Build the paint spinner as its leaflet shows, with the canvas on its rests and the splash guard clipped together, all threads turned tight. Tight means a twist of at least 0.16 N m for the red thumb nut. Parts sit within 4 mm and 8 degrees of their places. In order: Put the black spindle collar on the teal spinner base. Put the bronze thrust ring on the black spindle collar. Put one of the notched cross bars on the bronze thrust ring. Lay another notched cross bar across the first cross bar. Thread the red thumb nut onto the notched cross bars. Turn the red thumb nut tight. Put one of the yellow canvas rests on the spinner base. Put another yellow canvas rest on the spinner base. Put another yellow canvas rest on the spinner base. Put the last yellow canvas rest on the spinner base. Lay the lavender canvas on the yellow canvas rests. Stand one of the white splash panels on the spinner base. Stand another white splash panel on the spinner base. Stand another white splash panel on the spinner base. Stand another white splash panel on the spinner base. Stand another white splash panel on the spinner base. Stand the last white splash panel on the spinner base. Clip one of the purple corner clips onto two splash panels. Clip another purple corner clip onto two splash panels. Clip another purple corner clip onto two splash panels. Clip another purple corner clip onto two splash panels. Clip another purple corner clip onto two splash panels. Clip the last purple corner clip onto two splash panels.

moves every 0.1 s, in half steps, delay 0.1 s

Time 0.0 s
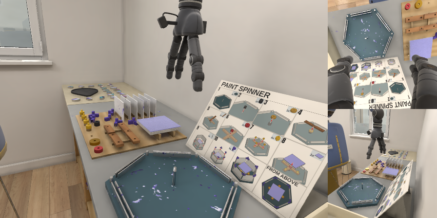C517 R513519394499600500471500596152t500408677i515590678m485590678e485413288

R498498502
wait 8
Rt500501500i500499500m500499500
R496496502t500509500i500491500m500491500
R496494502t500512500i500488500m500488500
Rt500511499i500489499m500489499
Rt500508499i500490499m500490499
Rt500506500i500489500m500489500
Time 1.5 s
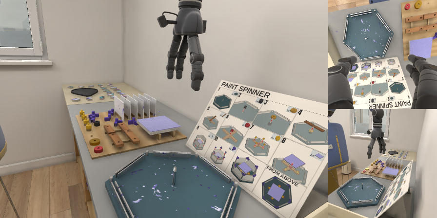C517 R512518394499600500471500596132t500421677i515576678m485576678e485413288

Rt500506500i500488500m500488500
Rt500506500i500488500m500488500
Rt500507500i500488500m500488500
R496496502t500508500i500488500m500488500
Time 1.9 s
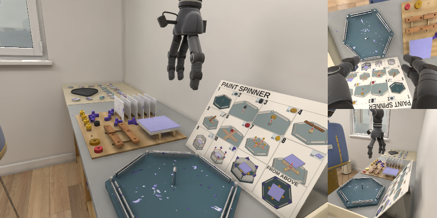C517 R512518394499600500471500596110t500429677i515562678m485562678e485413288

R494494502t500509500i500488500m500488500
Rt500509500i500488497m500488497
Rt500509500i500488491m500488491
R498498502t500510500i500487485m500487485
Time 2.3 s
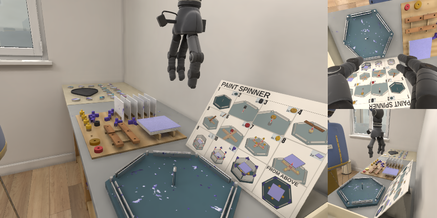C517 R512518394499600500471500596084t500440677i515546676m485546676e485413288

Rt500510500i500488486m500488486
Rt500511494i500489491m500489491
Rt500512489i500491497m500491497
Rt500512484i500497499m500497499
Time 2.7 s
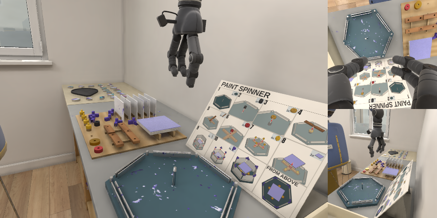C517 R512518394499600500471500596054t500454673i515530661m485530661e485413288

Rt500512488i500497500m500497500e506498502
Rt500509493e510496503
R496500502t500507498e512494501
Rt500502501e512496501
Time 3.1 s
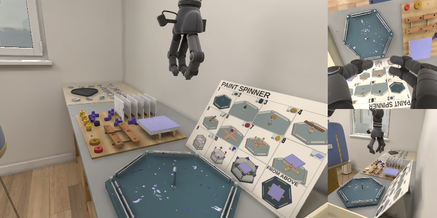C517 R512518394499600500471500596036t500468659i515527660m485527660e486412288

Rt500498502i500495498m500495498e512494501
R498498502t500502500i500499500m500499500e514492501
Ri500501500m500501500e516488501
Re516488501
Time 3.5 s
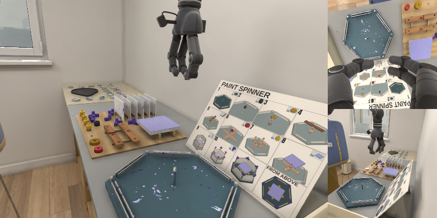C517 R512518394499600500471500596032t500470660i515524660m485524660e488409289

Re518488501
Re518486501
Re518484501
Re520486504
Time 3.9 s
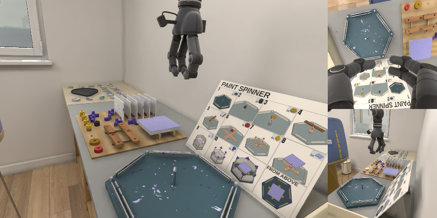C517 R512518394499600500471500596032t500472659i515526660m485526660e491405289

Re520486504
Re520484504
Re520484504
Re520484504
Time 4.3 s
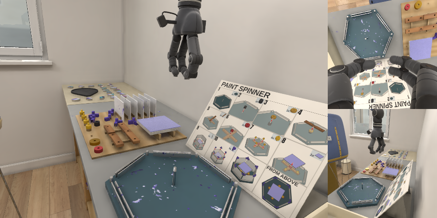C517 R512518394499600500471500596032t500472659i515526660m485526660e495401290

Re520484504
R496498502e520484506
Re520484506
Re518484505
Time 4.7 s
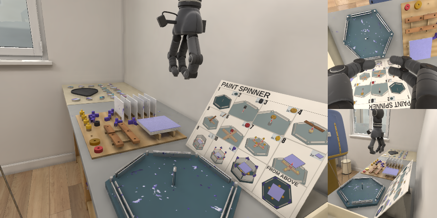C517 R512518394499600500471500596032t500472659i515526660m485526660e498397291

Re518484505
Re518484505
Re518484505
Re517486507
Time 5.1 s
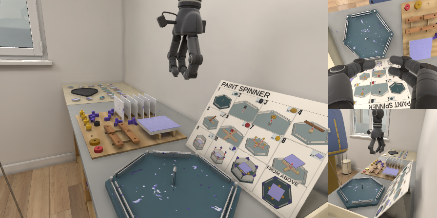C517 R512518394499600500471500596032t500472659i515526660m485526660e501392293

Re517486507
Re515484507
Re515486507
Re515488507
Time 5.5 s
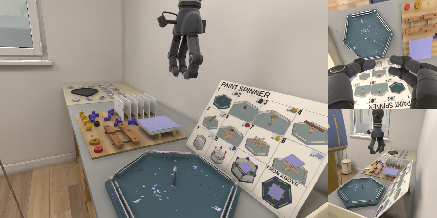C517 R512518394499600500471500596032t500472659i515526660m485526660e504388294

Re515486507
Re513488507
Re512490505
Re510494503
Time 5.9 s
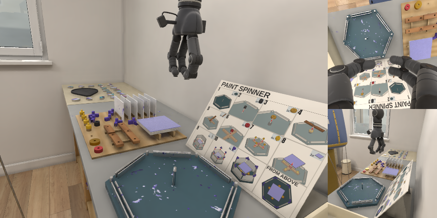C517 R512518394499600500471500596032t500472659i515526660m485526660e507385296

Re510494503
hold
Re506498502
R498496500
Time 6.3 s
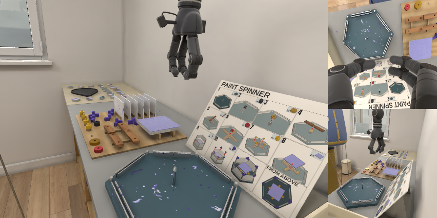C517 R512519394499600500471500596032t500472659i515526660m485526660e508383297

Re506496502
hold
hold
hold
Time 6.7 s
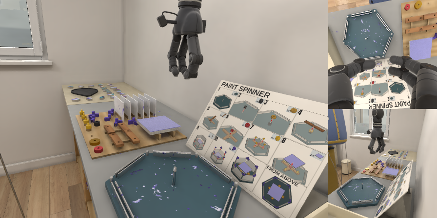C517 R512518394499600500471500596032t500472659i515526660m485526660e508382297

hold
hold
hold
B498503501
B494512505
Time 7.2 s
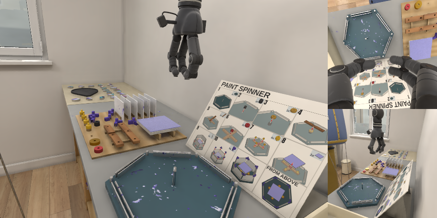C517 R512518394499600500471500596032t500472659i515526660m485526660e508382297

B487524510
B481535515
B476544519
B472551521
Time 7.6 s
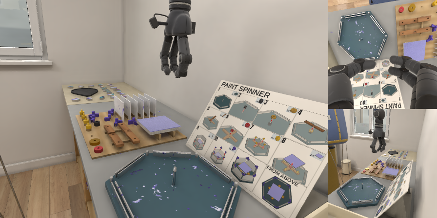C517 R501518409499600500468499595032t500472659i515526660m485526660e499382316

B470554523
B471553523
B473549521
B477542518
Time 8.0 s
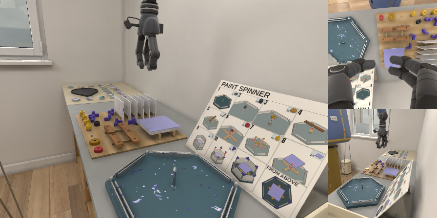C517 R478518437499600500462500592032t500472659i515526660m485526660e482382342

B482533514
B489521509
hold
hold
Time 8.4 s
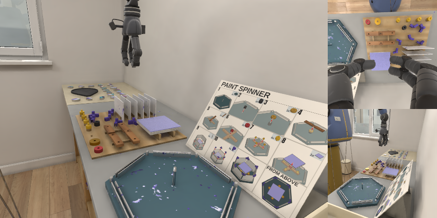C517 R465518451499600499458500591032t500472659i515526660m485526660e475382353

hold
hold
hold
R489494507
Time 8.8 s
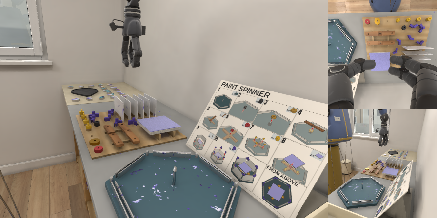C517 R466518450499600500458499591032t500472659i515526660m485526660e475382353

hold
hold
hold
R488498505
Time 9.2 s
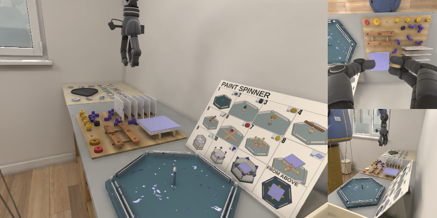C517 R465518450499600500458500591032t500472659i515526660m485526660e475382353

R471498514500498500500
R446498526
R425500534500496498500
R410504541e489502557
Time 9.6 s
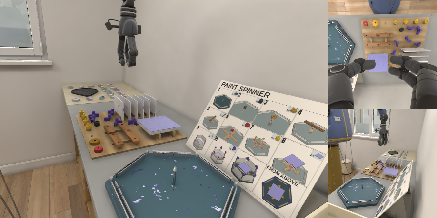C517 R458518453499600500457500590032t500472659i515526660m485526660e474382359

R402510544500496500500e487506567
R400516546500494500500e486514571
R402526542500494500500e486522575
R408536541500496500500e488530575
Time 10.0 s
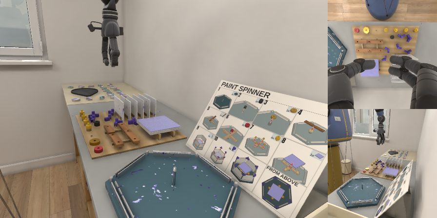C517 R438521462500600500454500589032t500472659i515526660m485526660e470384375

R415548537500496502500e490538573
R431562531e495550566
R452566520502498500500e500552550
R471556512502498500500
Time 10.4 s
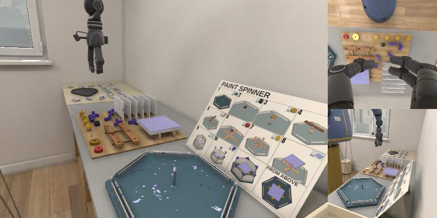C517 R423533470500600499452501588032t500472659i515526660m485526660e468392390

R486536505
R494520502
R498510500
hold
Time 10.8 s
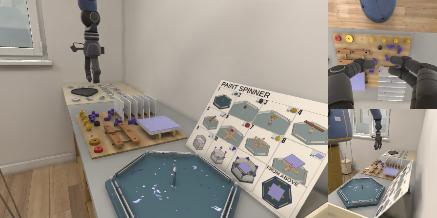C517 R420540470500600500451500587032t500472659i515526660m485526660e469397392

hold
R496498502
hold
Rt500504499i500497500m500497500
R498490500500506500500t500503498i500498499m500498499
R498484498500514500500t500503500i500497500m500497500
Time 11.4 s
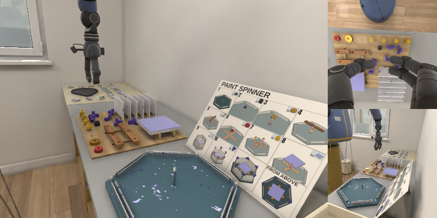C517 R420541470500600500452500588029t500474659i515525660m485525660e469397392

R500486496502532500500t500502499i500497499m500497499
R500492494502550500500t500501501i500499501m500499501e514512481
R501502492502566500500t500502499i500498499m500498499e516520481
R501510490504574500500t500500501i500500501m500500501e518530481
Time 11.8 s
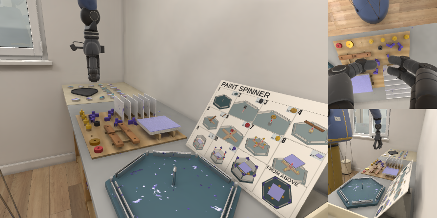C517 R421538469500600501478499598024t500476658i515523660m485523660e471399389

R501520488504578500500e522542480
R503530488504576498500e521548486
R501552490502570498500e518562497
R500574494502562498500e515574507
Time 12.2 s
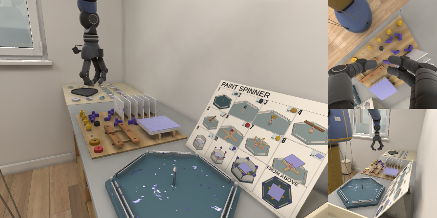C517 R422544467501600504534496594024t500476659i515523660m485523660e475409386

R498594496502548498500e513584513
R498604496502534498500e511588513
R498604496502520498500e507586513
R498594498502510498500
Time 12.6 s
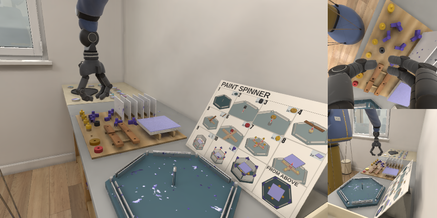C517 R423565466503600504562496578024t500476659i515523660m485523660e477426390

R496568500e506580498
R498544498e511578483
R498524498500500500500e509552485
R498512500e504522494
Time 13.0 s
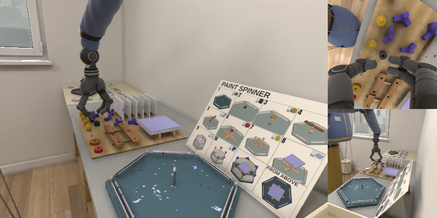C517 R423578465503600504564495577024t500476659i515523660m485523660e478441388

Re502508498
hold
hold
hold
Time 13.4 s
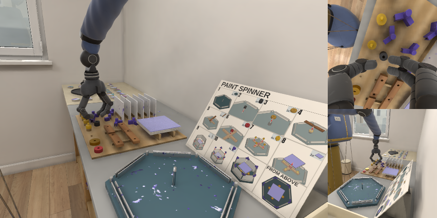C517 R422579466503600504564495577024t500476659i515523660m485523660e478441388

R496506504
R491518507
R489530509
R491538509
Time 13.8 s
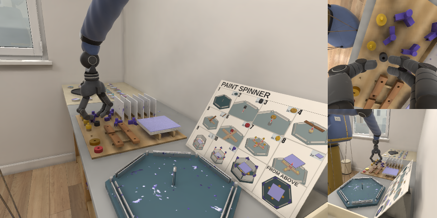C517 R422582466503600504564495577024t500476659i515523660m485523660e478445390

R494534505
R496526502t500504500i500495500m500495500
R496514500t500505500e498506504
R496508500t500505500i500494500m500494500e498502504
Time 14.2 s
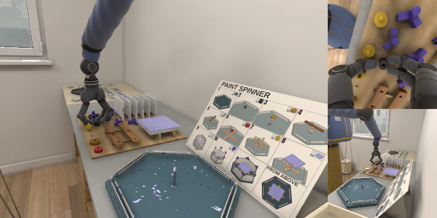C517 R421589467503600504564495577020t500478659i515520661m485520661e477449391

Rt500504500i500494500m500494500e500500500
Rt500498499i500498499m500499499
Rt500501498i500498498m500497498
Rt500505496i500496497m500495497
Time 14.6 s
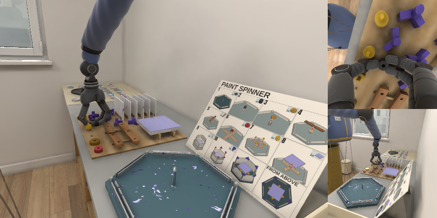C517 R421589467503600504564495577015t500479659i515516661m485517661e477449392

R498496502i500497498m500496498
R498486502t500505498
R500472500t500505498i500496498m500495498
R507458489
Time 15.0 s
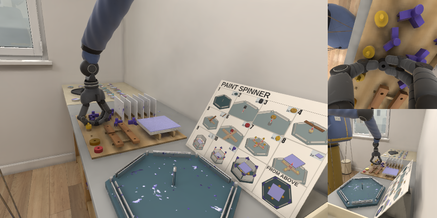C517 R421588467503600504564495577013t500480657i515516660m485517660e477447391

R518448475
R540450453
R558458432t500506498i500495498e531456416
R566466423
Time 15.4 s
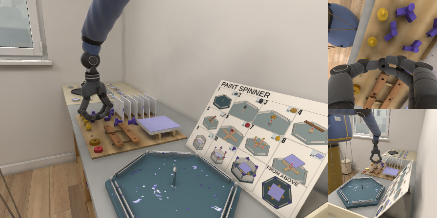C517 R427578460503600504564495576013t500481657i515516660m485517660e482439379

R567474419t500505498
R567480419e524476396
R569484419e521474393
R569484419e515482395
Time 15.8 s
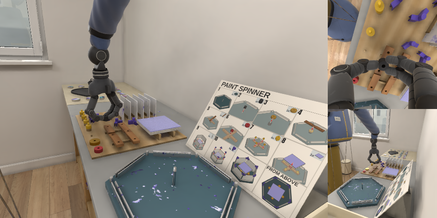C517 R442573443503600505564495577013t500481658i515516660m485517660e487432356

R569488417e511484393
R569490417e507488390
R571486419e503482390
R569490417e499488394
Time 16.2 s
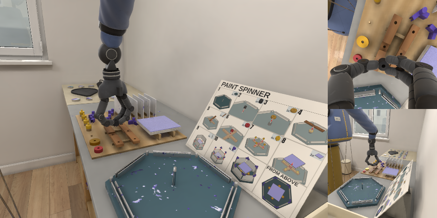C517 R457571425503600505564495577013t500481658i515516660m485517660e489429333

R569488419e495508385
R569488417e490524381
R569488417m500494497e485514390
R569488417t500506498i500494497
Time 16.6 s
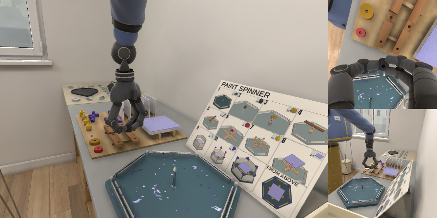C517 R473569407503600505564495577013t500481658i515516660m485517660e487430309

R571484419498500498500t500504499i500495498
R569488417
R569488417e475492418
R569490417t500505498e474490424
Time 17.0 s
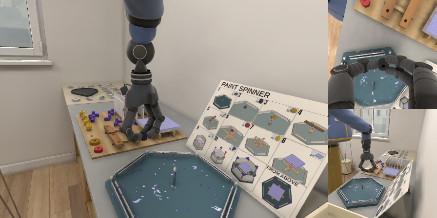C517 R488567390503600504564495577013t500481658i515516660m485517660e482429290

R569490419e472512422
R567492419e470530419
R565498419e473524436
R560500429
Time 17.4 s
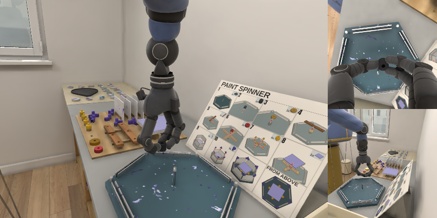C517 R503566372503600504564495577013t500481658i515516660m485517660e476431274

R547506446
R525512470
R509516489
R500512500
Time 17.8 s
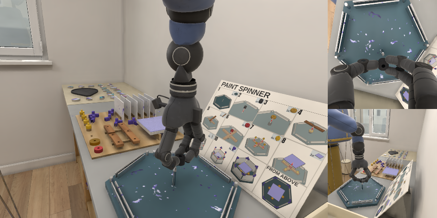C517 R512568362503600505564495577013t500481658i515516660m485517660e474433269

hold
hold
hold
hold
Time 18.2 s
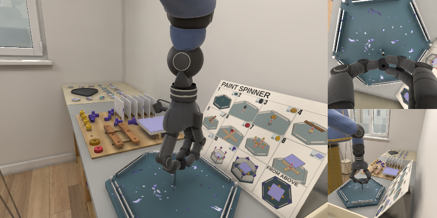C517 R512570362503600504564495577013t500481658i515516660m485517660e474434270

hold
R498496502
hold
hold
R496496502
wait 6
R496496504
R494498505
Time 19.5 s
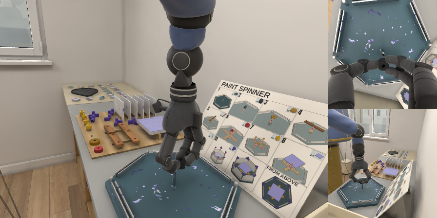C517 R512570362504600504564495577013t500481658i515516660m485517660e474433270

R489500509502500500500
R485502513502500498500
R485504513502500498500
R487506511502500498500
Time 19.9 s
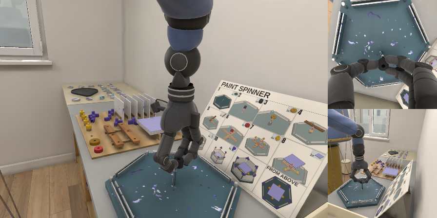C517 R510570364504600505564493577013t500481658i515516660m485517660e474434270

R491506507
R494506504
R496506502
R498508500e502500502
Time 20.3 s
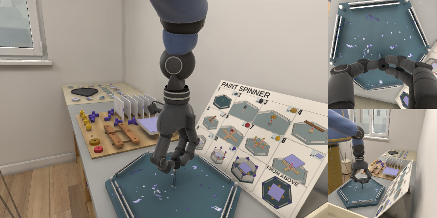C517 R509572366505600506564493577013t500481658i515516660m485517660e474436270

Re502500504
R498498502
hold
hold
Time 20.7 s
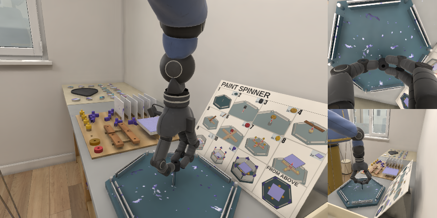C517 R509574365504600506564493577013t500481658i515516660m485517660e474435271

R496510502
R496522502
R498540500
R498550500
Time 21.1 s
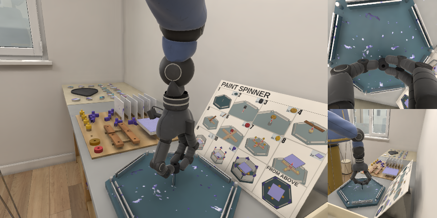C517 R509577366504600506564493576013t500481658i515516660m485517660e475438272

R498546500
R498530500t500504499i500496498m500496498e505518508
R496514500t500501499i500499499m500498499e502508502
Rt500499500i500501500m500501500e502504502
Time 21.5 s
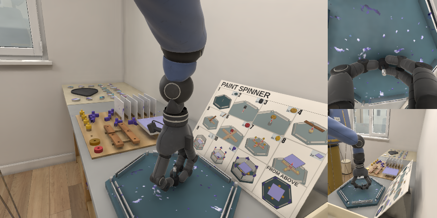C517 R509586365504600506564493577013t500480658i515516660m485517660e476442274

Rt500498500i500502500m500502500
Rt500497500i500504500m500504500
Rt500496500i500505500m500504500
Rt500495500i500507500m500506500
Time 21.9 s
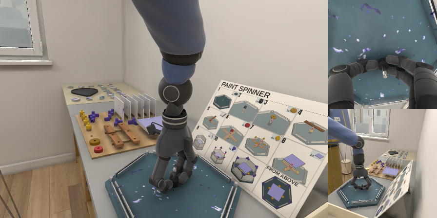C517 R509586365504600506564493576019t500478658i515519660m485520660e476442274

Rt500497500i500505500
hold
R498486502
R498472502t500498501i500502500m500502500
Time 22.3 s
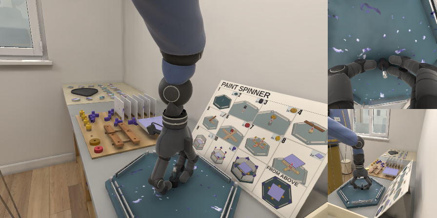C517 R509586365504600506564493576028t500474658i515525660m485525660e476441274

R492462505500496500500t500491502i500508500m500508500
R483460513500490500500t500492501
R463468531500474500500t500494500
R442478549498458500500t500498499e514482529
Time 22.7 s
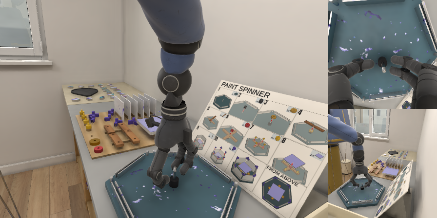C517 R507579367504600507560492580042t500467660i515531660m485531661e475438273

R423486564498446502500e520484546
R416488571498442502500e523490558
R412492571498440502500e523496560
R412492571498438500500e525492568
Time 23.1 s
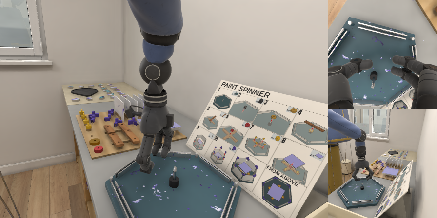C517 R491577381502600507524493597045t500465659i515533660m485532661e480435285

R410494571498438500500e524496572
R410496573498438502500e524500578
R410498573498438502500e523496588
R412496573498438500500
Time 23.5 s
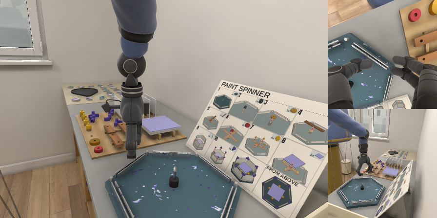C517 R472576395499600505478495598045t500465659i515533660m485533661e486434303

R412496573500438500500
R412498573500438502500e512504599
R414500571498438500500e511500609
R412500571498440500500e507500611
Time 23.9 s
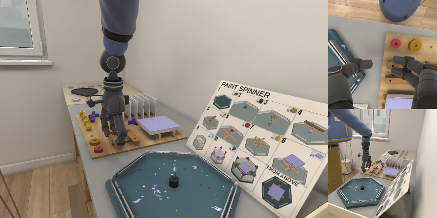C517 R454576411497600503437496578045t500465659i515533660m485533661e489433326

R416504569500442500500e501504606
R425512558500448500500
R449512540500464500500
R470518522500482500500
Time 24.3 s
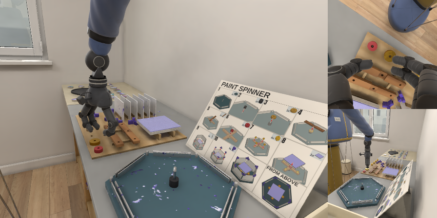C517 R438578424497600502412496547045t500465659i515533660m485533661e489434347

R487518509500494500500
R496510504
hold
hold
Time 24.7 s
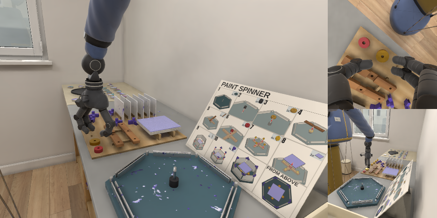C517 R435581425497600501409496542045t500465659i515533660m485533661e488437349

hold
R496506498500504500500
R496514494500508500500
R495526490500510500500
R495532490500512500500e503526492
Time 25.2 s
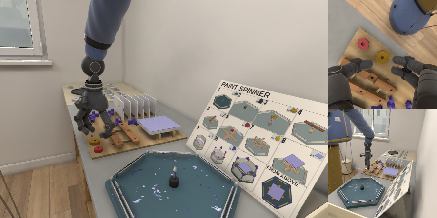C517 R435584425497600501411496546045t500465659i515533660m485533661e489440348

R495532494
R498524500t500502500i500495500m500495500
R498516502t500510500i500488500m500488500
R498506502t500511500i500488500
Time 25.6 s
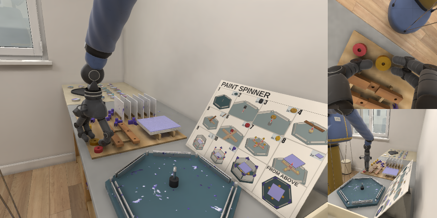C517 R435590423496600501413496550041t500467659i515530660m485530661e489444349

Rt500501500i500500499m500500499
Rt500501499i500500498m500501498
R498502500t500504497i500497497m500497497
Rt500506497i500495497m500495497
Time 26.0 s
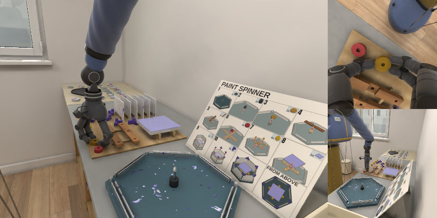C517 R435591424497600501413496549033t500471658i515527660m485527660e489445349

hold
R496498500t500507498i500493498m500493498
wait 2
Rt500507498
R496500500
hold
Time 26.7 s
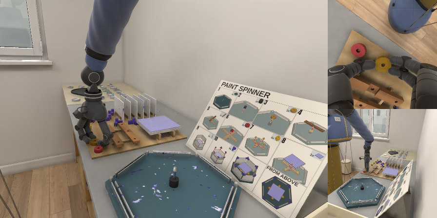C517 R435591424497600501413496549031t500473657i515526660m485526660e489445349

hold
R498488500
R500476498
R513466489
R530464476
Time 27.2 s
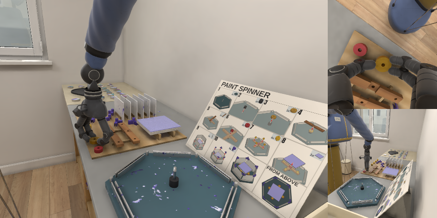C517 R436587422497600501413496549031t500473658i515526660m485526660e489442346

R555464460e504460426
R574464450e502480398
R585466441e498504375
R587472437e493498383
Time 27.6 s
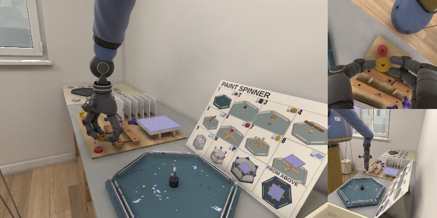C517 R451580412496600502413496549030t500473658i515526660m485526660e489438326

R587472439e490478403
R587472443e487474413
R585474441e485478416
R587474439e484476426
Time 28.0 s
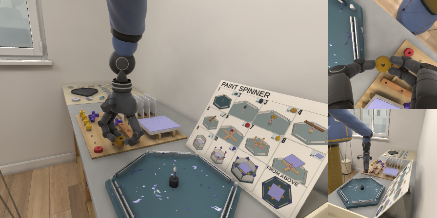C517 R470575399496600502413496549030t500473658i515526660m485526660e486433307

R587474439e482496422
R587476439e479516416
R585478437
R587476439
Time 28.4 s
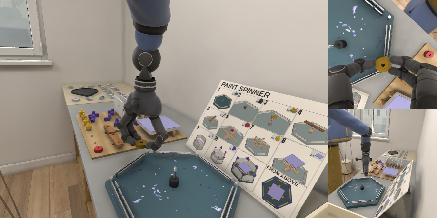C517 R489571386496600502413495549030t500473658i515526660m485526660e482433290

R589474441
R585482441e487490465
R574490448e490492473
R560498459e493500481
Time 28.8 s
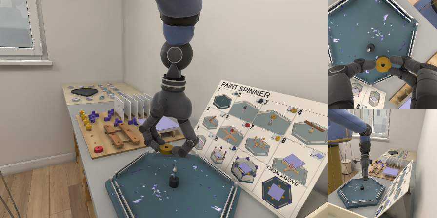C517 R507567373496600502413495549030t500473658i515526660m485526660e479430282

R532510475e498510496
R513514491
R500508500
hold
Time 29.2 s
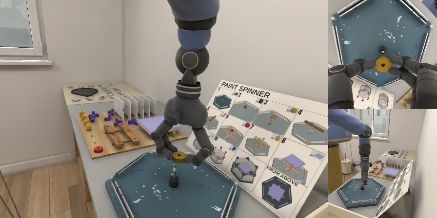C517 R512570370496600502413496549030t500473658i515526660m485526660e479431281

hold
hold
hold
hold
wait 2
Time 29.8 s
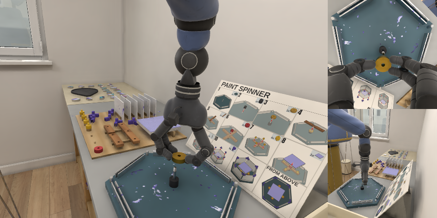C517 R512570370497600502413496549030t500473658i515526660m485526660e479431281

hold
R496498498
R494500496
R491500489
R487502483
R485504483498500500500
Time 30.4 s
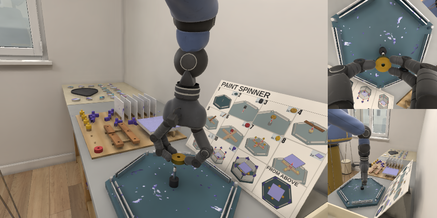C517 R511571368497600502413496550030t500473658i515526660m485526660e478432278

R487506487
R493506493
R496506498
R496508500
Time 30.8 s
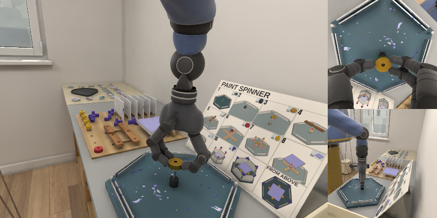C517 R509573366497600501413496549030t500473658i515526660m485526660e477433278

R496508502
hold
hold
R498496500
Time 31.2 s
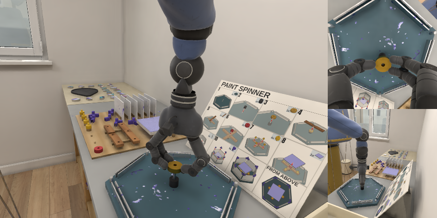C517 R509575366497600501413496549030t500473658i515526660m485526660e478434278

R498496500
hold
hold
hold
R498494504
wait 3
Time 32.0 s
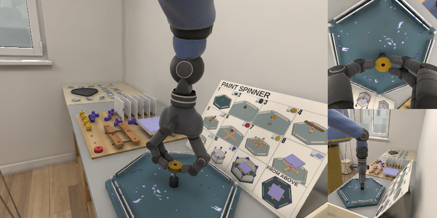C517 R509575366497600501413496550030t500473658i515526660m485525660e478434278

R498502500
R498510500
R498522502
R498530502e504532506
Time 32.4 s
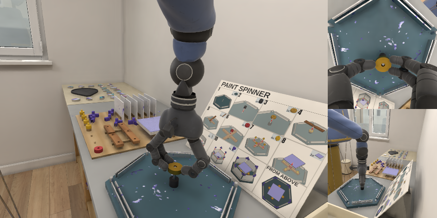C517 R509577366497600501413496549030t500473657i515526660m485525660e478435279

R498530502e502536500
R498518502t500505498i500495498m500495498e500532494
R498506502t500502499i500498499m500498499e500522494
R498502502t500499500i500501500m500501500e502510498
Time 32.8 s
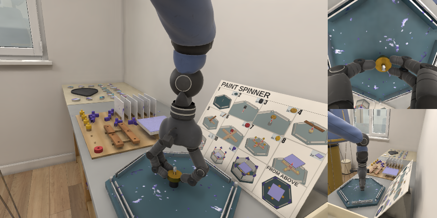C517 R509582366496600501413496550031t500472658i515526660m485526660e478441278

Rt500498500i500502500m500502500e502506500
Rt500497500i500503500m500503500
Rt500496501i500503500m500504500
Rt500497500i500503500
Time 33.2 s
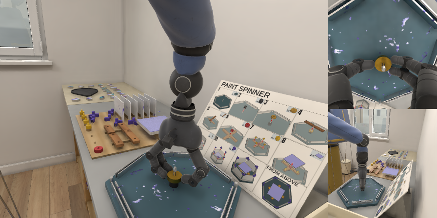C517 R510583366497600501413497549037t500469658i515529660m485529660e478442278

hold
Rt500499500m500501500
Rm500501500
R496498500
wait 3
R496488502
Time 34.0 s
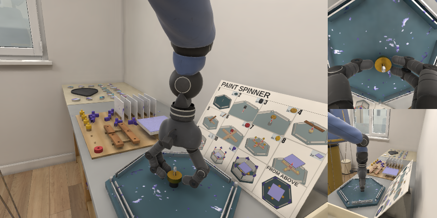C517 R509583366497600501413496550042t500467658i515531660m485531660e478442278

R496478502
R498466502
R498458500
R498462500
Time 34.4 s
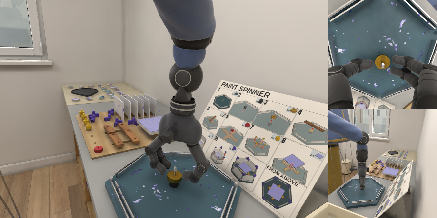C517 R509577366497600501413497549042t500467658i515531660m485531660e477439276

R498472502
R498486502
hold
hold
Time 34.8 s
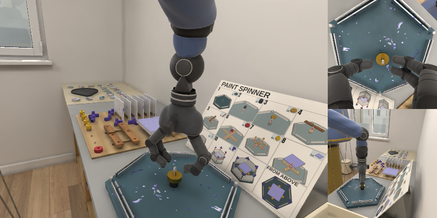C517 R509574366497600501413497550042t500467658i515531660m485531660e477438276

hold
Rt500500501
Rt500493508i500507507m500507507
Rt500476518i500525517m500525517
Rt500456518i500545518m500545518
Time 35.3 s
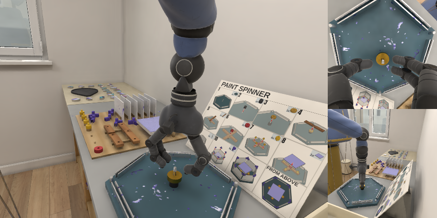C517 R509574366497600501413497549062t500457668i515542669m485541669e477438276

Rt500457510i500548509m500548509
Rt500467500
Ri500514498m500514498
Rt500492498
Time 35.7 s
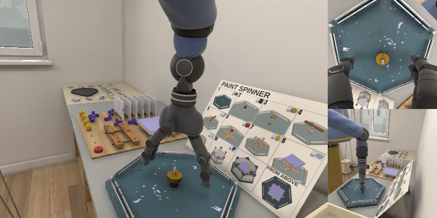C517 R509574366497600501413497549152t500411677i515589678m485589678e477438276

hold
R496494502t500505500i500496500m500496500
R493488507t500513500i500488500m500488500
R487482517500496500500t500512500i500488500m500488500
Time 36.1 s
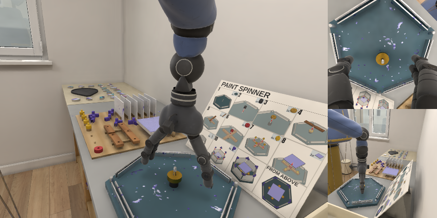C517 R509573366497600501413497549146t500415677i515584679m485584679e477437276

R469482538500488500500t500510500i500489500m500489500e510492525
R451484558500480500500t500507500i500489500m500489500e517488541
R438486575500474500500t500506500i500489500m500489500
R433490583500472500500t500506500i500489500m500489500
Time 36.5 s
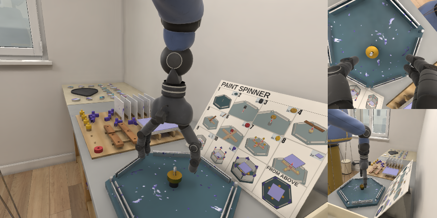C517 R500570377497600501407497538120t500426677i515569678m485569678e480435283

R429494585500472500500t500507500i500489500m500489500
R431494585500472500500t500507500i500489500m500489500e522500570
R431496583500472500500t500508500i500489500m500489500e522496578
R429496585500472500500t500508500i500489500m500489500e520502580
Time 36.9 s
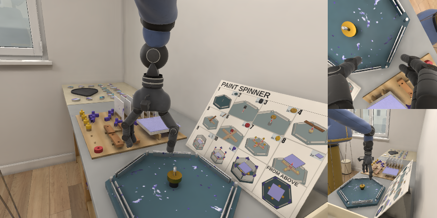C517 R486570395497600500402497518098t500435677i515555678m485555678e485434299

R429496585500470500500t500509500i500488500m500488500e519504584
R429498585500470502500t500509500i500488500m500488500e515506585
R431496587502472502500t500509500i500488500m500488500e513500585
R429502583500472500500t500509500i500488500m500488500
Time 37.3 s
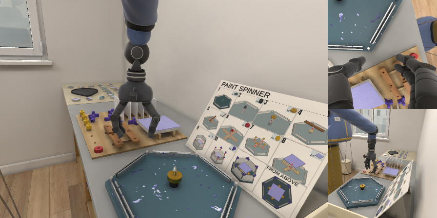C517 R471570412497600499400497496073t500446677i515541678m485541678e488435319

R431494587502472500500t500511500i500488500m500488500
R427502584500472500500t500512500i500494500m500494500
R431498585500472500500t500512500i500495500m500495500e498506600
R431498585502470500500t500513500e494500600
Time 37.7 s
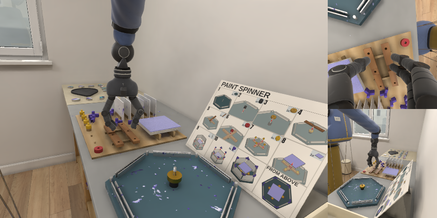C517 R457570430497600499403497475049t500460677i515531678m485531678e489436341

R429502585502470500500t500502499i500496499m500497499
R431502583500472500500t500505498i500494498m500494498
R436510575500474500500t500503500i500499500m500499500
R445510566502478500500t500508499i500497500m500497500
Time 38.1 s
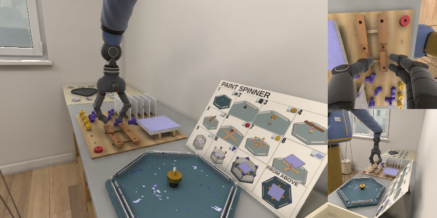C517 R443571447498600498410497456036t500467676i515526677m485526677e486437362

R462516543502486500500t500511498i500495499m500495499e488516551
R480518520500494500500t500501500i500503500m500502500
R494514505t500497501m500504501
R496508502i500505501m500505501
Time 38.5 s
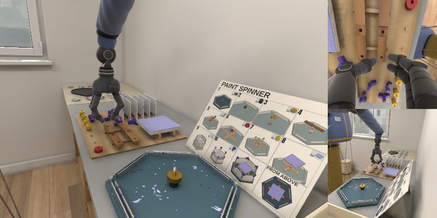C517 R438575453497600498414497450032t500472676i515527677m485527678e485440370

R498502502
hold
hold
hold
R498504502
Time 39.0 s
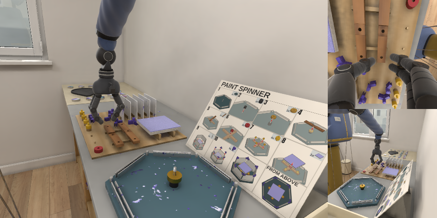C517 R438575454497600498413497450036t500470676i515529678m485529678e485440370

R500514502
R500528504
R500534504
R500530502
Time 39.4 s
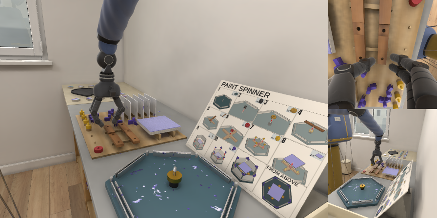C517 R439581454497600498413497450036t500470676i515529678m485529678e484444371

R498520502t500504500i500496500m500496500
R498512500t500511500i500489500m500489500
R498506500t500504499i500497499m500497499
Rt500501500i500498500m500498500
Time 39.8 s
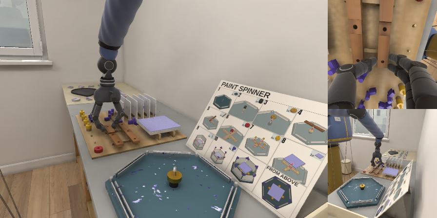C517 R439584454497600498413497450025t500476677i515523678m485523678e484447371

Rt500505499i500496499m500496499
Rt500512497i500491498m500490498
Rt500518493i500486495m500486495
hold
Ri500486495m500486495
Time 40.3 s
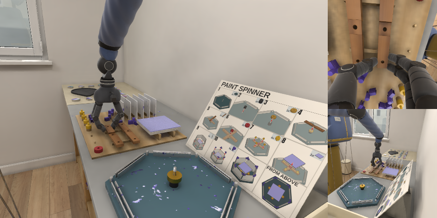C517 R439584454497600498413497450022t500477676i515523678m485522678e484447371

R498496500i500486496
R498488500
R500478496
R514470479e508476473
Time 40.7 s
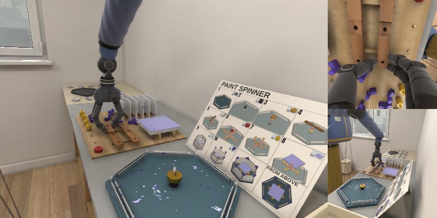C517 R439582454497600498413497450022t500478676i515523678m485522678e484446371

R529468458e514472447
R545468437e518468421
R554468424e518468407
R559472416e514470403
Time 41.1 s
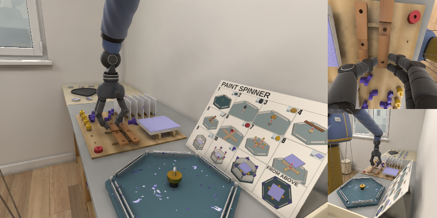C517 R448576441497600499413497450022t500478676i515523678m485522678e488439356

R561472419
R559474418
R561476419
R561476417e498478405
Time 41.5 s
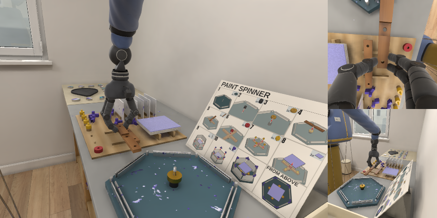C517 R462571424497600499413497450022t500478676i515522678m485522678e489433334

R561476417e493476407
R559476418e491478407
R559478416498498500500e489482409
R561478417e485482411
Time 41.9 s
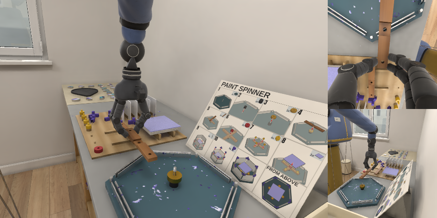C517 R475567406497600499414497449022t500478676i515522678m485522678e487428314

R561482417e481488410
R559482416e479490412
R559482420e480490424
R550490432e483496438
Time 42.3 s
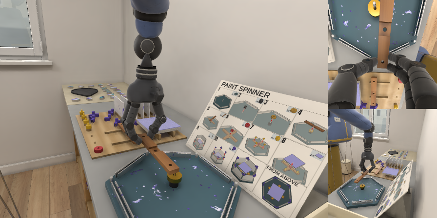C517 R488564388497600499414497449022t500478676i515522678m485522678e483425295

R538500447
R521510468
R507516489e499526486
Re501526492
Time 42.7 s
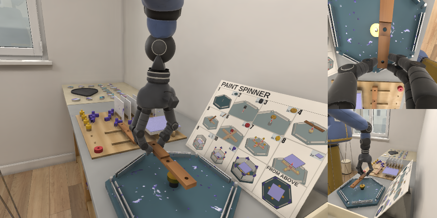C517 R494566380497600499414497449022t500478676i515522678m485522678e481427289

R498502502
hold
hold
hold
hold
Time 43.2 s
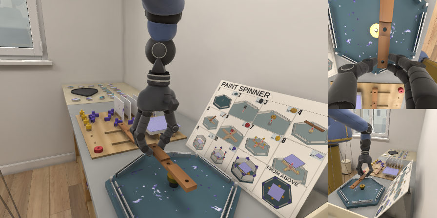C517 R494566380497600498414497449022t500478676i515522678m485522678e481429288

hold
R498498502
hold
hold
R498496502
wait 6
R500498502
R504498504
R509500509496500498500
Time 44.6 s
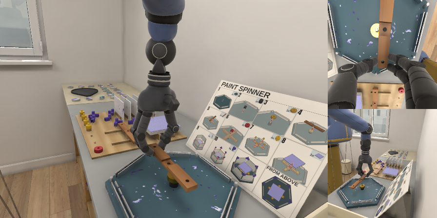C517 R495567381497600498414497449022t500478676i515522678m485522678e481429289

R513504513496498498500
R515506513496498498500
R513508509
R506506504
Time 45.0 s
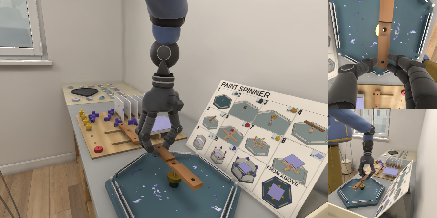C517 R498568383498600496414497448022t500478676i515522678m485522678e483430294

R500506502
R498506502
R498508502t500516494i500485494m500487496
hold
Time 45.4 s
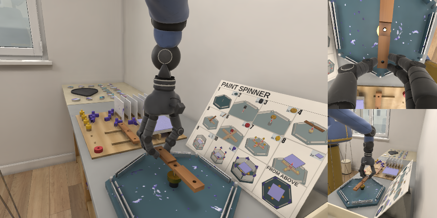C517 R499570383499600496414497449022t500478676i515522678m485522678e483431295

R496500500498500500500
hold
hold
R498506502
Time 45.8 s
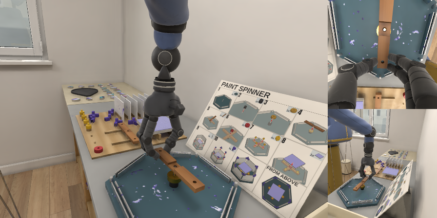C517 R498571383498600495414496449022t500477676i515522678m485522678e483431295

R498514502
R498518502e503510508
R498516502t500512496i500489496m500490497
R496510500t500504499i500496499m500497499
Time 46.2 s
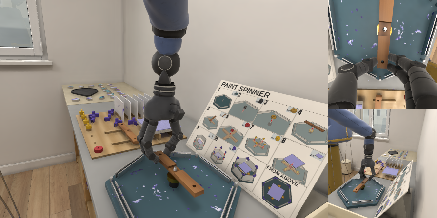C517 R499575383498600495414496449022t500477676i515522678m485522678e484433297

R496504500t500499500i500501500m500501500
Rt500498500i500502500m500502500
Rt500497500i500503500m500503500
Ri500503500m500503500
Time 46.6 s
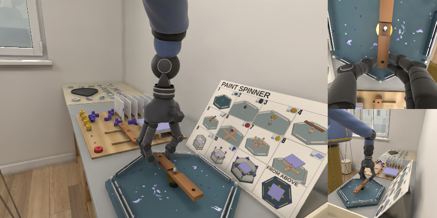C517 R498576383498600495414496449029t500474677i515525678m485525678e484433297

R498498500
Rt500498500
Rm500501500
hold
R496498500t500499500
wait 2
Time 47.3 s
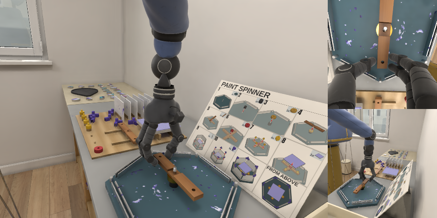C517 R498576383498600495414496449033t500471677i515527678m485527678e484433296

hold
Rt500497501i500504501m500504501
Rt500482505i500519504m500518504
Rt500463506i500541505m500540505
Rt500449501i500548501m500548501
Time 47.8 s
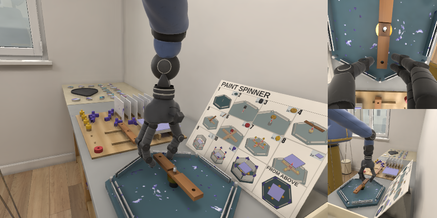C517 R498576383498600495414496449072t500452682i515547683m485546683e484433296

Rt500456495i500543496m500543496
Rt500475494i500526494m500526494
Rt500488496
hold
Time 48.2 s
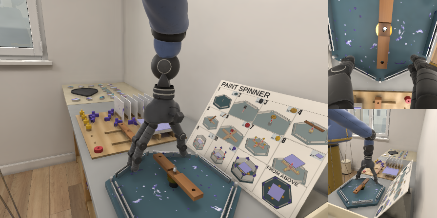C517 R498576383498600495414496449152t500410678i515589679m485589679e484433296

Rt500498499
R498490500m500501500
R498480500
R493472509t500508500i500491500m500491500
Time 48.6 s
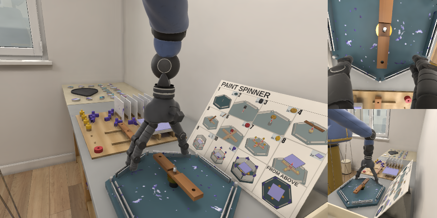C517 R499574383498600495414496449152t500408677i515591678m485591678e484432296

R484470525t500512500i500488500m500487500
R470474548t500511500i500489500m500489500
R458480573502500500500t500509500i500489500m500489500e512496551
R449486586t500507500i500489500m500489500e515498567
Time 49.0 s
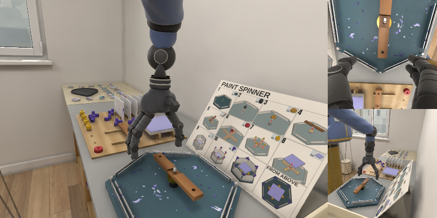C517 R493570392499600496414497449132t500422677i515576678m485576678e485430302

R446488592t500506500i500489500m500489500e516504580
R444492594t500506499i500489500m500489500e513508581
R442494596t500507499i500489500m500489500e511510583
R442496594502502500500t500508500i500489500m500489500e509514583
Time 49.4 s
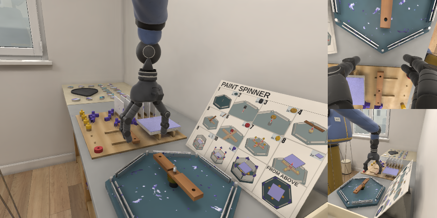C517 R482569411498600496414497449108t500430677i515562678m485561678e488431320

R446492594t500508500i500488500m500488500e505508587
R442498594502500502500t500509500i500488500m500488500e503512587
R442500594t500509500i500488495m500488494e501518584
R446496596502500500500t500509500i500488489m500488488e497510590
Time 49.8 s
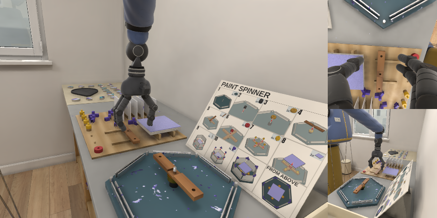C517 R471568431498600497414496449083t500441677i515547677m485546677e489433340

R442504594t500509500i500487483m500488483
R442508594502500500500t500509498i500489487m500489488
R444510592t500512491i500492493m500496494
R449522584t500512486i500498498m500497498
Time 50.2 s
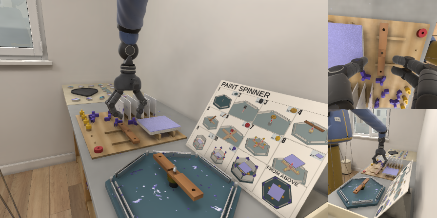C517 R459570451497600497414496449055t500454674i515531660m485532661e487437360

R456532571502500500500t500512485i500498500m500497500e486530571
R468536550t500510490m500497500
R484532525t500504500i500498499
R493524507t500500504i500495498m500496498
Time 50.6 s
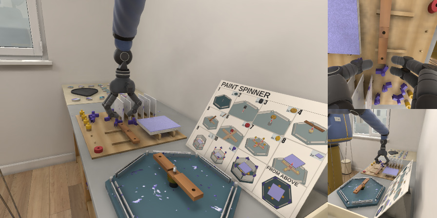C517 R453577462497600498414496449040t500467660i515530660m485529660e484443372

R498512500t500498500i500499500m500499500
R498504500t500501497i500501501
Rt500502497m500501501
Rt500503498m500501500
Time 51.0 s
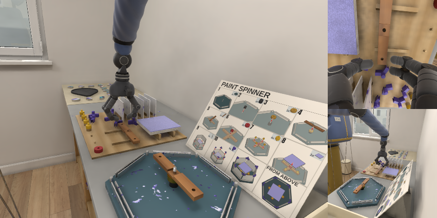C517 R453579462497600498414497449039t500467659i515529660m485528660e484444373

hold
R498498500
R498502500t500501500
R498510500
R498520500
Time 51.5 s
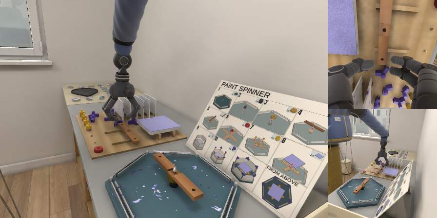C517 R453580462497600498414497449037t500469659i515529660m485529660e484445373

R498532500500502500500
R498534500
R498526500
R498514502t500508500i500491500m500492500
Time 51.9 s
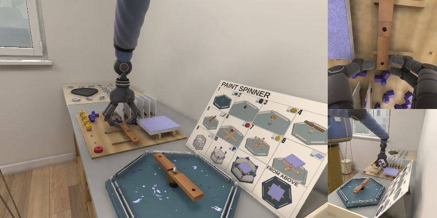C517 R453587462497600498413496450037t500469659i515529660m485529660e483450373

R496508502t500501500i500499500m500499500
Rt500503499i500497499m500497499
R498500500t500502500i500495500m500495500
Rt500508500i500495500m500495500
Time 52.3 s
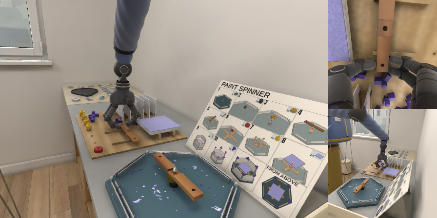C517 R453588462497600498413496450028t500474658i515524660m485524660e483451373

Rt500503500m500496500
Rt500500499i500499500m500499499
Rt500502497i500496498m500496498
Rt500506496i500494497m500494497
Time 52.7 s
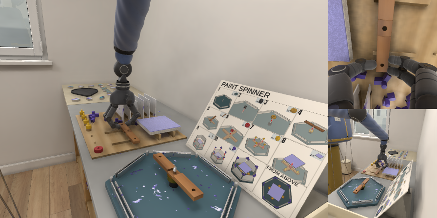C517 R453588462497600498413496450025t500475658i515522660m485522660e483451373

R498492500t500507497
R498480500t500508497i500493498m500494498
R501464488500494498500
R509452469500486498500m500493498
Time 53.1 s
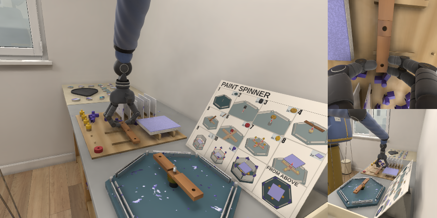C517 R453585461497600498414497449023t500476658i515522660m485521659e484448372

R519448443500476500500e517452443
R528454422500468502500e518448423
R533464410500464502500e515456417
R534474406498462500500e513464415
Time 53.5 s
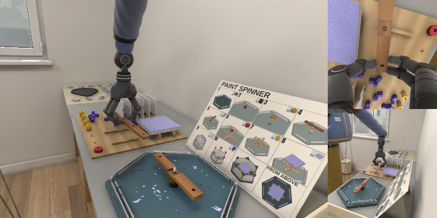C517 R459576446498600499427497432023t500476658i515521660m485521659e487437357

R531482408498462500500e509472418
R533482410498462500500e507468414
R531484408498464500500e503472416
R532486406498464500500e501474410
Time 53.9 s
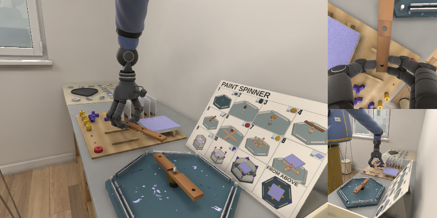C517 R466573426499600498449498414023t500476658i515521660m485521659e489430338

R531488408498462500500e497478413
R532486406498462500500e495482409
R531488408498464502500e493512393
R531486408498464500500e489514389
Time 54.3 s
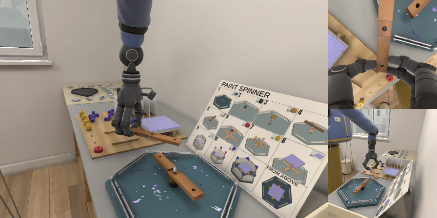C517 R474570406499600498475498403023t500476658i515521660m485521659e488427317

R532492406498462500500e484504398
R533484408498462500500e480504398
R530488408498462500500e475520390
R530490406498462500500e471514393
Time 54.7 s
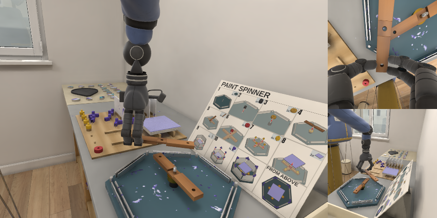C517 R481568386500600497503497400023t500476658i515521660m485521659e483430295

R531490408498464500500e469498409
R533488408498464500500e467494413
R531490410498462500500e460518398
R531494408498462500500
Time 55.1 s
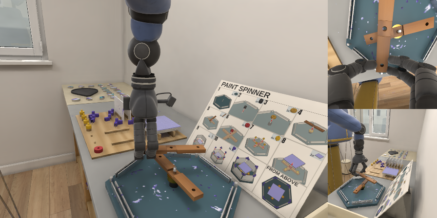C517 R488567366500600497530497405023t500476658i515521660m485521659e476430274

R529498412498466500500
R526500428500470498500
R516510451500480498500
R506516478498490500500
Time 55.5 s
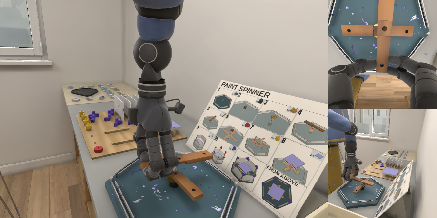C517 R494568351501600498550498413023t500476658i515521660m485521659e468433260

R500516494t500507497i500492496m500494498
hold
R496498500500500498500
hold
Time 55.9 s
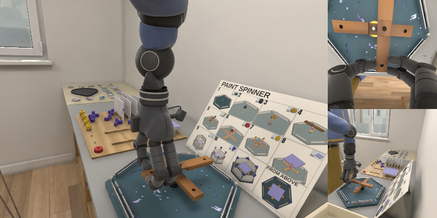C517 R494570350501600497551497414023t500476658i515521660m485521660e469434261

R496496500
hold
hold
hold
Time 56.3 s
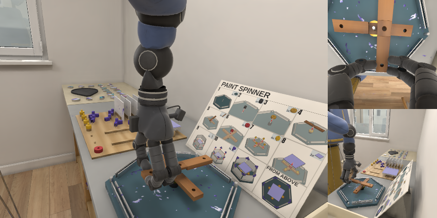C517 R494570350501600497551497414023t500476658i515521660m485521660e469434261

hold
hold
R496498504502500498500
R495500510
R491504517502500496500
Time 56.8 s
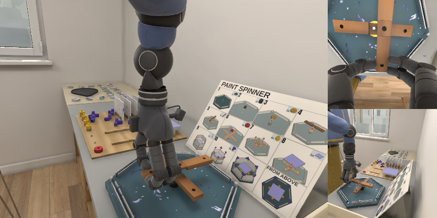C517 R494571350502600498551497414023t500476658i515521660m485521660e468434260

R488508523502500494500
R486512521502498494500
R488514519504498496500
R493512511
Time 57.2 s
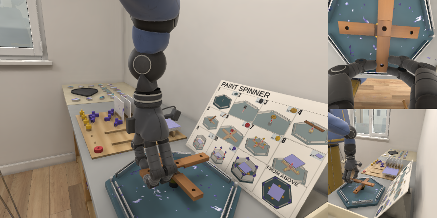C517 R492573354505600499552497414023t500476658i515521660m485521660e470436262

R496508504
R496506502
R496508502
hold
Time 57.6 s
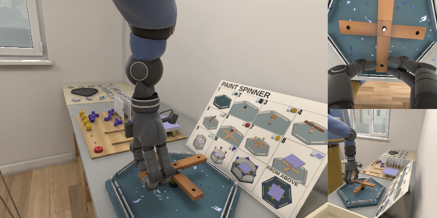C517 R492576355505600501552498414023t500476658i515521660m485521660e470437263

R498500500
hold
hold
R498488502e502492504
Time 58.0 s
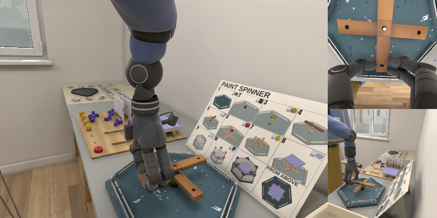C517 R492576355505600501552498414023t500476658i515521659m485521660e470438262

R498478498
R503472488498502502500
R508474477496502506500
R510478477496502506500
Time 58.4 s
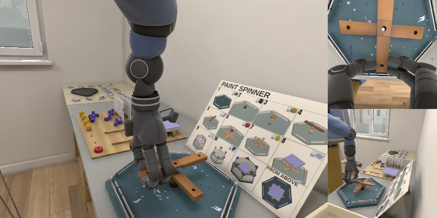C517 R493573353504600500551498414023t500476658i515521659m485521660e469434261

R505484482496500504500
R503490490498500502500
hold
hold
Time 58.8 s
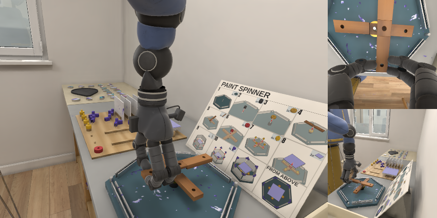C517 R494570350501600498551498414023t500476658i515521659m485521660e468434260

hold
R498496502
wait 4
R496498504
R493500507
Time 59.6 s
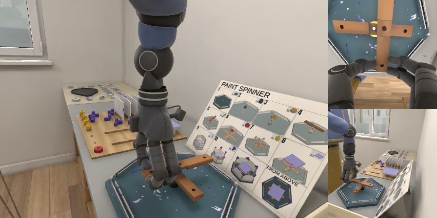C517 R494570350501600498551497414023t500476658i515521659m485521660e469434261

R491504515
R488508521498498498500
R486512521
R488512519
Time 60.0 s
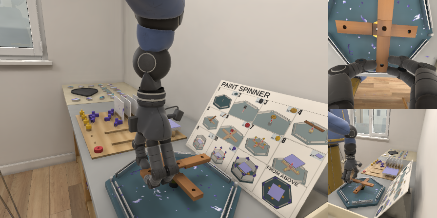C517 R493572353502600497552496414023t500476658i515521659m485521660e471435264

R493510511
R496506504
R498508500
R498508500e498516496
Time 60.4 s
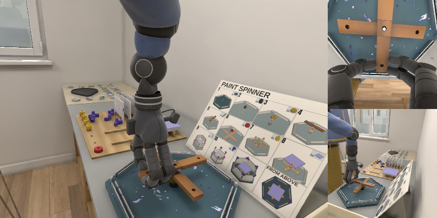C517 R492575355502600497552496414023t500476658i515521659m485521660e472436266

R496504502e496518494
hold
R498496502
hold
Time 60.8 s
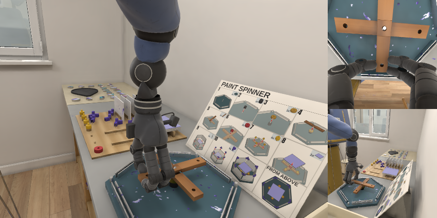C517 R492576355502600497552496414023t500476658i515521659m485521660e471438265

hold
R498504502
R498508500
R500506498500498498500
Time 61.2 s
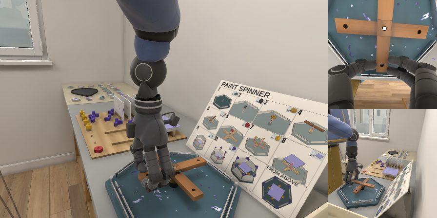C517 R492577355502600497552496414023t500476658i515521659m485521660e472439266

R500502500500496498500
R496500502500498500500
R494498505500504500500
R494496505500506500500
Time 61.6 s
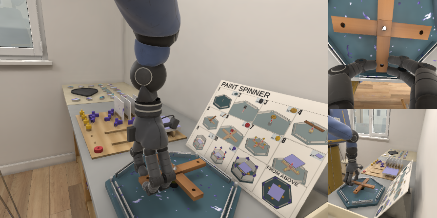C517 R492578355502600497553496415023t500476658i515521659m485521660e472439266

R494496504500506500500
R496498498500502498500
R500498496500496498500
R500500498500496500500
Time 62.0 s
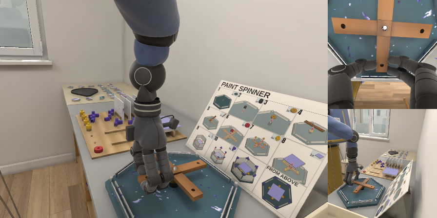C517 R492578355503600497550496414023t500476658i515521659m485521660e472439266

R498500502
R498502502t500507498m500493497
hold
hold
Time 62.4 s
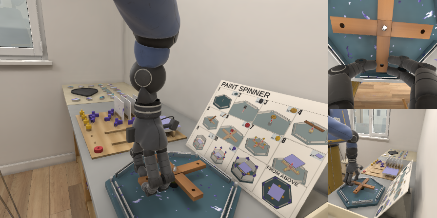C517 R492579355502600497551496414023t500475658i515521659m485521660e472440266

R496498502
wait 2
Rt500506498i500495498m500496498
R498494500t500502499i500498499m500498499
Rt500499500i500501500m500501500
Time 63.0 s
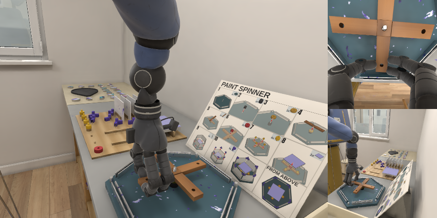C517 R492579355502600497551496414023t500475659i515521659m485521660e472440266

Rt500498500i500502500m500502500
Rt500497500i500503500m500503500
Rt500496500i500504500m500504500
hold
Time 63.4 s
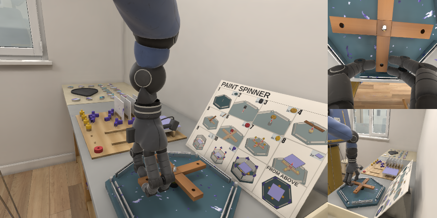C517 R492579355502600497551496414029t500472659i515523659m485523660e472440266

Rt500499500i500503500m500503500
R498494502i500502500m500503500
R498482502m500502500
R494468505i500501500
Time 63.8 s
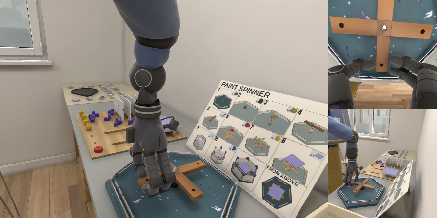C517 R492579355502600497551496414034t500470659i515527660m485527660e472439265

R483456517500504500500
R469454534500510500500
R447466556500516500500e519486538
R432480575500520500500e531492565
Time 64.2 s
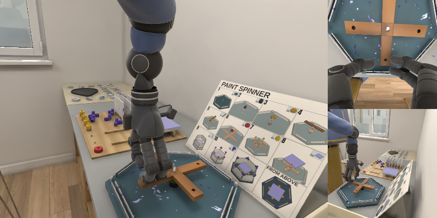C517 R488570360502600497547497412035t500470659i515528660m485528660e473436269

R423492584500522502500
R423500586500522502500
R423508584500522500500
R421512584500522500500e533520591
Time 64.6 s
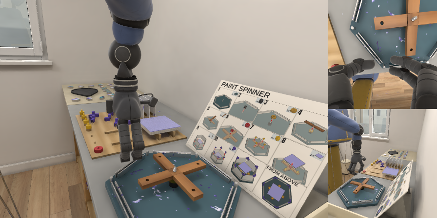C517 R472570377502600497532496405035t500470659i515528660m485528660e481437287

R421512584500522502500e530518597
R421514584500522502500e526524598
R421516584502524500500e522526598
R423520580502522500500
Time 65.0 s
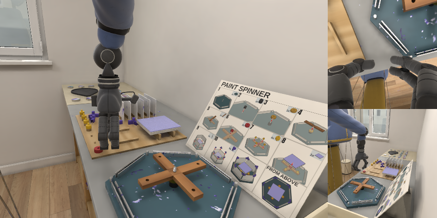C517 R456573394501600496516496401035t500470659i515528660m485528660e487442310

R432518577502520500500
R439528563500518500500
R461524541500512500500
R478522520
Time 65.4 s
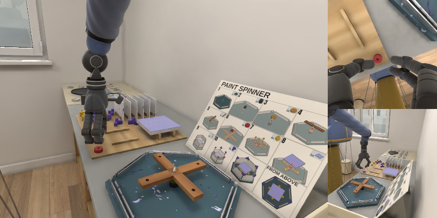C517 R443578409500600496502496400035t500470659i515528660m485528660e489449328

R492514505
R496506500502500500500
R498502500
hold
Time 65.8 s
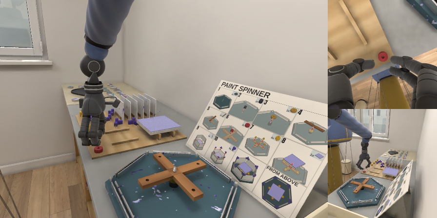C517 R441581410500600496501496400035t500470659i515528660m485528660e489451329

hold
R500504502
R504512502
R506526500e498516498
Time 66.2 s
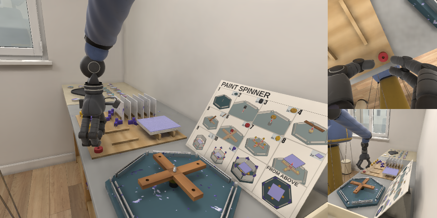C517 R442583410500600497501497400035t500470659i515528660m485528660e489452329

R506534500e498520498
R504530500
R500520500t500505499i500496500m500496500
R496512500t500513499i500489500m500488500
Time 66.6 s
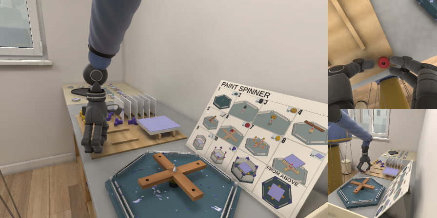C517 R443589410500600496501496400035t500471659i515528660m485528660e489456329

Rt500512500i500489500m500488500
R498500502t500499500i500500499m500500499
Rt500499498i500500498m500500498
Rt500503496i500497497m500497496
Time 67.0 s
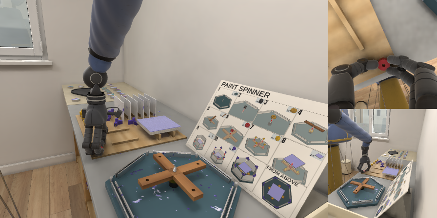C517 R443590410500600497501497400021t500478658i515521660m485521660e489457329

Rt500506497i500495498m500495498
Rt500506498i500494499m500494499
Rm500494499
R498494502t500506498i500494498
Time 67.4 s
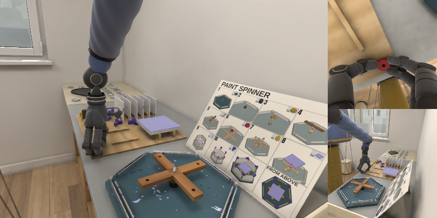C517 R443591410500600497501497400018t500479657i515520659m485520659e489457329

R498486502t500507498i500494498m500493498
R500476500m500493497
R511466491500494500500
R526464478500486500500
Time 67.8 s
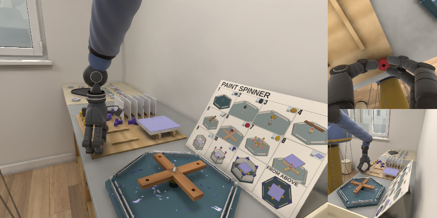C517 R444587410500600497501497400018t500480658i515520660m485520660e489454327

R549464460500478500500
R569464445498470500500e494456419
R577466438498466500500e491456411
R579466438500464500500e487458413
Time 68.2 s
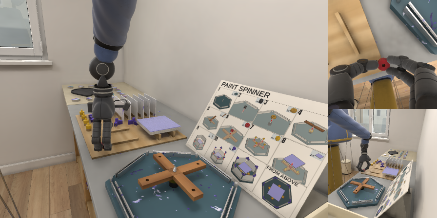C517 R455580401501600497519497402018t500480658i515520660m485520660e488445312

R581468438500464500500
R581470438498464500500
R583472439498464500500
R581472436498462500500
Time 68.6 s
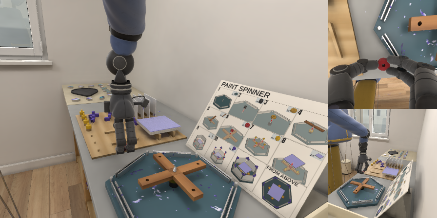C517 R473574388501600497545497411018t500480658i515520660m485520660e484437294

R581474436500462500500i500493496
R581474436500462498500e475474436
R583476437498464498500
R579478438498464498500
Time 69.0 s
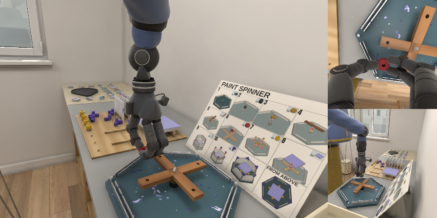C517 R491569374502600498568497426018t500480658i515520660m485520660e478432280

R569488445498468500500
R554496456500476500500
R532506477500486498500
R511514493
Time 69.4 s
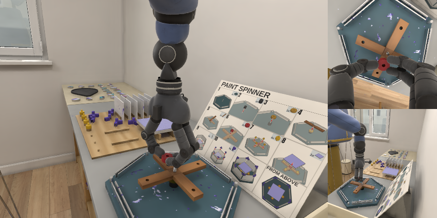C517 R505568363502600498581497442018t500480658i515520660m485520660e475431273

R498510500
R496502502
hold
hold
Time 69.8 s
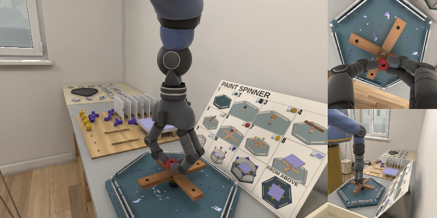C517 R506570363503600498582497443018t500480658i515520660m485520660e475432274

hold
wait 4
R500498502
R502498506
R505500512498500500500
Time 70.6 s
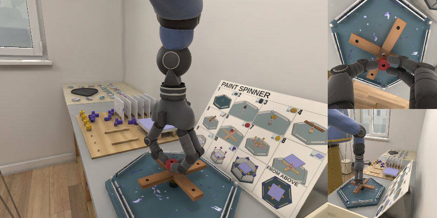C517 R506570363503600498582497443018t500480658i515520660m485520660e476432274

R507502517
R509504517498500498500
R507506513
R502506506
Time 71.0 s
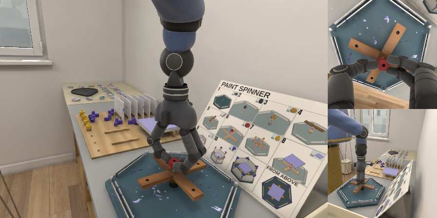C517 R508572366503600497582495443018t500480658i515520660m485520660e478433279

R498506502
R498506500
R498506502
R498504502
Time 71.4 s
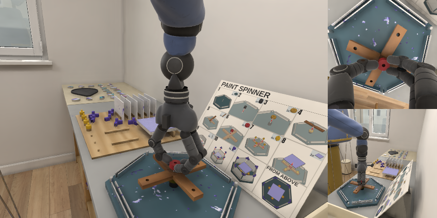C517 R508574366504600497582495443018t500480658i515520660m485520660e478434279

hold
hold
hold
hold
R498498502500514500500e502500504
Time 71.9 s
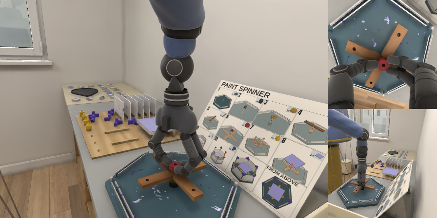C517 R509574366504600497582495443018t500480658i515519660m485520660e478435279

R498500502500534500500
R498500502500562498500
R498498502500586498500t500506498m500492495
R498496502500598500500e503522508
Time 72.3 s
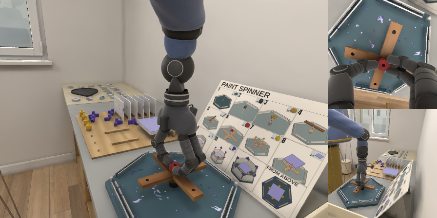C517 R509575366503600496559495419018t500480658i515519660m485520660e478437280

R498496502500600500500
R498496502500600500500
R498496500500602500500
R498496500500604500500e498518494
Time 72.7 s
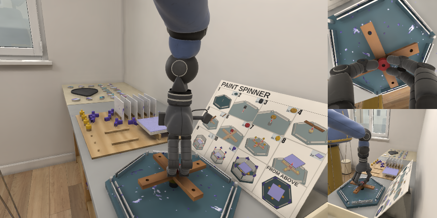C517 R509575366499600495489495401018t500479658i515519659m485520660e478441279

R496498500500604498500
R496498500500604498500
R496496500500604500500
R496498500500602500500e495522488
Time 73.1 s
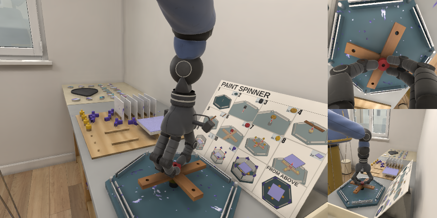C517 R509575366496600497423495436018t500479658i515519659m485520660e477445276

R494498500500600500500
R494498502500600500500
R494498502500600500500e491520483
R494498502500600498500
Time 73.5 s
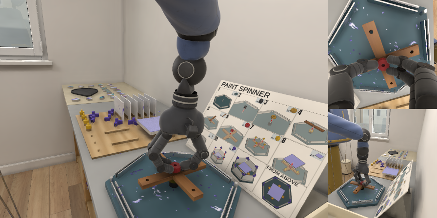C517 R509575365494600501400494505018t500479658i515519659m485519659e475449273

R494498502500600498500
R492498501500600500500e489516481
R494498502500598500500
R494498502500598500500
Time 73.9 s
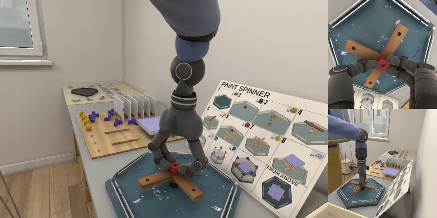C517 R509575365496600504429495571018t500479658i515519659m485519659e473452269

R492498503500596500500
R492498503500596498500e493518489
R492498503500596498500m500494497e495512492
R492498503500596498500e496512496
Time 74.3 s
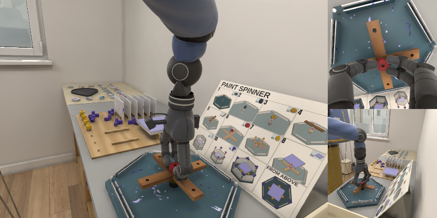C517 R509575365500600505493495600018t500478658i515518659m485519659e472455266

R492498503502594500500e496512496
R492498505502596500500
R494498505500596500500
R494498505500596498500
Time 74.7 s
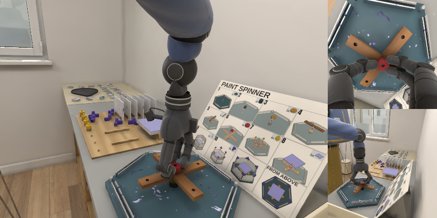C517 R509575365503600504559495580018t500479658i515519659m485520659e471458266

R494498505500594498500t500505498i500496498m500495498e503512510
R494498505500594500500t500501500i500499500m500499500
R494498505500592500500t500499500i500501500m500501500
R496498506500564498500t500497500i500502500m500502500
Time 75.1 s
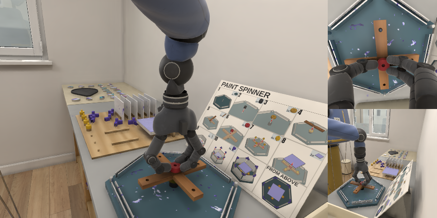C517 R509575366505600501597495523019t500479658i515519659m485521660e472460268

R496498504t500496500i500503499m500503499
R496498502500504500500i500503500
Rt500498500
R498496502498498500500m500501500
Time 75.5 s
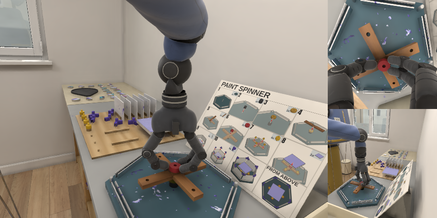C517 R508575366505600500600495504026t500475658i515522659m485524659e472461268

R498496500498476504500
R498496500499446510500e505492508
R498496498499422510500
R498496498498410504500i500501500
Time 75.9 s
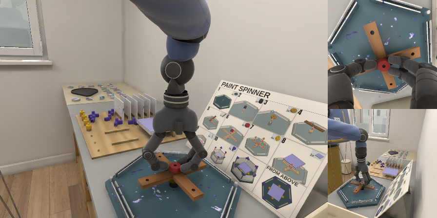C517 R508575366501600500596499529027t500474658i515523659m485525659e473459269

R498496498498404500500e502488500
R498496500500404500500i500501500
R500496500500404502500i500501500
R500496500500404502500i500501501m500500501e504486504
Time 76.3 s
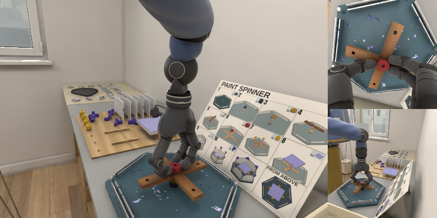C517 R508575365500600500554500584027t500474658i515524659m485525659e473457270

R500496502500404500500
R498494502500404500500
R498496502500404500500
R500496502500404500500e504484504
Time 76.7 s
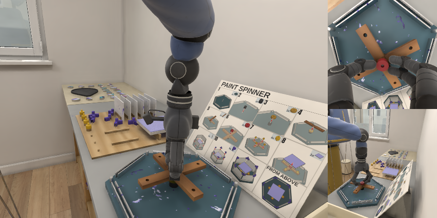C517 R509575365499600500486500599028t500474658i515525660m485525660e474454270

R500496500500402500500
R500496502500402500500
R498496502500402500500
R498496502498400500500e504488506
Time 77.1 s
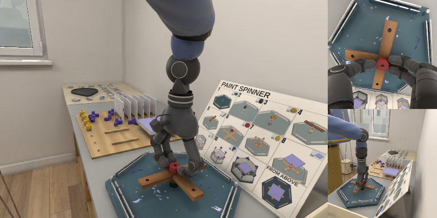C517 R509575366499600500424499565028t500474658i515525660m485525660e474451271

R498496502498400500500
R498496504500400500500e504486506
R498496504500400500500
R498496502500400500500e504484506
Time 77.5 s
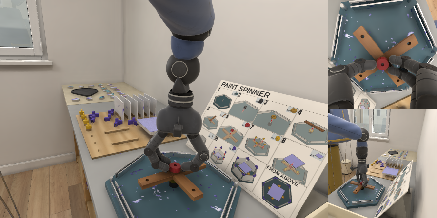C517 R509575366500600500400500497028t500474658i515525660m485525660e475448273

R496496502500400500500
R496494502500400500500
R496496502500400500500e505486506
R496496502500400500500
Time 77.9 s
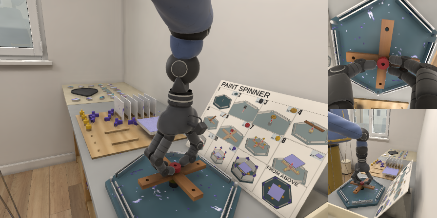C517 R509575366500600500428500430028t500474658i515525660m485525660e476444274

R498494502500400500500
R496496502500400500500e503482508
R496496500500400500500
R496496502500400500500t500505501i500495500m500495500
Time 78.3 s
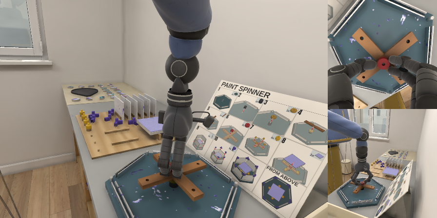C517 R509574366500600500494500400028t500474658i515525660m485525660e477440275

R496496500498400500500
R496496502498402500500t500504500i500495500m500495500
R496496502500408500500t500499500i500495500m500495500e503482510
R496496500500420502500t500500499i500498499m500498499
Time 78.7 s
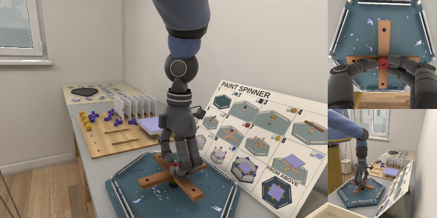C517 R508574366500600500562500421020t500478659i515521661m485521661e477436277

R498496500500454500500t500504497i500496497m500496497
R498496502500492500500t500508495i500494496m500494496
R496496504500530500500
R498496504500558500500t500508497i500493497m500493497
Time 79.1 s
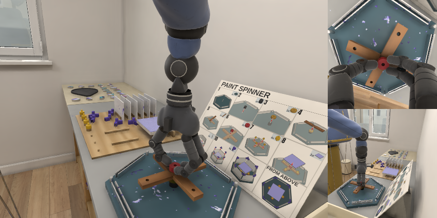C517 R508574366500600500579500439019t500478658i515520660m485520660e477436277

R498496504500580500500m500492497
R498496502500594498500t500506498
R498496502500600498500
R498496502500602498500e498514494
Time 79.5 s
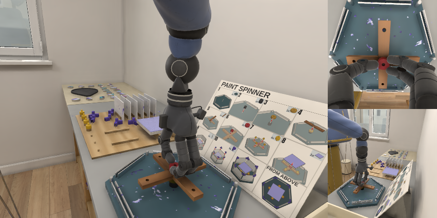C517 R509574366500600500530500405018t500479658i515520660m485520660e477440275

R498496502500600500500
R498498502500600500500
R496498502500600498500e498522494
R496498502500600498500
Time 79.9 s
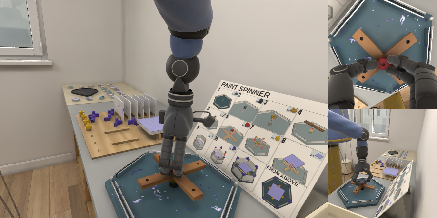C517 R509574366500600500458500409018t500479658i515520660m485520660e476443274

R496498502500600500500
R496498502500600500500e496518494
R496498502500600498500
R496498502500600498500
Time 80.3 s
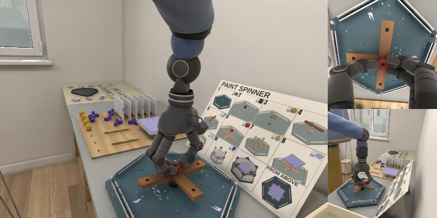C517 R509574366499600500408499461018t500479658i515519660m485519660e475447273

R496498502500600498500e496516494
R496498502500600500500
R494498502500600500500
R494498502500600500500e495518492
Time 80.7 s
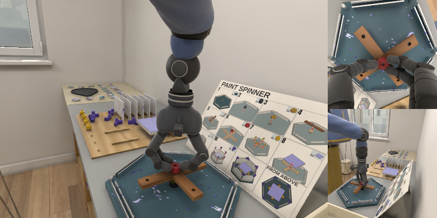C517 R509574366500600500406500533018t500479658i515519660m485519660e475450271

R494498502500600498500
R494498502500600498500
R494498502500600500500e498514498
R494498502500600500500
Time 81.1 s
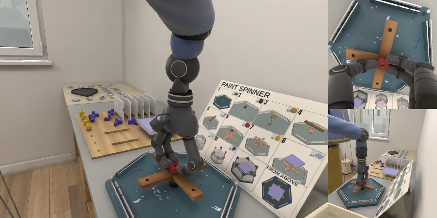C517 R509574365500600500452500588018t500478658i515518660m485519660e474453270

R494498502500600500500
R492498501500602500500
R492498501500600500500e496514496
R492498501500598500500e500510502
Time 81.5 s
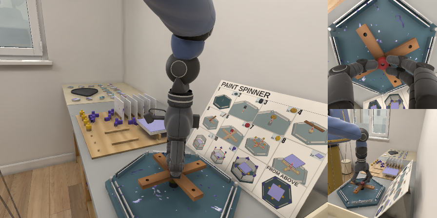C517 R509574365500600500524500597018t500478658i515518660m485519660e473456270

R492498503500596500500e500512502
R492498503500596500500e498516500
R492498503500596498500e496520498
R492498503500596498500t500505498i500495497m500494497e498514500
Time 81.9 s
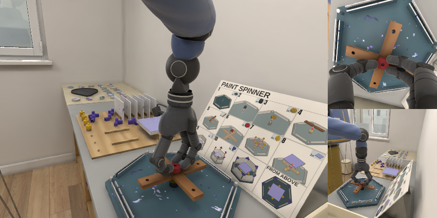C517 R509574365500600500582500558018t500479658i515519660m485519660e473458269

R494498504500588500500t500501499i500498499m500498499e504490504
R494498505500574500500t500499500i500501500m500501500
R494498504500544500500t500497500i500502500m500502500e504496506
R496498502500516500500t500496500i500503500m500502500
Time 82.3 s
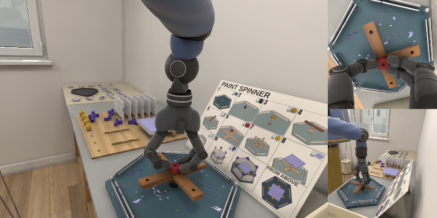C517 R508574366500600500600500502020t500478658i515520660m485522661e473457270

Rt500496500i500504500m500502499
hold
Rm500502500
R498496502500486500500i500502500
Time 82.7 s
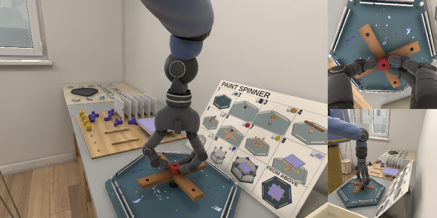C517 R508575366500600500600500500027t500474658i515523660m485524660e473457270

R498496500500456500500
R498496500500430500500t500500501
R498498500500414500500e502490502
R496498500498406500500
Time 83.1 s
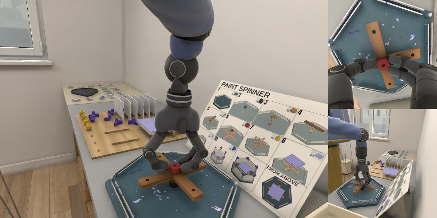C517 R508574366500600500594500535029t500474658i515525660m485525660e473455270

R498496498498404500500
R498496500500404500500e502490502
R500496500500404500500
R498496500500404500500e502486502
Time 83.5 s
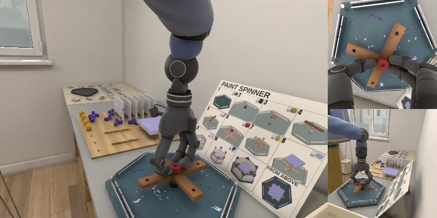C517 R508575365500600500548500588029t500474659i515525660m485525660e474452270

R498498500500404500500
R500496502500404500500
R500498502498402500500e505486508
R500496500498402500500
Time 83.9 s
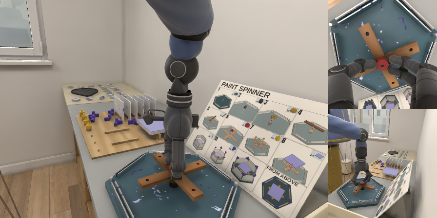C517 R509575365500600500479500598029t500474659i515525660m485525660e475449271

R500494502500404500500
R498494502500404502500e504490506
R498498502498404500500
R498498504500404500500e505484510
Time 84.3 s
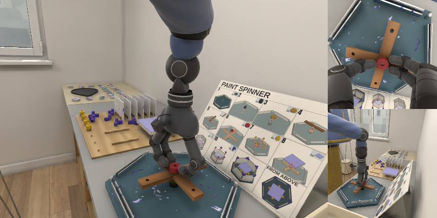C517 R509574365500600500420500560029t500474659i515525660m485525660e475446273

R498496502500402500500
R500494502500400500500
R498498502500400500500
R498496502500400500500e504484506
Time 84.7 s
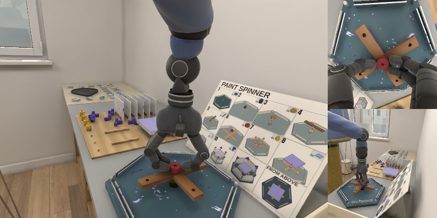C517 R509575366500600500400500492029t500474659i515525660m485525660e476443274

R496496502500400500500
R496496504498398500500
R496496502498398500500e505484512
R496496502500400500500
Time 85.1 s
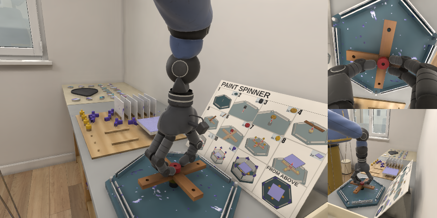C517 R509575366500600500432500426029t500474659i515525660m485525660e477439276

R496496502500400500500e503484510
R496496502500400500500
R496496502500400500500e503480510
R496498500500400500500t500505500i500495500m500495500
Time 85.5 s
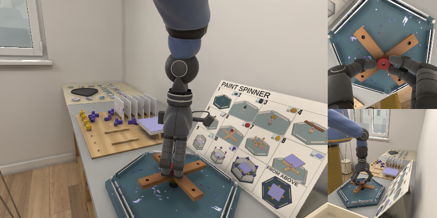C517 R509574366500600500500500400029t500474659i515525660m485525660e477435278

R496496500500398500500
R496496500500402502500t500505500i500495500m500495500
R496496500498412500500t500499500i500499500m500499500e500508498
R496496502498432500500t500501498i500497498m500498499
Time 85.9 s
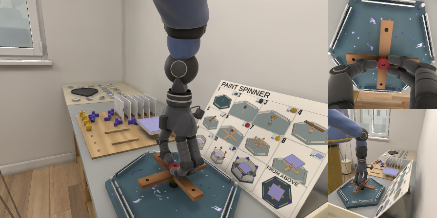C517 R509574366500600500566500425020t500478659i515521661m485520660e478432279

R496498500500468500500t500504496i500495497m500496497
R498498502500506500500t500507496i500494497m500494497
R498498502500542500500t500505498
R498496504500568500500t500504499i500495499m500495499
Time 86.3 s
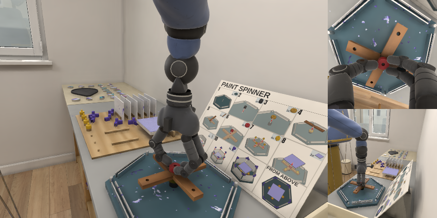C517 R508575366500600500577500436018t500479657i515520659m485519659e478434278

R498496504500588500500t500505498i500494498m500495498
R498498502500598498500t500506498m500494498
R498498502500600498500i500493497m500493497e497522490
R498498502500600500500
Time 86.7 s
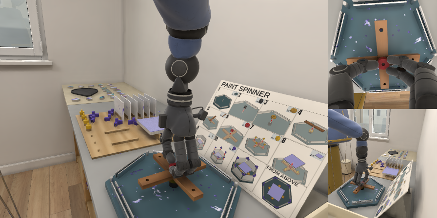C517 R509574366500600500523500403018t500480657i515520660m485520660e477438276

R498498502500602500500e498520494
R498498502500602498500
R496498502500600498500
R496498502500600498500
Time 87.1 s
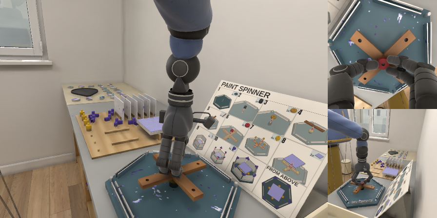C517 R509574366500600500451500413017t500480658i515520660m485519660e476442275

R496498500500600500500e498516496
R496498500500598500500
R496498502500594498500
R496498502500592498500
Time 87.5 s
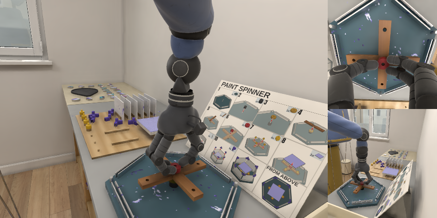C517 R509574366500600500406499466017t500479658i515519660m485519660e476445273

R496500502500596500500e500504500
R496500502500600500500
R496498502500600498500e496510494
R494498500500600498500
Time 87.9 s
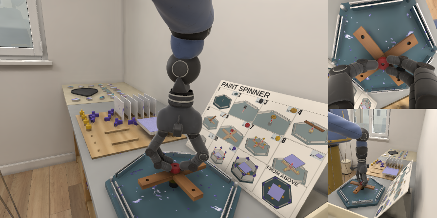C517 R509574366500600500406500535017t500479658i515519660m485519660e475447272

R494500500500600500500
R494500502500602500500e498520498
R494500502500602500500
R494498502500600500500e498516498
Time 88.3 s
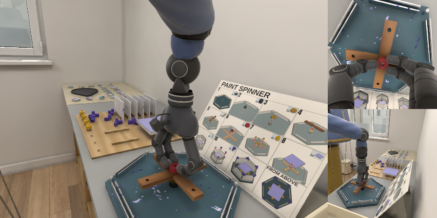C517 R509574365500600500454500589017t500478658i515519660m485518660e475450271

R494498502500600498500
R492500501500602498500
R492500501500602500500e496518496
R492500501500600500500e498510498
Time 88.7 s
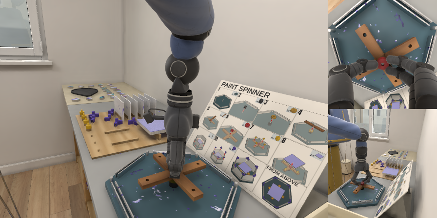C517 R509574365500600500526500597017t500479658i515519660m485519660e474453270

R492500503500600500500
R492500503500602500500
R492500503500602500500
R492500503500596498500t500504498i500496498m500496498e498516500
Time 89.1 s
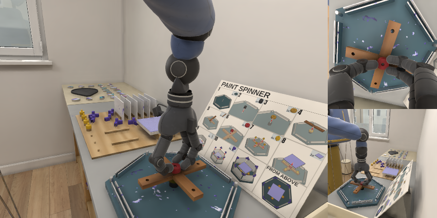C517 R509574365500600500584500554017t500479658i515519660m485519660e473456270

R494500505500588498500t500501500i500499500m500499500e500510502
R494500505500568500500t500498500i500501500m500501500
R496500504500536500500t500496500i500502500m500502500
R496500502t500495501i500504500m500502500
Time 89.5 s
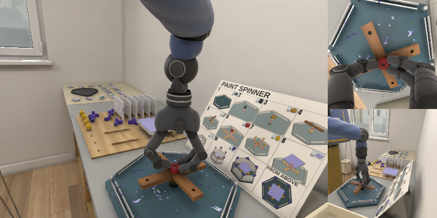C517 R508575366500600500600500501020t500478658i515520660m485522661e473458270

Rt500496500i500504500m500502500
Rt500498500m500502500
hold
R498496500500478500500
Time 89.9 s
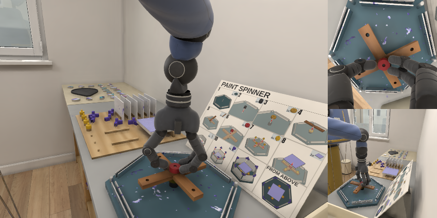C517 R508575366500600500600500499027t500474658i515524660m485524660e473458270

R498496500500448500500
R498496500500424500500i500501500m500501500e502490502
R498496500500410500500
R498496500500404500500
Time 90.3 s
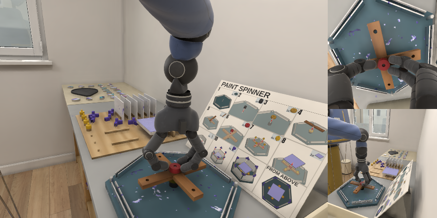C517 R508575366500600500592500540028t500474658i515524660m485525660e473456270

R498498498498404500500e504488504
R500498498498404500500t500500501
R500496502500404500500
R498496502500404502500
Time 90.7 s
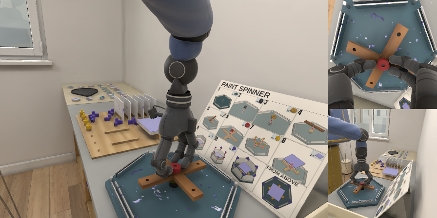C517 R509575365500600500543500590029t500474658i515525660m485525661e474454270

R498496500500404502500e502486502
R500496500500404500500
R500496502500404500500
R498498502500404500500e505486508
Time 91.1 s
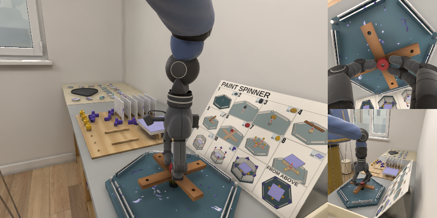C517 R509575365500600500474500597029t500474659i515525660m485525661e474451271

R498496502500404500500
R500494502500402500500
R498496502500404500500
R498498502500404500500e507486511
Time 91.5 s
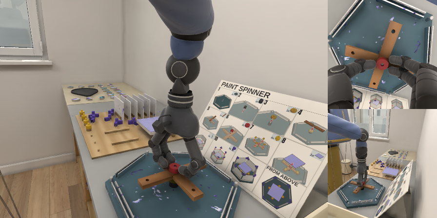C517 R509575366499600500417499556029t500474659i515525660m485525661e475448272

R498496504498402500500
R500494504498400500500
R498496502500400500500
R496498500500400500500e504486502
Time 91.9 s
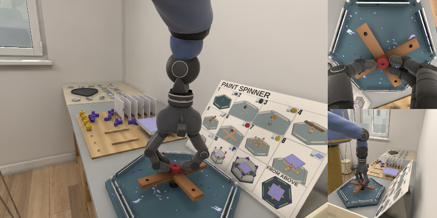C517 R509575366500600500401499487029t500474659i515525660m485525661e476444274

R496496502500398500500
R498496504500400500500e505482512
R496500502500400500500
R498496502500400500500
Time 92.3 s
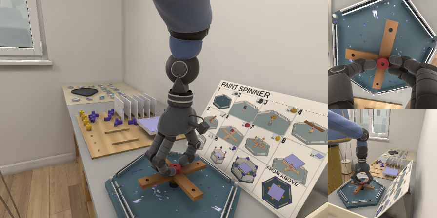C517 R509575366500600500436500423029t500474659i515525660m485525661e477440276

R496496502500398500500e503486510
R496494502500398500500
R496496502500400500500t500503500i500497500m500497500
R496496500500400500500t500505500i500495500m500494500e503480510
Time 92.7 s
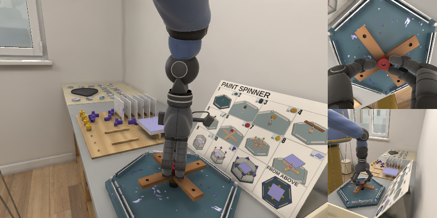C517 R509575366500600500505500400029t500474659i515525660m485525661e477436277

R496498500500400500500i500495500
R496496500500406500500t500504500i500495500m500494500
R496496500500416500500t500500499i500499499m500498499
R496496500498442500500t500503497i500497498m500496497
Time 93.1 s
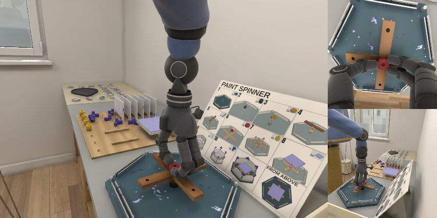C517 R508575366500600500569500428021t500477659i515521661m485521661e478432279

R496498502498478500500t500506496i500495497m500494496
R498496504500518500500t500507496i500494497
R498496504500552500500t500508497i500493497m500492497
R498496504500570500500t500507497e495540482
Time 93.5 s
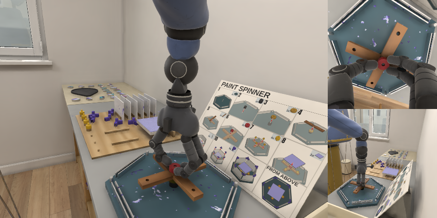C517 R508575366500600500574500433020t500478658i515520660m485520660e478433279

R498496502500576500500
R498496502500578500500m500491496
R498496502500584498500
R498496502500592498500
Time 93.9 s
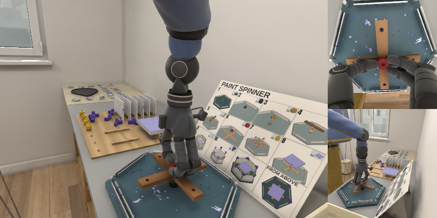C517 R509575366499600500527500404019t500479658i515520660m485521661e477439276

R498496502502598498500
R498498502502600500500e497516492
R498498502500600500500
R496498502500596500500
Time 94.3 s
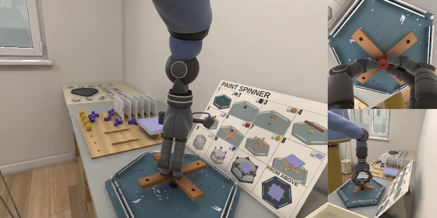C517 R509575366500600500457500410019t500478658i515520660m485520660e476443275

R496496502500592498500e498508496
R496498500500592498500
R496498502500596498500
R496498500500598500500
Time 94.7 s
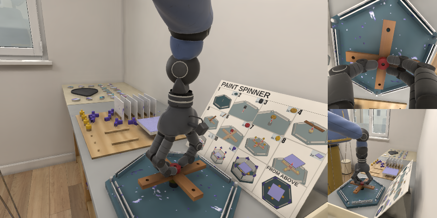C517 R509575366500600500410500457019t500478658i515520660m485520660e476445273

R496498500500600500500e496512494
R496498502500600498500
R496496502500600498500
R496496502500602500500e496514494
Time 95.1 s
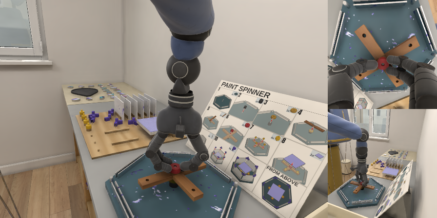C517 R509575366500600500404500528019t500478658i515519660m485519660e475449272

R494498502500602500500
R494498502500600500500
R494498502500600498500e496520496
R494498502500600498500
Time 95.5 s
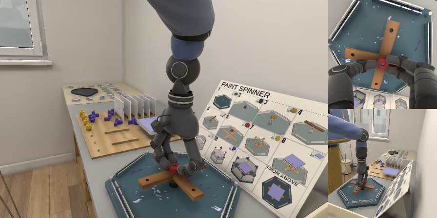C517 R509575365500600500449500586019t500477658i515519660m485519660e474451271

R494498502500600500500
R494498502500600500500e498514498
R492498501500600500500
R492498501500600500500
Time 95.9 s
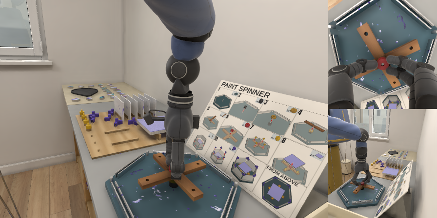C517 R509575365500600500519500598019t500477658i515519660m485519660e474454270

R492498501500598500500e498518500
R492498503500596500500e500512502
R492498503500598500500e498516500
R494498504500598498500t500506498i500496498m500493497e498514500
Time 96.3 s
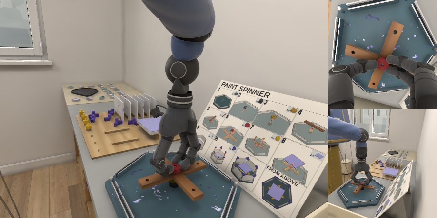C517 R509575365500600500579500561019t500478658i515519660m485520660e473457270

R494498504500590498500t500502499i500498499m500496498e504494506
R494498504500580500500t500499500i500501500m500499500e504488504
R494498502500552500500t500497500i500502500m500501500
R496498500500522500500t500496500i500504500m500502499
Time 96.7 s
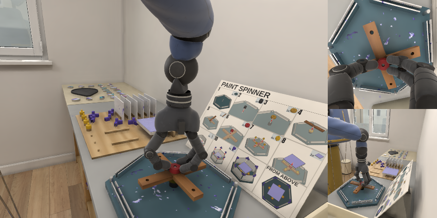C517 R508575366500600500600500503020t500478657i515519660m485522661e474456270

Rt500496500i500504500m500502499
Rt500498500
R496498500500496500500
R496498500500474500500i500502500m500501500
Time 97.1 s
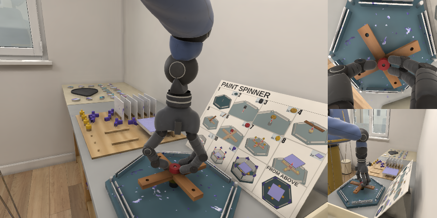C517 R508575366500600500600500498027t500474657i515523660m485525660e473456270

R498498500498444500500t500500501e502494502
R498496500498418500500
R500494502500406500500e504484504
R498496500500402500500
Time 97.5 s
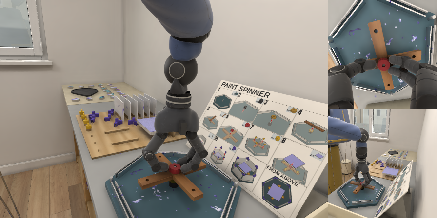C517 R508575366500600500591500542029t500474658i515525660m485525660e474453271

R498496500500400500500
R498496500500400500500e502486502
R500496500500400500500
R500496500500402500500
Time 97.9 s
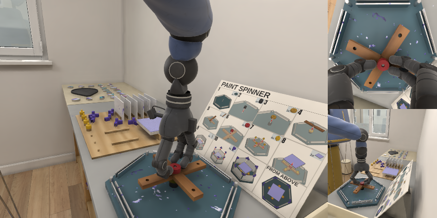C517 R508575365500600500539500592029t500474658i515525660m485525660e474450271

R500496500498400500500
R500496500498400500500e507484513
R500498502498400500500
R500496504500400500500
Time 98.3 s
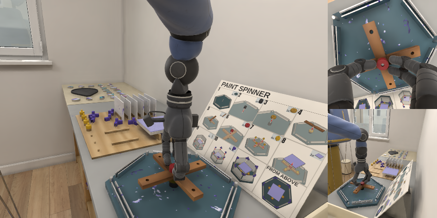C517 R509575365500600500467500594029t500474658i515525660m485525660e475447272

R498496502500402502500e504488506
R498496500500402502500
R500496502500400500500
R498496502500400500500e505482508
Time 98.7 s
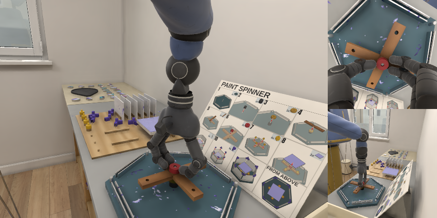C517 R509575366499600500412499548029t500474658i515525660m485525660e476444273

R496498504500400500500
R498496504500400500500
R496498502500400500500e503490510
R498494502500400500500t500501500i500499500m500499500
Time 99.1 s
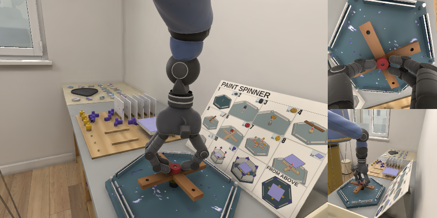C517 R509575366499600500403499476029t500474658i515525660m485525660e477440275

R496496502500402500500t500505500i500495500m500495500e503480508
R498496504500402500500
R496496502500402500500t500504500i500495500m500495500
R496496502500410500500t500498500i500499500m500495500
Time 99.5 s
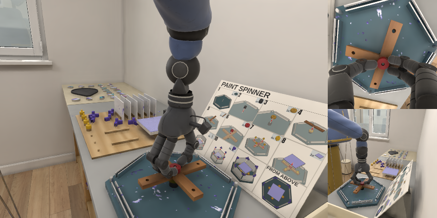C517 R509575366499600500443500418021t500478659i515521660m485521660e477436278

R496498500500430500500t500500499i500498499m500499499e498512494
Rt500504497i500496498m500497498
R498498502500506500500t500508496i500494497m500495497
R500496502500544498500t500506497i500495498m500497498
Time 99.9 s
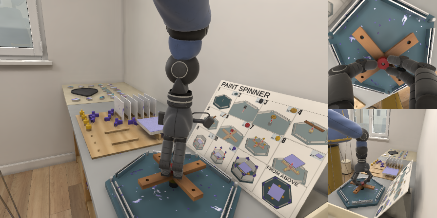C517 R509575366499600500479500402020t500477658i515520660m485519660e477437277

R498496502500570498500
R498496500500588500500m500496498
R498496500500596500500t500506497i500494497m500495497
R498498500500598500500m500495498
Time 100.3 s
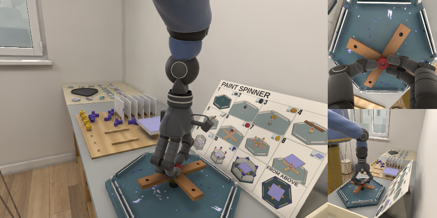C517 R509575366500600500432500427019t500478657i515520660m485519660e476442275

R496498500500598498500t500507498i500492497m500493498e498518494
R496498500500598498500
R496498500500594500500m500494498e500508498
R496498500500592500500
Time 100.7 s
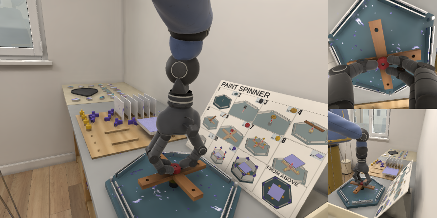C517 R509575366500600500401500489018t500478658i515519660m485518660e476444274

R496498500500592500500
R496498500500596500500
R494498500500598500500e500510500
R494498500500598498500
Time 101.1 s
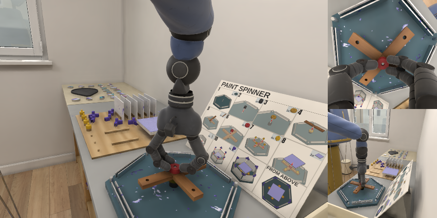C517 R509575366500600500417500556018t500478658i515519660m485518660e475447272

R494498500500598498500
R494498500500598500500e498520498
R492500501500598500500
R492500501500598500500
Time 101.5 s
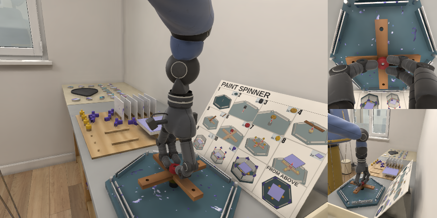C517 R509575365500600500475500597018t500478658i515519660m485519660e475450271

R492498501500598500500e498518498
R492500501500598500500e498514498
R492500503500598498500e498514498
R492500503500598498500e496518496
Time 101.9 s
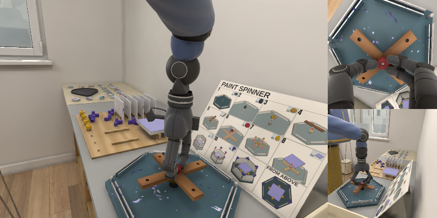C517 R509575365500600500545500589018t500478658i515519660m485519660e474452271

R492498503500598500500e496518496
R492500503500598500500e498518500
R494500505500594500500t500504498i500496498m500496498e498520500
R494500505500586500500t500500499i500499500m500499500
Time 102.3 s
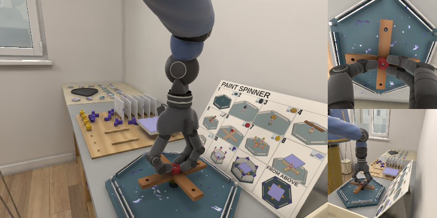C517 R509575365500600500593500537018t500479658i515519660m485520660e474455270

R494500504500564500500t500498500i500501500m500501500
R494500504500532500500t500497500i500503500m500502500
R496500502500510500500t500495501i500504500m500503500
Ri500504500m500503500
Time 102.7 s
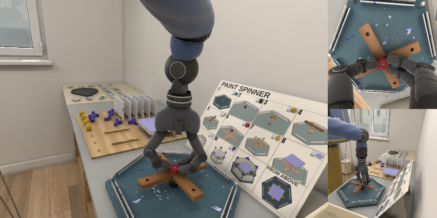C517 R508575366500600500600500500022t500477658i515521660m485522661e473457270

Rt500498500i500503500
R498496502500498498500
R498496502500478500500e502496502
R496496500500450500500
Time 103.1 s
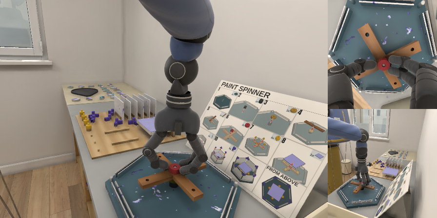C517 R508575366500600500600500501028t500474658i515524661m485525661e473457270

R498496500500426500500
R498496498500412500500e502488502
R498496500500404500500
R498496500500402500500t500499501
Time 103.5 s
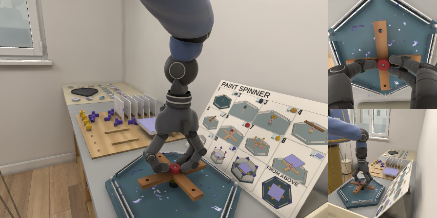C517 R508575365500600500584500554028t500474658i515525661m485525661e474454270

R498498500500402500500e504486504
R500496500500404500500m500500499
R500496500498404500500t500506500i500494499m500494499
R500496500498404500500t500506500
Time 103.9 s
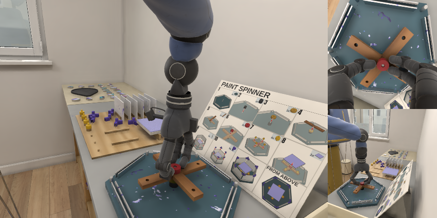C517 R509575365500600500527500596029t500473659i515524661m485524660e474451271

R498498502500408500500m500495500e504490506
R498496502500420500500t500498500i500495500m500500501
R498496502500444500500t500503498i500497499m500497499
R498498502500480500500t500509495i500494497m500493496
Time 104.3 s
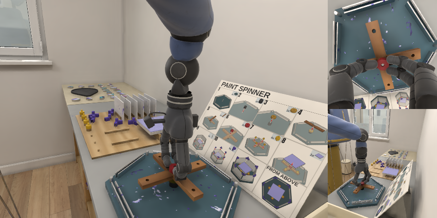C517 R509575365500600500466500594020t500476659i515518660m485520660e475449271

R498498502500516500500t500512493i500493496m500491495
R498496502500544500500t500509495i500495497m500493496e500502500
R496496502500566500500t500511495i500493497m500490496
R496496502498584500500t500512495i500491496m500489495
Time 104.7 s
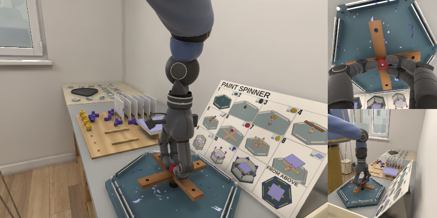C517 R509575365500600501481499598018t500478658i515517659m485520660e475450271

R496496502498594500500t500514493i500490495m500487494
R496496502500598498500e498514498
R496496502500596498500t500513493
R496496502500584500500t500511495i500492496m500488495
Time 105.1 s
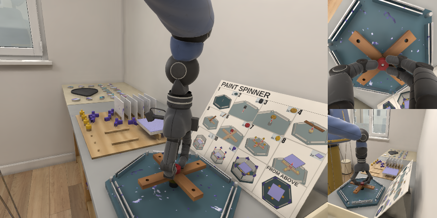C517 R509575366500600500548500588017t500479658i515517660m485520660e474453270

R496496502500566500500t500509496m500489495
R496498500498536500500t500511495m500488494
Rt500512494i500492495m500486493
R498498500
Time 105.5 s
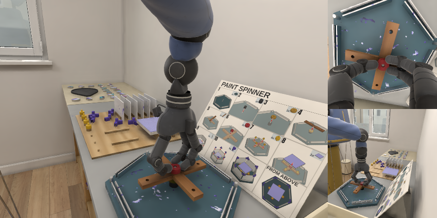C517 R508575366500600500577500564017t500479658i515516660m485521661e474455270

R498498500500502500500t500511495
hold
R498498500500512500500
R498498500500542500500e500506502
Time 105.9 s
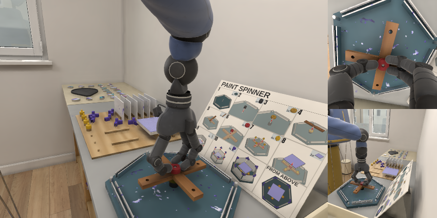C517 R508575366500600500577500563017t500479658i515516660m485521661e474455270

R498498500500568500500
R498498500500576500500
R498498498500566500500t500510495i500496497m500484492e498510498
R496498496500540500500i500499500
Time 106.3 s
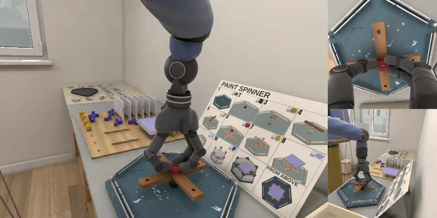C517 R508575367500600500597500524014t500480658i515511657m485522661e474456271

Rt500509496i500502502
Rt500510496i500501503m500483492
hold
Rt500506497i500501502m500488495
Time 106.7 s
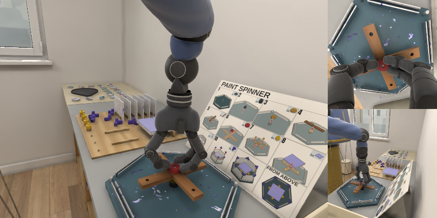C517 R508575367500600501599500513014t500480659i515511656m485522662e474456270

R496500494t500501499i500500499m500497499
R496498494t500499500i500501500m500501500
Rt500497500i500502500m500502500
Rt500496499i500504500m500503499
R496496494t500494500i500508501m500504499
Rt500494500i500515503m500506499
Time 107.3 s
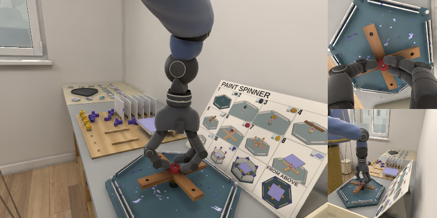C517 R508575367500600500599500513020t500476658i515512656m485526662e474456270

Rt500496500i500518504m500504498
Ri500519505m500500499
R500498498i500512503m500497499
R498492502i500500501m500497500
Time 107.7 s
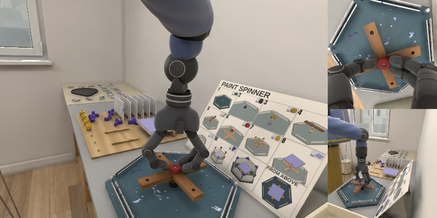C517 R508575365500600500599500512036t500471658i515530660m485529660e473456269

R496478504i500496500
R489470511500498498500t500503500i500495500m500496500e504482504
R476470524500494498500i500495500m500497500e509468513
R456476543500486500500t500501500i500499500m500499500e516468527
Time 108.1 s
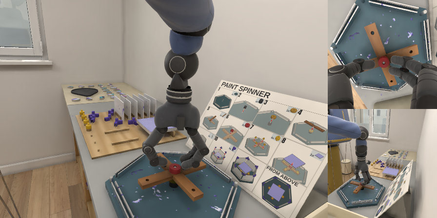C517 R507571367500600500599500514031t500473658i515528660m485526660e474452271

R435484561500480500500t500504498i500496498m500496498
R422490574500474500500t500499500i500499500m500499500
R417494578500472500500t500503499i500496499m500496499e525490558
R419496580500472498500t500500501i500499501m500501501e530472575
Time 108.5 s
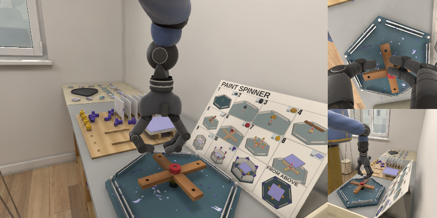C517 R494568380501600501596499529027t500474657i515525659m485523659e479449281

R419498580500474498500t500502500i500498500m500499500e528484576
R415500579500474500500t500499501i500501501m500502501e524502572
R415500577500472500500e522510576
R417500578502472500500e520510580
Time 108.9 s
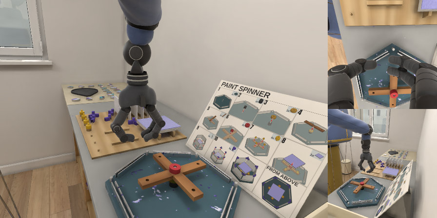C517 R477569396502600501588498547025t500475658i515523660m485523660e485447298

R417500580502474500500
R417500580502474500500e517492594
R417498580500472500500e515474608
R417502580500472500500e511484607
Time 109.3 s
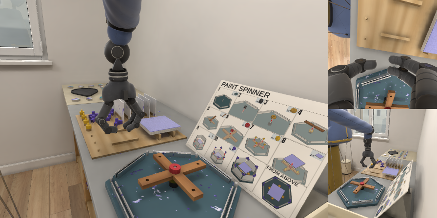C517 R460569413502600502577497564027t500475658i515524660m485524660e489445320

R415504577502472500500e504506599
R418500576502474500500e500512596
R417500578502474500500e496512602
R415506577502472500500e492520602
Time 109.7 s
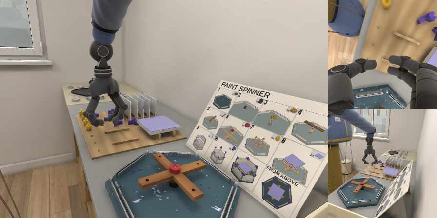C517 R443570429502600503562496578027t500475658i515524660m485524660e489446344

R419502580502472498500e488514603
R420510576502474500500e482522601
R428508570502476500500e478518593
R443516554502482500500
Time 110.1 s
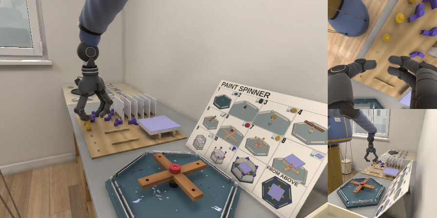C517 R426572446502600504546496589027t500475658i515524660m485524660e485449366

R465520531502490500500
R483518513502494500500
R492512503
hold
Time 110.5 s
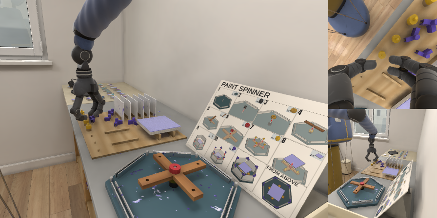C517 R420576452502600505539495592027t500475658i515524660m485524660e484453372

R498502502
hold
R498498502
hold
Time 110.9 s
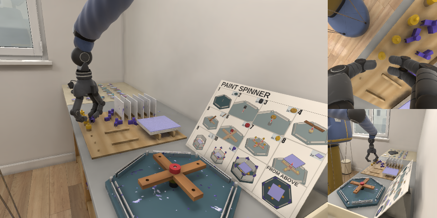C517 R420577452502600505539495592027t500475658i515524660m485524660e484453372

R496502500
R492512501
R488524501
R488538501
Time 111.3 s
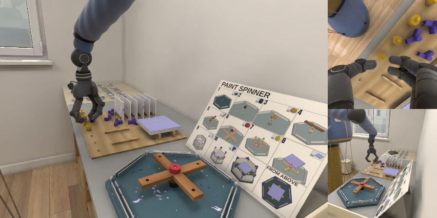C517 R419579452502600505539495592027t500475658i515524660m485524660e483456373

R492540499e496526504
R496532500e496522502
R496520500t500505500i500495500m500495500
R496510500
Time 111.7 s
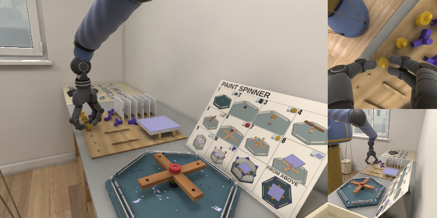C517 R418587452502600505539495592025t500476658i515523660m485523660e482461374

R498504500t500505500i500495500m500495500
Rt500503500i500495500m500495500
Rt500502500i500495500m500495500
Rt500498500i500499500m500499500
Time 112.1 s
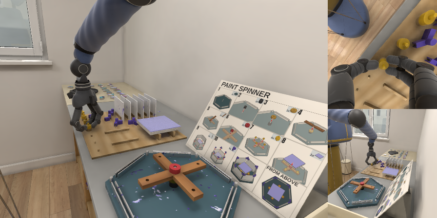C517 R418587452502600505539495592015t500480659i515518661m485517660e482461373

Rt500500499i500499499m500499499
R498492502t500503498i500497498m500498498
R498480502t500505497i500496497m500497498
R502466496
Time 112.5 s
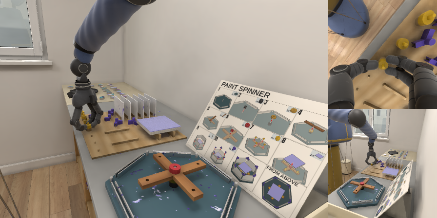C517 R418586452502600505539494592014t500480658i515517660m485517659e483460373

R511454487t500505498i500495498m500496498
R527450470
R548454450e520458425
R564464433e522456403
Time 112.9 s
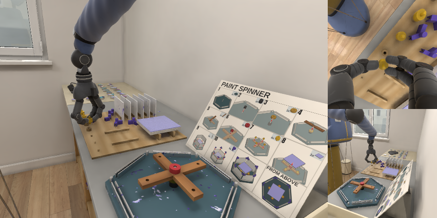C517 R424576445502600505539494592013t500481657i515517660m485517659e486453364

R572472428m500495499
R572480426
R574484426498500500500
R574488424e505480386
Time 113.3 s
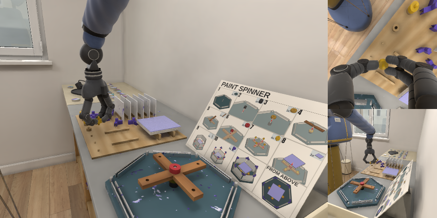C517 R440572429502600505539494592013t500481657i515517660m485516660e489447340

R572490424e499480388
R572490426e495482389
R574490424
R574492424
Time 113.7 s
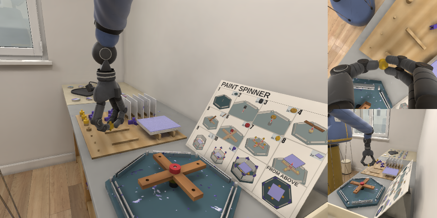C517 R456570413502600505539495592013t500481657i515517660m485516660e488443316

R574492424
R574492424e480490404
R574490424e477482412
R574490426
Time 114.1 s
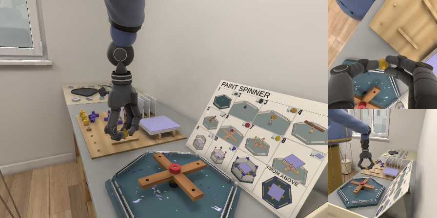C517 R472569397502600505539495592013t500481657i515517660m485516660e484440295

R572492424
R572490424
R574490424e472490429
R574492424
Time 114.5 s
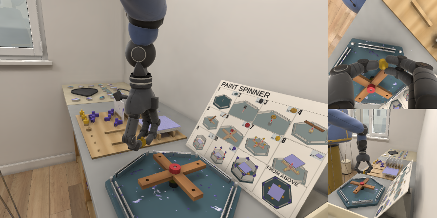C517 R489568380502600505539494592013t500481657i515517660m485516660e478438278

R574490426
R572492424
R572492424498502498500e476496454
R572494424e479492462
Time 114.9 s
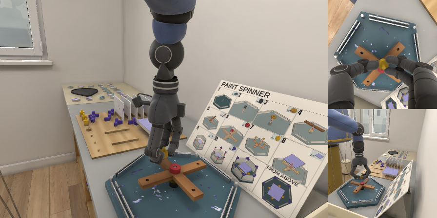C517 R505567364502600505539495592013t500481657i515517660m485516660e472437266

R574496426
R568502431
R557506440t500504499m500495497
R537510461
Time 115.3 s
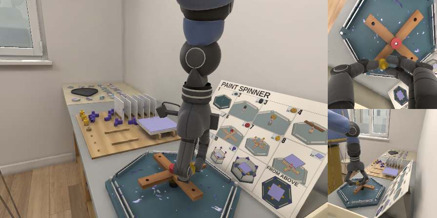C517 R519568349502600505539495592013t500481657i515517660m485516660e468438260

R515516483
R502514496
R498506502
hold
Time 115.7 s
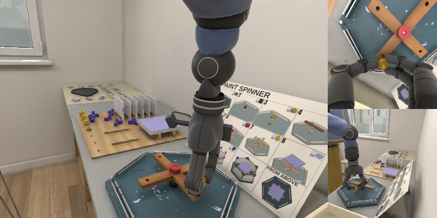C517 R522571347502600505539495592013t500481658i515516660m485516660e468439259

hold
hold
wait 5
R496498502
R494498502
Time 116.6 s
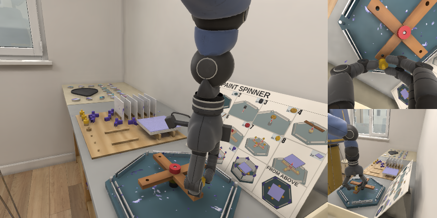C517 R522571347502600505539495592013t500481658i515516660m485516660e468439259

R490500503502500500500
R486500505e498502498
R484502505502500500500e498498496
R487502507e500504500
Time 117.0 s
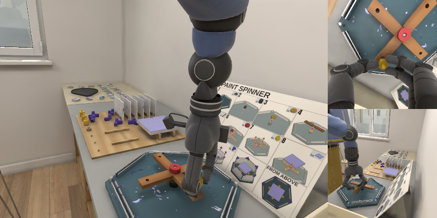C517 R520572348502600506539494592013t500481658i515516660m485516660e468439259

R492504503502500500500
R496508502
R500504500
R498506502
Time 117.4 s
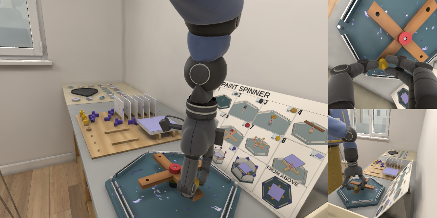C517 R519574348502600507539493592013t500481658i515516660m485516660e468440259

R496506502
R496504502
hold
hold
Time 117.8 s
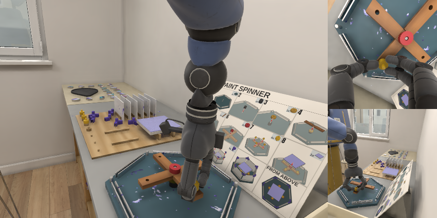C517 R519575348502600507539493592013t500481658i515516660m485516660e468441259

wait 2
R498498500
R498500500t500503499i500496498m500496497
Rt500501499i500499499m500499499
R496500502t500499500i500501500m500501500
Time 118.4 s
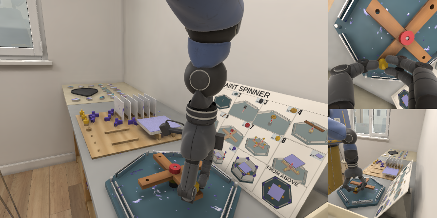C517 R519576348502600507539493592013t500480658i515517660m485516660e468441259

Rt500498500i500502500m500502500
Rt500497500i500504500m500503500
Rt500496500i500504500m500504500
Ri500504500m500504500
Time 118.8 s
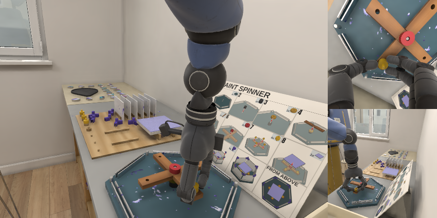C517 R519576348502600507539493592020t500477658i515520660m485519660e468441259

R498494502t500499500m500503500
R498484502
R496472502500498500500t500499501i500502500m500503500
R489466509500496500500m500502500
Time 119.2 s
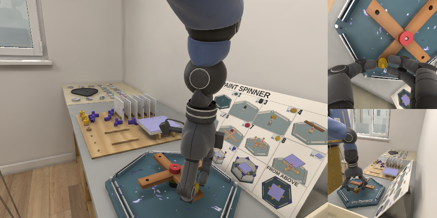C517 R519574348502600507539493592025t500475658i515523660m485522660e467440258

R480464518500492500500
R463470541500482500500e511484519
R443480564498474500500
R431486579498468500500
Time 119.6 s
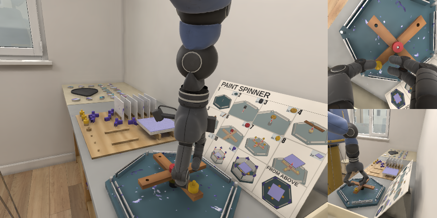C517 R512568356502600507528493596027t500475659i515524660m485524660e469437261

R425490582500464500500
R425492582500464500500e526498548
R423494582500464502500e530490557
R425494584500464502500
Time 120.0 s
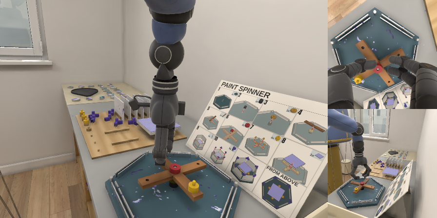C517 R496567373500600507502493600027t500475659i515524660m485524660e475436272

R425494584500464500500
R423496582500464500500e529498569
R423496582500464500500
R423494584500464502500
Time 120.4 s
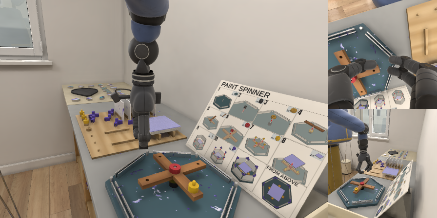C517 R481566391499600506475494597027t500475659i515524660m485524660e482435288

R423496584500466502500e525504584
R425494584500466500500e523500588
R425494582500464500500e520498594
R423494582500464500500e516502600
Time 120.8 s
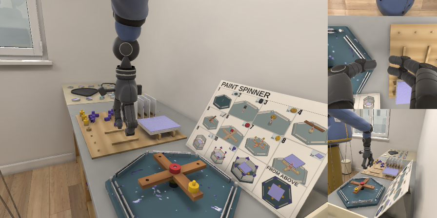C517 R465566408497600505451494587027t500475659i515524660m485524660e487434309

R423496584500464500500e514502601
R425498584500464500500e510502605
R425494584500464500500
R423496582500464500500
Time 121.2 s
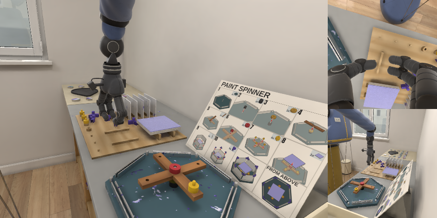C517 R449566426496600504430495571027t500475659i515524660m485524660e489434333

R423494582500464500500e498504602
R423496582500464502500e491500608
R423498584500466500500e487504607
R423502584502466500500e481506607
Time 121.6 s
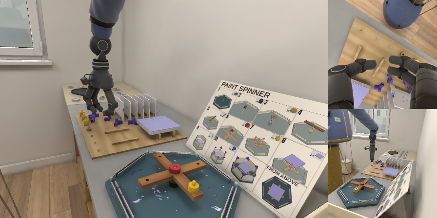C517 R433565443495600502414495550027t500475659i515524660m485524660e487434357

R423502582502464500500
R425508582500464500500
R425516580500466500500
R436526571500470500500
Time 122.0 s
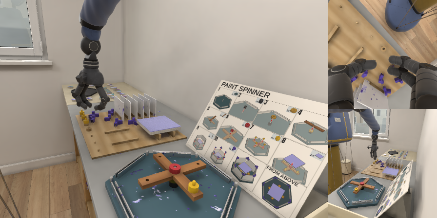C517 R418568460495600501404495526027t500475659i515524660m485524660e481437382

R447534556502474500500e470526574
R467536533502484500500
R485530513
R496520502
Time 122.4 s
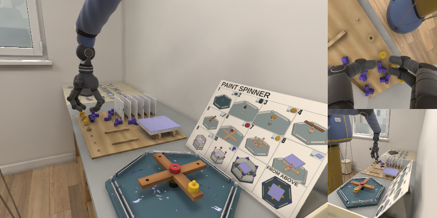C517 R410575468494600500401494514027t500475659i515524660m485524660e476442393

R498510500
hold
hold
hold
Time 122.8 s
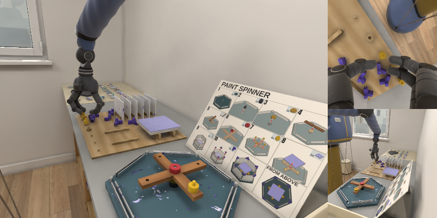C517 R410576468494600501401494514027t500475659i515524660m485524660e476443393

R498504498500496498500
R498510496500490498500
R496516494500484500500
R499520492500482500500
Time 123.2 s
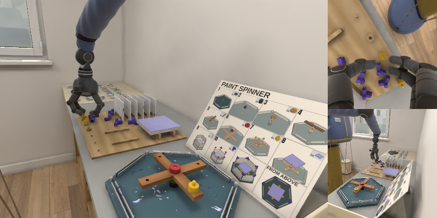C517 R410579467495600501400495507027t500475659i515524660m485524660e476444393

R498526494500486500500
R498528498500492500500
R498528500
R496526498t500505500i500496500m500496500
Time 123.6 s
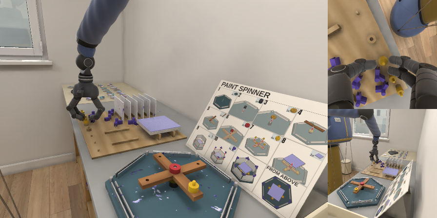C517 R411585467494600500400494500027t500475659i515524660m485524660e476448394

R496518500t500506500i500495500m500495500
R498508502i500495500m500495500
Rt500503500i500495500m500495500
Rt500503500i500495500m500495500
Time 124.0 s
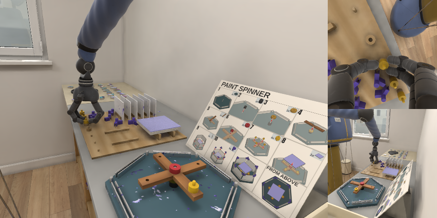C517 R411587466494600500400494500016t500480659i515519660m485519660e476450394

R498498500t500498500i500499500m500499500
Rt500500498i500499499m500499499
R498496500t500503497i500497498m500498498
R498486502t500506497i500496498m500496498e500484502
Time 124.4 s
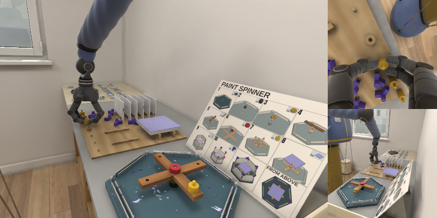C517 R410587466494600500400494500015t500480658i515517660m485517660e476450394

R500474500t500505498e504476500
R513468489t500505498i500495498m500495498e510474481
R530468474e519478461
R556470458500498500500e530472432
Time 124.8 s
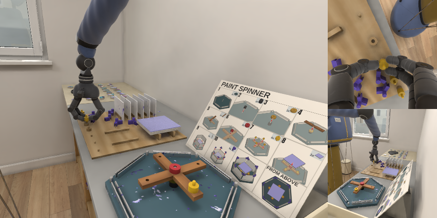C517 R414582464495600500400495501013t500481657i515517660m485517660e478444390

R575478444e533476414
R586480435e534472402
R588480433e530472400
R588482433e524478404
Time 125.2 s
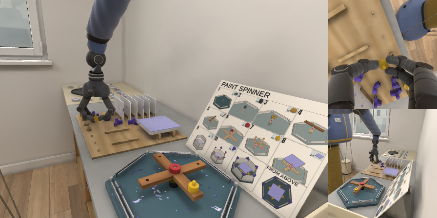C517 R431577451494600501400494500013t500481657i515517660m485517660e484438371

R586486433e520482405
R588486433e516478407
R588486433e511478411
R588486433
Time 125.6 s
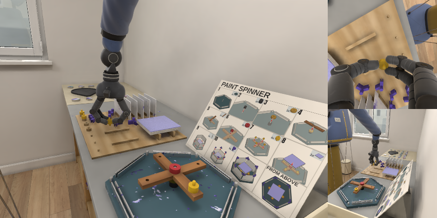C517 R450575436494600500400494500013t500481657i515517660m485517660e488433350

R588486435
R588486433
R588486431e498482422
R588486433e496480429
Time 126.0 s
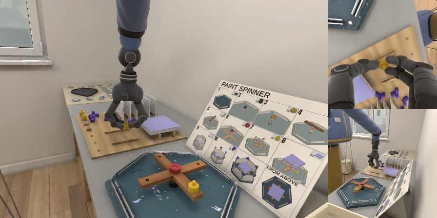C517 R470573422494600501400494499013t500481657i515517660m485517660e489429331

R588484435e494482431
R588486431
R590484433
R588486433
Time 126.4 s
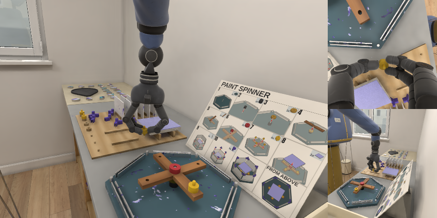C517 R489570408494600501400494500013t500481657i515517660m485517660e487426316

R588486433e493518439
R588486433498502498500e493522441
R586488433t500504499i500494497
R586492433498500498500
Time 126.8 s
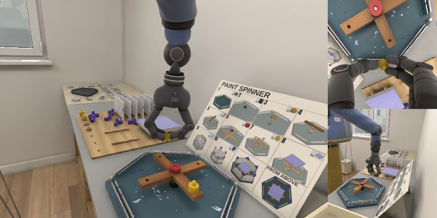C517 R508568393494600501400494500013t500481658i515517660m485517660e485427303

R586492435
R575498442
R562504453
R534512471
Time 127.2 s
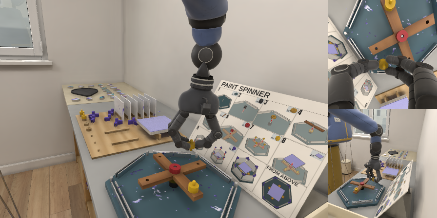C517 R525568381494600500400494500013t500481658i515517660m485517660e484428297

R511518489
R500512500
hold
hold
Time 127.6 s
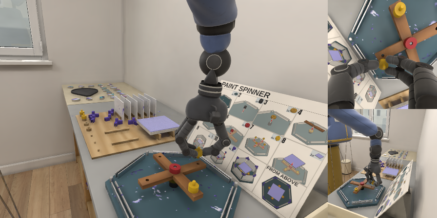C517 R527571379495600500400495500013t500481658i515517660m485517660e484430297

hold
hold
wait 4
R496498500
R496498496500500502500
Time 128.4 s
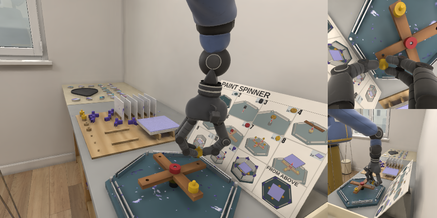C517 R526571379495600500400495500013t500481658i515517660m485517660e484430297

R497500492
R497502488498500502500
R497504486498500502500
R497504490498500502500
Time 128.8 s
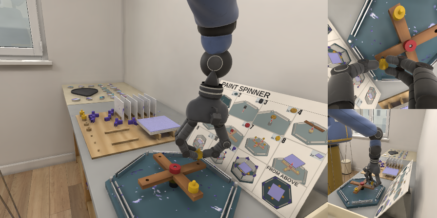C517 R526572377493600499400493500013t500481658i515517660m485517660e484431297

R498506494
R498506500
R496506502
R496506502
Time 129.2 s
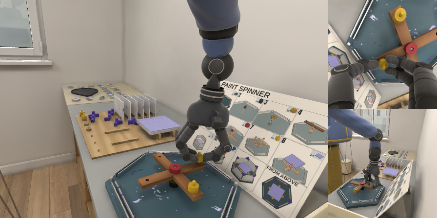C517 R526574376493600499400493500013t500481658i515517660m485517660e484432297

R496506500
R498504500
hold
hold
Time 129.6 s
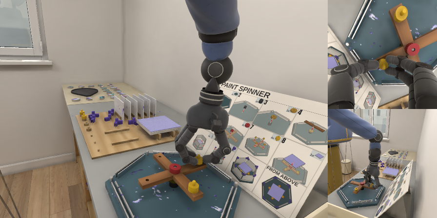C517 R526575376493600499400493500013t500481658i515517660m485517660e484433297

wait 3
Rt500503499m500495497
R498496502
hold
hold
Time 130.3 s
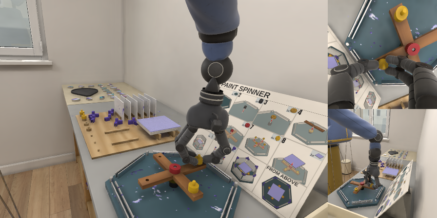C517 R526575376493600499400493500013t500481658i515517660m485516660e484433297

hold
R496498502
Rt500503500i500496498m500496498
R498500502t500501500i500498499m500499499
Rt500499500i500501500m500501500
Rt500498499i500502500m500502500
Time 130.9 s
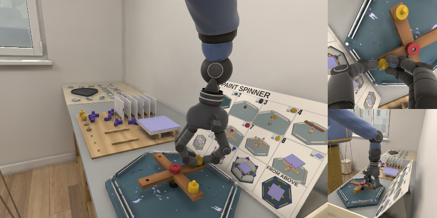C517 R526576376493600499400493500015t500480659i515517660m485517660e484433298

Rt500497500i500504500m500504500
Rt500497500i500504500
Ri500504500m500503500
Rm500502500
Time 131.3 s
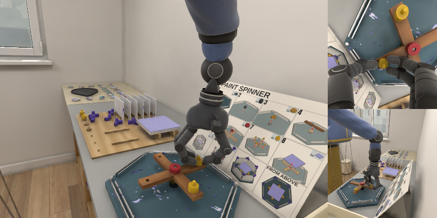C517 R526576376493600499400493500022t500477658i515522660m485521660e484433298

R496496500
R496486500m500501500
R496472502t500501500
R491456507500502500500i500498500m500499500
R481448514500504500500
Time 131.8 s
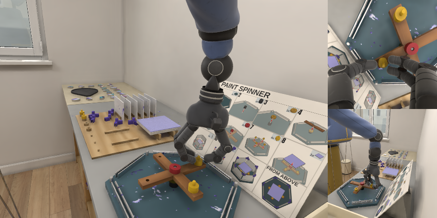C517 R526572376493600499400493500023t500477658i515523660m485522660e484430296

R459452535500508500500
R437464555500514500500
R422478568500518500500
R416488571500520502500e509506533
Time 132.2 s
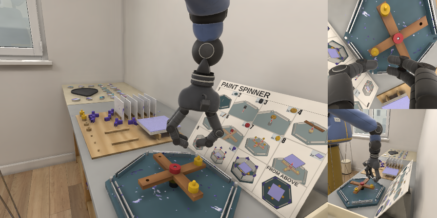C517 R517564384493600500401493508021t500477658i515521660m485521660e484428297

R414494571500520502500e509504535
R416496571500520500500
R416500571500520500500
R414502571502520500500
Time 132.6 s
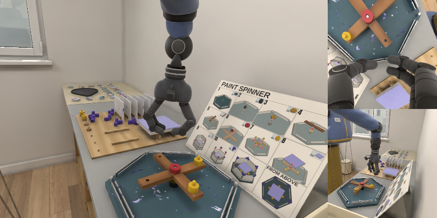C517 R499563399494600500403494523021t500477658i515521660m485521660e486430305

R414504571502520500500e510518547
R414504571500520500500e511516559
R416502573500520500500e511516559
R414506573502520502500e509520559
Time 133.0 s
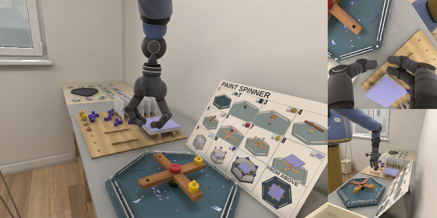C517 R482564414494600501407494537021t500477658i515521660m485521660e488433318

R414506571502520500500
R416504571500520500500
R414506571500520500500
R414504573502520500500e500522576
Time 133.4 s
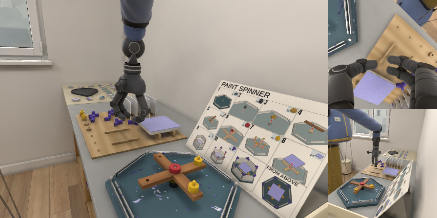C517 R464566429494600502414494551021t500477658i515521660m485521660e489437334

R414504571502520500500e498516578
R416502571500520500500
R414502571500520500500
R414506571500520500500
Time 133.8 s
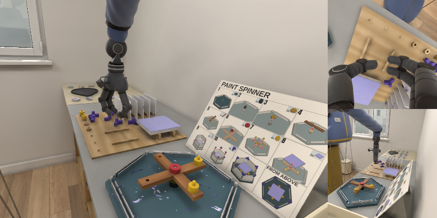C517 R447567445495600503423494563021t500477658i515521660m485521660e488441353

R416506571502520500500e485524589
R414504571502520500500
R414504571500520500500
R416506571500520500500
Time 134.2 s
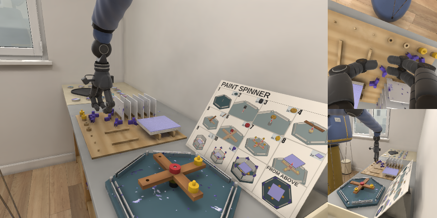C517 R429569460496600504433494574021t500477658i515521660m485521660e484446373

R416510571500518498500e466526596
R416510569500518498500e462526593
R421512564502518500500e463524581
R431516555502516500500e466526568
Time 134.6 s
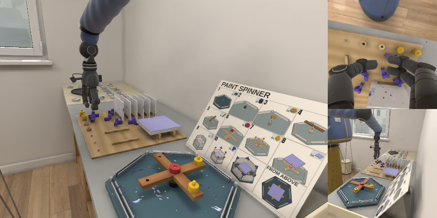C517 R412571475497600504444495583021t500477658i515521660m485521660e476451394

R455520534500510498500e476528544
R476520518500506500500e488524519
R492516505502502500500
R498510502
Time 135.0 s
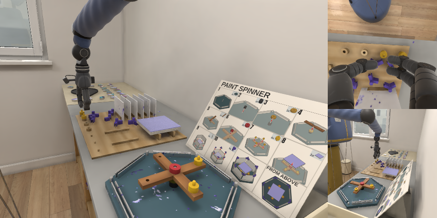C517 R404575481497600504450495587021t500477658i515521660m485521660e472456400

hold
hold
hold
hold
hold
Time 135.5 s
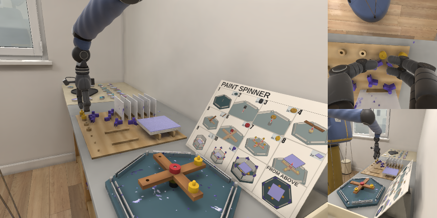C517 R404576481497600505450494586021t500477658i515521660m485521660e472456400

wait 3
R492508497
R490518495
R488532495
R490540495
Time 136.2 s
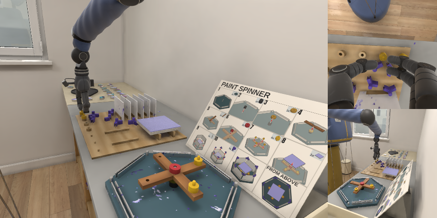C517 R403579480497600505450494586021t500477658i515521660m485521660e472459400

R492538497
R496528500t500503500i500496500m500496500
R496516500t500504500i500495500m500495500
R496508500t500504500i500495500
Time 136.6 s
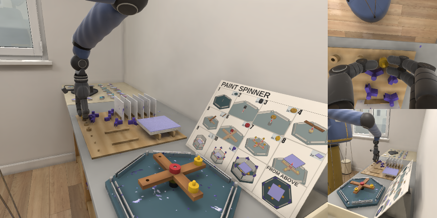C517 R402587480497600505450494586018t500479658i515519660m485519660e471464401

Rt500500501i500495500m500501500
Rt500500499i500499499m500499499
Rt500502498i500498498m500497498
Rt500505497i500497498m500495498
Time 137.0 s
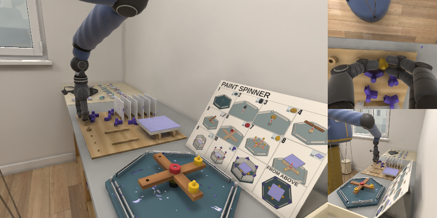C517 R402587480497600505450494586015t500480658i515516660m485518660e471464401

R500496500t500503499i500498499m500496499
R498486500
R500474498t500503499i500497499
R509468485t500502499i500498499
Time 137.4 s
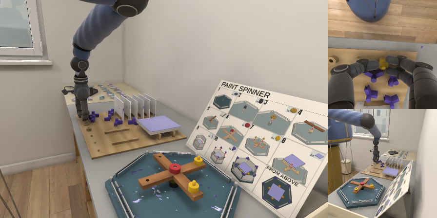C517 R402586480497600505450494586014t500481658i515516660m485518660e471463400

R521468468e521470468
R538472447t500503499i500497499m500496499
R554476426
R563482415
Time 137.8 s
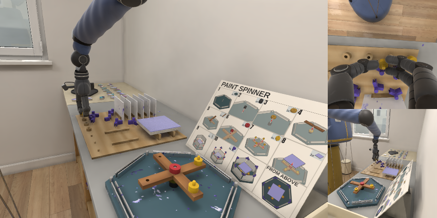C517 R408580471498600505450494586013t500481658i515516660m485517660e478457388

R565482413e541476395
R565484413e535478394
R563486413e531478390
R563488413e525480390
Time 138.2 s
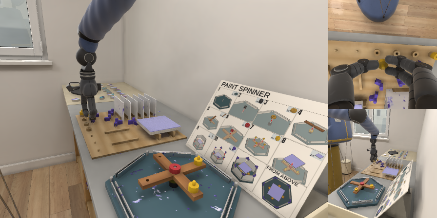C517 R423576453497600505450494586013t500481658i515515660m485517660e486452365

R563486413498500500500
R563488411
R565488411
R565488413e506482382
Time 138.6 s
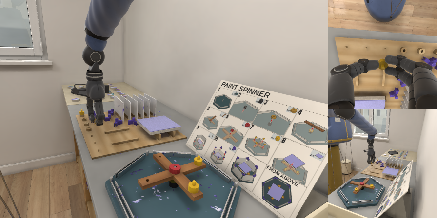C517 R437574434497600505450494586013t500481658i515515660m485517660e489449340

R565488413e499478386
R563486415e495480383
R563488413e491480385
R565488411
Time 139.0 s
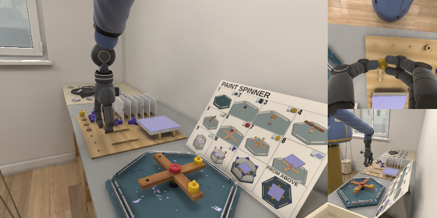C517 R451572415497600505450494586013t500481658i515515660m485517660e488444316

R565486413
R563488413
R565486413498500500500e472486397
R565486411e470480405
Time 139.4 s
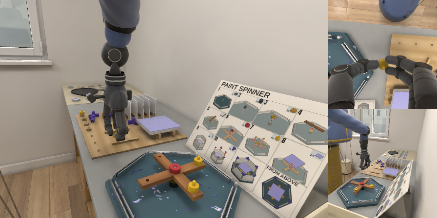C517 R465570396497600505450494586013t500481658i515515660m485517660e483441292

R563488413
R563490413t500504498m500495497
R563490411
R565490411e460492419
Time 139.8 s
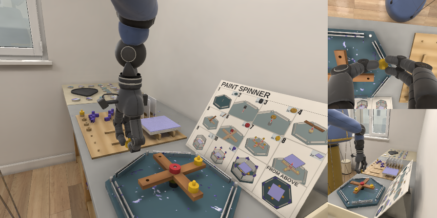C517 R479568377497600505450494586013t500481658i515515660m485517660e475439272

R563494415e463490431
R554498426
R545504441
R523516464
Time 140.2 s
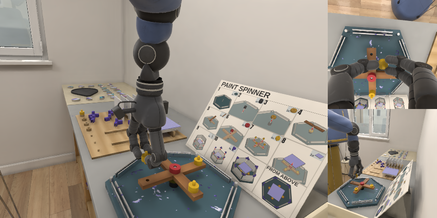C517 R492567360497600505450494586013t500481658i515515660m485517660e469438260

R507518487
R500510500
R498502502
hold
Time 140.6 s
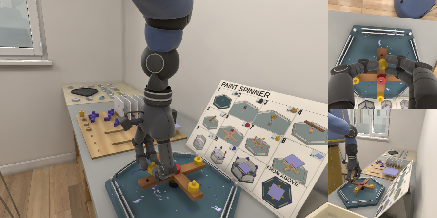C517 R495571357497600505450494586013t500481658i515515660m485517660e468439260

hold
hold
hold
hold
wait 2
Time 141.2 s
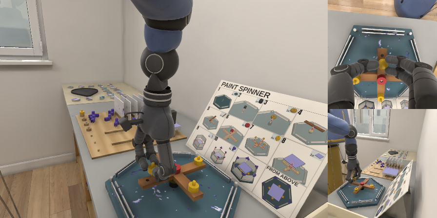C517 R495571357497600505450494586013t500481658i515515660m485517660e468439260

R496496500
R494498500
R488498495502500500500
R485500493504500500500
R485502491504500500500
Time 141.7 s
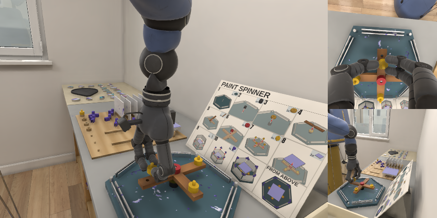C517 R493571356497600506450494586013t500481658i515515660m485517660e467440257

R489502493
R492504497502500500500
R496504500i500499499
R496506500
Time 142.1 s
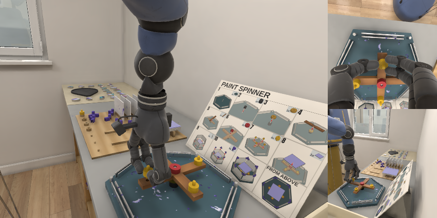C517 R492572355497600508450492586013t500481658i515515660m485517660e465441255

R498508502
R498506502
R498502502
R496500502
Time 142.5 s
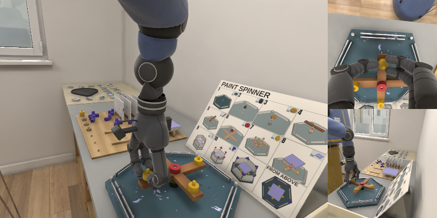C517 R492574355497600508450492586013t500481658i515516660m485517660e466442256

hold
hold
hold
R498500500
R498502502t500503499i500499500m500496498
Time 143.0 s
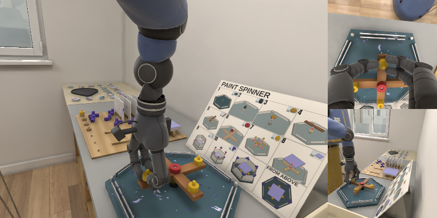C517 R492575355497600508450492586013t500481658i515516660m485517660e466442256

R498502502t500501499m500499499
R498500502t500499500i500501500m500501500
Rt500498500i500502500m500502500
R496498500t500497500i500504500m500503500
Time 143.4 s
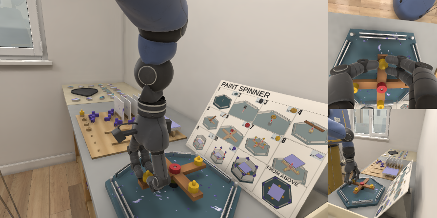C517 R492576355497600508450492586016t500479658i515517660m485519660e466442256

Rt500496500i500504500m500504500
Ri500504500
Rt500499500i500503500
R498494502
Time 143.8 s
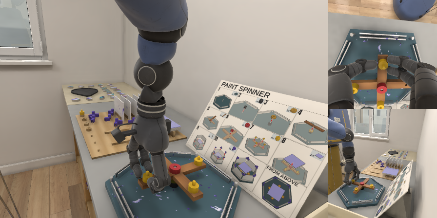C517 R492576355497600508450492586023t500476658i515521660m485522660e466442256

R498484502
R496470504t500498500i500502500m500502500e498484500
R491454511500498500500
R482446525500494500500
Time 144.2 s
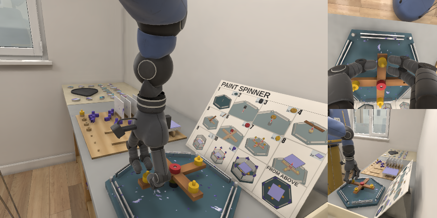C517 R491571356497600508449492586026t500475658i515523660m485524660e465439255

R464452551498484500500
R446466576498476500500
R438478591498472500500e542490572
R436488595500470502500e544490582
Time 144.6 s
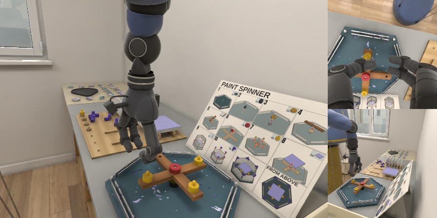C517 R481563369496600507437493577027t500474658i515524660m485524660e472436266

R432494595500470502500e543494588
R432498595500470500500e541502592
R432500595500470500500e540502602
R432504595500470500500e537504607
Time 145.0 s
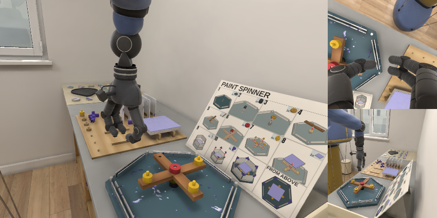C517 R468563389495600505421493561027t500474658i515524660m485524660e481435287

R430504597500470500500
R430504595500470500500
R432504595500470500500e521510612
R432504595500470500500e517508618
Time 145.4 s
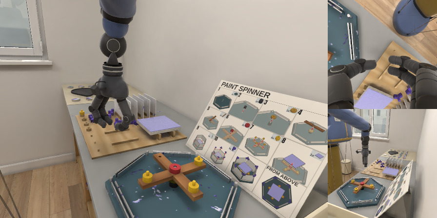C517 R454565409494600503410493543027t500474658i515524660m485524660e488436313

R430504595500470500500e513508617
R432500595502472500500e504508619
R432504595500472500500e500512618
R432504595500470500500e494510620
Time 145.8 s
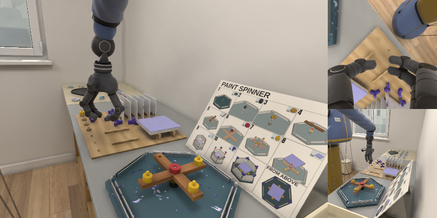C517 R440566429494600501403494522027t500474658i515524660m485524660e489438340

R432504595500470500500e488510619
R432504595502470500500e483510615
R432506595502470500500
R432504595502470498500
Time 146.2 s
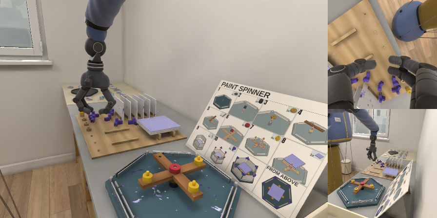C517 R426567449493600500400493500027t500474658i515524660m485524660e485439367

R430504595500470498500
R432502595500470498500e461504613
R432506595500470500500e455502611
R432508595500470500500
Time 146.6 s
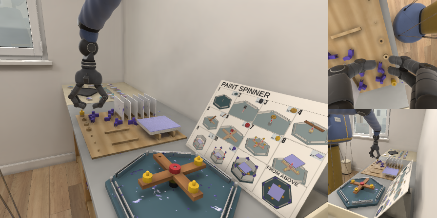C517 R412569469494600498403494478027t500474658i515524660m485524660e476440393

R432506593502472498500
R432508591502472498500
R437512587502472500500
R443516580502476500500e445508580
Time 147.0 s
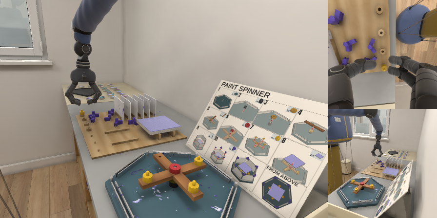C517 R398571489495600497410494458027t500474658i515524660m485524660e464443414

R462520553502484498500e459508557
R478520528502490498500
R491518509
R498508502
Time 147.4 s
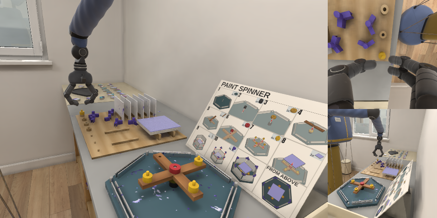C517 R393576497495600497414494450027t500474658i515524660m485524660e458445423

R500502498
hold
hold
hold
hold
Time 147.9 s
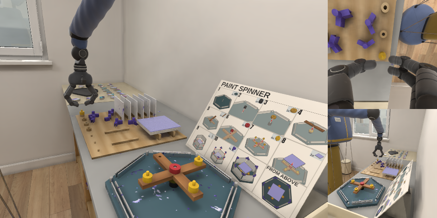C517 R393576496495600498414495450027t500474658i515524660m485524660e458445423

hold
R498500498
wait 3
R500508496
R504518494
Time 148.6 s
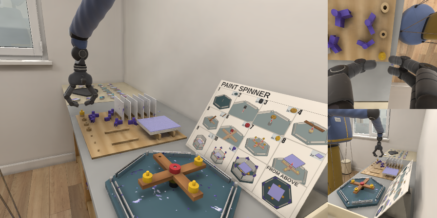C517 R393577496495600498414495450027t500474658i515524660m485524660e458446422

R506532495
R504542494
R502538494
R498526498t500505501i500496500m500495500
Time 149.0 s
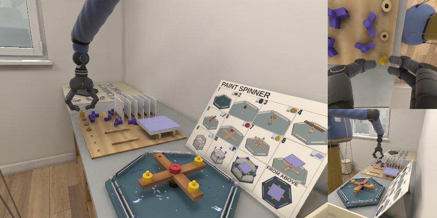C517 R394584495495600497414494450027t500474658i515524660m485524660e458451422

R498514500t500506501i500495500
R498508500t500505500i500495500m500495500
Rt500504500i500495500m500494500
Ri500495500m500494500
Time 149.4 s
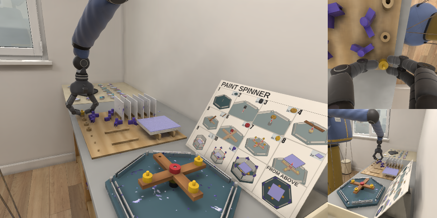C517 R394587495495600497414495450017t500480659i515519660m485519661e458453422

Rt500498500i500495500m500500499
Rt500500499i500499500m500498499
R498496500t500503498i500499499m500496498
R498486500t500505497i500498498
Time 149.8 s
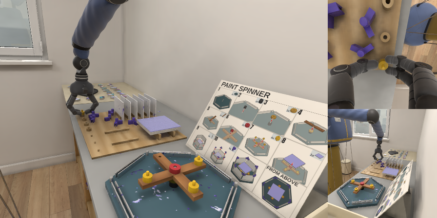C517 R394587495495600498414495450015t500479659i515516661m485518660e458453422

R500474498
R509460491t500504498i500497498m500495498
R520450478t500504498
R538450455t500504499i500497499e538458453
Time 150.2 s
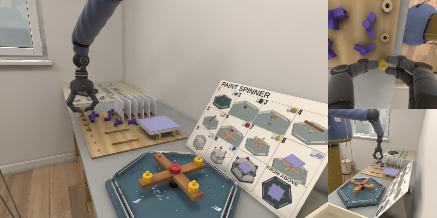C517 R396581494495600498414495450013t500481658i515516660m485517660e461448419

R557458434
R570468423m500494498
R575476422t500505498i500496498m500494497
R573484420e547476412
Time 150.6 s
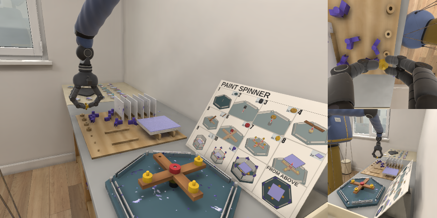C517 R408573480496600498413495450013t500481658i515516660m485517661e472440402

R573488422t500506498i500495498m500493497
R573488422t500504499i500497499m500495498
R573492422
R573492422e531480408
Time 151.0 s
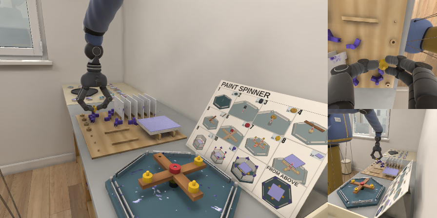C517 R424571463495600498414495450013t500481659i515515660m485517661e481436381

R573492422498500500500t500504498
R573490422
R573494420
R573492422
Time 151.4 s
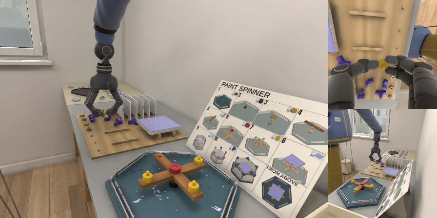C517 R440570446495600498414495450013t500481658i515515660m485517661e486432360

R573492422e512482407
R573490422
R573490422498500500500
R575490422
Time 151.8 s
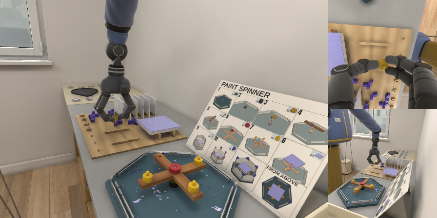C517 R456569429495600498414495450013t500481658i515515660m485517661e488428339

R575492422e499488410
R573492422e495486415
R571492421e493488415
R573494420e491494415
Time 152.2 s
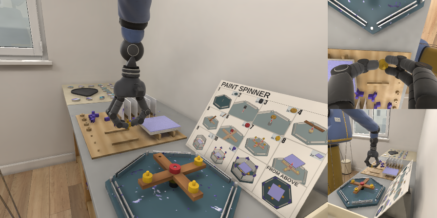C517 R472568412495600498414494450013t500481658i515515660m485517661e488425320

R573492420e489492417
R573496420e488500429
R570498425
R561504435e489528435
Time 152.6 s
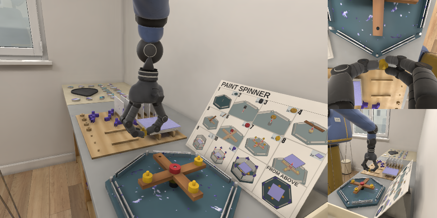C517 R488567395495600498414494450013t500481658i515515660m485517661e485424304

R549510446e491538443
R527516466e495530467
R509518489
R498510502498500498500
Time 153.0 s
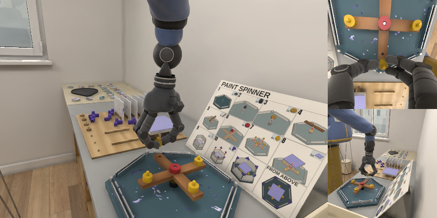C517 R497570385495600498414494450013t500481658i515515660m485517661e484430296

hold
R496498502
hold
hold
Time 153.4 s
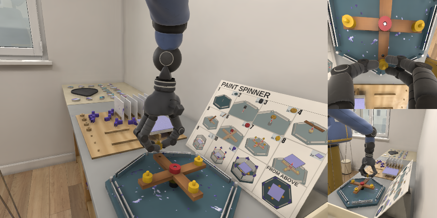C517 R497571386495600497414495450013t500481658i515515660m485517661e484430297

hold
hold
hold
hold
R498496500
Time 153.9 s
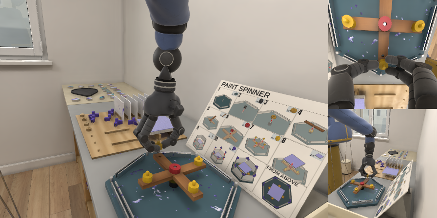C517 R497571386495600497414495450013t500481658i515515660m485517661e484430297

R500498496
R503500492500500502500
R503502490
R505502490500500502500
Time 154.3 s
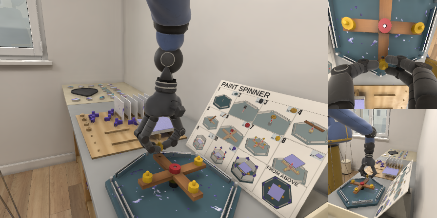C517 R498572384494600497414494450013t500481658i515515660m485517661e483431296

R505502492
R500504496
R498506500t500503499i500496498m500494497
R498506500
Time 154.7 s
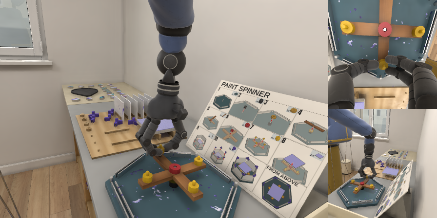C517 R499573383494600497414493450013t500481658i515515660m485517661e483431295

R498508500
R496506502
R496504502
hold
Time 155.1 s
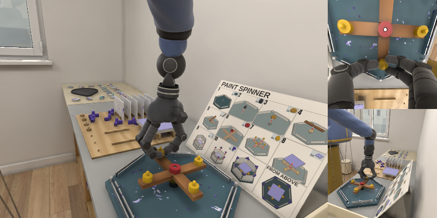C517 R499575383494600497414493450013t500480659i515515660m485517661e484433295

hold
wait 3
R498496504
hold
R496496502
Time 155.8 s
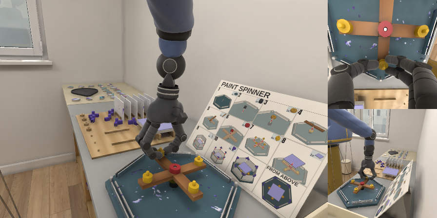C517 R499575383494600497414493450013t500480659i515515660m485517661e484433296

hold
hold
R498498502
R498500504t500503499i500497498m500496497
R498502504t500501499i500499499m500498499
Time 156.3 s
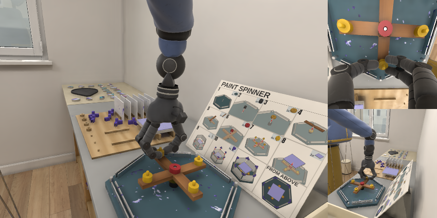C517 R499575383494600497414493450013t500480659i515515660m485517661e484433296

Rt500499500i500501500m500501500
Rt500498500i500502500m500502500
Rt500497500i500504500m500504500
R496498500t500496500i500505500m500505500
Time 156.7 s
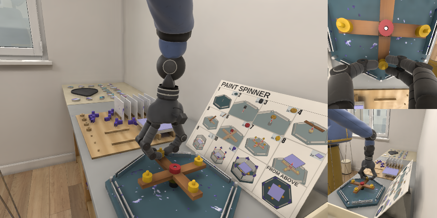C517 R499576384494600497414493450017t500478659i515517660m485519661e484433296

hold
Rt500499500i500503500
Ri500502500m500501499
R498490502m500500499
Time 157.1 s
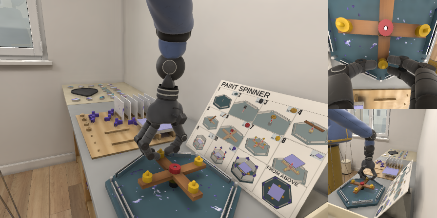C517 R499576383494600497414493450024t500475659i515522660m485523661e484433296

R498478502
R498468506t500493500i500508500m500507500
R497464514t500487503i500516506m500516506
R497468536t500484512i500519516m500518516
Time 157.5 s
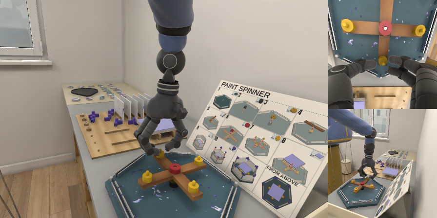C517 R499571385494600497414493450038t500469660i515530662m485530662e483431295

R499474566500500498500t500476517i500524516m500524516e513490557
R501480592t500475513i500526510m500526510e518492578
R500482604502500498500t500474505i500526503m500526503e517500590
R499486606502500496500t500474501i500528501m500528501e515506591
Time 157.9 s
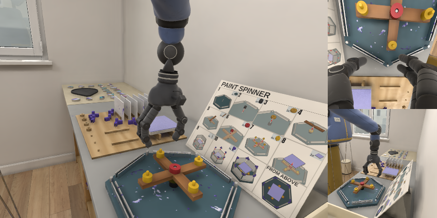C517 R499567402495600498414494450100t500439677i515562678m485561678e487428310

R497488606t500473500i500527500m500528500e513508593
R497490608502500496500t500478500i500516501m500516501e509506591
R497494608502500496500i500510499m500510499e504506595
R499494608502500496500t500497500
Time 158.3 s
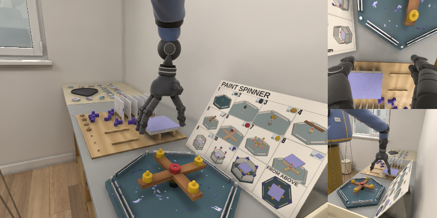C517 R499565424497600499413496450152t500409677i515588679m485588679e488429330

R499492608502500496500t500499499
R498498602502500496500m500501500
R499504592502500496500
R498510570502500496500t500499500
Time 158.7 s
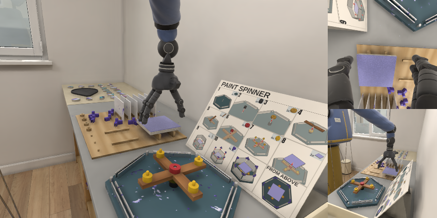C517 R500565446498600499413498450152t500409676i515590678m485591678e488431350

R497516540
R497516516
R498510504
R498504500
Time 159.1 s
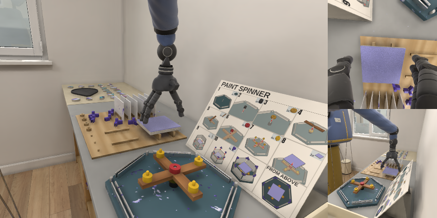C517 R500569451499600500413499450152t500408677i515590678m485591678e487434355

hold
hold
R498498502
hold
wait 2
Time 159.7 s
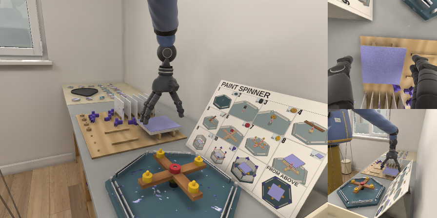C517 R500569451499600500413500450152t500408677i515590678m485591678e487435355

R498498498
hold
hold
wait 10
R496506504
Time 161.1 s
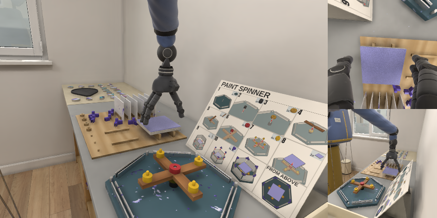C517 R500569451500600500413500450152t500408677i515590678m485591678e487435354

R496518504
R494532504e499520516
R496538504
R496534504
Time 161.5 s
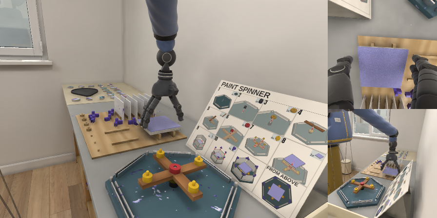C517 R500576452499600500413499450152t500408677i515590678m485591678e487438357

R496526500t500504500i500495500m500496500
R496514500t500512500i500488500m500488500
Rt500511500m500489500
R498500502t500501501i500500501m500500501
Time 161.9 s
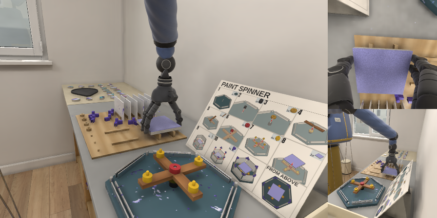C517 R499580452499600500413499450146t500414676i515583677m485583678e487441357

Rt500507504i500496503m500497503
Rt500514506i500490505m500491505
Rt500515505i500488504m500489504
R496496500t500516504i500487503m500488503
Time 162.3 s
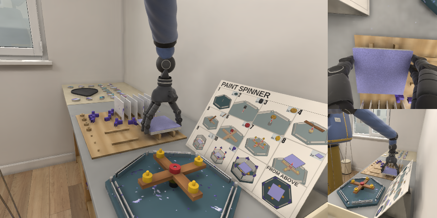C517 R499580452500600500413500450146t500415678i515583679m485584680e487441358

R496488500t500516503m500488502
R496474500
R486452495
R471440486
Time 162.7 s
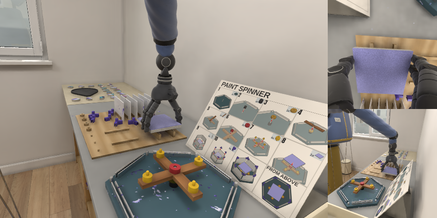C517 R499575451500600500413500450145t500415678i515583679m485583679e487438356

R452446474
R437460463
R438476449e504482454
R455484438
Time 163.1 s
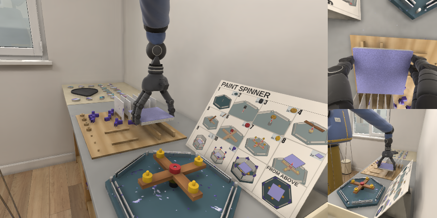C517 R487567443500600501413501450145t500416678i515583679m485583679e488432346

R478486420498498502500
R498486404
R517486395
R524486396e494488399
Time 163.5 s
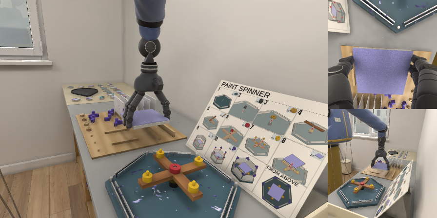C517 R487564424500600500414500449145t500416678i515583679m485583679e489429328

R530486400e490484401
R534486402e488490405
R538486403e485496409
R540486403e481492406
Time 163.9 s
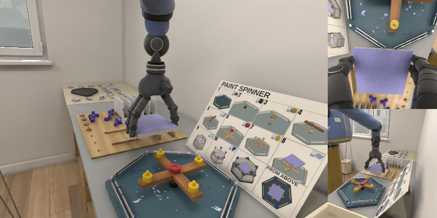C517 R494562403500600500414500449145t500416678i515583679m485583679e486426307

R540488403e479496414
R540486403e477498416
R540488403e474494420
R540490405500498500500
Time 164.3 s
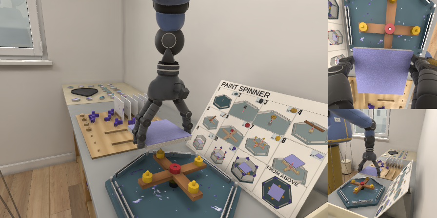C517 R503560382500600500414500449145t500416678i515583679m485583679e480424288

R540490405
R540492405
R535500419
R525506438
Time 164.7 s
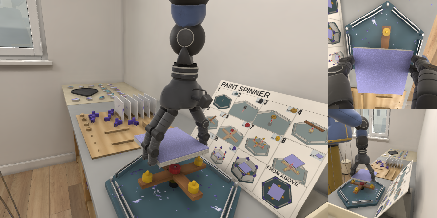C517 R512559362499600501414500448145t500416678i515583679m485583679e474425273

R513514465e492526477
R503516488e499534490
R498510500e502528498
R498502502
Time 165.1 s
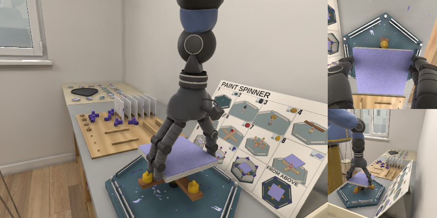C517 R514563357499600500414500448145t500416678i515583679m485583679e473430269

hold
hold
hold
hold
R498496502
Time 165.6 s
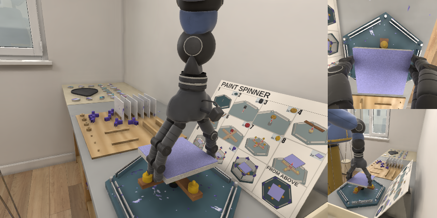C517 R514563357500600500414500448145t500416678i515583679m485583679e473430269

R498496504
hold
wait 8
R496496500
R496500498
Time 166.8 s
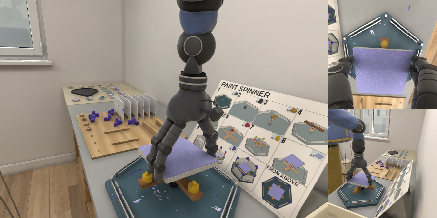C517 R514563358500600500414500448145t500416678i515583679m485583679e473430269

R496502498500502500500
R496504498
R496504500
R496506500
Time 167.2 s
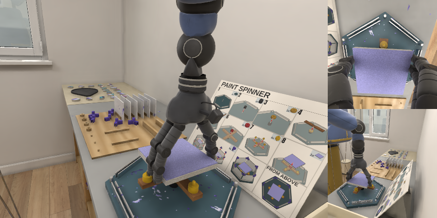C517 R514564357500600500414500449145t500416678i515583679m485583679e473431269

R496506500
R496506500
R496506502
R496506502
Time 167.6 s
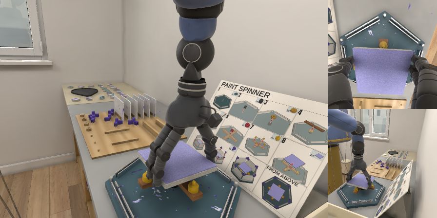C517 R514566357500600500414500449145t500416678i515583679m485583679e473432269

hold
R498498500
hold
hold
hold
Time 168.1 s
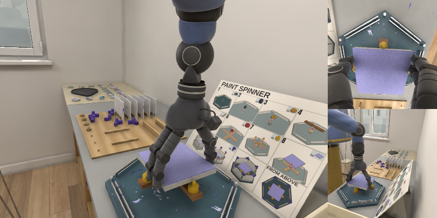C517 R514567357500600500414500449145t500416678i515583679m485583679e473432269

R498500502
R498504502t500511503i500491502m500491502
Rt500504501i500497501m500497501
R496500500t500499500i500501500m500501500
Rt500498500i500502500m500502500
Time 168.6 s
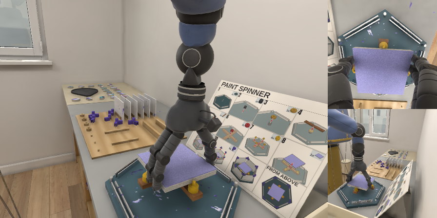C517 R514568357500600500414500449147t500415677i515584679m485584679e473433269

Rt500497500i500503500m500503500
Rt500497501i500503501
hold
R498494502t500498500i500501500m500502500
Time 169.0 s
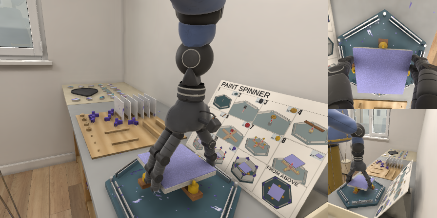C517 R514568357500600500414500449152t500410678i515588679m485588679e473433269

R498484502t500498499i500501499
R496472502t500502499i500498499m500497500
R493464507t500511499i500490499m500489499
R488462521i500489499m500490499
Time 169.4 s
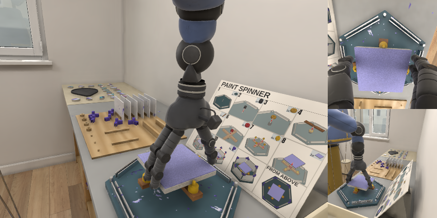C517 R514565357500600500414500449152t500411677i515587679m485586679e473431268

R474468548t500510499i500489499m500490499e514484531
R462474571t500507500i500489500m500489500e522486550
R455480589t500507500i500488500m500488500e527490562
R450484596t500506500i500488500m500488500
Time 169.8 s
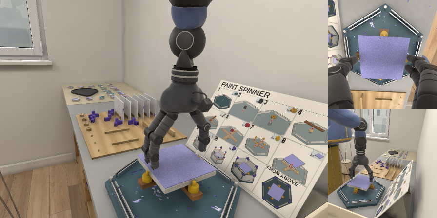C517 R508559368500600500414500449124t500425677i515571678m485571678e477428277

R448486598500500502500t500507500i500488500m500488500
R448488598t500507500i500488500m500488500
R448488598500500502500t500508499i500488500m500488500e527498586
R448490598t500509499i500488500m500488500e525496588
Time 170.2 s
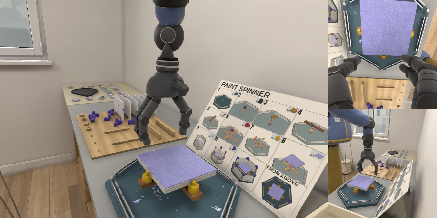C517 R498557388499600500414499449100t500433677i515556678m485556678e483427294

R448490600t500509500i500488500m500488500e521496586
R446490598500500502500t500510500i500488500m500488500
R446490596t500510500i500488500m500488500
R448490598t500510500i500488500m500488500
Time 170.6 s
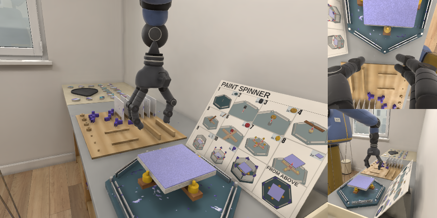C517 R487555409498600499414498449074t500445677i515541678m485542678e487426314

R448490598t500512500i500488500m500488500e511506593
R448490598t500512500i500488500m500488500e506504595
R448490598500500502500t500512500i500488500m500488500e502502596
R446492598t500512500i500488500m500488500e498506600
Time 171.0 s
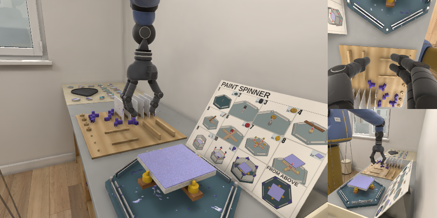C517 R476554430498600499414497450045t500459677i515527678m485527678e488427335

R448488598t500512500i500495500m500495500e494504598
R448490598t500512500i500496500m500495500e492510594
R448490598t500512500i500498500e488508595
R448490598500500500500t500501499i500497499m500497499e479484605
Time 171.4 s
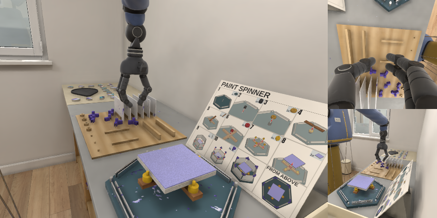C517 R466552450497600498414496449022t500474677i515519678m485518678e487427356

R448492598t500505498i500494498m500494498e473470606
R448490598t500501500i500499500m500499500e470480604
R448490596500500502500t500507499i500497499m500496499e470500596
R448492596t500511497i500494498m500493498e468514594
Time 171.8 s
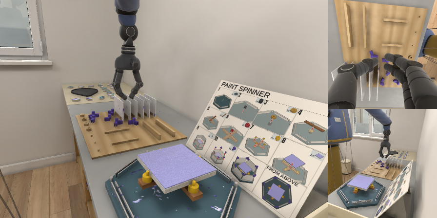C517 R455551471496600497414495450013t500479676i515515677m485515677e480423379

R448494598t500501501i500502501m500503501e467514590
R448498596t500498502e463514589
R451500590e461512583
R456504579500500500500
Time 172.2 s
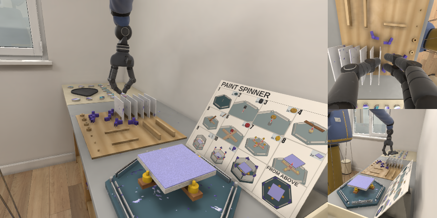C517 R445551491495600497414494450011t500482676i515516678m485516678e472425399

R470512552
R484518525
R495514508
R500508500
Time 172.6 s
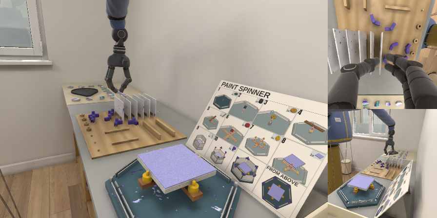C517 R440554501495600496414494450012t500482676i515516678m485517678e468428406

hold
hold
R496498502
hold
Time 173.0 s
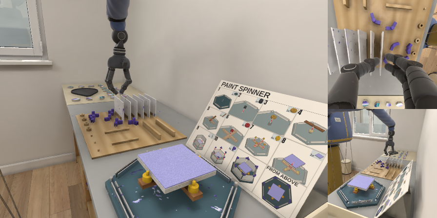C517 R440554501495600497414494450012t500482676i515516678m485517678e468428406

hold
hold
R498498498
hold
hold
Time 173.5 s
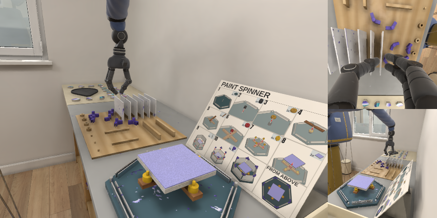C517 R440555501495600497414494450012t500482676i515516678m485517678e469428406

R496498500
hold
hold
R498508500
R498518498
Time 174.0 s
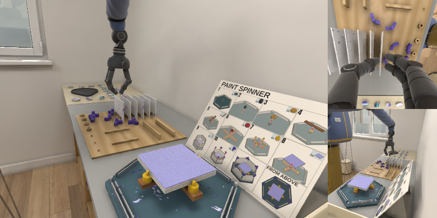C517 R440555501495600497414494450012t500482676i515516678m485517678e469429406

R496532498
R496540498
R498536500
R498524502t500504500i500496500m500495500
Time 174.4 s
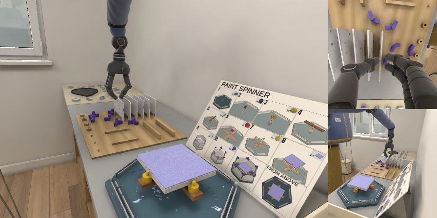C517 R440563500495600497414494450012t500482677i515516678m485517678e469434407

R496514502t500505500i500495500
R496506500t500505500i500495500m500494500
Rt500505500i500495500m500494500
R498498500t500505500i500495500m500494500
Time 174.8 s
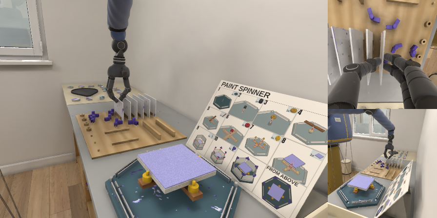C517 R440565500495600497414494450002t500487677i515512678m485511679e469436407

Rt500503499i500497499m500497499
Rt500510495i500492496m500492496
R498498500t500517491i500487493m500487493
R498486500t500518490i500486493m500486493
R498470502t500519491i500485494m500485493
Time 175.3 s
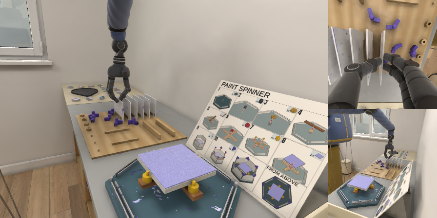C517 R440565500495600497414494450000t500489676i515510678m485510678e469435407

R496452502
R496438500t500518491e501458492
R502416494500502500500
R507400487
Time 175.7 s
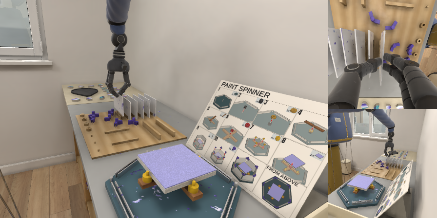C517 R440554500495600497414495450000t500489676i515510678m485510678e469426404

R519406467500506502500e509426461
R532424448500510502500e512420447
R548448428498516500500e524444426
R553472412498518500500e535478411
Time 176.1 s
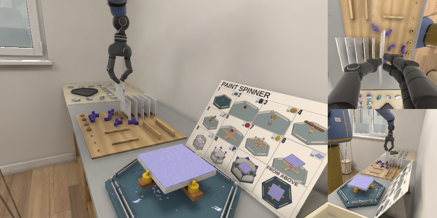C517 R445536492495600498411495455000t500489676i515510678m485509678e473411392

R558488406500518502500e538494405
R560492407500518502500
R558494408498518500500
R558494408498518500500
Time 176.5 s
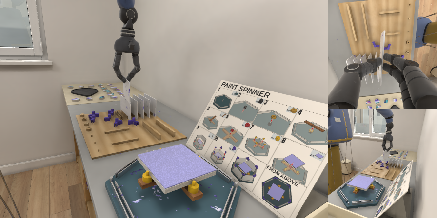C517 R458534472494600499406494467000t500489676i515510678m485509678e480410370

R556494408498520500500
R558494406498520500500e518498403
R558494406498518500500e514496403
R558492406498518500500e512502401
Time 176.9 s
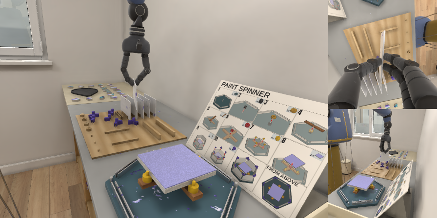C517 R471533452494600499402494481000t500489676i515510678m485509678e484409349

R558494406498518500500e508504404
R558494406498518500500e504504404
R558494408500518500500e500502406
R558492408500520500500
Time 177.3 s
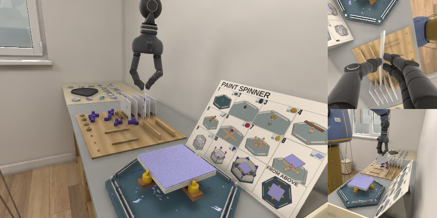C517 R484532432494600500400494494000t500489676i515510678m485509678e485409328

R558492408498520500500
R556494406498518500500
R558492408498518500500e489506417
R558492406498518500500e486504421
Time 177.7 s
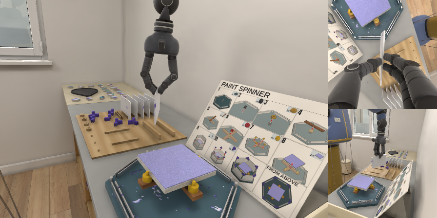C517 R497532412494600501401494508000t500489676i515510678m485509678e483410308

R558492406498518498500e484504422
R558494406498518498500e482506422
R558492408500520500500e482508430
R558492408500520500500
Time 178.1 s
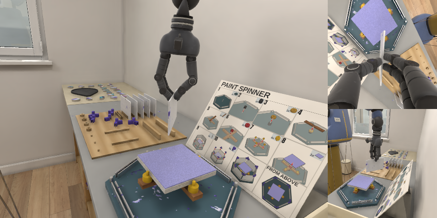C517 R510531392494600502403494521000t500489676i515510678m485509678e479411292

R556492408498518498500
R556492408498518498500
R556492408498518500500e482508450
R558496408498518500500e482506454
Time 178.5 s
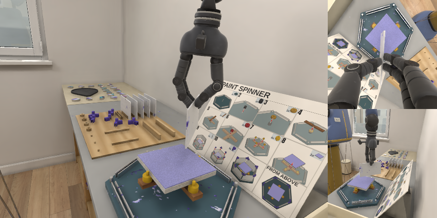C517 R522530372494600502407494535000t500489676i515510678m485509678e475413279

R555508412498518498500e485514461
R549526418498516498500e490522469
R537554437498512498500
R525576458498508498500
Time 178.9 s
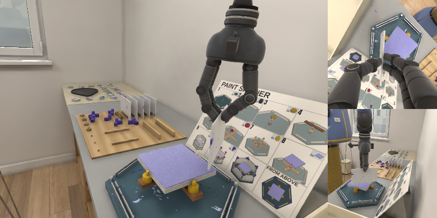C517 R534534354494600503412494546000t500489676i515510678m485509678e472417272

R512588479498506498500
R500584494
R496564500500500498500
R494538502
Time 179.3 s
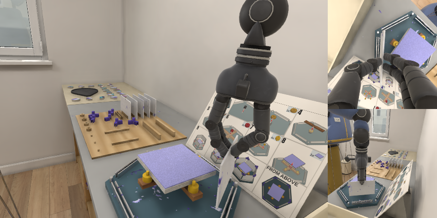C517 R537552350494600502413494549000t500489676i515510678m485510678e474426273

R496514502
hold
hold
hold
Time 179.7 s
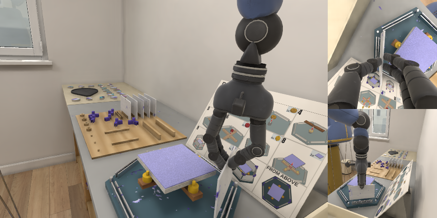C517 R537556350495600503413494549000t500489676i515510678m485509678e474427272

hold
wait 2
R496494502
hold
hold
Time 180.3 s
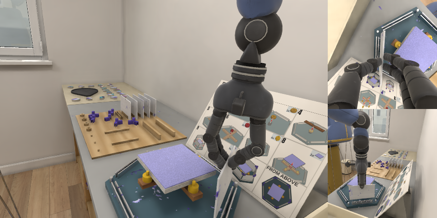C517 R537556350495600503413494549000t500489676i515510678m485509678e474427272

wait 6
R500498500
R502498498502500502500
R509498493504500502500
R513500487504500502500
R513502487504500502500
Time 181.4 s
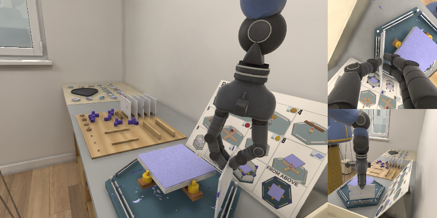C517 R538556349494600504413492549000t500489676i515510678m485509678e474428272

R509504491504500502500
R504504494502500502500
R498504500
R498504502
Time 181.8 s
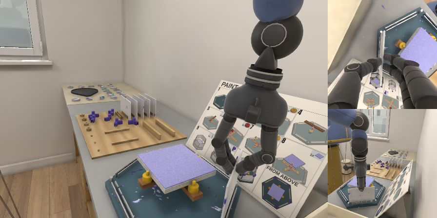C517 R541558347492599506413489549000t500489676i515510678m485509678e474429272

R498506502
R498508500
R496506500
R496502502
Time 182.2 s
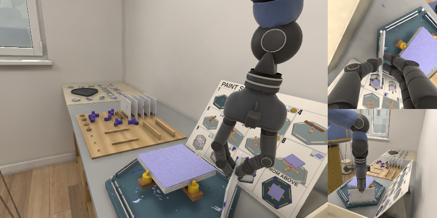C517 R541560347492599506413490549000t500489676i515510678m485509678e475430272

hold
hold
hold
R498500502498500500500
R500504504
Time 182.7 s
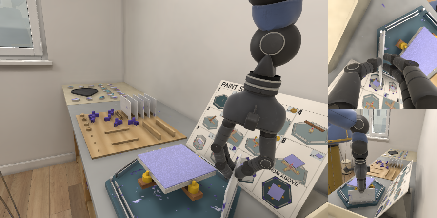C517 R540560347492599506413490549000t500489676i515510678m485509678e475430273

R500506504496500502500
R498504504t500514494i500488495m500489496
R498502504498500502500t500505498i500496498m500496498
R496500502t500499500i500501500m500501500
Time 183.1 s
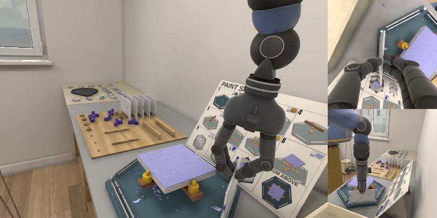C517 R541562348491599504413490549000t500489676i515510678m485510678e476431276

Rt500498500i500502500m500502500
Rt500497500i500503500m500503500
Rt500496500i500504500m500504500
Rt500495500i500505500m500505500
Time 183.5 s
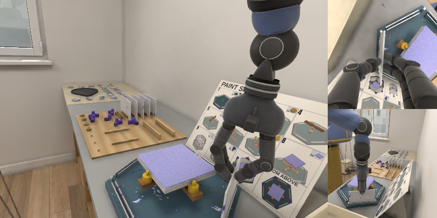C517 R541562348490599504413490549004t500486677i515513678m485513678e476431276

R498496502t500497500
R498494502
R498482502
R496468502
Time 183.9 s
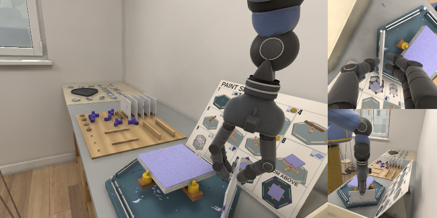C517 R541562348490599504413490549012t500482677i515517678m485517678e476431276

R491454509500498500500
R484446525500496500500
R468450554500490500500
R454460579498486500500
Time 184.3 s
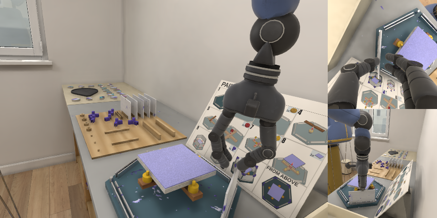C517 R539553351491599504412490547012t500482677i515517678m485517678e476426276

R444472594498482500500e517484543
R442482598500482500500e518486550
R440490597500482500500e520492554
R440492597500482500500e521498560
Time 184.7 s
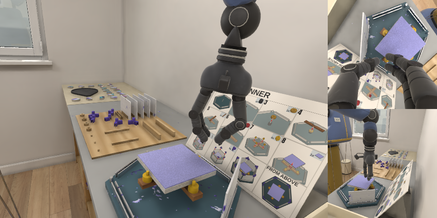C517 R528548370491600502407491536012t500482677i515517678m485517678e479423286

R440494599500482500500e521498564
R438496599502480500500e521502568
R438498599502480500500e519502568
R440498599502482500500e518502574
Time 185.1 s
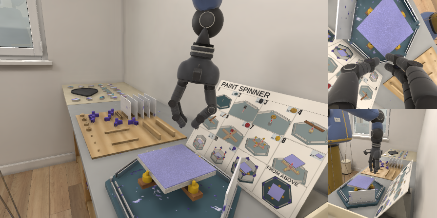C517 R515548391491600501403491522012t500482677i515517678m485517678e483422300

R440498599500482500500e518504580
R440496599500482500500e515504582
R440500599502482500500e512502579
R440500597502482498500
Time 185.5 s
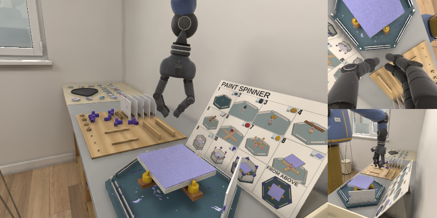C517 R503548412491600499401491509012t500482677i515517678m485517678e487421317

R440498597500482498500
R438496599500482500500
R440498599502482500500e501502592
R440498597502482500500
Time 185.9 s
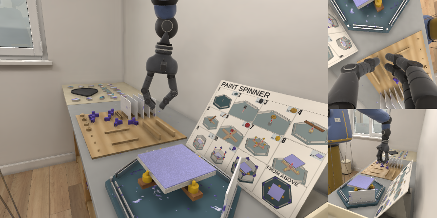C517 R491548433492600499400492496012t500482677i515517678m485517678e487421337

R440498597500482498500
R438498599500480498500
R438498599502480500500e488508595
R440498597502482500500e484506593
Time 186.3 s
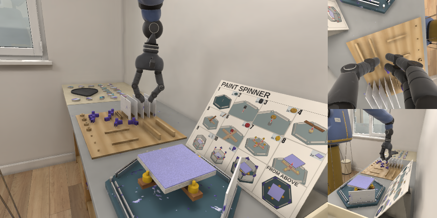C517 R478548454493600498402493481012t500482677i515517678m485517678e485421358

R440498597502482498500e478502601
R440500597502482498500
R440498599502482500500
R440500597500482500500
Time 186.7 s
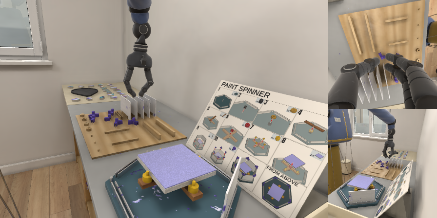C517 R466549474494600497405493468012t500482677i515517678m485517678e480422379

R440500599500482498500
R440504597502482498500e456506599
R442508592502482498500
R449510580502484498500
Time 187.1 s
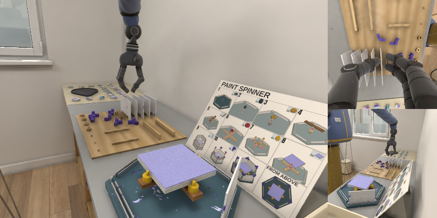C517 R454550495494600496410493456012t500482677i515517678m485517678e471423400

R463516555502490498500
R480520528502494500500
R491516509502498500500
R496508502
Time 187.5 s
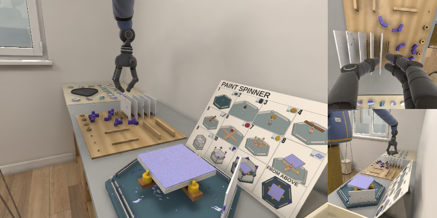C517 R448554505494600497414493450012t500482677i515517678m485517678e467426408

R498502498
hold
R498498500
hold
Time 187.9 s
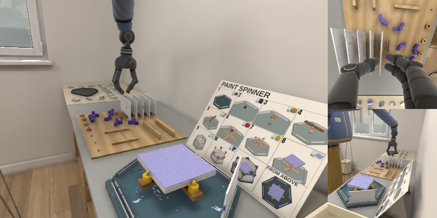C517 R448555505495600497414494450012t500482677i515517678m485517678e467427408

hold
hold
hold
R498498498
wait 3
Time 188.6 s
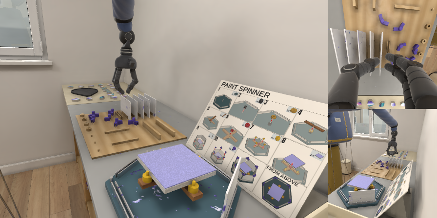C517 R448555505495600497414494450012t500482677i515517678m485517678e467427408

R498508500
R498520500
R496532498
R498540498
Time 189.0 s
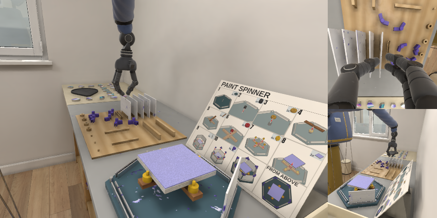C517 R448559505495600497414494450012t500482677i515517678m485517678e467429408

R498536500
R498524502t500504500i500495500m500495500
R496512502t500505500
R496506500t500505500i500494500m500494500
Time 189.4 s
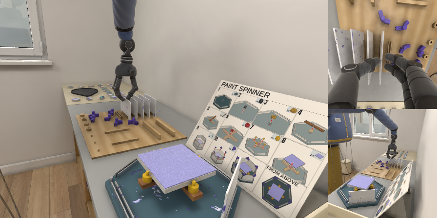C517 R448565505495600497414494450006t500485677i515514678m485514678e467434409

Rt500505500i500494500m500494500
Rt500505500i500494500m500494500
Rt500504498i500497498m500497498
R498500500t500511494i500492495m500492495
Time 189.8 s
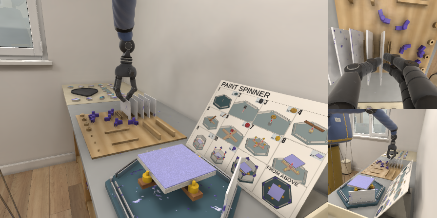C517 R448565505495600497414494450000t500487677i515510679m485510679e467434409

R498498500t500518490i500487493m500487493
R498486500t500518491i500486494m500486494
R498472500i500486494m500486494
R498454496e500468494
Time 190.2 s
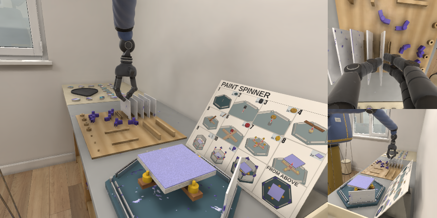C517 R448563504495600497414494450000t500489676i515510678m485510678e467432409

R501442488500498500500
R511436465500494500500
R519442437498488500500
R529454412498486500500
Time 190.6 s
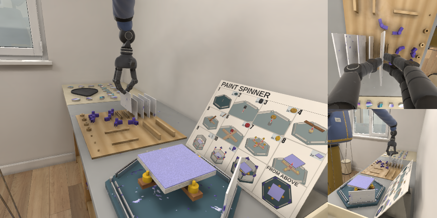C517 R450551497495600497416495446000t500489676i515510678m485510678e471422401

R532468400500484502500
R534476396500482502500
R534480396498482500500e529470412
R532480398498482500500e525468412
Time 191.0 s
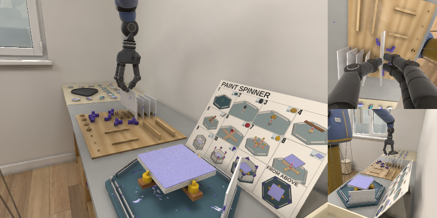C517 R458545475496600497423495436000t500489676i515510678m485510678e478415380

R530480398498482502500e523476410
R532480398498484502500e520476407
R532482396498484500500
R532480396498482500500
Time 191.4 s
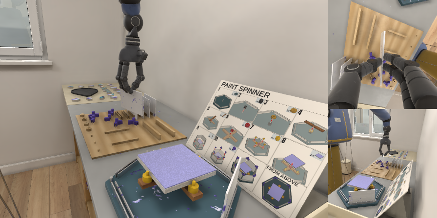C517 R465542454496600497432495427000t500489676i515510678m485510678e483409360

R532480396498482500500
R532480398498482502500e506480404
R532478398498482502500e500476406
R532480398498484500500e498482404
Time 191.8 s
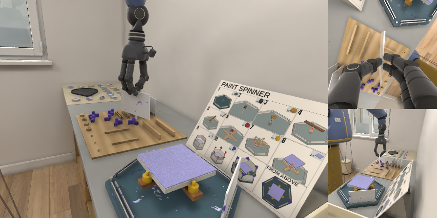C517 R473538431496600496443495418000t500489676i515510678m485510678e484404338

R532480398498484500500e494484403
R532480396498482500500e490484403
R534480398498482500500e486484403
R532480398498484500500
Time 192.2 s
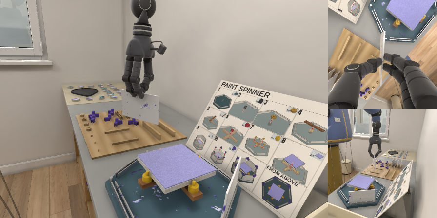C517 R480535409497600496453495412000t500489676i515510678m485510678e481400316

R532478398498484500500
R532480396498482500500
R532480398498482500500e474494406
R532480396498484500500e469494407
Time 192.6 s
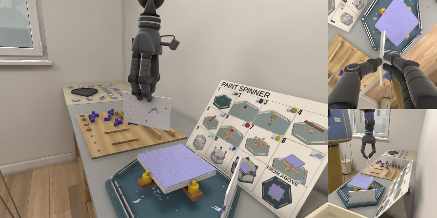C517 R488531387498600495465495406000t500489676i515510678m485510678e476398295

R532478398498484500500e467498409
R530480398498482500500e465504411
R530480398498482500500e463506413
R532480398498482500500e461508415
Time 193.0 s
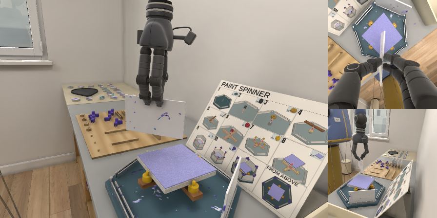C517 R495527365498600495477495403000t500489676i515510678m485510678e468398274

R532478398498484500500e458510418
R532478398498484500500e458512422
R532480398498482498500e456514424
R532488400498482498500
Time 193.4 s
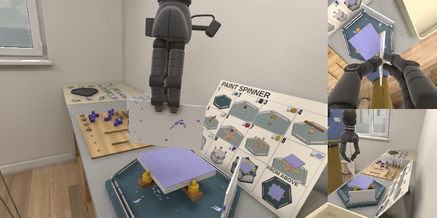C517 R503523343499600495490495401000t500489676i515510678m485510678e458400257

R530504402496484500500
R525530420498488500500
R519556443498490500500
R511572469e505560482
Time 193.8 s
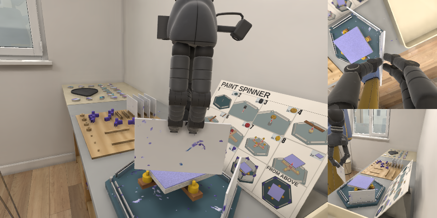C517 R509530326499600495500495400000t500489676i515510678m485510678e453407246

R503578488498498498500e514554497
R498584496
R498584500
R494576502
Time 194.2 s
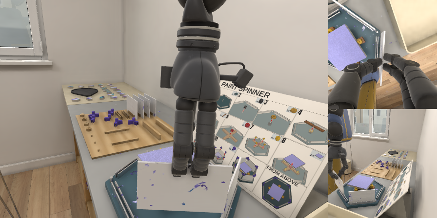C517 R510548324499600494501494400000t500489676i515510678m485510678e456417247

R496552502500500498500e508540499
R496528502e504538496
R496510502
R498498502
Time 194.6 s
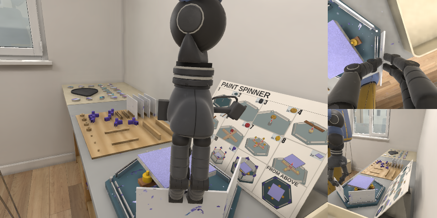C517 R509556324500600494501494400000t500489676i515510678m485510678e457423247

hold
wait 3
R498496502
hold
hold
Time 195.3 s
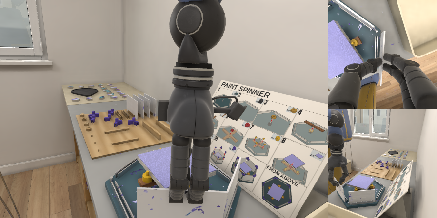C517 R509556324500600494501494400000t500489676i515510678m485510678e458423247

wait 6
R498496506e502510500
R497498510498500500500e509516509
R499500516496500502500e517518517
R500500524496500504500e522512526
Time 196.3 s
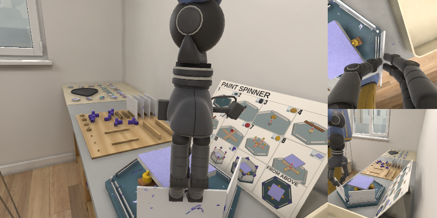C517 R510556326499600493501493400000t500489676i515510678m485510678e459425249

R500500522
R501500518498500502500
R499502510
R498504504
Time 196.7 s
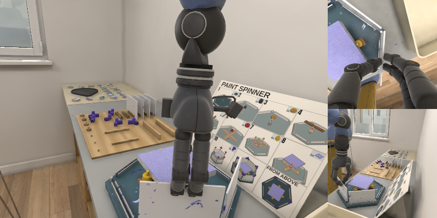C517 R510557329497600491501491400000t500489676i515510678m485510678e463425253

R498506500
R498508502
R498508502
R496506502
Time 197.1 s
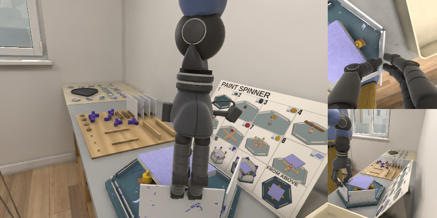C517 R510559329497600491501491400000t500489676i515510678m485510678e463426254

hold
hold
hold
hold
R496500502
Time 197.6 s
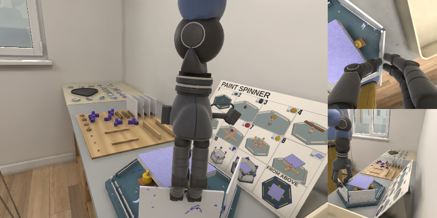C517 R510560329498600491501491400000t500489676i515510678m485510678e463426254

R494504502500500498500
R494506502498500496500
R492506501498500496500t500513494i500489496m500489496
Rt500504498i500496499m500496499
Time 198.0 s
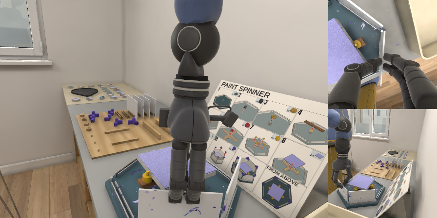C517 R509562329499600491501491400000t500489676i515510678m485510678e463427254

R496500502t500499500i500501500m500501500
Rt500498500i500502500m500502500
Rt500497500i500503500m500503500
Rt500496500i500504500m500504500
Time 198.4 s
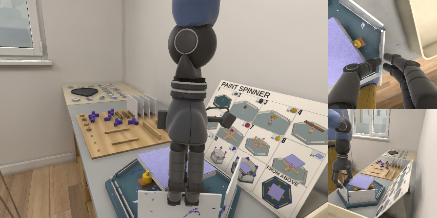C517 R509562330500600491501491400004t500486676i515512678m485512678e463427254

hold
Ri500503500m500503500
R498496500t500499500i500502500m500502500
R498490500t500499500
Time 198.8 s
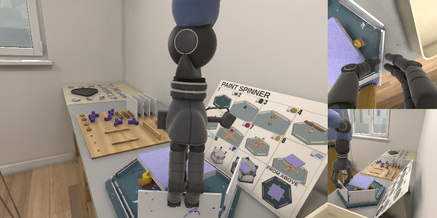C517 R509562329500600491501491400010t500483676i515516678m485516678e463427254

R498478502i500501500m500501500
R495462508t500499500
R493450515500502498500
R487448537500506498500e507478515
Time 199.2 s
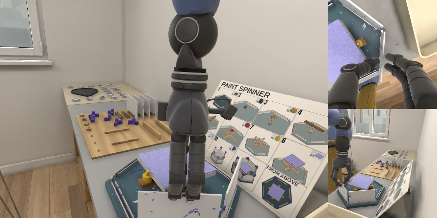C517 R509556331500600491500491400012t500482676i515517678m485517678e462425252

R479454566500510500500e523474540
R470466592500514502500e535480559
R468478604500516502500e541488569
R467484606500518500500e540490571
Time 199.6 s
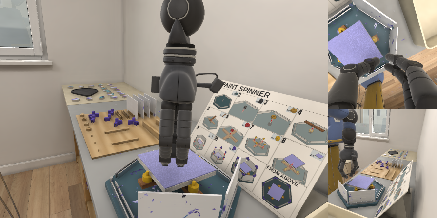C517 R504549348499600491491491401012t500482676i515517678m485517678e468420264

R465490606502518500500e540492579
R465494606502518500500
R467496608502518500500
R467498606502518500500
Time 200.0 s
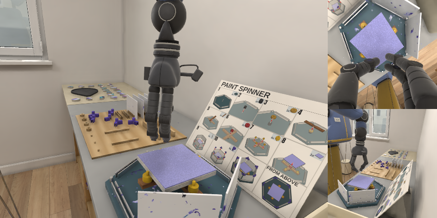C517 R497548370498600491478491403012t500482676i515517678m485517678e477418282

R467498606502518500500e531504585
R465498608502518500500e529504591
R465498608502518500500e525504588
R465498606502518500500
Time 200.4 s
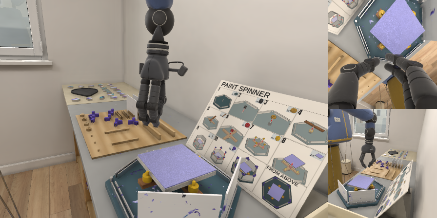C517 R491548393497600492465492407012t500482676i515517678m485517678e483419302

R465496606502516500500
R465498606502516500500
R465498608502518498500e513510593
R465500606502518498500e506490603
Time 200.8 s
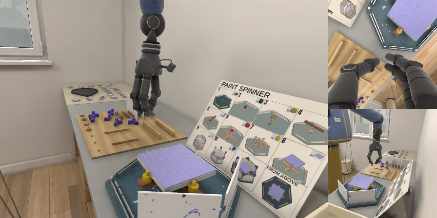C517 R484548415496600493453492412012t500482676i515517678m485517678e487420322

R465498606502518498500e499478608
R465496608502518500500e498490602
R467498606502518500500e496508598
R468500604502518500500
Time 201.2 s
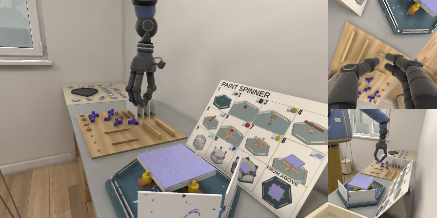C517 R477548438495600494442492419012t500482676i515517678m485517678e486417345

R465500606502518498500
R465498606502516498500
R465498606502516498500
R465498608502518498500e480518595
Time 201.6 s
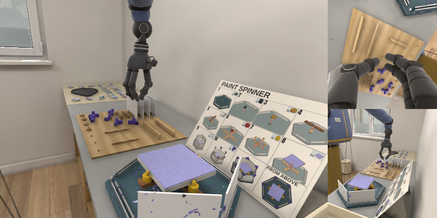C517 R471548460495600495432493427012t500482676i515517678m485517678e484421365

R465500608502518498500e476518596
R465498608502518498500e472520596
R465500606502518500500e471522590
R466502604502518500500e460506599
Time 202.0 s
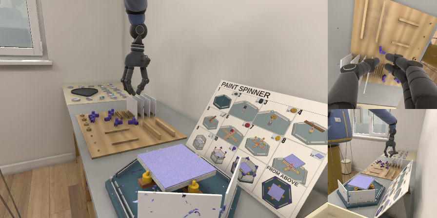C517 R464549482495600496423493437012t500482676i515517678m485517678e478425385

R466502604502518498500e452492602
R468504602502516496500e452502594
R470508594502514498500
R476514570502512498500
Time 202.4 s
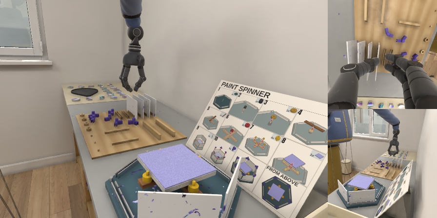C517 R457551504495600496416493447012t500482676i515517678m485517678e468425405

R485518539502508498500
R493516515
R498510504
R498506500
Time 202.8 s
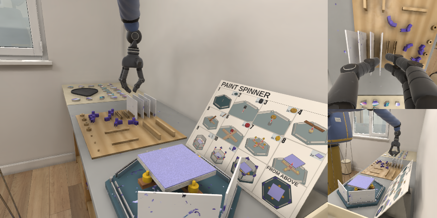C517 R456554509495600497414494450012t500482676i515517678m485517678e466429410

R498502500500500500500
hold
hold
hold
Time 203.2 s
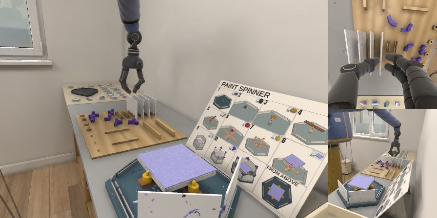C517 R456555509495600497414494450012t500482676i515517678m485517678e466429411

hold
hold
R496498498
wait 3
R498506500
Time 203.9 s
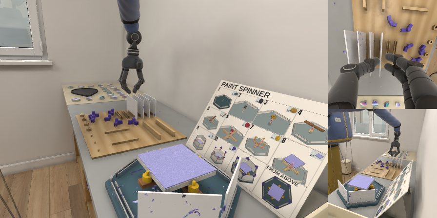C517 R456555509495600497414494450012t500482676i515517678m485517678e466429410

R496518500
R496532500
R496538500
R498534500
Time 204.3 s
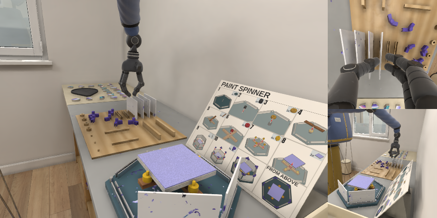C517 R456561509495600497414494450012t500482676i515517678m485517678e466433411

R496526502t500503500i500496500m500496500
R496514502t500504500i500495500m500495500
R498506500t500504500i500495500m500495500
Rt500504500i500495500m500495500
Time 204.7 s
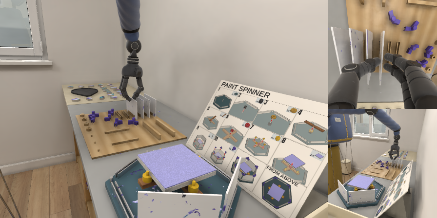C517 R455565509495600497414494450005t500485676i515513678m485513678e466436412

R498498500t500504500i500495500m500495500
Rt500499500i500498500m500498500
Rt500506497i500495497m500495497
R498496500t500514494i500490495m500490495
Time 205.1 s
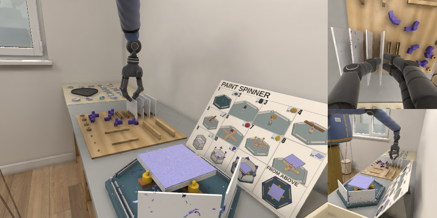C517 R455565509495600497414494450001t500486676i515510678m485510678e466436412

R498486500t500519491i500487494m500487494
R498472500
R500458494i500486494m500486494
R507450483e507468485
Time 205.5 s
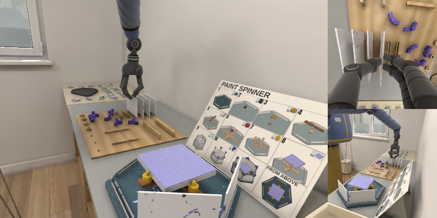C517 R456560509495600497414494450000t500488676i515509678m485509678e466433410

R523452458e521464460
R542458433e533468438
R553470414e540476421
R558478408
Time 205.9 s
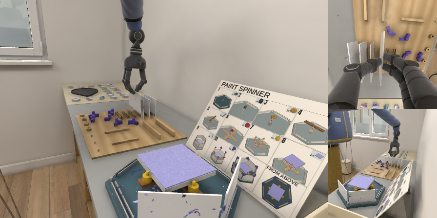C517 R464552496495600497414495450000t500488676i515509677m485509678e473425397

R558486406
R556490408
R556494406
R558496406e527492418
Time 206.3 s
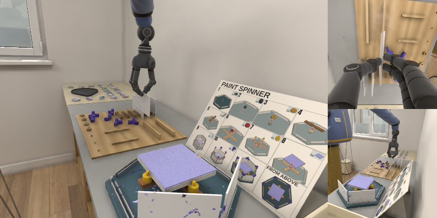C517 R476550476495600498414495450000t500488676i515509677m485509678e481423378

R558496408e523492420
R558496408e518490423
R556500406
R558498406
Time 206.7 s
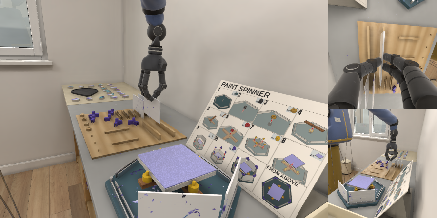C517 R489550456495600498414494450000t500488676i515509677m485509678e485420359

R558498406
R558496406498500500500
R556496408e504490428
R556496408
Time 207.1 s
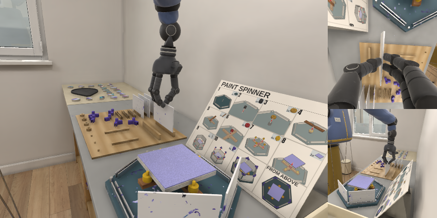C517 R502550436495600497414494450000t500488676i515509677m485509678e487418342

R556496408
R558496406
R558496406
R558496406e497500438
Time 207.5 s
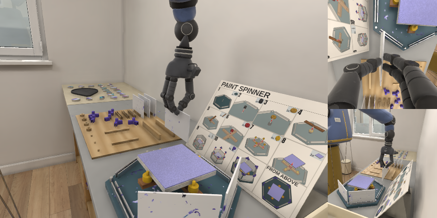C517 R515550416495600497414494450000t500488676i515509677m485509678e487418325

R558498406e495498439
R556500408e495502443
R556502408498498500500e494506449
R556502408e494506453
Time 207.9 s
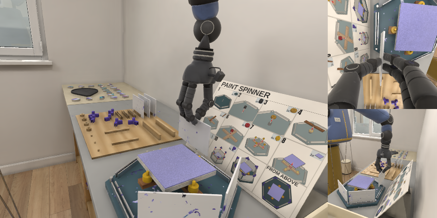C517 R527551396494600497414494449000t500488676i515509677m485509678e485417312

R547508419e496520455
R537512437e499540460
R521518464e502542476
R507520487e502526494
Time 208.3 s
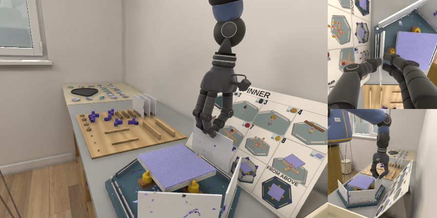C517 R536554382494600497414494449000t500488676i515509677m485509678e484422303

R498512500
hold
R496496502
hold
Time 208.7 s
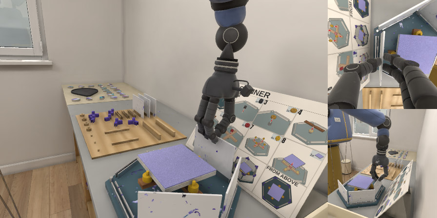C517 R536556382495600497414494449000t500488676i515509677m485509678e485423303

hold
hold
R498496504
hold
hold
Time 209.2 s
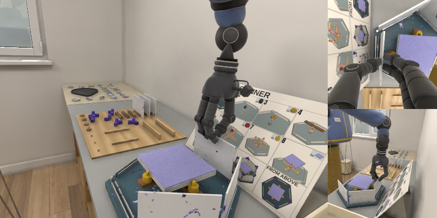C517 R536556382495600497414494449000t500488676i515509677m485509678e485423304

hold
hold
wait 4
R500498502
R504498502502500500500
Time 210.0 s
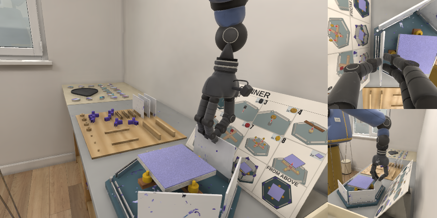C517 R536556383495600497414494449000t500488676i515509677m485509678e485423304

R510500503502500502500
R516504501502500504500
R516508503502500504500
R514508503502502502500
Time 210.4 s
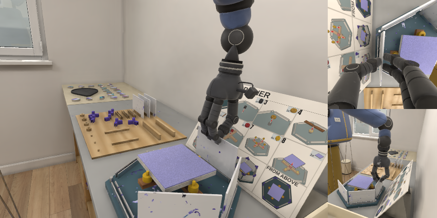C517 R540558383492600498414492449000t500488676i515509677m485509678e485425306

R508506503
R500504500
R496508498
R496512498
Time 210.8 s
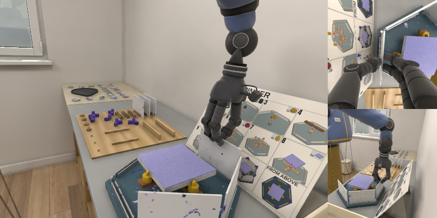C517 R541559383492600499414492450000t500488676i515509677m485509678e486426307

R498514500
R498510502
hold
hold
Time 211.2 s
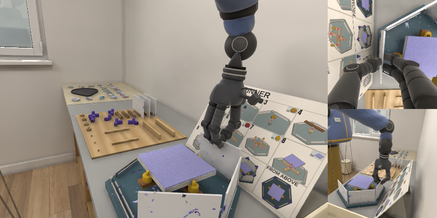C517 R541561383492600498414492450000t500489675i515509677m485509678e486427308

R496496498
R496486500
R488478499
R476474500498498498500
R472478498498498496500
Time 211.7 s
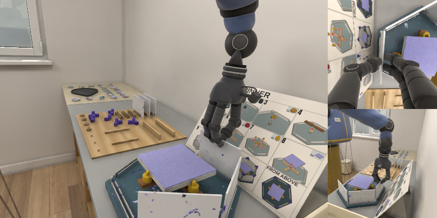C517 R540558383492600498414492450000t500489675i515509678m485509678e485425305

R476482500498500496500
R484490499
hold
hold
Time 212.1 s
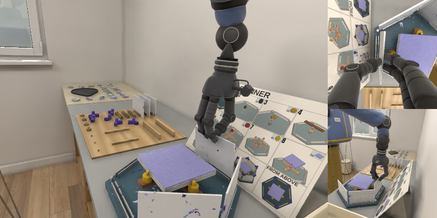C517 R536556382495600497414494449000t500489675i515509678m485509678e485424303

hold
hold
hold
R496496502500500498500
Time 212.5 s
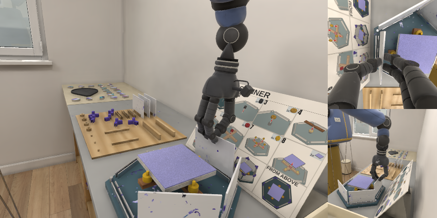C517 R536556382494600497414494449000t500489675i515509678m485509678e485424303

hold
hold
R500498502500500502500
R504500502502500504500
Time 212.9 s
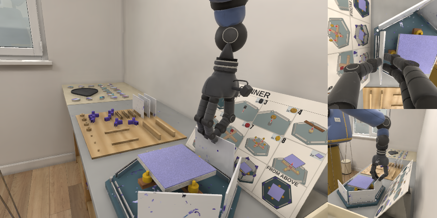C517 R536556383494600497414494449000t500489675i515509678m485509678e485424303

R512502503503500508500
R518504501505498510500
R520508504507498511500
R516510503505500508500
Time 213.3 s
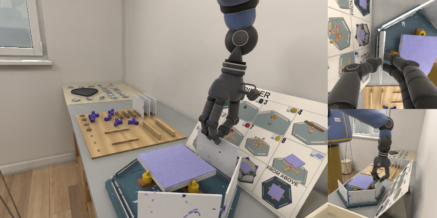C517 R540558383487599501415490448000t500489675i515509678m485509678e486427306

R506508500
R500506500
R496506500500500500500
R496506502
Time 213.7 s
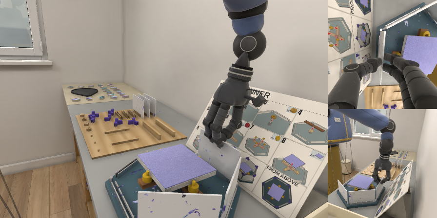C517 R541560383485599502415488448000t500489675i515509678m485509678e486429307

R498508502
R498508502
hold
hold
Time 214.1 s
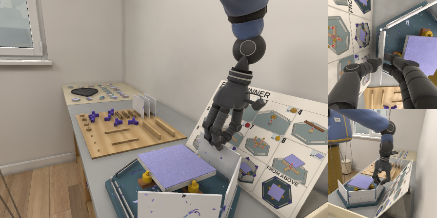C517 R541562383485599502415488448000t500489675i515509678m485509678e486430308

hold
hold
R496500502
R496504504498500498500
R496506504496500498500
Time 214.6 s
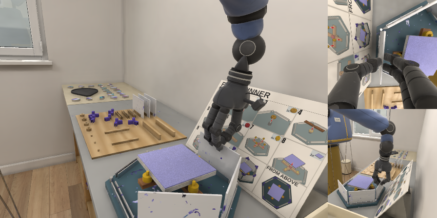C517 R541563383485599502415488448000t500489675i515509678m485509678e486430308

R496508504t500512495i500489496m500489495
R494508504498500500500t500504499i500496499m500496499
R494510502t500499500i500501500m500501500
Rt500498500i500502500m500502500
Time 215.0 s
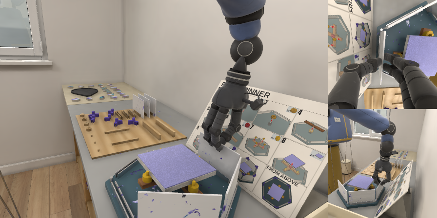C517 R541563384486599500415488449000t500488675i515510678m485510678e487430310

Rt500497500i500503500m500503500
Rt500496500i500504500m500504500
hold
Ri500504500m500504500
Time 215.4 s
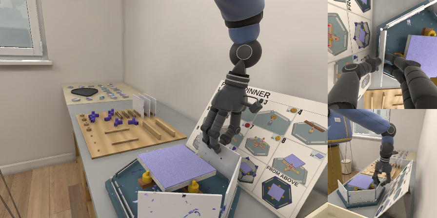C517 R541565384486599500415488449007t500484676i515514678m485514678e487431310

hold
Rt500499501
R498496500
Rt500499501
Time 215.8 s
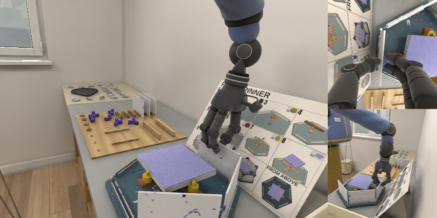C517 R541564384486599500415488449012t500483676i515517678m485517678e487431310

hold
R496496502
hold
R496490502e501494510
R496478502e500488504
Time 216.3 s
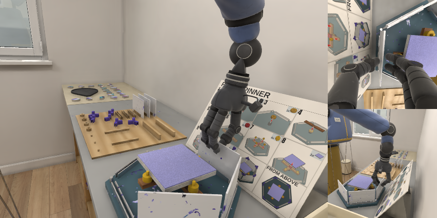C517 R541564384486599500415488449013t500482677i515517678m485517678e487430310

R494462505
R491450511
R479446532
R463454559500500498500
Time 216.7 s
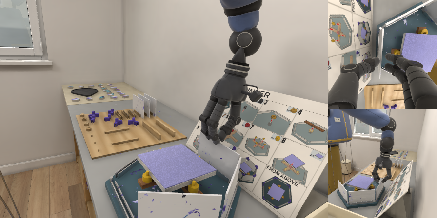C517 R539555387486599500415488449013t500482677i515517678m485517678e486425309

R449466582
R445474590498500498500e506490553
R442484594
R442488596
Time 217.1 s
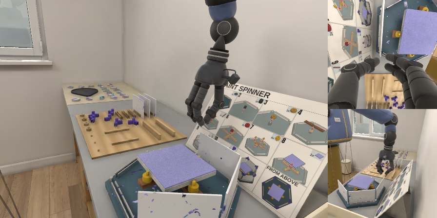C517 R528550405488599499415490449013t500482677i515517678m485517678e487422318

R440494595500500500500
R440494595500500498500
R442496594e502502568
R442496596500500498500
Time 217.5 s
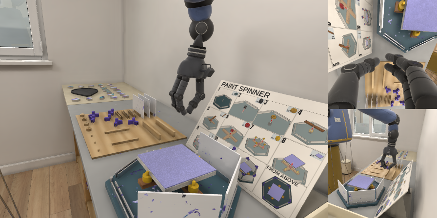C517 R516549425489599499415490449013t500482677i515517678m485517678e488422332

R440496595
R440498595500500498500
R440498593
R440498595500502498500
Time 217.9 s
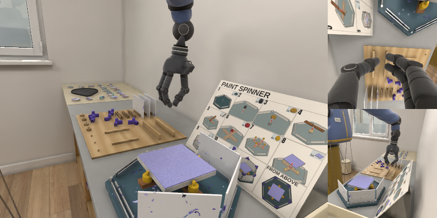C517 R504549445490600498414491449013t500482677i515517678m485517678e487424348

R442496596e489508585
R442496596500500498500e485504589
R442496596
R440498595500500498500
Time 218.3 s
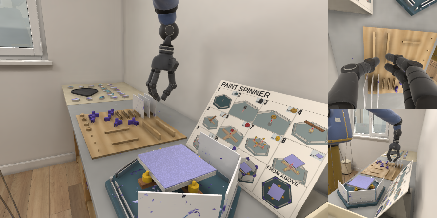C517 R492549465491600498414491449013t500482677i515517678m485517678e484425366

R440498593
R442498594500500498500
R442498594500500496500
R440498593e465508591
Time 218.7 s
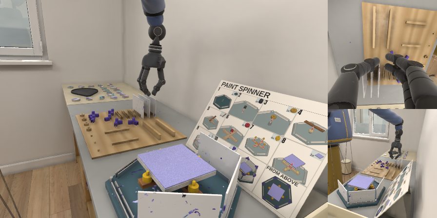C517 R481549485493600497414492450013t500482677i515517678m485517678e479427385

R440500593
R440500595500500498500
R445506590
R447508582500500496500
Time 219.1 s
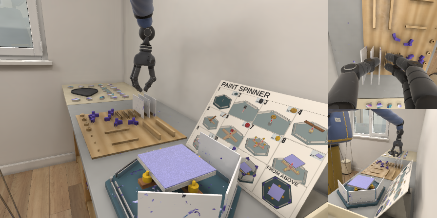C517 R469550505493600497414493450013t500482677i515517678m485517678e470429404

R459514563
R475516536
R491516513
R496512502
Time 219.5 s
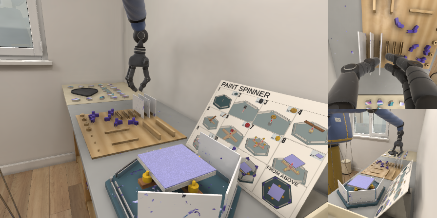C517 R463554514495600497414494450013t500482677i515517678m485517678e464433413

R498506500
hold
hold
hold
hold
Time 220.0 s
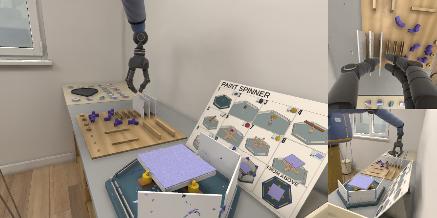C517 R463555514495600497414494450013t500482677i515517678m485517678e464433413

hold
R498500498
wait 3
R498506500
R498518500
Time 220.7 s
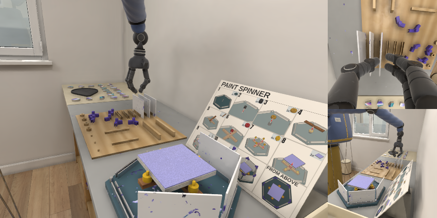C517 R463555514495600497414494450013t500482677i515517678m485517678e465434413

R498532500
R500540502
R498534500
R496524500t500505500i500495500m500495500
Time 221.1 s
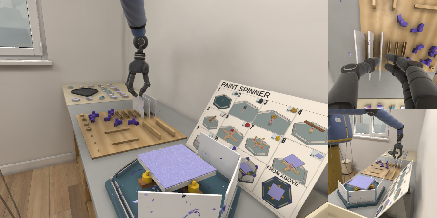C517 R464562514495600497414494450013t500482677i515517678m485517678e464439414

R496512500e495506508
R496506500t500506500i500494500m500495500e495502508
Rt500506500i500494500m500494500e498506504
R498500500t500505500i500494500m500494500
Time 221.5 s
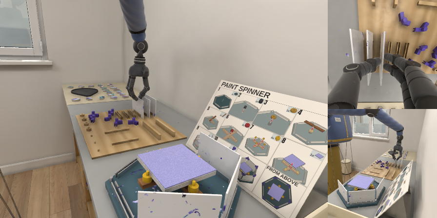C517 R463565514495600497414494450002t500487677i515512679m485512678e464439414

Rt500504498i500497498m500497498
Rt500511494i500491495m500492495
Rt500518490i500487493m500487493
Rt500519490i500485493m500486493
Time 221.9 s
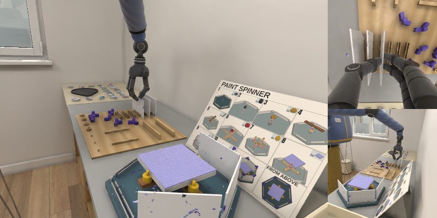C517 R464566514495600497414494450000t500489676i515511678m485511678e464440414

R496490500t500518491m500485494
R498478500
R498460498
R498444494
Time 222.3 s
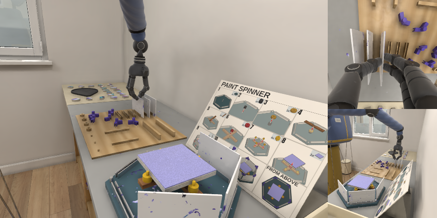C517 R464563514495600497414494450000t500490676i515510678m485510678e464437414

R500432476e512454477
R502426448e522428454
R503434418e532424430
R504448400
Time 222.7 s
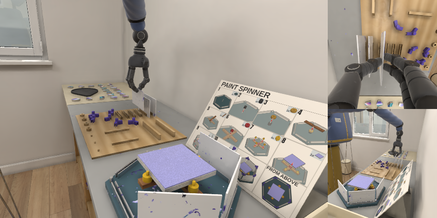C517 R464549506496600498414495450000t500490676i515510678m485510678e469423403

R505464390
R505476388
R505484388
R505488388e532486404
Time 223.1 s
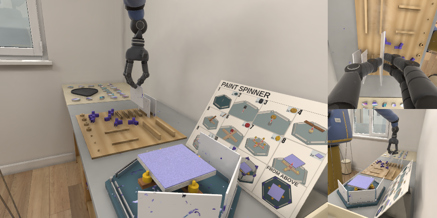C517 R465542483496600498414496450000t500490676i515510678m485510678e478417381

R503492386e528486402
R503492386
R505494386
R505494388
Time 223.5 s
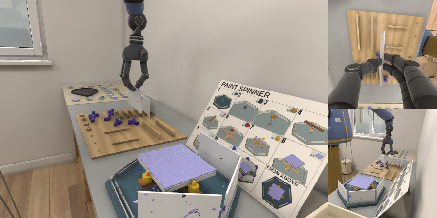C517 R467541459496600498414495450000t500490676i515510678m485510678e484414358

R505494388e512494397
R505494388498500502500e509494394
R503494388e505496392
R503492388e498494396
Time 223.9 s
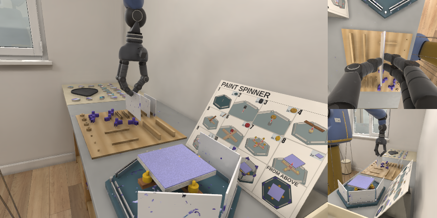C517 R468540435495600498414495450000t500490676i515510678m485510678e486412335

R503494388
R505494388
R505492388
R505492388e481502388
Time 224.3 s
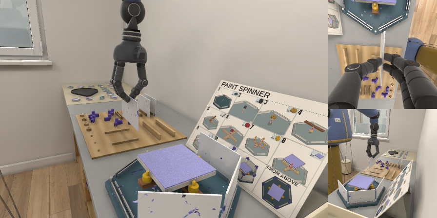C517 R470539411495600498414495450000t500490676i515510678m485510678e484412310

R503494388e475500390
R503494388e469502387
R503494388e463508385
R505496388e459514386
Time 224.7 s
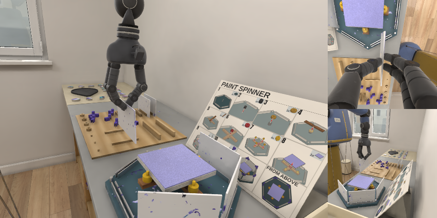C517 R471538387495600498414495450000t500490676i515510678m485510678e477412286

R505502388e455520388
R503508388e451524390
R503518392
R504528396498498500500
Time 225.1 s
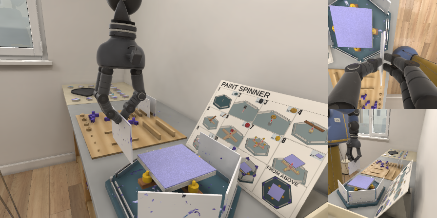C517 R473540362495600498414495450000t500490676i515510678m485510678e466417262

R501546410
R501562434
R501560464
R499546486
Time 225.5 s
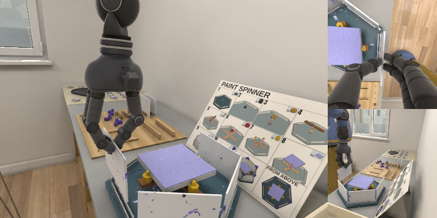C517 R474551345495600498414494449000t500490676i515510678m485510678e460426250

R496526498
hold
hold
hold
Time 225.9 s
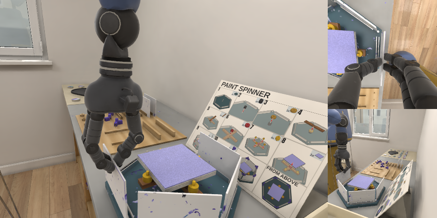C517 R474556344495600497414494449000t500490676i515510678m485510678e460428250

R498498502
hold
hold
R498496504
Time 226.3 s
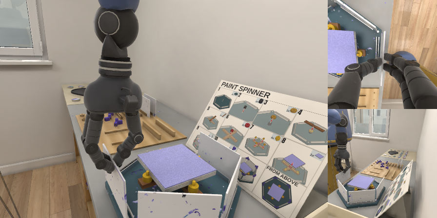C517 R474556345495600497414494449000t500490676i515510678m485510678e461428250

R498496504
hold
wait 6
R500498502
R504498504500500502500
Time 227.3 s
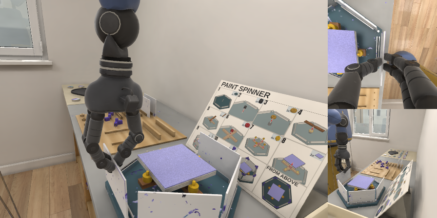C517 R474556345495600497414494449000t500490676i515510678m485510678e461428251

R510500505500500504500
R516500505500500506500
R515502507500500506500
R511504507500502504500
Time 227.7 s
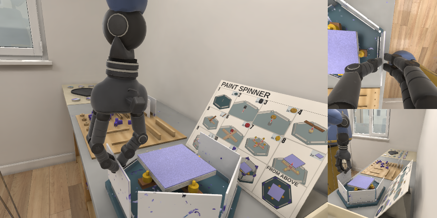C517 R477557346492600497414491449000t500490676i515510678m485510678e463428253

R506504502
R500504500500500500500
R498506500
R498508502
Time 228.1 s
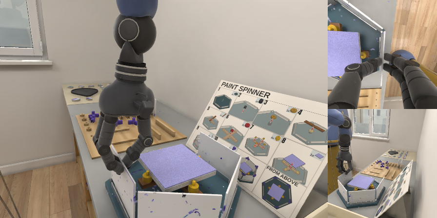C517 R478559346490599497414490449000t500490676i515510678m485510678e463429254

R498508502
R496508502
hold
hold
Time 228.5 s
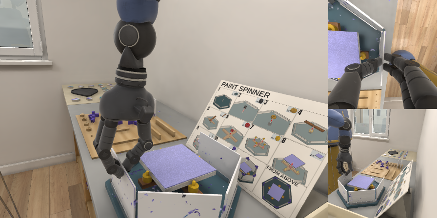C517 R478561346490599497414490449000t500490676i515510678m485510678e464430254

hold
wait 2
R498496500
hold
R496496500
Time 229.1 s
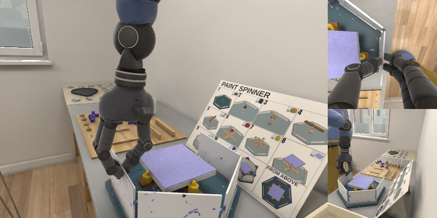C517 R478561346490599497414490449000t500490676i515510678m485510678e464430254

hold
hold
R496500504498500500500
R496504504496500500500
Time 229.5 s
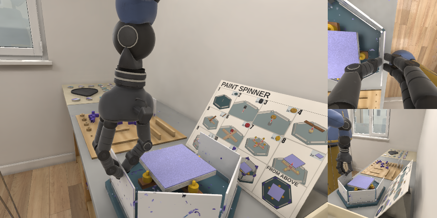C517 R478561346490599497414490449000t500490676i515510678m485510678e464430254

R496506504496500498500
R496504504t500513494i500488495m500488495
R494502502498500498500t500504498i500496498m500496498
R496500502t500499500i500501500m500501500
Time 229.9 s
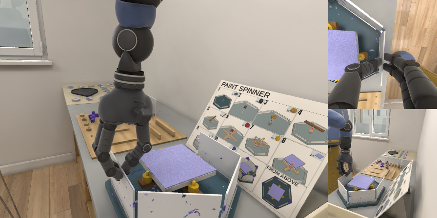C517 R478562347491599495414490450000t500489676i515510678m485510678e465430256

Rt500498500i500502500m500502500
Rt500497500i500503500m500503500
Rt500496500i500504500m500504500
Rt500495500i500504500m500505500
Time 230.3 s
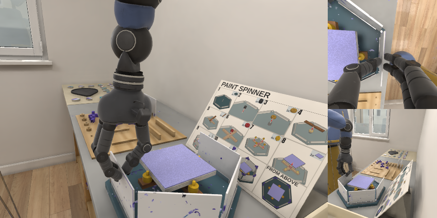C517 R477563347491599495414490450004t500486676i515513678m485513678e466430257

Rm500503500
R498494500
R498484500
R498470504
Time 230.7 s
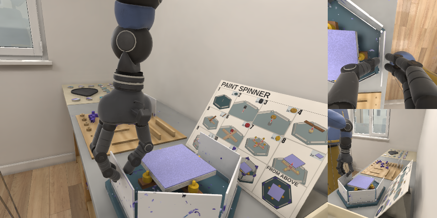C517 R478562346491599495414490450012t500482676i515516678m485517678e465430256

R497454514
R496446530
R495450562e524468546
R495460590
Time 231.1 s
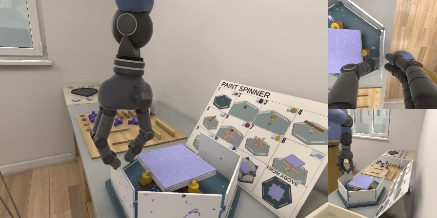C517 R477553351492600495414490450012t500482676i515517678m485517678e467425261

R493472610500500500500
R493484614
R493490614e544490602
R493492614e540488606
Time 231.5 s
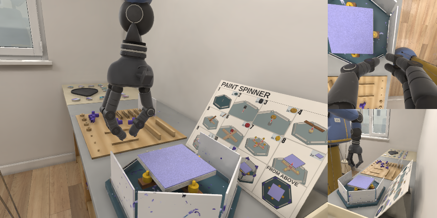C517 R477549373492599494414490450012t500482676i515517678m485517678e477421282

R493494616502500498500e534492603
R493498614
R493498614
R493498614
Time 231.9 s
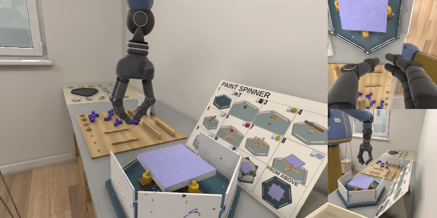C517 R476548397492600495414491450012t500482676i515517678m485517678e484420306

R493498616502500498500e518506604
R493498616e511500607
R493496616
R493498614502500498500
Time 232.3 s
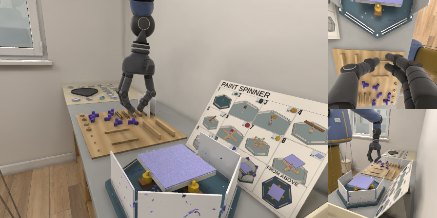C517 R475548422492600495414491450012t500482676i515517678m485517678e487420331

R493498614
R493500614502500498500e496510602
R493498616e489504605
R493496614
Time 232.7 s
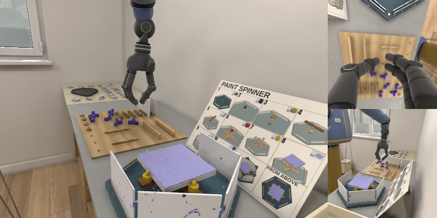C517 R474549446493600495414491450012t500482676i515517678m485517678e486421354

R493498614502500498500
R493498614
R493500614
R493498614502500496500
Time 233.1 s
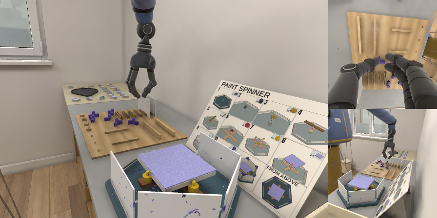C517 R473549470493600496414491450012t500482676i515517678m485517678e481424376

R493498614e464512603
R493500614e457512605
R493502614e451516606
R493504612
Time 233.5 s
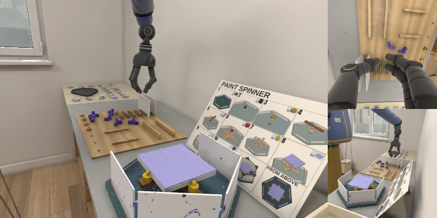C517 R472549494493600496414492450012t500482676i515517678m485517678e472426399

R493506606502500496500
R494510594
R495514564
R497520534
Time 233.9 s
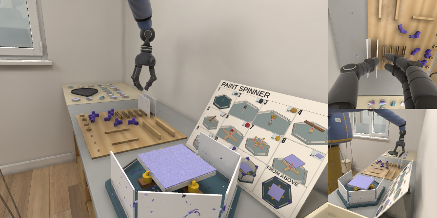C517 R471551516494600496414493450012t500482676i515517678m485517678e461431417

R499516510
R500508502
R500502498
hold
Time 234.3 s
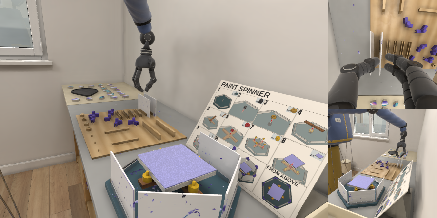C517 R471555519494600497414494450012t500482676i515517678m485517678e460433419

hold
hold
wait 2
R498498498
hold
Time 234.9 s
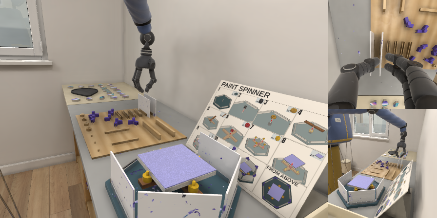C517 R471555518495600497414494450012t500482676i515517678m485517678e460433418

hold
hold
R496506500
R496518498
R496532498
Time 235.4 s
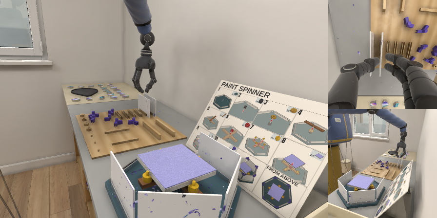C517 R471557518495600497414494450012t500482676i515517678m485517678e460435418

R496538498
R496536500
R498524500t500504500i500496500m500496500
R498514500t500505500i500495500m500495500
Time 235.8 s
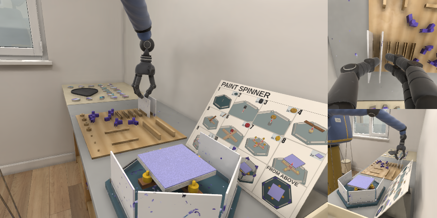C517 R471564518494600497414494450011t500483676i515516678m485516678e460439419

R498506498i500495500m500495500
Rt500505500i500495500m500495500
Rt500505500i500495500m500495500
Rt500501500i500499500m500498500
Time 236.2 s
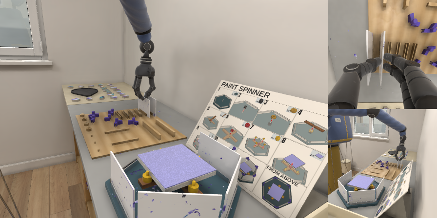C517 R471565518495600497414494450001t500488677i515511679m485511679e460440419

Rt500506496i500494497m500495497
R496496500t500514493i500489495m500490495
R496486500t500519490i500486493m500486493
R498472500t500518491
R501458492500498500500i500486494
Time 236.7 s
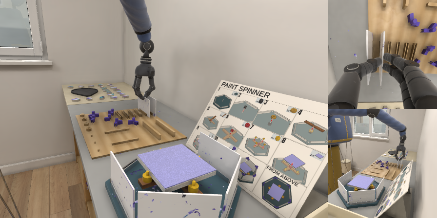C517 R471564518495600497414494450000t500489676i515510678m485510677e461438419

R504450480500496500500
R514450453500488500500e525460460
R520458425500480500500e537454439
R528470404500476500500
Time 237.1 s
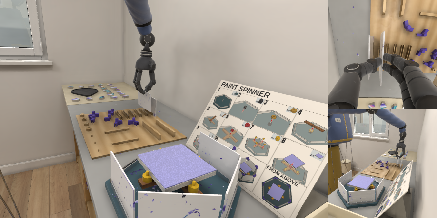C517 R473554511495600497417494445000t500489676i515510678m485510677e466429409

R531480394500476502500
R533486392498474502500
R533490394498474502500
R530494396498474502500
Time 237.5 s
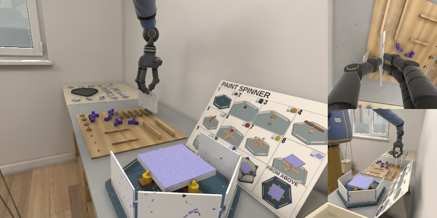C517 R480551489496600496429495430000t500489676i515510678m485510677e476422389

R528496396498474500500e527474420
R529498394498472500500
R531496394498472502500
R533498392498474502500
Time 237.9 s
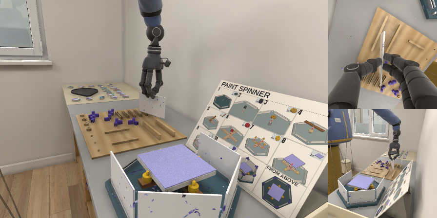C517 R487550467497600496444495417000t500489676i515510678m485510677e482416370

R532496396500474500500
R530498396500474500500e513482415
R529498394498474500500e508480420
R531496394498474500500e504480420
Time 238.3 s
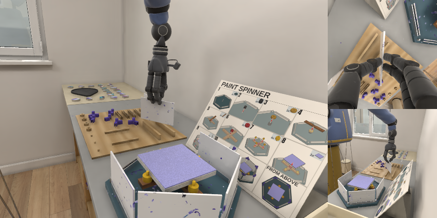C517 R494551444498600495461495408000t500489676i515510678m485510677e484411351

R530496396498474500500e505492414
R529498394498474502500e508516400
R531500394498474502500e506520398
R531504394498474500500
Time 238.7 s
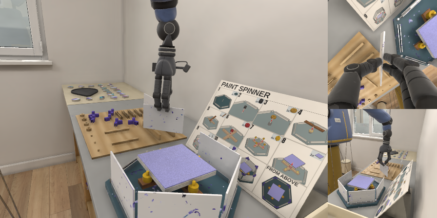C517 R501551421498600495480495402000t500489676i515510678m485510677e485412330

R530504398498474500500e497514407
R523508412498476500500e499534414
R518514429498482500500
R511518459498490500500
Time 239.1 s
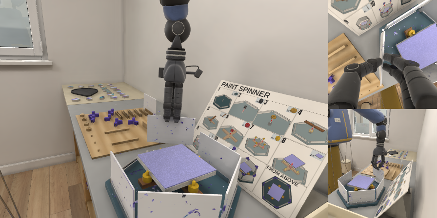C517 R507553401500600495498495400000t500489676i515510678m485510677e485416312

R503518486
R498512500
hold
hold
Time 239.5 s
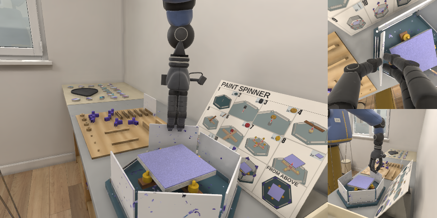C517 R509556397500600494501494400000t500489676i515510678m485510677e485417311

hold
hold
hold
R498496504
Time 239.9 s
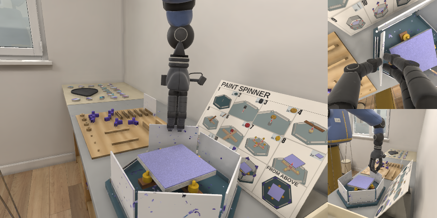C517 R509556397500600494501494400000t500489676i515510678m485510677e485417311

hold
hold
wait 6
R496498504
R497498508
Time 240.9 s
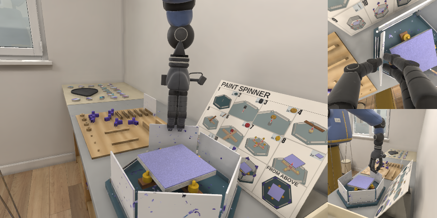C517 R509556398500600494501494400000t500489676i515510678m485510677e485417311

R499500516498500500500
R500500522496500502500
R500502522
R503502518498500502500
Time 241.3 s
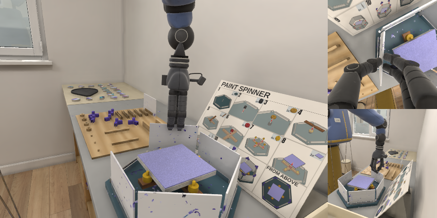C517 R509557401499600492501492400000t500489676i515510678m485510677e486418317

R499502510
R498504504
R496506500
R496508500
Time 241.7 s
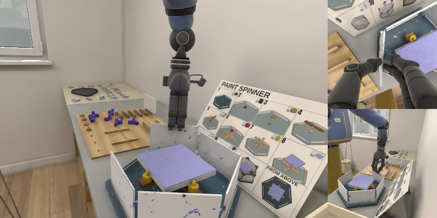C517 R509559402498600492501492400000t500489676i515510678m485510677e486419319

R498508500
R498508502
hold
hold
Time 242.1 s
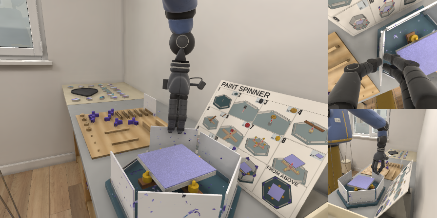C517 R509561403498600492501492400000t500489676i515510678m485510677e487420319

R498496500
hold
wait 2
R496500502500498498500
R494502502500498496500
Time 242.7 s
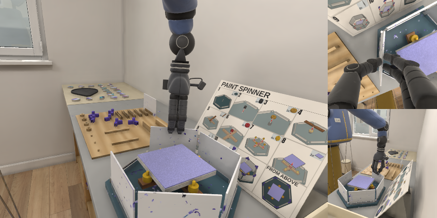C517 R510561403498600492501492400000t500489676i515510678m485510677e486420319

R492504501498500496500
R492506501t500513494i500489495m500490496
R494504502500500498500t500504499i500496499m500496499
Rt500499500i500501500m500501500
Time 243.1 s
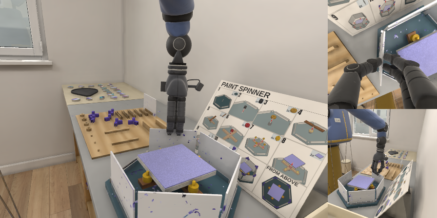C517 R509562403500600491501491400000t500488676i515510678m485510678e487421319

R498500500t500498500i500502500m500502500
Rt500497500i500503500m500503500
Rt500496500i500504500m500504500
R496498502
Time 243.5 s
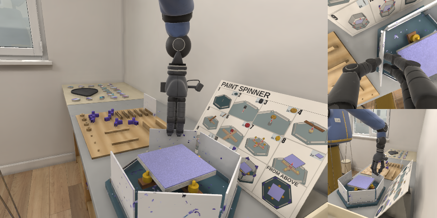C517 R509563403501600491501491400006t500485676i515513678m485513678e487421319

Ri500503500m500503500
Rt500499500i500502500m500502500
R498488500t500499500i500502500
R498476500m500501500
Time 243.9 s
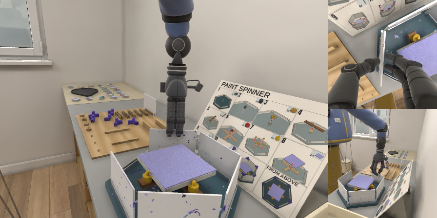C517 R509562402501600491501491400011t500483676i515516678m485516678e487421319

R495468508500502500500t500499500
R492464521500506500500
R486468545500512500500e501488536
R480474577500518500500
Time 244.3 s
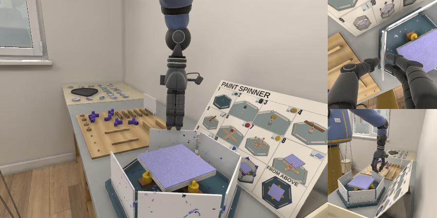C517 R508556407500600492497492400012t500482676i515517678m485517678e486418321

R474482600500524500500
R471486610500526500500
R469490610500528500500
R469490612502528498500e498518594
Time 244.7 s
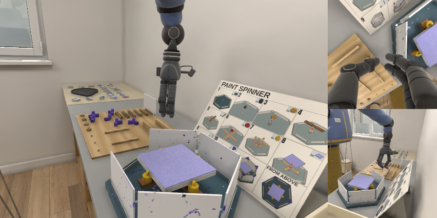C517 R502553429498600492478492403012t500482676i515517678m485517678e487420340

R469492610502528498500e494516594
R469492612502528500500e490516598
R471492612502528500500e488524595
R471492612502526498500
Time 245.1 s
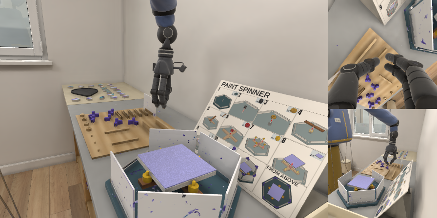C517 R496552452497600493458492409012t500482676i515517678m485517678e485422360

R469494610502526498500
R469494610502528498500e476520596
R471492612502528498500e465500608
R469492612502528498500e459496609
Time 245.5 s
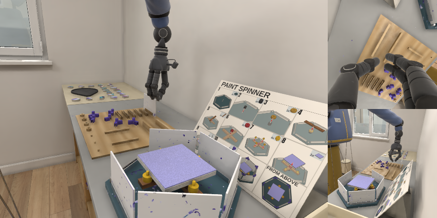C517 R491551476496600494441493420012t500482676i515517678m485517678e480425381

R469492612502528498500
R471492610502528498500
R471494610502528498500
R469498610502528498500
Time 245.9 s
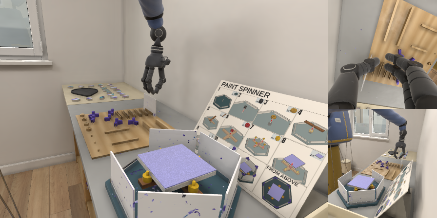C517 R485550499495600495425493434012t500482676i515517678m485517678e471428402

R469500608502526498500
R470504602502524498500
R477510580502520498500
R486516547502512498500
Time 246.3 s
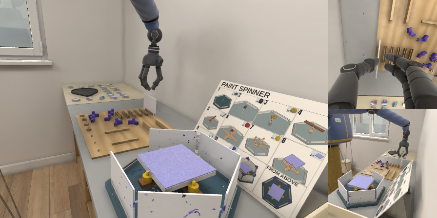C517 R480551520494600497415493448012t500482676i515517678m485517678e459435421

R492518519500506498500
R498512504
R498504498
hold
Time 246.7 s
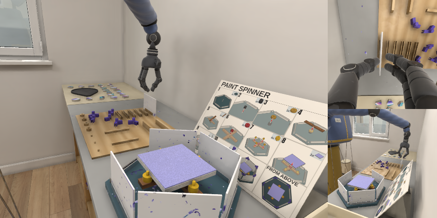C517 R479555523494600496413493450012t500482676i515517678m485517678e456438424

hold
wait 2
R498498500
R498502500
R498512500
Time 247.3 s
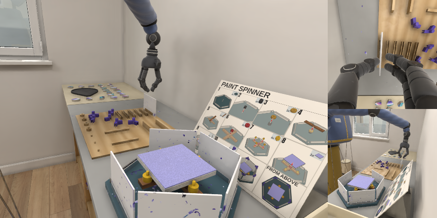C517 R479555523495600497414494450012t500482676i515517678m485517678e456438424

R498524500
R498536500
R498538500
R498530498
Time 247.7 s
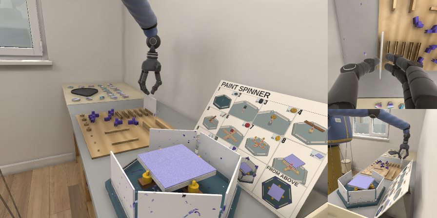C517 R479561523494600497413493450012t500482676i515517678m485517678e455443425

R496520498t500504500i500495500m500496500
R496510498
R496504500t500504500i500495500m500496500
Rt500504500i500495500m500495500
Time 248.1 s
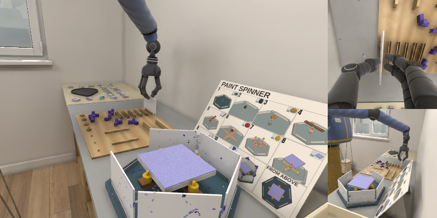C517 R479565523495600497414494450006t500485676i515513678m485513678e455445425

Rt500504500i500495500
R498496498t500499500i500498500m500495500
Rt500503499i500497499m500498499
R498492498t500511495i500492496m500493496
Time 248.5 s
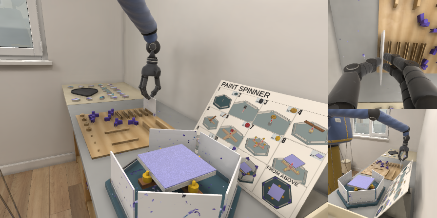C517 R479565523495600497413494450002t500486677i515510679m485510678e455445425

R498480500t500519491i500487493m500489494
R496464496t500519491i500486493m500487494
R495452488500502500500
R497450466500506500500i500486494e529464464
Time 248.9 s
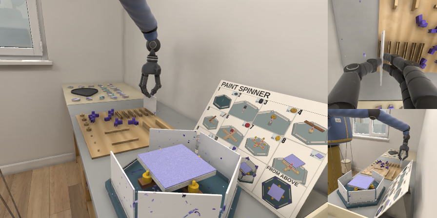C517 R479561523495600497413494450000t500489676i515509678m485510677e457441423

R497454436500514500500e550450432
R495464409500520500500e559450410
R495474393500524502500e563464397
R493484389500524502500
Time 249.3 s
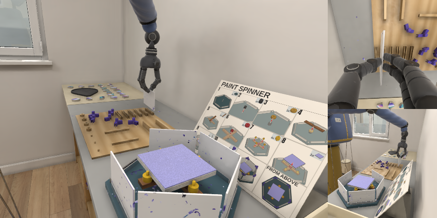C517 R478552508496600498409495460000t500489676i515509678m485510677e469430404

R495490387500524502500
R493494389500524502500
R493498389498524504500e540498399
R491498391498524504500e530474406
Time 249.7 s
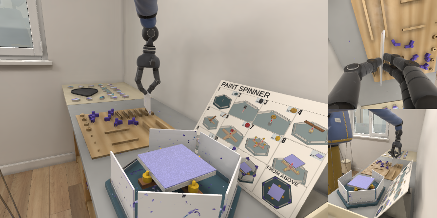C517 R477550485495600500403495477000t500489676i515509678m485510677e481428380

R493498391498524502500e526476406
R493498391498524502500e524488400
R493500389498524502500
R493498389500526502500
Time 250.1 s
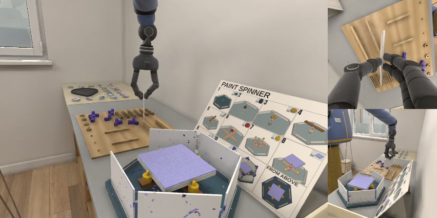C517 R476551461495600500400495494000t500489676i515509678m485510677e486424358

R493498389500526502500
R493498391498524502500e511508393
R493496393498522502500e504502396
R493496393498524500500e501504392
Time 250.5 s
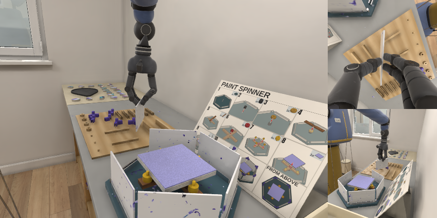C517 R475550438494600501401494512000t500489676i515509678m485510677e488425334

R491498391498524500500e495504391
R491500389498524502500e491508387
R493502391498524502500e487512387
R493502391500524502500e479508386
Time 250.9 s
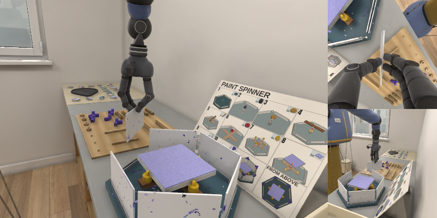C517 R474550414495600502405494530000t500489676i515509678m485510677e486426309

R493504391498524500500
R492506399498522500500
R493510415498518500500
R495516441498512502500
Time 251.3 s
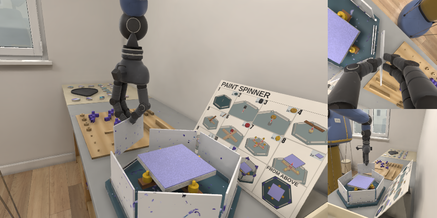C517 R473552392495600503411494545000t500489676i515509678m485510677e481429288

R496520474
R498516494500502500500
R498508502
hold
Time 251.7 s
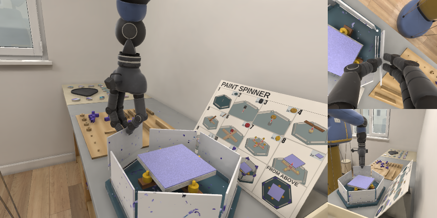C517 R473556386495600503413494549000t500489676i515509678m485510677e479431284

hold
hold
hold
hold
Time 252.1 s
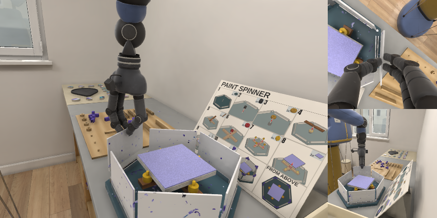C517 R473556386495600503413494549000t500489676i515509678m485510677e479431284

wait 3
R500496500
R502498496
R509500491500502502500
R513502487502502502500e492502475
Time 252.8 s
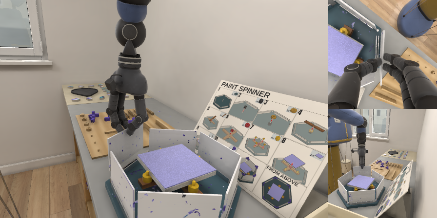C517 R474556386495600503413494549000t500489676i515509678m485510677e479432283

R513502487e492502475
R509502489502500502500e493504481
R504504494
R500504500
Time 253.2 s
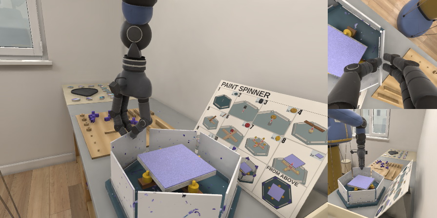C517 R477558383493600505414491550000t500489676i515509678m485510677e478432280

R496508502
R496508500
R498508500
R498508500
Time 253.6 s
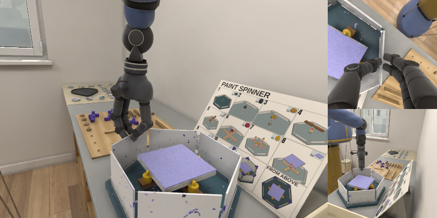C517 R477560383493600505414491550000t500489676i515509678m485510677e478433280

hold
hold
hold
R498500504
R498504504498500500500
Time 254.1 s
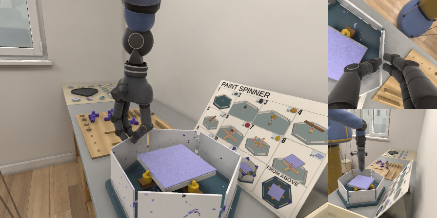C517 R477561383493600505414491550000t500489676i515509678m485510677e478434280

R500506504496500502500
R500506504t500513494i500489496m500490496
Rt500505498i500496499m500497499
R498504500t500499500i500501500m500501500
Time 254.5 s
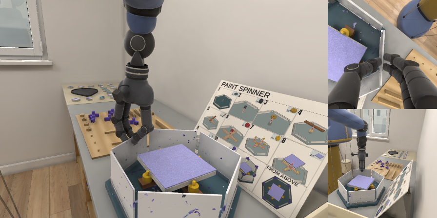C517 R477562384492600503414491550000t500489676i515510678m485510677e479434283

R498504500t500498500i500502500m500502500
Rt500497500i500503500m500503500
Rt500496500i500504500m500504500
hold
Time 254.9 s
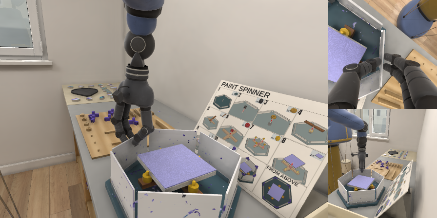C517 R477563384492600503414491550004t500486676i515512678m485513678e479435283

Ri500504500m500503500
R496490500t500498500
R498478500
R496464506t500493501i500507500m500507501
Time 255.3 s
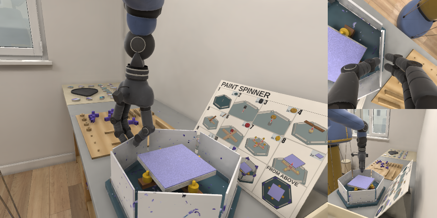C517 R477562383492600503414491550011t500482676i515517678m485516678e479434282

R493454517
R485454539t500495500e508474529
R474468568m500502500e519480562
R466486594e529492593
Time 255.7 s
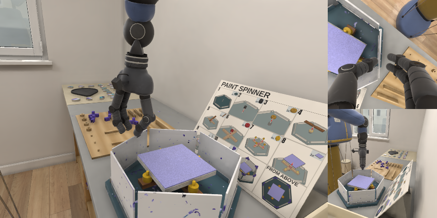C517 R475554389492600503414492550024t500476677i515523678m485522679e481429289

R463500605
R461508607500498500500
R461514605e522520604
R459518605502498498500e515516610
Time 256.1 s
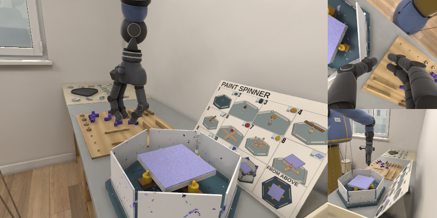C517 R468555411492600502413492549025t500476676i515523678m485523678e487430312

R459520607e511518609
R461520607e507526609
R461518605e504526605
R461522605502498498500e500524604
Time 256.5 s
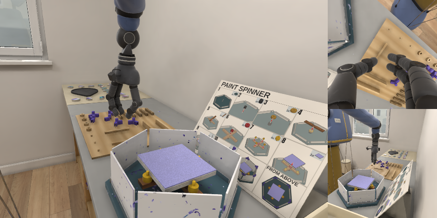C517 R460559433492600502413492549025t500476676i515523678m485523678e489434337

R461524605
R461526605
R462526603
R464526599502500498500e482526597
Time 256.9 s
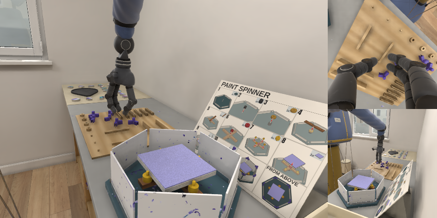C517 R453565455493600502413492548025t500476676i515523678m485523678e487440360

R467528592
R474528574502498496500
R482528547
R490524521
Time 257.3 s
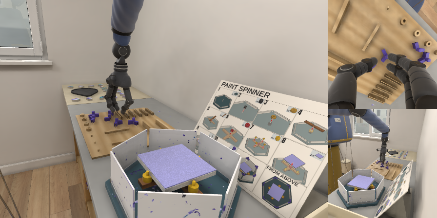C517 R447571473494600503412493547025t500476676i515523678m485523678e483445377

R496514506
R498506500
hold
hold
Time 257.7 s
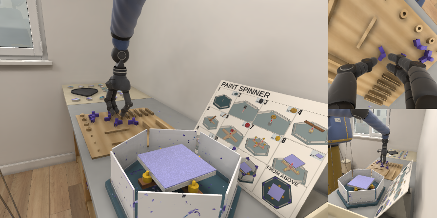C517 R446575474494600503412493547025t500476676i515523678m485523678e482447377

hold
R494506498
R493518493
R491534491
R493542493
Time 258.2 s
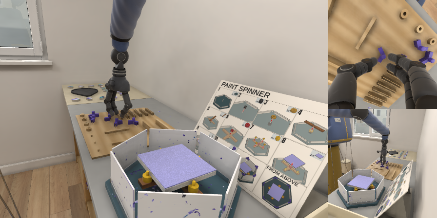C517 R446577474494600503412493547025t500476676i515523678m485523678e482450377

R494538496e498524504
R496528500t500504500i500495500m500495500
R498514502m500494500
R498506500t500504500i500495500m500494500
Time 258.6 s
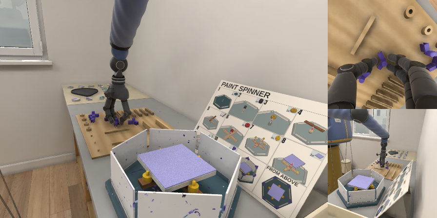C517 R445585473494600503412493547021t500478676i515521678m485520678e482454378

Rt500504501i500495500m500494500
Rt500504501i500495500m500494500
Rt500505500i500495500m500494500
Rt500506500i500494500m500494500
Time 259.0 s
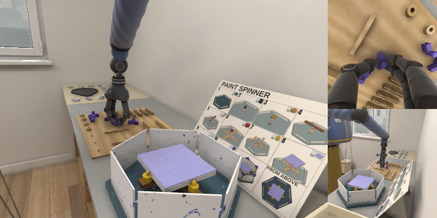C517 R445585473494600503412493547010t500482677i515515678m485513679e482454378

R496500502t500501500i500494500m500498500
R496492502t500503499i500498499m500497498
R496480498t500507497i500497498m500494497
R502468478500498502500t500511495i500495497m500492496
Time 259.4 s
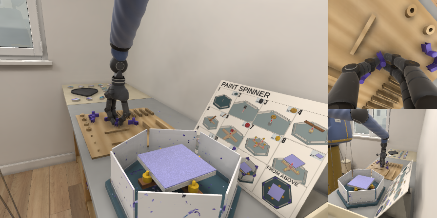C517 R445584473494600503412493547007t500483677i515512679m485511679e482453377

R508462454500494500500t500511495i500494497m500491497
R514460427500488500500i500493497e521464434
R519458411500486500500e523462416
R522460403500486502500m500491496
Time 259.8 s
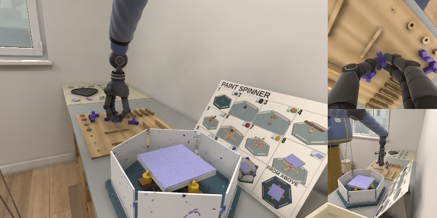C517 R448577461494600503409493542005t500484676i515512678m485511679e486445363

R522460403498486502500
R520466401498486502500e512468403
R522466401498484500500e508462404
R522466401498484500500e504464402
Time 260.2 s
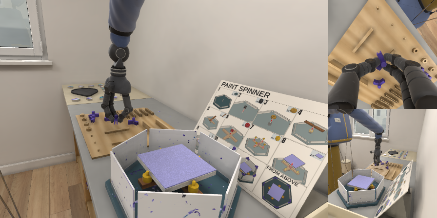C517 R453569440493600503406493532005t500484676i515512678m485511678e489438342

R520466401498486500500e500470398
R522466399498486502500e494474397
R522466399498486502500e491472393
R522466401498484500500e486474395
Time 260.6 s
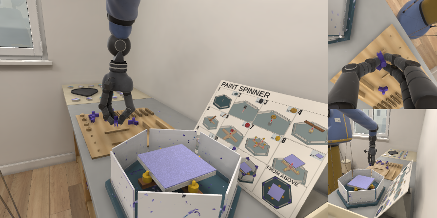C517 R458563419493600502403493521005t500484676i515512678m485511678e488431319

R522466401498484500500e482476394
R520468399498486500500e477478392
R522468399498486500500e471480389
R520472401498486500500e467486391
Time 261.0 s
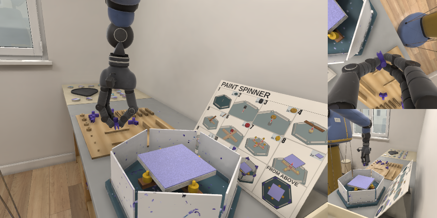C517 R463556397493600502401493511005t500484676i515512678m485511678e483426296

R522474403498486502500e464488397
R517482415498488502500e467494413
R513492435498490500500e473500434
R507506462
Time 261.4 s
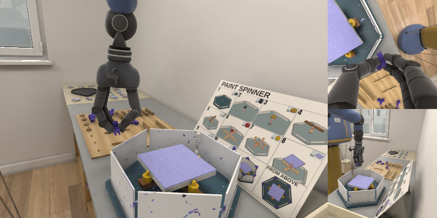C517 R467552378492600501400492501005t500484676i515512678m485511678e476424277

R501514486
R498512500498498500500
hold
hold
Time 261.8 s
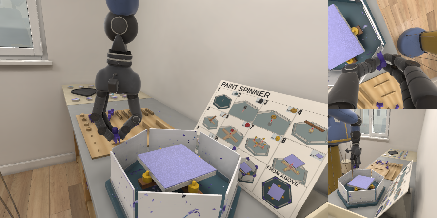C517 R468554374493600500400493499005t500484676i515512678m485511678e476425276

hold
hold
hold
hold
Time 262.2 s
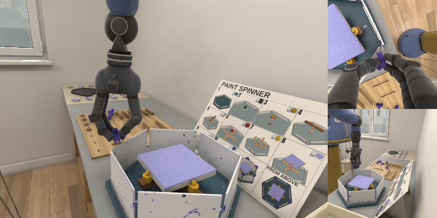C517 R468554374493600500400493499005t500484676i515512678m485511678e476425276

hold
hold
R498498498
R496498494
R495500488
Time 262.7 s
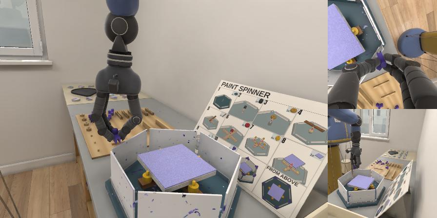C517 R468555374493600500400493499005t500484676i515512678m485511678e475426276

R496500480502500502500
R496502472
R495504467502500502500
R494506471
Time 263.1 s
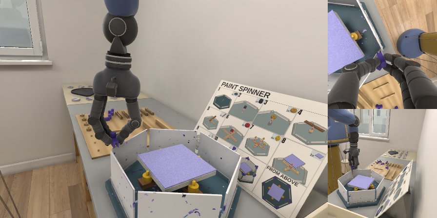C517 R468556368491600501400491499005t500484676i515512678m485511678e472427269

R496508480500500502500
R497508492
R498506500
R498506502
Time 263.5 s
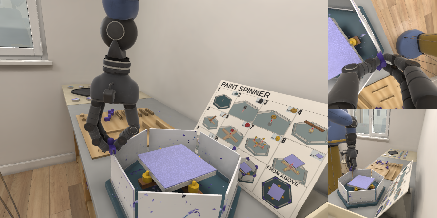C517 R467558365490600501400490499005t500484676i515512678m485511678e471429266

R498508502
R498508500
R498506500
hold
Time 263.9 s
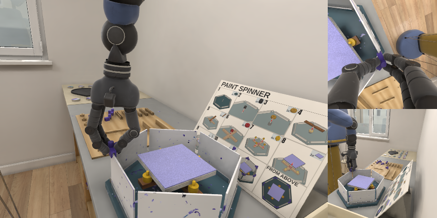C517 R468560365490600501400490499005t500484676i515512678m485511678e471430267

hold
hold
R498502502
R498506504t500507497i500495498m500493497e502500502
R498506502t500502499i500498499m500498499
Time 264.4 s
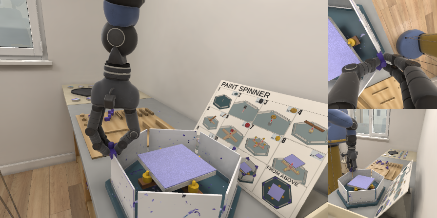C517 R468561365490600501400490499005t500484676i515512678m485511678e472430267

R498502502t500499500i500501500m500501500
Rt500498500i500502500m500502500
Rt500497500i500503500m500503500
Rt500496500i500504500m500504500
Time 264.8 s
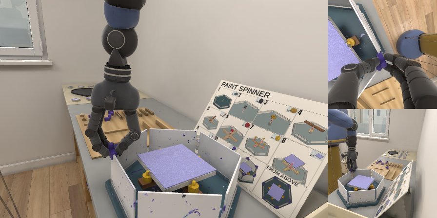C517 R468561365490600501400490499009t500482676i515514678m485514678e472430268

Rt500492500i500509500m500510500
Rt500495500
hold
R496488502
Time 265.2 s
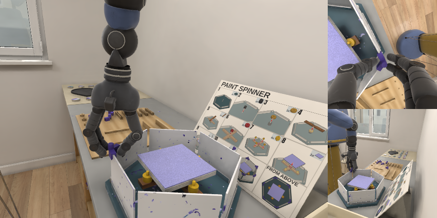C517 R468561365490600501400490499024t500476676i515522678m485523678e472430268

R498474502
R498458504
R497448510500504500500
R495452536500516500500
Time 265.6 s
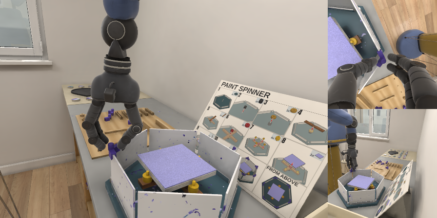C517 R468554366490600501400490500025t500476676i515523678m485523678e471427266

R497466566498528500500e524482550
R497484590498540500500e534488573
R497496606500546500500e537498585
R495506608500550498500e537510589
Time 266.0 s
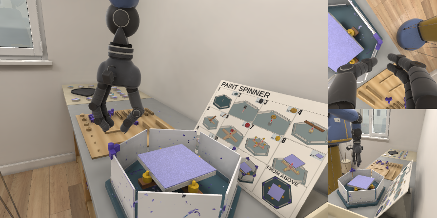C517 R467550383491600503404491526025t500476676i515523678m485523678e478424282

R495510608500550498500e535516591
R493516606500550498500e531522593
R493518608502548498500e526524594
R493520608502548498500e525528592
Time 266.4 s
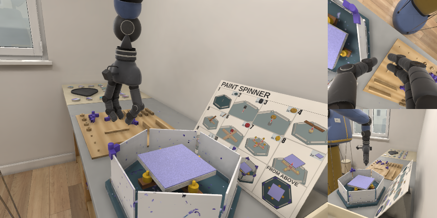C517 R467554406493600505420492559025t500476676i515523678m485523678e485427304

R495520608502550500500e521528592
R495520608500550500500
R493522608500548498500
R493520608500548498500
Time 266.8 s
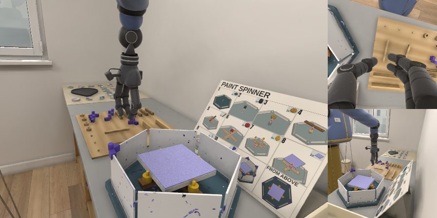C517 R467559429495600506446492584025t500476676i515523678m485523678e489433326

R495520606502548498500e502532595
R495522606502548498500e498530596
R495522606500550498500e496534596
R495522608500550498500e492538598
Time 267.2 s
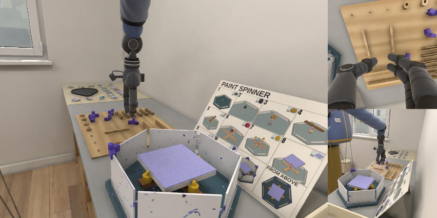C517 R466563452498600507480493598025t500476676i515523678m485523678e489439348

R494526604500548498500e488540597
R494528598502544498500e485542591
R495528588502538498500
R497528560502528498500
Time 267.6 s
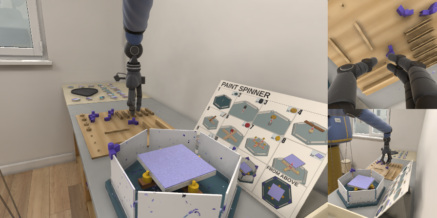C517 R466570473500600507512494599025t500476676i515523678m485523678e485447368

R498526530500514498500
R499516510500506498500
R498510502
R498504500502500498500
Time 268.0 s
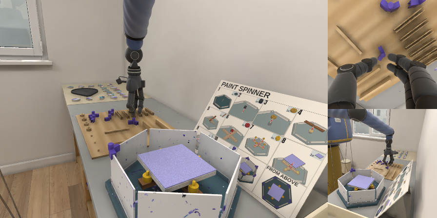C517 R466574477501600506519494598025t500476676i515523678m485523678e484451372

hold
hold
R494508502500498500500
R490520501
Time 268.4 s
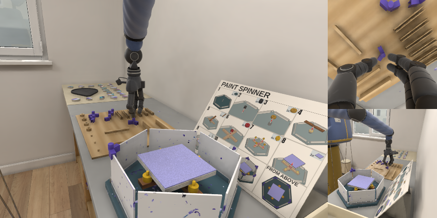C517 R465575477501600507519493598025t500476676i515523678m485523678e484452372

R488534501500498500500
R490542501e495526512
R492538501
R494526502t500503500i500496500m500495499
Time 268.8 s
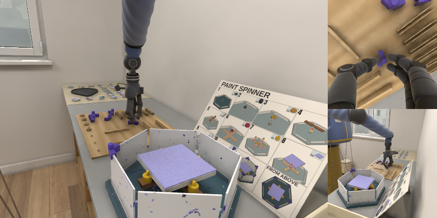C517 R464583477501600507518493598025t500476676i515523678m485523678e483456374

R496514500t500504500i500495500m500494499
R498508500t500504500m500494500
Rt500504500i500495500m500495500
Rt500504500i500495500m500496500
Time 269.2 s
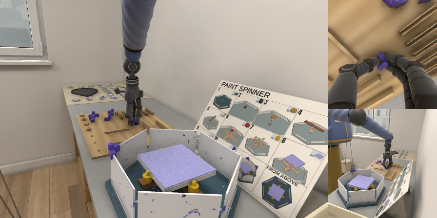C517 R463585477501600507518493598015t500480676i515518678m485517678e483458374

Rt500504500i500495500m500495500
Rt500504500i500495500m500495500
Rt500504501i500495500m500495500
Rt500499501i500495500m500499500
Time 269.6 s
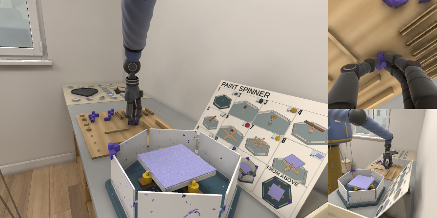C517 R463585477501600507518493598007t500483677i515513678m485513678e483458374

Rt500502499i500498499m500498499
Rt500506497i500496497m500495497
Rt500510496i500494497m500493497
hold
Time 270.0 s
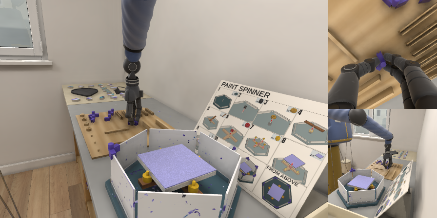C517 R463585477501600507518493598006t500483676i515511678m485511678e483458374

R498496502
R498486502t500508497
R504468494
R516448481500502500500
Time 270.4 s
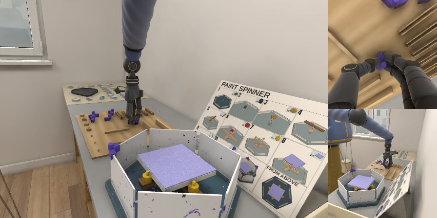C517 R464583477501600507518493598005t500484676i515512678m485512678e483456373

R531438464500504500500
R546440448500506500500e517460441
R560446433500508500500e518460425
R564454429500508500500e516470421
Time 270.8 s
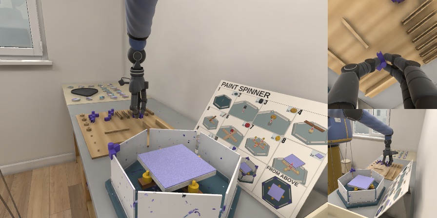C517 R474571466502600508522492597005t500484676i515512678m485512678e487448360

R566462427498508500500e514478425
R568462427498510500500e510474425
R568464427498510500500e508476422
R566466425498510500500e506482422
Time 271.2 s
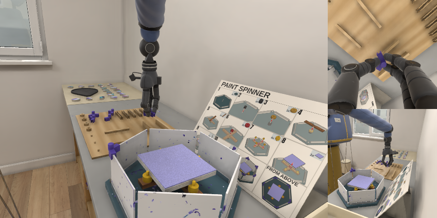C517 R489563451502600507528493596005t500484676i515512678m485512678e489442343

R566470423498510500500e502482428
R568468425500510500500e500480428
R566470425500508500500e498488428
R568466425498508500500e496482431
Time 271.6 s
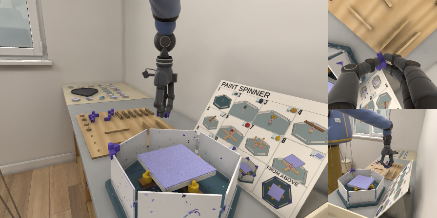C517 R503557434502600507535492593005t500484676i515512678m485512678e489437326

R568470425498510500500e495486441
R568468425498510500500e493486439
R568468425500510500500e493486443
R568478423498510500500e492494447
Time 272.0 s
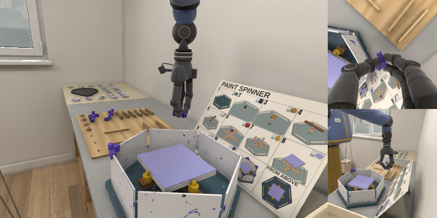C517 R518552418502600507541493591005t500484676i515512678m485512678e487434313

R570476425498510498500e492492453
R566486425498508500500e492500455
R562496429500508500500e493506463
R551512444500508498500e496514476
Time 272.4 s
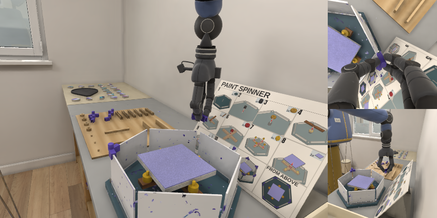C517 R533549402502600506547493588005t500484676i515512678m485512678e485433303

R533524463e499516490
R513528483498502498500
R500522496
R496510504
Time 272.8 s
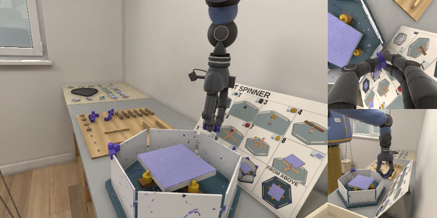C517 R538555397503600506549493587005t500484676i515512678m485512678e485435301

hold
hold
hold
hold
hold
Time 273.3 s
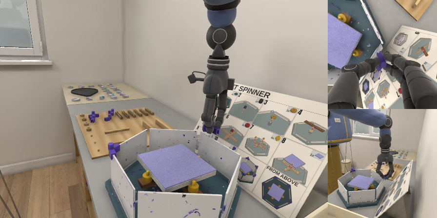C517 R538555397504600506549493587005t500484676i515512678m485512678e485436301

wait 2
R494496502
R490496503
R483498509
R477500514502500498500
R470502518502498498500
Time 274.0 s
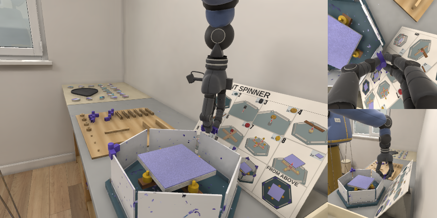C517 R536555398504600506549493587005t500484676i515512678m485512678e485436301

R464502517502498498500
R469504516
R477506512
R487506507
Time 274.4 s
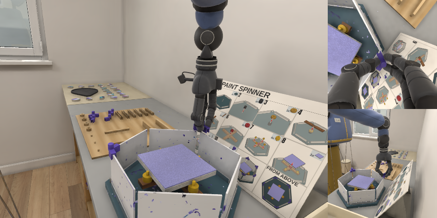C517 R530556401505600507548491587005t500484676i515512678m485512678e485437301

R494506504
R498506502
R498506502
R498506500
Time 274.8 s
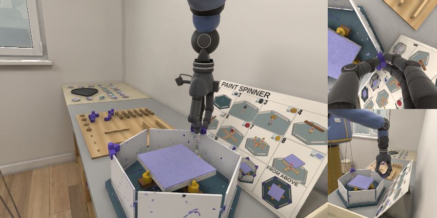C517 R529558402505600507548491587005t500484676i515512678m485512678e485439301

R496506500500500498500
hold
hold
R498496502
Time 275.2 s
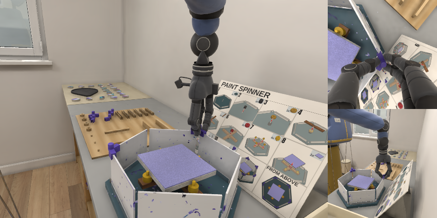C517 R529560402505600507548491587005t500484676i515512678m485512678e485439301

hold
hold
R496502502
R496506502t500506498i500495498m500495499
R498506500t500502499i500498499m500498499
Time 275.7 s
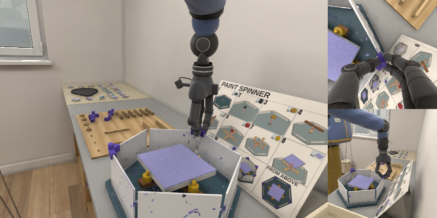C517 R529561402505600507548491587005t500484676i515512678m485512678e485440301

R498502500t500499500i500501500m500501500
Rt500498500i500502500m500502500
Rt500497500i500504500m500503500
Rt500496500i500504500m500504500
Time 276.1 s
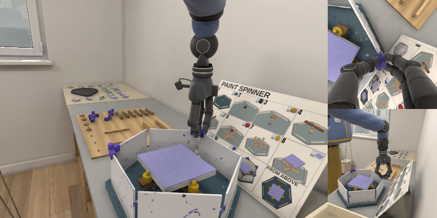C517 R529561402505600507548491587010t500482676i515514678m485514678e485440301

Rt500493500i500509500m500509500
Rt500496500
Rt500497501
R496484502
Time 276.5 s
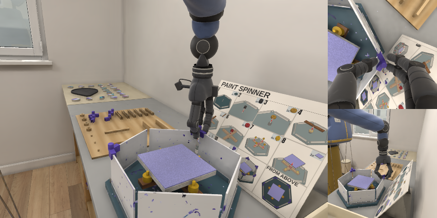C517 R529562402505600507548491587023t500476676i515522678m485522678e485440301

R496472502t500501500i500499500m500499500e500486502
R494462505t500502499m500497499e500482502
R487458511500498500500t500502500m500499500e500484502
R466466527500494500500t500503500i500499500m500498500e501488510
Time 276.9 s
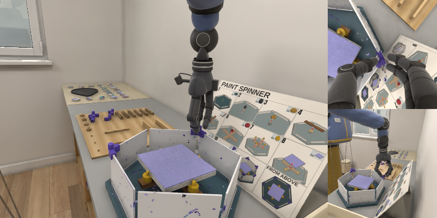C517 R528555403506600508548491587021t500477676i515521678m485521678e485436301

R442480545498492502500t500506499i500496499m500496499e506494527
R423490560498490502500t500499500i500500501m500501500e509496541
R414494569498488502500i500501500m500502500
R410500571498486502500t500497501m500502501
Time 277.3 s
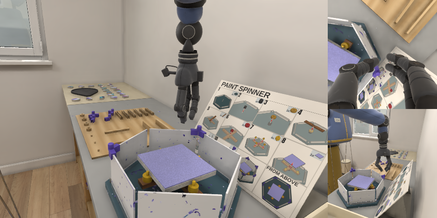C517 R514553414504600507542492591020t500478676i515521678m485520678e487434308

R410500571498486502500
R410502569498488502500e509506565
R410504569498488502500e506502569
R410504571498486502500e506506571
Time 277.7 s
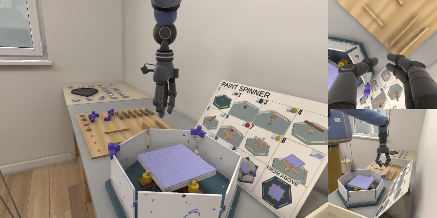C517 R495554429503600506533494594021t500477677i515521678m485521678e488435322

R408504571498486502500e504508573
R410500571500488500500
R408508569498488502500
R412502571498488502500
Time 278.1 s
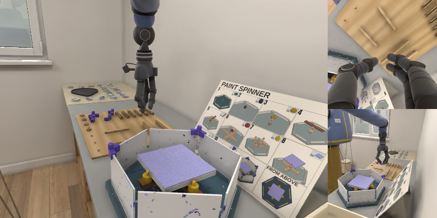C517 R477555443502600505524495597021t500477677i515521678m485521678e489436339

R410504571500486502500e493490590
R410502571500486502500e486464599
R410500571498488500500e484474599
R408504571498488500500e482500593
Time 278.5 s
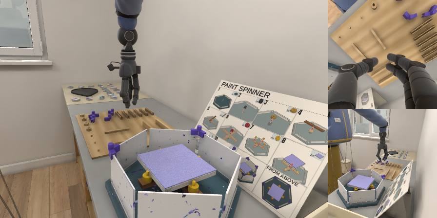C517 R458556458501600503514497599021t500477677i515521678m485521678e486432360

R410504569500488502500e479512591
R412504569500486502500
R412504569498486500500
R408508571498488500500
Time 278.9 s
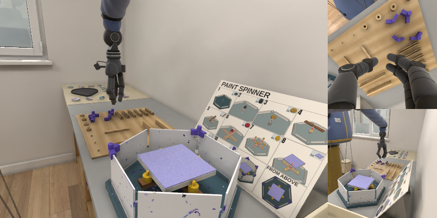C517 R440557473500600502505498600021t500477677i515521678m485521678e481434380

R408512571498488500500e464516593
R410516569498488500500e458514595
R414520567498488500500e457518591
R423530560500488500500e460530577
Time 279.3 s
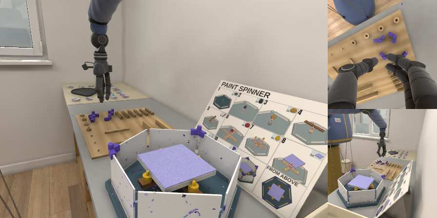C517 R421561487500600500496500600021t500477677i515521678m485521678e472437401

R434540549500490500500e463538565
R457542531500494500500
R481532514
R494522502
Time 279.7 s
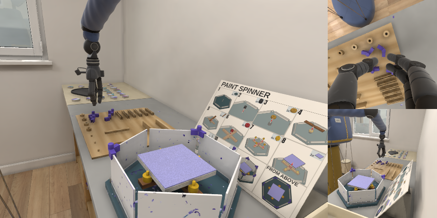C517 R412570495500600499491501600021t500477677i515521678m485521678e466444411

R496512500
R498502500
hold
hold
hold
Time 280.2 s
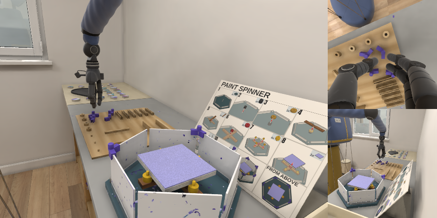C517 R412571495500600500491500600021t500477677i515521678m485521678e466445412

hold
hold
R498500498
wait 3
R494508502
R492518501
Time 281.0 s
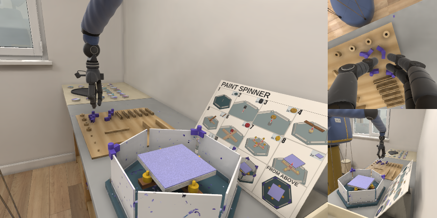C517 R412572494500600500491500600021t500477677i515521678m485521678e466446411

R490532501500502500500
R492540499e496530506
R494538500e496526504
R498526500t500504500i500497501m500495500e496518506
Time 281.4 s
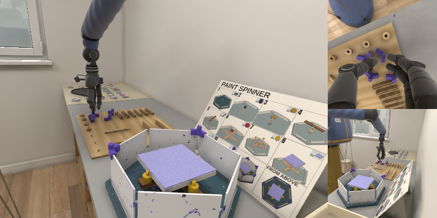C517 R410579495500600500492500600021t500477677i515521678m485521678e465451413

R498516500t500505500i500496501
R496510498t500505500i500495500m500494500
Rt500505500i500494500m500495500
Rt500502499i500498499m500498499
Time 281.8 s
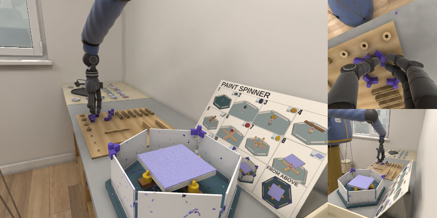C517 R410582494500600500492500600011t500483677i515517678m485516678e465452413

Rt500505498i500496498m500496498
Rt500508497i500494498m500494498
R498496502t500509497i500492498m500494498
R498486502i500492497
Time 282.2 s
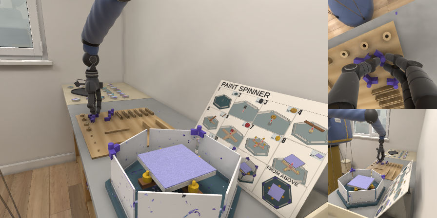C517 R410582494500600500492500600005t500486676i515516678m485512677e465452413

R500472498i500490496
R513456483m500497499
R531446464500502500500t500507497
R551444446502502498500e544458433
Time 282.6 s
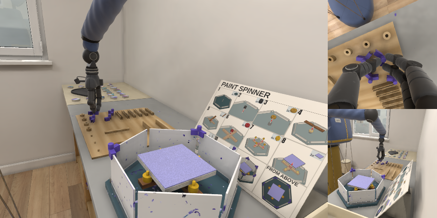C517 R412576492500600500492500600004t500487676i515516678m485510676e468447408

R562452431502502498500e549456416
R568460423502502500500e548464406
R571468421502504500500e549474396
R571470421502504498500e542476397
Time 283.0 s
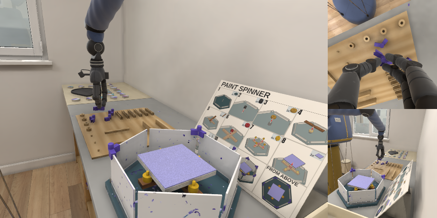C517 R426567478501600503494497600003t500487676i515516678m485510676e478439388

R570472423502502498500e536474397
R571480421502502498500e530482398
R573476422e529482390
R573474422502504498500e523480391
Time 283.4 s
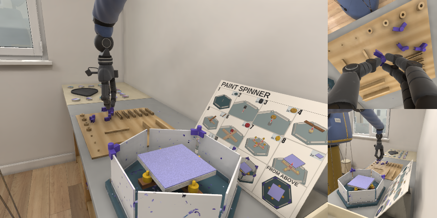C517 R442561461502600505496495600003t500487676i515516678m485510676e485433366

R571480421e519484391
R573478422502502498500e513484393
R571478421502502498500e509486390
R571478421502504498500e505488388
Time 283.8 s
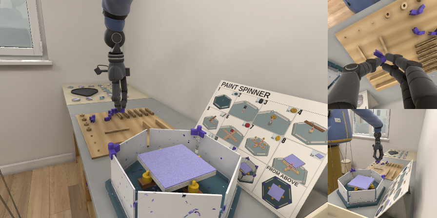C517 R457557444503600507497493600003t500487676i515516678m485510676e488430342

R573476422e501488388
R573478422502502498500e495488391
R573478422502502498500e490490395
R571478421502504498500e486490395
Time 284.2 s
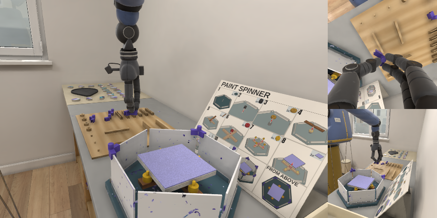C517 R473553427504599510499490600003t500487676i515516678m485510676e487427319

R573478422502504496500
R571484421
R570484423500502498500
R562490433502504498500e480502422
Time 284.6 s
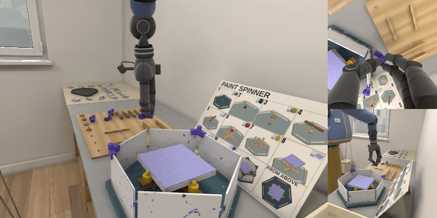C517 R489549410506599511501489599003t500487676i515516678m485510676e483426298

R549498446e483500438
R527510470
R509518489i500489496m500498500
R500512500
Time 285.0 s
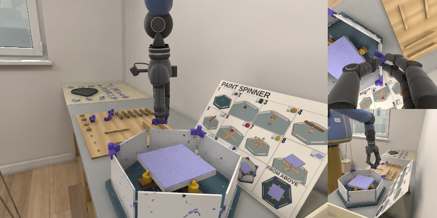C517 R498550401506599512503487599003t500487676i515516678m485510677e481427291

R498502502500500498500
hold
hold
Rt500506498
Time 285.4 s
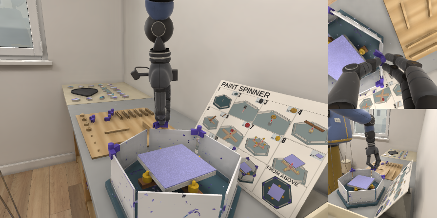C517 R498552401507599512502487599003t500487676i515515678m485510677e481427290

hold
R498496504
Rt500506498i500490497m500499500
Ri500491497
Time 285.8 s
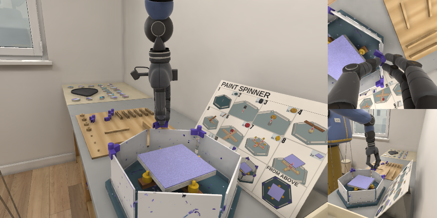C517 R498552401507599512503487599004t500486676i515515678m485510677e481427291

Rt500505498m500500499
Ri500493497m500501500
Rt500503499
Rt500504499i500492497
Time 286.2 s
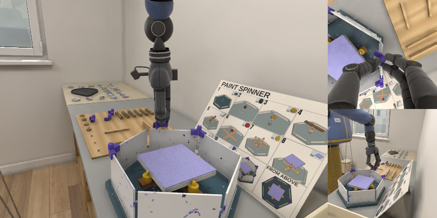C517 R498552401507599512502487599004t500486676i515515678m485510677e481427291

Rt500504498
hold
hold
R494498502
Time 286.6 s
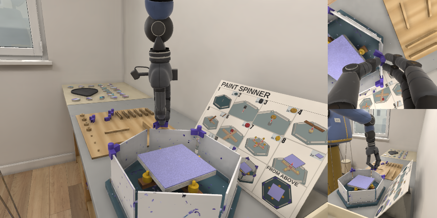C517 R498552401507599512502487599005t500486676i515515678m485510677e481427291

R490498501t500506498m500499500
R482498503498498498500i500491496
R474500504t500507497m500498499
R465502505496496498500
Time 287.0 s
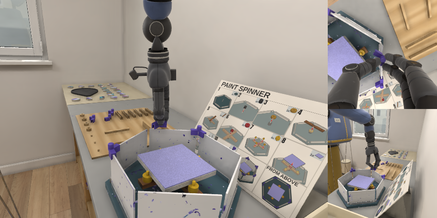C517 R496552401508599512502488599004t500486676i515515678m485510677e482427291

R462504503496496498500
R468504503496496498500
R476506502i500490496
R488506503t500507498
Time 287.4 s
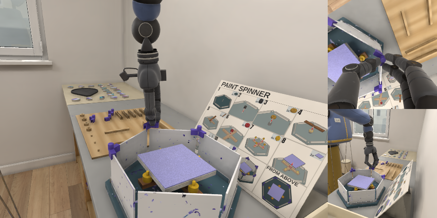C517 R490553401509599510499490600004t500486676i515515678m485510677e482427294

R494506502
R496506502
R496508500
R496508500
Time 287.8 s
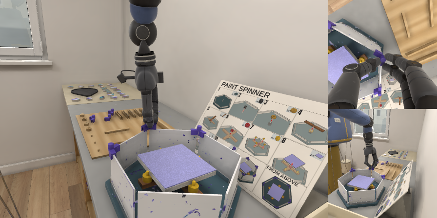C517 R489555402509599510499490600004t500486676i515515678m485510677e483429294

R498506500t500506498i500492497m500499500e500502500
R498502502t500505498
hold
Rm500499500
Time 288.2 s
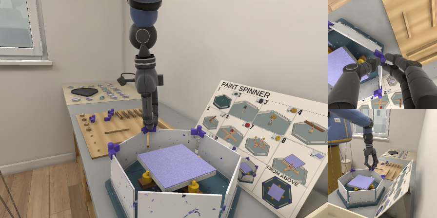C517 R489557402509599510499490600004t500486676i515515678m485510677e483429295

Rt500504498i500493497m500501500
hold
R498502500
R498506500t500503499i500494498
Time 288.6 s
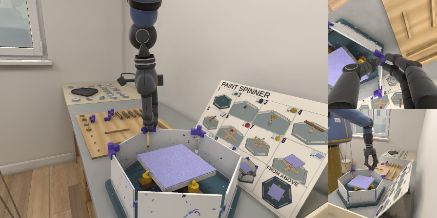C517 R489557402509599510499490600005t500486676i515515678m485511677e483429295

R496506502t500501499i500498499
R496502502t500499500i500501500
Rt500498500i500502500m500502500
Rt500496500i500503500m500504500
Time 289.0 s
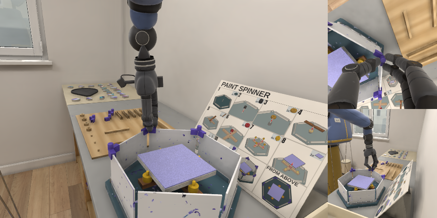C517 R489558402509599510499490600006t500485676i515516678m485511677e483429295

Rt500495500i500504500m500505500
Rt500492500i500507500m500512501
Ri500505500
R498496502m500506501
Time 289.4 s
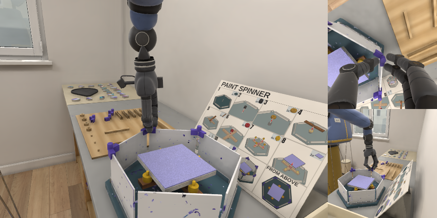C517 R489558401509599510499490600020t500478676i515522678m485519677e483430295

R498488502
R498474502
R496458504500496500500
R494446505500492500500
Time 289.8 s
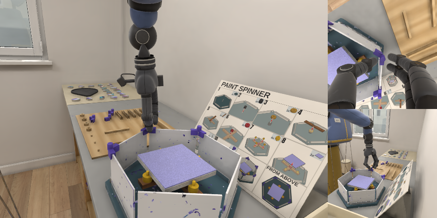C517 R489555402509599510499490599025t500475676i515523678m485523678e483427294

R487448517498476500500e498470504
R480460528498458502500e501472514
R471478540498442502500e506486529
R466490547498430502500e509492537
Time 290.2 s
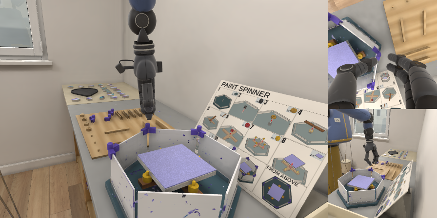C517 R486546405506599511476491597025t500475676i515523678m485523678e483422297

R464498551500424502500e508492545
R464504551500424502500
R464508549498424500500
R464510551498424500500
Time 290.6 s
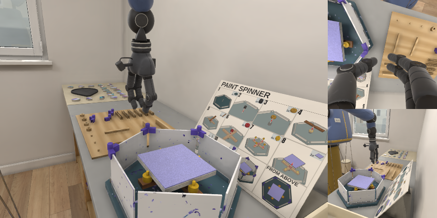C517 R479547416499599512429491570025t500475676i515523678m485523678e485420309

R464512551498424502500e511496567
R464514551498424502500e508492573
R464514551498424500500e506490577
R464514551500424500500e504496577
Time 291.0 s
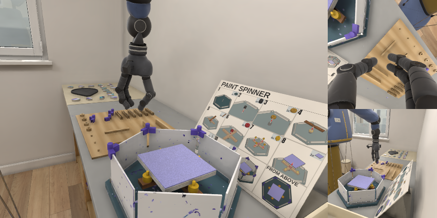C517 R472550427493599508403491521025t500475676i515523678m485523678e487418325

R464512551500424500500e499492584
R464512549498424498500
R462512551498424498500
R462512551498424498500
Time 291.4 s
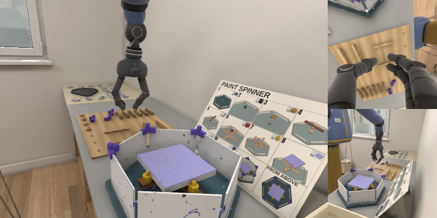C517 R464553437490600502406492466025t500475676i515523678m485523678e486415344

R462514551498424500500e489488589
R462512551500424500500e482486593
R464512553500424498500e478484593
R462514551500424498500
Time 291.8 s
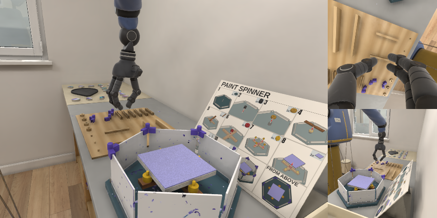C517 R457557448491600496439491421025t500475676i515523678m485523678e482412364

R462512551500424498500
R462512549500426498500
R462512549500424496500e467486584
R462512551502424498500e463484581
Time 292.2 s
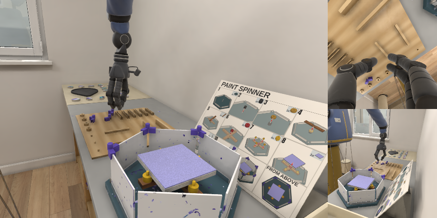C517 R449560458496600492490492401025t500475676i515523678m485523678e476409383

R462512551500424498500
R462514549500424498500
R462514551502424498500
R462514549502424498500
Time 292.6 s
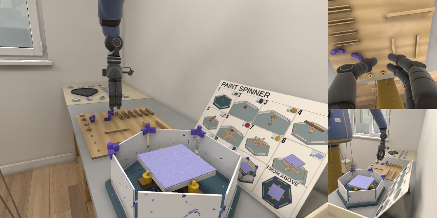C517 R442563469501600492545492411025t500475676i515523678m485523678e467406399

R462516547502424498500
R462518549502424500500e478524546
R464520547502428500500e485534539
R469524542502436500500e496544526
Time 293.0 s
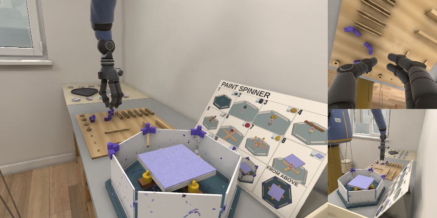C517 R434568479505600495586493449025t500475676i515523678m485523678e461409410

R475524530502452498500e503546516
R485526517502472498500
R491518507502488500500
R496510502
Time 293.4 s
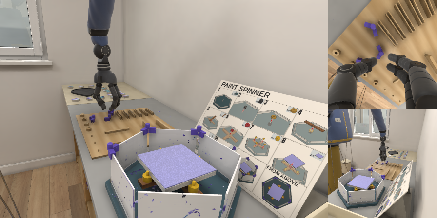C517 R430573485507600498597493477025t500475676i515523678m485523678e461415414

R498504500
hold
hold
hold
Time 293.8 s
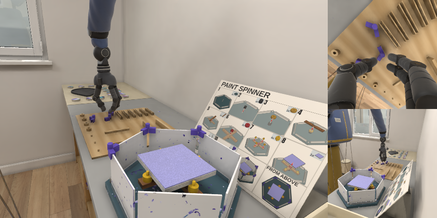C517 R430574485506600498597494477025t500475676i515523678m485523678e461416414

hold
hold
R498498498
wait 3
R498508506e502522504
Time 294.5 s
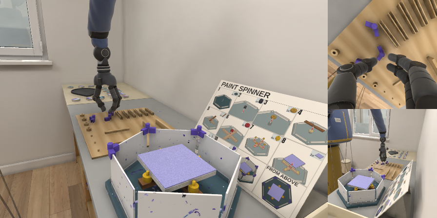C517 R430574485506600499597494477025t500475676i515523678m485523678e461416413

R497520510e506542504
R495534512e512564501
R497542510e510564503
R498540506
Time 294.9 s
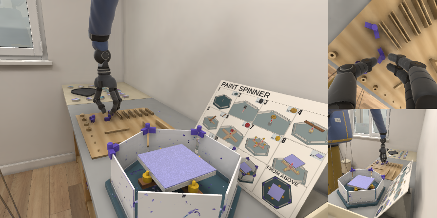C517 R430580486506600498597494477025t500475676i515523678m485523678e463426414

R498528502t500503500i500496500m500496500
R496514500t500504500i500495500m500495500
R496506500i500495500m500495500
Rt500504500i500495500m500495500
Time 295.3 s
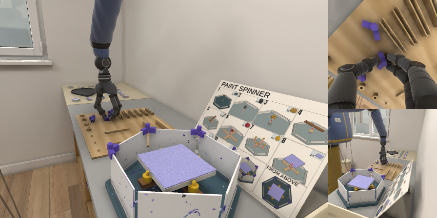C517 R430585487506600498597494477019t500478676i515520678m485519678e463430414

Rt500504500i500495500m500495500
Ri500495500m500495500
Rt500504501i500495500m500495500
Rt500504501i500495500m500495500
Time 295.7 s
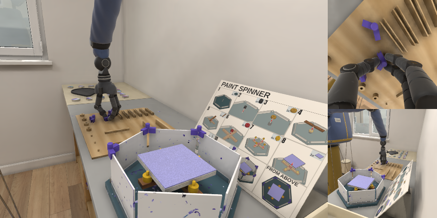C517 R430586487506600499597494477009t500482676i515514678m485514678e463430414

R500498502t500499500i500498500m500498500
R500490500t500503498i500497498m500497498
R500474498t500507496i500495497m500495497
R507454483500502498500t500510496i500494497m500494497
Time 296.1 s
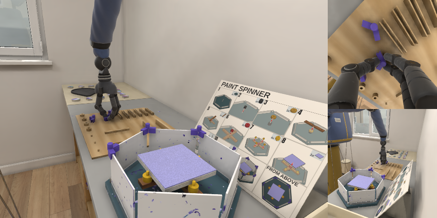C517 R430584487506600498597494477007t500483676i515512678m485512678e463428414

R517442461500506498500
R533440436500510500500m500494498
R545446419498512502500i500494498
R549456412498512502500
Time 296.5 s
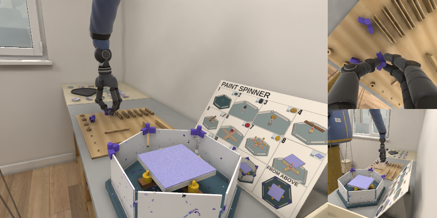C517 R436573477507600499596493472005t500484676i515512677m485511678e470418401

R549462410498512500500
R549466410500514500500e534466406
R549468412500514500500
R549470410498512500500
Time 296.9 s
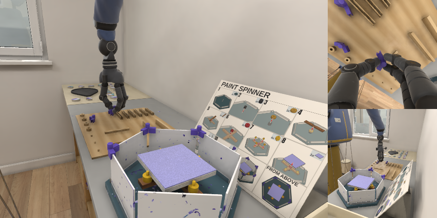C517 R447565458506600498593493463005t500484676i515512678m485512678e477410380

R550470408498512500500
R550472408498514500500
R550472408498514500500e516476401
R549474410498514500500e512476401
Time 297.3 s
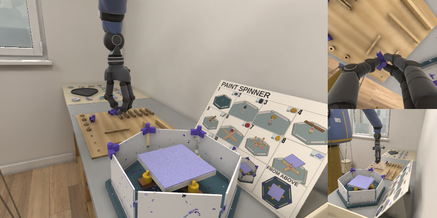C517 R458560438506600498589493454005t500484676i515512678m485512678e481405359

R549470410498514500500e508478396
R550472408498514500500e504482396
R550472408498512500500e500482396
R550472408498512500500e496484395
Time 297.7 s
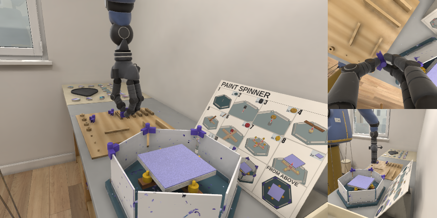C517 R469554418506600497584493446005t500484676i515512678m485512678e482400336

R549472410498514500500e492486395
R549472410498514500500e488488397
R549470410498514500500e484488398
R550470408498514500500e480488398
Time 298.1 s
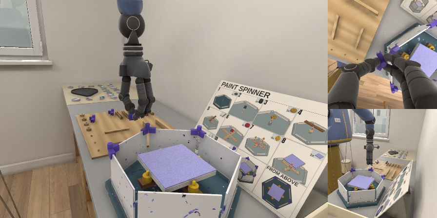C517 R480549399505600496578493438005t500484676i515512678m485512678e479396314

R550472408498512500500e478492402
R547472410498512500500e476494404
R547472414498514500500e478516400
R547472414498514500500e479550384
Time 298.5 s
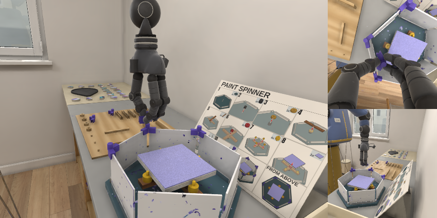C517 R491543379504600496572494431005t500484676i515512678m485512678e474396292

R547474412498512500500e478576376
R550474406498512498500e473574387
R550474406498514498500e467544407
R550476408498514500500e466518427
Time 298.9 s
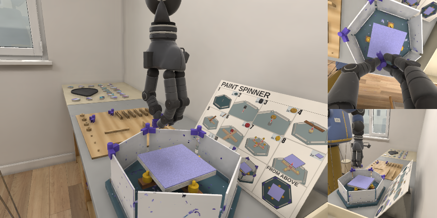C517 R502538359504600496565494424005t500484676i515512678m485512678e467408267

R549480410498514500500e467512439
R551492410498514498500e470518445
R550506408498514498500e474524452
R545526413498512500500e481530460
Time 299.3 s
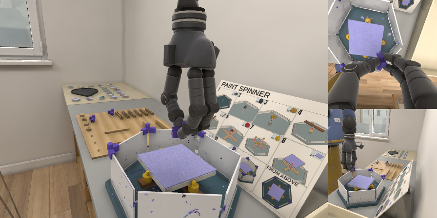C517 R513536340504600495557494418005t500484676i515512678m485512678e460411255

R538548425498510500500
R526566450498506498500e501552484
R514572473498504498500e507558491
R503560488
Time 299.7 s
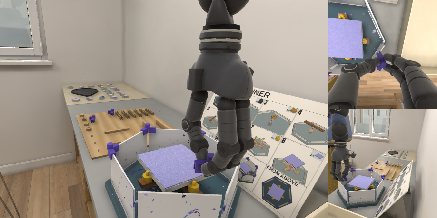C517 R521547326503600494551494414005t500484676i515512678m485512678e460421251

R498538498
R496516502
hold
hold
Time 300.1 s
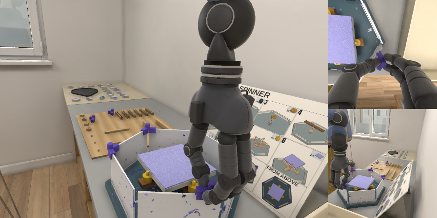C517 R521555325503600494551493414005t500484676i515512678m485512678e460424251

hold
hold
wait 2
R498496504
hold
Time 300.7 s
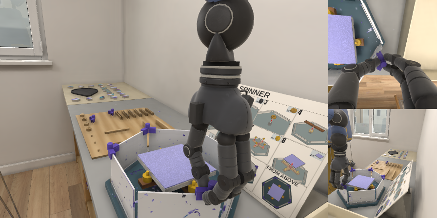C517 R521555325503600494551493414005t500484676i515512678m485512678e460424251

hold
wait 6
R500498502
R504498504
R511498509498502500500
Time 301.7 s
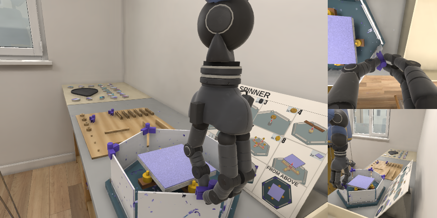C517 R522555325503600494551493414005t500484676i515512678m485512678e461424252

R517498513498504500500
R523500518498504500500
R526502520496504500500
R525502518
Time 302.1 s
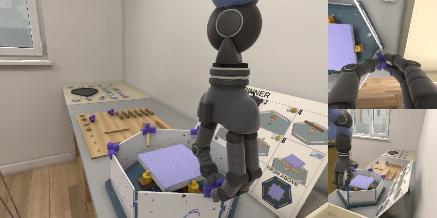C517 R527556329503600492548492413005t500484676i515512678m485512678e465423258

R517504513498502498500
R505504506
R500504502
R498504500
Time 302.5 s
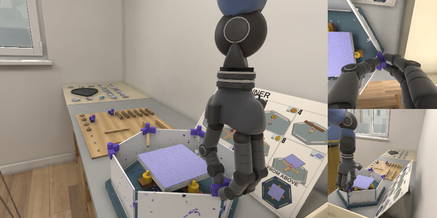C517 R530558330503600491547491412005t500484676i515512678m485512678e467424261

R498506500
R498506502
R496506502
R496502502
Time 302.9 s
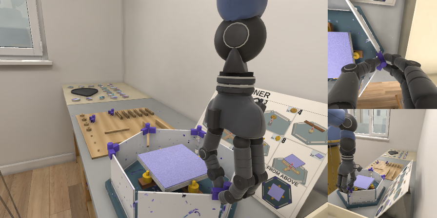C517 R530560330503600491547491412005t500484676i515512678m485512678e468425261

hold
hold
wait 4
R496502500
R496506500t500506498i500496498m500495498
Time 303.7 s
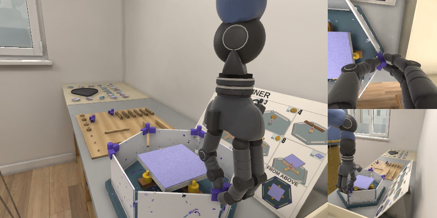C517 R530560330503600491547491412005t500484676i515512678m485512678e468425261

R496504502t500502499i500498499m500498499e504516502
R498500502t500499500i500501500m500501500
Rt500498500i500502500m500502500
Rt500497500i500503500m500503500
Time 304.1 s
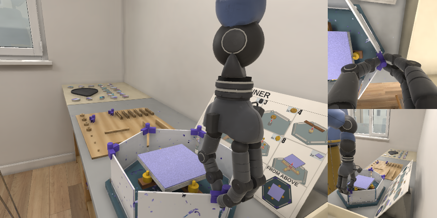C517 R530561330503600491547491412007t500483676i515513678m485513678e468427261

Rt500496500i500504500m500504500
Rt500493500i500508500m500509500
R496496502t500495500i500507500
hold
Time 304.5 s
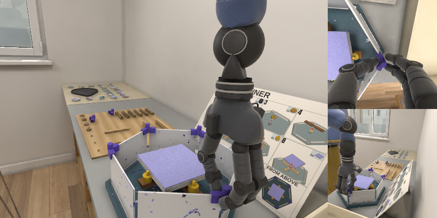C517 R530561330503600491547491412019t500477676i515519678m485519678e468427261

Ri500503500
R498484502
R498470502t500502500i500499500m500499500
R496454504t500501500m500498500
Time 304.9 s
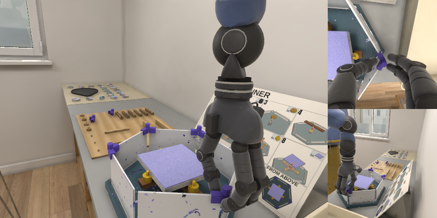C517 R530560330503600491548491413024t500476676i515523678m485523678e467426260

R489444511500498502500t500501500
R471446534500494502500t500502500i500498500m500498500
R453456556500490502500t500501500i500499500m500500501
R440470573500486500500t500502500i500498500m500498500e512484525
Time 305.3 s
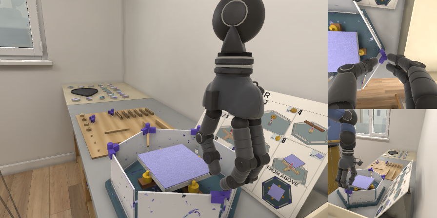C517 R526550335503600492550491414020t500478676i515521678m485521678e467422260

R433480583500484500500t500499501i500500501m500501500e517482536
R431488587502484502500t500499501
R431494587502484502500i500501500m500501500
R429498587502482502500
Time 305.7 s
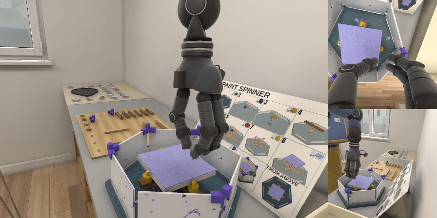C517 R512546352504600492560491420021t500477677i515521678m485521678e470418268

R429500587502482502500e524492550
R429500589502482502500
R429500589502484502500
R429500587504484502500
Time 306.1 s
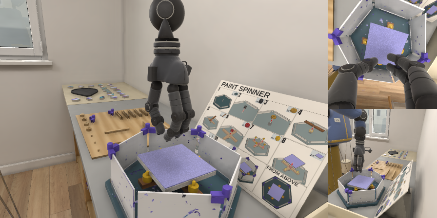C517 R498547370505600493570492429021t500477677i515521678m485521678e476417281

R429502585504484502500e523500564
R431502587502482502500e524494570
R431502587502482502500
R429502587502484502500
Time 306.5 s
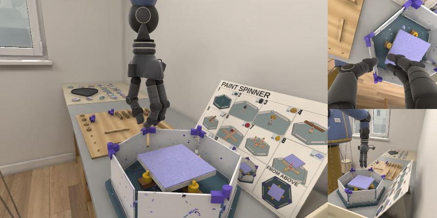C517 R484548388504600495578494438021t500477677i515521678m485521678e482416298

R429502587502484502500
R429500587502482502500e517502586
R429502587502482502500e515500587
R429500587502482502500e511504591
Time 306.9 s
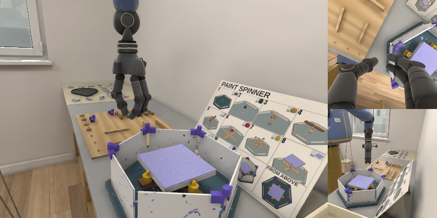C517 R469548406504600496585495448021t500477677i515521678m485521678e485416318

R429502587502484502500e509508591
R429502587502484502500e505508593
R431500589502482502500e500506596
R429502587502482502500e496508598
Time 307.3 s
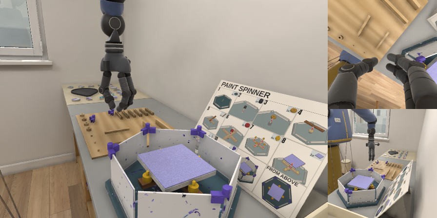C517 R454549425503600497591496459021t500477677i515521678m485521678e486416340

R429502587502484502500
R429502585502484502500
R429502585502482502500
R431504585502482502500
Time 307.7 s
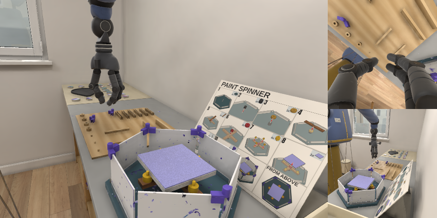C517 R440550443502600498596498471021t500477677i515521678m485521678e484418362

R429508587502484500500e478516599
R429514587502484500500e474516598
R431520585502484502500e472522592
R433532581502484502500
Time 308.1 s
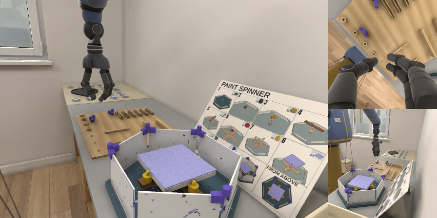C517 R425553461501600499599499483021t500477677i515521678m485521678e478421384

R438542575502484500500
R451556558502488500500
R465564541502492500500
R482554521502496500500
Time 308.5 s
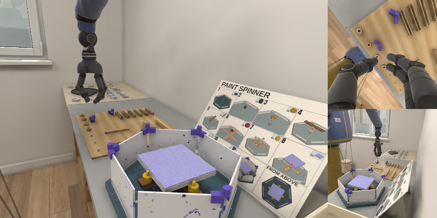C517 R414563475500600499600500493021t500477677i515521678m485521678e472431400

R491538507
R498520500
R496510498
R498502500
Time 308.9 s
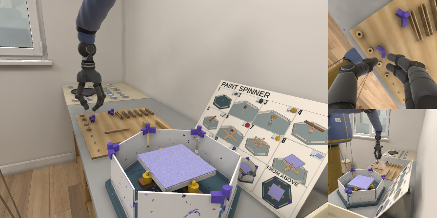C517 R413571477500600500600500494021t500477677i515521678m485521678e471435402

hold
hold
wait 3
R498500500
hold
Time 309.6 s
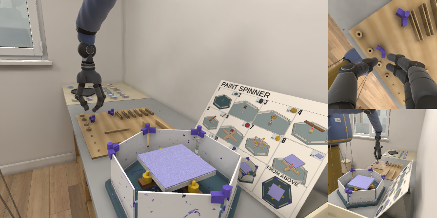C517 R413571477500600500600500494021t500477677i515521678m485521678e472436402

hold
hold
R498508506
R499518510
R499534510
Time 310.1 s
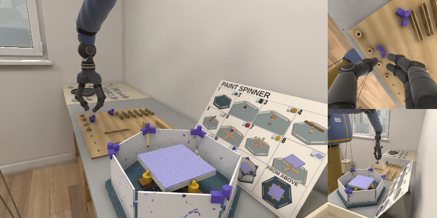C517 R413573477500600500600500494021t500477677i515521678m485521678e471437403

R501542510
R500538506
R498526502t500505500i500496500m500496500
R498514500i500495500m500495500
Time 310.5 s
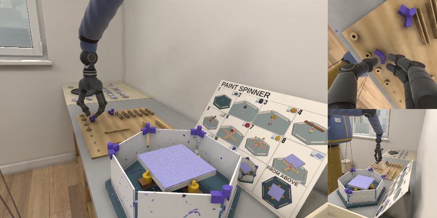C517 R414581479500600500600500494021t500477677i515521678m485521678e470443404

R496508500t500505500i500495500m500495500
Rt500505500i500495500m500495500
Rt500502500i500499500m500499500
Rt500505498i500497499m500497499
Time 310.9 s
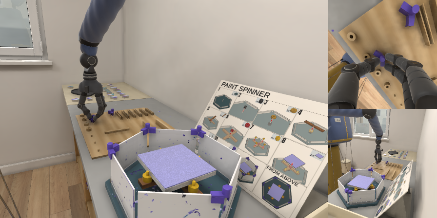C517 R413583479500600500600500494009t500484677i515515678m485515678e470444404

Rt500508496i500494497m500494497
R498496502t500509496i500493497m500493497
R498486502i500492497
R498472498m500497499
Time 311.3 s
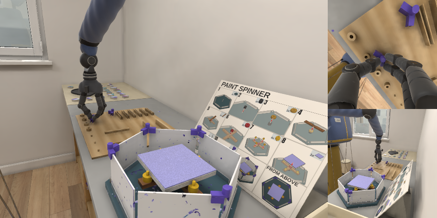C517 R413582479500600500600500494005t500486675i515515678m485511676e470443404

R503448488500506500500i500491497m500499500
R512430475500514500500
R524424454498526498500
R532434430498536498500e532454428
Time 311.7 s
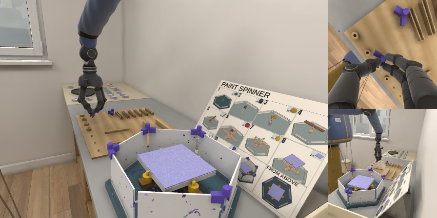C517 R415571475500600500599500487004t500486675i515515678m485511676e474435397

R539444417498544500500e533462416
R543456411496548500500
R545466409496550500500
R546472407496552500500
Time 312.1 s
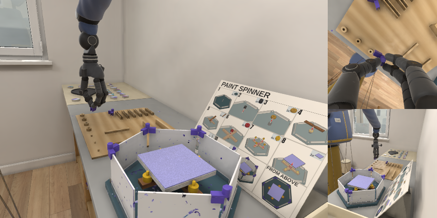C517 R424560457501600499590499456004t500486675i515515678m485511676e481428377

R546478405496552500500
R546480405494550498500
R546482405494550498500e521488393
R546482405496552500500e513488393
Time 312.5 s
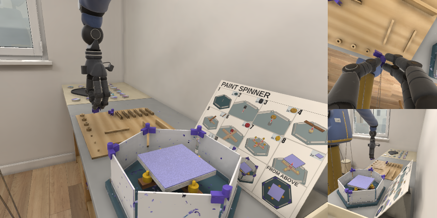C517 R434555437501600496567497426004t500486675i515515678m485511676e486426355

R546482403496552500500e509490386
R546482403496552500500e506494380
R546482405496552502500i500490496m500499500e500496380
R546482405496550502500e491474389
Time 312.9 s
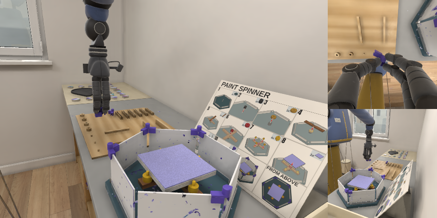C517 R445552416499600495534495406004t500486675i515515678m485511676e488423329

R546482405496550502500e482456396
R546480405496552500500e479468390
R548480406496552502500e478494378
R548482404496550502500e474506374
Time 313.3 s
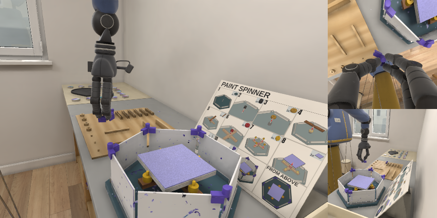C517 R455549396496600493497493400004t500486675i515515678m485511677e484417305

R548482404496550502500e468504377
R546484403496552502500e462506381
R546482405496552502500e457508384
R546484405496552502500e453512386
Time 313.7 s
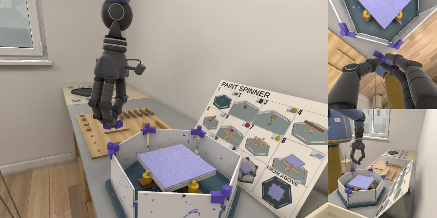C517 R465546375491599494460491409004t500486675i515515678m485511677e476418279

R546486405498550502500e449518392
R546490403498550502500e444520393
R546496401498552502500e444524403
R544504407498550502500e447530413
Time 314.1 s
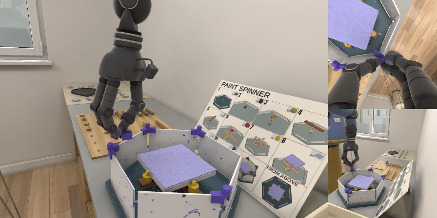C517 R476544355487599497430489430004t500486675i515515678m485511677e464422256

R538518423498540502500e459528436
R527530444498530502500
R512532471498516500500
R503526490498506498500
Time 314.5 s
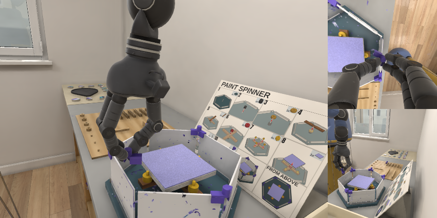C517 R483548340484599501413487452004t500486675i515515678m485511677e457427246

R498514500
hold
R496498502
hold
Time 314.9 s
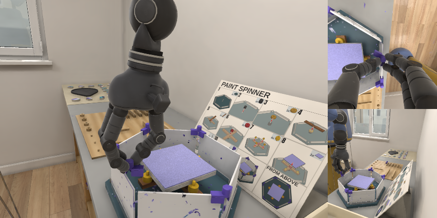C517 R483551339485599500413487453004t500486675i515515678m485511677e458428246

Ri500489495
R498496502
R498494504
hold
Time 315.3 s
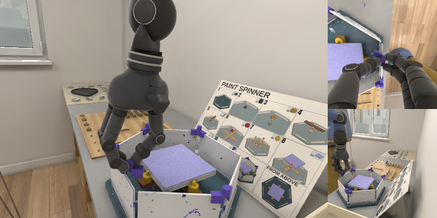C517 R483552339485599500413487453004t500486676i515515677m485511677e458428246

hold
hold
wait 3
Rm500500501
hold
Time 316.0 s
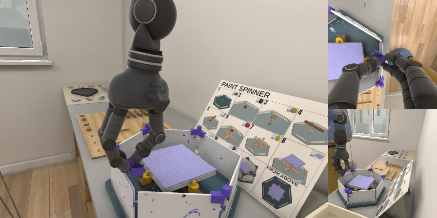C517 R483551339485599500413487453004t500486676i515515677m485512677e458428246

hold
R500498498
R503498492
R505500484500500502500
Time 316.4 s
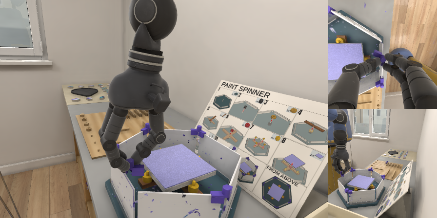C517 R484552339485599500413487453004t500486676i515515677m485512678e457428246

R510502477
R512504471500500504500
R512504471
R510506477500502502500
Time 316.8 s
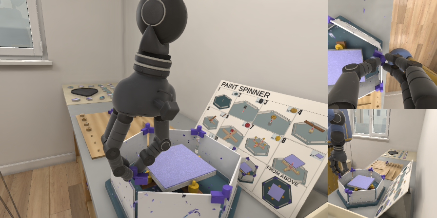C517 R487553333483599500413485453004t500486676i515515677m485512678e455430243

R505506484
R500506494
R498506500
R498506502e505498508
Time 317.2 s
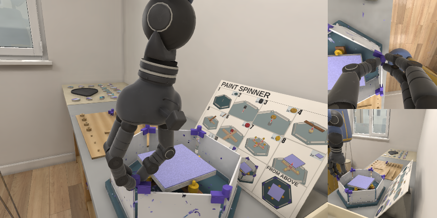C517 R488555331482598501413485453004t500486676i515515677m485512678e455431242

R498506502
R498506502
R496504500
hold
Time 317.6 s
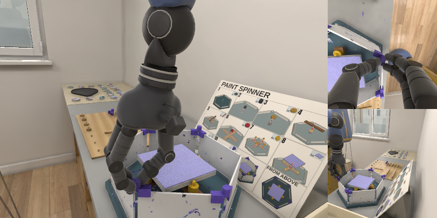C517 R488557331482598500413485454004t500486676i515515677m485512678e455430243

hold
R498498502
hold
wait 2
R496498500
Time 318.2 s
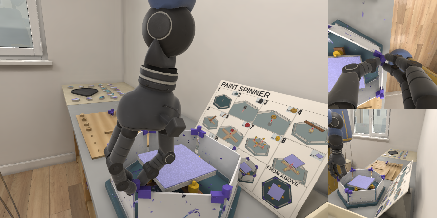C517 R488557331482598501413485454004t500486676i515515677m485512678e455430243

hold
hold
hold
R496500502
R496506502t500505499i500492497m500499500
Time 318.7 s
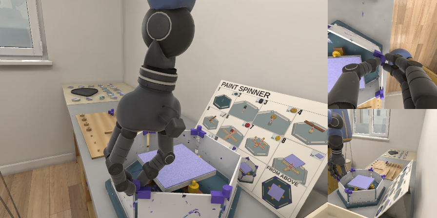C517 R488557331482598501413485454004t500486676i515515677m485512678e455431243

R496506500t500502500i500497499
R498502500t500499500i500501500m500501500
Rt500498499i500502499m500503500
Rt500496499i500503499m500504500
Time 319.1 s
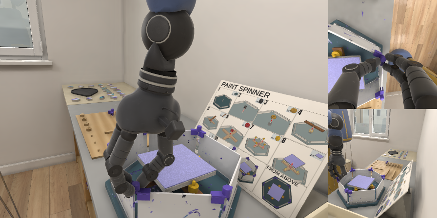C517 R488558331482598501413485453007t500485676i515517677m485511677e456431243

Rt500495500i500504500m500506501
Rt500491501i500507501m500512502
Rt500491502i500507501m500513502
Rt500495501m500511501
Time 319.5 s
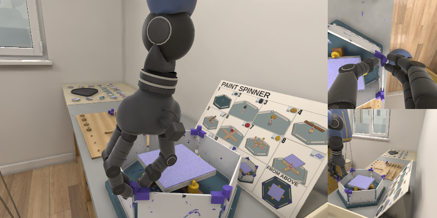C517 R488559331482598501413485454023t500476676i515523678m485522678e456431243

R496488502t500499500i500500501m500503500
R496474502t500502500i500499500m500497500
R496458506m500498499
R495448510t500501500i500498500m500499500
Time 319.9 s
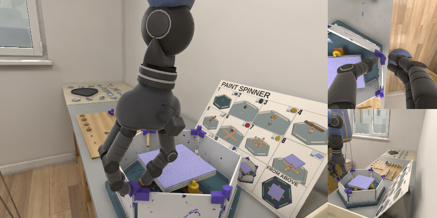C517 R488554331482598501413485454025t500476677i515524678m485524678e455430242

R489448533t500502499i500498499m500498499
R477456562498498500500t500501500i500499500m500499500e525478532
R469472586498496498500t500502500i500499500e540474555
R466484600t500505499i500496499m500497499e547478568
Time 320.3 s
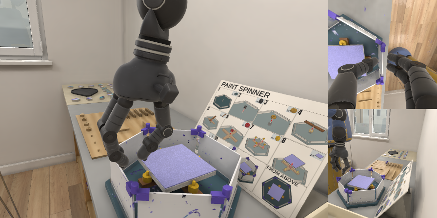C517 R484546342484599500413485453022t500478676i515522678m485523678e459425249

R461494605500498498500t500500501i500499500m500500501e548488572
R459498605500498498500t500498500m500499500e550490580
R459504605e549498584
R461506605502498498500t500499500m500499500e545500584
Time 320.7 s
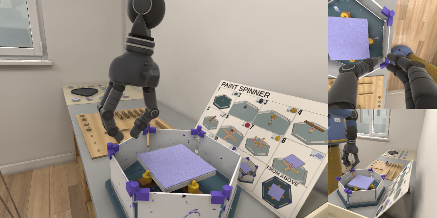C517 R476546364485599498414486452021t500478676i515521678m485522678e470422267

R461508605502496498500e543502588
R461508605e542504598
R461508605500498498500e540506600
R461510605e534504597
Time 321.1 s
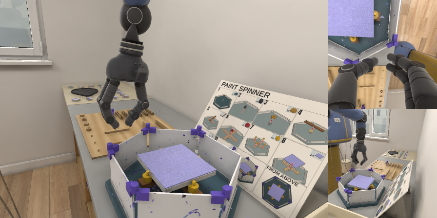C517 R469548386486599498415487450021t500478676i515521678m485521678e480421289

R459510605502498498500
R459508605502496498500
R459508605
R462508603500498498500e517508610
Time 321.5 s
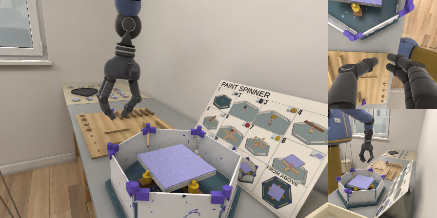C517 R461551408487599498415488448021t500478676i515521678m485521678e486423312

R461508605500498496500e513504613
R461508605e507508611
R462510603502498496500
R462510603
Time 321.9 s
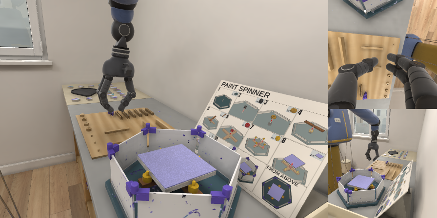C517 R453553430489599497416490447021t500478676i515521678m485521678e488424338

R461508605502496498500
R460508603500496498500e489514609
R460510603500498496500e485512607
R459510605502498496500e479514605
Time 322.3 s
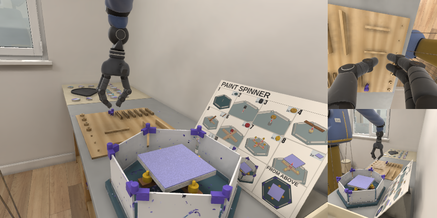C517 R446556452491600497417490445021t500478676i515521678m485521678e485427362

R461510605e476516600
R462508603502498496500
R462508603500498496500
R460510603500496496500
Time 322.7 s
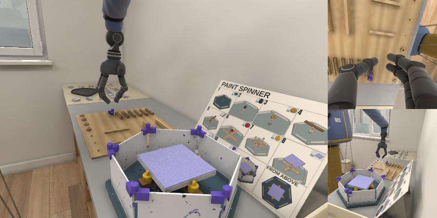C517 R438558474493600497418492444021t500478676i515521678m485521678e479430385

R462512603
R462514603502498498500e454518595
R462520601502498496500
R462524601
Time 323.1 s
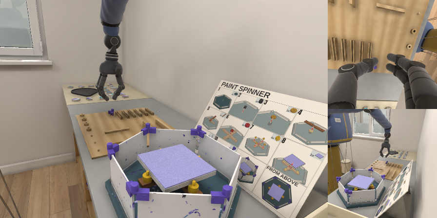C517 R430562496494600496419493442021t500478676i515521678m485521678e469434406

R465534591502498496500
R472544578
R482544551502498498500
R490536521
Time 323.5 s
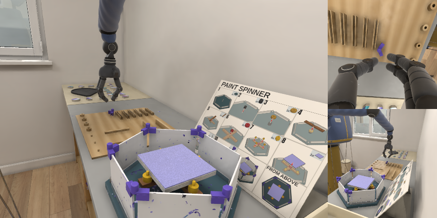C517 R425571513495600496419494441021t500478676i515521678m485521678e459442421

R498524504502500498500
R498512498
R498504498
hold
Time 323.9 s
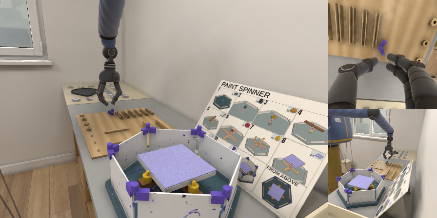C517 R424574514495600497419494441021t500478676i515521678m485521678e458444422

hold
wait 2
R498498498
hold
R498498498
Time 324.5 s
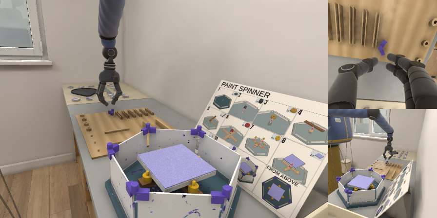C517 R424574513496600497419495441021t500478676i515521678m485521678e458444422

hold
hold
R502508496
R507520493
R507534491
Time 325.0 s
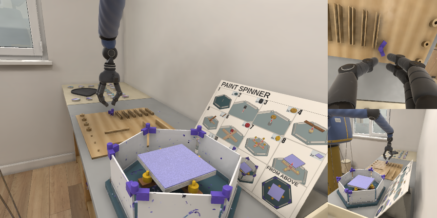C517 R425577513495600497419495441021t500478676i515521678m485521678e459446421

R507540491
R502536494e498524504
R500526498t500504500i500496500m500496500e496516506
R498514500t500505500m500495500
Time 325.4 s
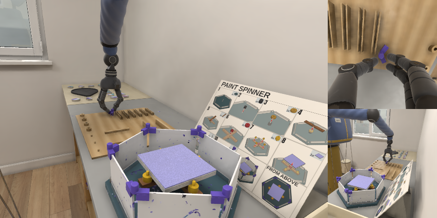C517 R426584511495600497419494441019t500478676i515521678m485520678e459450421

R498508500t500505500i500495500m500495500
Rt500505500i500495500m500495500
Rt500504500i500496500m500495500
Rt500505500i500495500m500495500
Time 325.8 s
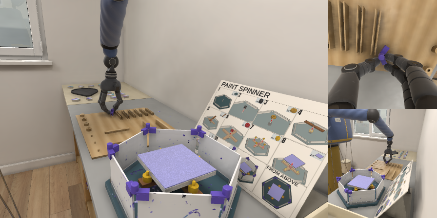C517 R426586511496600497419495441007t500485677i515515678m485514678e458451421

Rt500499500i500500501m500495500
R498498500t500499500i500501500m500495500
R498488500t500503499i500497499m500499499
R496478498500498500500t500508497i500493497m500497498
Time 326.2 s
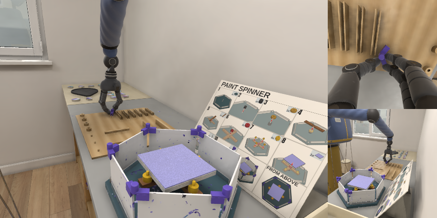C517 R426585511495600497419495441005t500485677i515515679m485510678e459450421

R495472494500484500500t500510496i500492497m500495497
R491476489500468500500t500508497i500492497
R487482485498450500500
R484486481498438500500i500491497
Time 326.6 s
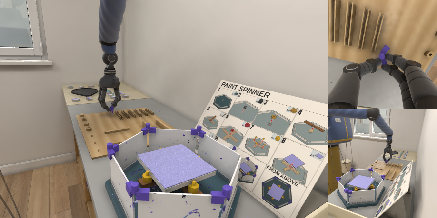C517 R425581509496600496434495425001t500487676i515514678m485508677e459444422

R480488478500430500500t500509496i500490496m500495498
R480492476500428500500t500510496i500489496e487456513
R482494476500426500500
R482496476498426500500
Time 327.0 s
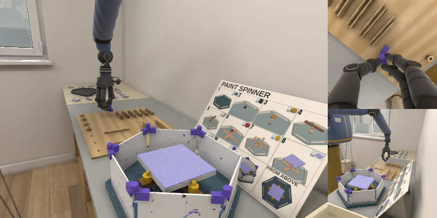C517 R421579505499600495481495402001t500488676i515514678m485508677e456434424

R482498474498428500500e496488504
R480498476500428500500e504500494
R482504474500430500500e504502494
R482508478498434500500e506516495
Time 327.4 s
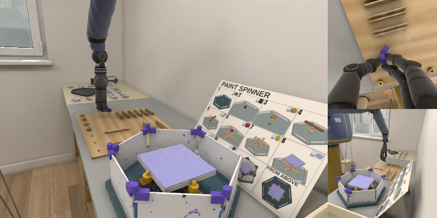C517 R418580499502600495533495406001t500488676i515514678m485508677e456432424

R485512483498448500500e509520493
R489518487500464502500
R495522494500482500500
R498522498t500507497i500491497m500497499
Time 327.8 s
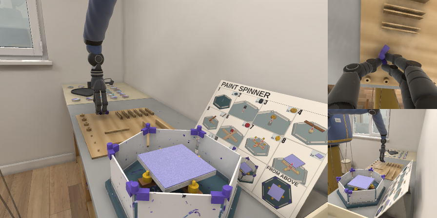C517 R416583497503600496559495419001t500488676i515514678m485508677e457435423

R498514500t500502499i500497499m500499500
R498504500t500499500i500501500m500501500
R498500500t500498500i500502500m500502500
Rt500497500i500503500m500503500
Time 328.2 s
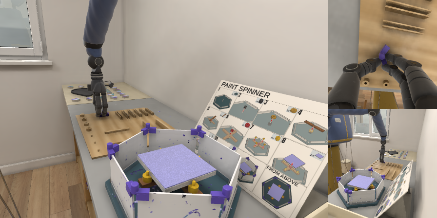C517 R416586497503600496559495419004t500486676i515516679m485509677e456436424

Rt500496500i500504500m500504500
Rt500489500i500508499m500512500
Rt500488501i500506500m500511501
Rt500489501i500503500m500509501
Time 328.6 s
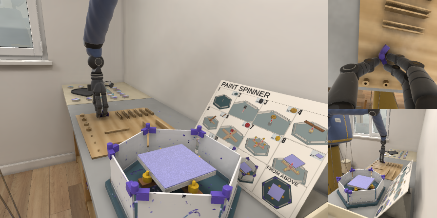C517 R416586497503600496559495419021t500478676i515523678m485519677e456436424

R498488500t500492501
R498474500
R498456500500504500500t500501500
R498442500500510500500t500504500
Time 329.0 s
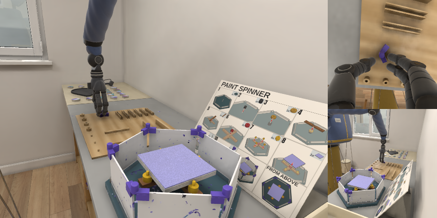C517 R416581497503600496558495419030t500471677i515523678m485523678e457433423

R500442502500528500500t500505500
R502454502500548500500
R502470502500566500500
R504480502498576500500
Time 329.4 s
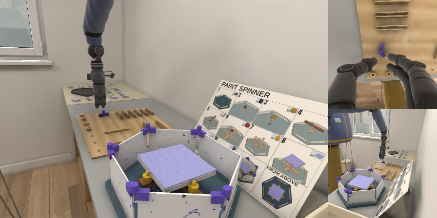C517 R416571497501600496529495404025t500475677i515523678m485523678e460431419

R504486504498578500500
R502490504500578500500e515530483
R502494502500580500500e513530485
R502496502500580500500
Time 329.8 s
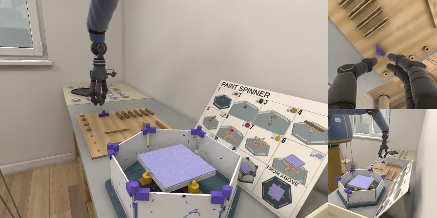C517 R417569498498600495471494404025t500476677i515523678m485523678e463437415

R504498504500580500500
R504502502500578500500
R504498504500580500500e507500491
R502498502500580500500
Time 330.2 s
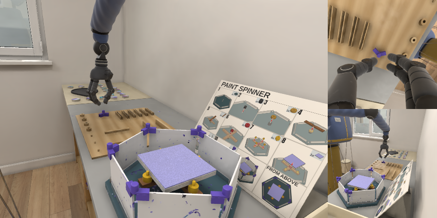C517 R419569499495600496423494436025t500476677i515523678m485523678e466443412

R502494504500578500500
R504496502500580500500e511520483
R504500502500580500500e507496493
R504498504500580500500
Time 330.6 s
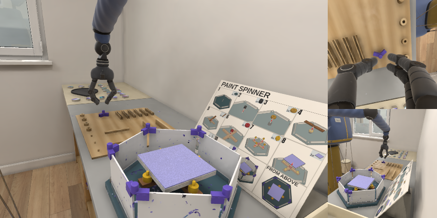C517 R420569499494600499401494490025t500476677i515523678m485523678e467444409

R502498504500578500500e509526483
R502500502502578500500
R502502502502578500500
R502504502500580500500e507538485
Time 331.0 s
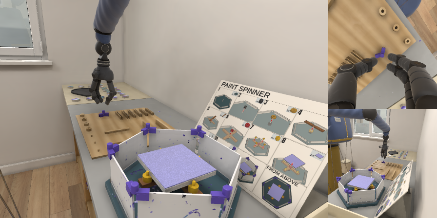C517 R421569500494600503411493546025t500476677i515523678m485523678e470450405

R502506502500574500500e505516490
R500508504502566500500e500496502
R500512504500548500500e498496504
R498518502500528500500e498514502
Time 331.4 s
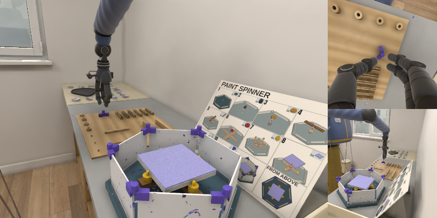C517 R422571501496600506442493581025t500476677i515523678m485523678e470451405

R496520500500512500500e500518498
R498510500
R498504500
R498500500500500500500
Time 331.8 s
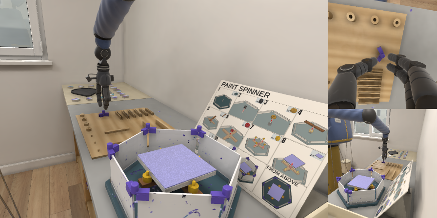C517 R421574501496600506447493584025t500476677i515523678m485523678e470453405

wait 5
R498498502
hold
R496498502
hold
hold
R496506498
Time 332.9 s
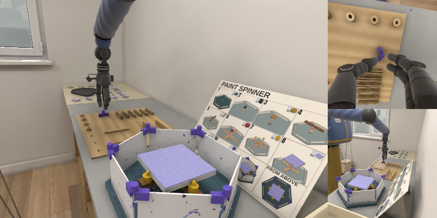C517 R421575501496600506447493585025t500476677i515523678m485523678e470454405

R495518494
R493534493
R492542495500502500500
R494538498
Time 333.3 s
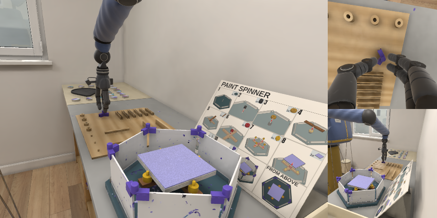C517 R420581500496600506447493585025t500476677i515523678m485523678e469458405

R498528498t500504500i500495500m500496500
R498516500t500505500
Rt500505500i500494500m500495500
R498500500t500505500i500494500m500495500
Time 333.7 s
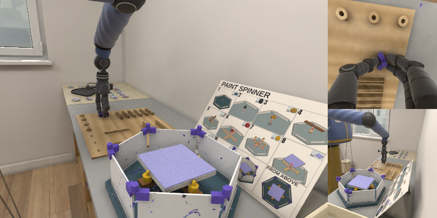C517 R420585500496600506448493585016t500480677i515518678m485519678e469461405

Rt500505500i500494500m500495500
Rt500505500i500494500m500495500
R496500502t500505500i500494500m500495500
R496498502t500501500i500498499m500499500
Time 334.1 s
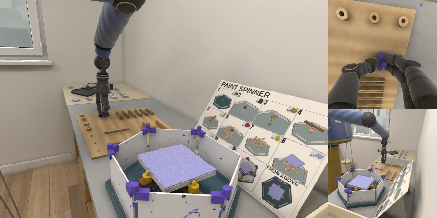C517 R420585499496600506448493585007t500484677i515513679m485514678e469461405

R496488502t500504498i500496498m500498499
R498474500t500508497i500494497m500495498
R507448491500504500500t500510496i500492497m500493497e511466487
R518430477500510500500e520456472
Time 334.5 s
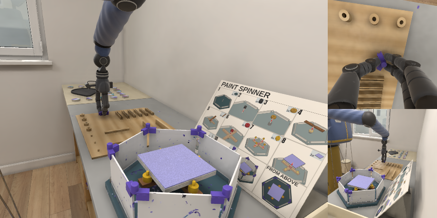C517 R421580499496600506449493586005t500485677i515513678m485513678e470458404

R537424459500518500500t500510496i500491496m500493497e532456446
R553436440500524500500e540468425
R564448429500530500500e541474415
R566460425500532500500e539474409
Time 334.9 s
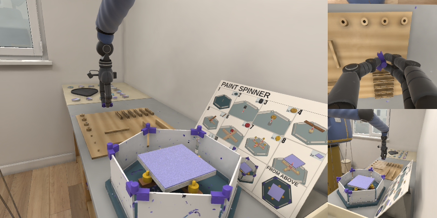C517 R431566487498600507464493593005t500485677i515512678m485513678e478449389

R568468423498534500500e535448417
R569474421498534502500
R570476423498534500500e527468410
R569488419498534500500e526484404
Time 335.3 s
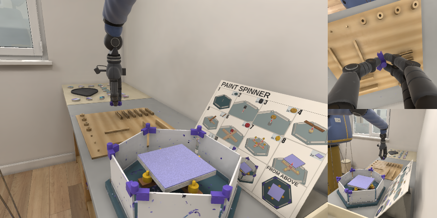C517 R447561470499600507488493599005t500485677i515512678m485513678e485441370

R571484419500534500500e520486405
R571484419500534500500e518492401
R571486419498534500500e514494407
R571486421498534500500
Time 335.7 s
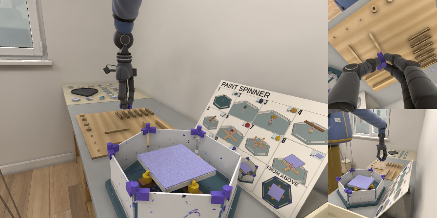C517 R462558453501600507513493599005t500485677i515512678m485513678e488438349

R571484421498534500500
R571484421500534500500
R571484419500534500500e499494408
R571486419498534500500e497490413
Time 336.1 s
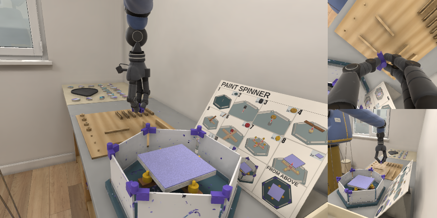C517 R478555436502600507538493592005t500485677i515512678m485513678e489437329

R571484421498534500500e495494417
R571484421498534500500e490498419
R571482419500534498500e488496421
R571486419500534498500e486500423
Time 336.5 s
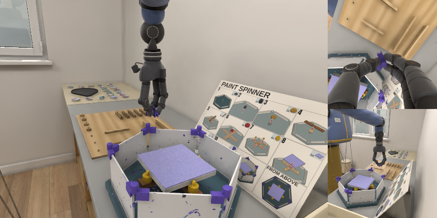C517 R493553419503600506559493580005t500485677i515512678m485513678e487436311

R573482422500534498500e488494431
R569488419498534500500
R571482421498534500500
R569488419498534500500e484484449
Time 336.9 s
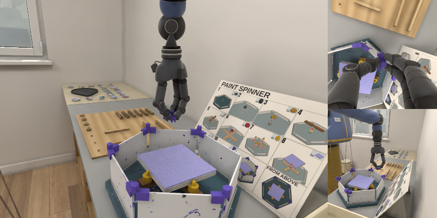C517 R509550402505600505578494563005t500485677i515512678m485513678e484435297

R571482419500536498500e483468457
R571480419500536498500e483478457
R571482421498534498500e485494459
R571488419498534498500e487504463
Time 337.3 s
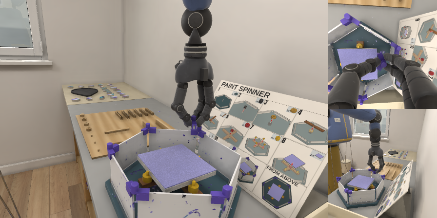C517 R525547384506600503591493541005t500485677i515512678m485513678e480430286

R571490419500534498500e487502465
R571492419500534500500
R569498421498534500500
R566506423498534498500
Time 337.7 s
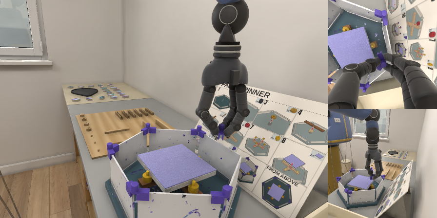C517 R541546367506600502598494517005t500485677i515512678m485513678e478431279

R555518436498528498500
R542530453498520498500e502520500
R520534476498510498500e504520504
R505526492e504514506
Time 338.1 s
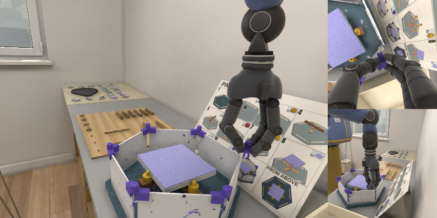C517 R550553356506600500600494501005t500485677i515512678m485513678e478435278

R496512502500500498500
R496502502
R496496500500500498500
hold
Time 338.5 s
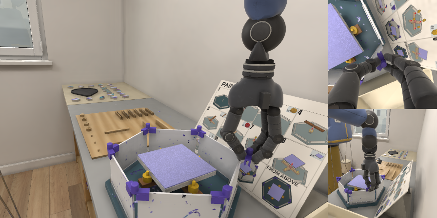C517 R550555356507600500600493501005t500485677i515512678m485513678e477435278

R498496502
hold
hold
hold
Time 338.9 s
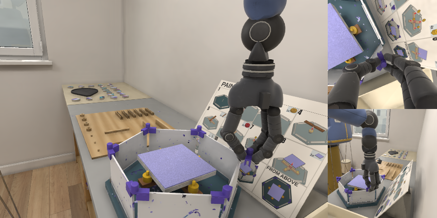C517 R550555356507600500600493501005t500485677i515512678m485513678e477435278

hold
R496496504
R497498508
R499500518498500502500
R498500526i500492497m500494498
R497500536498500502500
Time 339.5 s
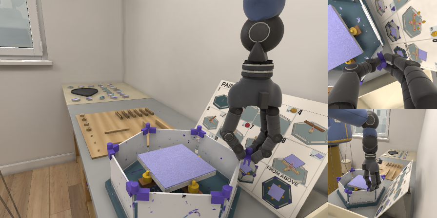C517 R550555359506600500600494501005t500485677i515512678m485513678e479436281

R497502538496500502500
R497502532
R496504524
R497504512
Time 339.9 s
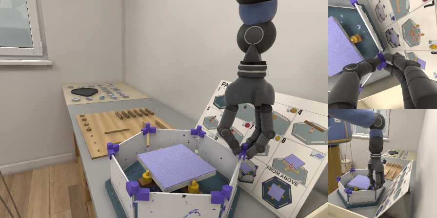C517 R550556365505600497600495501005t500485677i515512678m485513678e481437288

R496504506
R498504502500500500500
R498506500
R498506502
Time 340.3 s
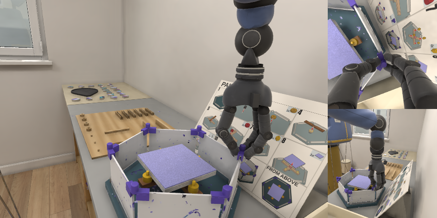C517 R550558366505600498600495501005t500485677i515512678m485513678e482438289

R496506502
hold
hold
hold
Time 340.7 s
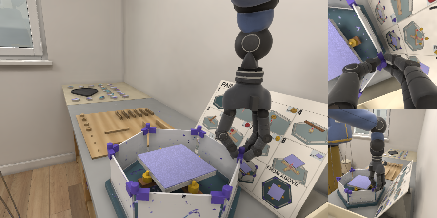C517 R550560366505600498600495501005t500485677i515512678m485513678e482438289

hold
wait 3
R498500502
R498504502t500508496i500494498m500495498
R496504502t500503499i500498500m500498500
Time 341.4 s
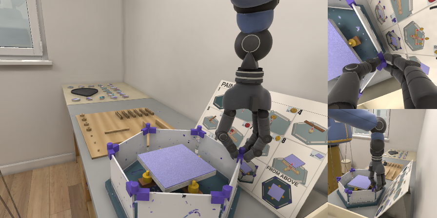C517 R550560366505600498600495501005t500485676i515512678m485513678e482439289

R496502502t500499500i500501500m500501500
Rt500498500i500502500m500502500
Rt500496500i500503499m500503499
Rt500496500i500504500m500504500
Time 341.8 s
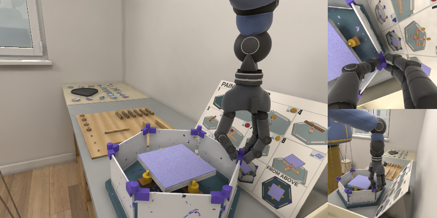C517 R550561367505600498600495501010t500483677i515515678m485515678e482439289

R498496500t500492500i500509500m500508500
Rt500494500
Ri500505500
hold
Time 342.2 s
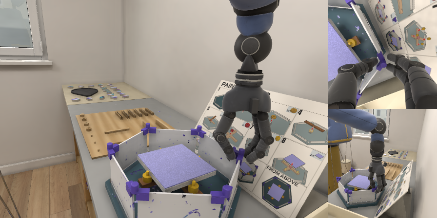C517 R550561366505600498600495501024t500476677i515523678m485523678e482439289

R496486502e502492506
R496472502t500498500i500502500m500502500
R498450502t500489500i500511500m500511500
R498434500t500481500i500519500m500519500
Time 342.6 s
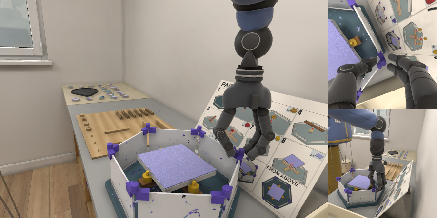C517 R550556366505600498600495501032t500472677i515526678m485526678e481436288

R498412502t500476500i500524500m500524500
R496396502t500478500i500523500m500523500e496456500
R492386499500496502500e494450498
R486388497500492502500i500508499e491448493
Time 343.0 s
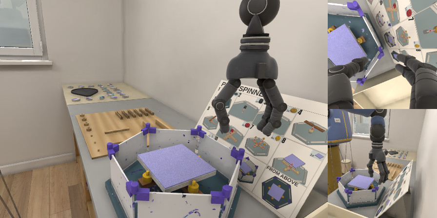C517 R550536366505600498600495502085t500446677i515553679m485553678e480426286

R472402494498486502500e485438489
R459418491498478502500e479428484
R447440488500470502500e474426478
R439464483500464502500e470434472
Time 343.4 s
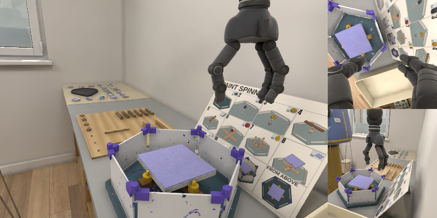C517 R542519364505600499598495518089t500444677i515556678m485555678e474411280

R433482481500462502500e475460468
R433492481500462504500e477484460
R433498483500462504500e481500460
R435500483500460502500e481506460
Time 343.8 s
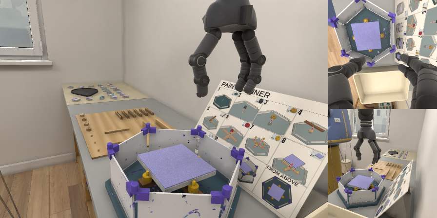C517 R529517360504600500589496545089t500444677i515556678m485555678e469405272

R433498483500460502500e479504460
R433498483500462504500e479504460
R433496485500462504500
R433496483500462504500
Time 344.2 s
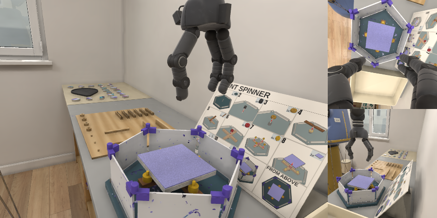C517 R515517356503600501573497568089t500444677i515556678m485555678e464405263

R433496483498462502500
R433496483498462502500e479506466
R433496485500462502500e477504466
R433498483500462504500
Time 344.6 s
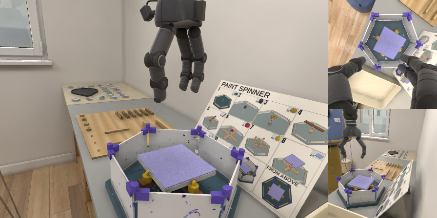C517 R502517352503600501551497586089t500444677i515556678m485555678e459406255

R435498483498462504500
R435498483498462502500
R433498483498462502500
R433496483500462502500e475508466
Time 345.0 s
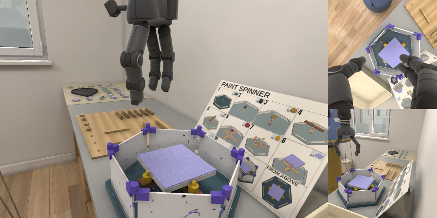C517 R488517348502600501524499597089t500444677i515556678m485555678e454408248

R433496483500462502500
R433496483498462502500
R437498485498464502500
R445498488498468504500
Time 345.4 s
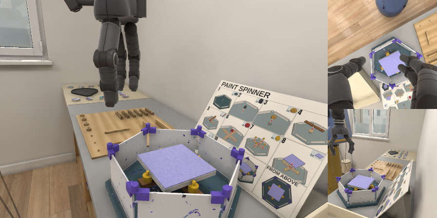C517 R475517344501600501496499600089t500444677i515556678m485555678e449410242

R457498490498474504500
R468496493498482502500
R480498496500490500500
R488498499500496500500e493502493
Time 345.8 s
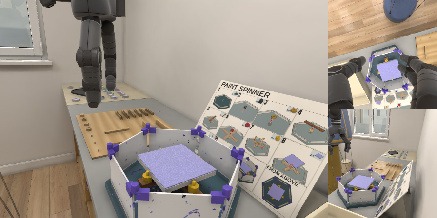C517 R468517342500600500482500598089t500444677i515556678m485555678e448411239

hold
hold
R498496502
hold
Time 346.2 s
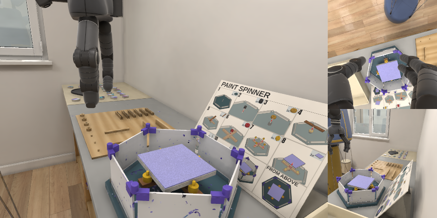C517 R468517342500600500481500598089t500444677i515556678m485555678e448410240

hold
hold
hold
hold
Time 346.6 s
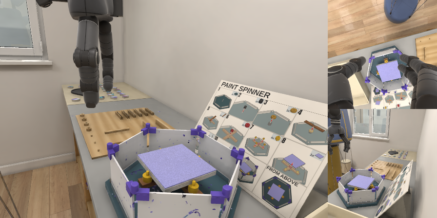C517 R468517342500600500481500598089t500444677i515556678m485555678e447410239

hold
hold
hold
hold
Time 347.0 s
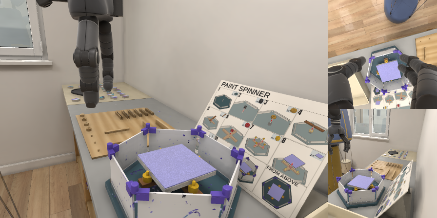C517 R468517342500600500481500598089t500444677i515556678m485555678e447410240

done
